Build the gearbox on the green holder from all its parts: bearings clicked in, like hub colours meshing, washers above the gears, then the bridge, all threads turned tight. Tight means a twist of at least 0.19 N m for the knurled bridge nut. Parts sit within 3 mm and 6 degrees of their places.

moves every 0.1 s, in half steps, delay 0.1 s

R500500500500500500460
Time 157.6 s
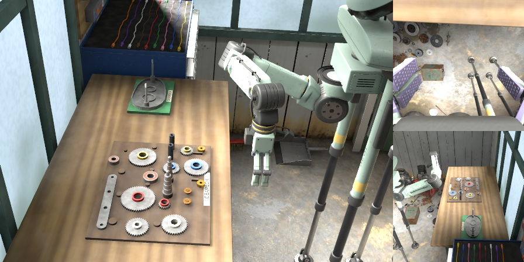C536 R551716502500600500501500600120e539673590

R490500505500496500460
R475498513500490500460
R451496527500482500460
R432494536500474500460
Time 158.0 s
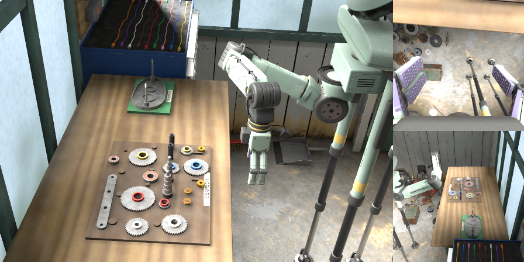C536 R547716504500600500496500600103e539674591

R418492542500468500460
R412492547500464500462e500518536
R412494547500466500500e508496538
R410494547500466502500e512486533
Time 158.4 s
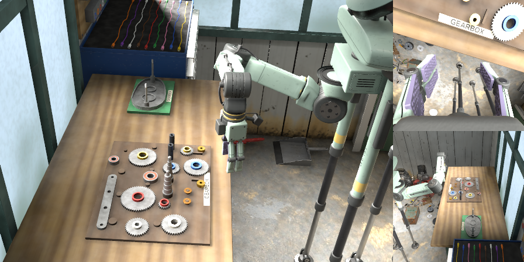C536 R529714513501600500472501596067e538679599

R410492547500464502500e507496524
R416492544500466502500e501508514
R430494536500472502500
R453496524502480502500
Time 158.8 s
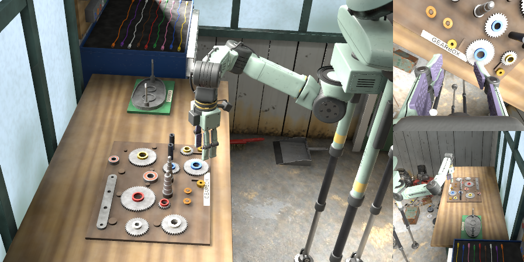C536 R511713523501600499449501586052e539679604

R475498513502488502500
R490500505
R498500500
hold
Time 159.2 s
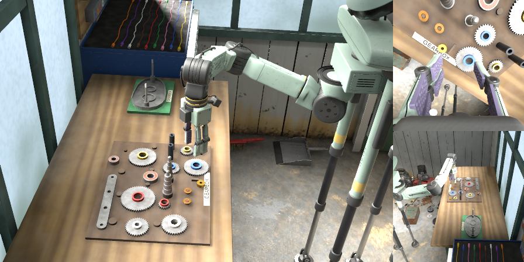C536 R506712526500600500443500582052e539680605

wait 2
B501500500
B510501500
B525501501
B541502502
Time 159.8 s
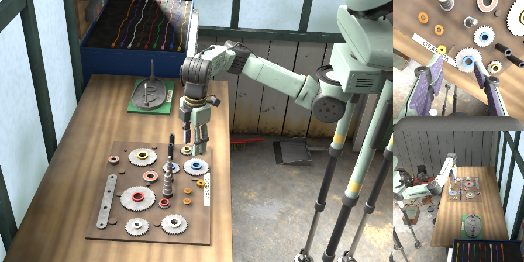C536 R504712525499600500443499582052e538680604

B550503502
B555503502
B552503502
B542503502
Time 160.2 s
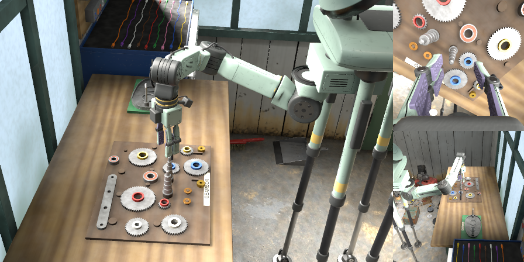C536 R482713523500600500443500582052e517680603

B530502501
B513501501
hold
hold
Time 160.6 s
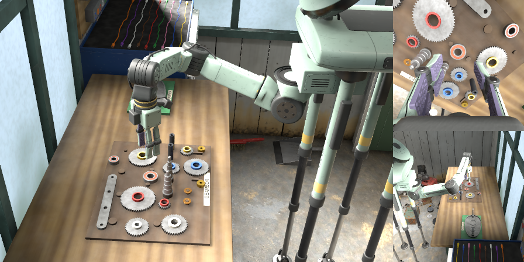C536 R471713522500600500442500582052e504680601

hold
hold
hold
hold
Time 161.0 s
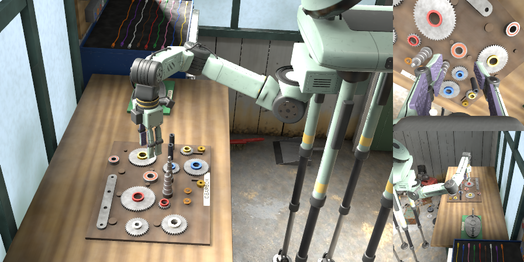C536 R472713522500600500442500582052e504680601

R500518500500498500507e504494508
R500540502500494500500e507492516
R502562504500490500500e501512520
R502574506500488500500e495532518
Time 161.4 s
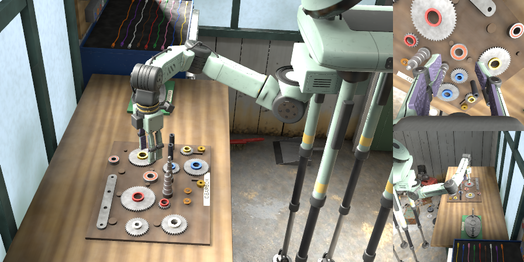C536 R472718522500600500440499580059e505679603

R502566504500490500500e495534514
R502546502500494500500e497524510
R502522502500496500500
hold
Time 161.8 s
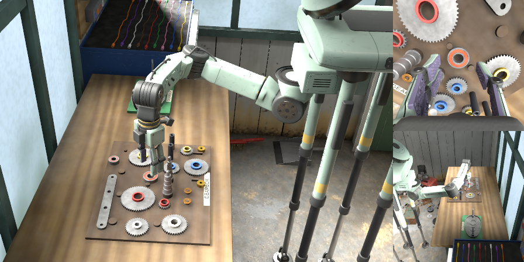C536 R473731523500600501435499576059e504685606

hold
hold
R500516500
R500534500
R500540500
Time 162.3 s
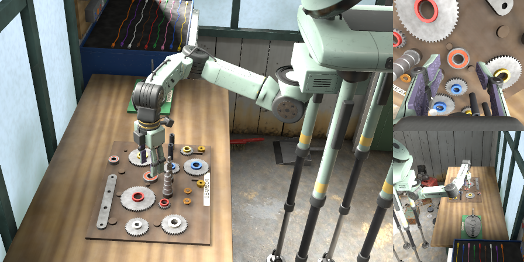C536 R473732523500600501434499575059e504686606

R500534500
R500522500
R500510500
hold
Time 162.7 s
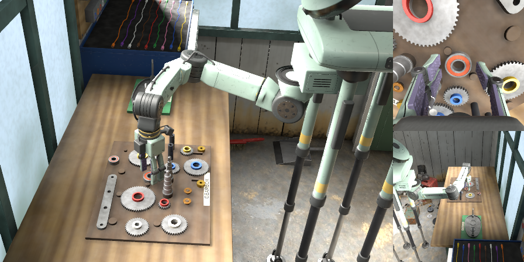C536 R473739523500600501434499576059e503690607

R500500500
R500500500500500500460
R500500500500500500460
R500500500500500500460
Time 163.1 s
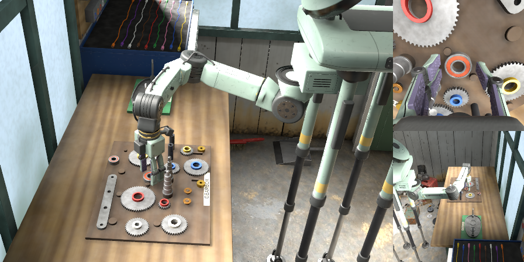C536 R473740523500600501434499576058e503690607

R500500500500500500460
R500500500500500500460
R500500500500500500490
R500500500500500500490
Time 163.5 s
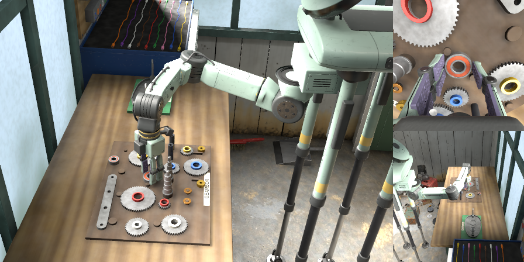C536 R473740523500600501434499576046e503690607

R500500500500500500490
hold
hold
hold
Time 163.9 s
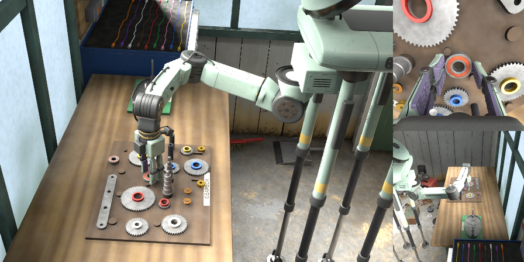C536 R473740523500600501434499576045e503690607

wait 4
R500480500e504482500
R500456502
R499428514500498500500
R498416530500494500500
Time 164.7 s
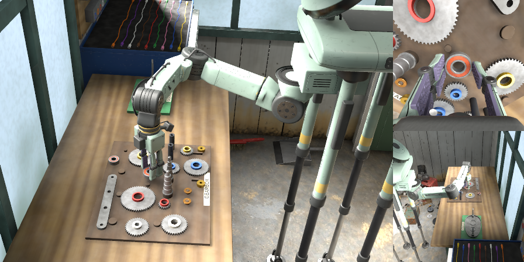C536 R473733524500600501434499575045e504687607

R493434560500488500500e522474541
R492458588500482500500e529488567
R491474605500480498500e540484578
R489478607500480498500e548474576
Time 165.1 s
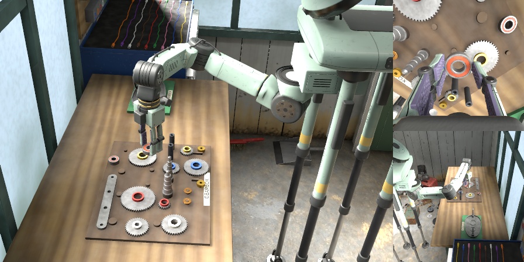C536 R471721538499600500427500568045e508682615

R489480607500480500500e550484574
R491480605500480500500e543502566
R491482607502480500500e543502560
R491480607502478500500e553482555
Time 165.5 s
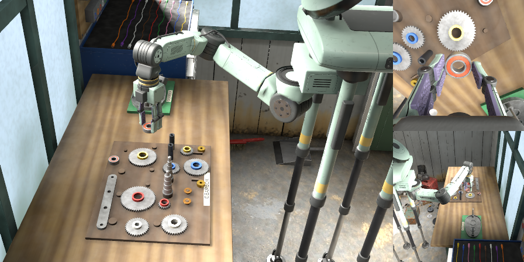C536 R469716562500600499417500556045e519680631

R491480605502480500500e553480549
R489478607500480500500e548494546
R489480607500480500500e542506542
R491482605502480500500e544492534
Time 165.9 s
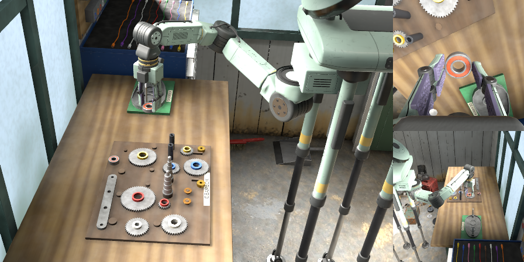C536 R467712585500600499410500543045e530678643

R491480607502478500500e548478530
R491478607500478500500e541486526
R489484605500480500500e531502522
R489490605502480500500e527508521
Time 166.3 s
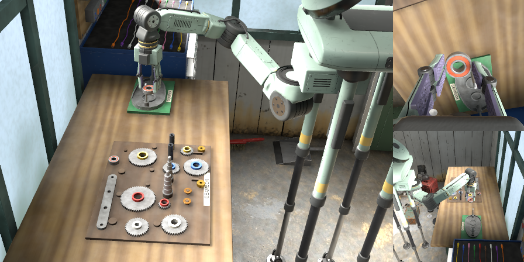C536 R466708608500600499404500528045e539676650

R491498605502478500500e529496517
R491508605502480502500e533490516
R492536588500484502500e525510519
R494566570500486500500e519534523
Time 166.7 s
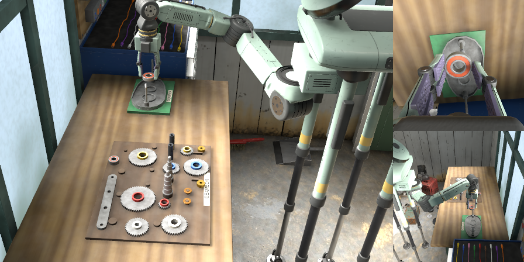C536 R464709630500600500401500513045e546676654

R494588548502490500500e513546523
R496590530502494500500e513548521
R499570518500496500500e511538515
R499550512500496500500e506526510
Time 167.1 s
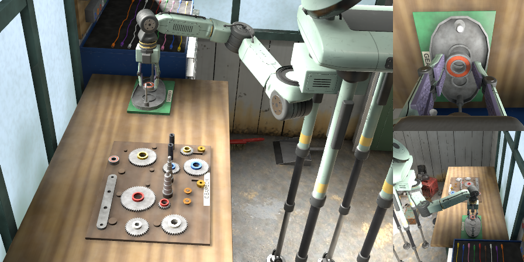C536 R463727640500600500400500507045e549685658

R500524506
R500506502
hold
hold
R498508496
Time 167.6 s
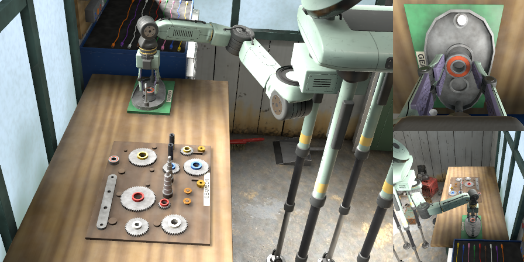C536 R463732641500600500400500505045e549688660

R498516494
R498518496
R498516498
R500514500
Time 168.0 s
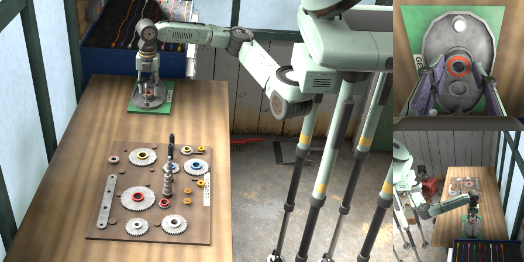C536 R462734640500600500400500505045e549690660

R500512500
R500508500
hold
hold
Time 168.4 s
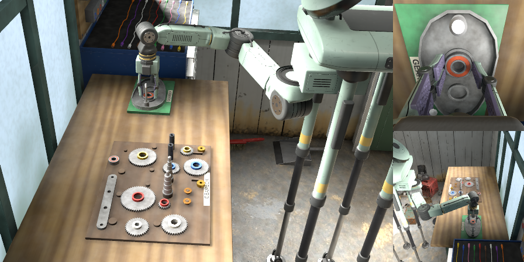C536 R462737640500600500400500505045e549691660

R500500500500500500512
hold
hold
hold
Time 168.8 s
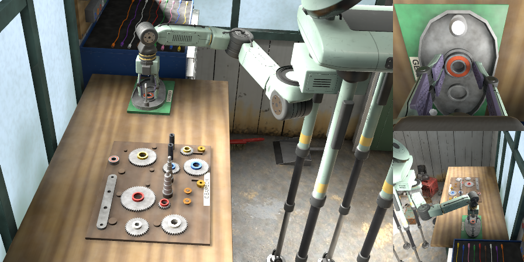C536 R462737640500600500400500505052e549691660

hold
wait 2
R500494500
R500488500
R500490500
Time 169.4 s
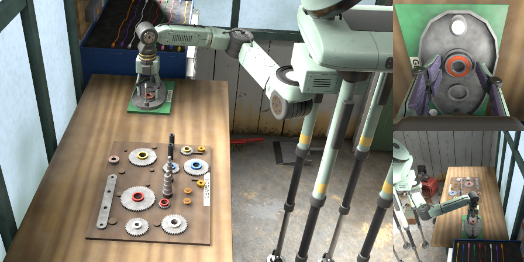C536 R462737640500600500400500505058e549691660

R500496500
hold
R500498500500500500464
hold
R500500500
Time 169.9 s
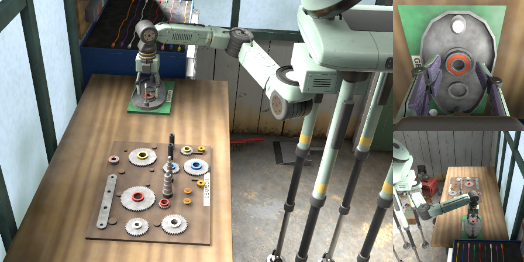C536 R462735640500600500400500505057e549691660

hold
hold
hold
hold
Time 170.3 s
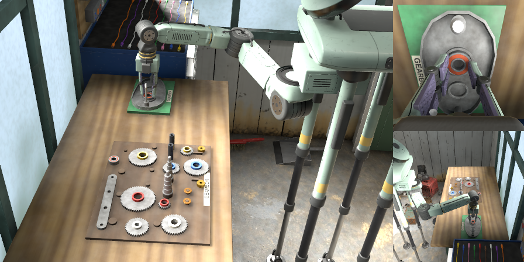C536 R462735640500600500400500505028e549691660

hold
R500504500
R500510500
R500516500e504502502
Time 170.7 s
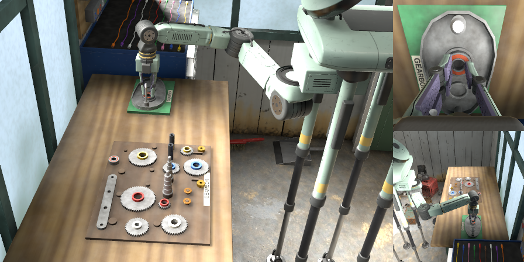C536 R462735640500600500400500505022e549691660

R500518500
R500526500
R500532500
R500536500
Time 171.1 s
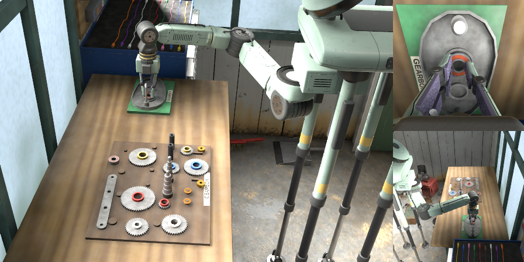C536 R462736640499600500400499505022e549691660

hold
hold
hold
R498514500
R498490498500500500526
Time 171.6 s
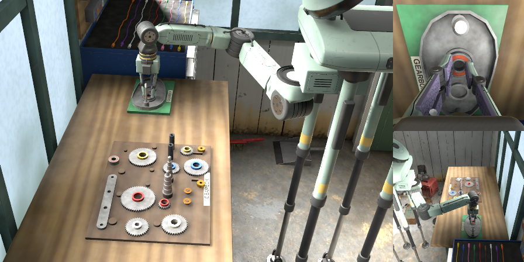C536 R463736640500600500400500505021e549691660

R497452488e496472492
R497414478e489450483
R494398468e481444475
R490404460e477452471
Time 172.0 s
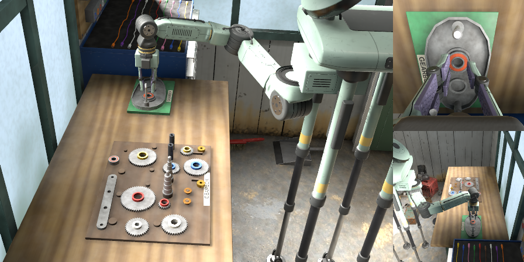C536 R462727638500600500400500505032e548686658

R487426441e468460468
R484450417e462470464
R479478405e458480464
R477500397e456490464
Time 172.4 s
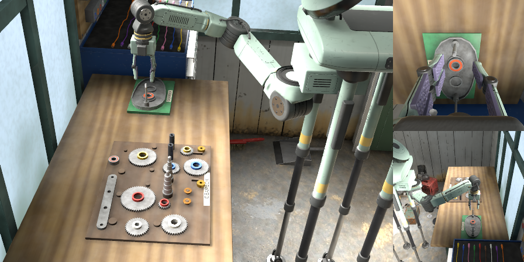C536 R459710625500600500400500505047e541677651

R479516397e454500464
R481526399e454506464
R479530399e454508462
R479532397e452510458
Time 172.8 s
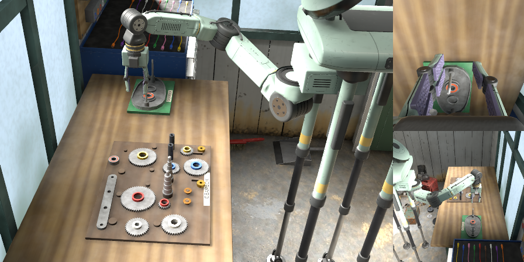C536 R454712603500600501400500505047e531676643

R479532399e452512454
R479530399e451510448
R479530401e455510446
R479532397e453510438
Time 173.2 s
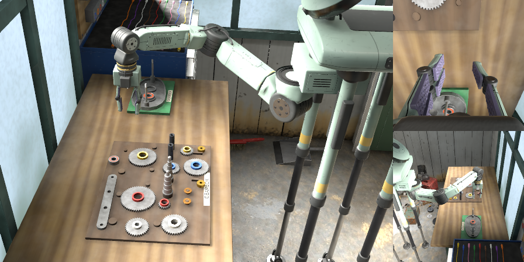C536 R450719581500600501400500505047e521678633

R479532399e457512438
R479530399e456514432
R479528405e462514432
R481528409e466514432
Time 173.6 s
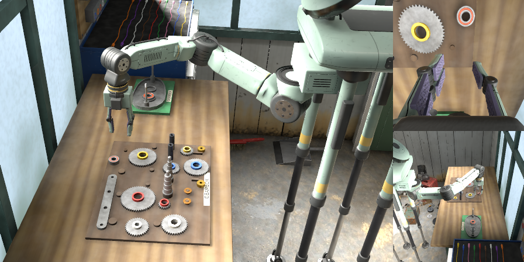C536 R445726559500600500400500505047e511680619

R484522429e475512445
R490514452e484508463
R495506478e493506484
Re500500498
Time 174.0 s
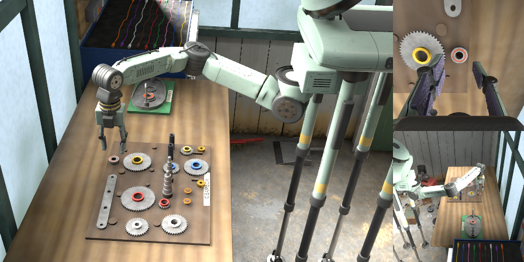C536 R442730544500600501400500505047e505683606

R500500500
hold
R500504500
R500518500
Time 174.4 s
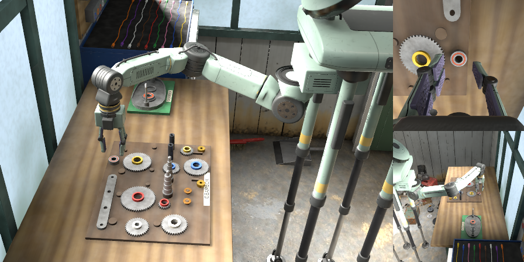C536 R441731543500600500400500505047e505683606

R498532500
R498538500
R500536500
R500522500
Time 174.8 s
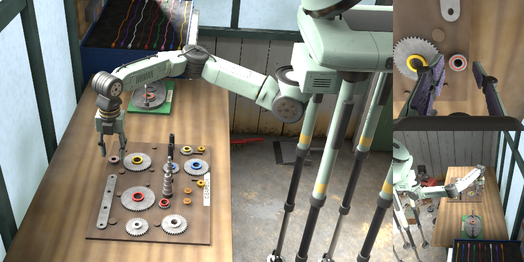C536 R441736543500600500400500505047e504686607

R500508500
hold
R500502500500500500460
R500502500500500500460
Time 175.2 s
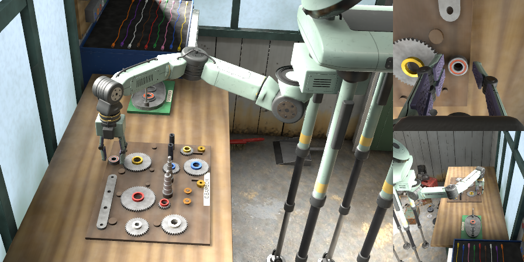C536 R441739543500600500400500505047e504687607

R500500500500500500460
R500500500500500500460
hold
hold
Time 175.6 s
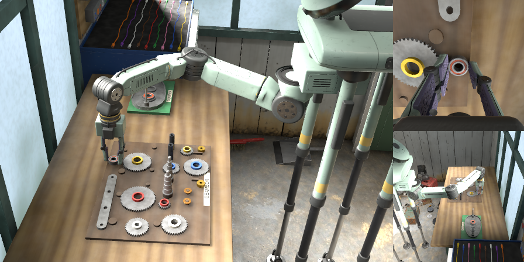C536 R441740543500600500400500505034e504688607

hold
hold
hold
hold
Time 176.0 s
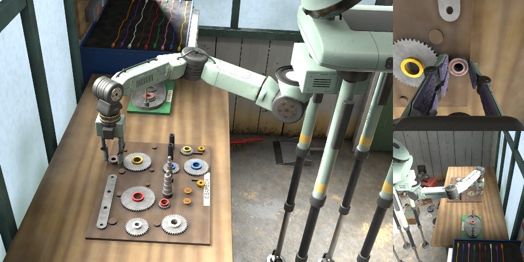C536 R441740543500600500400500505033e504688607

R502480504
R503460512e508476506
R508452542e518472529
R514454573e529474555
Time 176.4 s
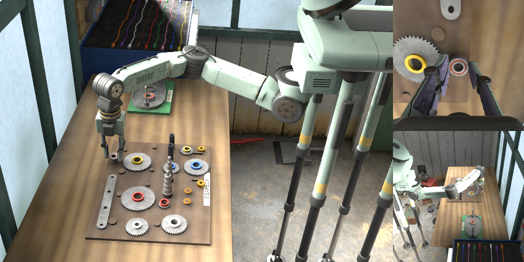C536 R441736544500600500400500505033e504685608

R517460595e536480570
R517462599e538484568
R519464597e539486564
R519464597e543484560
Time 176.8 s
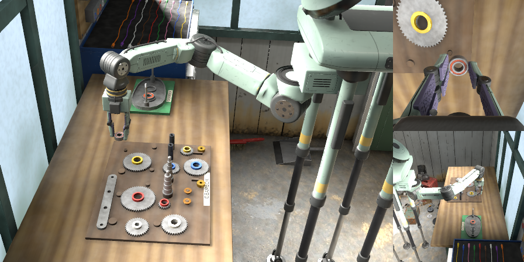C536 R445726562499600500400499505033e512681622

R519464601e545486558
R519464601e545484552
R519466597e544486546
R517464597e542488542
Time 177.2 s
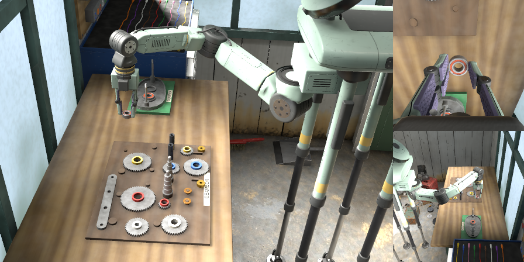C536 R449719584499600500400499505033e522678634

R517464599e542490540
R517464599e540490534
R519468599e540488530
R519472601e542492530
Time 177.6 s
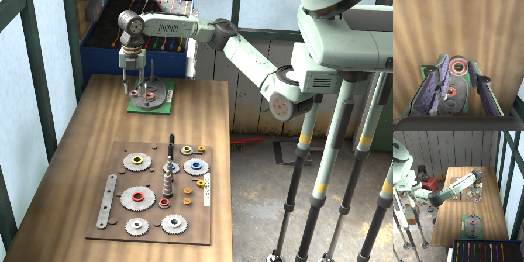C536 R453711605500600500400500505033e531675643

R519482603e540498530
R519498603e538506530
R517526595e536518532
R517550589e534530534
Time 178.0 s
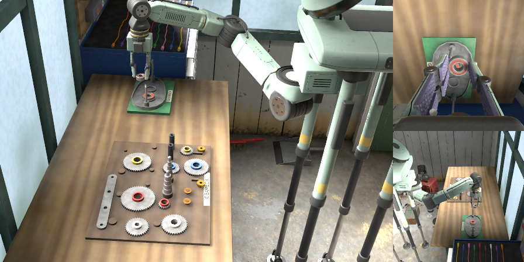C536 R458707627500600500400500505033e540675650

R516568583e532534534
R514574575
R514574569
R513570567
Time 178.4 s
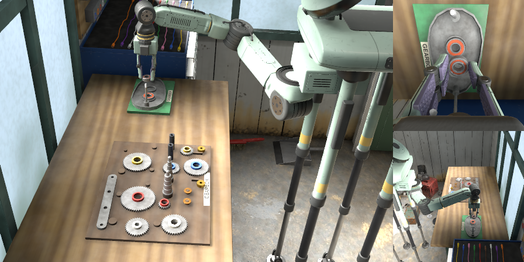C536 R461720645500600500400500505033e548683657

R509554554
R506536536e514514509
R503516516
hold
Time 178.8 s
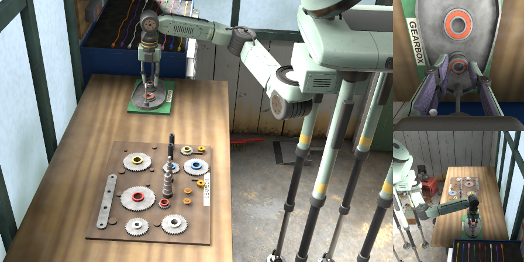C536 R463733657500600500400500505033e552689661

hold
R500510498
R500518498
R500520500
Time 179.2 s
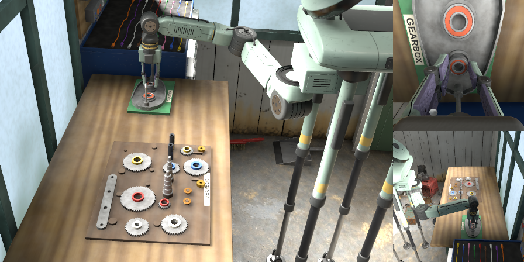C536 R463734657500600500400500505033e552690661

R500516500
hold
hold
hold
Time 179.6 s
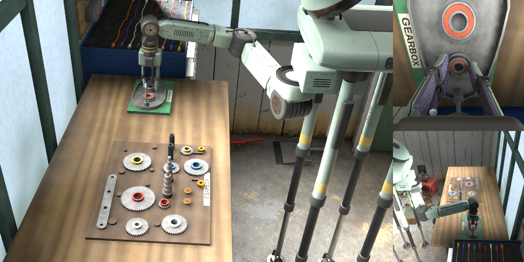C536 R463737657500600500400500505033e552692662

R500502500500500500512
hold
hold
hold
R500498498
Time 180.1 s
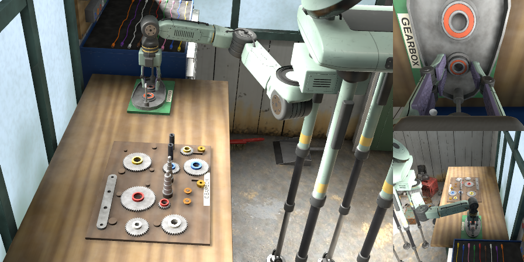C536 R463737657500600500400500505045e552692662

R500492500
R500486500
hold
R500496500
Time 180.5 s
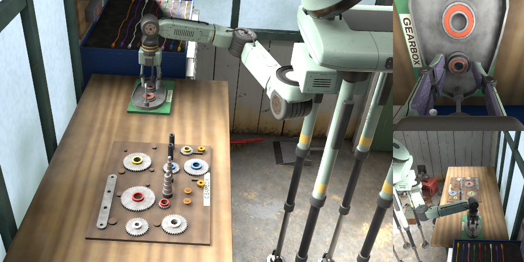C536 R463736657500600500400500505045e552691662

R500500500500500498471
hold
hold
hold
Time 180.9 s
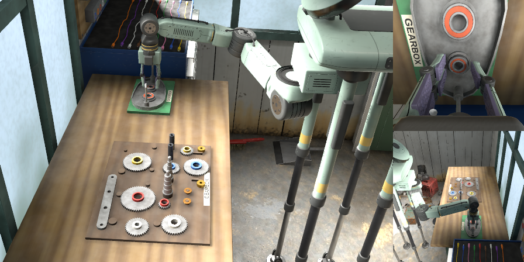C536 R463735657500600500400500505039e552691661

hold
hold
hold
R500506500
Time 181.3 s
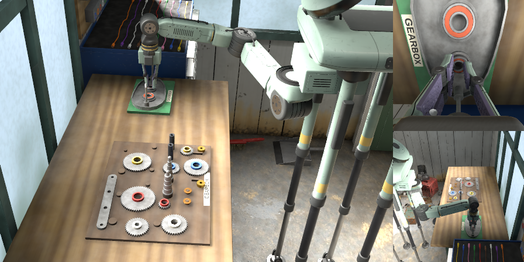C536 R463735657500600500400500505016e552691661

R500514500
R500520500
R500526500
R500534500e506512504
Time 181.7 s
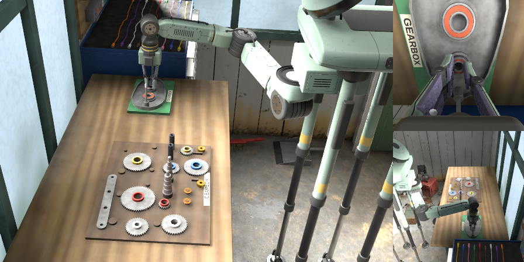C536 R463736657500600500400500505016e552692662

R500540500e504512504
hold
hold
hold
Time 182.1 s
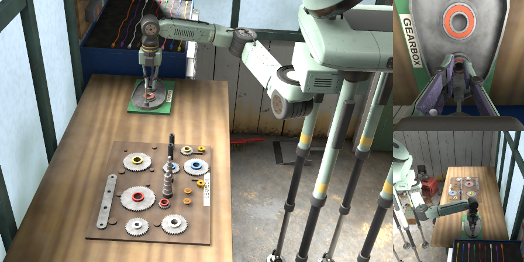C536 R463736657500600501400500505016e552691662

R498518500
R500494496
R505460472
R509426445500500502517e499456490
R512416427
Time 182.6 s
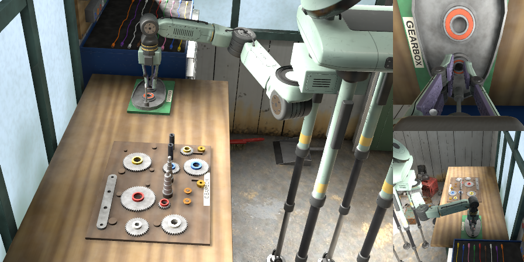C536 R464733655501600500400501505016e552690661

R514424419
R512428415
R514432413e485458479
R515452401e485462479
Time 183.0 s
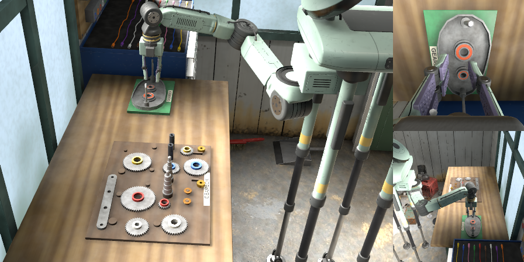C536 R466716638499600501400499506033e551681658

R517476395e485476483
R516494389498500498500e477486481
R518500387e473488479
R518504385e471488477
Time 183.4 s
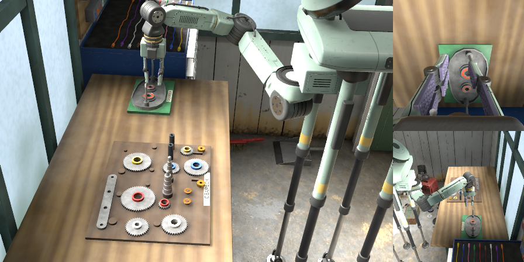C536 R470709616500600500400500506033e547674654

R516504389e467486474
R518506387e462486468
R518506385e460484462
R518504387e458486458
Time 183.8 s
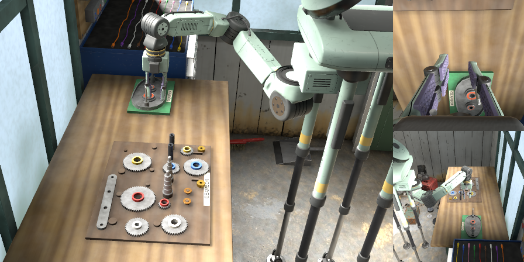C536 R474710591500600500400500506033e540671648

R516504387e456484452
R516504387e451490448
R518504387e439512445
R518504389
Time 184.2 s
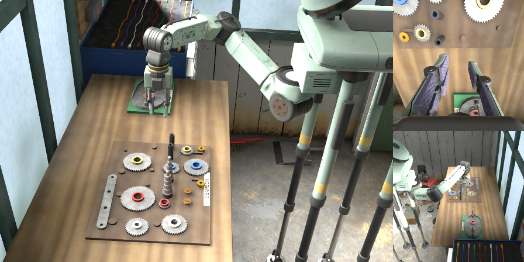C536 R477711567500600500400500506033e530668637

R516504389
R518504389
R518504387
R516504389e452514416
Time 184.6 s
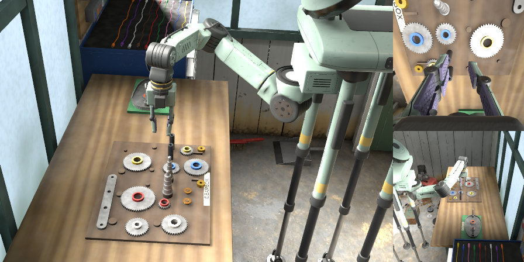C536 R481712542500600500400500505033e518669622

R516506389e455514412
R516510391e467504412
R517512399e478498415
R514512421e485500435
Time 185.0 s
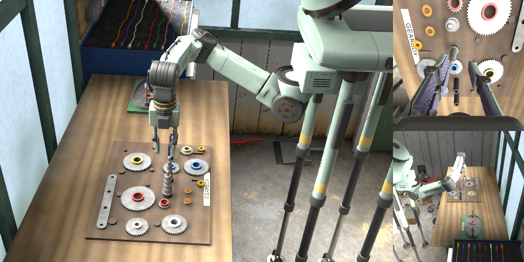C536 R485713518500600500400500506033e508670603

R509510447
R503504476
R500502494
hold
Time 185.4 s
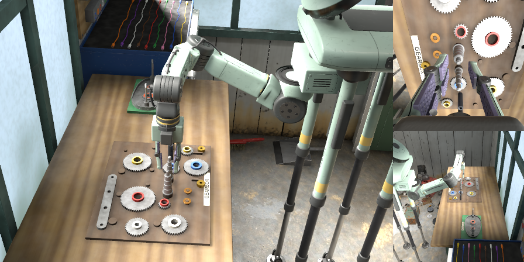C536 R487715505500600500400500505033e506670592

hold
R500526498
R500554498
R500564498e492524506
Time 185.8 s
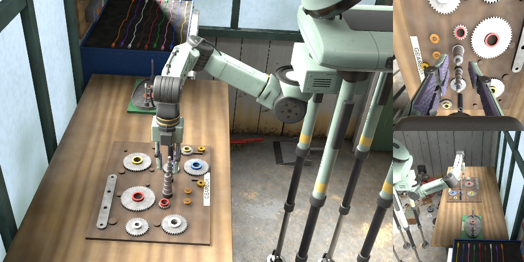C536 R487717505500600500400500506033e506671592

R500556500
R502534500
R500514500
hold
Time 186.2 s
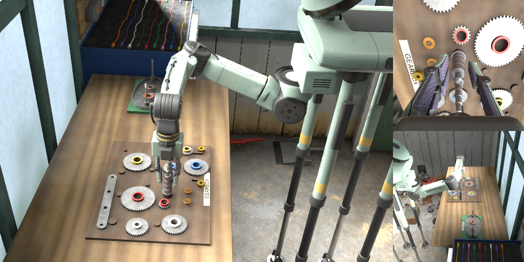C536 R487728505500600500400500506033e504676593

hold
R500498500500500500467
hold
R500500500
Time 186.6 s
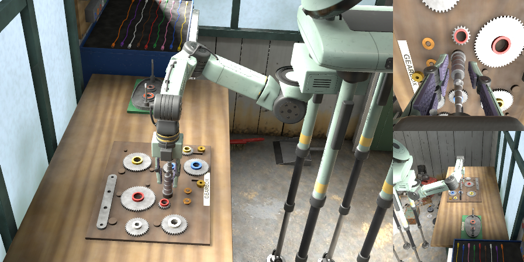C536 R487729505500600500400500506032e504676593

hold
hold
hold
hold
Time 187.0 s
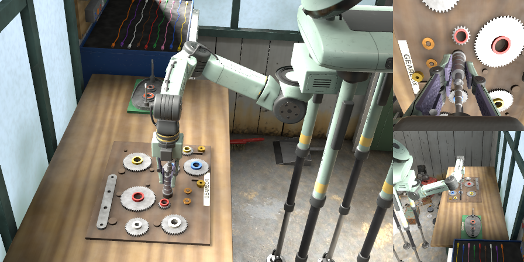C536 R487729505500600500400500506021e504676593

hold
hold
hold
R500478500
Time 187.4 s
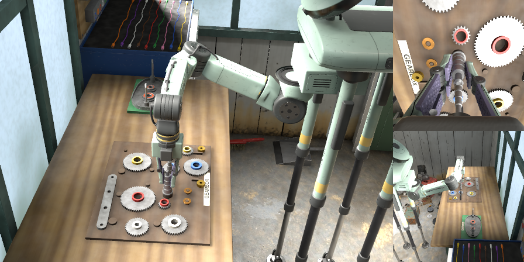C536 R487729505500600500400500506020e504676593

R500454504
R497424518e514466509
R494404534e521456519
R492396548e525456527
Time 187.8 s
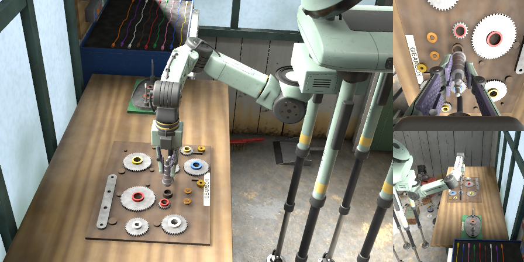C536 R486717508500600500400500505020e505672594

R489406559e526462533
R484436577e525478553
R481466597e524496573
R480486611e526508585
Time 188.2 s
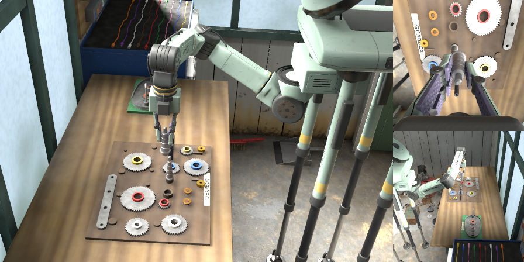C536 R484700522500600500400500506020e511665602

R480494613e530512585
R480496613e532514580
R478494613e534516574
R478496613e536516568
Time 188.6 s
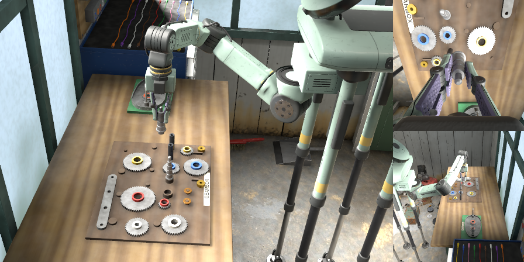C536 R479699547500600499400500505020e517667621

R480496613e537518564
R480494613e539518560
R480494611e537516552
R478496613e549500550
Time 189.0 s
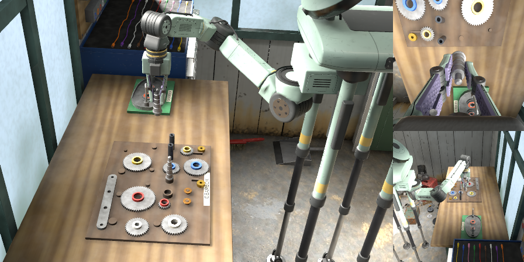C536 R475698571500600499400500505020e526671635

R478496611e554486543
R480494611e548492538
R480492611e536506532
R478494613e529512529
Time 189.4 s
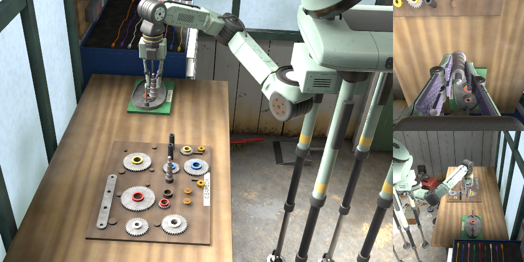C536 R470697595500600499400500505020e536671645

R478496613e535496522
R480498609e535484514
R482502609e527494515
R483530597e517518519
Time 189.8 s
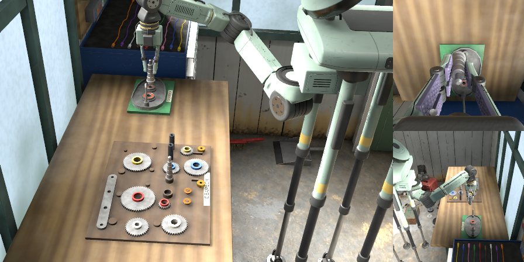C536 R466697620500600499400500505020e543671650

R484562577e515538525
R487586563e513546527
R490590549e513546525
R494574534e511536519
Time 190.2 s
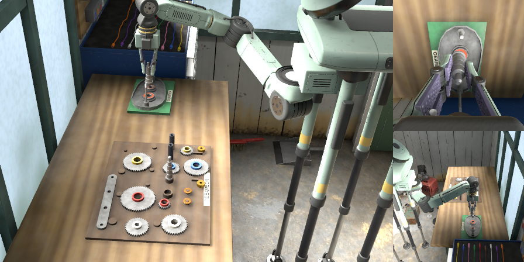C536 R463711636500600500400500506020e546678655

R495546520e508514510
R499522510e508500504
Re502496500
hold
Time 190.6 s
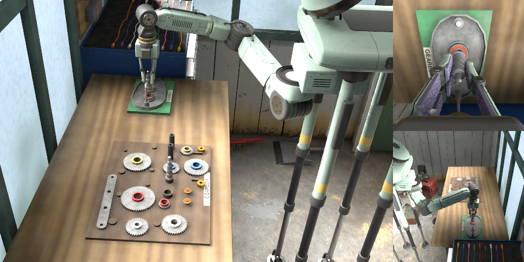C536 R462721640500600500400500506020e548682657

hold
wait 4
R500506498
R502516498
R502518500
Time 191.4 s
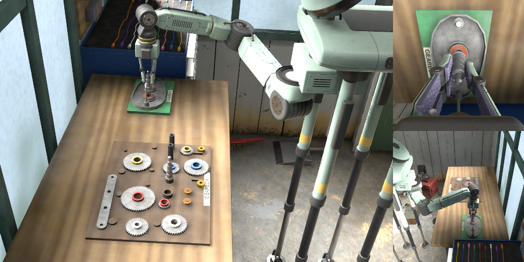C536 R462721640500600500400500506020e548682657

R500516500
R500516498
R502518500
R500510500
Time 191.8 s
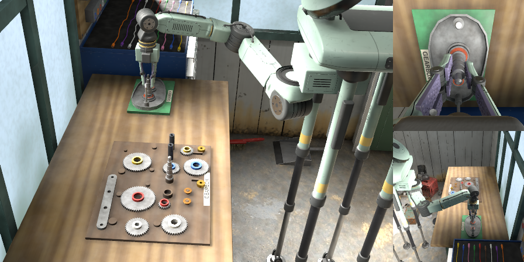C536 R462725640500600500400500506020e549685658

hold
hold
R502500500500500500512
hold
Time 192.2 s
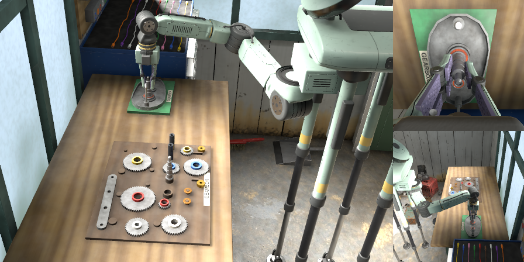C536 R462726640500600500400500506020e549685659

hold
hold
hold
hold
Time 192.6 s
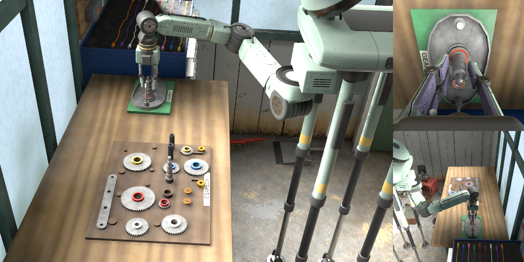C536 R463726640500600500400500506032e549686659

R500488498500500500494
R500468496
R503444482e497468488
R508428462e495456482
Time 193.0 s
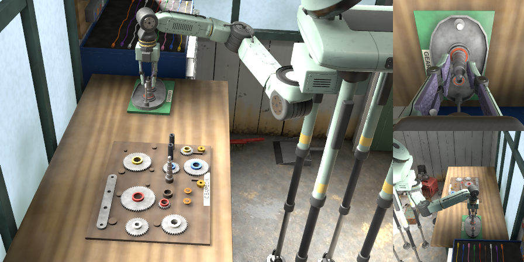C536 R463722639500600500400500506026e548684658

R515432437e491456480
R520452411e491468482
R523476395e487480485
R522494389e483486485
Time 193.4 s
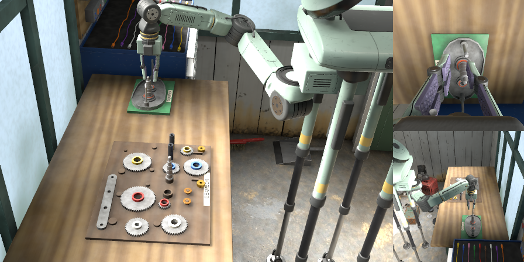C536 R466710624500600500400500506026e547676655

R524502389e479488483
R524506391e477490481
R524506389e471488475
R524506389e466486470
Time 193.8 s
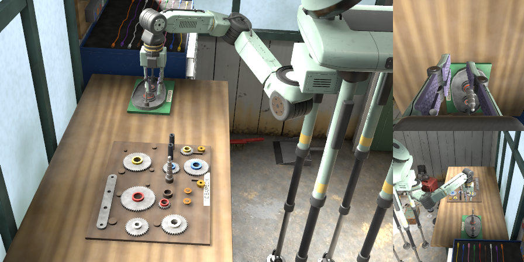C536 R471710600500600500400500506026e543673651

R524506387e462488466
R524508387e460486460
R522506391e460484456
R522506391
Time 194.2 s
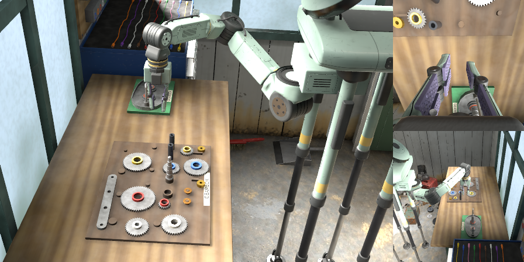C536 R476711576500600501400500506026e535669643

R524506389e441512447
R524506389
R524508389
R524506391
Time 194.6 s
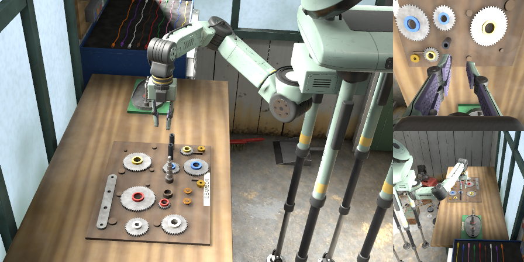C536 R481713552500600500400500506026e524670632

R522506391
R523508393e450514420
R519510409
R515508435
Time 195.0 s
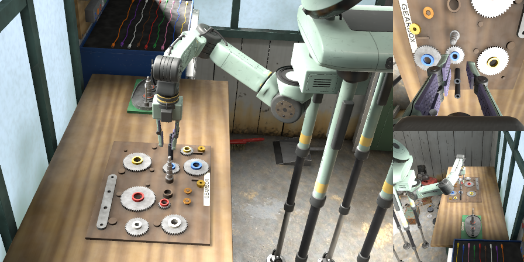C536 R486714528500600500400500505026e513670615

R508504462
hold
hold
R500500502
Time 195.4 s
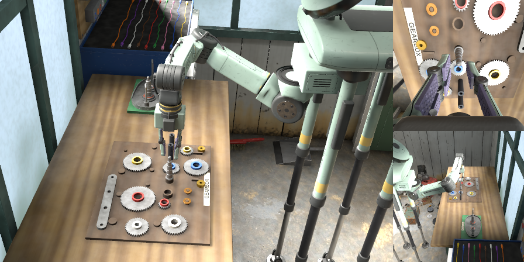C536 R488715521500600500400500506026e509671607

hold
R500514500
R500540500
R498558502e494520508
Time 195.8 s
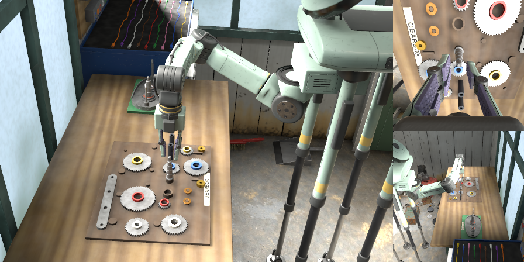C536 R488717521500600500400500506026e509671607

R498560500
R500544500
R502524500
hold
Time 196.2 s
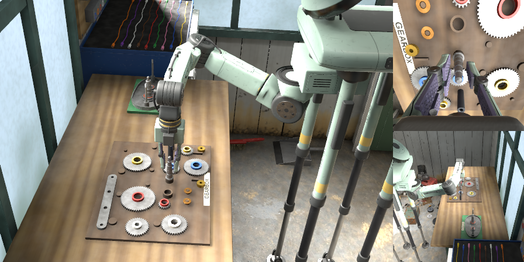C536 R488729521500600500400500505026e508676609

hold
R498498500500500500473
hold
R500500500
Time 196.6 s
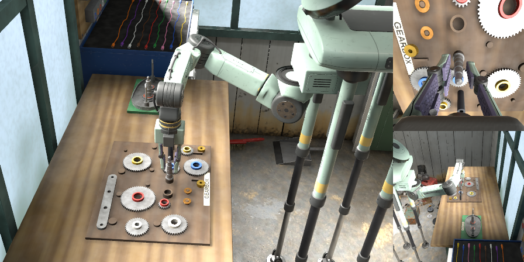C536 R487729521500600500400500506024e508677609

hold
hold
hold
hold
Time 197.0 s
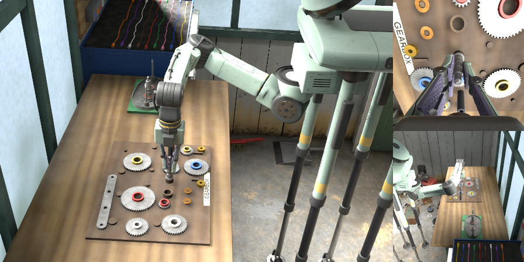C536 R488729521500600500400500506013e508677609

hold
hold
hold
R500480502
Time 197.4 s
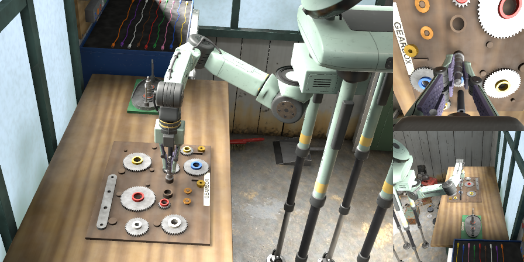C536 R488729521500600500400500506013e508677609

R498458508
R494440532e519474521
R489436559e528474543
R486436581e533480556
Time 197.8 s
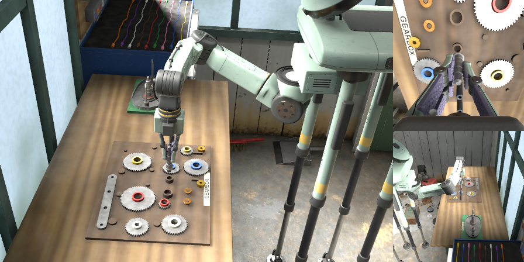C536 R487720526500600500400500506013e510674611

R484444589e535488560
R483460597e537496562
R481472603e539504566
R479480605e541510566
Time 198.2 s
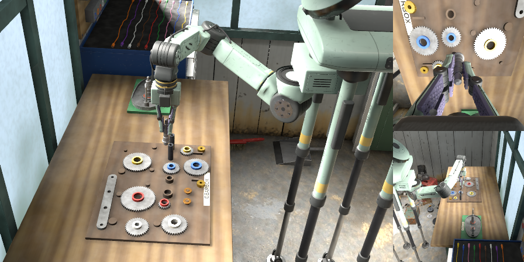C536 R483709546500600499400500505013e517671624

R479482605e541512560
R479484607e543512556
R481482605e543510552
R481484605e544504546
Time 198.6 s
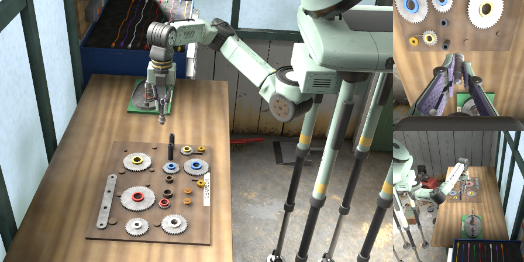C536 R479705569500600499400500505013e527674638

R481484603e554484539
R479482605e552482533
R479480607e544494530
R481484603e533506526
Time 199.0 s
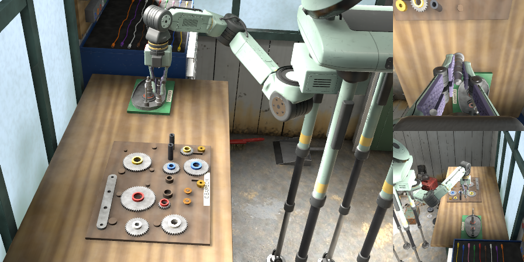C536 R475701592500600499400500505013e538672647

R481484605e529506523
R481482605e533490516
R479484607e535478510
R479488605e524486507
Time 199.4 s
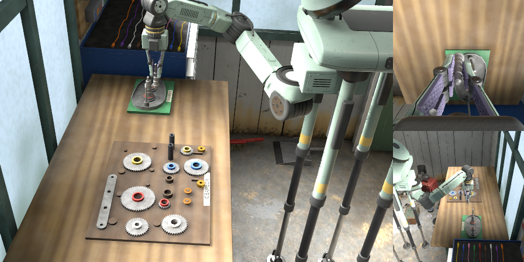C536 R471698615500600499400500505013e545672652

R479494607e514500507
R479502607e506508508
R479512605e502512508
R482540589e503522512
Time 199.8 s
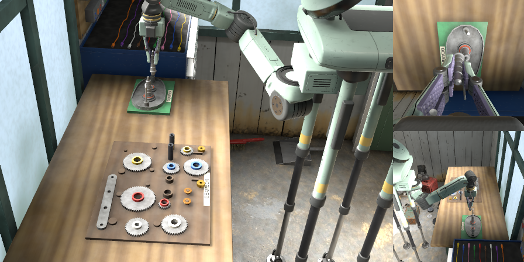C536 R467697638500600499400500505013e548672653

R486566573
R489582557
R490584545
R492570532e507532514
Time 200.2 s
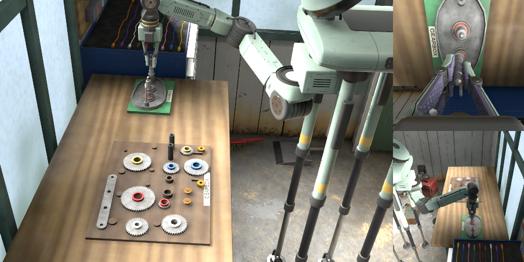C536 R464712653500600500400500505013e549679657

R495544522
R499520510
hold
hold
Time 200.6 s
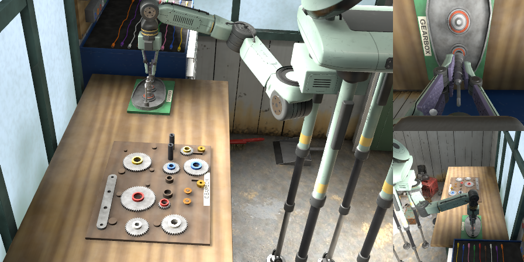C536 R463720657500600500400500505013e550684659

hold
R500508500
R500516500
R500520500
R498518500
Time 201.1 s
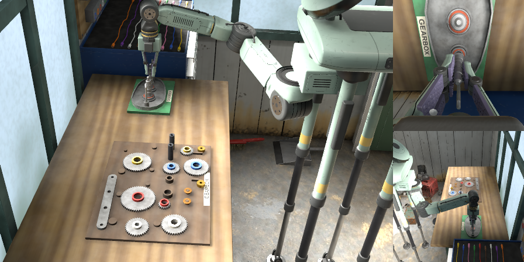C536 R463722657500600500400500505013e550685659

R500516500
R500516498
hold
hold
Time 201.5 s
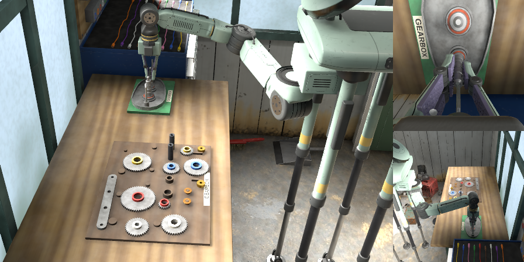C536 R463726657500600500400500506013e551688660

hold
R500500500500500500512
hold
hold
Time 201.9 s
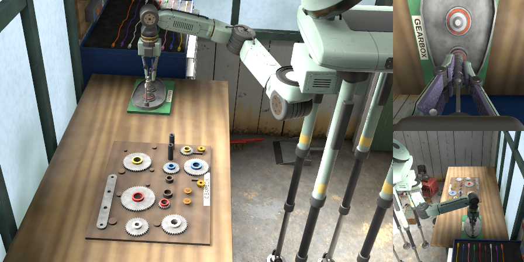C536 R463727657500600500400500506015e551688660

hold
hold
hold
R500490498500500500505
R502472496
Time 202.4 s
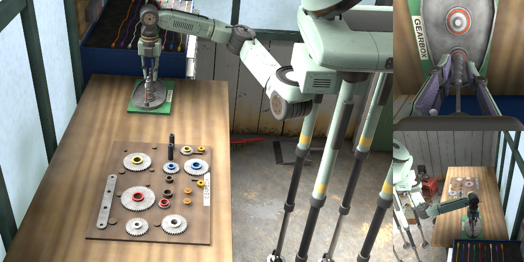C536 R463726657500600500400500506025e551688660

R503450486e505458490
R507430472e509438484
R513432449e511446485
R522454421e510466492
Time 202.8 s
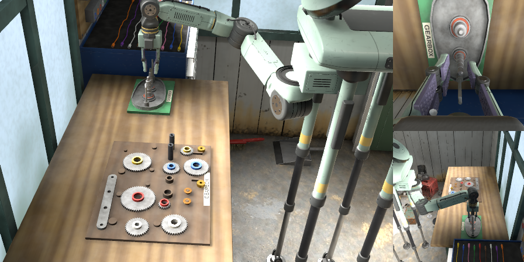C536 R464715653500600500400500506030e551680658

R525476405e510478495
R527486399e508482496
R527492399e502488496
R529498398e498490494
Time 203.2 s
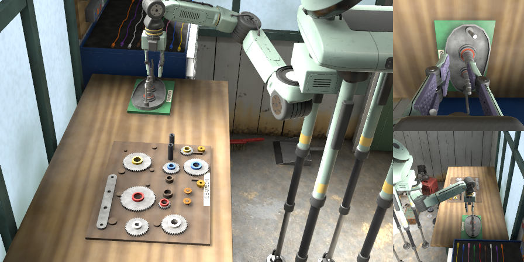C536 R470709632500600501400500506030e553674656

R527506401e494490492
R527518401e486502495
R527526401e476514495
R527528401e472514491
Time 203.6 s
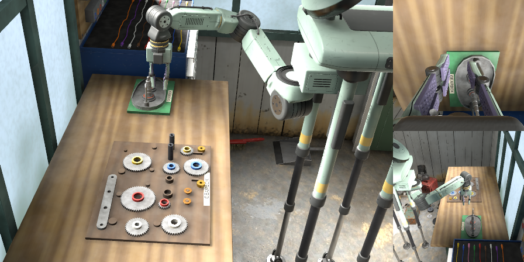C536 R476712611500600501400500506030e552672655

R525526403e471504485
R527528401e469496480
R525528403e467494478
R525528403e463494474
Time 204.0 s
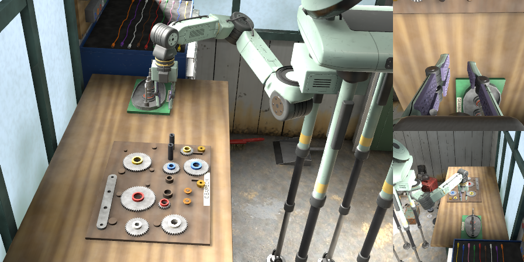C536 R481718589500600501400500506030e545673652

R527526402e458492468
R525526407e452506466
R520522421e454512470
R513516445
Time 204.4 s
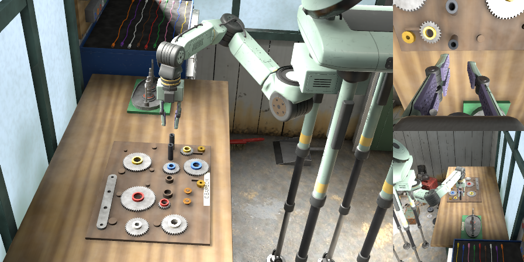C536 R487723568500600501400500505030e536672645

R508508468
hold
R500500498
hold
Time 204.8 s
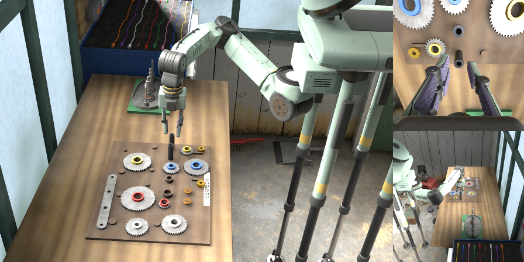C536 R488725563500600501400500506030e531673641

R500500500
R500512500
R500532500
R500546500
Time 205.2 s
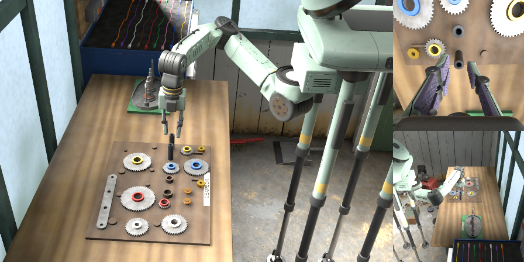C536 R488727562500600500400500506030e531673642

R500548500e496516504
R500536498
R500520500
hold
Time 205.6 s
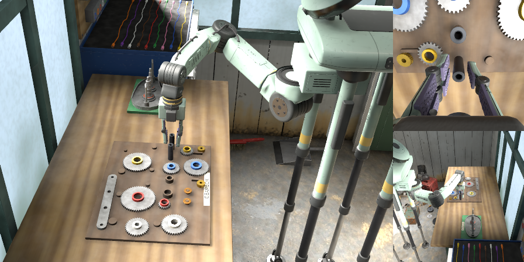C536 R488736562500600500400500506030e530677642

hold
R500500500500500500470
hold
hold
hold
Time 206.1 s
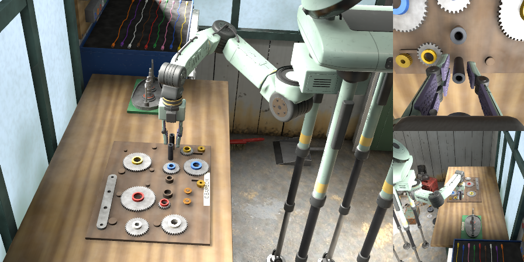C536 R488736562500600500400500506026e530677642

hold
hold
hold
hold
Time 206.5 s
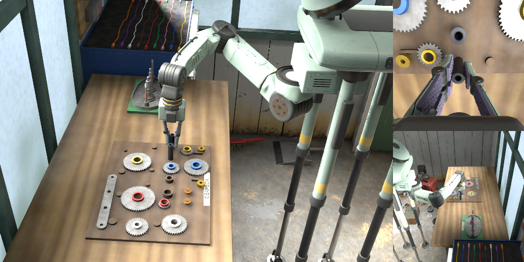C536 R488736562500600500400500506016e530677642

hold
hold
R500480502
R496460506
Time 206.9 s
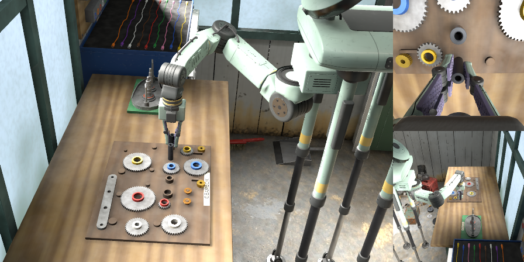C536 R488736562500600500400500506016e530677642

R486450531
R473446559e533486522
R466452580e539490528
R462458588e537496528
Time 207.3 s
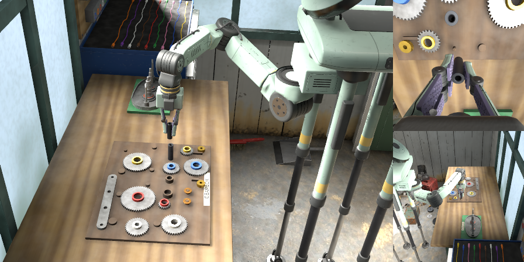C536 R485726569500600500400500506016e533675645

R461464592e531502524
R459464592e527502521
R459464590e521500515
R459464590e516496509
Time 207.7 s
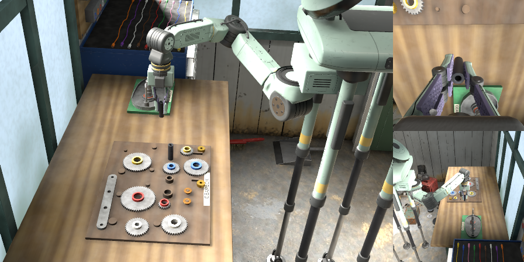C536 R477718589500600500400501506016e540675650

R461464592e514496507
R461464590e508496504
R460464588e504496500
R462470582e500494496
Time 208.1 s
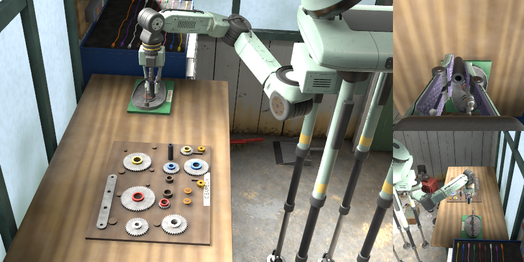C536 R468710609501600499400501506016e543674652

R471482564e498496496
R480492541e498498496
R489498521
hold
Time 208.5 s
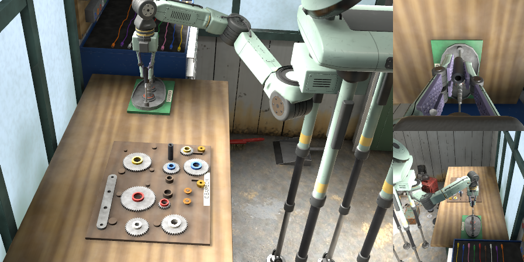C536 R462705623500600500400500506016e543674651

R500498500
hold
R500502500
R500510498
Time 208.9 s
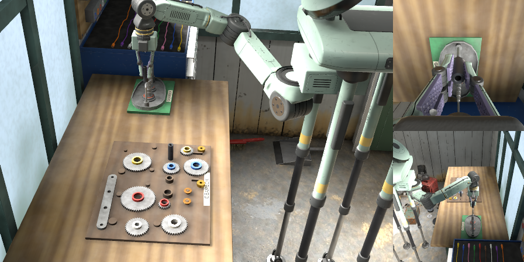C536 R462705624500600500400500506016e542674651

R500518498
R500522500
R500526500
R500540500
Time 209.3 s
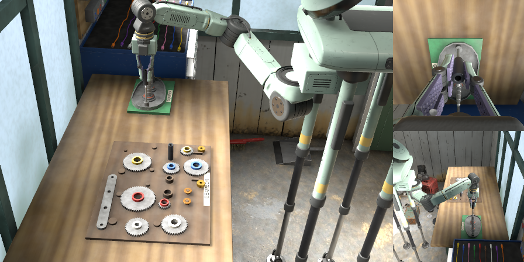C536 R462709624500600500400500506016e543676652

R500556500e509526516
R500564500e509528516
R500562500e507528514
R500550500e505524510
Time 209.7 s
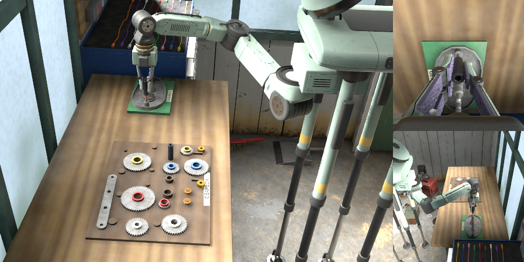C536 R461721624500600500400500506016e543681654

R500532500
R500514498
hold
hold
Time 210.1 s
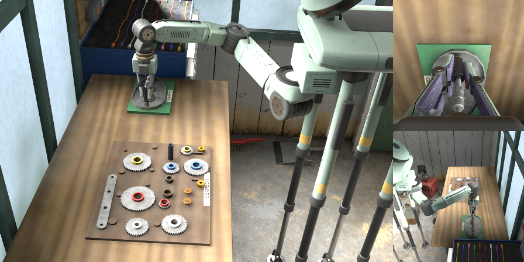C536 R461727624500600500400500506016e544684656

R500500500500500500514
hold
hold
hold
hold
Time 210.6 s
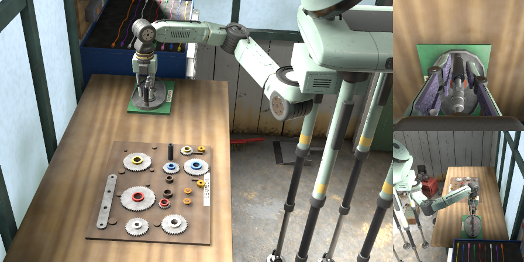C536 R461727624500600500400500506029e544685656

hold
R500488498
R502470498
R505446488
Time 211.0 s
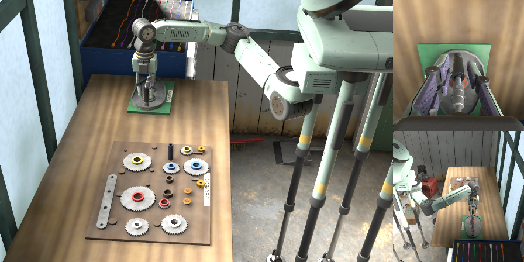C536 R461726624500600500400500506030e544684655

R509424474e497460484
R517436449e497462484
R528474420e495476488
R533508404e494492492
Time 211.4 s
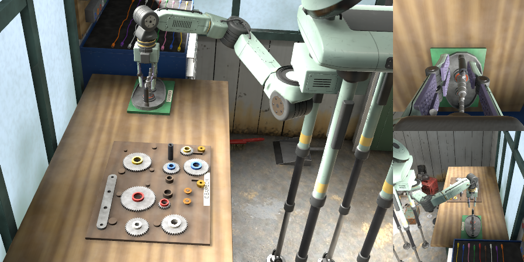C536 R464713615500600500400500506030e543677653

R535518400e488498491
R537520398e483496487
R537520398e477494481
R537520396e473494477
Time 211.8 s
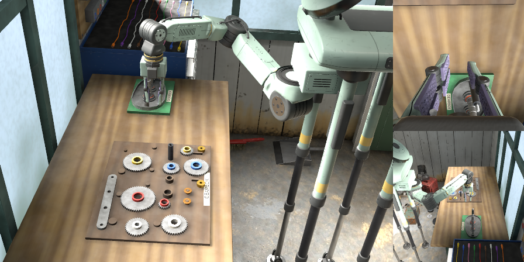C536 R472716593500600501400500506030e540675650

R535520398498500500500e469494474
R535520396e464492468
R535520398e462492462
R537520398e460492456
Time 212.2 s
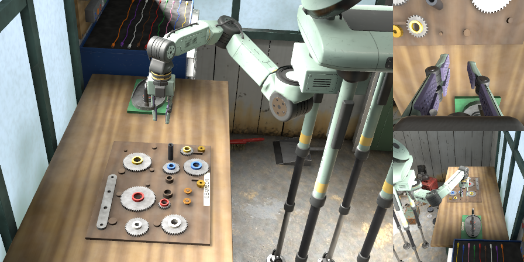C536 R480721571500600500400500506030e533673644

R535520402
R530516416e452518458
R521512441e460526470
R510506465e477516481
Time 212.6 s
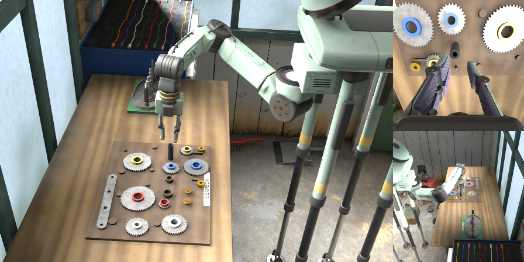C536 R487725552500600500400500506030e524674634

R505502486
hold
hold
hold
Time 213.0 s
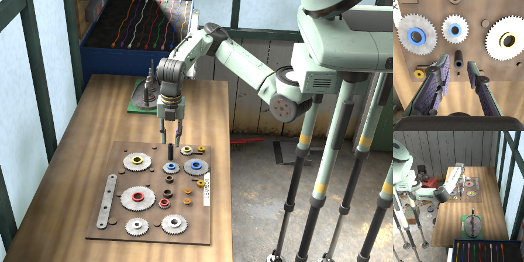C536 R487725549500600500400500506030e521676632

R500522500
R500542500
R500550500
R500544500e496516504
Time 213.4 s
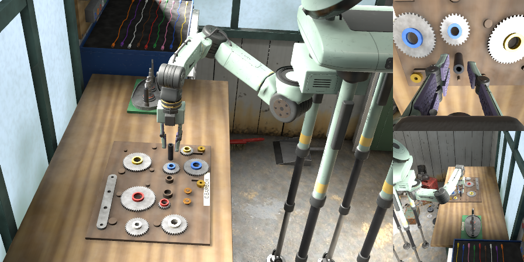C536 R487731549500600500400500506030e520678632

R500530500
hold
hold
R500500500500500500470
hold
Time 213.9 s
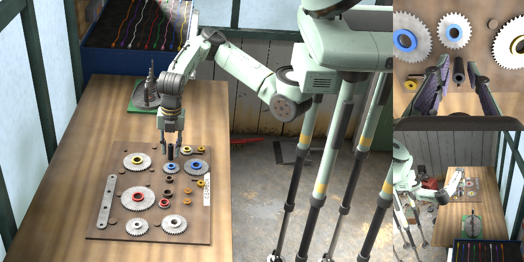C536 R487736549500600500400500506030e520680633

hold
hold
hold
hold
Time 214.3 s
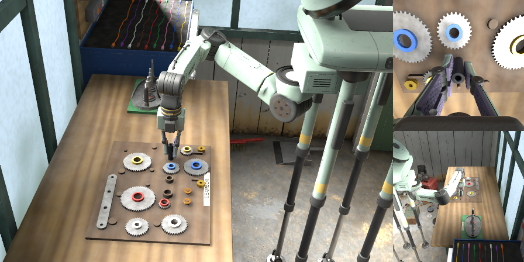C536 R487736549500600500400500506017e519680633

hold
hold
hold
hold
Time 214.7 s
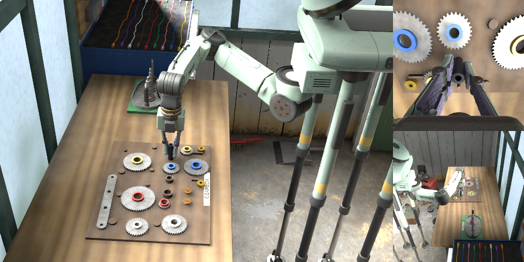C536 R487736549500600500400500506016e519680633

R498480502
R498460508
R494452536
R487454569e540486540
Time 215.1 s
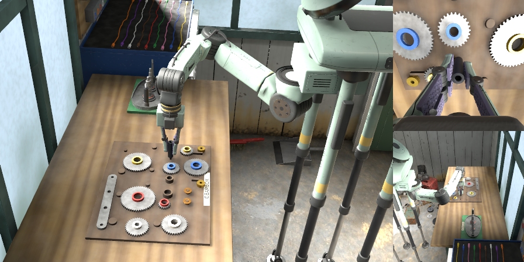C536 R487732549500600499400500505016e520679633

R483460591e551492551
R481468597e551502551
R479474603e551508549
R481476601e550504544
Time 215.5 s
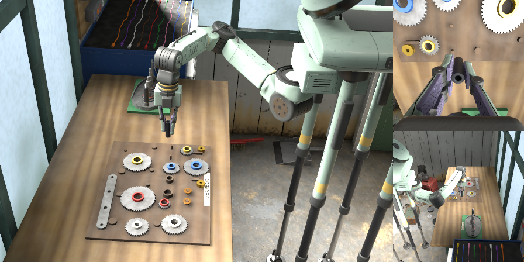C536 R484723567500600499400500506016e530678643

R481474603e548506540
R481474601e544506534
R479474603e542506530
R479474601e545484522
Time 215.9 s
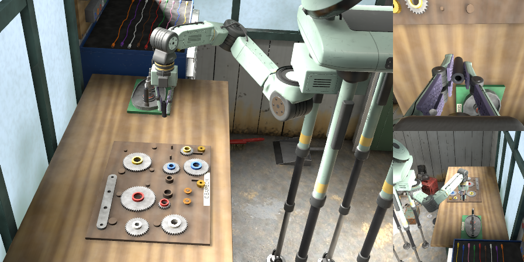C536 R480718589500600499400500506016e541680652

R481474601e549470516
R481474599e539480512
R479474603e529496513
R479474603e518498509
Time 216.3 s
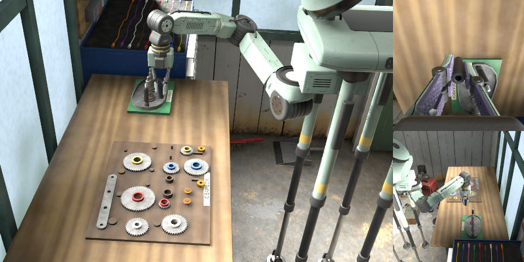C536 R476712611500600499400500506016e550677656

R481474601e514496505
R481476601e508496502
R479480601e502498500
R479484605e498498498
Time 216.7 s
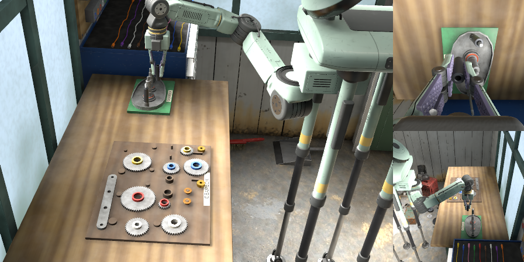C536 R472707634500600499400500505016e553676658

R479492603e492500496
R479496605e488502495
R479500599e482500491
R481504595e475500487
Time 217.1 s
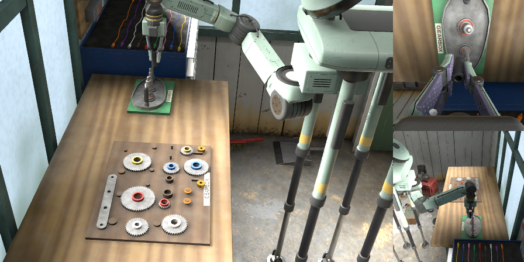C536 R468704657500600499400500506016e551676657

R484504571e477500487
R488502547
R493500524
hold
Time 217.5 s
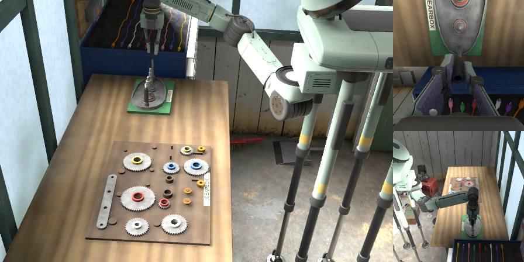C536 R465705673500600499400500506016e547677654

hold
hold
R498508498
R498518498
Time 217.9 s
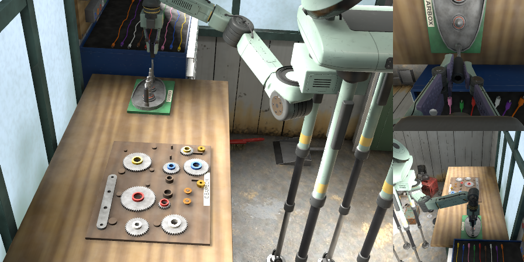C536 R464705674500600500400500506016e546677654

R498524498
R498528498
R500542500
R500556500
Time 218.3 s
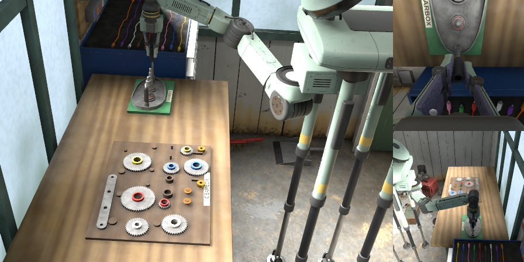C536 R464710674500600500400500506016e547679656

R500564500e515530517
R500562500e515528515
R500548500e511524511
R500530500e506516506
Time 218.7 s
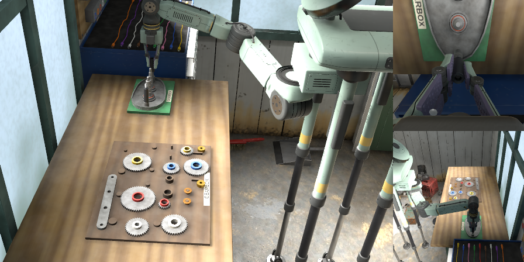C536 R464723674500600500400500506016e550686659

R500514500e502506502
hold
hold
R500500500500500500512
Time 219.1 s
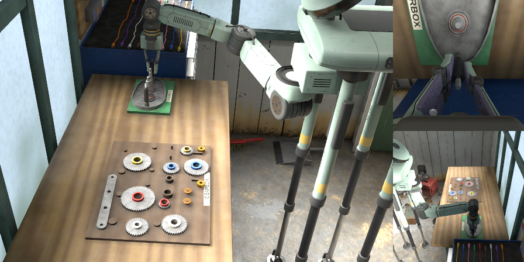C536 R464727674500600500400500506016e551688660

hold
hold
hold
hold
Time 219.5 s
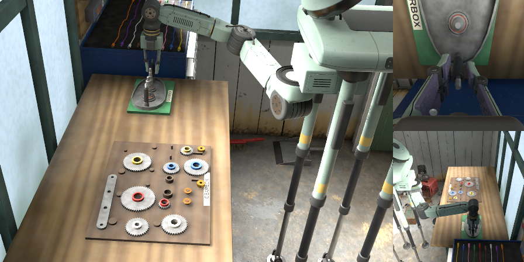C536 R464727674500600500400500506028e551688660

hold
R500488498500500500510
R500468496
R503448482
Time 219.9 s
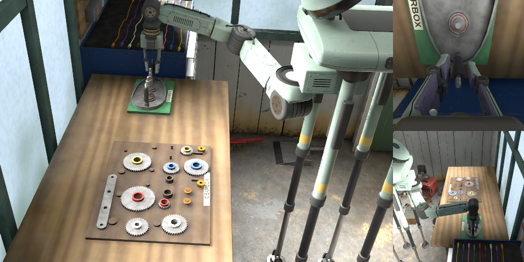C536 R464726673500600500400500506029e551688660

R506432458
R508434429e508464492
R509452407e508468494
R513474395e508482498
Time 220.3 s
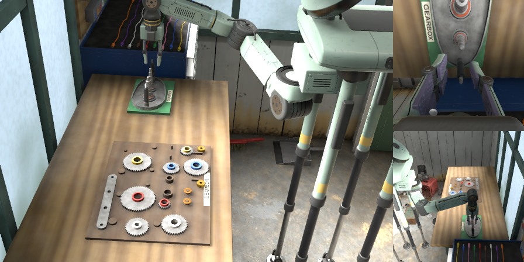C536 R465712662500600500400499506038e551681658

R514488391e504492498
R514494389e498494496
R512496389e492492492
R512498387e488490491
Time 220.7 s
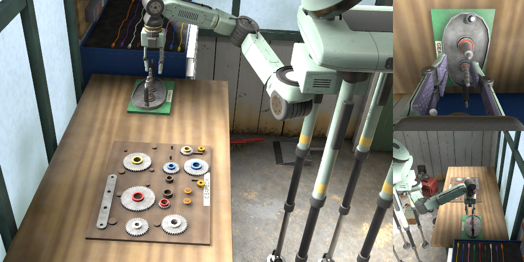C536 R468709639500600501400500506038e552678658

R514500385e479492487
R514504389e475494485
R512512389e471494481
R512516389e469494480
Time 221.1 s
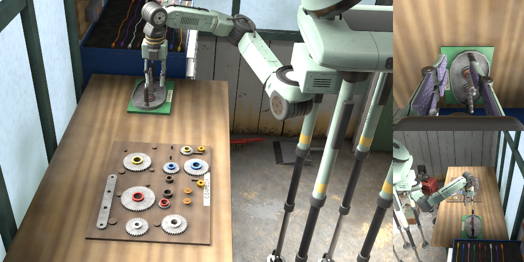C536 R471710614500600501400500506038e548676655

R512518391e465496476
R512520389e461494472
R512520391e458494468
R514520391e454494462
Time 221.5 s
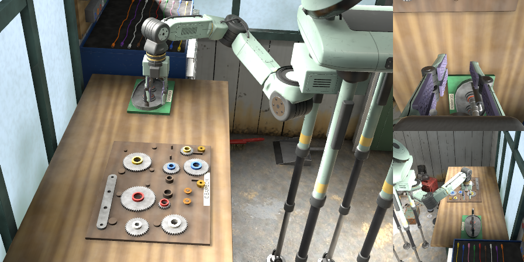C536 R474714590500600501400500506038e540674649

R514520389e452494456
R512518391e452492452
R513518393e451492446
R512520391e451492440
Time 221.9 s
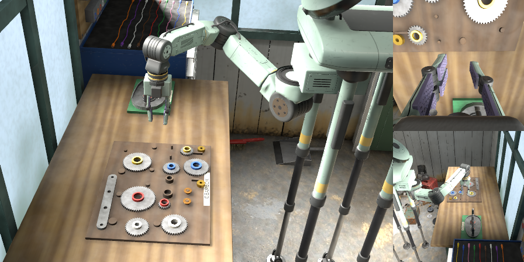C536 R476718566500600501400500506038e529673640

R512520389e451494434
R513518393e451502432
R512518391e442524427
R514520389e444528421
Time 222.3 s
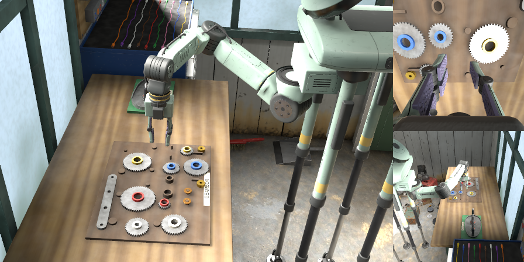C536 R479722542500600501400500506038e518671626

R514520391e454516416
R512518391e464504414
R512518389e469502409
R514520391e475506407
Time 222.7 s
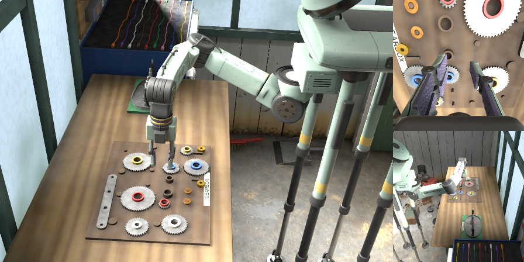C536 R482726518500600501400500506038e508675607

R513520395e481506407
R511516409
R507510434
R504506462
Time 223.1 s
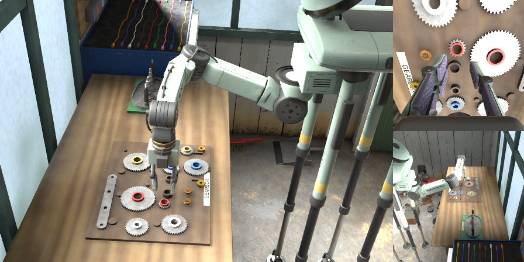C536 R485730497500600501400500506038e503676587

R501502484
hold
hold
R500500502
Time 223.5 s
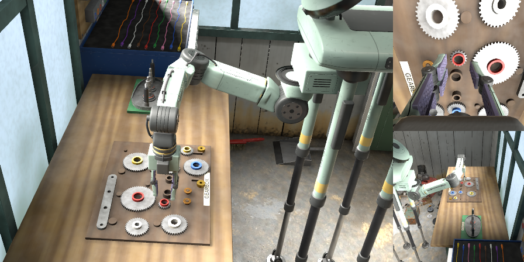C536 R485731494500600500400500506038e502677582

R500510502
R500526502
R500536502e496512504
R500540500e496512502
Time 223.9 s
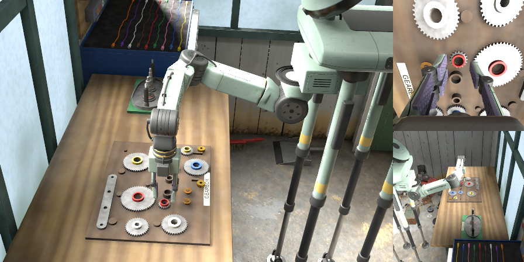C536 R485734494500600500400500506038e502679583

R500530500
R500516500
hold
hold
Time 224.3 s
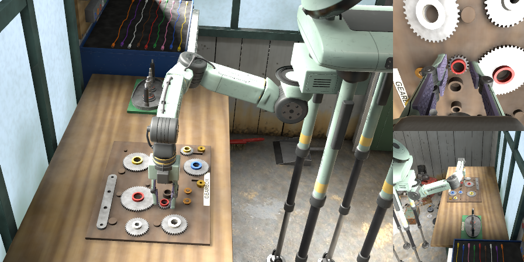C536 R485740494500600500400500506038e501681583

R500500500500500500462
hold
hold
hold
hold
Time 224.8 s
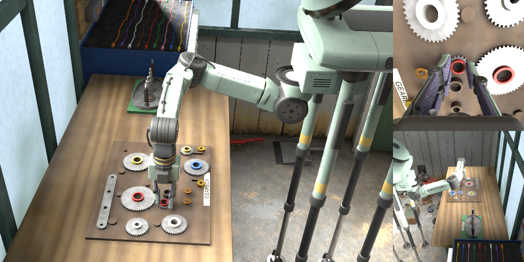C536 R485740494500600500400500506025e501681583

hold
hold
hold
hold
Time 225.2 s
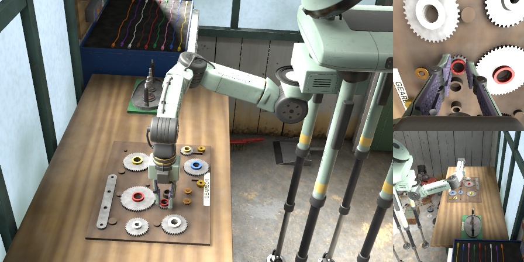C536 R485740494500600500400500506024e501681583

hold
R498480502
R499462512
R494460544
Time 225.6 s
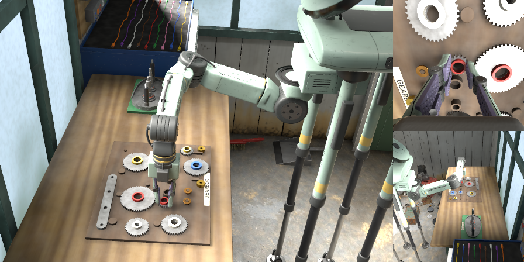C536 R485737494500600500400500506024e501680583

R490466579e514480573
R485472599e519482591
R485474605e523488593
R485476605e527494591
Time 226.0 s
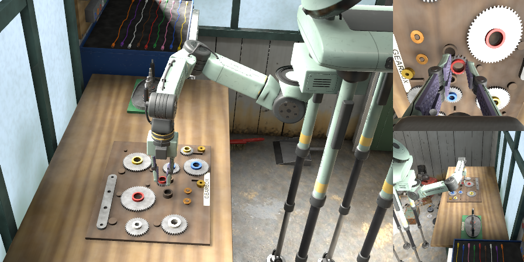C536 R482730512499600500400500506024e504676596

R485478605e530496587
R485478605e534498584
R485478603e538498578
R485478605e542498576
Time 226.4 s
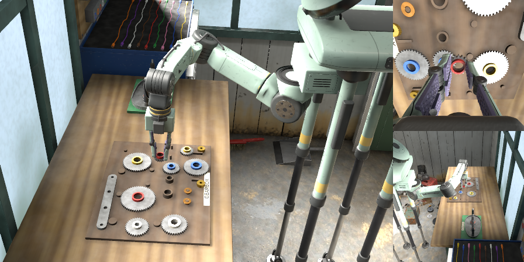C536 R479725534500600500400500506024e511676616

R485476605e544500572
R487478603e543504566
R485478603e545506562
R483478605e547504558
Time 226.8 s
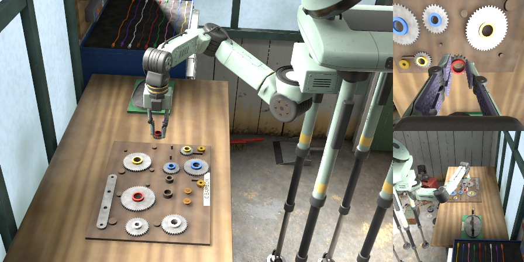C536 R477720557500600500400500506024e520676632

R485478603e547502550
R485476605e546504548
R485476605e544506542
R485478603e542504536
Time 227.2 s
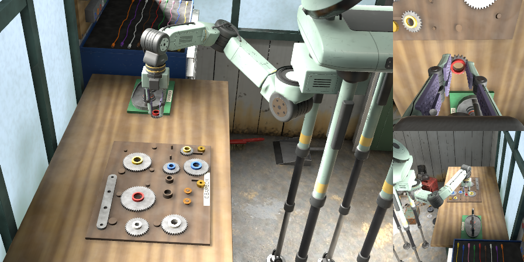C536 R473715580500600500400500506024e531677644

R485478603e540502532
R485478605e537502528
R485480603e541486522
R483480605e543472516
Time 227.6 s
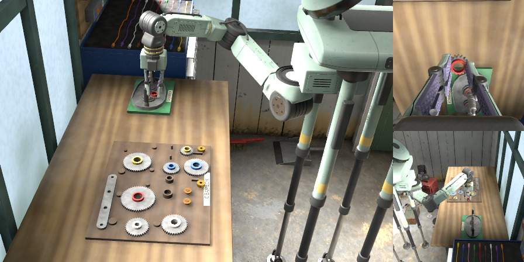C536 R471710602500600499400500506024e540678651

R485480605e535478512
R485488605e527500515
R485496605e519508513
R485504605e513510511
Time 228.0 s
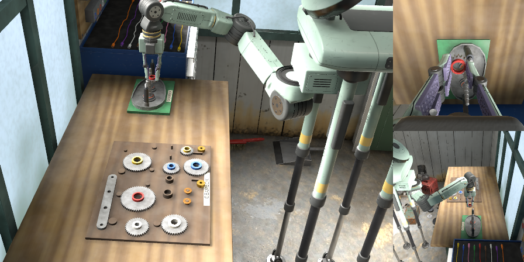C536 R467707625500600499400500506024e547675654

R485506607e510512509
R485508605e504510506
R485510593e498508502
R488508575e496506500
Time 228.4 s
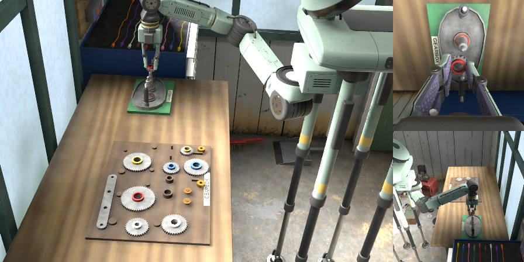C536 R465708648500600499400500506024e549677656

R492504546e496500498
R495502524
hold
hold
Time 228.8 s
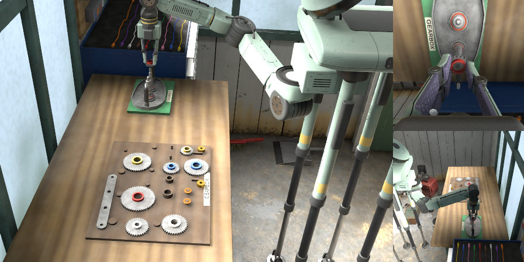C536 R463709658500600500400500506024e548678656

hold
R500516500
R500532500
R500548500
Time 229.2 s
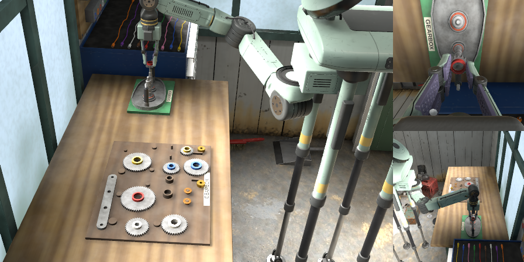C536 R463711657500600500400500506024e549679656

R500554498
R500560500
R500562500e513530513
R500552500e508520510
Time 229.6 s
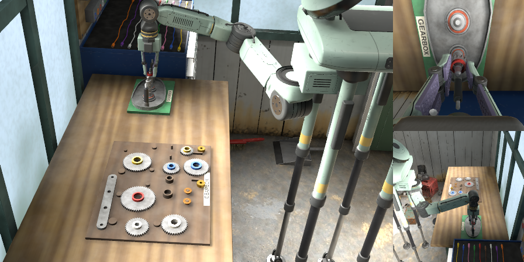C536 R463723657500600500400500506024e550685659

R500538500e504516506
R500528500e502512504
R500526500
R500516500
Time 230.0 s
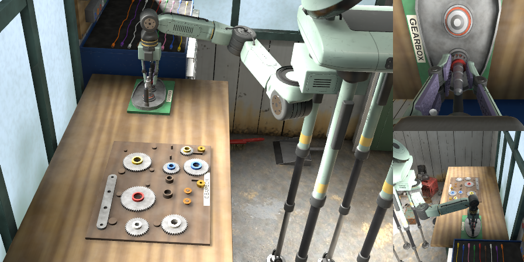C536 R463732657500600500400500506024e551689661

hold
hold
R500500500500500500512
hold
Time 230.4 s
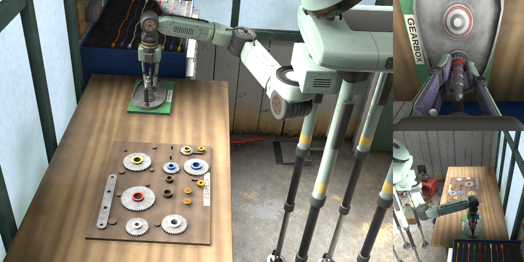C536 R463733657500600500400500506024e552690661

hold
R500500500
hold
hold
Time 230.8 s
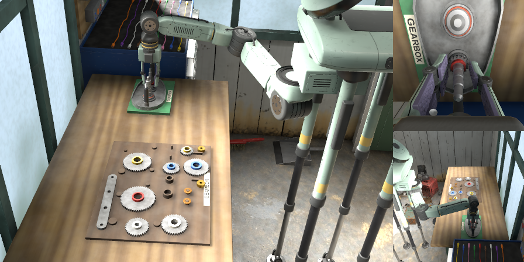C536 R463733657500600500400500506036e552690661

R500490498
R500470498
R499448484500500500512
R502428462
R501420442e485454481
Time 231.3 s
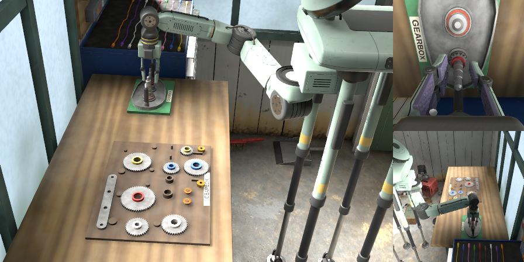C536 R463727656500600500400500506036e551687660

R500424430e487454479
R502440418e483464479
R503466404e479476481
R503486396e479486483
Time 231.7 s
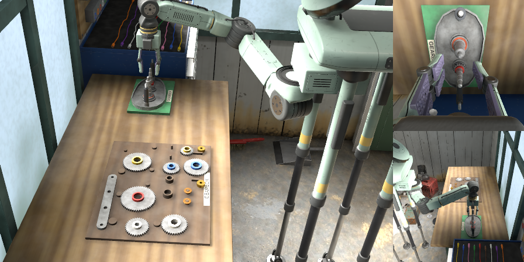C536 R463711641500600500400500506048e548679656

R501496394e475490481
R501504394e471494479
R501510392e469496478
R503516394e465498476
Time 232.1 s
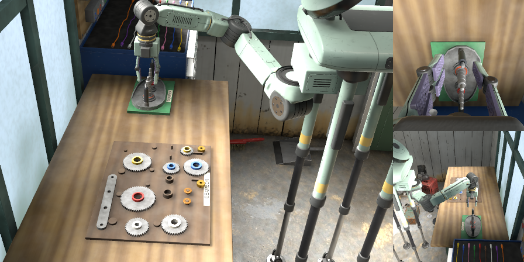C536 R464710618500600501400500506048e543676652

R503518394e465498474
R503520392e460500470
R503520392e458498464
R503520394e456498460
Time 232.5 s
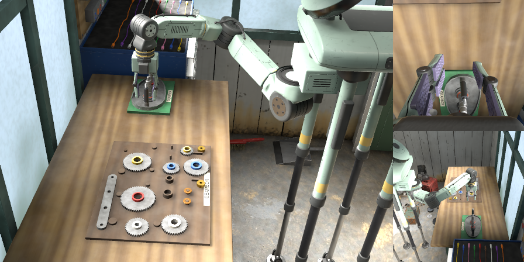C536 R464713595500600501400500506048e535675646

R501518396e456498456
R501520396e456498452
R503520396e455500448
R503518394e455500442
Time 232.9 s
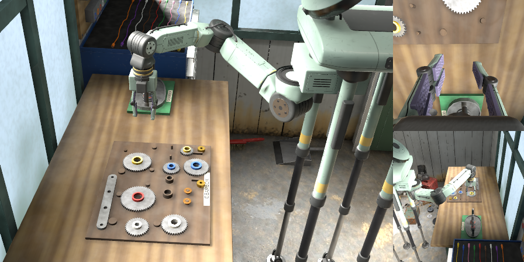C536 R464718572500600501400500506048e525675636

R501518394e455502438
R501518394e457504434
R503520392e458504428
R503520394e462504426
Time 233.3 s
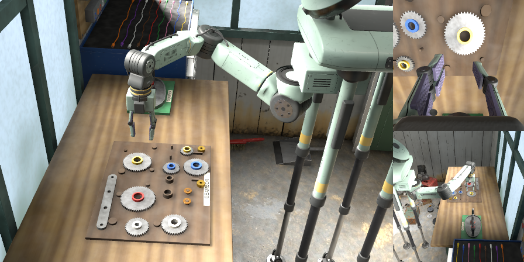C536 R464722549500600501400500506048e514675622

R501520396e466504424
R503520394e468508418
R503520392e472510413
R503520394e478510413
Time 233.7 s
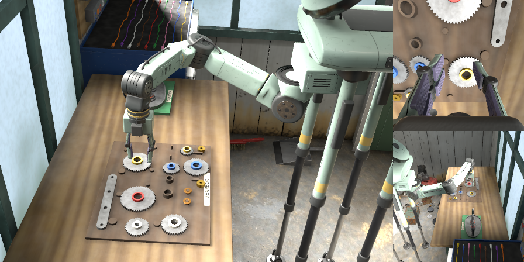C536 R465726526500600501400500506048e506676605

R501518400e484510415
R502516414e488512425
R501510438e493510446
R500506466e496506470
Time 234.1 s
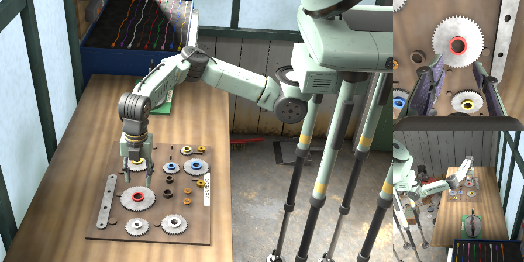C536 R465730504500600501400500506048e502678585

R499502486e499502490
hold
hold
hold
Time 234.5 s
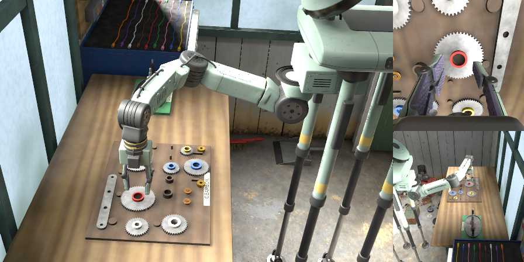C536 R465731499500600500400500506048e502679581

R500516500
R500534500
R500540500
R500534500
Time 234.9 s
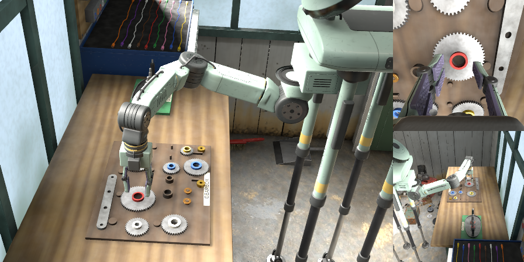C536 R465734499500600500400500506048e501681582

R500522500
R500512500
hold
hold
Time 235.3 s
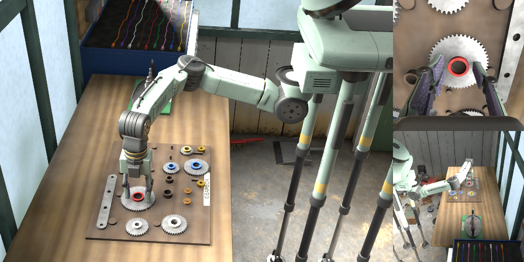C536 R465740499500600500400500506048e500684582

R500498500500498500460
R500500500500498500460
R500500500500500500460
R500500500500502500460
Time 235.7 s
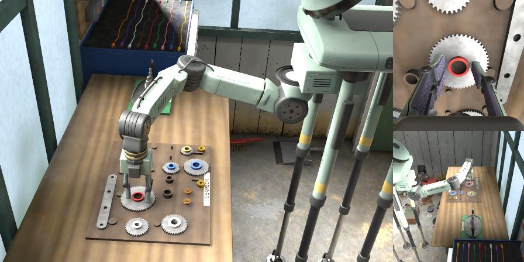C536 R465739499500600500400500505041e500684582

hold
hold
hold
hold
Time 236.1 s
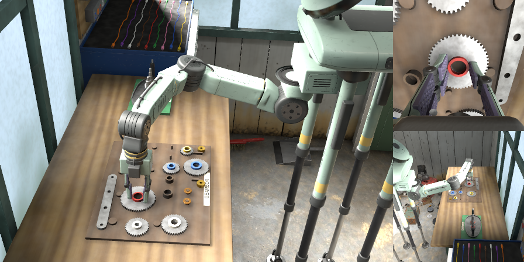C536 R465740499500600500400500506035e500684582

hold
hold
R500480504e504484502
R499462512e508474510
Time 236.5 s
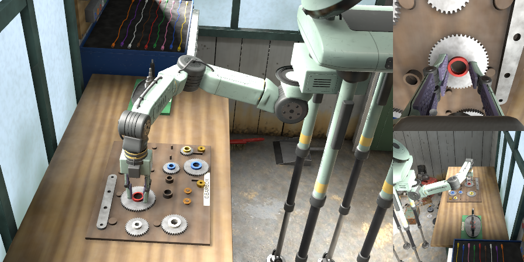C536 R465740499500600500400500506035e500684582

R498454544e510474540
R500454578e514478571
R497460602e519480589
R497468604e523484589
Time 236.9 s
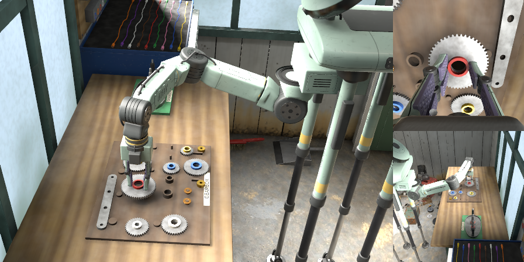C536 R465732509499600500400499506035e503679591

R497470606e527486589
R497470606e532484584
R497470606500502500500e534488578
R497470606e538492576
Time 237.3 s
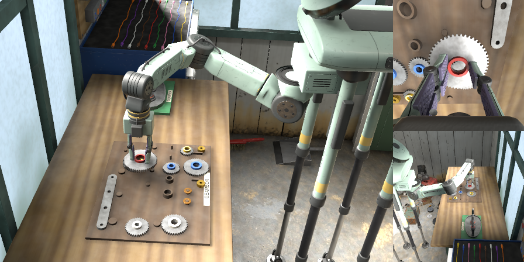C536 R464726531499600500400499506035e508675610

R497472604e540494572
R497472602e539496566
R497470606502502498500e543494562
R497470606e545494558
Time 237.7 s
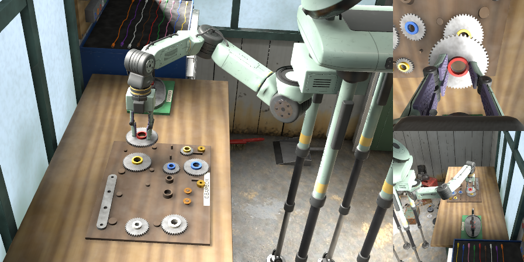C536 R464720554499600499400499506035e517674626

R497470606e547494556
R497470604e545496550
R497472602e544498544
R497470604500502500500e544498542
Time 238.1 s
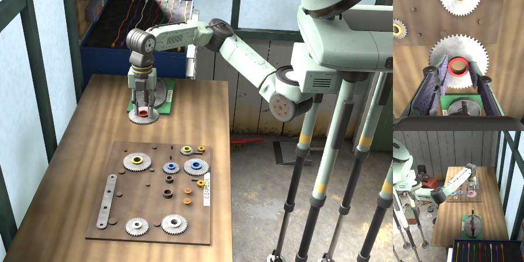C536 R464714577500600500400500507035e527674638

R497470604e544498538
R497472604e540498532
R497478606e538502530
R497486604e533504526
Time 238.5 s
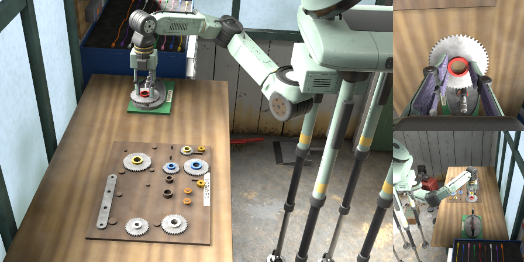C536 R463708600500600499400500508035e536674646

R497492606502502500500e531506524
R497498606e529508523
R497504604e527510521
R497508598e523512517
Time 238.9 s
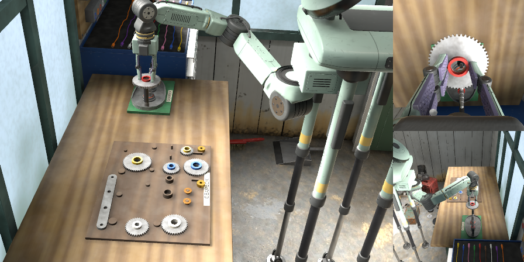C536 R463707623500600500400500509035e543675652

R498506576e517508511
R499504550e510506507
R499500522e506504504
R500498508e502498500
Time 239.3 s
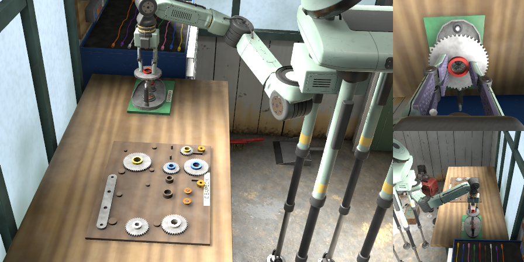C536 R462709639500600500400500509035e546677655

hold
hold
R500512498
R500528496
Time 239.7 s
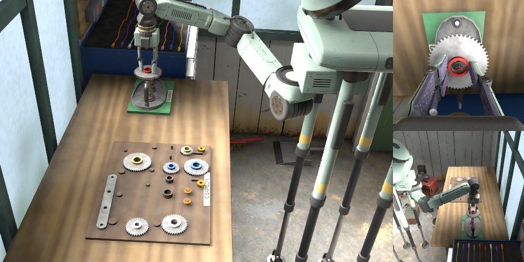C536 R462709640500600500400500509035e547677655

R500544498
R500552500
R502558500e509528514
R502560500e513526513
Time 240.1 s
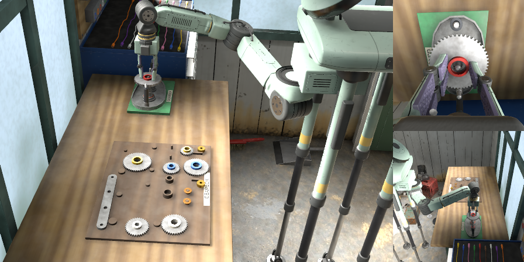C536 R462718640500600500400500509035e547682657

R500548500e508522510
R500532500e502518506
R500524498e502514504
R500522498e502514504
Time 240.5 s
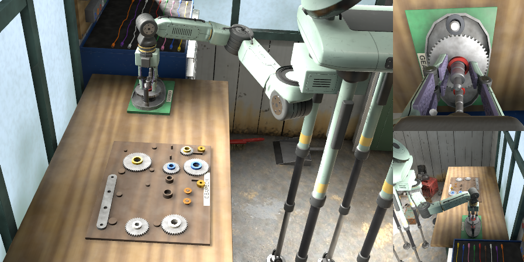C536 R462729640500600500400500509035e548688659

R500514498e502506502
hold
hold
hold
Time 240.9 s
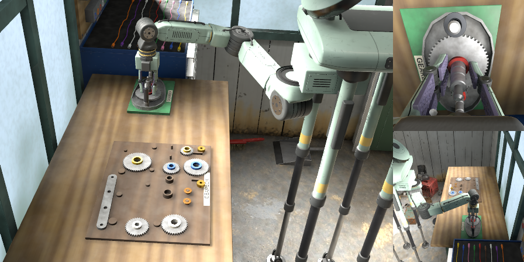C536 R462733640500600500400500509035e549689660

R500498500
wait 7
R500500500500500500512
hold
hold
hold
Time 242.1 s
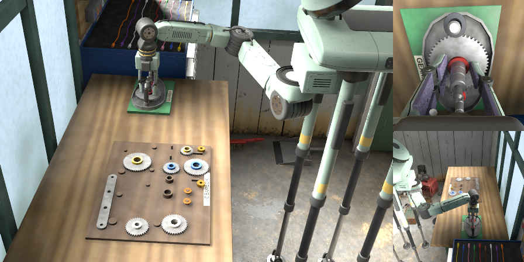C536 R462733640500600500400500509041e549689659

R500496500
R502480500
R502458498500502500488
R504430494
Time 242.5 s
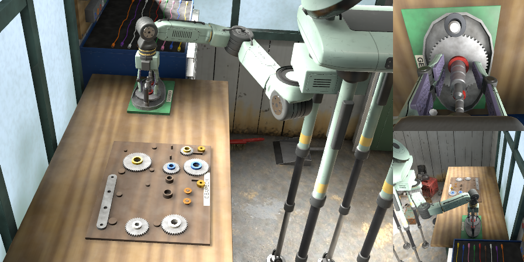C536 R462731640500600500400500509047e549688659

R509414482500500500500e499456486
R520420459500498500500e503452486
R529436436500496500500e507462490
R538462420e508476496
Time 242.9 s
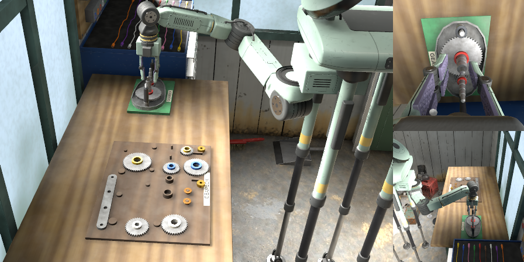C536 R465715636500600500400500509035e549680657

R543482408500498500500e506484498
R545504406498498500500e506496502
R545520406498496498500e502498500
R545528408e496502498
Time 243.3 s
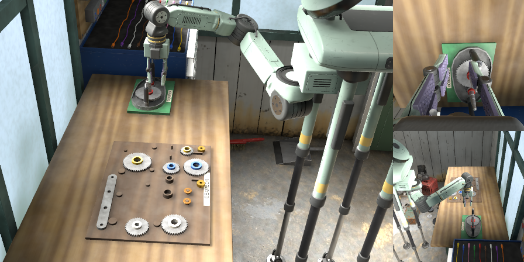C536 R473710617499600501400499507035e550676656

R543532410498498498500e490504497
R543536410498496500500e486504495
R543536410e482502491
R543534408e475498485
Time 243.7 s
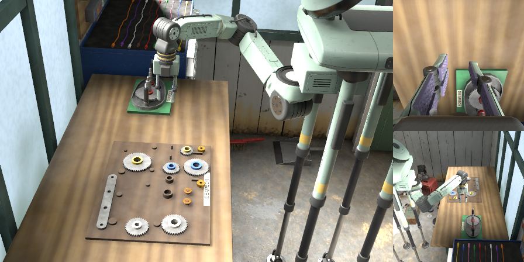C536 R483716597499600500400499505035e549676655

R543534410500498498500e469496480
R543534408500496498500e463496476
R543534408498496500500e461494472
R542532412498496500500e460492468
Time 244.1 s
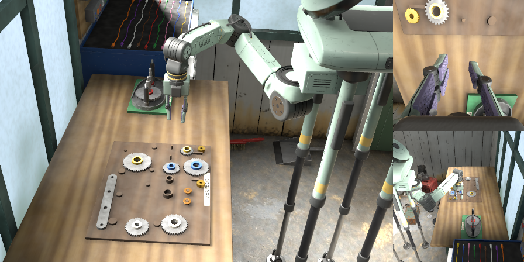C536 R492724577500600501400500503035e542675651

R538528422e458498468
R529522438e457518474
R518514459498498500500e461532482
R509508482e480524493
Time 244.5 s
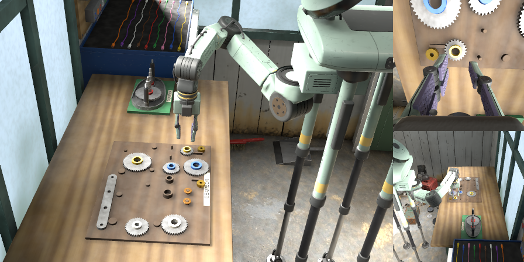C536 R500730561499600501400499501035e533675644

hold
hold
hold
hold
hold
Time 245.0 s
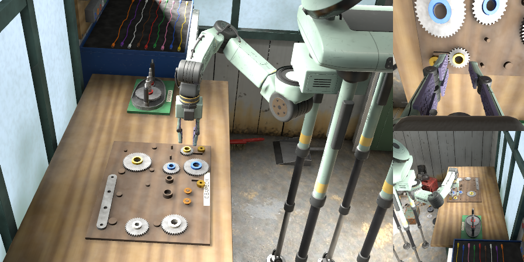C536 R501731558500600500400500500035e530678644

R498500500
hold
hold
R500504500
R500518500
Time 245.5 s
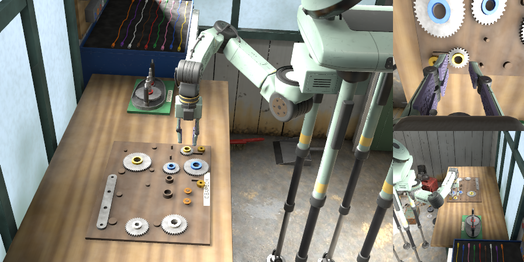C536 R501731558500600500400500500035e530678644

R500532500
R500538500
R500536500
R500522500
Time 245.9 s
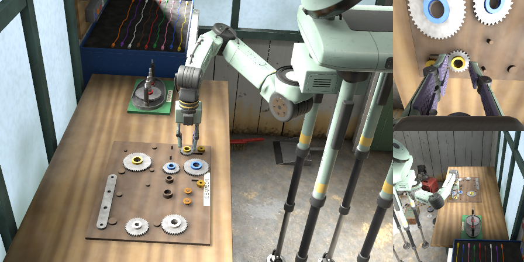C536 R501737558500600500400500500035e529681644

R500508500
R500502500
R500500500500500500465
hold
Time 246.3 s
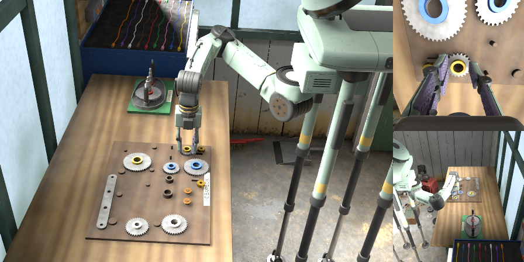C536 R501740558500600500400500500035e529683644

hold
hold
hold
hold
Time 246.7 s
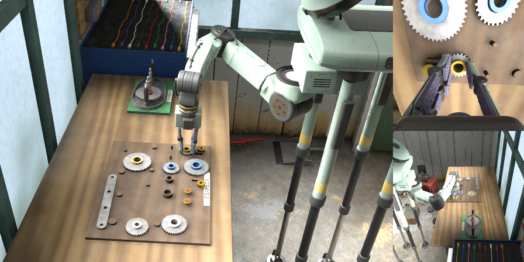C536 R501740558500600500400500500025e529683644

hold
hold
hold
hold
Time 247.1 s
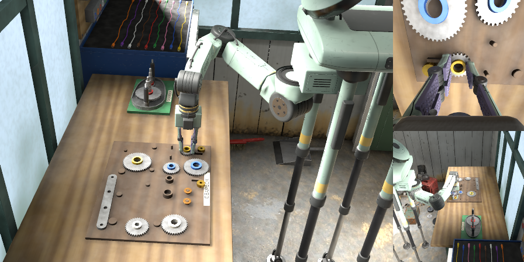C536 R501740558500600500400500500024e529683644

R498480504
R495462512e514482505
R484456541e531484520
R474458571500502500500e544498534
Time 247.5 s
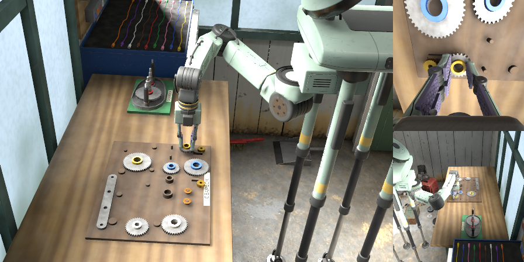C536 R500736560500600500400500500024e530681645

R467462590e550508542
R463468594e550508538
R461468596e548504532
R463468596502502500500e541504526
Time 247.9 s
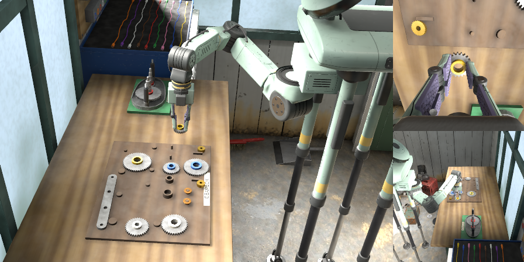C536 R494727577500600499400500501024e541682653

R463468596e537498520
R463470596502502500500e545472514
R463468596e543468510
R461466598e528482507
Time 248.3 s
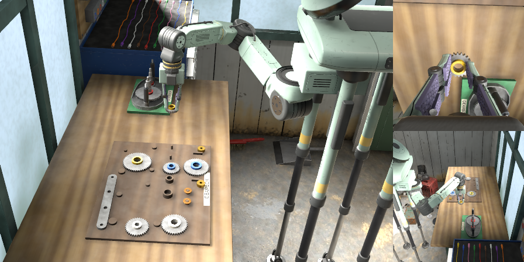C536 R486721598500600499400500502024e550680658

R461468596500502500500e516496505
R463470596e508498504
R463468596502502502500e502496500
R463470594e498494496
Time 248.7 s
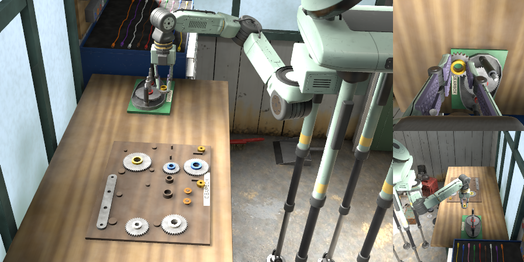C536 R477713620501600499400501503024e555678659

R461476596e492496494
R459486598502502500500e486498493
R461496596e482500491
R465504590e480504491
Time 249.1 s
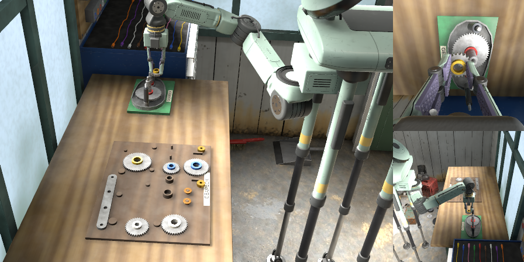C536 R469708641500600499400501504024e553677658

R472506572e484506493
R480504545502502502500
R489502521
R494500506
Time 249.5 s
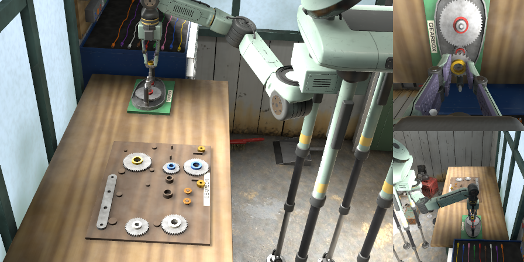C536 R464709657500600499400500505024e549678656

R498500500
hold
hold
hold
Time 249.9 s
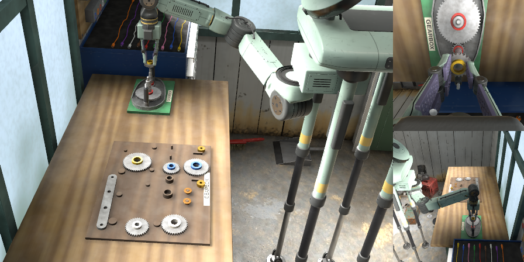C536 R463709657500600500400500506024e548678656

R500512500
R500528498
R500540498
R500546500
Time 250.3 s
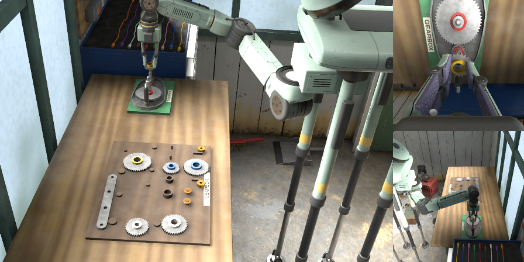C536 R463713657500600500400500506024e549680657

R500550500e506520510
R500550500e508520510
R500540500e506518508
R500530500
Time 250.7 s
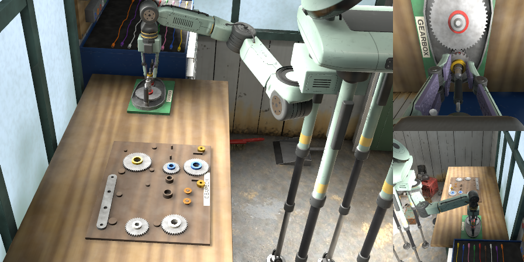C536 R463724657500600500400500506024e550685659

R500524500
R500520500
R500512500
hold
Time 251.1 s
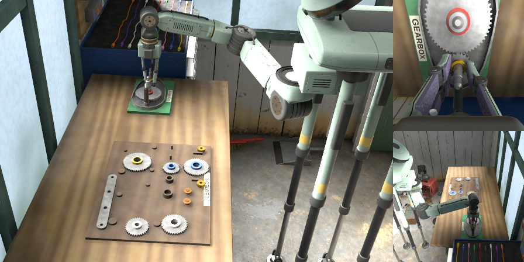C536 R463729657500600500400500506024e551688660

hold
R500502500500500500512
hold
hold
hold
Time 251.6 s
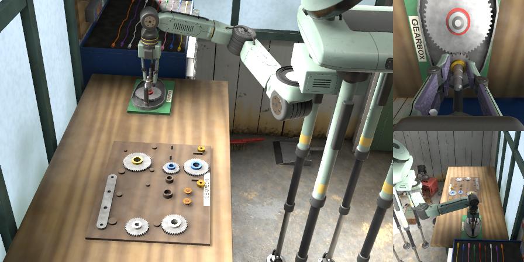C536 R463729657500600500400500506030e551689661

hold
hold
R500488498
R500470496
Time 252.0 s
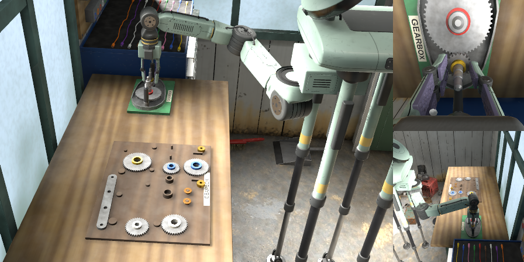C536 R463729657500600500400500506037e551689661

R499448480500500500511
R500432454e489460485
R498432430e485458481
R500442414e481464479
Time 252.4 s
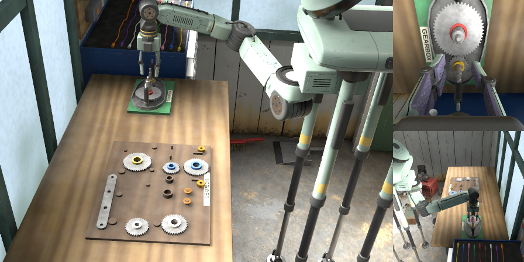C536 R463717650500600500400500506047e550683658

R499460404e479474479
R497476394e475482479
R498492390e471490479
R499502392e471494479
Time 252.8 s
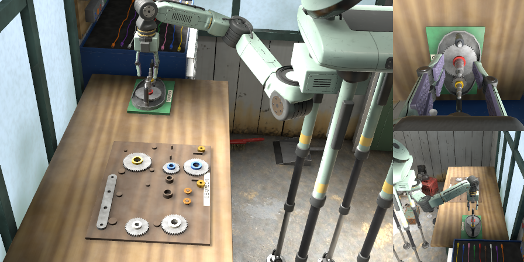C536 R462709629500600501400500506047e545677654

R499512394e467498478
R497522392e465500476
R497530394e463504474
R499530392e458504470
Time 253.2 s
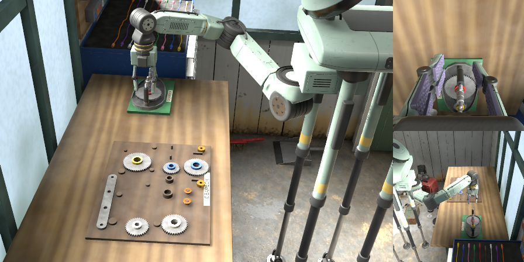C536 R462713605500600501400500506048e538676649

R499530396e458506468
R499530396e456504462
R499530396e454506458
R499530394e452506452
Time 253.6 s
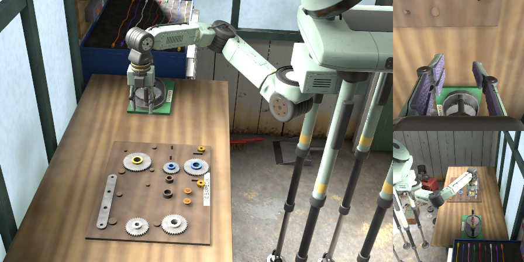C536 R461719582500600501400500506048e529677642

R497530396e453506448
R497530396e453506442
R499528396e455508440
R499528400e459508440
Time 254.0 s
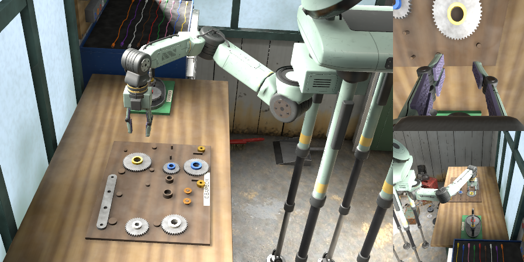C536 R461726560500600501400500506047e518678630

R500526412e463508442
R499518438e476506459
R498510464
R499502486
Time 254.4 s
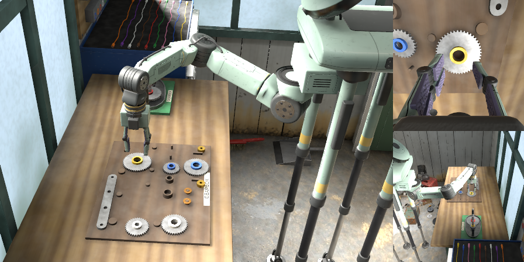C536 R460731543500600501400500506047e510680618

hold
hold
hold
R500516500
R500534500
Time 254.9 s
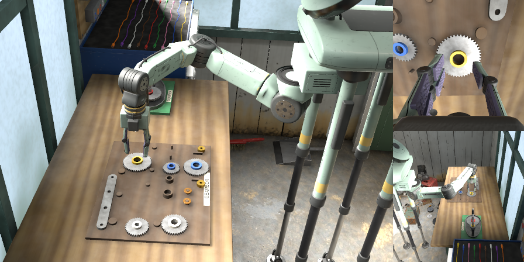C536 R460731542500600500400500506047e510680617

R500540500
R500536500
R500522500
R500510500
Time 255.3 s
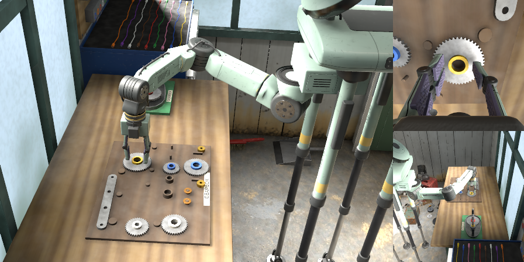C536 R460738542500600500400500506048e509684618

hold
hold
R500500500500500500460
R500500500500500500460
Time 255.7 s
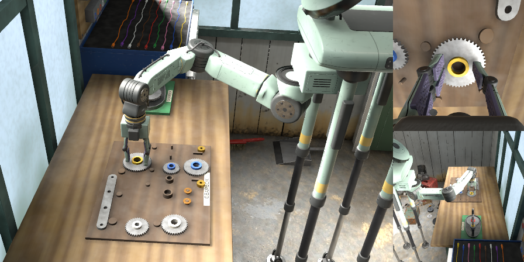C536 R460740542500600500400500506048e509685618

R500500500500500500460
R500500500500500500460
R500500500500500500463
hold
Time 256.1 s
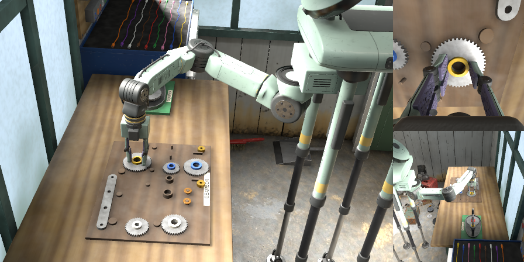C536 R460740542500600500400500506035e509685618

hold
hold
hold
hold
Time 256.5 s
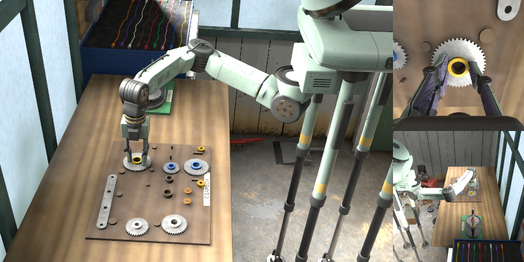C536 R460740542500600500400500506035e509685618

R500478504e506484502
R501458514e512474507
R500446548e523474529
R500444582e535480552
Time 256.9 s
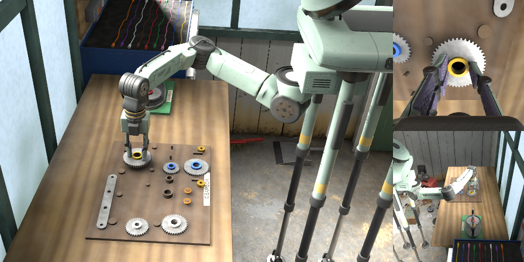C536 R460734544500600500400500506035e510682619

R501446602e543482564
R503452604e547484562
R501454606e549486558
R501454604e547488550
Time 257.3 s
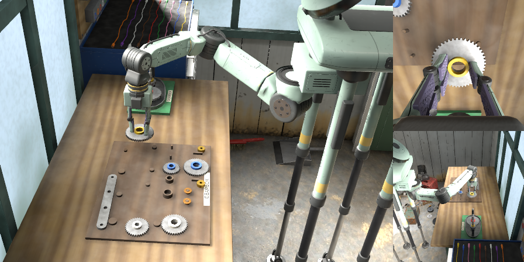C536 R461724566500600500400500506035e519678631

R501454606e546486546
R501454606e546488542
R501456602e544488536
R501456606e542490532
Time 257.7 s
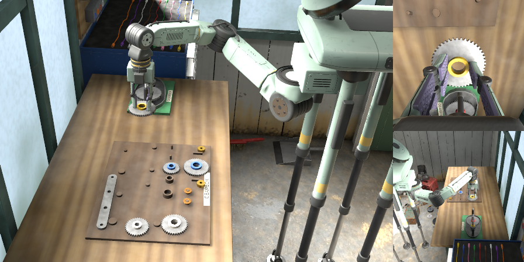C536 R461714589500600500400500506035e529676642

R501462606e539492528
R501468608e539496528
R502482610e535500526
R502494612e533506526
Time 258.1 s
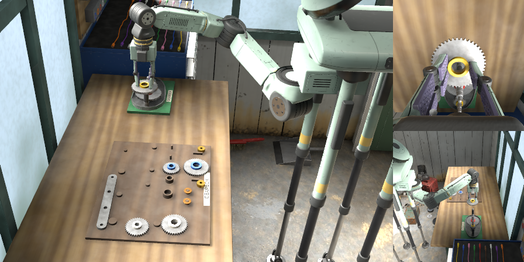C536 R462707612500600500400500506035e538675648

R502504610e531512524
R501508602e525512521
R500508580e519508513
R501506552e510504507
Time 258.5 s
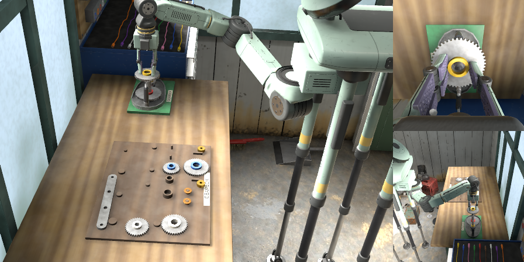C536 R462708635500600499400500506035e545677654

R501502526e506502504
Re502500502
R500498498
hold
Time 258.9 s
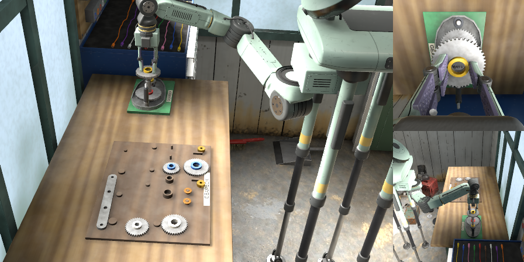C536 R462709641500600500400500506035e547678655

hold
hold
hold
R500496498
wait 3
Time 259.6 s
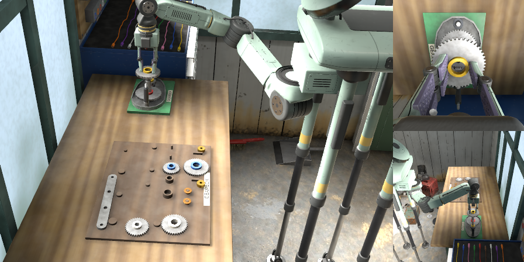C536 R462709640500600500400500506035e546678655

R502510500
R500526498
R500538500
R500544500e506520510
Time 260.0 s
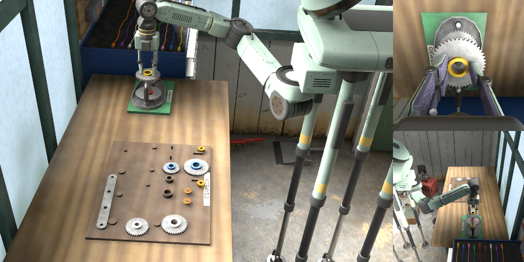C536 R462713640500600500400500506035e547680656

R502546500e506520510
R502546500e506522510
R500538500e504520508
R500530500e502514506
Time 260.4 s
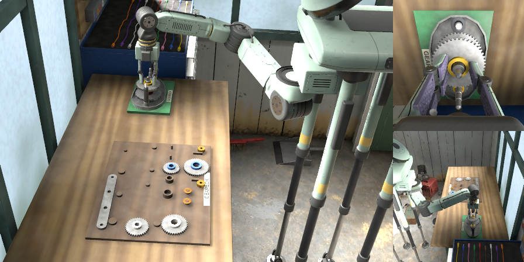C536 R462724640500600500400500506035e548685658

R500522500e502512504
R500520498e504510504
R500510498
hold
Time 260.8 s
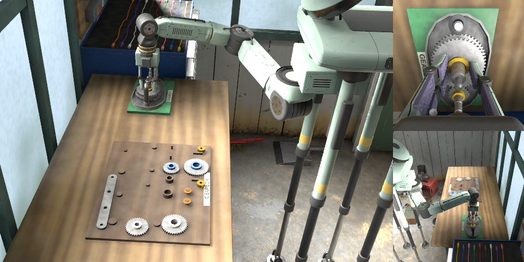C536 R462729640500600500400500506035e549688659

hold
R500502498500498500512
hold
hold
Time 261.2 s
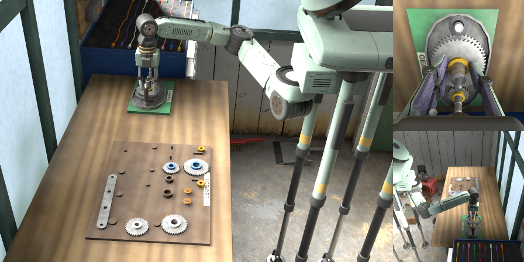C536 R462729640500600500400500505040e548688659

hold
R502488500
R502470500
R503448488500500500491
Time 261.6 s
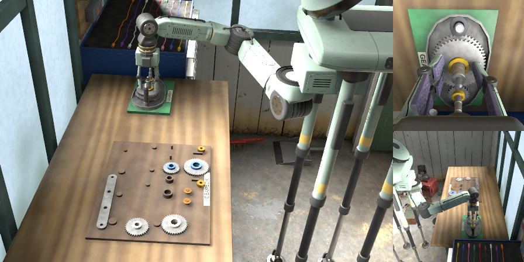C536 R462727640500600500400500505047e548687659

R506430468e491462484
R513428445e491458482
R518436427e493462482
R524460415e493472486
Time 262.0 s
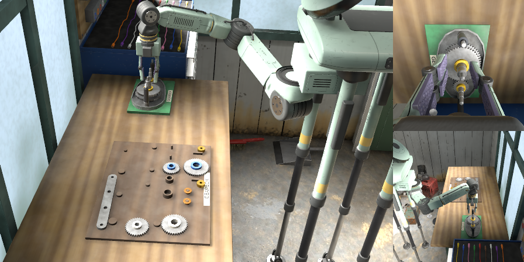C536 R464713631499600500400499505038e547680656

R525486407e489484489
R525506399e485492489
R525520401e483498489
R525526399e479500487
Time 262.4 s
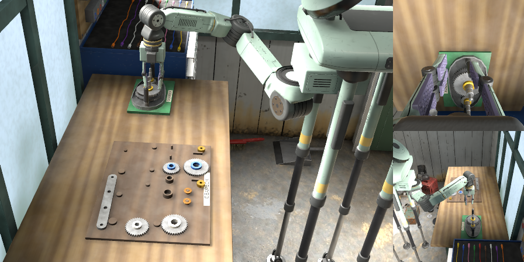C536 R470711611499600501400499505038e545676654

R525526401e473500483
R525526403e471500481
R525528401e467498476
R525526403e465496472
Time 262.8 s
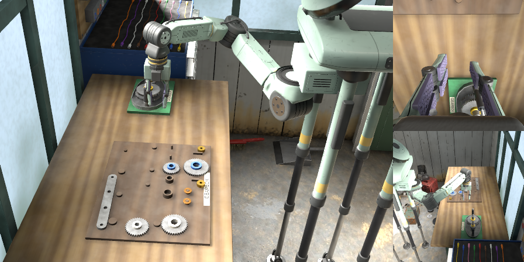C536 R475716589500600501400500505038e540676650

R525526401e460496466
R525526403e458496462
R525526403e456496458
R525526401e456494452
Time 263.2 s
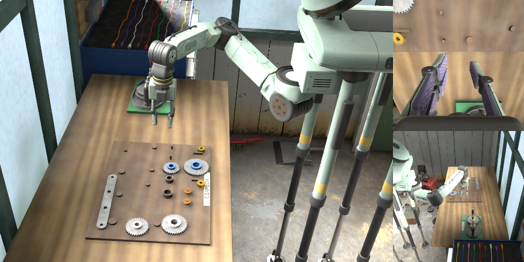C536 R480722567500600501400500505038e531674643

R527526401e455496448
R525526403
R523524407e445526443
R520520421e451530448
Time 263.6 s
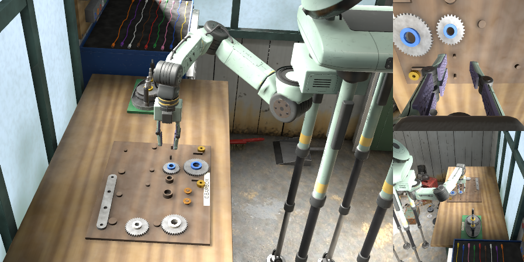C536 R486728546500600501400500505038e521673631

R515516441
R508508468
R503502486498500500500
R500500498
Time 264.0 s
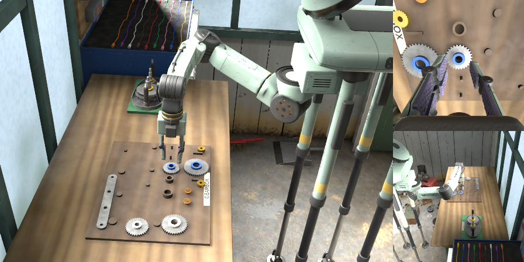C536 R489731535500600501400500505038e513677622

hold
hold
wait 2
R500500502
hold
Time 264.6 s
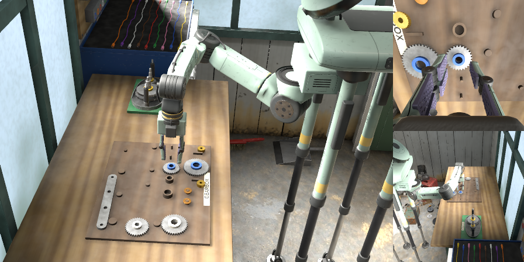C536 R489731535500600500400500505038e513677622

hold
hold
R498518500
R498534500
R500540500
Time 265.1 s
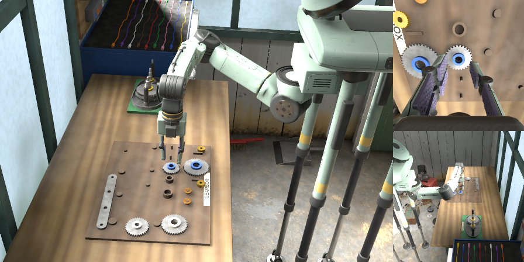C536 R488732535500600500400500505038e513678622

R500536500
R500522500
R500510500
R500502500
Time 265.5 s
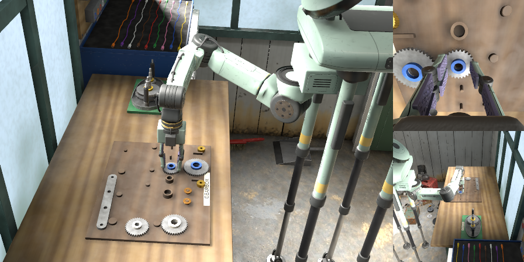C536 R488739535500600500400500505038e512682623

hold
R500500500500500500462
hold
hold
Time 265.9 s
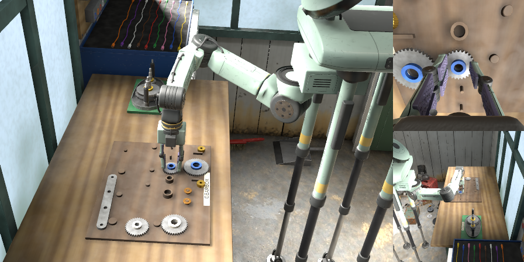C536 R488740535500600500400500505034e512682623

hold
hold
hold
hold
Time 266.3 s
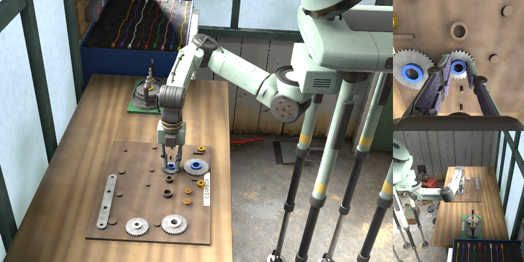C536 R488740535500600500400500505025e512682623

hold
hold
hold
R498478506e508482504
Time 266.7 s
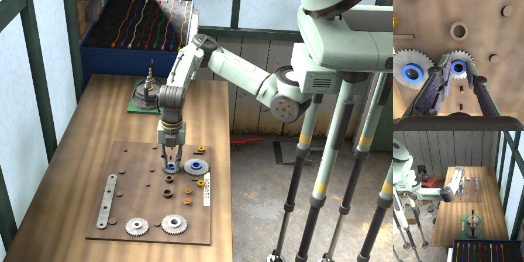C536 R488740535500600500400500505024e512682623

R497458516
R490452549
R484456581
R479460601e552496569
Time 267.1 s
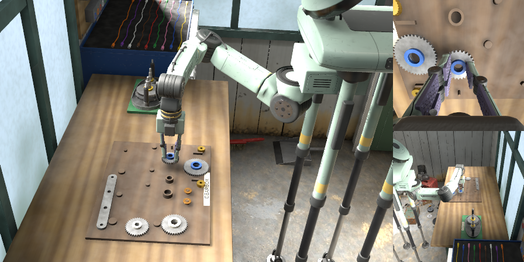C536 R487732543500600500400500505024e515679626

R477464603e553494563
R477466605e553498559
R477466605e551502553
R477466605e550502547
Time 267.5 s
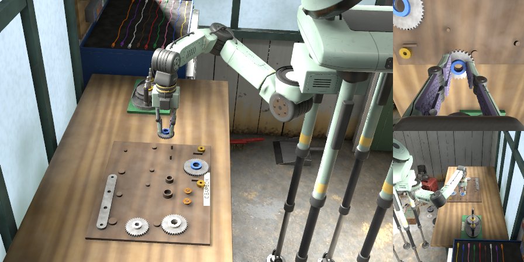C536 R482724565500600499400500505024e527679640

R477466605e548502542
R477466605e544504536
R477464607e542500530
R477466603e545480522
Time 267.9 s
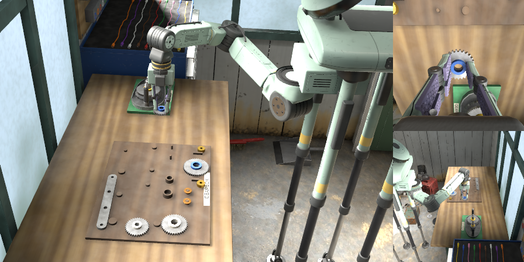C536 R477716589500600499400500505024e537680650

R477466605e547464516
R477466607e539474512
R477468605e525492511
R475478607e519502511
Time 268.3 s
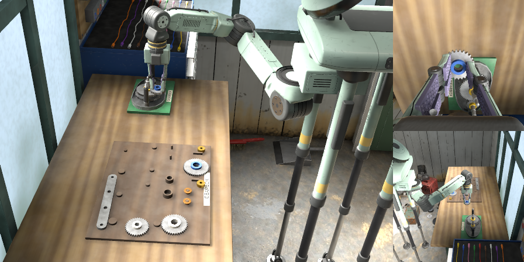C536 R473709612500600499400500505024e547676654

R476490609e512504509
R476500609e508508508
R476506609e504510506
R475510607e498510502
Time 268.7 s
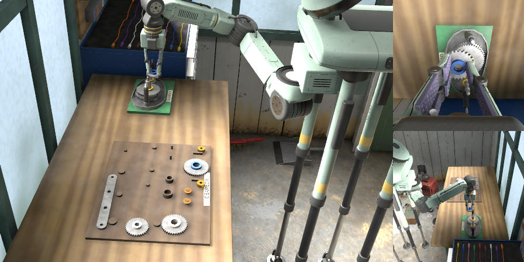C536 R468707635500600499400500505024e550677656

R477510603e494508500
R482506579e494506498
R487506555e492502496
R493504524
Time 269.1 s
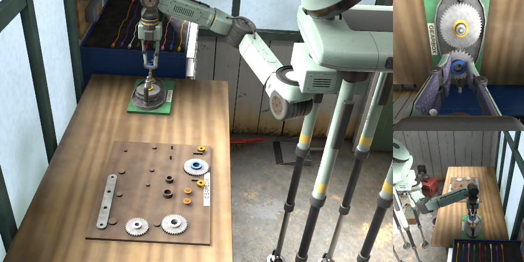C536 R464709655500600499400500505024e549679657

R496500506
hold
hold
hold
hold
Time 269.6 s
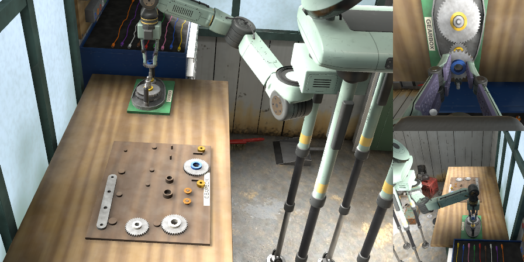C536 R463709657500600500400500505024e548679656

R500514498
R500530498
R500544498
R500548498e510512509
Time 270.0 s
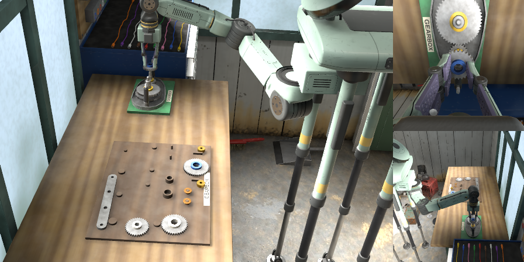C536 R463714657500600500400500505024e549681657

R500544500e512496505
R500532502e508496504
R500526500
R500522498
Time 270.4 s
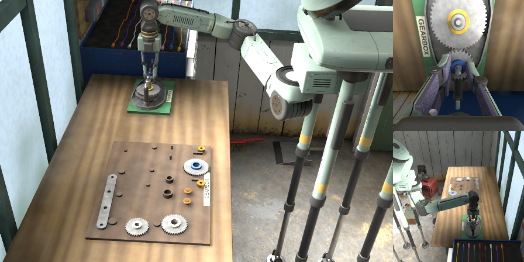C536 R463723657500600500400500505024e551682659

R500514500
R500504500
hold
hold
R500502498500500500512
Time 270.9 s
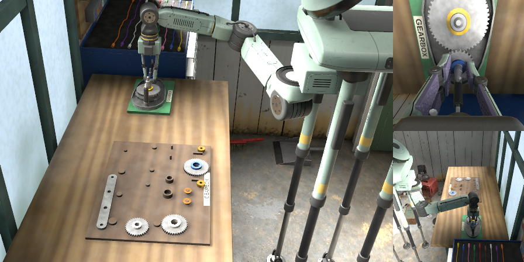C536 R463725657500600500400500505024e551684659

hold
hold
hold
hold
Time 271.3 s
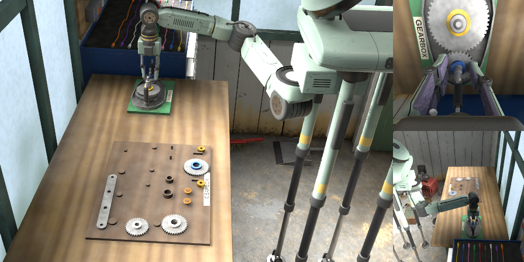C536 R463725657500600500400500505037e551684659

hold
R500488500
R502470498
R509452480500500500511
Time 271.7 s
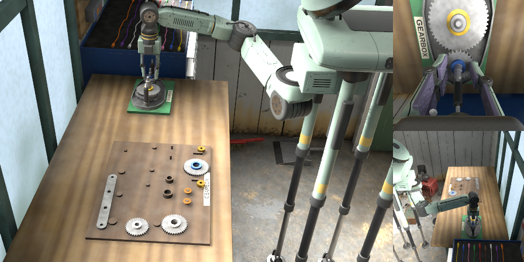C536 R463723657500600500400500505037e551683659

R520440451e510466494
R528444426e516460493
R534460412e518470497
R537476404e516480499
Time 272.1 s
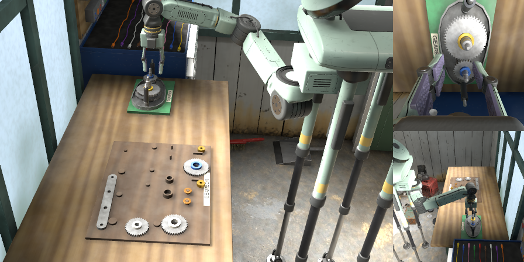C536 R468712645500600500400500505048e553677658

R539486402e512484497
R539498398e508488498
R537508400e502492498
R539516398e498494496
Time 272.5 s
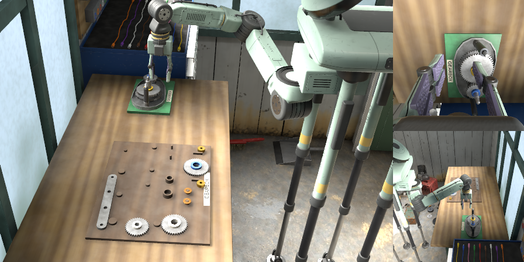C536 R476710623499600501400499505048e556673657

R539522402e492496494
R539526402e488496493
R537526402e481494489
R539526398e475490483
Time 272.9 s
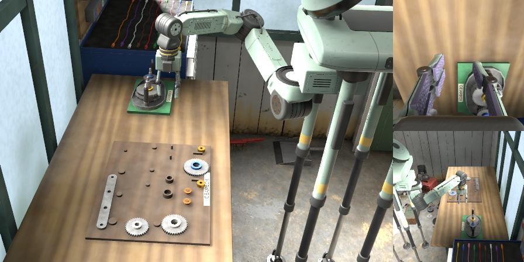C536 R484715602500600501400500505048e555671656

R537524400e467494482
R537524400e449518483
R537526400e443520477
R537526402e444508469
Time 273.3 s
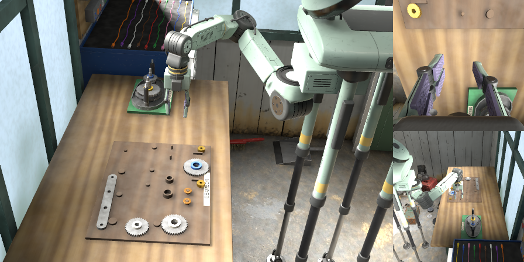C536 R492720581500600501400500505048e547671653

R539524400e434518461
R539524402e432518455
R537526400e437500447
R537524402e435504439
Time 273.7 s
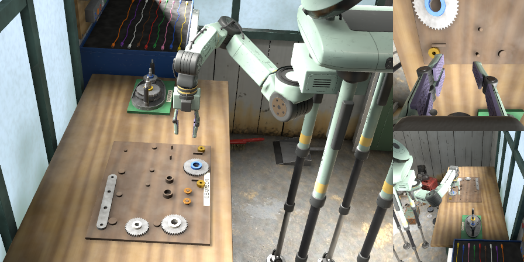C536 R500725559500600501400500505048e534674644

R537524406e431520435
R530520422
R521514443
R514508465
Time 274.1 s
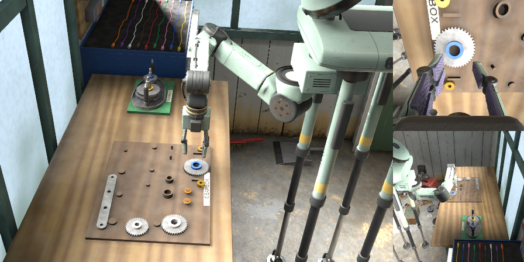C536 R507730540500600501400500505048e520675631

hold
hold
hold
hold
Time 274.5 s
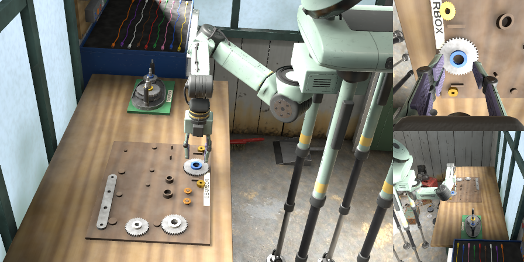C536 R509731537500600500400500505048e518675627

R500516500
R500534500
R500540500
R500534500
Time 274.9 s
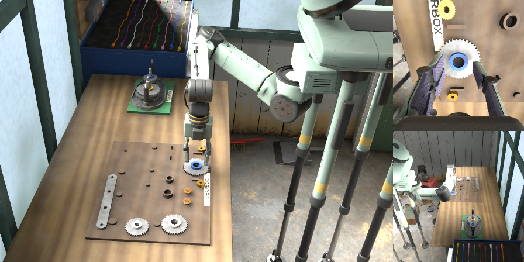C536 R509736537500600500400500505048e517677627

R500522500e500502502
R500508500e502496500
hold
hold
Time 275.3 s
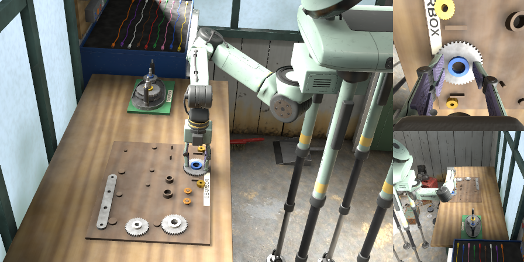C536 R509739537500600500400500505048e516678627

R500500500500500500460
R500500500500500500460
R500500500500500500460
R500500500500500500460
R500500500500500500465
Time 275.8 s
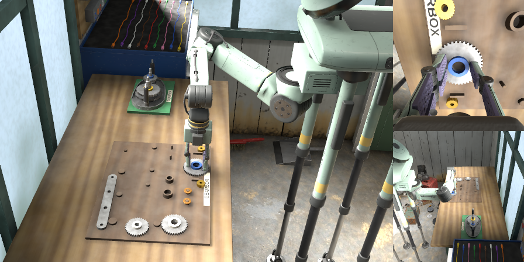C536 R509739537500600500400500505035e516678627

hold
hold
hold
hold
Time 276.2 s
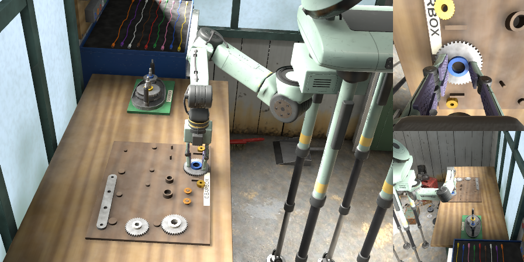C536 R509739537500600500400500505035e516678627

hold
R498482502
R495464510
R484454537
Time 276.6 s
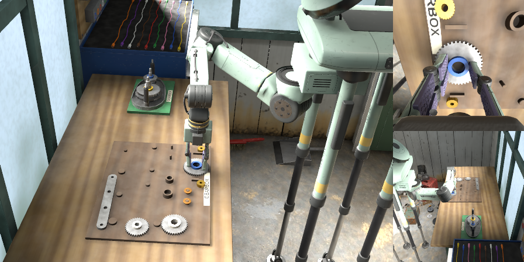C536 R508738538500600500400500505035e517678628

R469454566e541496552
R462460584e549504564
R459464590500502500500e551508561
R459466590e549510554
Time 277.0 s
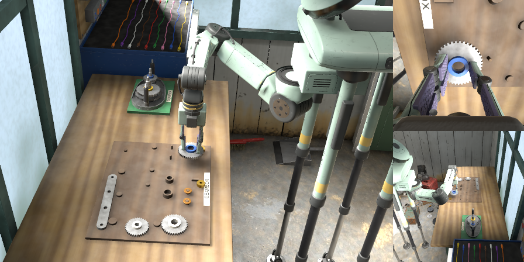C536 R503729550500600499400500505035e524678637

R459468590e546510546
R459466592e546508542
R459466590e540508534
R459468590502502500500e539498528
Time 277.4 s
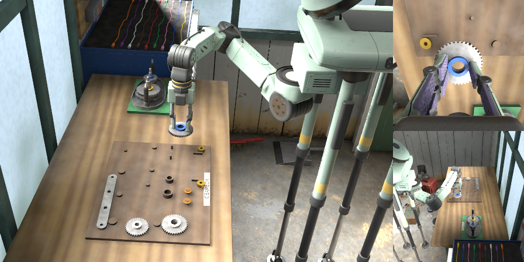C536 R494722570500600499400500506035e535680648

R459468590e547474522
R459466592e545472518
R457464590e533486514
R457466590e521496511
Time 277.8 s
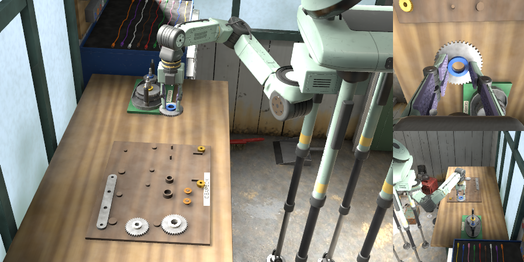C536 R485715590501600500400501507035e544678654

R459468590e514498507
R459470592e512498505
R457474592502502502500e508494502
R457484590e512474495
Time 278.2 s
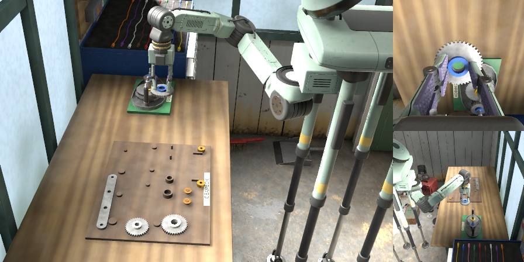C536 R476709610501600499400501507035e548677656

R457494594e508478496
R459504590e498498498
R458510586e490512499
R467510564e488508497
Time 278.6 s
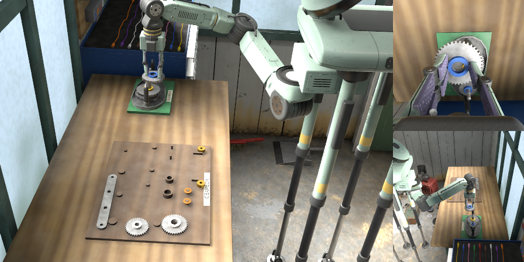C536 R467707630500600500400500508035e549675655

R480506541500502500500e492504496
R491500518
R496500504
hold
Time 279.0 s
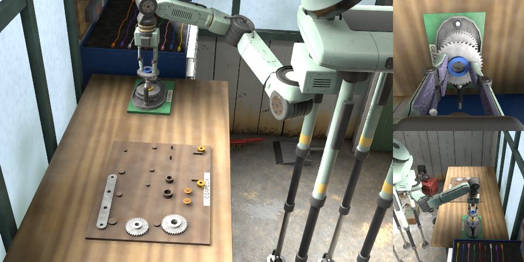C536 R462709640500600499400500508035e547676655

hold
hold
hold
R500512500
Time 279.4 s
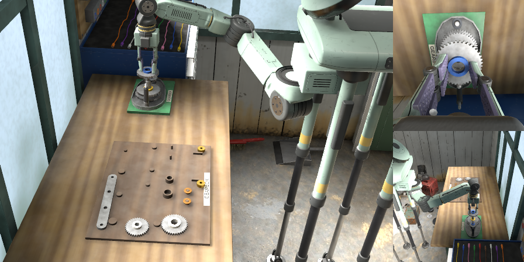C536 R462709640500600500400500508035e547676654

R500528500
R500544500
R500548500
R502540500e506516510
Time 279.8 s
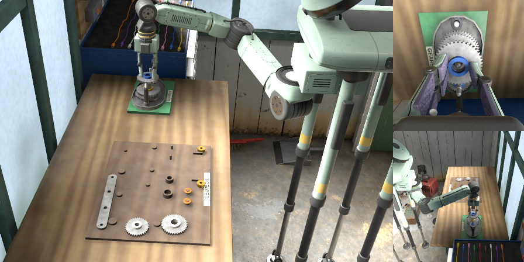C536 R462716640500600500400500508035e547680656

R502530500e508512508
R502526500e504510506
R500522500
R500512500
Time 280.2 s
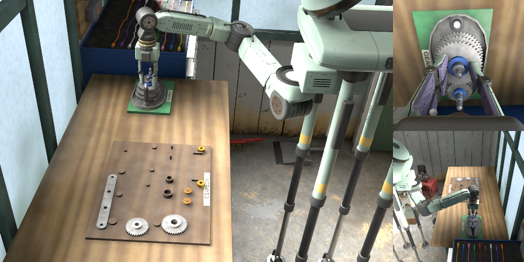C536 R462724640500600500400500508035e548683658

hold
hold
R500502498500500500512
hold
hold
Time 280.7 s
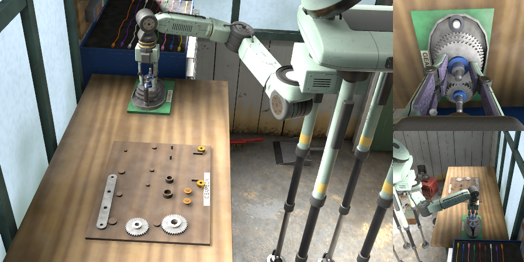C536 R462725640500600500400500508035e548684658

hold
hold
hold
R500488500
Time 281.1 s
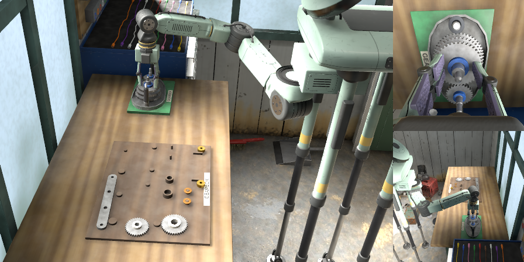C536 R462725640500600500400500508047e548684658

R500468496
R501450476502500500491
R501438448e487462479
R502442422500498500500e483462475
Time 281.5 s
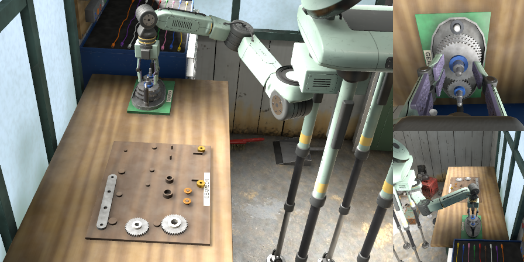C536 R462719638500600500400500508047e547682657

R503458402e479470475
R505480394e473482475
R505500392e469490476
R503512392e467496476
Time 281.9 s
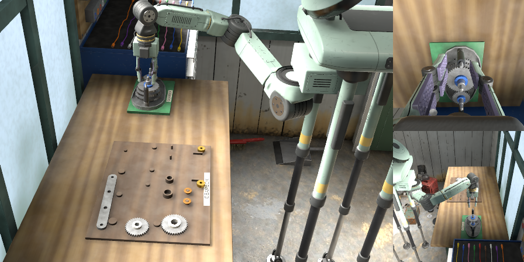C536 R463710618500600500400500507038e543675651

R502516388e463496472
R504516388e458496466
R505516392e460496464
R504516390e456496458
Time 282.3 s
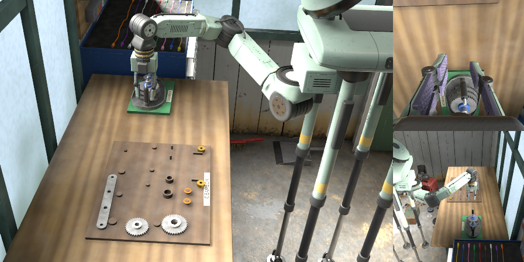C536 R463713594500600501400500508038e535674645

R503516392e456496454
R502516390e453496448
R505516392500498500500e455498444
R505516392e455500440
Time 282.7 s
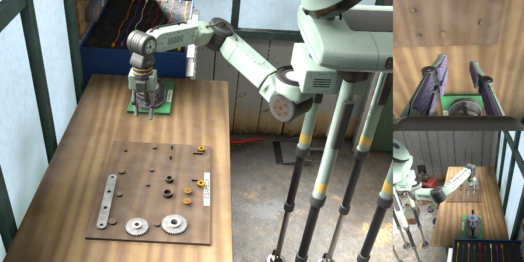C536 R464716570500600500400500508038e525672635

R502516388e455500434
R503516392e458500432
R505516392e460502428
R504516390e462504422
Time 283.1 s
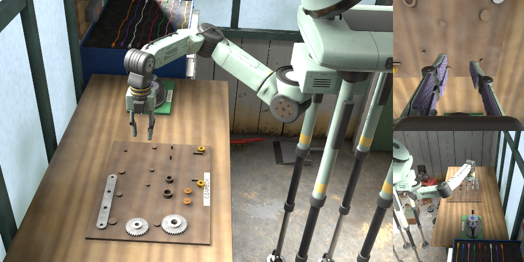C536 R465720547500600501400500507038e515672620

R504516390e466506418
R503518392e470508413
R502516390498498500500e473510409
R504516388e479510407
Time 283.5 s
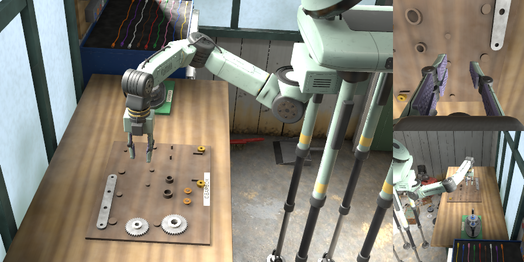C536 R465723523501600501400500507038e507673602

R504516388e483512403
R504516388e489516400
R503516392e497516400
R504516390e505516398
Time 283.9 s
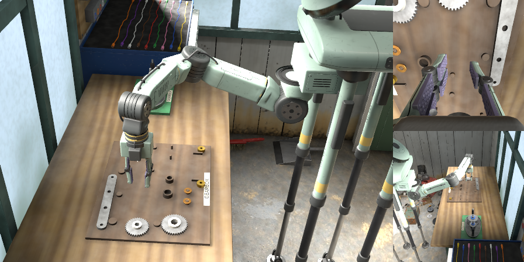C536 R466727499501600501400501506038e503676580

R503516394e511518397
R501514410e513520409
R501510434498498502500e513516433
R500506460e510508461
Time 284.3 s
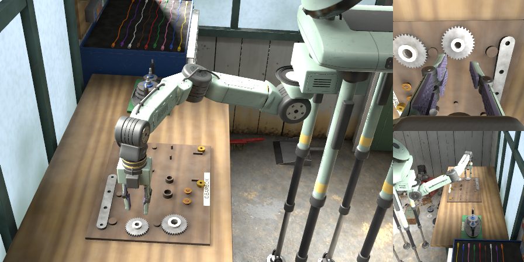C536 R467730476501600501400501506038e504680557

hold
hold
hold
R500500500
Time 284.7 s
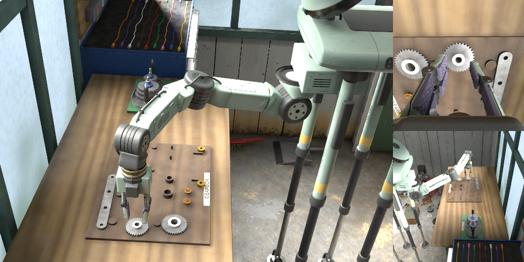C536 R467731471500600500400500505038e506681552

R500508500
R500524500
R500536500
R500540500
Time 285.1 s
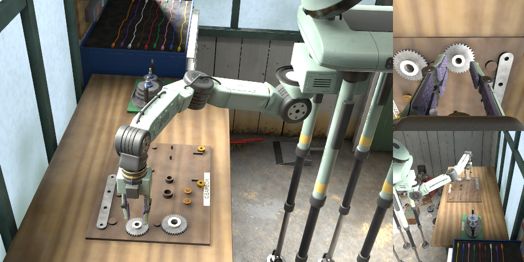C536 R467733471500600500400500505038e505682553

R500532500
R500516500
hold
hold
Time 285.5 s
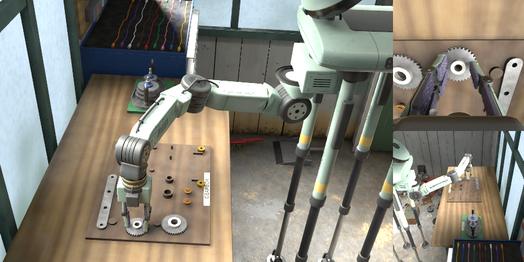C536 R467740471500600500400500505038e504685554

R500500500500500500462
hold
hold
hold
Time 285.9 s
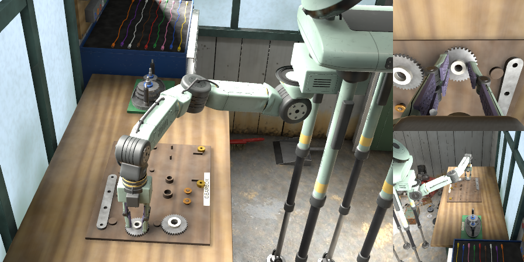C536 R467740471500600500400500505028e504685554

hold
hold
hold
hold
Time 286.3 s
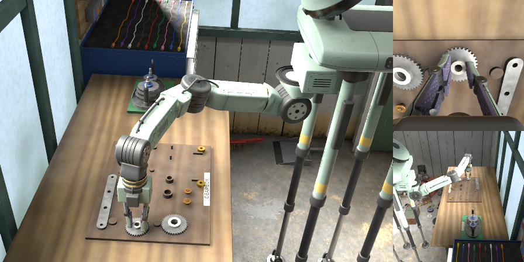C536 R467740471500600500400500505025e504685554

hold
hold
R500480506
R499460516
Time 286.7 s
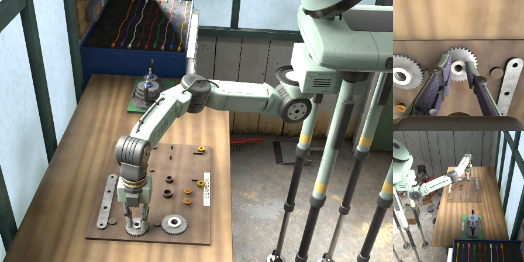C536 R467739471500600500400500505025e504685554

R499456550e494468546
R496464586e488466585
R495472606e490472609
R498474612e495476608
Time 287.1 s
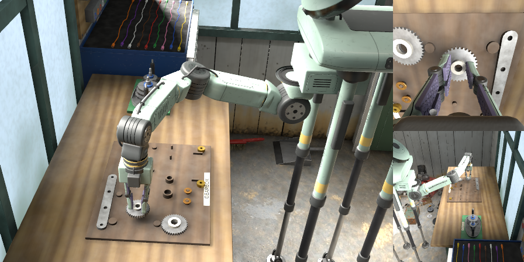C536 R466731484499600500400499505025e503680564

R498476612e503478608
R498476614e509482604
R498478612e515484599
R498478610e521486595
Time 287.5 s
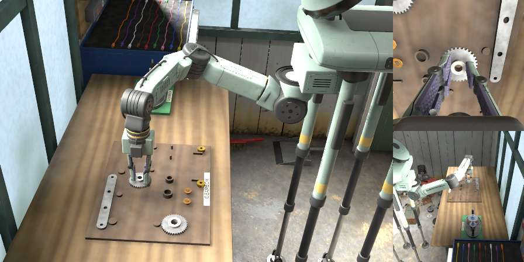C536 R466726508500600499400500505025e503675588

R496476612e525490593
R496478614e531490591
R498478612e534490584
R498478610e538492580
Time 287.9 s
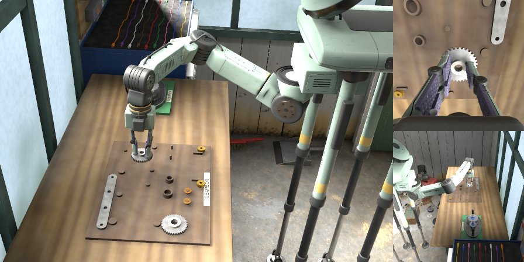C536 R466722533500600499400500505025e509673609

R496478612e542496578
R496476612e544498572
R498478612e545498568
R498478610e547498564
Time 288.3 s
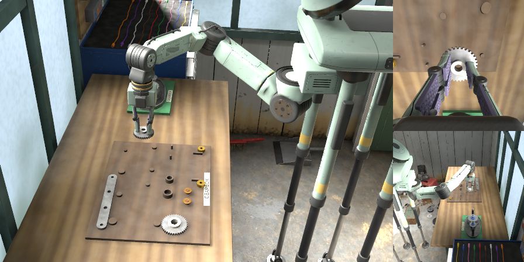C536 R465717557500600499400500505025e518672626

R498478610e547500558
R498478610e547502552
R497478608e544502546
R496476612e546502544
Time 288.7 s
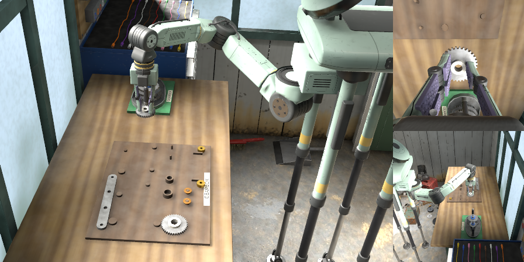C536 R465713581500600499400500505025e529672639

R495478608e542502536
R498478610e540504534
R498482612e538504530
R498486614e537504528
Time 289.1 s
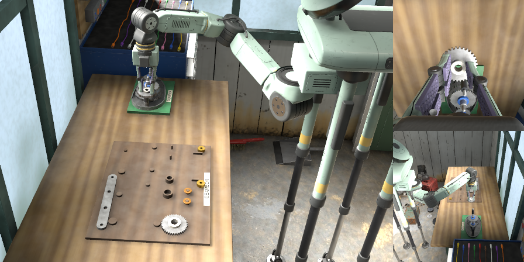C536 R464708605500600499400500505025e538673647

R498492612e531508524
R496496614e527508521
R496502612e523510517
R498504610e519510515
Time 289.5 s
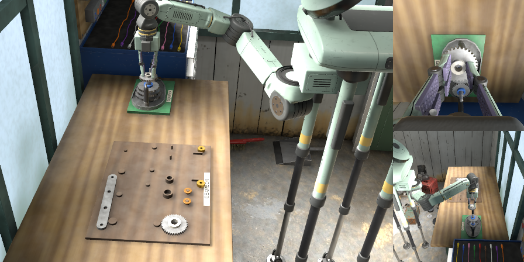C536 R464707629500600499400500505025e545675653

R498506610e515506511
R497508600
R496508580
R497506554
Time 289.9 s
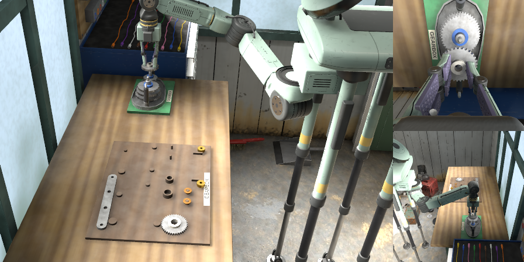C536 R463708652500600499400500505025e548677656

R497502524
hold
R500498498
hold
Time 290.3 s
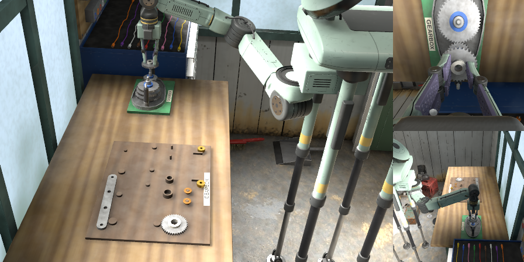C536 R463709657500600500400500505025e548678656

R500500500
R500510498
R500524498
R500530498e508510508
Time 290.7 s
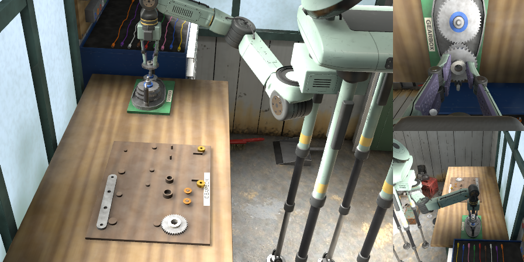C536 R463711657500600500400500505025e548679656

R500530500
R500528500
R500526500
R500522500
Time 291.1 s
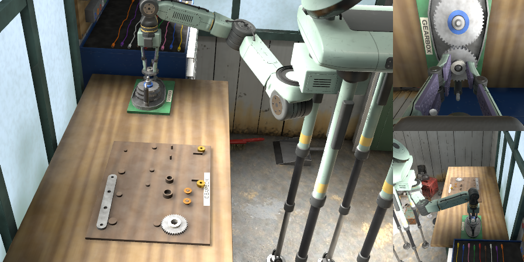C536 R463718657500600500400500505025e550682658

R502518500
R500510500
hold
R500500498
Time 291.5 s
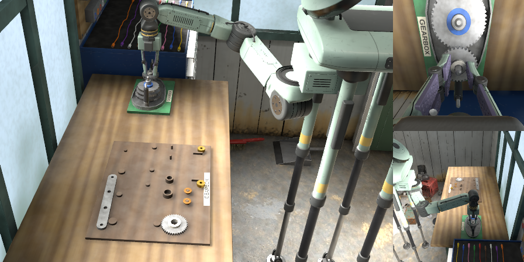C536 R463721657500600500400500505025e550684659

hold
R500500500500500500512
hold
hold
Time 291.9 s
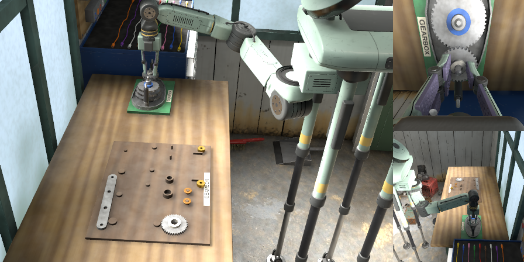C536 R463721657500600500400500505027e550684659

hold
R500498500
R502480496
R503462486500500500511
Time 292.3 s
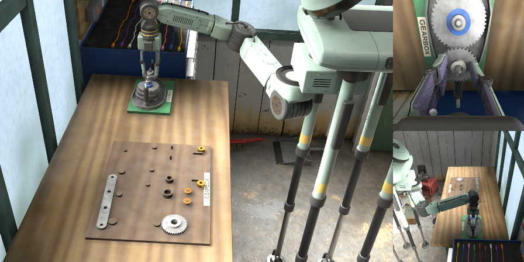C536 R463720657500600500400500505037e550684659

R508454454e501470490
R512458419e503468490
R517470399e502476492
R519482395500500500500e498486494
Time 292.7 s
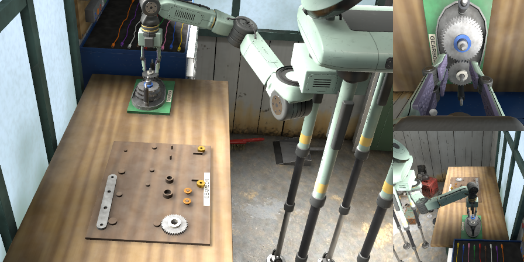C536 R465711644500600500400500505037e550679657

R518490391e492490492
R518496389e485490489
R518502387e481490485
R518506391e477492483
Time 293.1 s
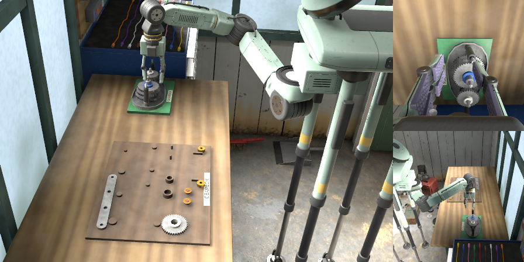C536 R469709621500600501400500505048e549675655

R518512389e473492481
R518516391e469492478
R518518389e465494474
R516518391e460492468
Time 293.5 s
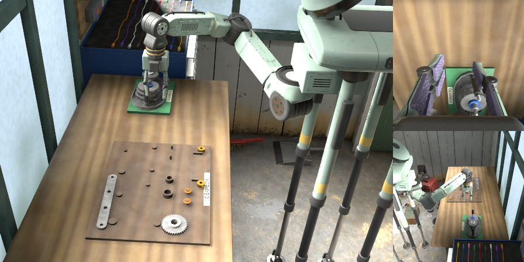C536 R473712597500600501400500505048e543673651

R517516393e458490464
R518516391e456490460
R518516391e454490454
R518516391e451492448
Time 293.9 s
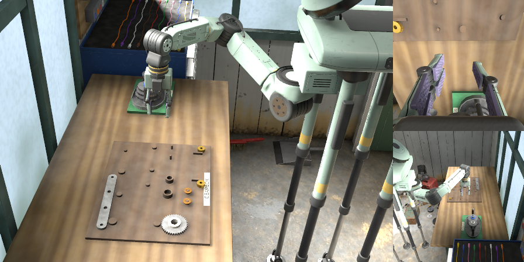C536 R477716573500600500400500505048e534671643

R519516393e443510445
R518516389e437522439
R517518393e443514433
R519516393e452500428
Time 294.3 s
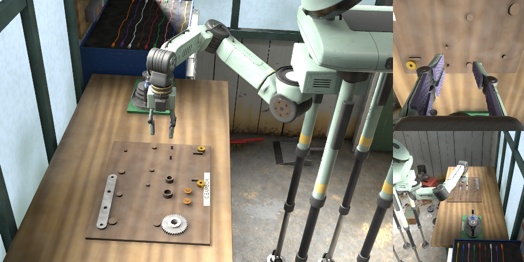C536 R481719549500600501400500505048e522672631

R519516393e456496420
R518516391e460496416
R516518391e458514414
R518516389e455530408
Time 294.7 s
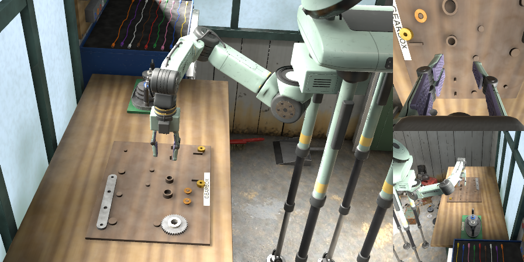C536 R484723525500600501400500505048e512672614

R518518391e465524406
R518516389e477508401
R518516389e485506401
R517516393e491508402
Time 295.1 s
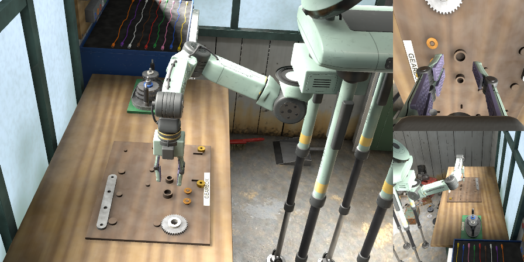C536 R488727501500600501400500505048e504676592

R517516395e497508402
R517514401
R514512421
R507510448
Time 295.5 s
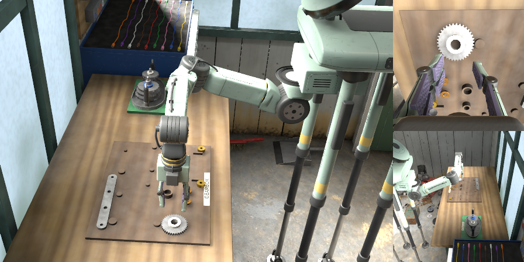C536 R492730479500600501400500505048e503678570

R503504476
hold
hold
hold
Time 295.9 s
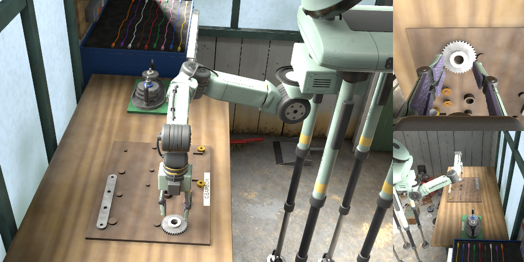C536 R493731474500600500400500505048e503679563

R498516500
R498534500e496510502
R500540500
R500534500
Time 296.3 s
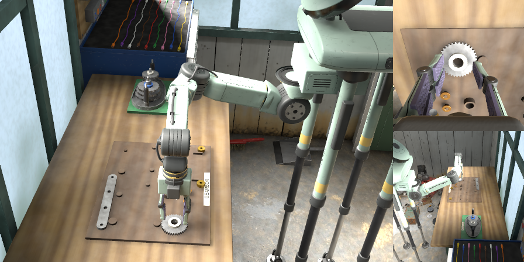C536 R493736474500600500400500505048e503681564

R500520500
R500510500
hold
hold
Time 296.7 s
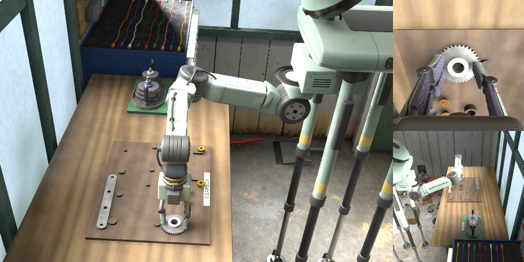C536 R493740474500600500400500505048e502683564

R500500500500500500460
R500500500500500500460
R500500500500500500460
R500500500500500500460
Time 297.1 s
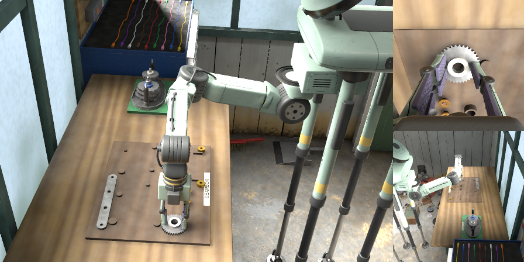C536 R493740474500600500400500505038e502683564

hold
hold
hold
hold
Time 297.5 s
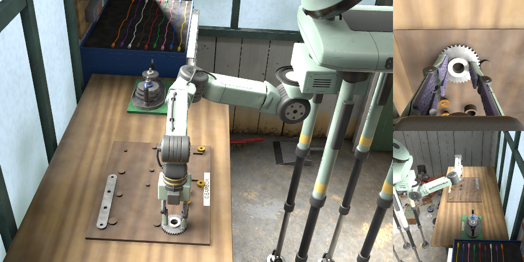C536 R493740474500600500400500505035e502683564

hold
hold
R500480504
R497462514
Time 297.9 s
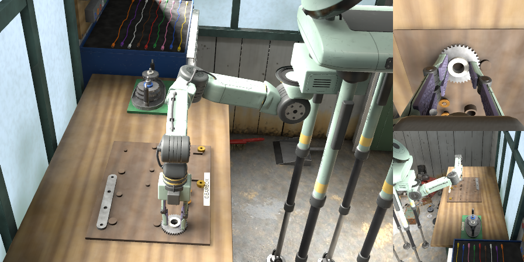C536 R493739474500600500400500505035e502683564

R490456547e500474544
R484462583e498474578
R481470601e499482596
R481476605e503490598
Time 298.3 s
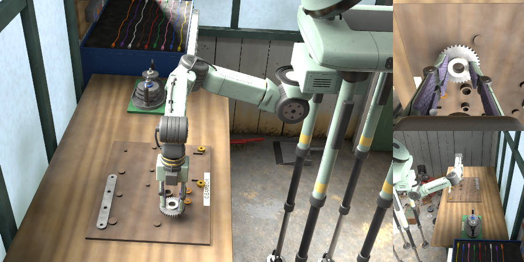C536 R490731487499600500400499505035e502679574

R481478605e509490596
R479478607e515490597
R479478605e521492593
R479478605e525496589
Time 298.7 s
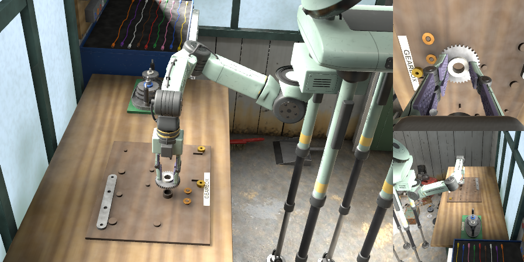C536 R486727510500600499400500505035e504676596

R479478607502498500500e529498589
R479478607e532500586
R481478605e536502580
R479478607e538506576
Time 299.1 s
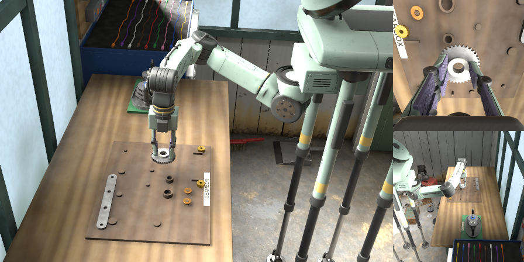C536 R482722533499600500400499504035e510676615

R479478607e542504574
R479478605e544504568
R481478605e543508562
R479478607e545506558
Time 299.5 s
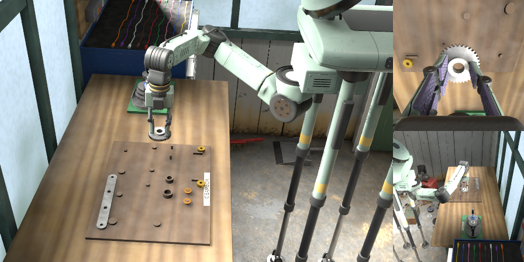C536 R478718556500600500400500504035e519677631

R479478605e543506550
R481478603500498500500e542504544
R479478607e552486541
R479476607e556472535
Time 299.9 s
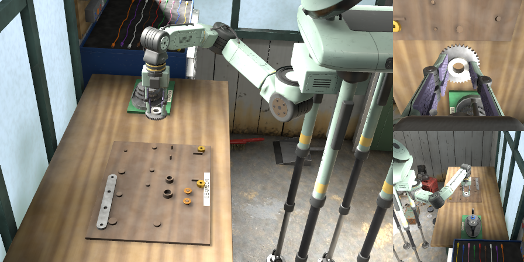C536 R474713579500600499400500503035e529679643

R481476605502500500500e545482528
R479478605e535496524
R479480605e529502521
R479482607e525504519
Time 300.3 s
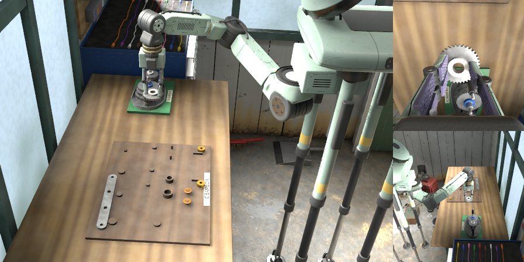C536 R469709602500600500400500503035e539676650

R479490607e523506517
R479498605e519502513
R479504605e524488509
R481508597e518486505
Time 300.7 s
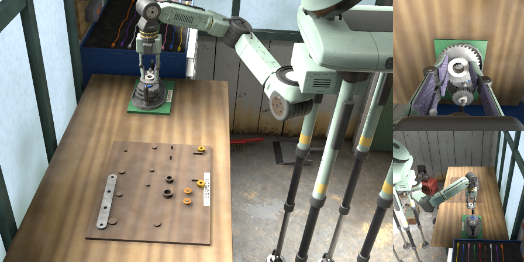C536 R465707625500600499400500503035e544677653

R486508575e510498505
R491506551e504504504
R495502524e502504502
R498500506500498500500
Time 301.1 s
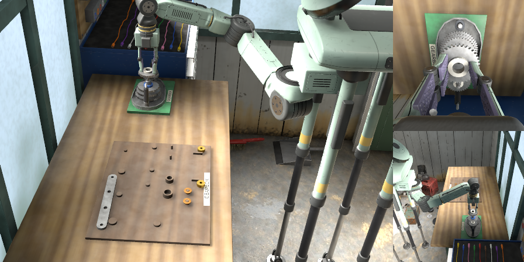C536 R462709640500600500400500503035e547676655

hold
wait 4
R500498498
hold
hold
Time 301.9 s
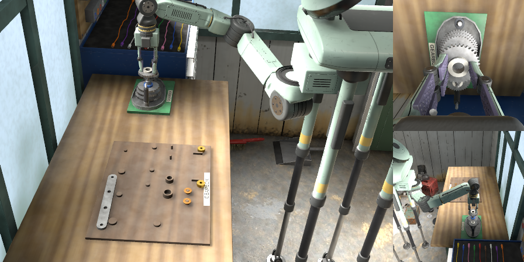C536 R462709640500600500400500502035e547677655

hold
R500510500
R500524500
R500532500
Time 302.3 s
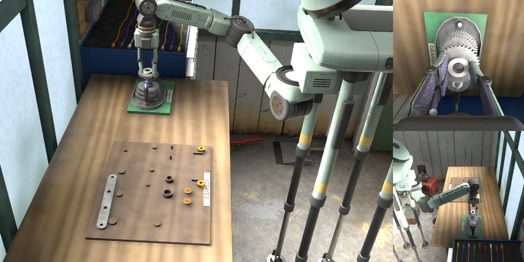C536 R462711640500600500400500502035e547677655

R500530500e508512508
R502526500e506506506
R502524500
R500522500
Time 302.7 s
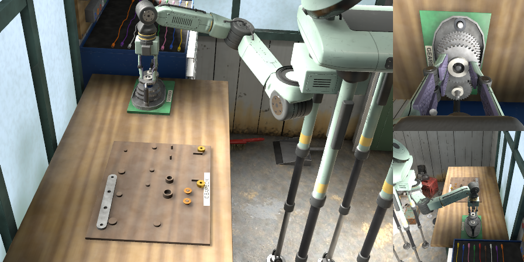C536 R462717640500600500400500502035e548680656

R500520498500500500500
hold
R500500498
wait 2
R500500498500500500512
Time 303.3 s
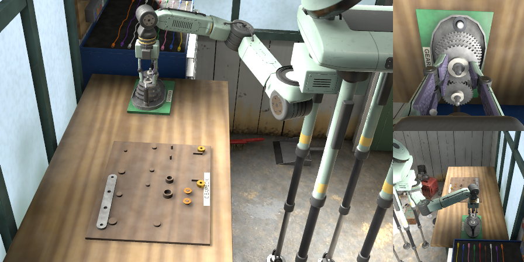C536 R462721640500600500400500503035e548682657

hold
hold
hold
hold
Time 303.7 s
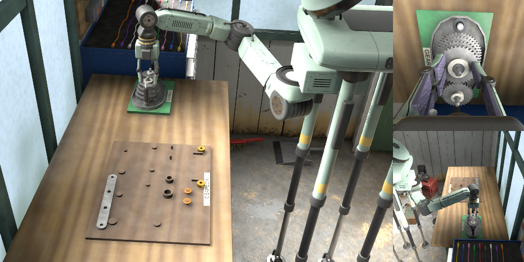C536 R462721640500600500400500502047e548682657

hold
R502490500
R502470496
R509454474500500500489
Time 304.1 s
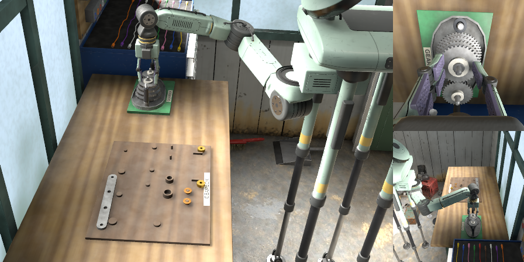C536 R462719640500600500400500503047e548682657

R517450437e497466486
R525458411e499466486
R529476398e495476488
R531494392e494486490
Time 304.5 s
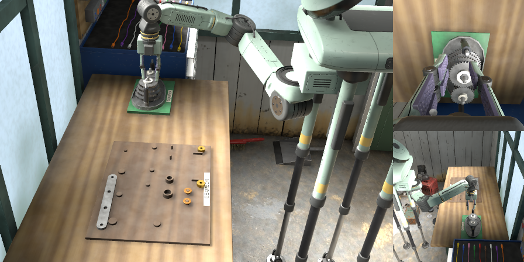C536 R466710625500600500400500503036e548676655

R530510390e485492489
R529516392e481496487
R530520390e477494483
R531520392e473494479
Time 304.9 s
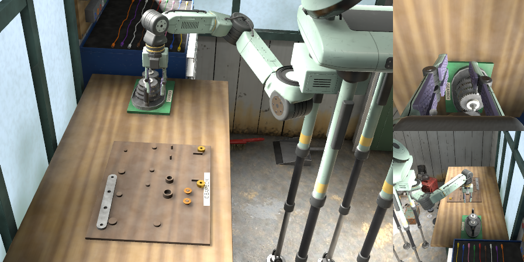C536 R473712602500600501400500503036e545673652

R530520390e467492474
R528520390e462492470
R531520392e460490464
R531520392e458488458
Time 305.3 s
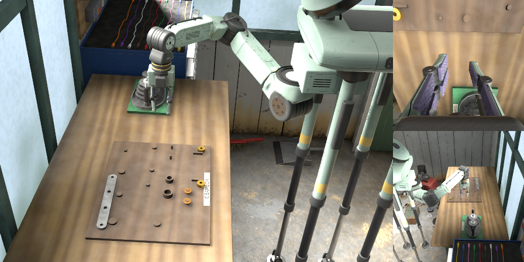C536 R479716578500600501400500503036e538671647

R529520394e446506455
R529520394e437522451
R531522392e439514441
R529520394e451496436
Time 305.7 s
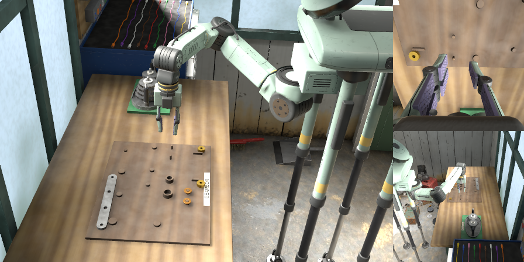C536 R485721555500600501400500503036e527672637

R531518394e444510431
R531518394e440526425
R529520394e448518419
R529520392e457504412
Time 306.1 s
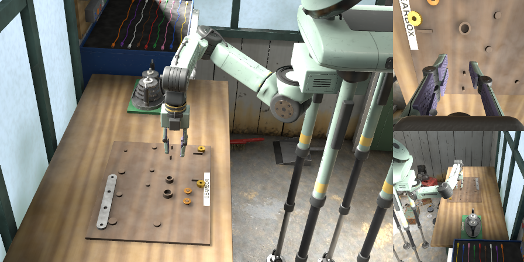C536 R492725532500600501400500503036e514674621

R531520392e465496408
R529520394e471498405
R527518397e477500407
R524516413e484504421
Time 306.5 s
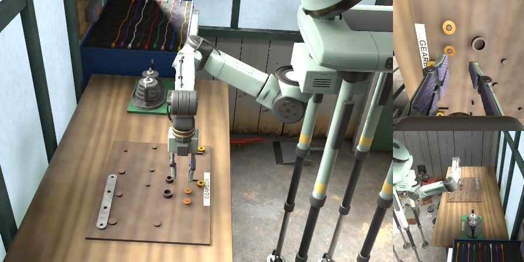C536 R498729509500600501400500503036e506674601

R519512437e489510442
R510506463e490516466
R503502486
hold
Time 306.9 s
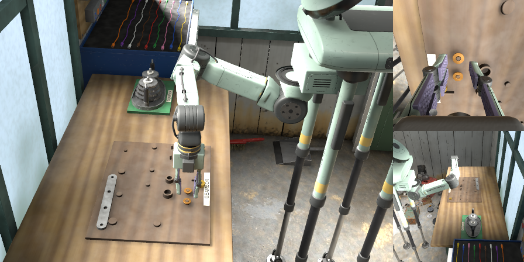C536 R501731497500600500400500503036e503676587

hold
hold
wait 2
R498500502
hold
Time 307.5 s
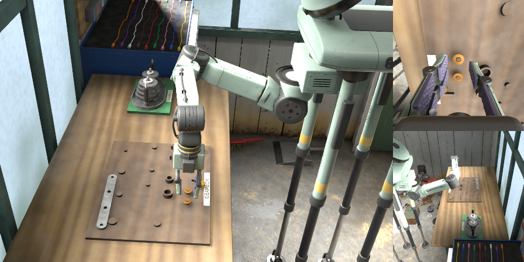C536 R501731497500600500400500503036e503676587

hold
hold
R500516500
R502534500
R500540500
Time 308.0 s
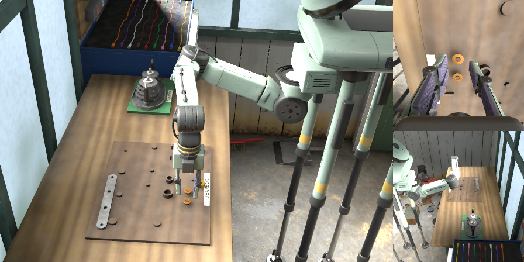C536 R501733497500600500400500503036e503677587

R500536500
R500522500
R500510500
hold
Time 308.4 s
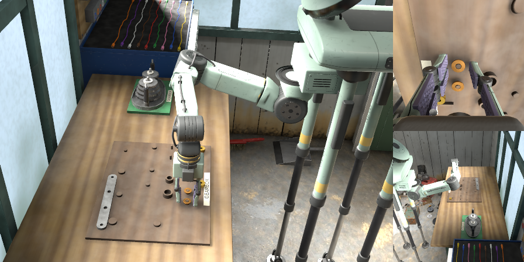C536 R501740497500600500400500502036e501681587

hold
R500500500500500500464
hold
hold
hold
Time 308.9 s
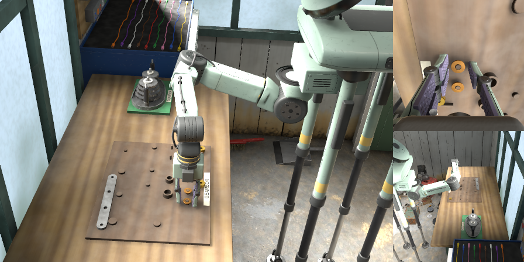C536 R501740497500600500400500502031e501681587

hold
hold
hold
hold
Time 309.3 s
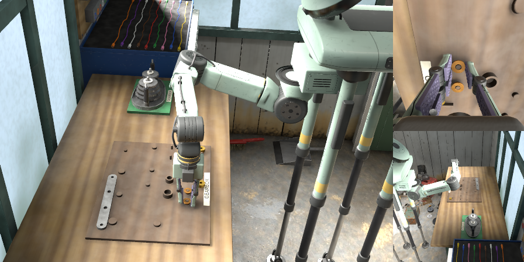C536 R501740497500600500400500502022e501681587

hold
hold
R498480504
R497460514e509478514
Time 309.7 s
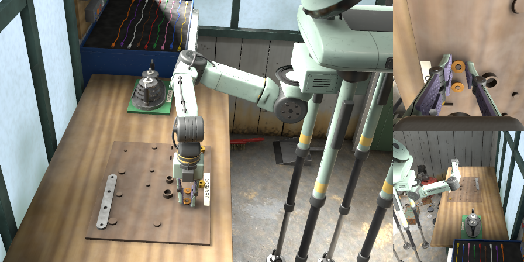C536 R501740497500600500400500502022e501681587

R486458547e512478545
R478466581e518484579
R471474602e523492597
R471476606
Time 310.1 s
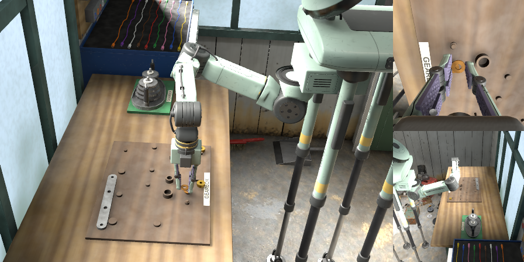C536 R499732507500600500400500503022e504677597

R469478608
R471480608502502500500e537502588
R471480606e540502584
R469478606e542508580
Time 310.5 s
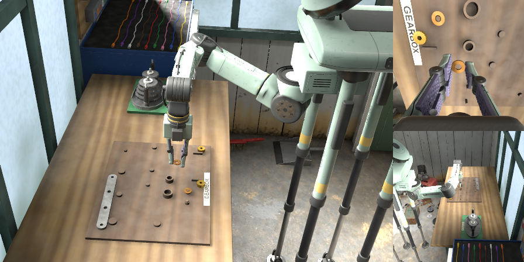C536 R492727530500600499400500503022e511678618

R469478606e546506574
R469478608e547506568
R469478608e547508562
R469478608e547512558
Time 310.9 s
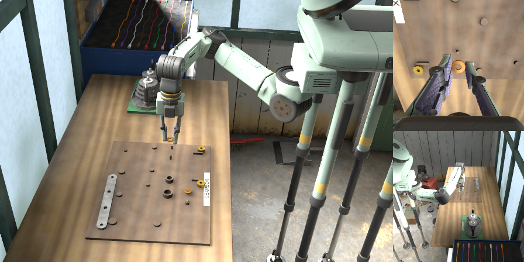C536 R486722553500600500400500503022e521679635

R471478604e549502550
R469478606502502500500e558478543
R469478608e556476537
R469478608e548490534
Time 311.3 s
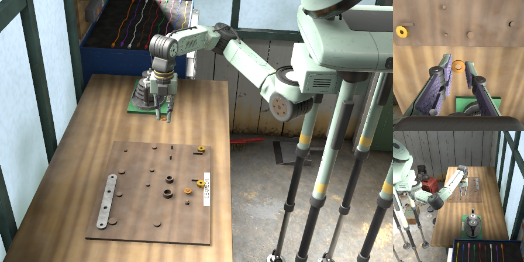C536 R480718576500600500400500504022e532679646

R469478604e537502528
R469478608e531504522
R471478604e535486516
R471480606e535472510
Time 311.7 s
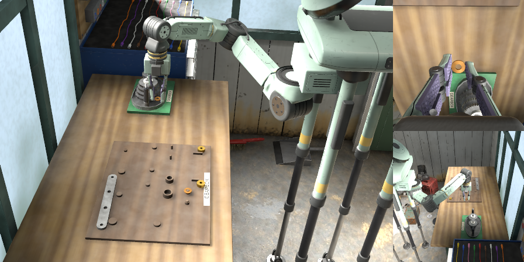C536 R473713599500600500400500504022e541679652

R469484608502502500500e526484509
R469492606e514500507
R469506606e508510508
R471514600e504514508
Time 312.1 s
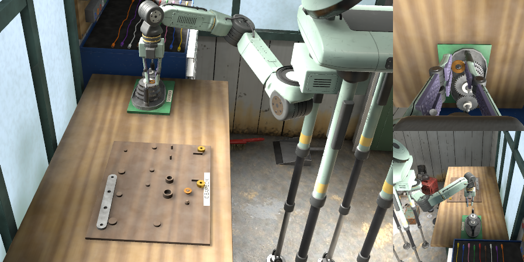C536 R467709622501600500400501505022e547676654

R478516575e500514506
R485512551e500512504
R491508524e500504500
hold
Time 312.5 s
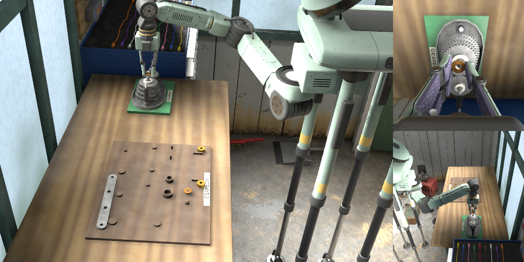C536 R463712639500600500400500505022e547679656

hold
hold
hold
hold
R500510498
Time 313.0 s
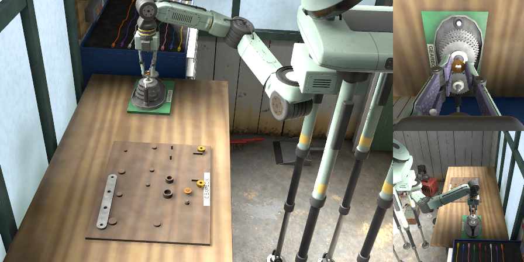C536 R462713640500600500400500505022e547679655

R500518498
R500522500
R500520502
R500520502
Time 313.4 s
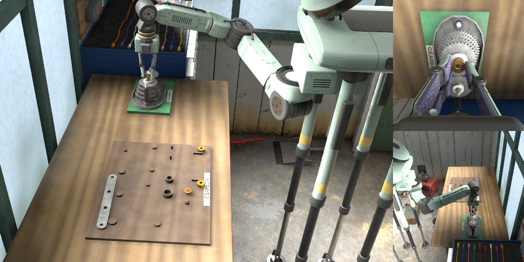C536 R462716640500600500400500505022e547680656

R500522500
R500512500
hold
hold
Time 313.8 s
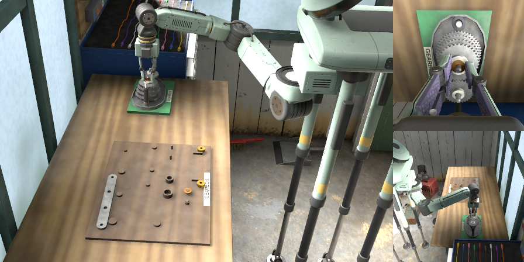C536 R462719640500600500400500505022e548682657

R500500500498500500514
hold
R500500500500500500500
hold
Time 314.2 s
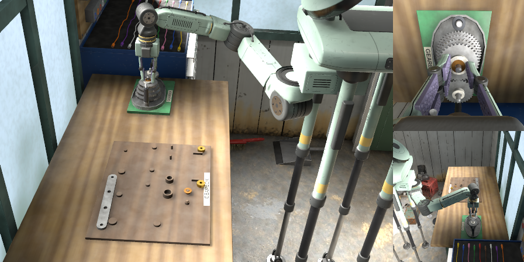C536 R462719640500600500400500505029e548683657

hold
hold
R500490496
R502470492
R509456472500502500500e499472490
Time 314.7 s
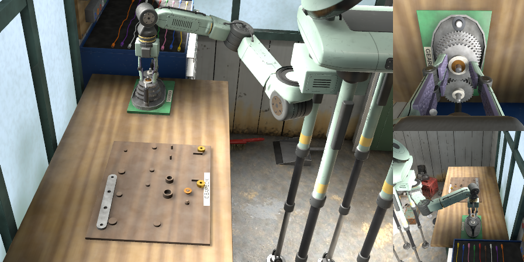C536 R462719640500600500400500505036e548682657

R521458437e501468490
R529468406500502500500e502474492
R533482396500504500500e498482492
R532498390e494488490
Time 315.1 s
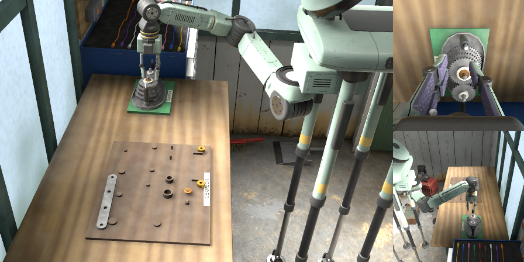C536 R466710628500600500400500506036e548677655

R533512392498504500500e487492489
R534518390498504498500e481494487
R533522392498504498500e477494485
R533522392e473492479
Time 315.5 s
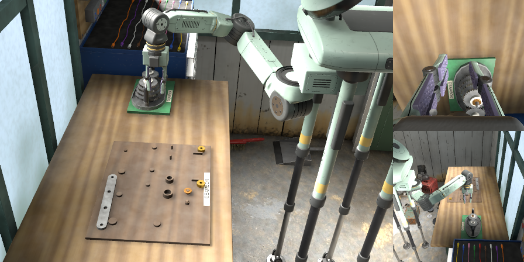C536 R473711604500600500400500509036e546674653

R533524392498504500500e469492476
R533522392e464490470
R533522394500504500500e460488464
R533522394
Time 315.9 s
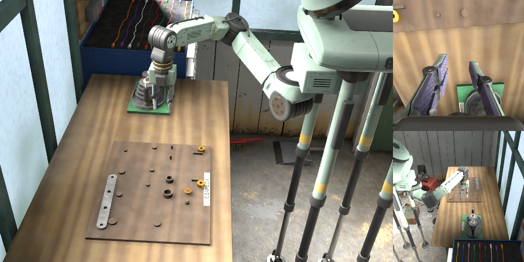C536 R480716581499600500401499512036e539672647

R533522392498504498500e440516457
R533522392e437520451
R533524392498504500500e443504441
R533522392e449496435
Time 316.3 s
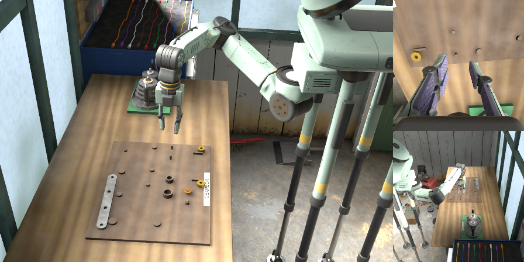C536 R487721558500600500401500515036e527673638

R533520394498502500500e440518429
R531522394498504500500e440522423
R531522394e452506416
R533522394500504500500e459496412
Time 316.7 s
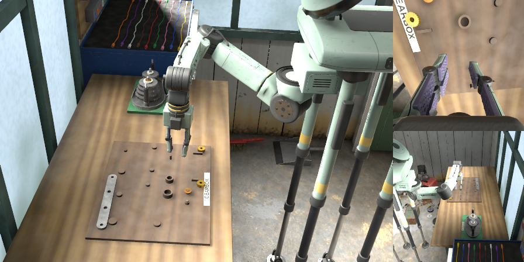C536 R494726535500600500401500517036e515675622

R533520396e457516408
R526516413498502500500e462530422
R519514437498502500500
R512508463
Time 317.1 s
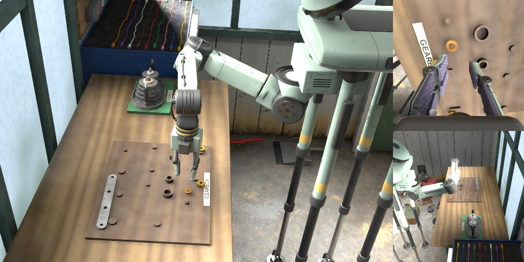C536 R500730513500600501402500519036e505677602

hold
R500500498
hold
hold
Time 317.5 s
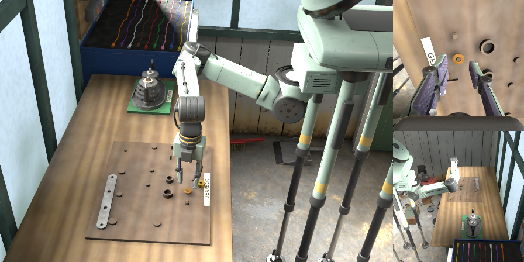C536 R502731508500600500402500520036e504678598

R500518500
R500534500
R500540500
R500534500
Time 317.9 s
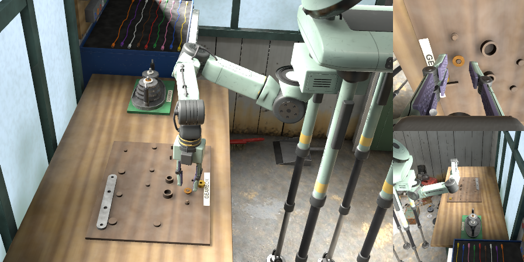C536 R502735508500600500402500520036e503680598

R500522500
R498510502
R500502502
hold
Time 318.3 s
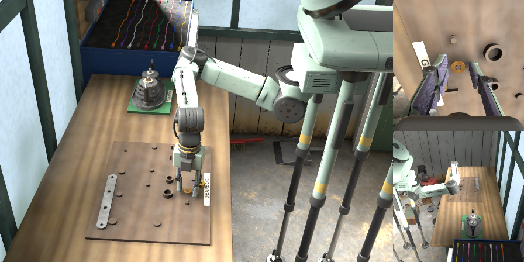C536 R502740508500600500402500520036e503683598

R500500500500500500464
hold
hold
hold
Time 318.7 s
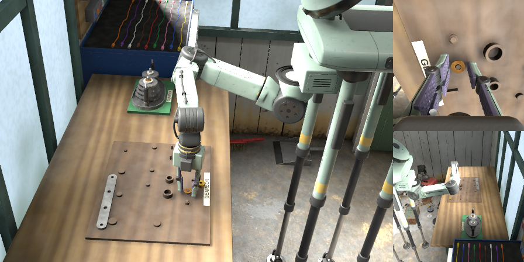C536 R502740508500600500402500520027e503683598

hold
hold
hold
hold
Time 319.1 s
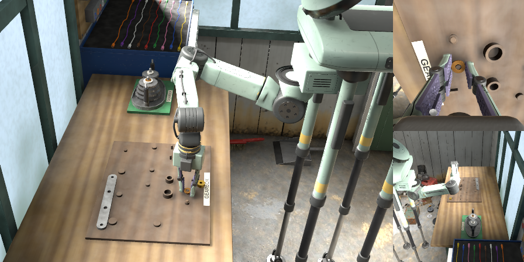C536 R502740508500600500402500520022e503683598

hold
hold
R500480502
R497462512e509480512
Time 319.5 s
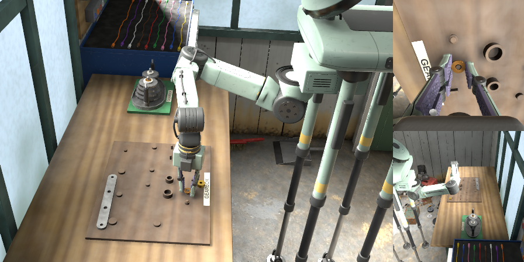C536 R502740508500600500402500520022e503683598

R488458545e518478543
R480466577500498500500e524490573
R475472595e531498589
R473476599500496498500e535504588
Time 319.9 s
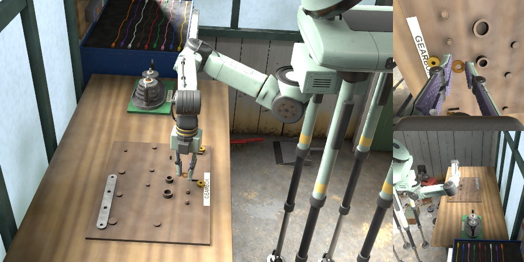C536 R499731520499600499402500519022e506680607

R473478603e538510586
R473478601502498500500e542508580
R473478601502498500500e544508572
R471478604502496500500e548508572
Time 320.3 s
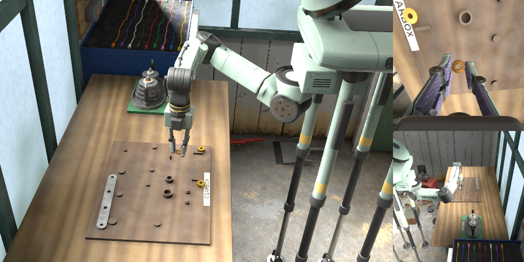C536 R493727542500600499401500517022e515681626

R471478600e549502564
R471478602502498500500e563480561
R473478603502496500500e563482555
R473478603e557494549
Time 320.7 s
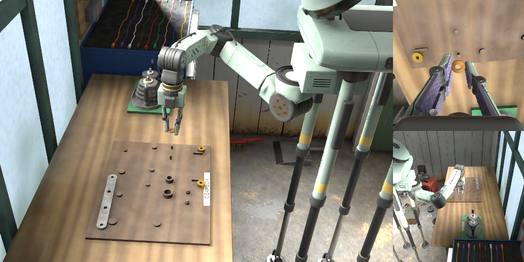C536 R487722565500600500401500515022e526681641

R473478599500498500500e550500542
R473478601502498500500e558480535
R473476603502496500500e556478529
R471476602e543492526
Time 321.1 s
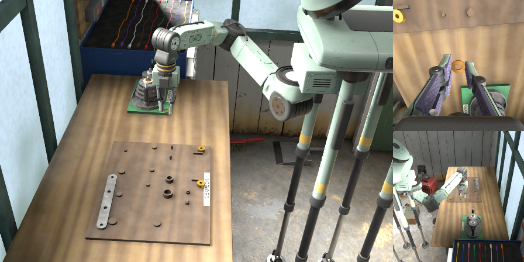C536 R482717587500600500401500512022e539679651

R471478604500498500500e533504522
R473478601502498500500e529506519
R473478601502496502500e533488512
R471480602e532474506
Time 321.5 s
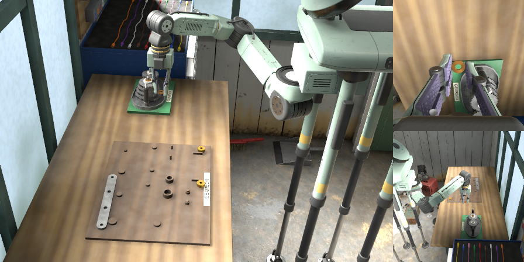C536 R476712609501600499401501510022e547679656

R471486604502498500500e522484505
R471494606500498500500e510502505
R471504606500496502500e504508506
R471510602502496502500
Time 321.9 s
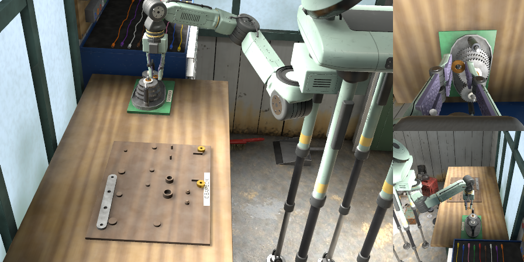C536 R470709632501600499400501508022e552676657

R473512599
R473514596502498500500
R478512573e490508497
R484508549e494502496
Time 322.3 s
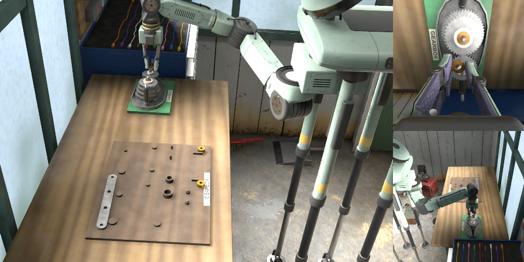C536 R465712653501600499400501506022e550679657

R493504522e498498498
hold
hold
hold
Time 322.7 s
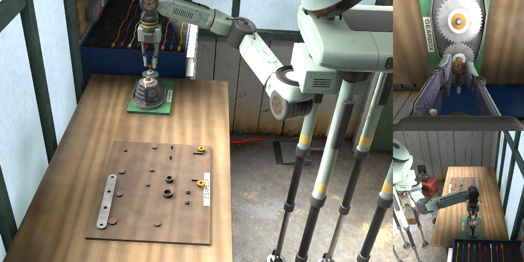C536 R463713657500600500400500506022e549679657

hold
R500500500500498500500
R498504500
R498514498
R498522498
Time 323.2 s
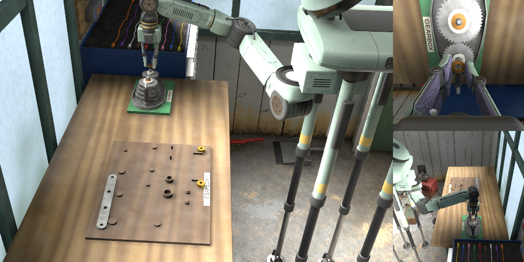C536 R463713657500600500400500505022e549680657

R500522500
R500520500
R500522498
R500518500
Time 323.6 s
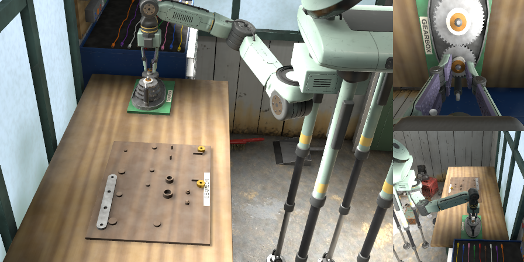C536 R463718657500600500400500505022e550682658

hold
hold
hold
R500502498500500500512
hold
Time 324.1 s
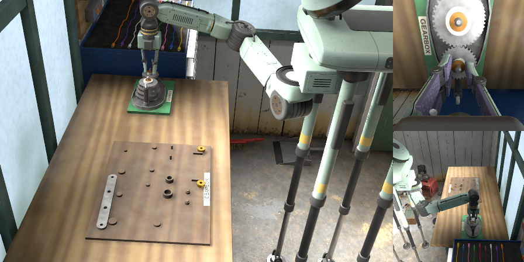C536 R463719657500600500400500505022e550683659

hold
hold
hold
hold
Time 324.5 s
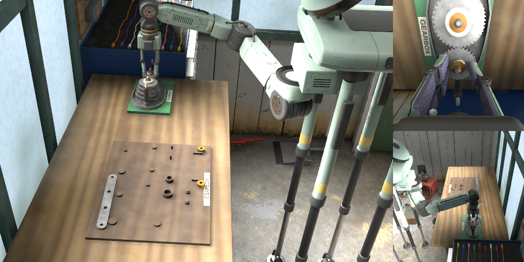C536 R463720657500600500400500505034e550683659

R500490492500500500506
R497476480
R494464454e489476487
R490458424e483472481
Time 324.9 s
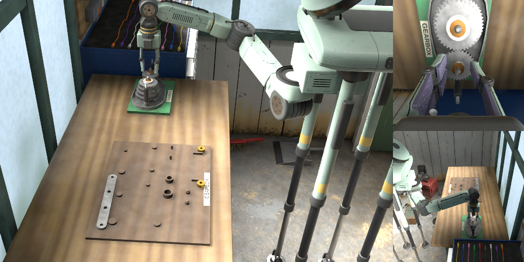C536 R463716654500600500400500505040e549682658

R487462401e477476477
R487476393e471482475
R487488393e471486475
R486496387e465490472
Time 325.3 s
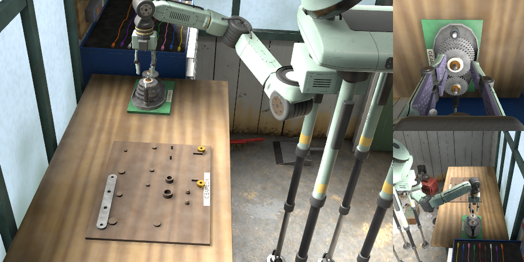C536 R460710633500600501400500505040e544677653

R486502387498498500500e460494470
R484508389e458498468
R487514393e456500466
R486520391e454502462
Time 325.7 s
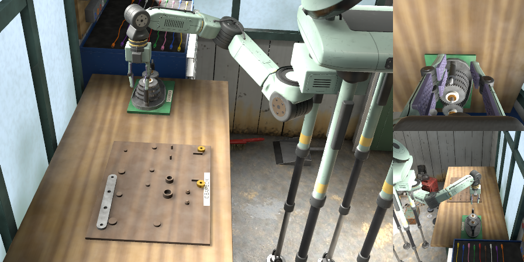C536 R457710609500600500400500504040e536675647

R486522389e452504458
R486522391e454502454
R486522391e453500448
R486522389e451504442
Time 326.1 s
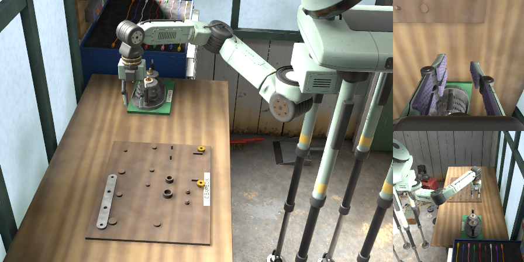C536 R454715585500600500400500504040e526676638

R486520389500498500500e451506438
R486522391e453508434
R486522391e456508430
R486522389e458508424
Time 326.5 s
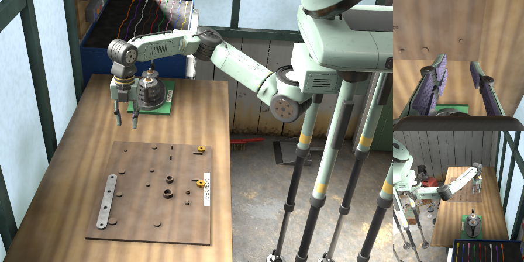C536 R451720561501600501400501503040e515676624

R486520389e462506420
R486522391e466510418
R485522393498498502500e470514415
R484522391e473514409
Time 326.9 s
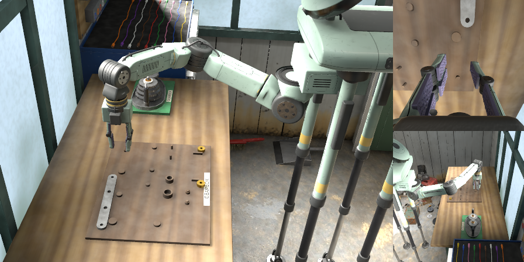C536 R447724537501600501400501503040e506678606

R486522389e477516401
R488522390e483516399
R486520391e491518392
R487520397e499518392
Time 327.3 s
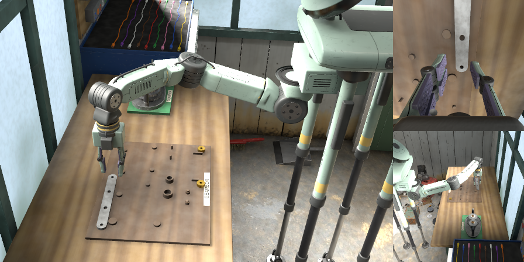C536 R444729513501600500400501502040e501682584

R489518408e503518396
R491514432e508512421
R494508462
hold
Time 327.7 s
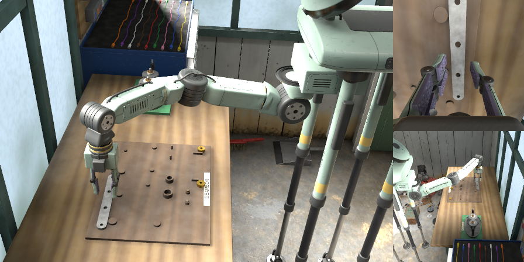C536 R442733495500600500400500502040e502685563

R498500498
hold
hold
R502516500500498500500
R504532502
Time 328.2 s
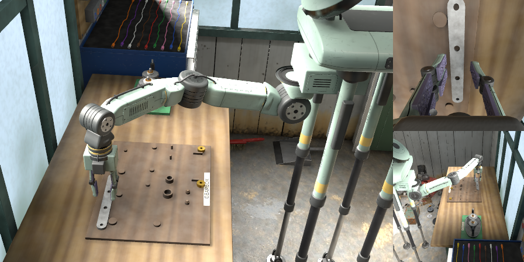C536 R442733494500600500400500502040e502686561

R504540502
R502536500
R500524500
R500510500
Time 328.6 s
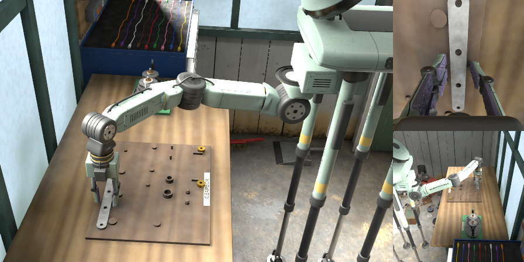C536 R443740495500600500400500501040e501689563

hold
R500500500
R500500500500500500460
hold
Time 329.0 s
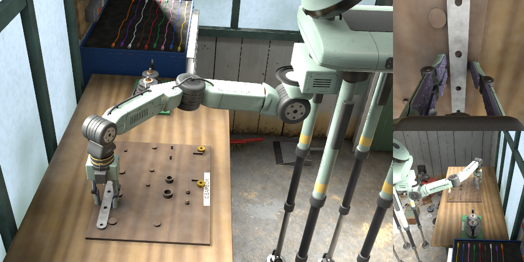C536 R443742495500600500400500502040e500690563

hold
hold
hold
hold
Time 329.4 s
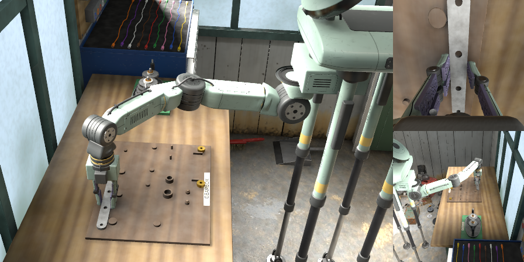C536 R443742495500600500400500502028e500690564

hold
hold
hold
hold
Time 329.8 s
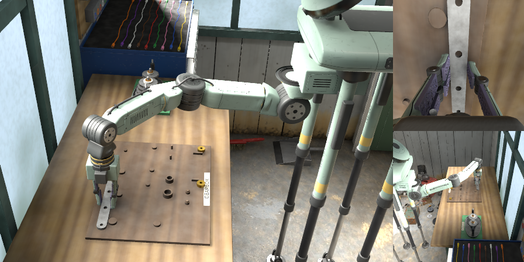C536 R443742495500600500400500501027e500690564

R500480502
R501462512
R504454544e500470546
R510458578e496468584
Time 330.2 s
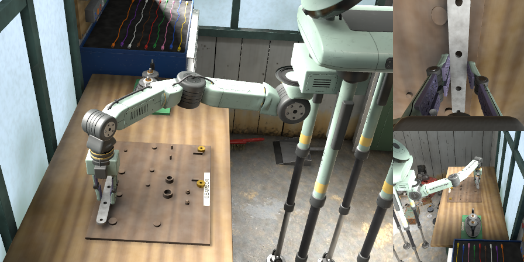C536 R443736496500600500400500501027e501688564

R511464600e499472604
R513470603e505478604
R513470605e511480602
R515470605500502498500e517480595
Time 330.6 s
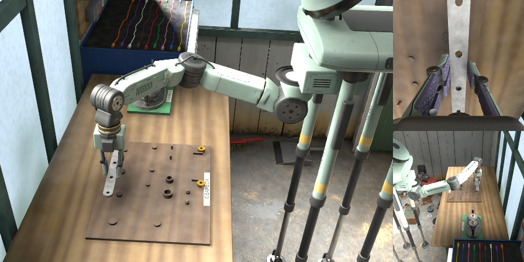C536 R445729517499600500400499501027e501682585

R513470605e523482591
R513470607e526484587
R513470603e530484581
R513470605e534486578
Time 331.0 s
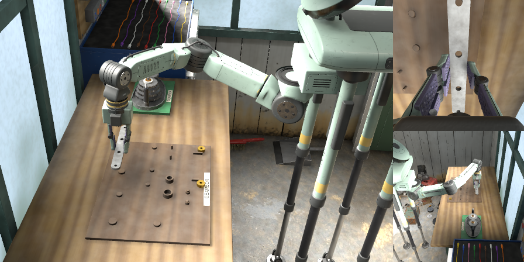C536 R449723540500600499400500502027e506678605

R513470603e536486572
R513470605502502498500e540488568
R513470605e541490564
R513472603e543490560
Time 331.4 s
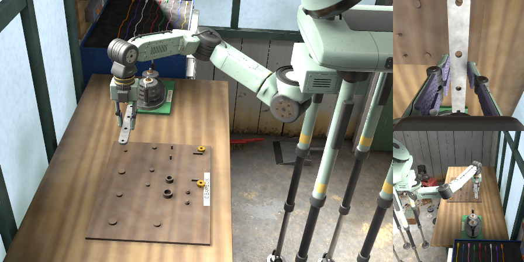C536 R452716562500600500400500503027e514675622

R513470603e545492558
R513472601e545494552
R511476604500502500500e545496550
R511482608e546498548
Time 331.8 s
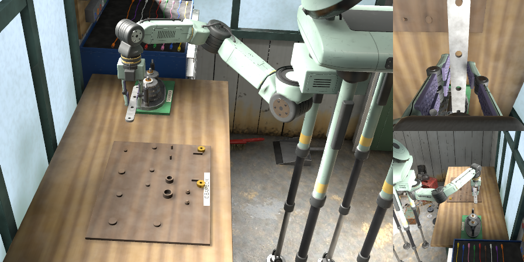C536 R455710585500600500400500503027e524674635

R513490607e548502548
R513498605e544506544
R513500605502502500500e542508540
R513500607e542508536
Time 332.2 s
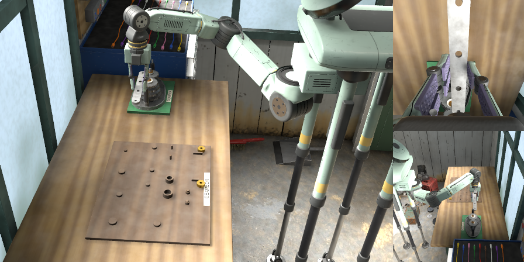C536 R457709608500600499400500504027e534674645

R513500607e542508532
R513500607e537508528
R513504601e531510524
R511508598e529510521
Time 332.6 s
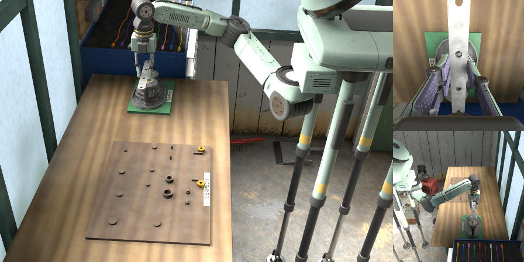C536 R461709631500600500400500505027e543676652

R510510574e523508515
R507506552502502500500e514506509
R503502524e504500504
hold
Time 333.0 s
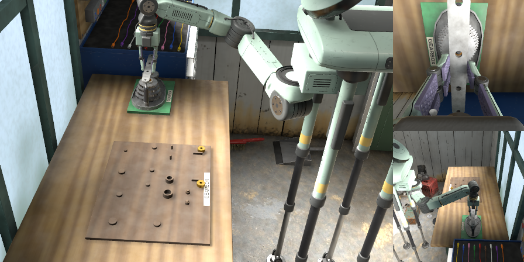C536 R463711646500600500400500505027e548678656

R500500500
hold
R500500500
R500508498
R500518498
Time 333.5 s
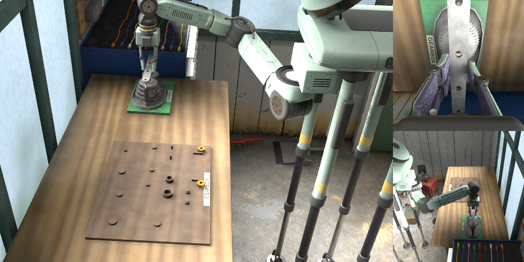C536 R463711646500600500400500506027e548678656

R500522500
R500522500
R500522500
R500520500
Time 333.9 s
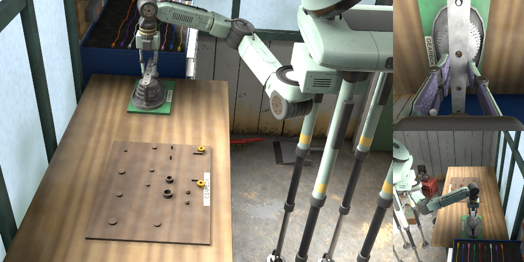C536 R463715646500600500400500506027e548681657

R500510500
hold
hold
R500500500500500500511
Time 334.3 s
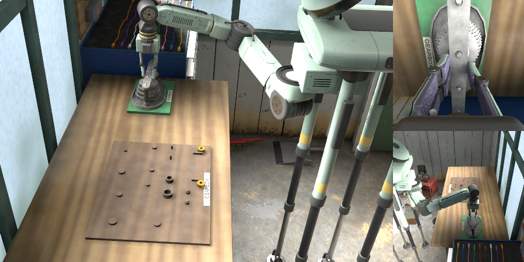C536 R463718646500600500400500506027e549682658

hold
hold
hold
hold
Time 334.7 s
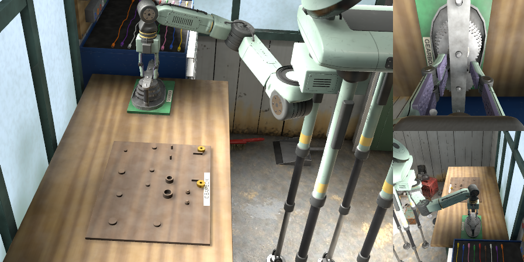C536 R463718646500600500400500506038e549682658

hold
R504492494
R509476484
R522466461e512476497
R539466434e522474501
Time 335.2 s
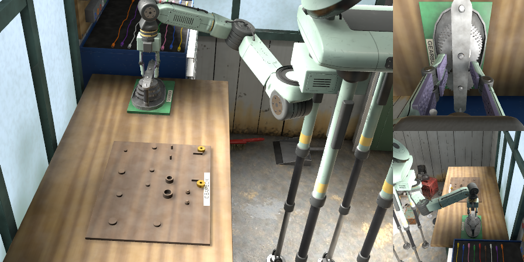C536 R464715644500600500400500506038e549681658

R550472415e526480505
R554486411e522486505
R555502407e518492505
R555520407498500498500e514500505
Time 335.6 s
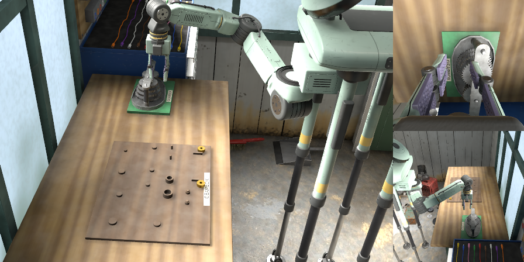C536 R475710626499600501400499506038e554677658

R557528405e508504506
R555530409e502502502
R555532407e496500498
R553532407e490498495
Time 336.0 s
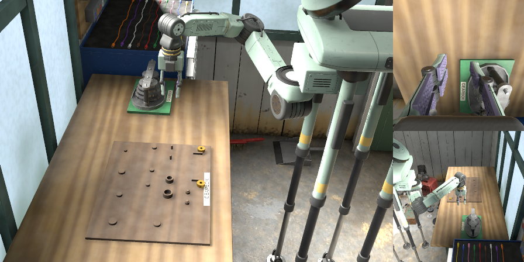C536 R487716605500600501400499506038e556676659

R553530407e484494491
R553530409e479492487
R553530409e473490483
R555532405e465486476
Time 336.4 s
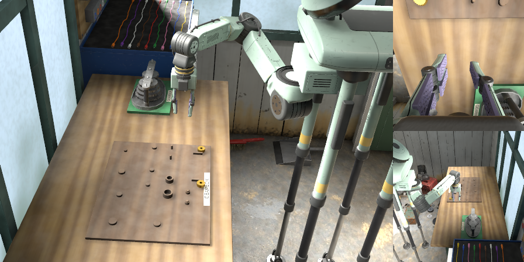C536 R498723586500600501400500506038e553675657

R555530407e449504475
R553530409e434520471
R544524424
R533518442
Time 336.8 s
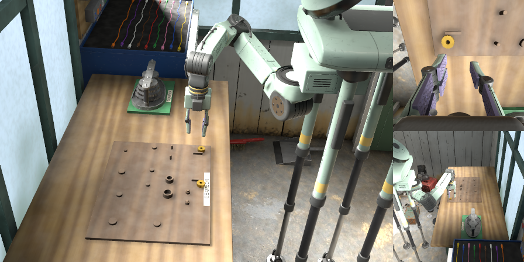C536 R510729566500600501400500505038e543675651

R520510465
hold
hold
hold
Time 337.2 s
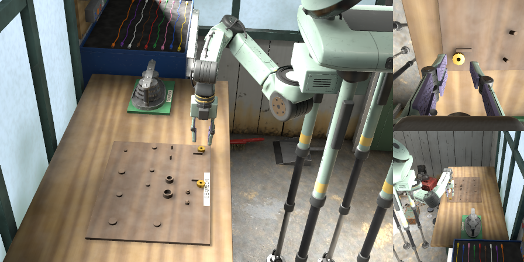C536 R513731560500600500400500506038e537674647

hold
R500518500
R500534500
R500540500
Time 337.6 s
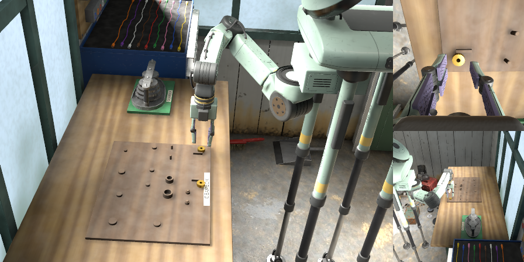C536 R513733560500600500400500506038e537675647

R500536500e496510500
R500522500
R500510500
R500502500
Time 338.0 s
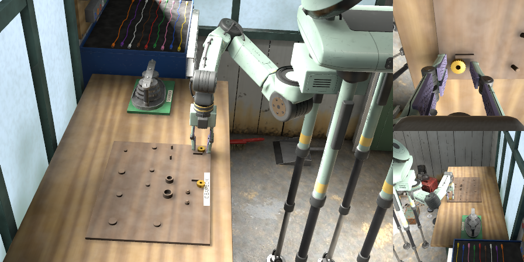C536 R513740560500600500400500505038e536677647

hold
R500500500500500500461
hold
hold
hold
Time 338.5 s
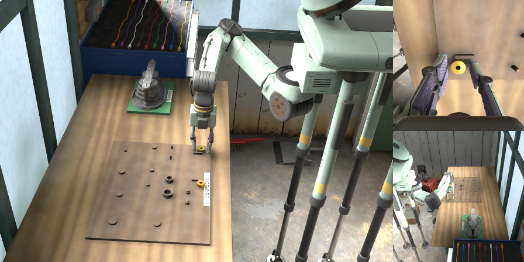C536 R513740560500600500400500506035e535677648

hold
hold
hold
hold
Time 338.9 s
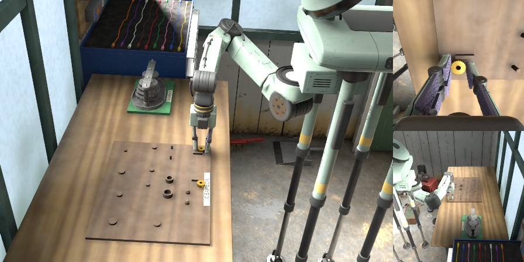C536 R513740560500600500400500506024e535677648

hold
hold
R498480502
R493460510
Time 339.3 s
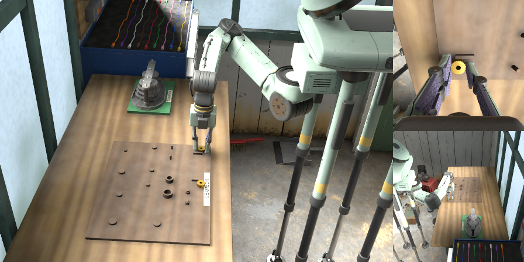C536 R513740560500600500400500506024e535677648

R472454533
R451458559e535502526
R440462573e540506530
R436464579e533508524
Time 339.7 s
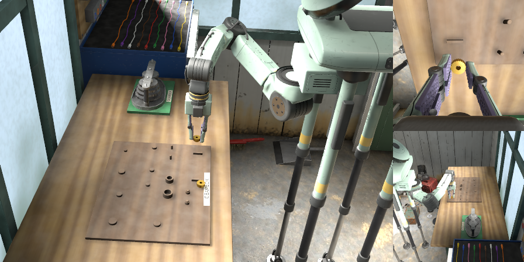C536 R507731567500600500400500505024e540677651

R434466579e527508519
R434468579e521504513
R434466581e514504509
R436466579e508502506
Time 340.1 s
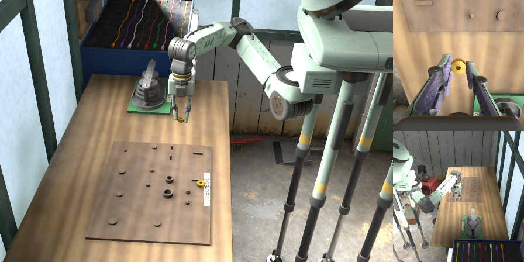C536 R493723584501600499400501506024e547679655

R432466580e502498500
R434466577e496496496
R434466579e492496494
R434468579e488492491
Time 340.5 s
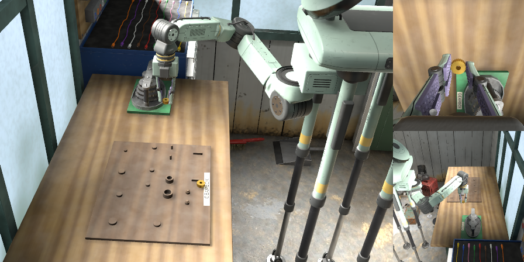C536 R479716602501600499400501505024e547679656

R434472577e483490487
R438476573e481492485
R451486557
R466496538
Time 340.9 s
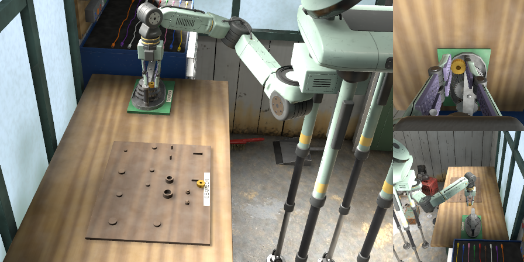C536 R466710618501600499400501505024e544678653

R483502519
hold
hold
hold
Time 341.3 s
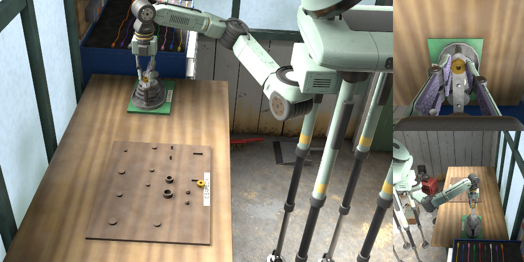C536 R462709624500600500400500505024e542678652

hold
hold
R498508498
R498516498
R498520500
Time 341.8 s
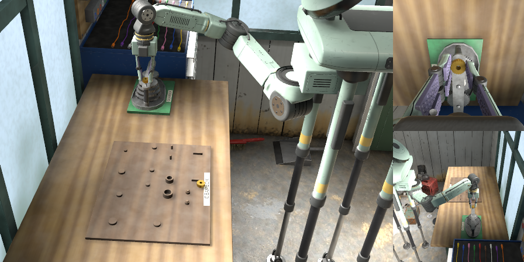C536 R461711624500600500400500506024e542679652

R500516502
R500510500
hold
hold
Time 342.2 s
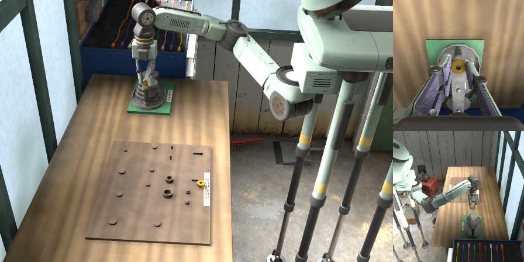C536 R461713624500600500400500506024e542680653

R498502498500536500500e506492500
R498502498500574500500
R500502498500594500500e508480498
R500502498500600500500
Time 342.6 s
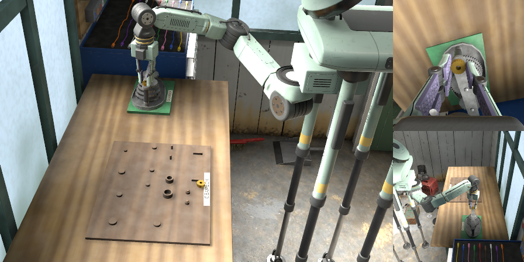C536 R461713624500600500408500539024e542679653

R500502498500604500500e508478496
R500502498500604500500
R500502498500604500500e510476494
R500502498500602500500
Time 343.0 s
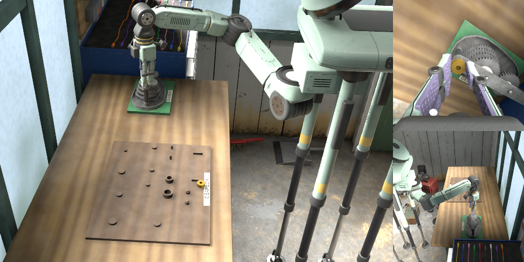C536 R461713624500600500461500592024e544675652

R500502496500604500500e510474494
R500502496500604500500
R500502496500604500500e502494498
R500502496500604500500
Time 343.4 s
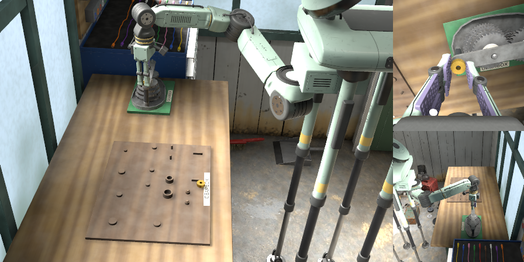C536 R461713624500600500536500593024e546669651

R500502496500604500500
R500502496500604500500e498502500
R500502496500604500500
R498502496500606500500e498506502
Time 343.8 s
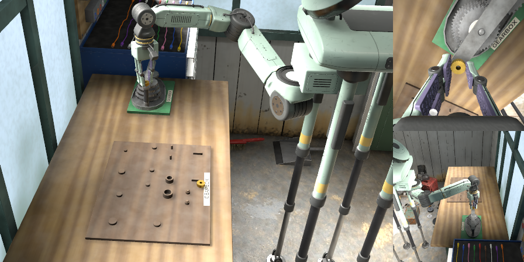C536 R461713624500600500590500543024e546669651

R498502494500604500500
R498502494498604502500
R498502496498604502500e500500500
R498502496500598500500e496510502
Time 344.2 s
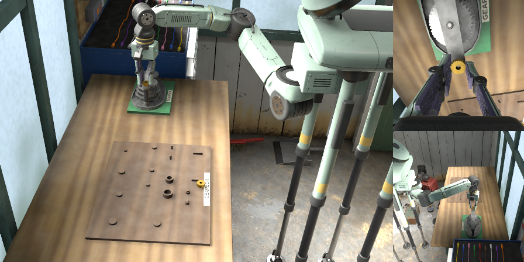C536 R462713624500600500594500467024e546668650

R498502496500574500500
R498502496500542502500
R498502496498520502500
hold
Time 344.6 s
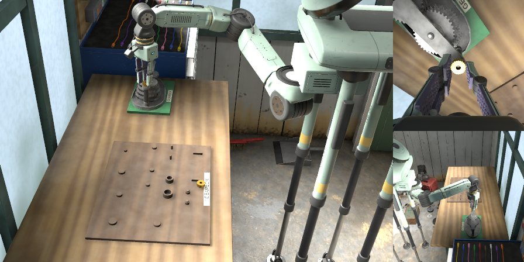C536 R462713624500600500569500428024e546669650

hold
R500500500500500500500
hold
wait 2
R500500498500500500510
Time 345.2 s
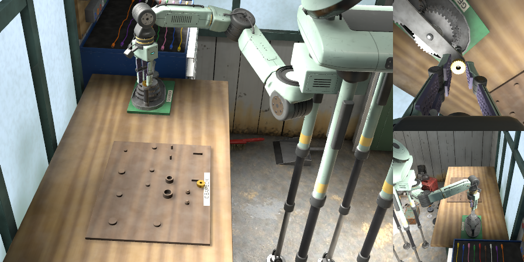C536 R462713624500600500568500427024e546669651

hold
R500500500
hold
hold
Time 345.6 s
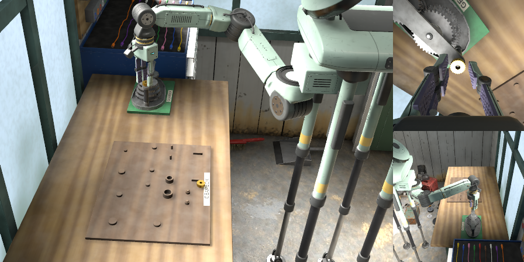C536 R462713624500600500568500427034e546669651

R498504500500488500500
R498508498500472500500
R498506498500446500500
R500502498500420500500e494518506
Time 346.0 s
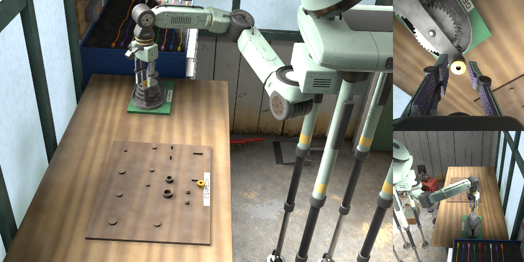C536 R461714624500600500579500438034e546670651

R500500500500402500500
R500500500500394500500e494522506
R500500500500392500500
R500500500500388500500e492522504
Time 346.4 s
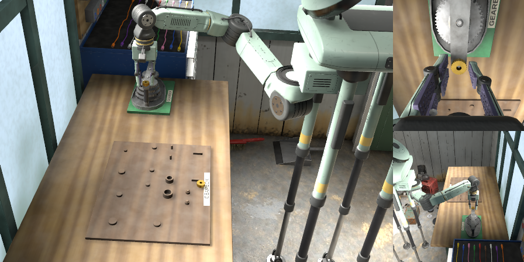C536 R461714624500600500600500507034e544675652

R500500500500388500500
R500500500500388500500e492520502
R500502500500388500500e496508500
R500500500500390500500e502492498
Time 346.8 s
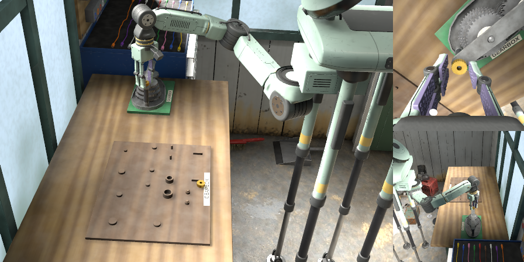C536 R461714624500600500562500579034e543680653

R500500500500388500500
R500500500500390500500e494508500
R500502500500388500500e504492500
R500500500502388500500e502490498
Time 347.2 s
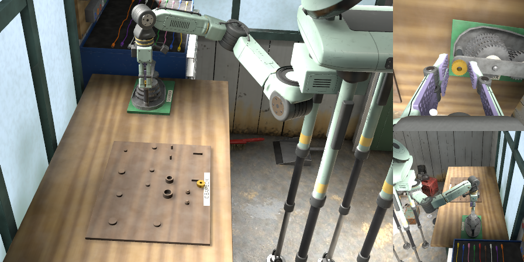C536 R461715624500600499483501599034e542680653

R500498500500388500500
R500500500500390500500e502498500
R500502500500390500500e508488500
R500498500500388500500
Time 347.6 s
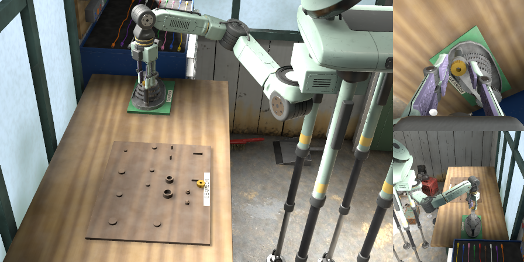C536 R461715624500600500416500554034e542680653

R500500500500386500500e500506502
R500502500500386500500e506490500
R500500500500388500500e502496500
R500498500500388500500e494510500
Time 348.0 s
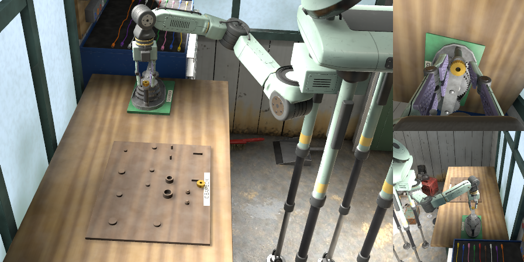C536 R461714624500600500404500473034e543679653

R500500500500390500500e502496500
R500500500500390500500e504494500
R500498500500416500500
R500500500500452500500
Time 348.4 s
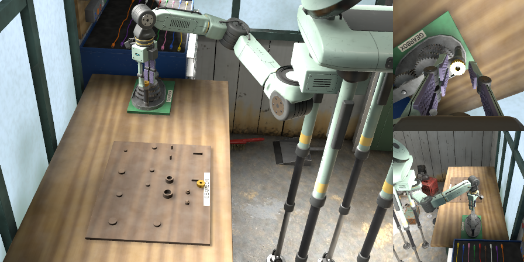C536 R461714624500600500452500412034e543679653

R500502500500478500500
R500500500500494500500
hold
R500500500500500500466
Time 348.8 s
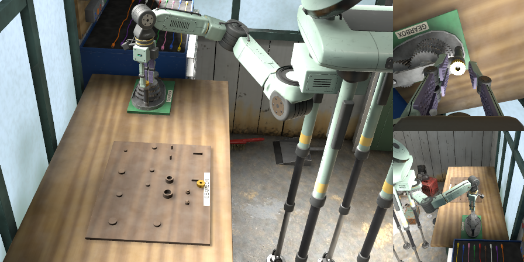C536 R461714624500600500466500406034e542681653

hold
hold
hold
hold
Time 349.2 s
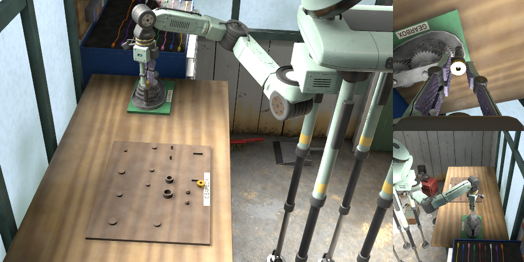C536 R462714624500600500466500406025e542681653

hold
hold
hold
R498500498500502500500
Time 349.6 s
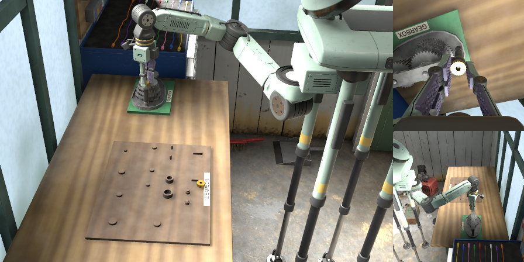C536 R462714624500600500466500406024e542681653

R498500498500530500500e504488498
R498500498500568500500
R498500498500594500500e510482497
R500500498500604502500
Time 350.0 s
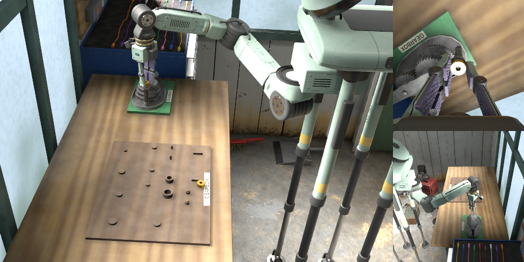C536 R461714624500600500438500422024e543679653

R500500498500606500500e510476495
R500500498500608500500
R500500498500610500500e510474494
R500500498498608500500
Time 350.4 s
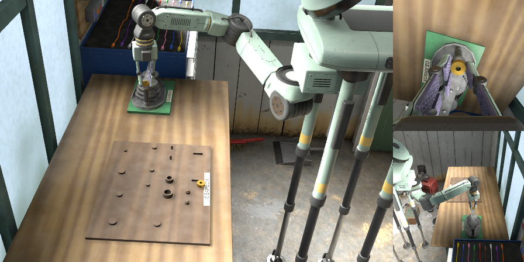C536 R461714624500600500401500489024e544674652

R500500498500608500500e510474492
R500500498500606500500e504490496
R500500498500606500500
R500500498500608500500
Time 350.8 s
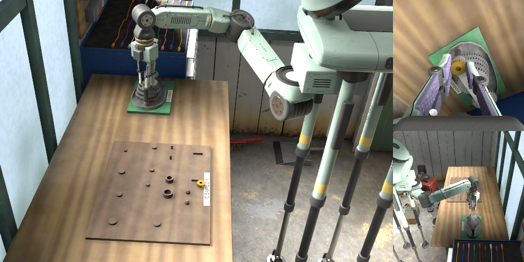C536 R461714624500600500423500564024e546670651

R500500498500608500500e498504502
R500500498500608500500
R500500496500606502500
R500500496500608502500e500502502
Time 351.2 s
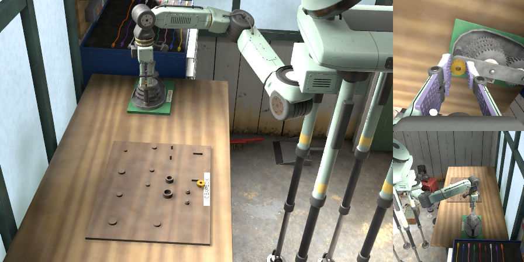C536 R461715624500600500492500600024e546670651

R500500496500608500500
R500500496500606500500e498502500
R500500496500606500500
R500500496500608500500
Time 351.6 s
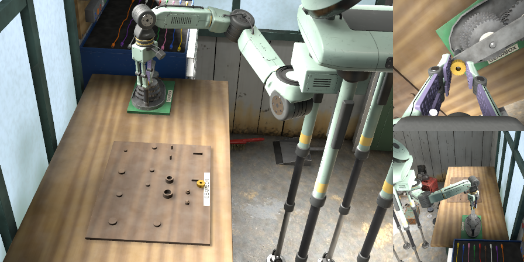C536 R461715624500600500566500575024e546670651

R500500496500606500500e498504500
R498500496500608500500
R498500496498606500500e498508502
R498500496500608500500
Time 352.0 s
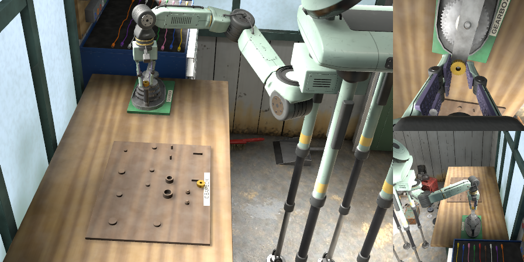C536 R462715624500600500600500506024e546670651

R498500496500608500500
R498500496500606502500
R498500498500580502500
R498500498498552502500
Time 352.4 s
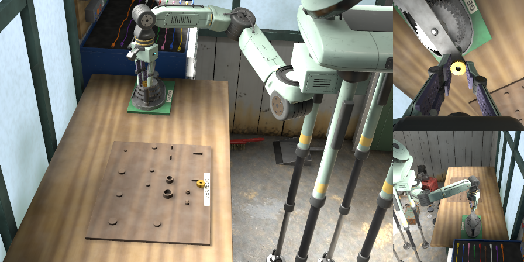C536 R462715624500600500576500435024e546668650

R498500498500526502500
hold
hold
R500500500500500500500
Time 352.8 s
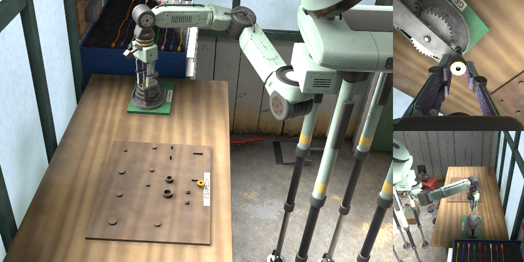C536 R462715624500600500564500423024e547667650

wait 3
R500500500500500500510
hold
hold
R500500500
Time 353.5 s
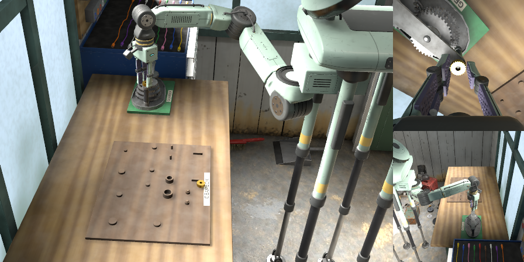C536 R462715624500600500563500423031e547667650

hold
R500500500500474500500
R498500500500434500500
R498500498500406500500e492524508
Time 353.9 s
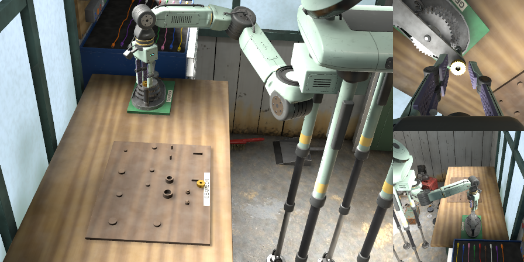C536 R462715624500600500569500427034e547667650

R500500498500396500500
R502500500500388500500e492524508
R500502500500388500500
R500500500500388500500e492526506
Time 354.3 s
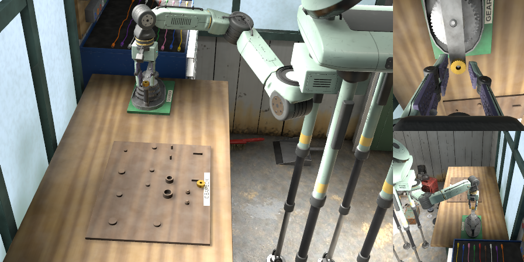C536 R462715624500600500600500494034e545673652

R500500500500388500500e494520504
R498500500500388500500
R500500500500386500500e490520503
R500502500500390500500
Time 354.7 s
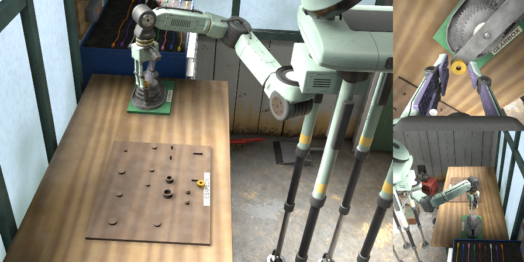C536 R461714624500600500571500571034e543678653

R500500500500388500500e498496498
R500500500502388500500e504488498
R500498502502386500500
R500500500500388500500e498504500
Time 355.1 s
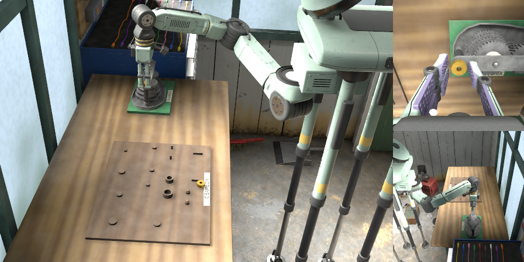C536 R461715624500600500496500600034e543679653

R500502500500388500500e504492500
R500500500500388500500e502498500
R500500500500388500500e496506500
R500500500500390500500e502494500
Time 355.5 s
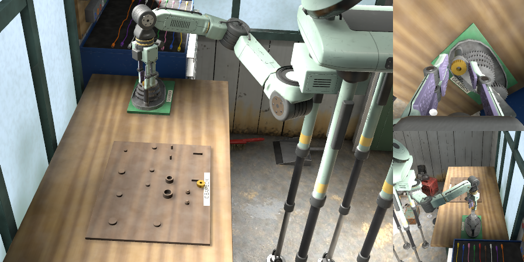C536 R461715624500600500423500563034e543679653

R500500500500390500500e502496500
R500500500500388500500
R500502500500388500500e502498500
R500500500500388500500e504488498
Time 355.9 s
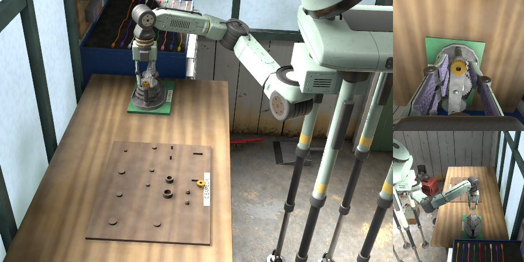C536 R461715624500600500401500486034e542681654

R502498500500390500500
R500500500500388500500e498502500
R498502500500388500500e506490500
R500498500500412500500
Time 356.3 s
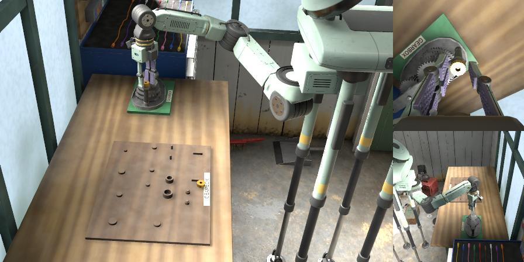C536 R461715624500600500445500417034e543680653

R500500500500444500500
R500500500500474500500e502502502
R500500500
R500500500500498500500
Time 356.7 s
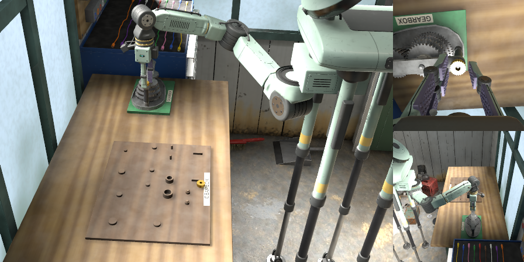C536 R461715624500600500488500401034e542680653

R500500500500500500466
R500500500
hold
hold
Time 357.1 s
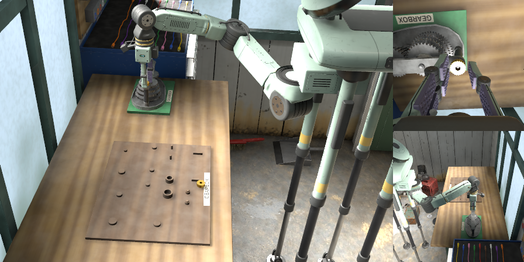C536 R461715624500600500488500401029e543680653

hold
hold
hold
hold
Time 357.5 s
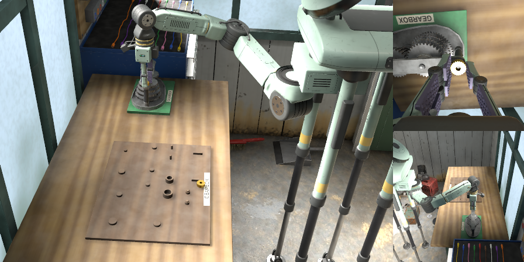C536 R461715624500600500488500401024e543680653

hold
R500500500500524500500
R500500500500562500500e506488498
R500500500500592500500
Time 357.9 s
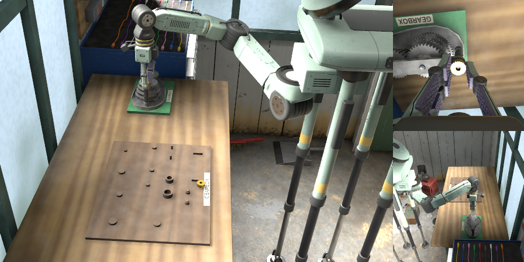C536 R461715624500600500481500402024e543680653

R500500498500604500500e510478495
R500500498500612500500
R500500498500612500500e512474495
R500500498500612500500
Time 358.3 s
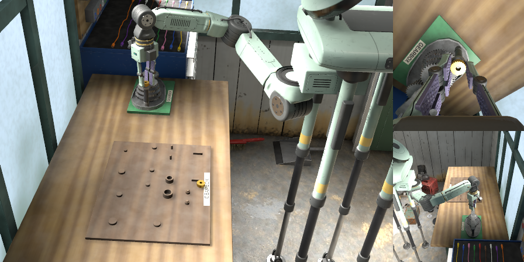C536 R461715624500600500420500440024e544676653

R500500498500610500500e508472492
R500500498500612500500
R500500498500612500500e502496498
R500500498500610500500
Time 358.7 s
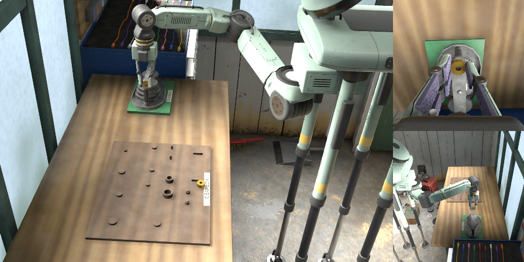C536 R461715624500600500402500520024e546670651

R500500498500610500500
R500500498500614500500e500502502
R500500498500612500500
R500500498500610500500e498506502
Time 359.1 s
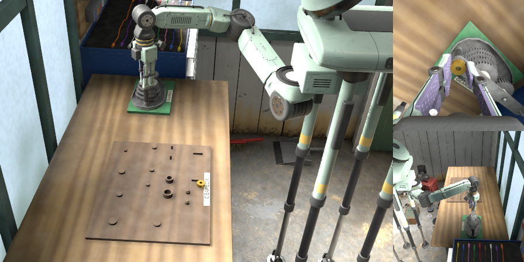C536 R461715624500600500449500586024e546670651

R500500498500610500500
R500500498500610500500e498506502
R500500498500612500500
R500500498500614500500
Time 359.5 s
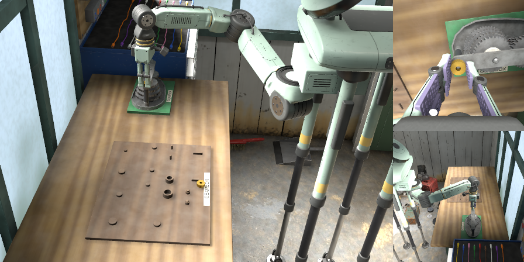C536 R461715624500600500528500596024e546670651

R500500498500610500500e498502500
R500500498500610500500
R500500498500612500500e494506500
R498500498500612500500
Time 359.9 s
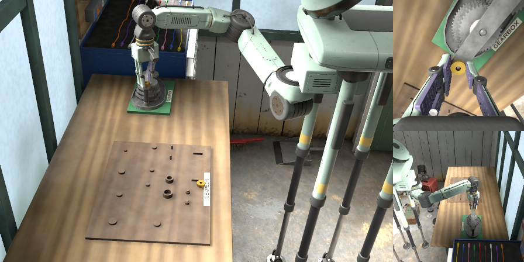C536 R462715624500600500590500543024e546670651

R498500498500612500500
R498500498500612500500e498502500
R498500498500612500500
R498500498500592500500
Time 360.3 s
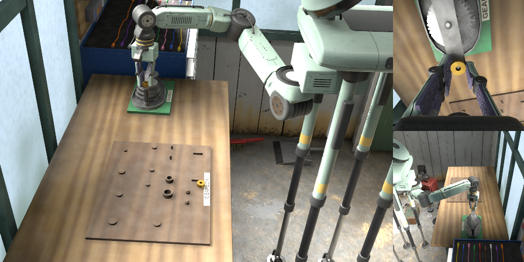C536 R462715624500600500593500463024e546670651

R498500498500562500500
R498500498500532500500
hold
hold
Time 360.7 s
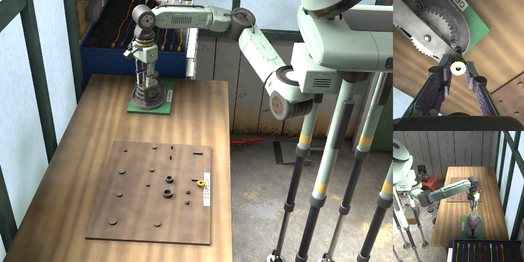C536 R462715624500600500564500423024e547668651

R498500498500500500510
hold
hold
R500500500500498500500
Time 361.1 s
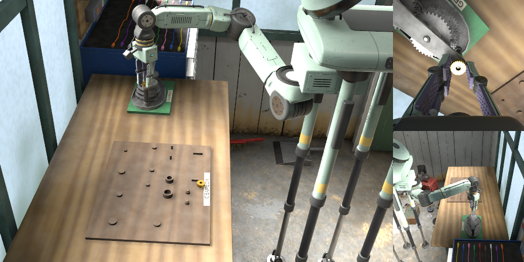C536 R461715624500600500563500422027e546668650

hold
R500500502500474500500
R500500502500436500500e498514506
R500500500500408500500
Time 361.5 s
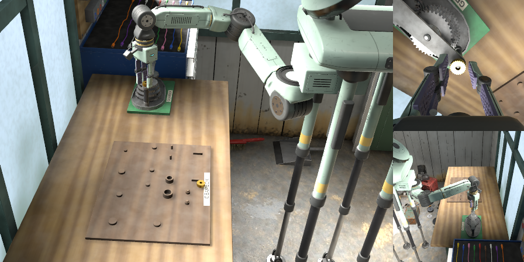C536 R461715624500600500569500428034e546669651

R502500500500396500500e494524508
R500500500500390500500
R500500500500386500500e492524506
R500502500500388500500
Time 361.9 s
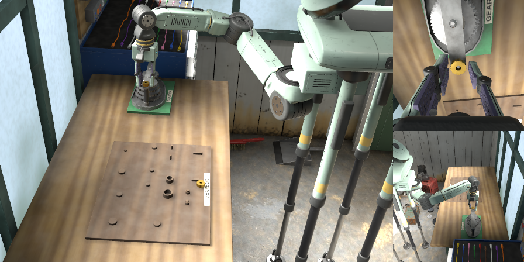C536 R462715624500600500600500494034e545674652

R500500500500390500500e492520504
R500500500500388500500
R500500500502390500500e494518502
R500502500502388500500e496502498
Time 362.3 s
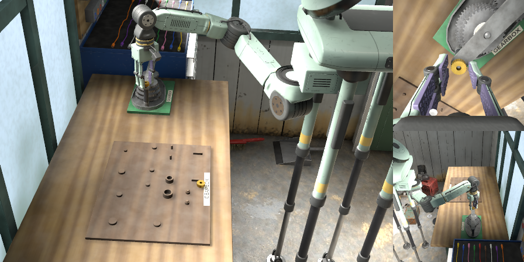C536 R462715624500600500572500570034e543679654

R500500500500386500500e502492498
R500498500500386500500
R500500500500390500500e496508500
R500502500500390500500e502490498
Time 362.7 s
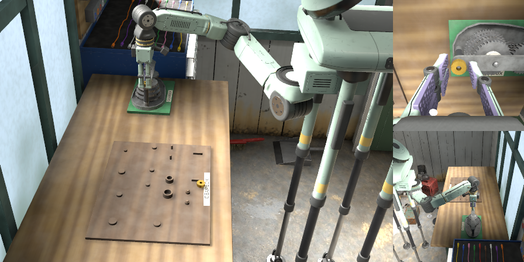C536 R462715624500600500496500600034e543680654

R500500502500390500500e504492500
R500498500500386500500
R500500500500388500500e500498500
R500502500500388500500e502490498
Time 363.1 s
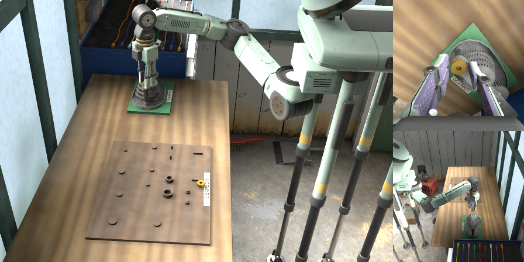C536 R462715624500600500424500565034e543680654

R500498500500386500500
R500500500500388500500e500502500
R500502500500388500500e508488500
R500500500500388502500
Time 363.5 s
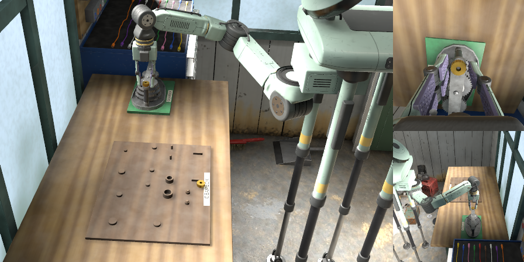C536 R461715624500600500401500487034e543680653

R500500500500390502500e496510502
R500502500500386500500e502490498
R500498500500390500500e502492498
R500498500500412500500
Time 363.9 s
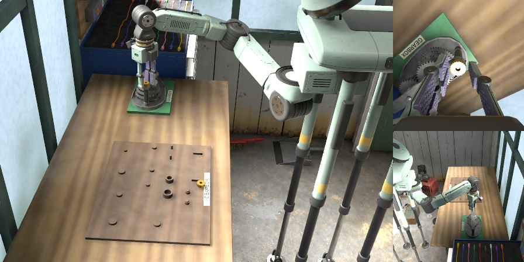C536 R461715624500600500444500417034e543679654

R500502500500446500500
R500500500500474500500
hold
R500500500
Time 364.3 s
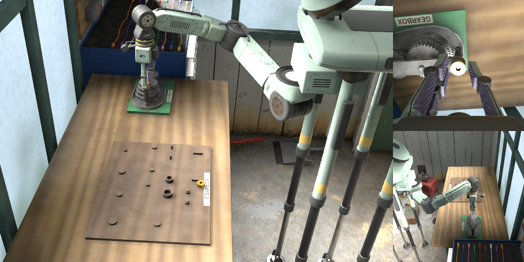C536 R462715624500600500487500401034e542681654

R500502500500500500466
hold
hold
hold
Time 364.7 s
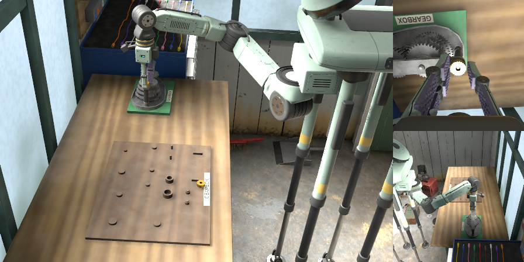C536 R462715624500600500488500401026e542681654

hold
hold
hold
hold
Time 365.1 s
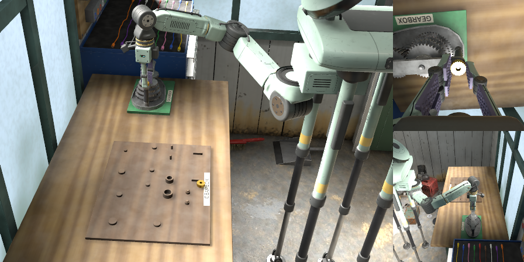C536 R462715624500600500488500401024e542681654

hold
R500500500500522500500e502488498
R500500500500558500500
R500500500500584500500e506482498
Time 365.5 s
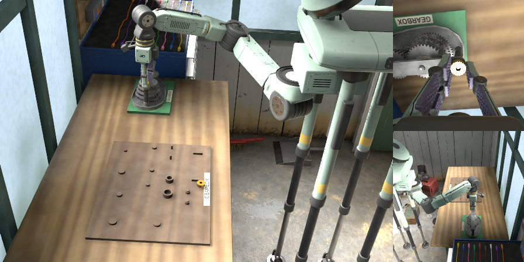C536 R462715624500600500482500402024e543680654

R500500500500594500500
R500500500500598500500e508480496
R500500500500600500500
R500500500500600500500e508476494
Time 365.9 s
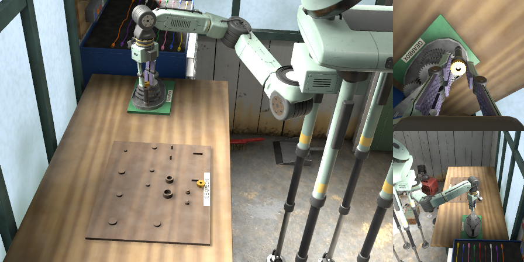C536 R461715624500600500424500435024e544677653

R500500500500600500500
R500500500500600500500e508476494
R500500500500602500500
R500500500500602500500
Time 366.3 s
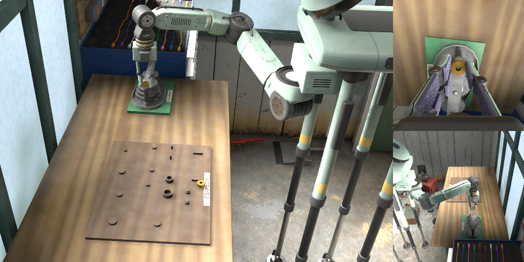C536 R461715624500600500400500504024e546672652

R500500500500600500500e500498500
R502500500500602500500
R502500500500602500500e498504502
R502500500500600500500
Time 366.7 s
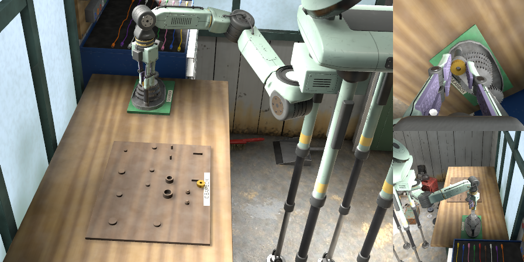C536 R461715624500600500431500572024e546670651

R500500498500598500500
R500500498500600500500e500502500
R500500498500602500500
R500500498500602500500
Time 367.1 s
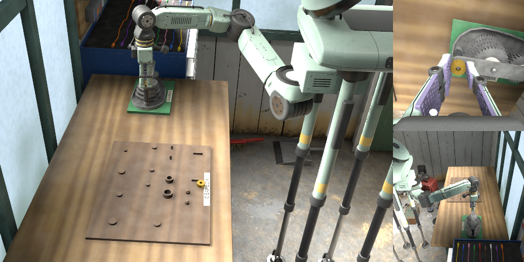C536 R461715624500600500499500600024e546670651

R500500498500602500500e500504502
R500500498500580500500
R500500498500552500500
R500500498500528500500
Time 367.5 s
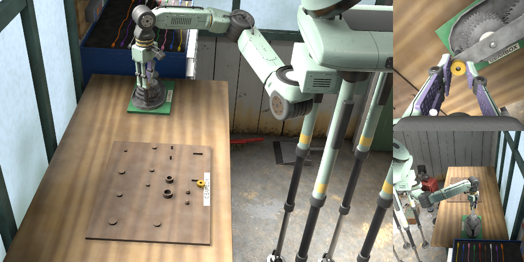C536 R461715624500600500563500577024e546670651

hold
hold
R500500498500506500500
R500500498500536500500
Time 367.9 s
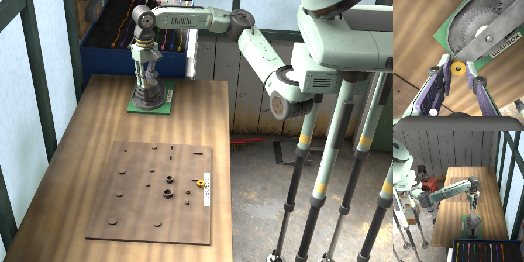C536 R461715624500600500573500569024e546670651

R500500498500564500500e498510502
R500500498500564500500
R500500498500546500500
R500500498500536500500
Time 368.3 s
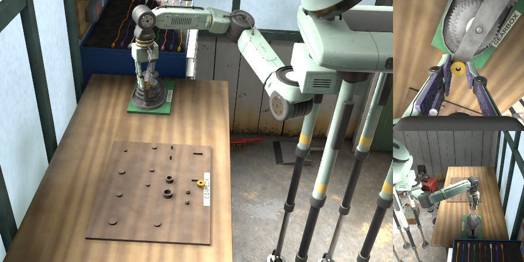C536 R462715624500600500592500539024e546671651

R500498498500530500500
R500498498500526500500
R500498498500522500500
R500498498500514500500
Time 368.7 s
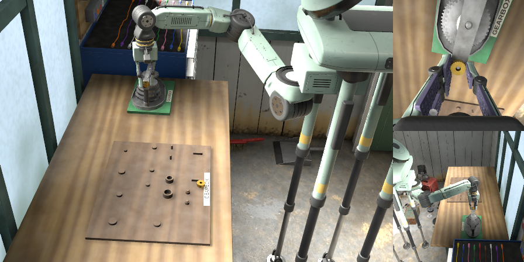C536 R462715624500600500599500516024e546669651

hold
hold
R500500500498502500514
hold
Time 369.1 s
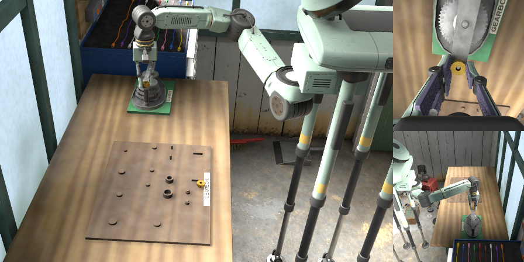C536 R462715624500600500599500511024e546669651

hold
hold
R500496498
R503484490e498500500
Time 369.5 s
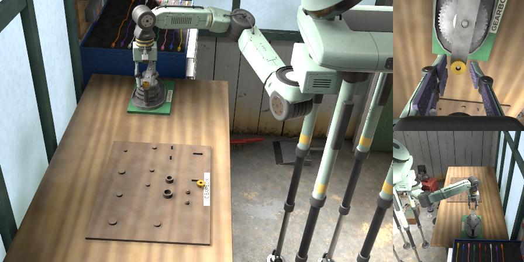C536 R462715624500600500600500510038e546669651

R511472475500496500500e496504500
R526472451500490500500
R536478424500488500500
R543494410502486500500
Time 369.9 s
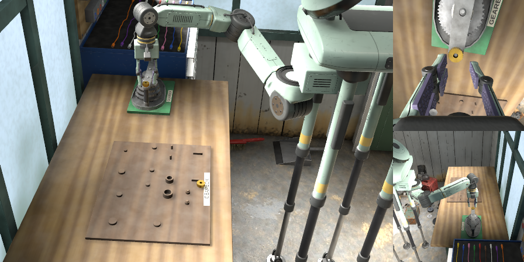C536 R464711618500600499599500513038e546669651

R545510406500484500500
R545520408498484500500e494496494
R545522406498486498500e480512493
R543522406500486498500e466526492
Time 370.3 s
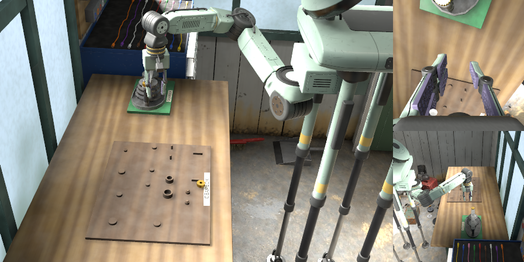C536 R474712598499600500597501524038e546668650

R545524404500484498500
R543522408498484500500
R545522408498486500500
R543522408498486498500
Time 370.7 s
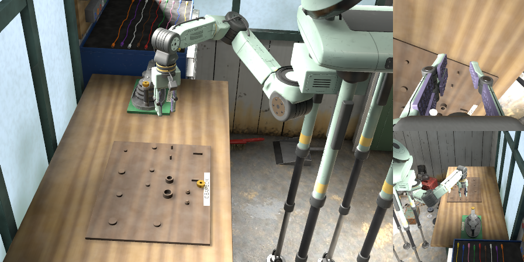C536 R483716578500600500594500535038e539671647

R543522406500484498500e450508462
R545522404500484500500e440522457
R543522408498486500500e446516453
R543522408498486500500e451502446
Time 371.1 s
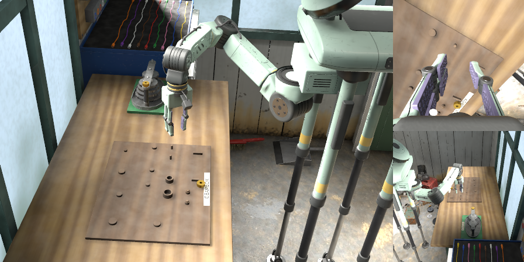C536 R493721557500600501589500545038e528673639

R545522406498484500500e453494436
R547522403500484500500e454492430
R543522406498484500500e454498424
R543522410498486498500e446526421
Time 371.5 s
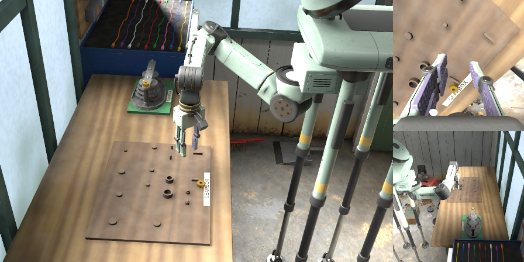C536 R502726537499600501583500555038e518672625

R540520416498486498500e450530420
R531516432498490500500e467518436
R522510455498492500500e484502457
R511504479e493502480
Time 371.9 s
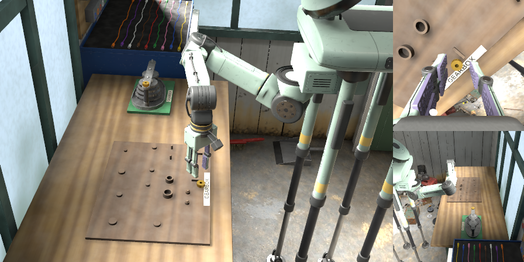C536 R511730519500600500578500563038e508676609

hold
R500500500500500500500
hold
R500502500
R500516502
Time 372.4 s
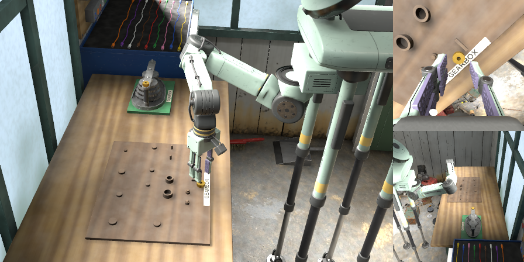C536 R512731516500600500576500564038e507676606

R500532502
R498540502
R500538502
R500524500
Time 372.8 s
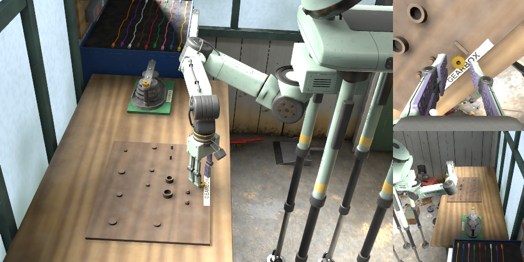C536 R512736516500600500576500564038e506678607

hold
hold
R500500500500500500462
hold
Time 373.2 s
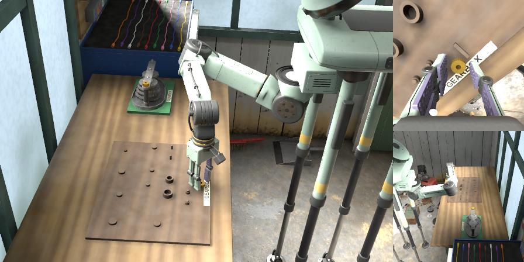C536 R512740516500600500576500565038e506680607

hold
hold
hold
hold
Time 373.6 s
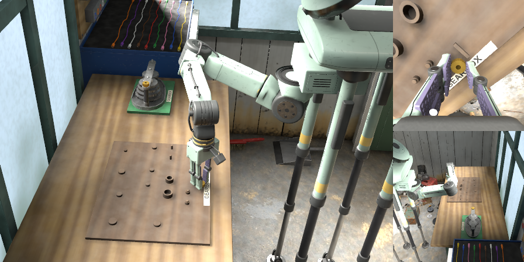C536 R512740516500600500576500565024e506680607

hold
hold
hold
hold
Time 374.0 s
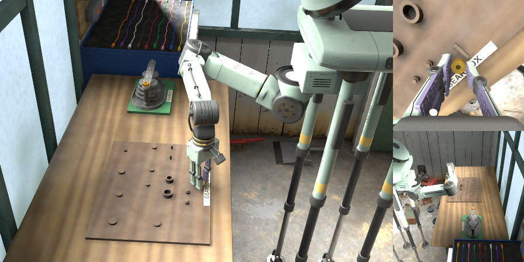C536 R512740516500600500576500565024e506680607

R498480504
R497462510500496500500
R488460537500484500500
R479470565500472500500e523504565
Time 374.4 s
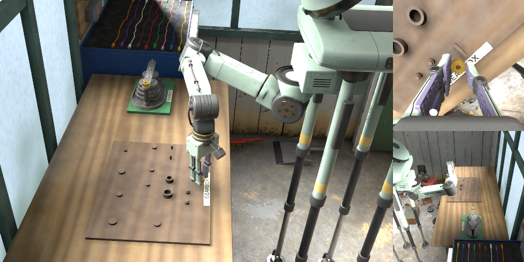C536 R511734518500600500574500567024e506679608

R476480579500466500500e528516577
R476484581500464500500e530524575
R474484583502462500500e532526570
R474484583502464500500e537516566
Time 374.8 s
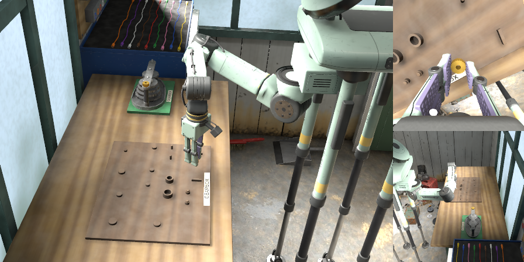C536 R506730536500600499555501584024e512682623

R474484581502464500500e549492566
R474484583502464500500e551496563
R474484581502464500500e553494557
R472486584502464500500e557490555
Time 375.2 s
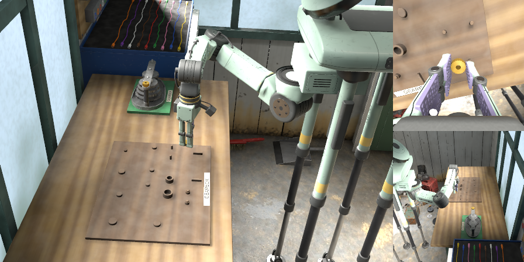C536 R501726554500600499530500595024e522684638

R474484581500464500500e561482549
R474482581500462500500e558486545
R474484581502462502500e550500540
R474484581502464502500e552492533
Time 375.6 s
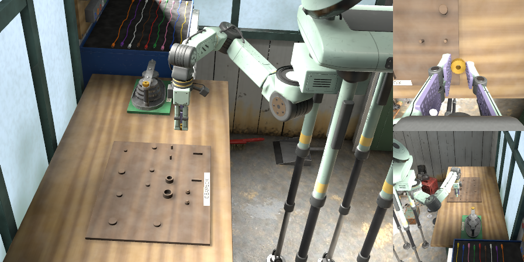C536 R495723572500600499503501600024e535681649

R474484583502464500500e550494530
R474484583500464500500e547490524
R474484581500464500500e545490522
R474484581502464500500e537494518
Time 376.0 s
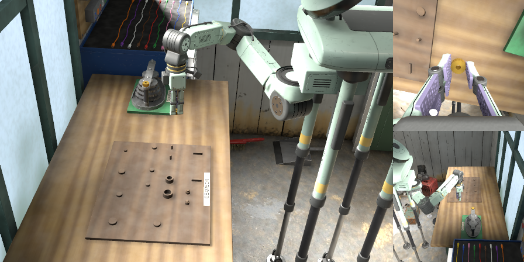C536 R489719590500600499476501597024e546681656

R474484581502464500500e537484512
R474484581502462500500e531490510
R474484581500462502500e523502511
R474484581500464502500e526488507
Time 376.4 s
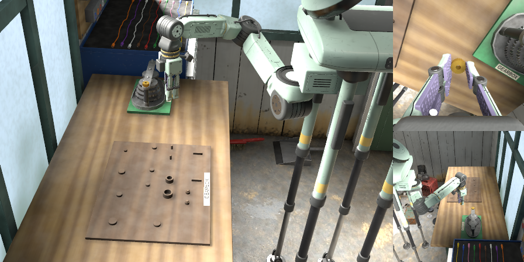C536 R484716608500600500451501587024e554678659

R474484585502464500500e522486503
R474484583502462500500e510500503
R472484584502462500500e502510504
R474484581500464502500e504494500
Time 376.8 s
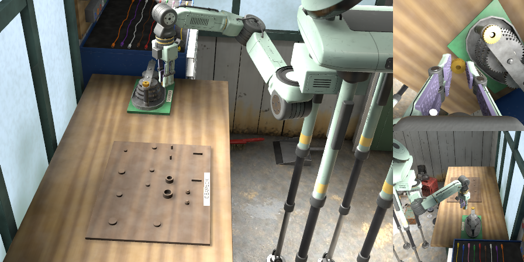C536 R478712626500600499429501570024e558678660

R474484581502464502500e506482496
R474484583502462502500e498486494
R472488584502462500500e488500495
R472492584502462500500e482506495
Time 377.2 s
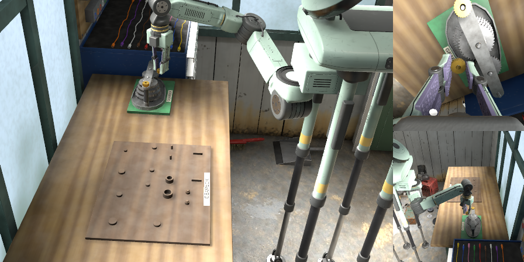C536 R473709644500600499412500548024e558676659

R474496581502464500500e478506493
R474500579500464502500e476508493
R472504580500464502500e473506489
R474506575502466502500
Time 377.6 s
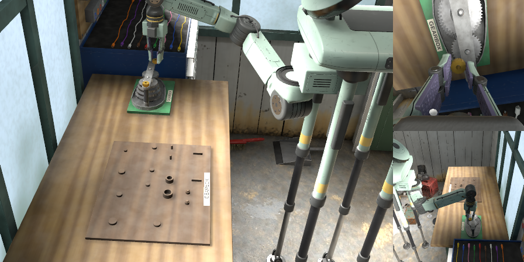C536 R468708662500600499403500523024e553678658

R481504557502474502500
R486502539502482500500
R493502518502490500500
hold
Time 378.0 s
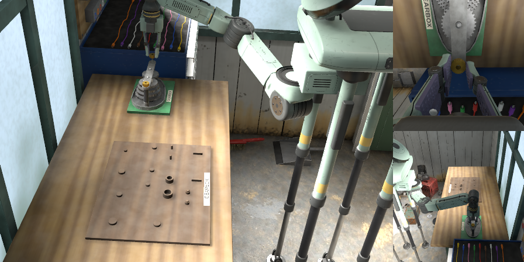C536 R464709674500600499400500506024e547679656

hold
hold
R498508500
R498516500
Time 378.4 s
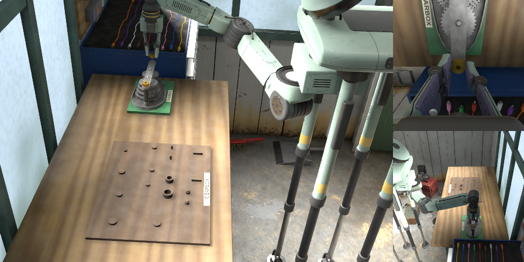C536 R464709674500600500400500505024e547679656

R500520500
R500516500
R500510498
hold
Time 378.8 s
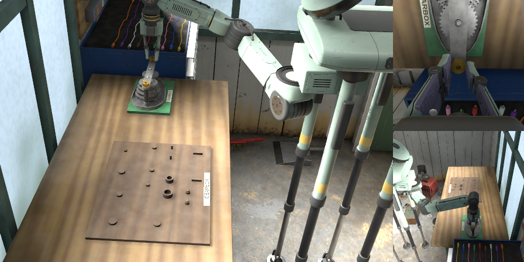C536 R464713674500600500400500505024e548681657

hold
R498502498500538500500
R498502498500576500500e502492498
R498502498500596500500
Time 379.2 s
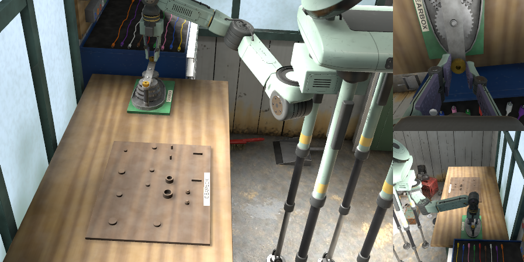C536 R464713674500600500403500524024e548681657

R498502498500606500500
R500502498500606500500e504494500
R500502498500606500500
R498502498500606500500
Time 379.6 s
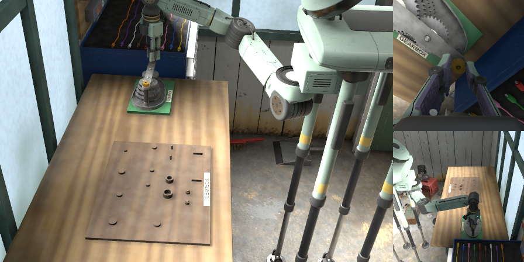C536 R464713674500600500447500585024e548680656

R498502498500608500500e504494498
R498502496500608500500
R498502496500608500500e504490498
R498502496500608500500
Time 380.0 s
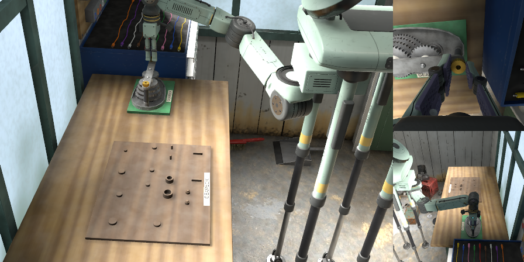C536 R464713674500600500523500597024e548678656

R498502498500608500500e504494498
R498502496500606500500
R498502496500608500500e504488496
R498502496500606500500
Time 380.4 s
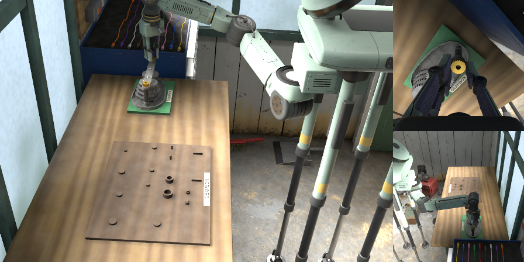C536 R464713674500600500586500551024e549677656

R498502496500608500500
R498502496500608500500e502488496
R498502496500606500500
R498502496500608500500
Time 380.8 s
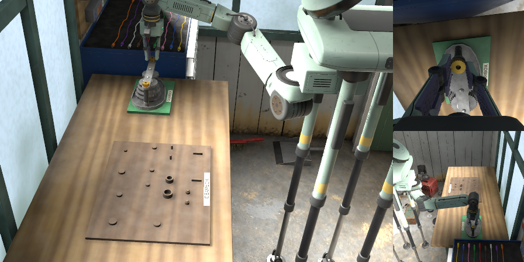C536 R464713674500600500596500473024e550674655

R498502496500606500500e502490496
R498502496500606500500
R498502498500600500500e502486494
R498502498500572500500
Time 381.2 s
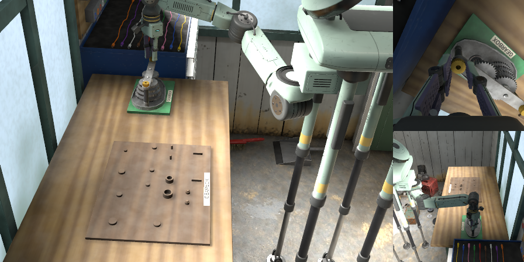C536 R464713674500600500549500413024e550672654

R498502498500546500500
R498502498500520500500
hold
hold
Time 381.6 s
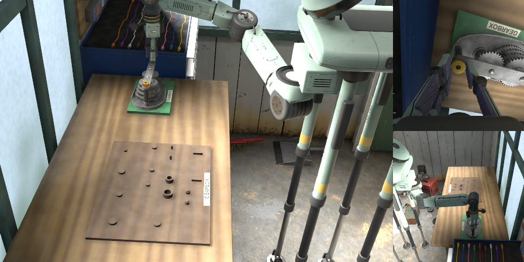C536 R464713674500600500520500402024e550671654

R500500500500500500500
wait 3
R500500500500500500510
hold
hold
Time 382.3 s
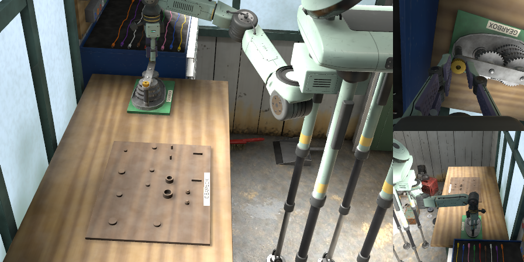C536 R464713674500600500520500402025e550671654

hold
R500500500500498500500
R498504498500488500500
R498508498500472500500
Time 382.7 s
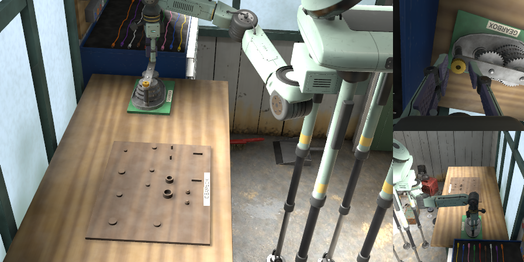C536 R464713674500600500522500402034e550671654

R498506498500446500500
R500502500500420500500e500508504
R500500500500402500500
R500500500500392500500
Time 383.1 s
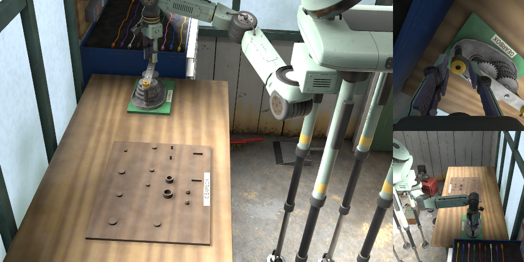C536 R464714674500600500564500423034e550673655

R500500500500392500500e498510504
R500502500500386500500
R500500500500388500500e498506502
R500500500500390500500
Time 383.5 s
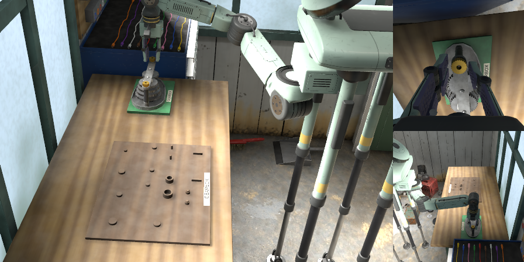C536 R464714673500600500600500495034e550675656

R500500500500390500500
R500500500500388500500e498508502
R500500500500388500500
R500500500500388500500e498506500
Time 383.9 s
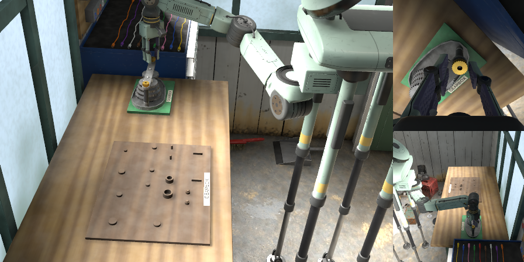C536 R464714673500600500572500570034e549677656

R500502500500386500500
R498500500500388500500
R500500500500388500500e498504500
R500500500500390500500
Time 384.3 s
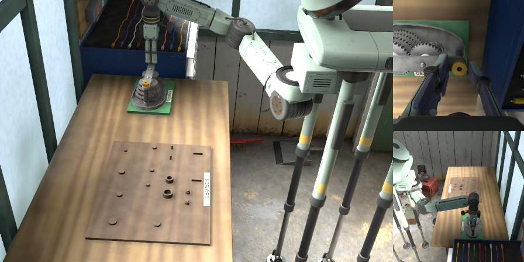C536 R464714674500600499496501600034e549680657

R500498500502388500500
R500500500500388500500e500502500
R500502500500390500500
R500500500500390500500
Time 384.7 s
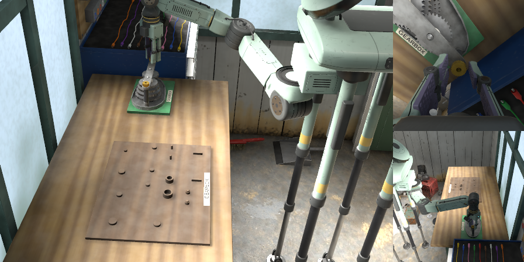C536 R464714674500600500424500565034e548680657

R500500500500388500500e498506502
R500500500500386500500
R500500500500388500500
R500500500500390500500e500504500
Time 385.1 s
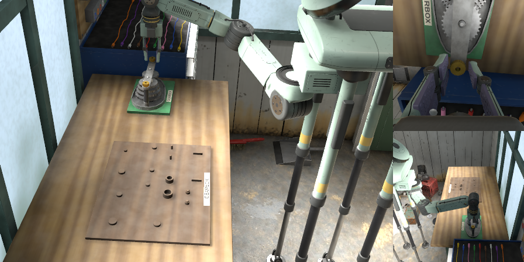C536 R464714674500600500401500486034e548682657

R500500500500416500500
R500500500500452500500
R500500500500478502500
hold
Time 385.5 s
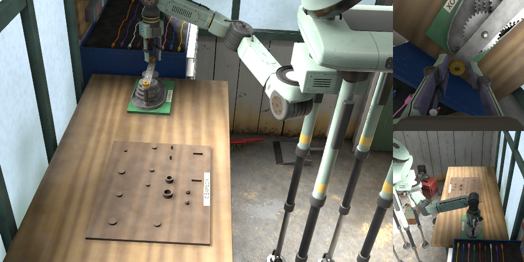C536 R464714673500600500421500439034e547683657

hold
R498500500500500500466
hold
hold
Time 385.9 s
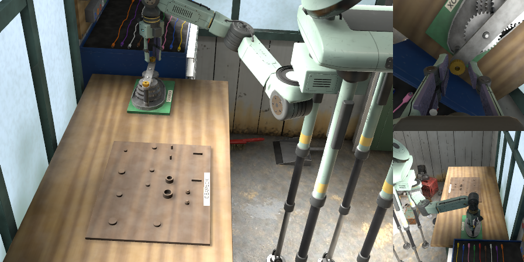C536 R464714674499600500422500437031e548683657

hold
R498500498500500500500
hold
hold
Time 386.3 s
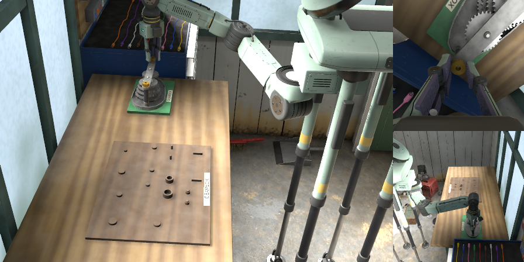C536 R464714674500600500422500438024e548683657

hold
R498500498500502500500
R498500498500530500500
R498500498500568500500e502494498
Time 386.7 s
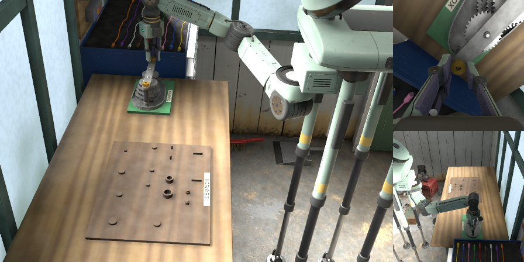C536 R464714674500600500420500440024e548683657

R498500498500592500500
R498500498500602500500e502492498
R498500498500606500500
R498500496500608500500
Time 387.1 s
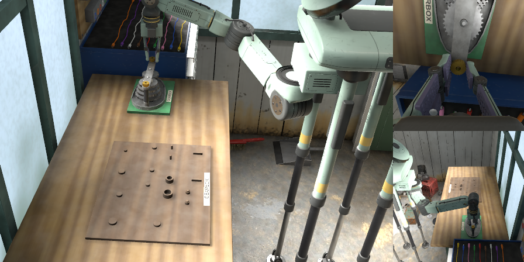C536 R464714674500600500400500504024e548682657

R498500496500608500500e502494498
R498500496500606500500
R498500496500608500500e502490496
R498500496498608500500
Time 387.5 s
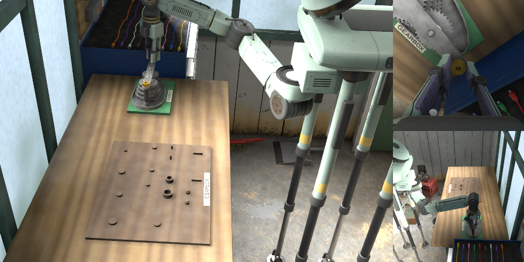C536 R464714674500600500433500574024e548681657

R498500496498604502500
R498500496500606502500e504492500
R498500496500606500500
R498500496500608500500e502492498
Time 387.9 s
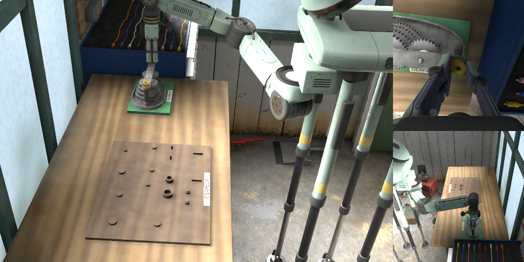C536 R464714674500600500506500600024e549679657

R498500496500608500500
R498500496500608502500e502488498
R498500496500608502500
R498500496500608500500e502490496
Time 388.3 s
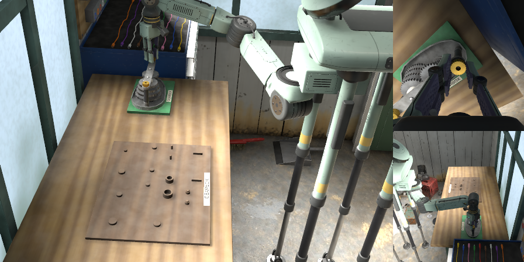C536 R464715674500600500575500566024e549678656

R498500496500606500500
R498500496500606500500e502490496
R498500496500606500500
R498500498500608500500e502488496
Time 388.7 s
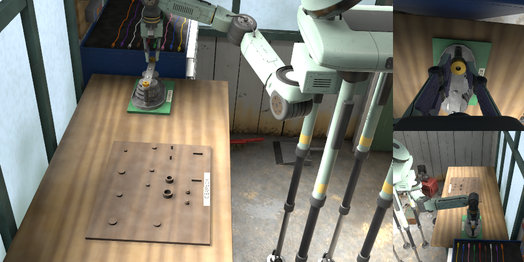C536 R464715674500600500600500492024e550676656

R498500498500606502500
R498500498500608502500e502486496
R498500498500606502500
R498500498500604502500
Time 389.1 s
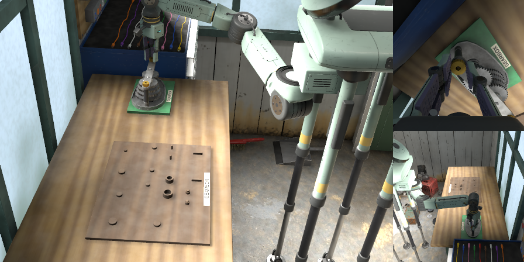C536 R464715674500600500565500424024e550674655

R498500498500582502500e502488498
R498500498500552502500
R498500498500524500500
R498500498500508500500
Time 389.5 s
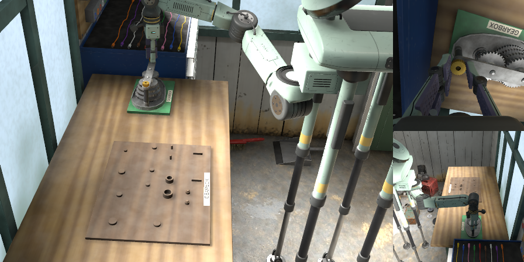C536 R464715674500600500518500402024e550672654

hold
hold
R498500498500498502510
hold
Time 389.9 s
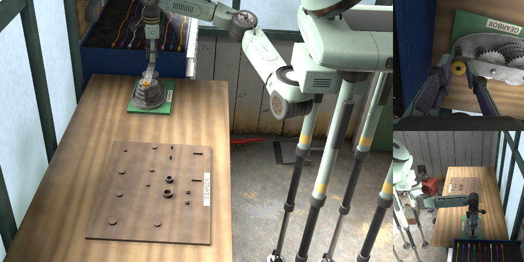C536 R464715674500600500516500401024e550672654

hold
hold
R500500500500486500500
R500500500500448500500
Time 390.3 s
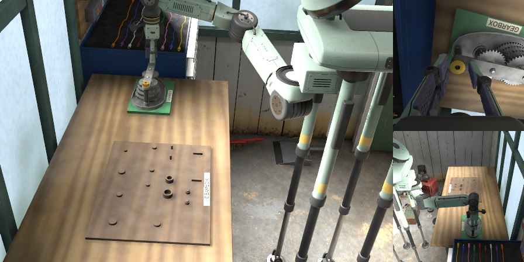C536 R464715674500600500518500402034e550672654

R500500500500414500500e498508502
R500500500500398500500
R500500500500392500500e496508502
R500500500500390500500
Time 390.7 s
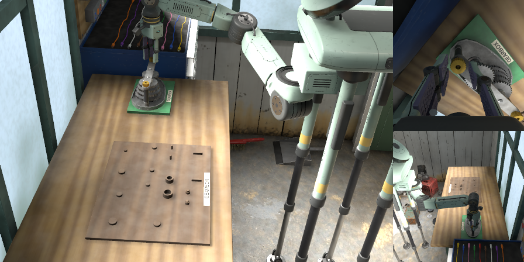C536 R464715673499600500573500432034e550674655

R500500500502388500500
R500500500502390500500e498510504
R500500500500388500500
R500500500500388500500e498506502
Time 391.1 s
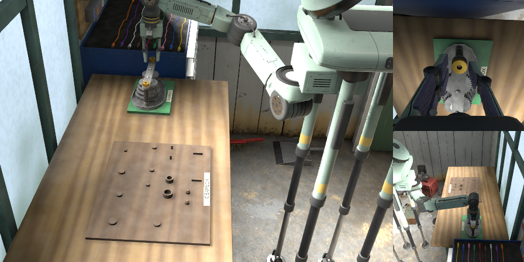C536 R464714674500600500600500509034e550676656

R500502500500390500500
R500500500500386500500
R500500500500388500500e496506500
R500500500502390500500
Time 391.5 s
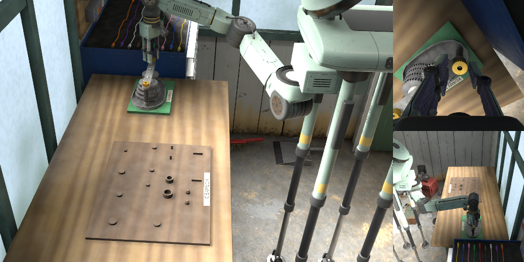C536 R464715674500600499561501580034e549678657

R500498500502388500500
R500500500500386500500e498506502
R500502500500388500500
R500500500500390500500e498504500
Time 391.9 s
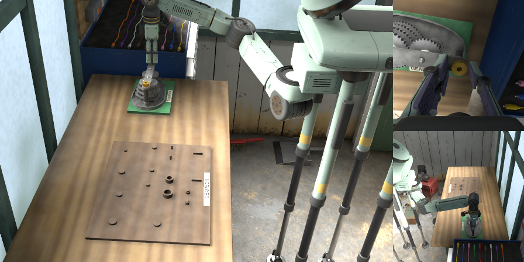C536 R464715674500600500481500598034e549680657

R500500500500390500500
R500500500500390500500
R500502500500388500500e498504500
R500500500502388500500
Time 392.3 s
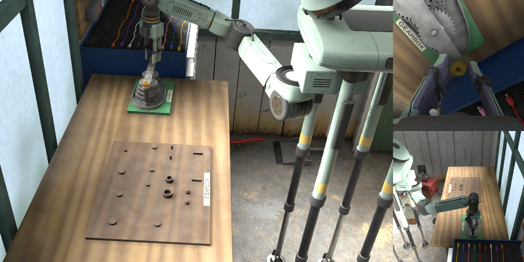C536 R464715673500600499415500552034e548682657

R500498500502388500500
R500500500500390500500e500506502
R500502500500388500500
R500500500500388500500e500500500
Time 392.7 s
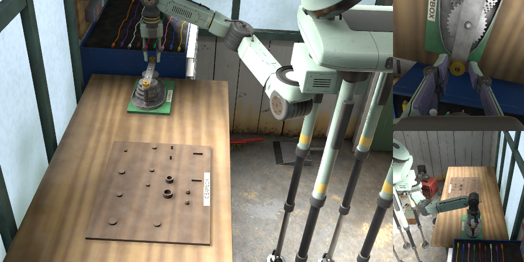C536 R464715674500600500404500472034e548682657

R500500500500402500500
R500500500500436500500
R500500500500466500500
R500500500500486500500
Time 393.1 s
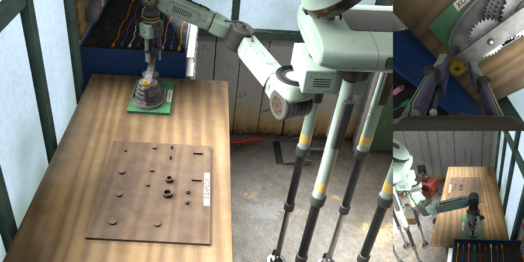C536 R464715674500600500437500422034e548683657

hold
hold
R500500500500502500466
hold
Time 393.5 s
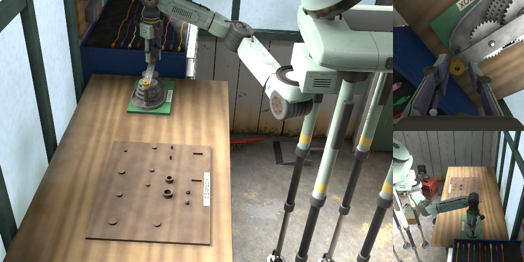C536 R464715674500600500440500420034e548683657

R500500500500500500500
hold
hold
hold
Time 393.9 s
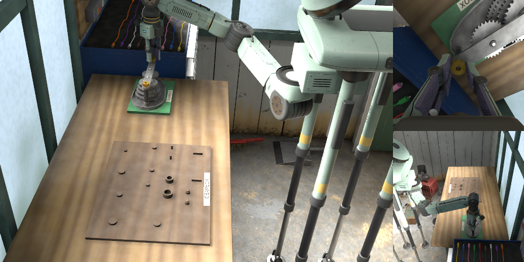C536 R464715674500600500440500420025e548683658

hold
hold
R498500498500514500500
R498500498500550500500e502494498
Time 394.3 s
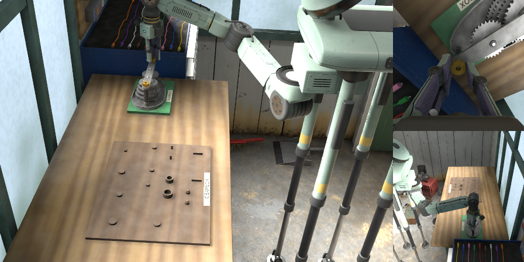C536 R464715674500600500439500421024e548683658

R498500498500584500500
R498500498500604500500e502494498
R498500498500612500500
R498500498500612500500e502494498
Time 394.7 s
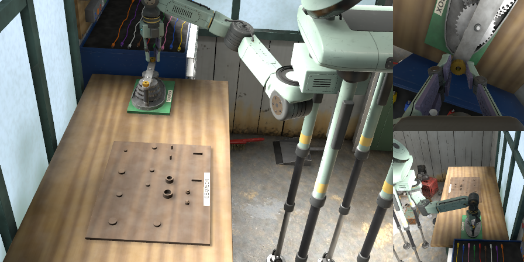C536 R464715674500600500404500472024e548682657

R498500496500612500500
R498500496500610500500e502494498
R498500496500612500500
R498500496500612500500e502494498
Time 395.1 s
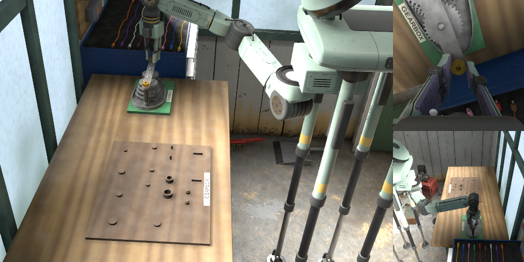C536 R464715674500600500415500553024e548681657

R498500496500610500500
R498500496500612502500e504490500
R498500496500612502500
R498500496500612500500e502492498
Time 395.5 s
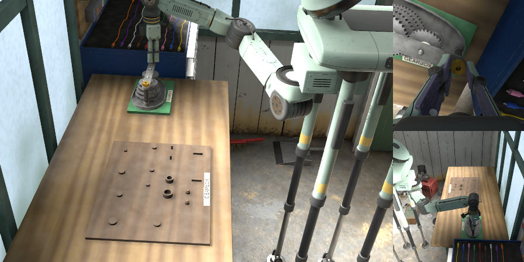C536 R464715674500600500481500598024e549680657

R498500496500612500500
R498500496500612500500e502488496
R498500496500610500500
R498500496500614500500
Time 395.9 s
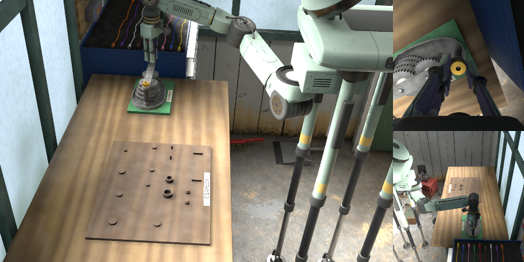C536 R464715674500600500560500580024e549678657

R498500496500612500500e502492498
R498500496500614500500
R496500496500614500500e502486494
R496500496500612500500
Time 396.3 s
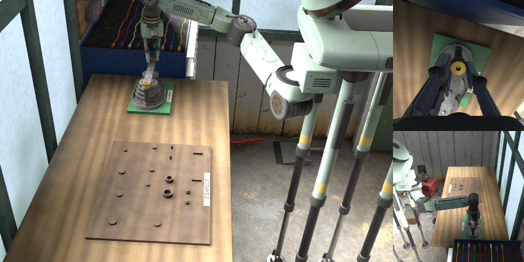C536 R464715674500600500600500509024e550677656

R496500496500610500500
R496500496500612500500e502486494
R496500496500612500500
R498500498500610500500
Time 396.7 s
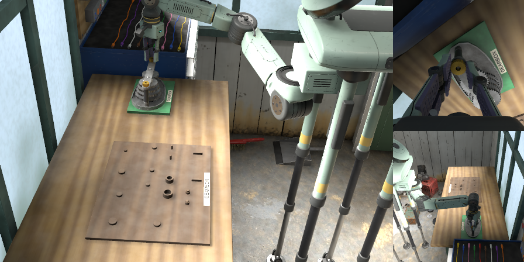C536 R464715674500600500574500433024e550674655

R498500498500600500500e502486494
R498500498500572500500
R496500498500540500500
hold
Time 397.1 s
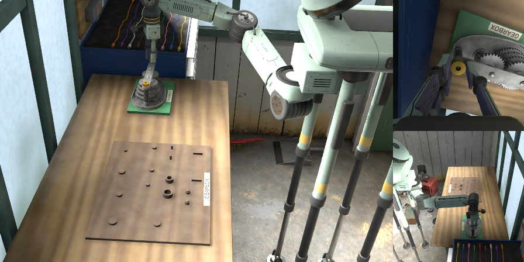C536 R464715674500600500522500402024e550672654

hold
R500500500500500500500
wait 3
R500500500500500500510
hold
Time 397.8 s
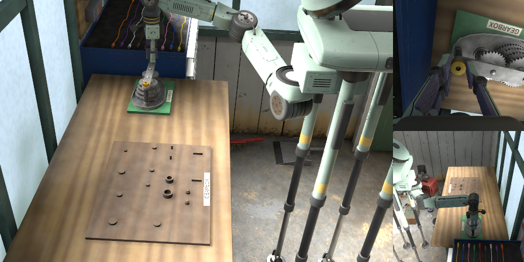C536 R464715674500600500518500402024e550672654

hold
hold
hold
R500500500500476500500
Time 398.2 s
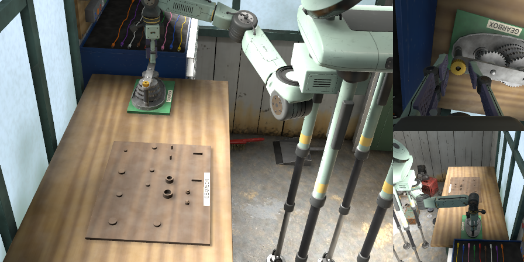C536 R464715674500600500518500402034e550672654

R498500498500436502500
R498500498500408502500e500512506
R500500500500396500500
R500500500500392500500e498508502
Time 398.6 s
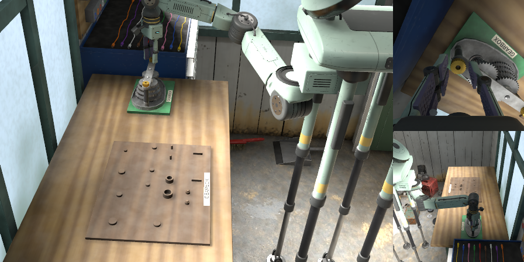C536 R464715674500600500564500423034e550674655

R500500500500390500500
R500498500502386500500
R500500500500390500500e498508502
R500502500500388500500
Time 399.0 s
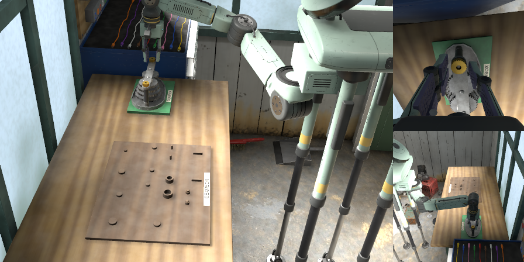C536 R464715674500600500600500494034e550676656

R500500500500388500500
R500500500500390500500e498504500
R500500500502390500500
R500500500502388500500
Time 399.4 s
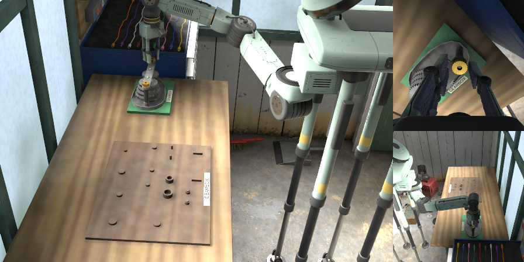C536 R464715674500600500571501570034e549678656

R500500500500388500500e496508502
R500502500500388500500
R500500500500390500500
R500500500500386500500e498504500
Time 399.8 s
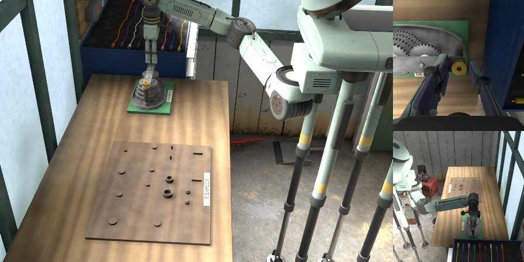C536 R464715674500600500496500600034e549680657

R500500500502388500500
R500500500502388500500
R500500500500388500500e498508502
R500500500500412500500
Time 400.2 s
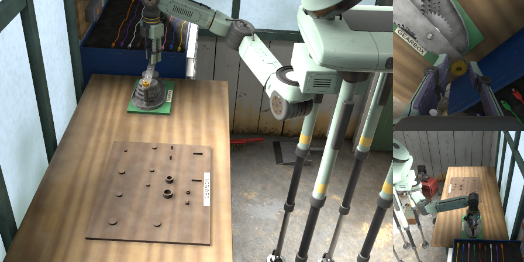C536 R464715674500600500424500564034e549681657

R500500500500444500500
R500500500500472500500
hold
R500500500
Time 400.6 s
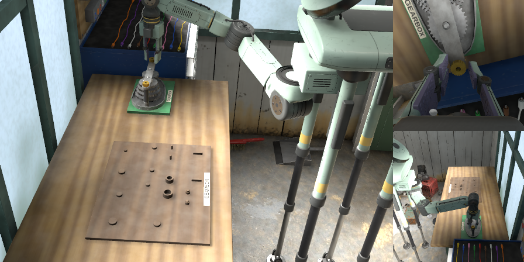C536 R464715674500600500405500532034e548682658

R500500500500500500466
hold
hold
hold
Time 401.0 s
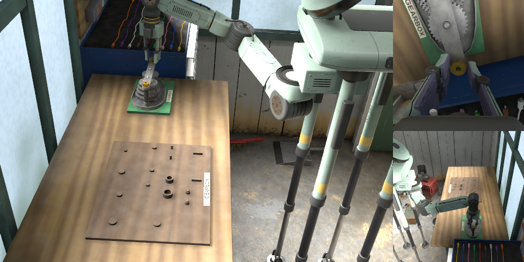C536 R464715674500600500405500532026e548682658

hold
hold
hold
hold
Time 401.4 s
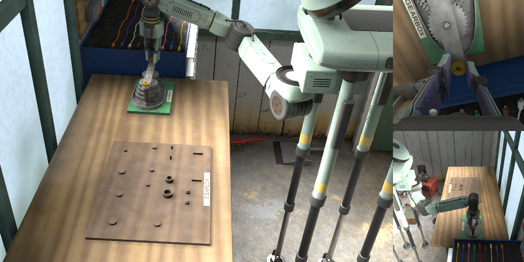C536 R464715674500600500405500532024e548682658

hold
R500500500500524500500e502492498
R500500500500562500500
R500500500500592500500
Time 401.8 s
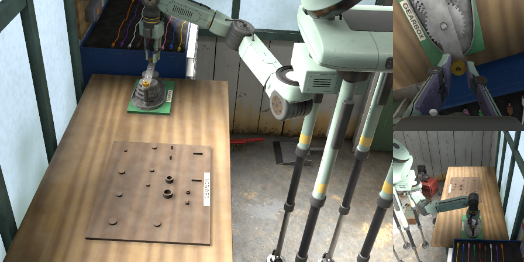C536 R464715674500600500410500544024e548682657

R500500498500604500500e502490498
R500500498500608500500
R500500498500610500500
R502500498500610500500e502494500
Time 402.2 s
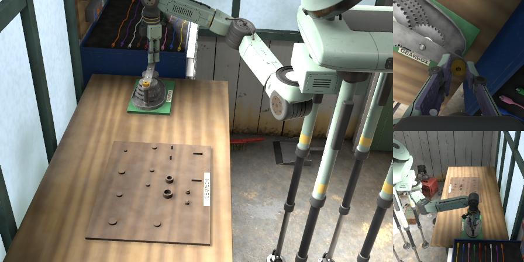C536 R464715674500600500466500594024e549680657

R502500498500610500500
R502500498500608500500e504488498
R500500496498608500500
R500500496498608500500
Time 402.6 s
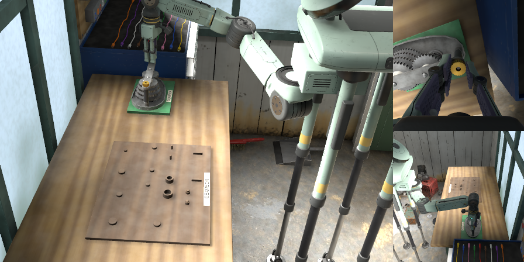C536 R464715674500600500545500589024e549679657

R500500496498608500500e502492498
R500500496498610500500
R500500496498608500500e504490498
R500500496498608500500
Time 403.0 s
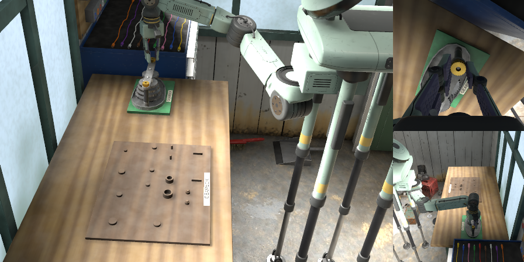C536 R464715674500600500596500528024e549677656

R500500494500608500500
R498500494500588502500e504490498
R498500496498558502500
R498500496498530502500
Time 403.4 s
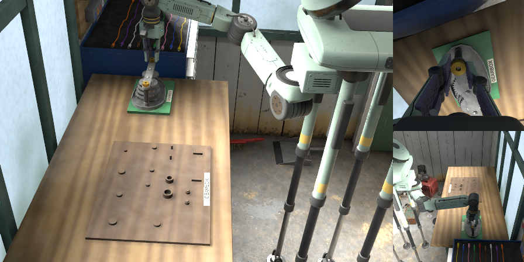C536 R464715674500600501591500459024e550675656

hold
hold
R498500496500504502500
R498500496500534502500
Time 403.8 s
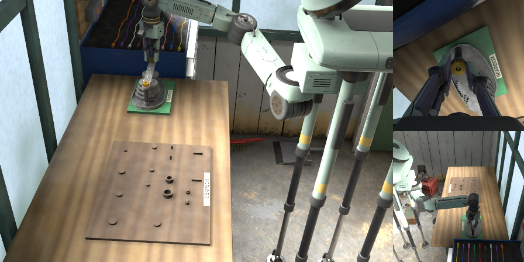C536 R464715674500600500587500451024e550675656

R498500496500564502500e502492498
R498500496500562502500
R498500496500546502500
R498500496498534502500
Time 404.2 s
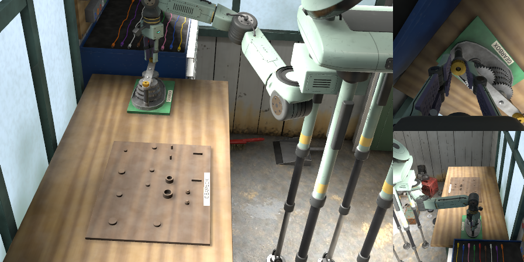C536 R464715674500600500562500422024e550674655

R498500496498530500500
R498500498500526500500
R498500498500522500500e500492498
R498500498500514500500
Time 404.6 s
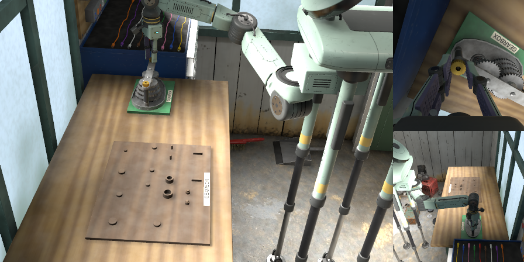C536 R464715674500600500545500410024e550674655

hold
hold
R498500498500502502512
hold
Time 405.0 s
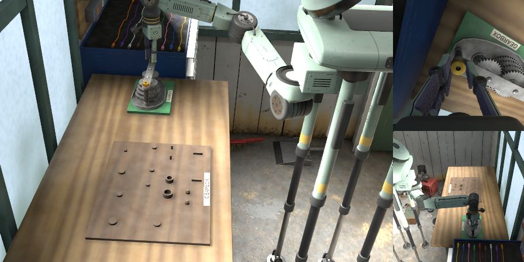C536 R464715674500600500541500409024e550673655

hold
hold
R502498500
R508482494500498500500
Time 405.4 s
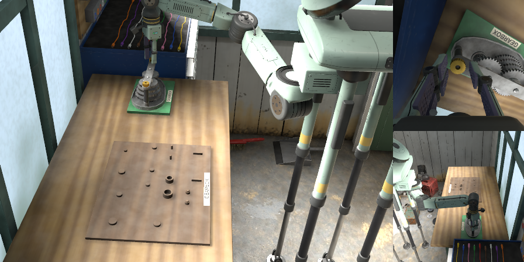C536 R464715674500600500540500408036e551673655

R517466483500496500500
R534454462500492500500
R553452441498488500500
R564452429498486498500e559486515
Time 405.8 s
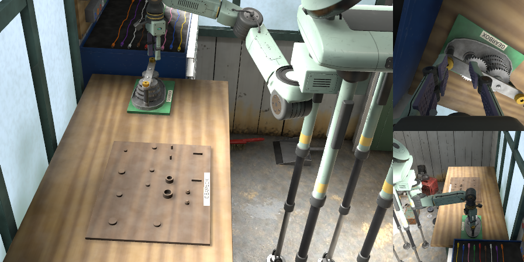C536 R469708668499600500544501410036e555669655

R566454427500484498500e551502517
R562454429500484498500e543508516
R561456435498486498500e535508512
R547466450498490498500e524504509
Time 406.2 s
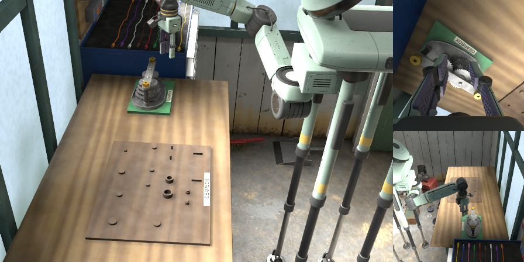C536 R483697652499600501554501416036e567668659

R532480466498494498500e510508507
R515490483498496498500e502508504
Re498506502
hold
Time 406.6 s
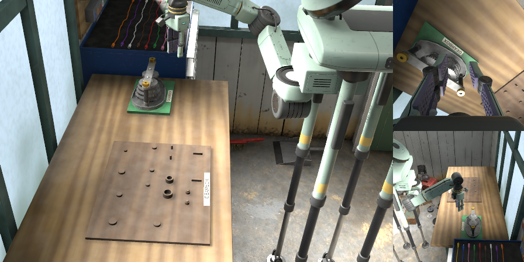C536 R489693646500600500558500418036e570669660

hold
hold
R500500498
hold
R500500500
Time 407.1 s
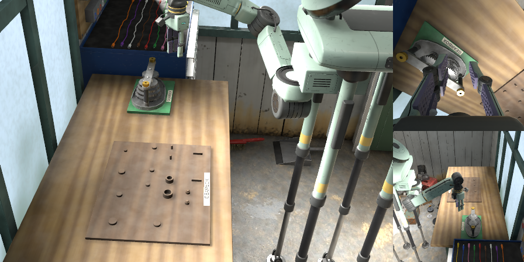C536 R489693646500600500558500418036e570669660

hold
hold
hold
hold
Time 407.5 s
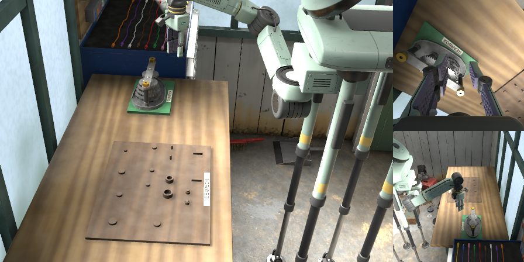C536 R489693646500600500558500418036e570669660

hold
hold
hold
hold
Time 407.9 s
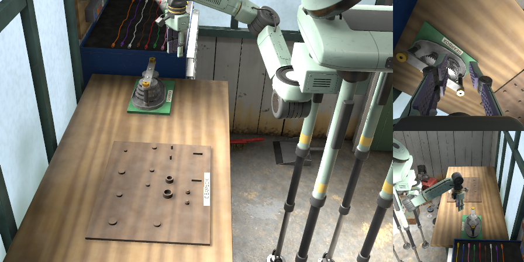C536 R489693646500600500558500418036e570669660

done
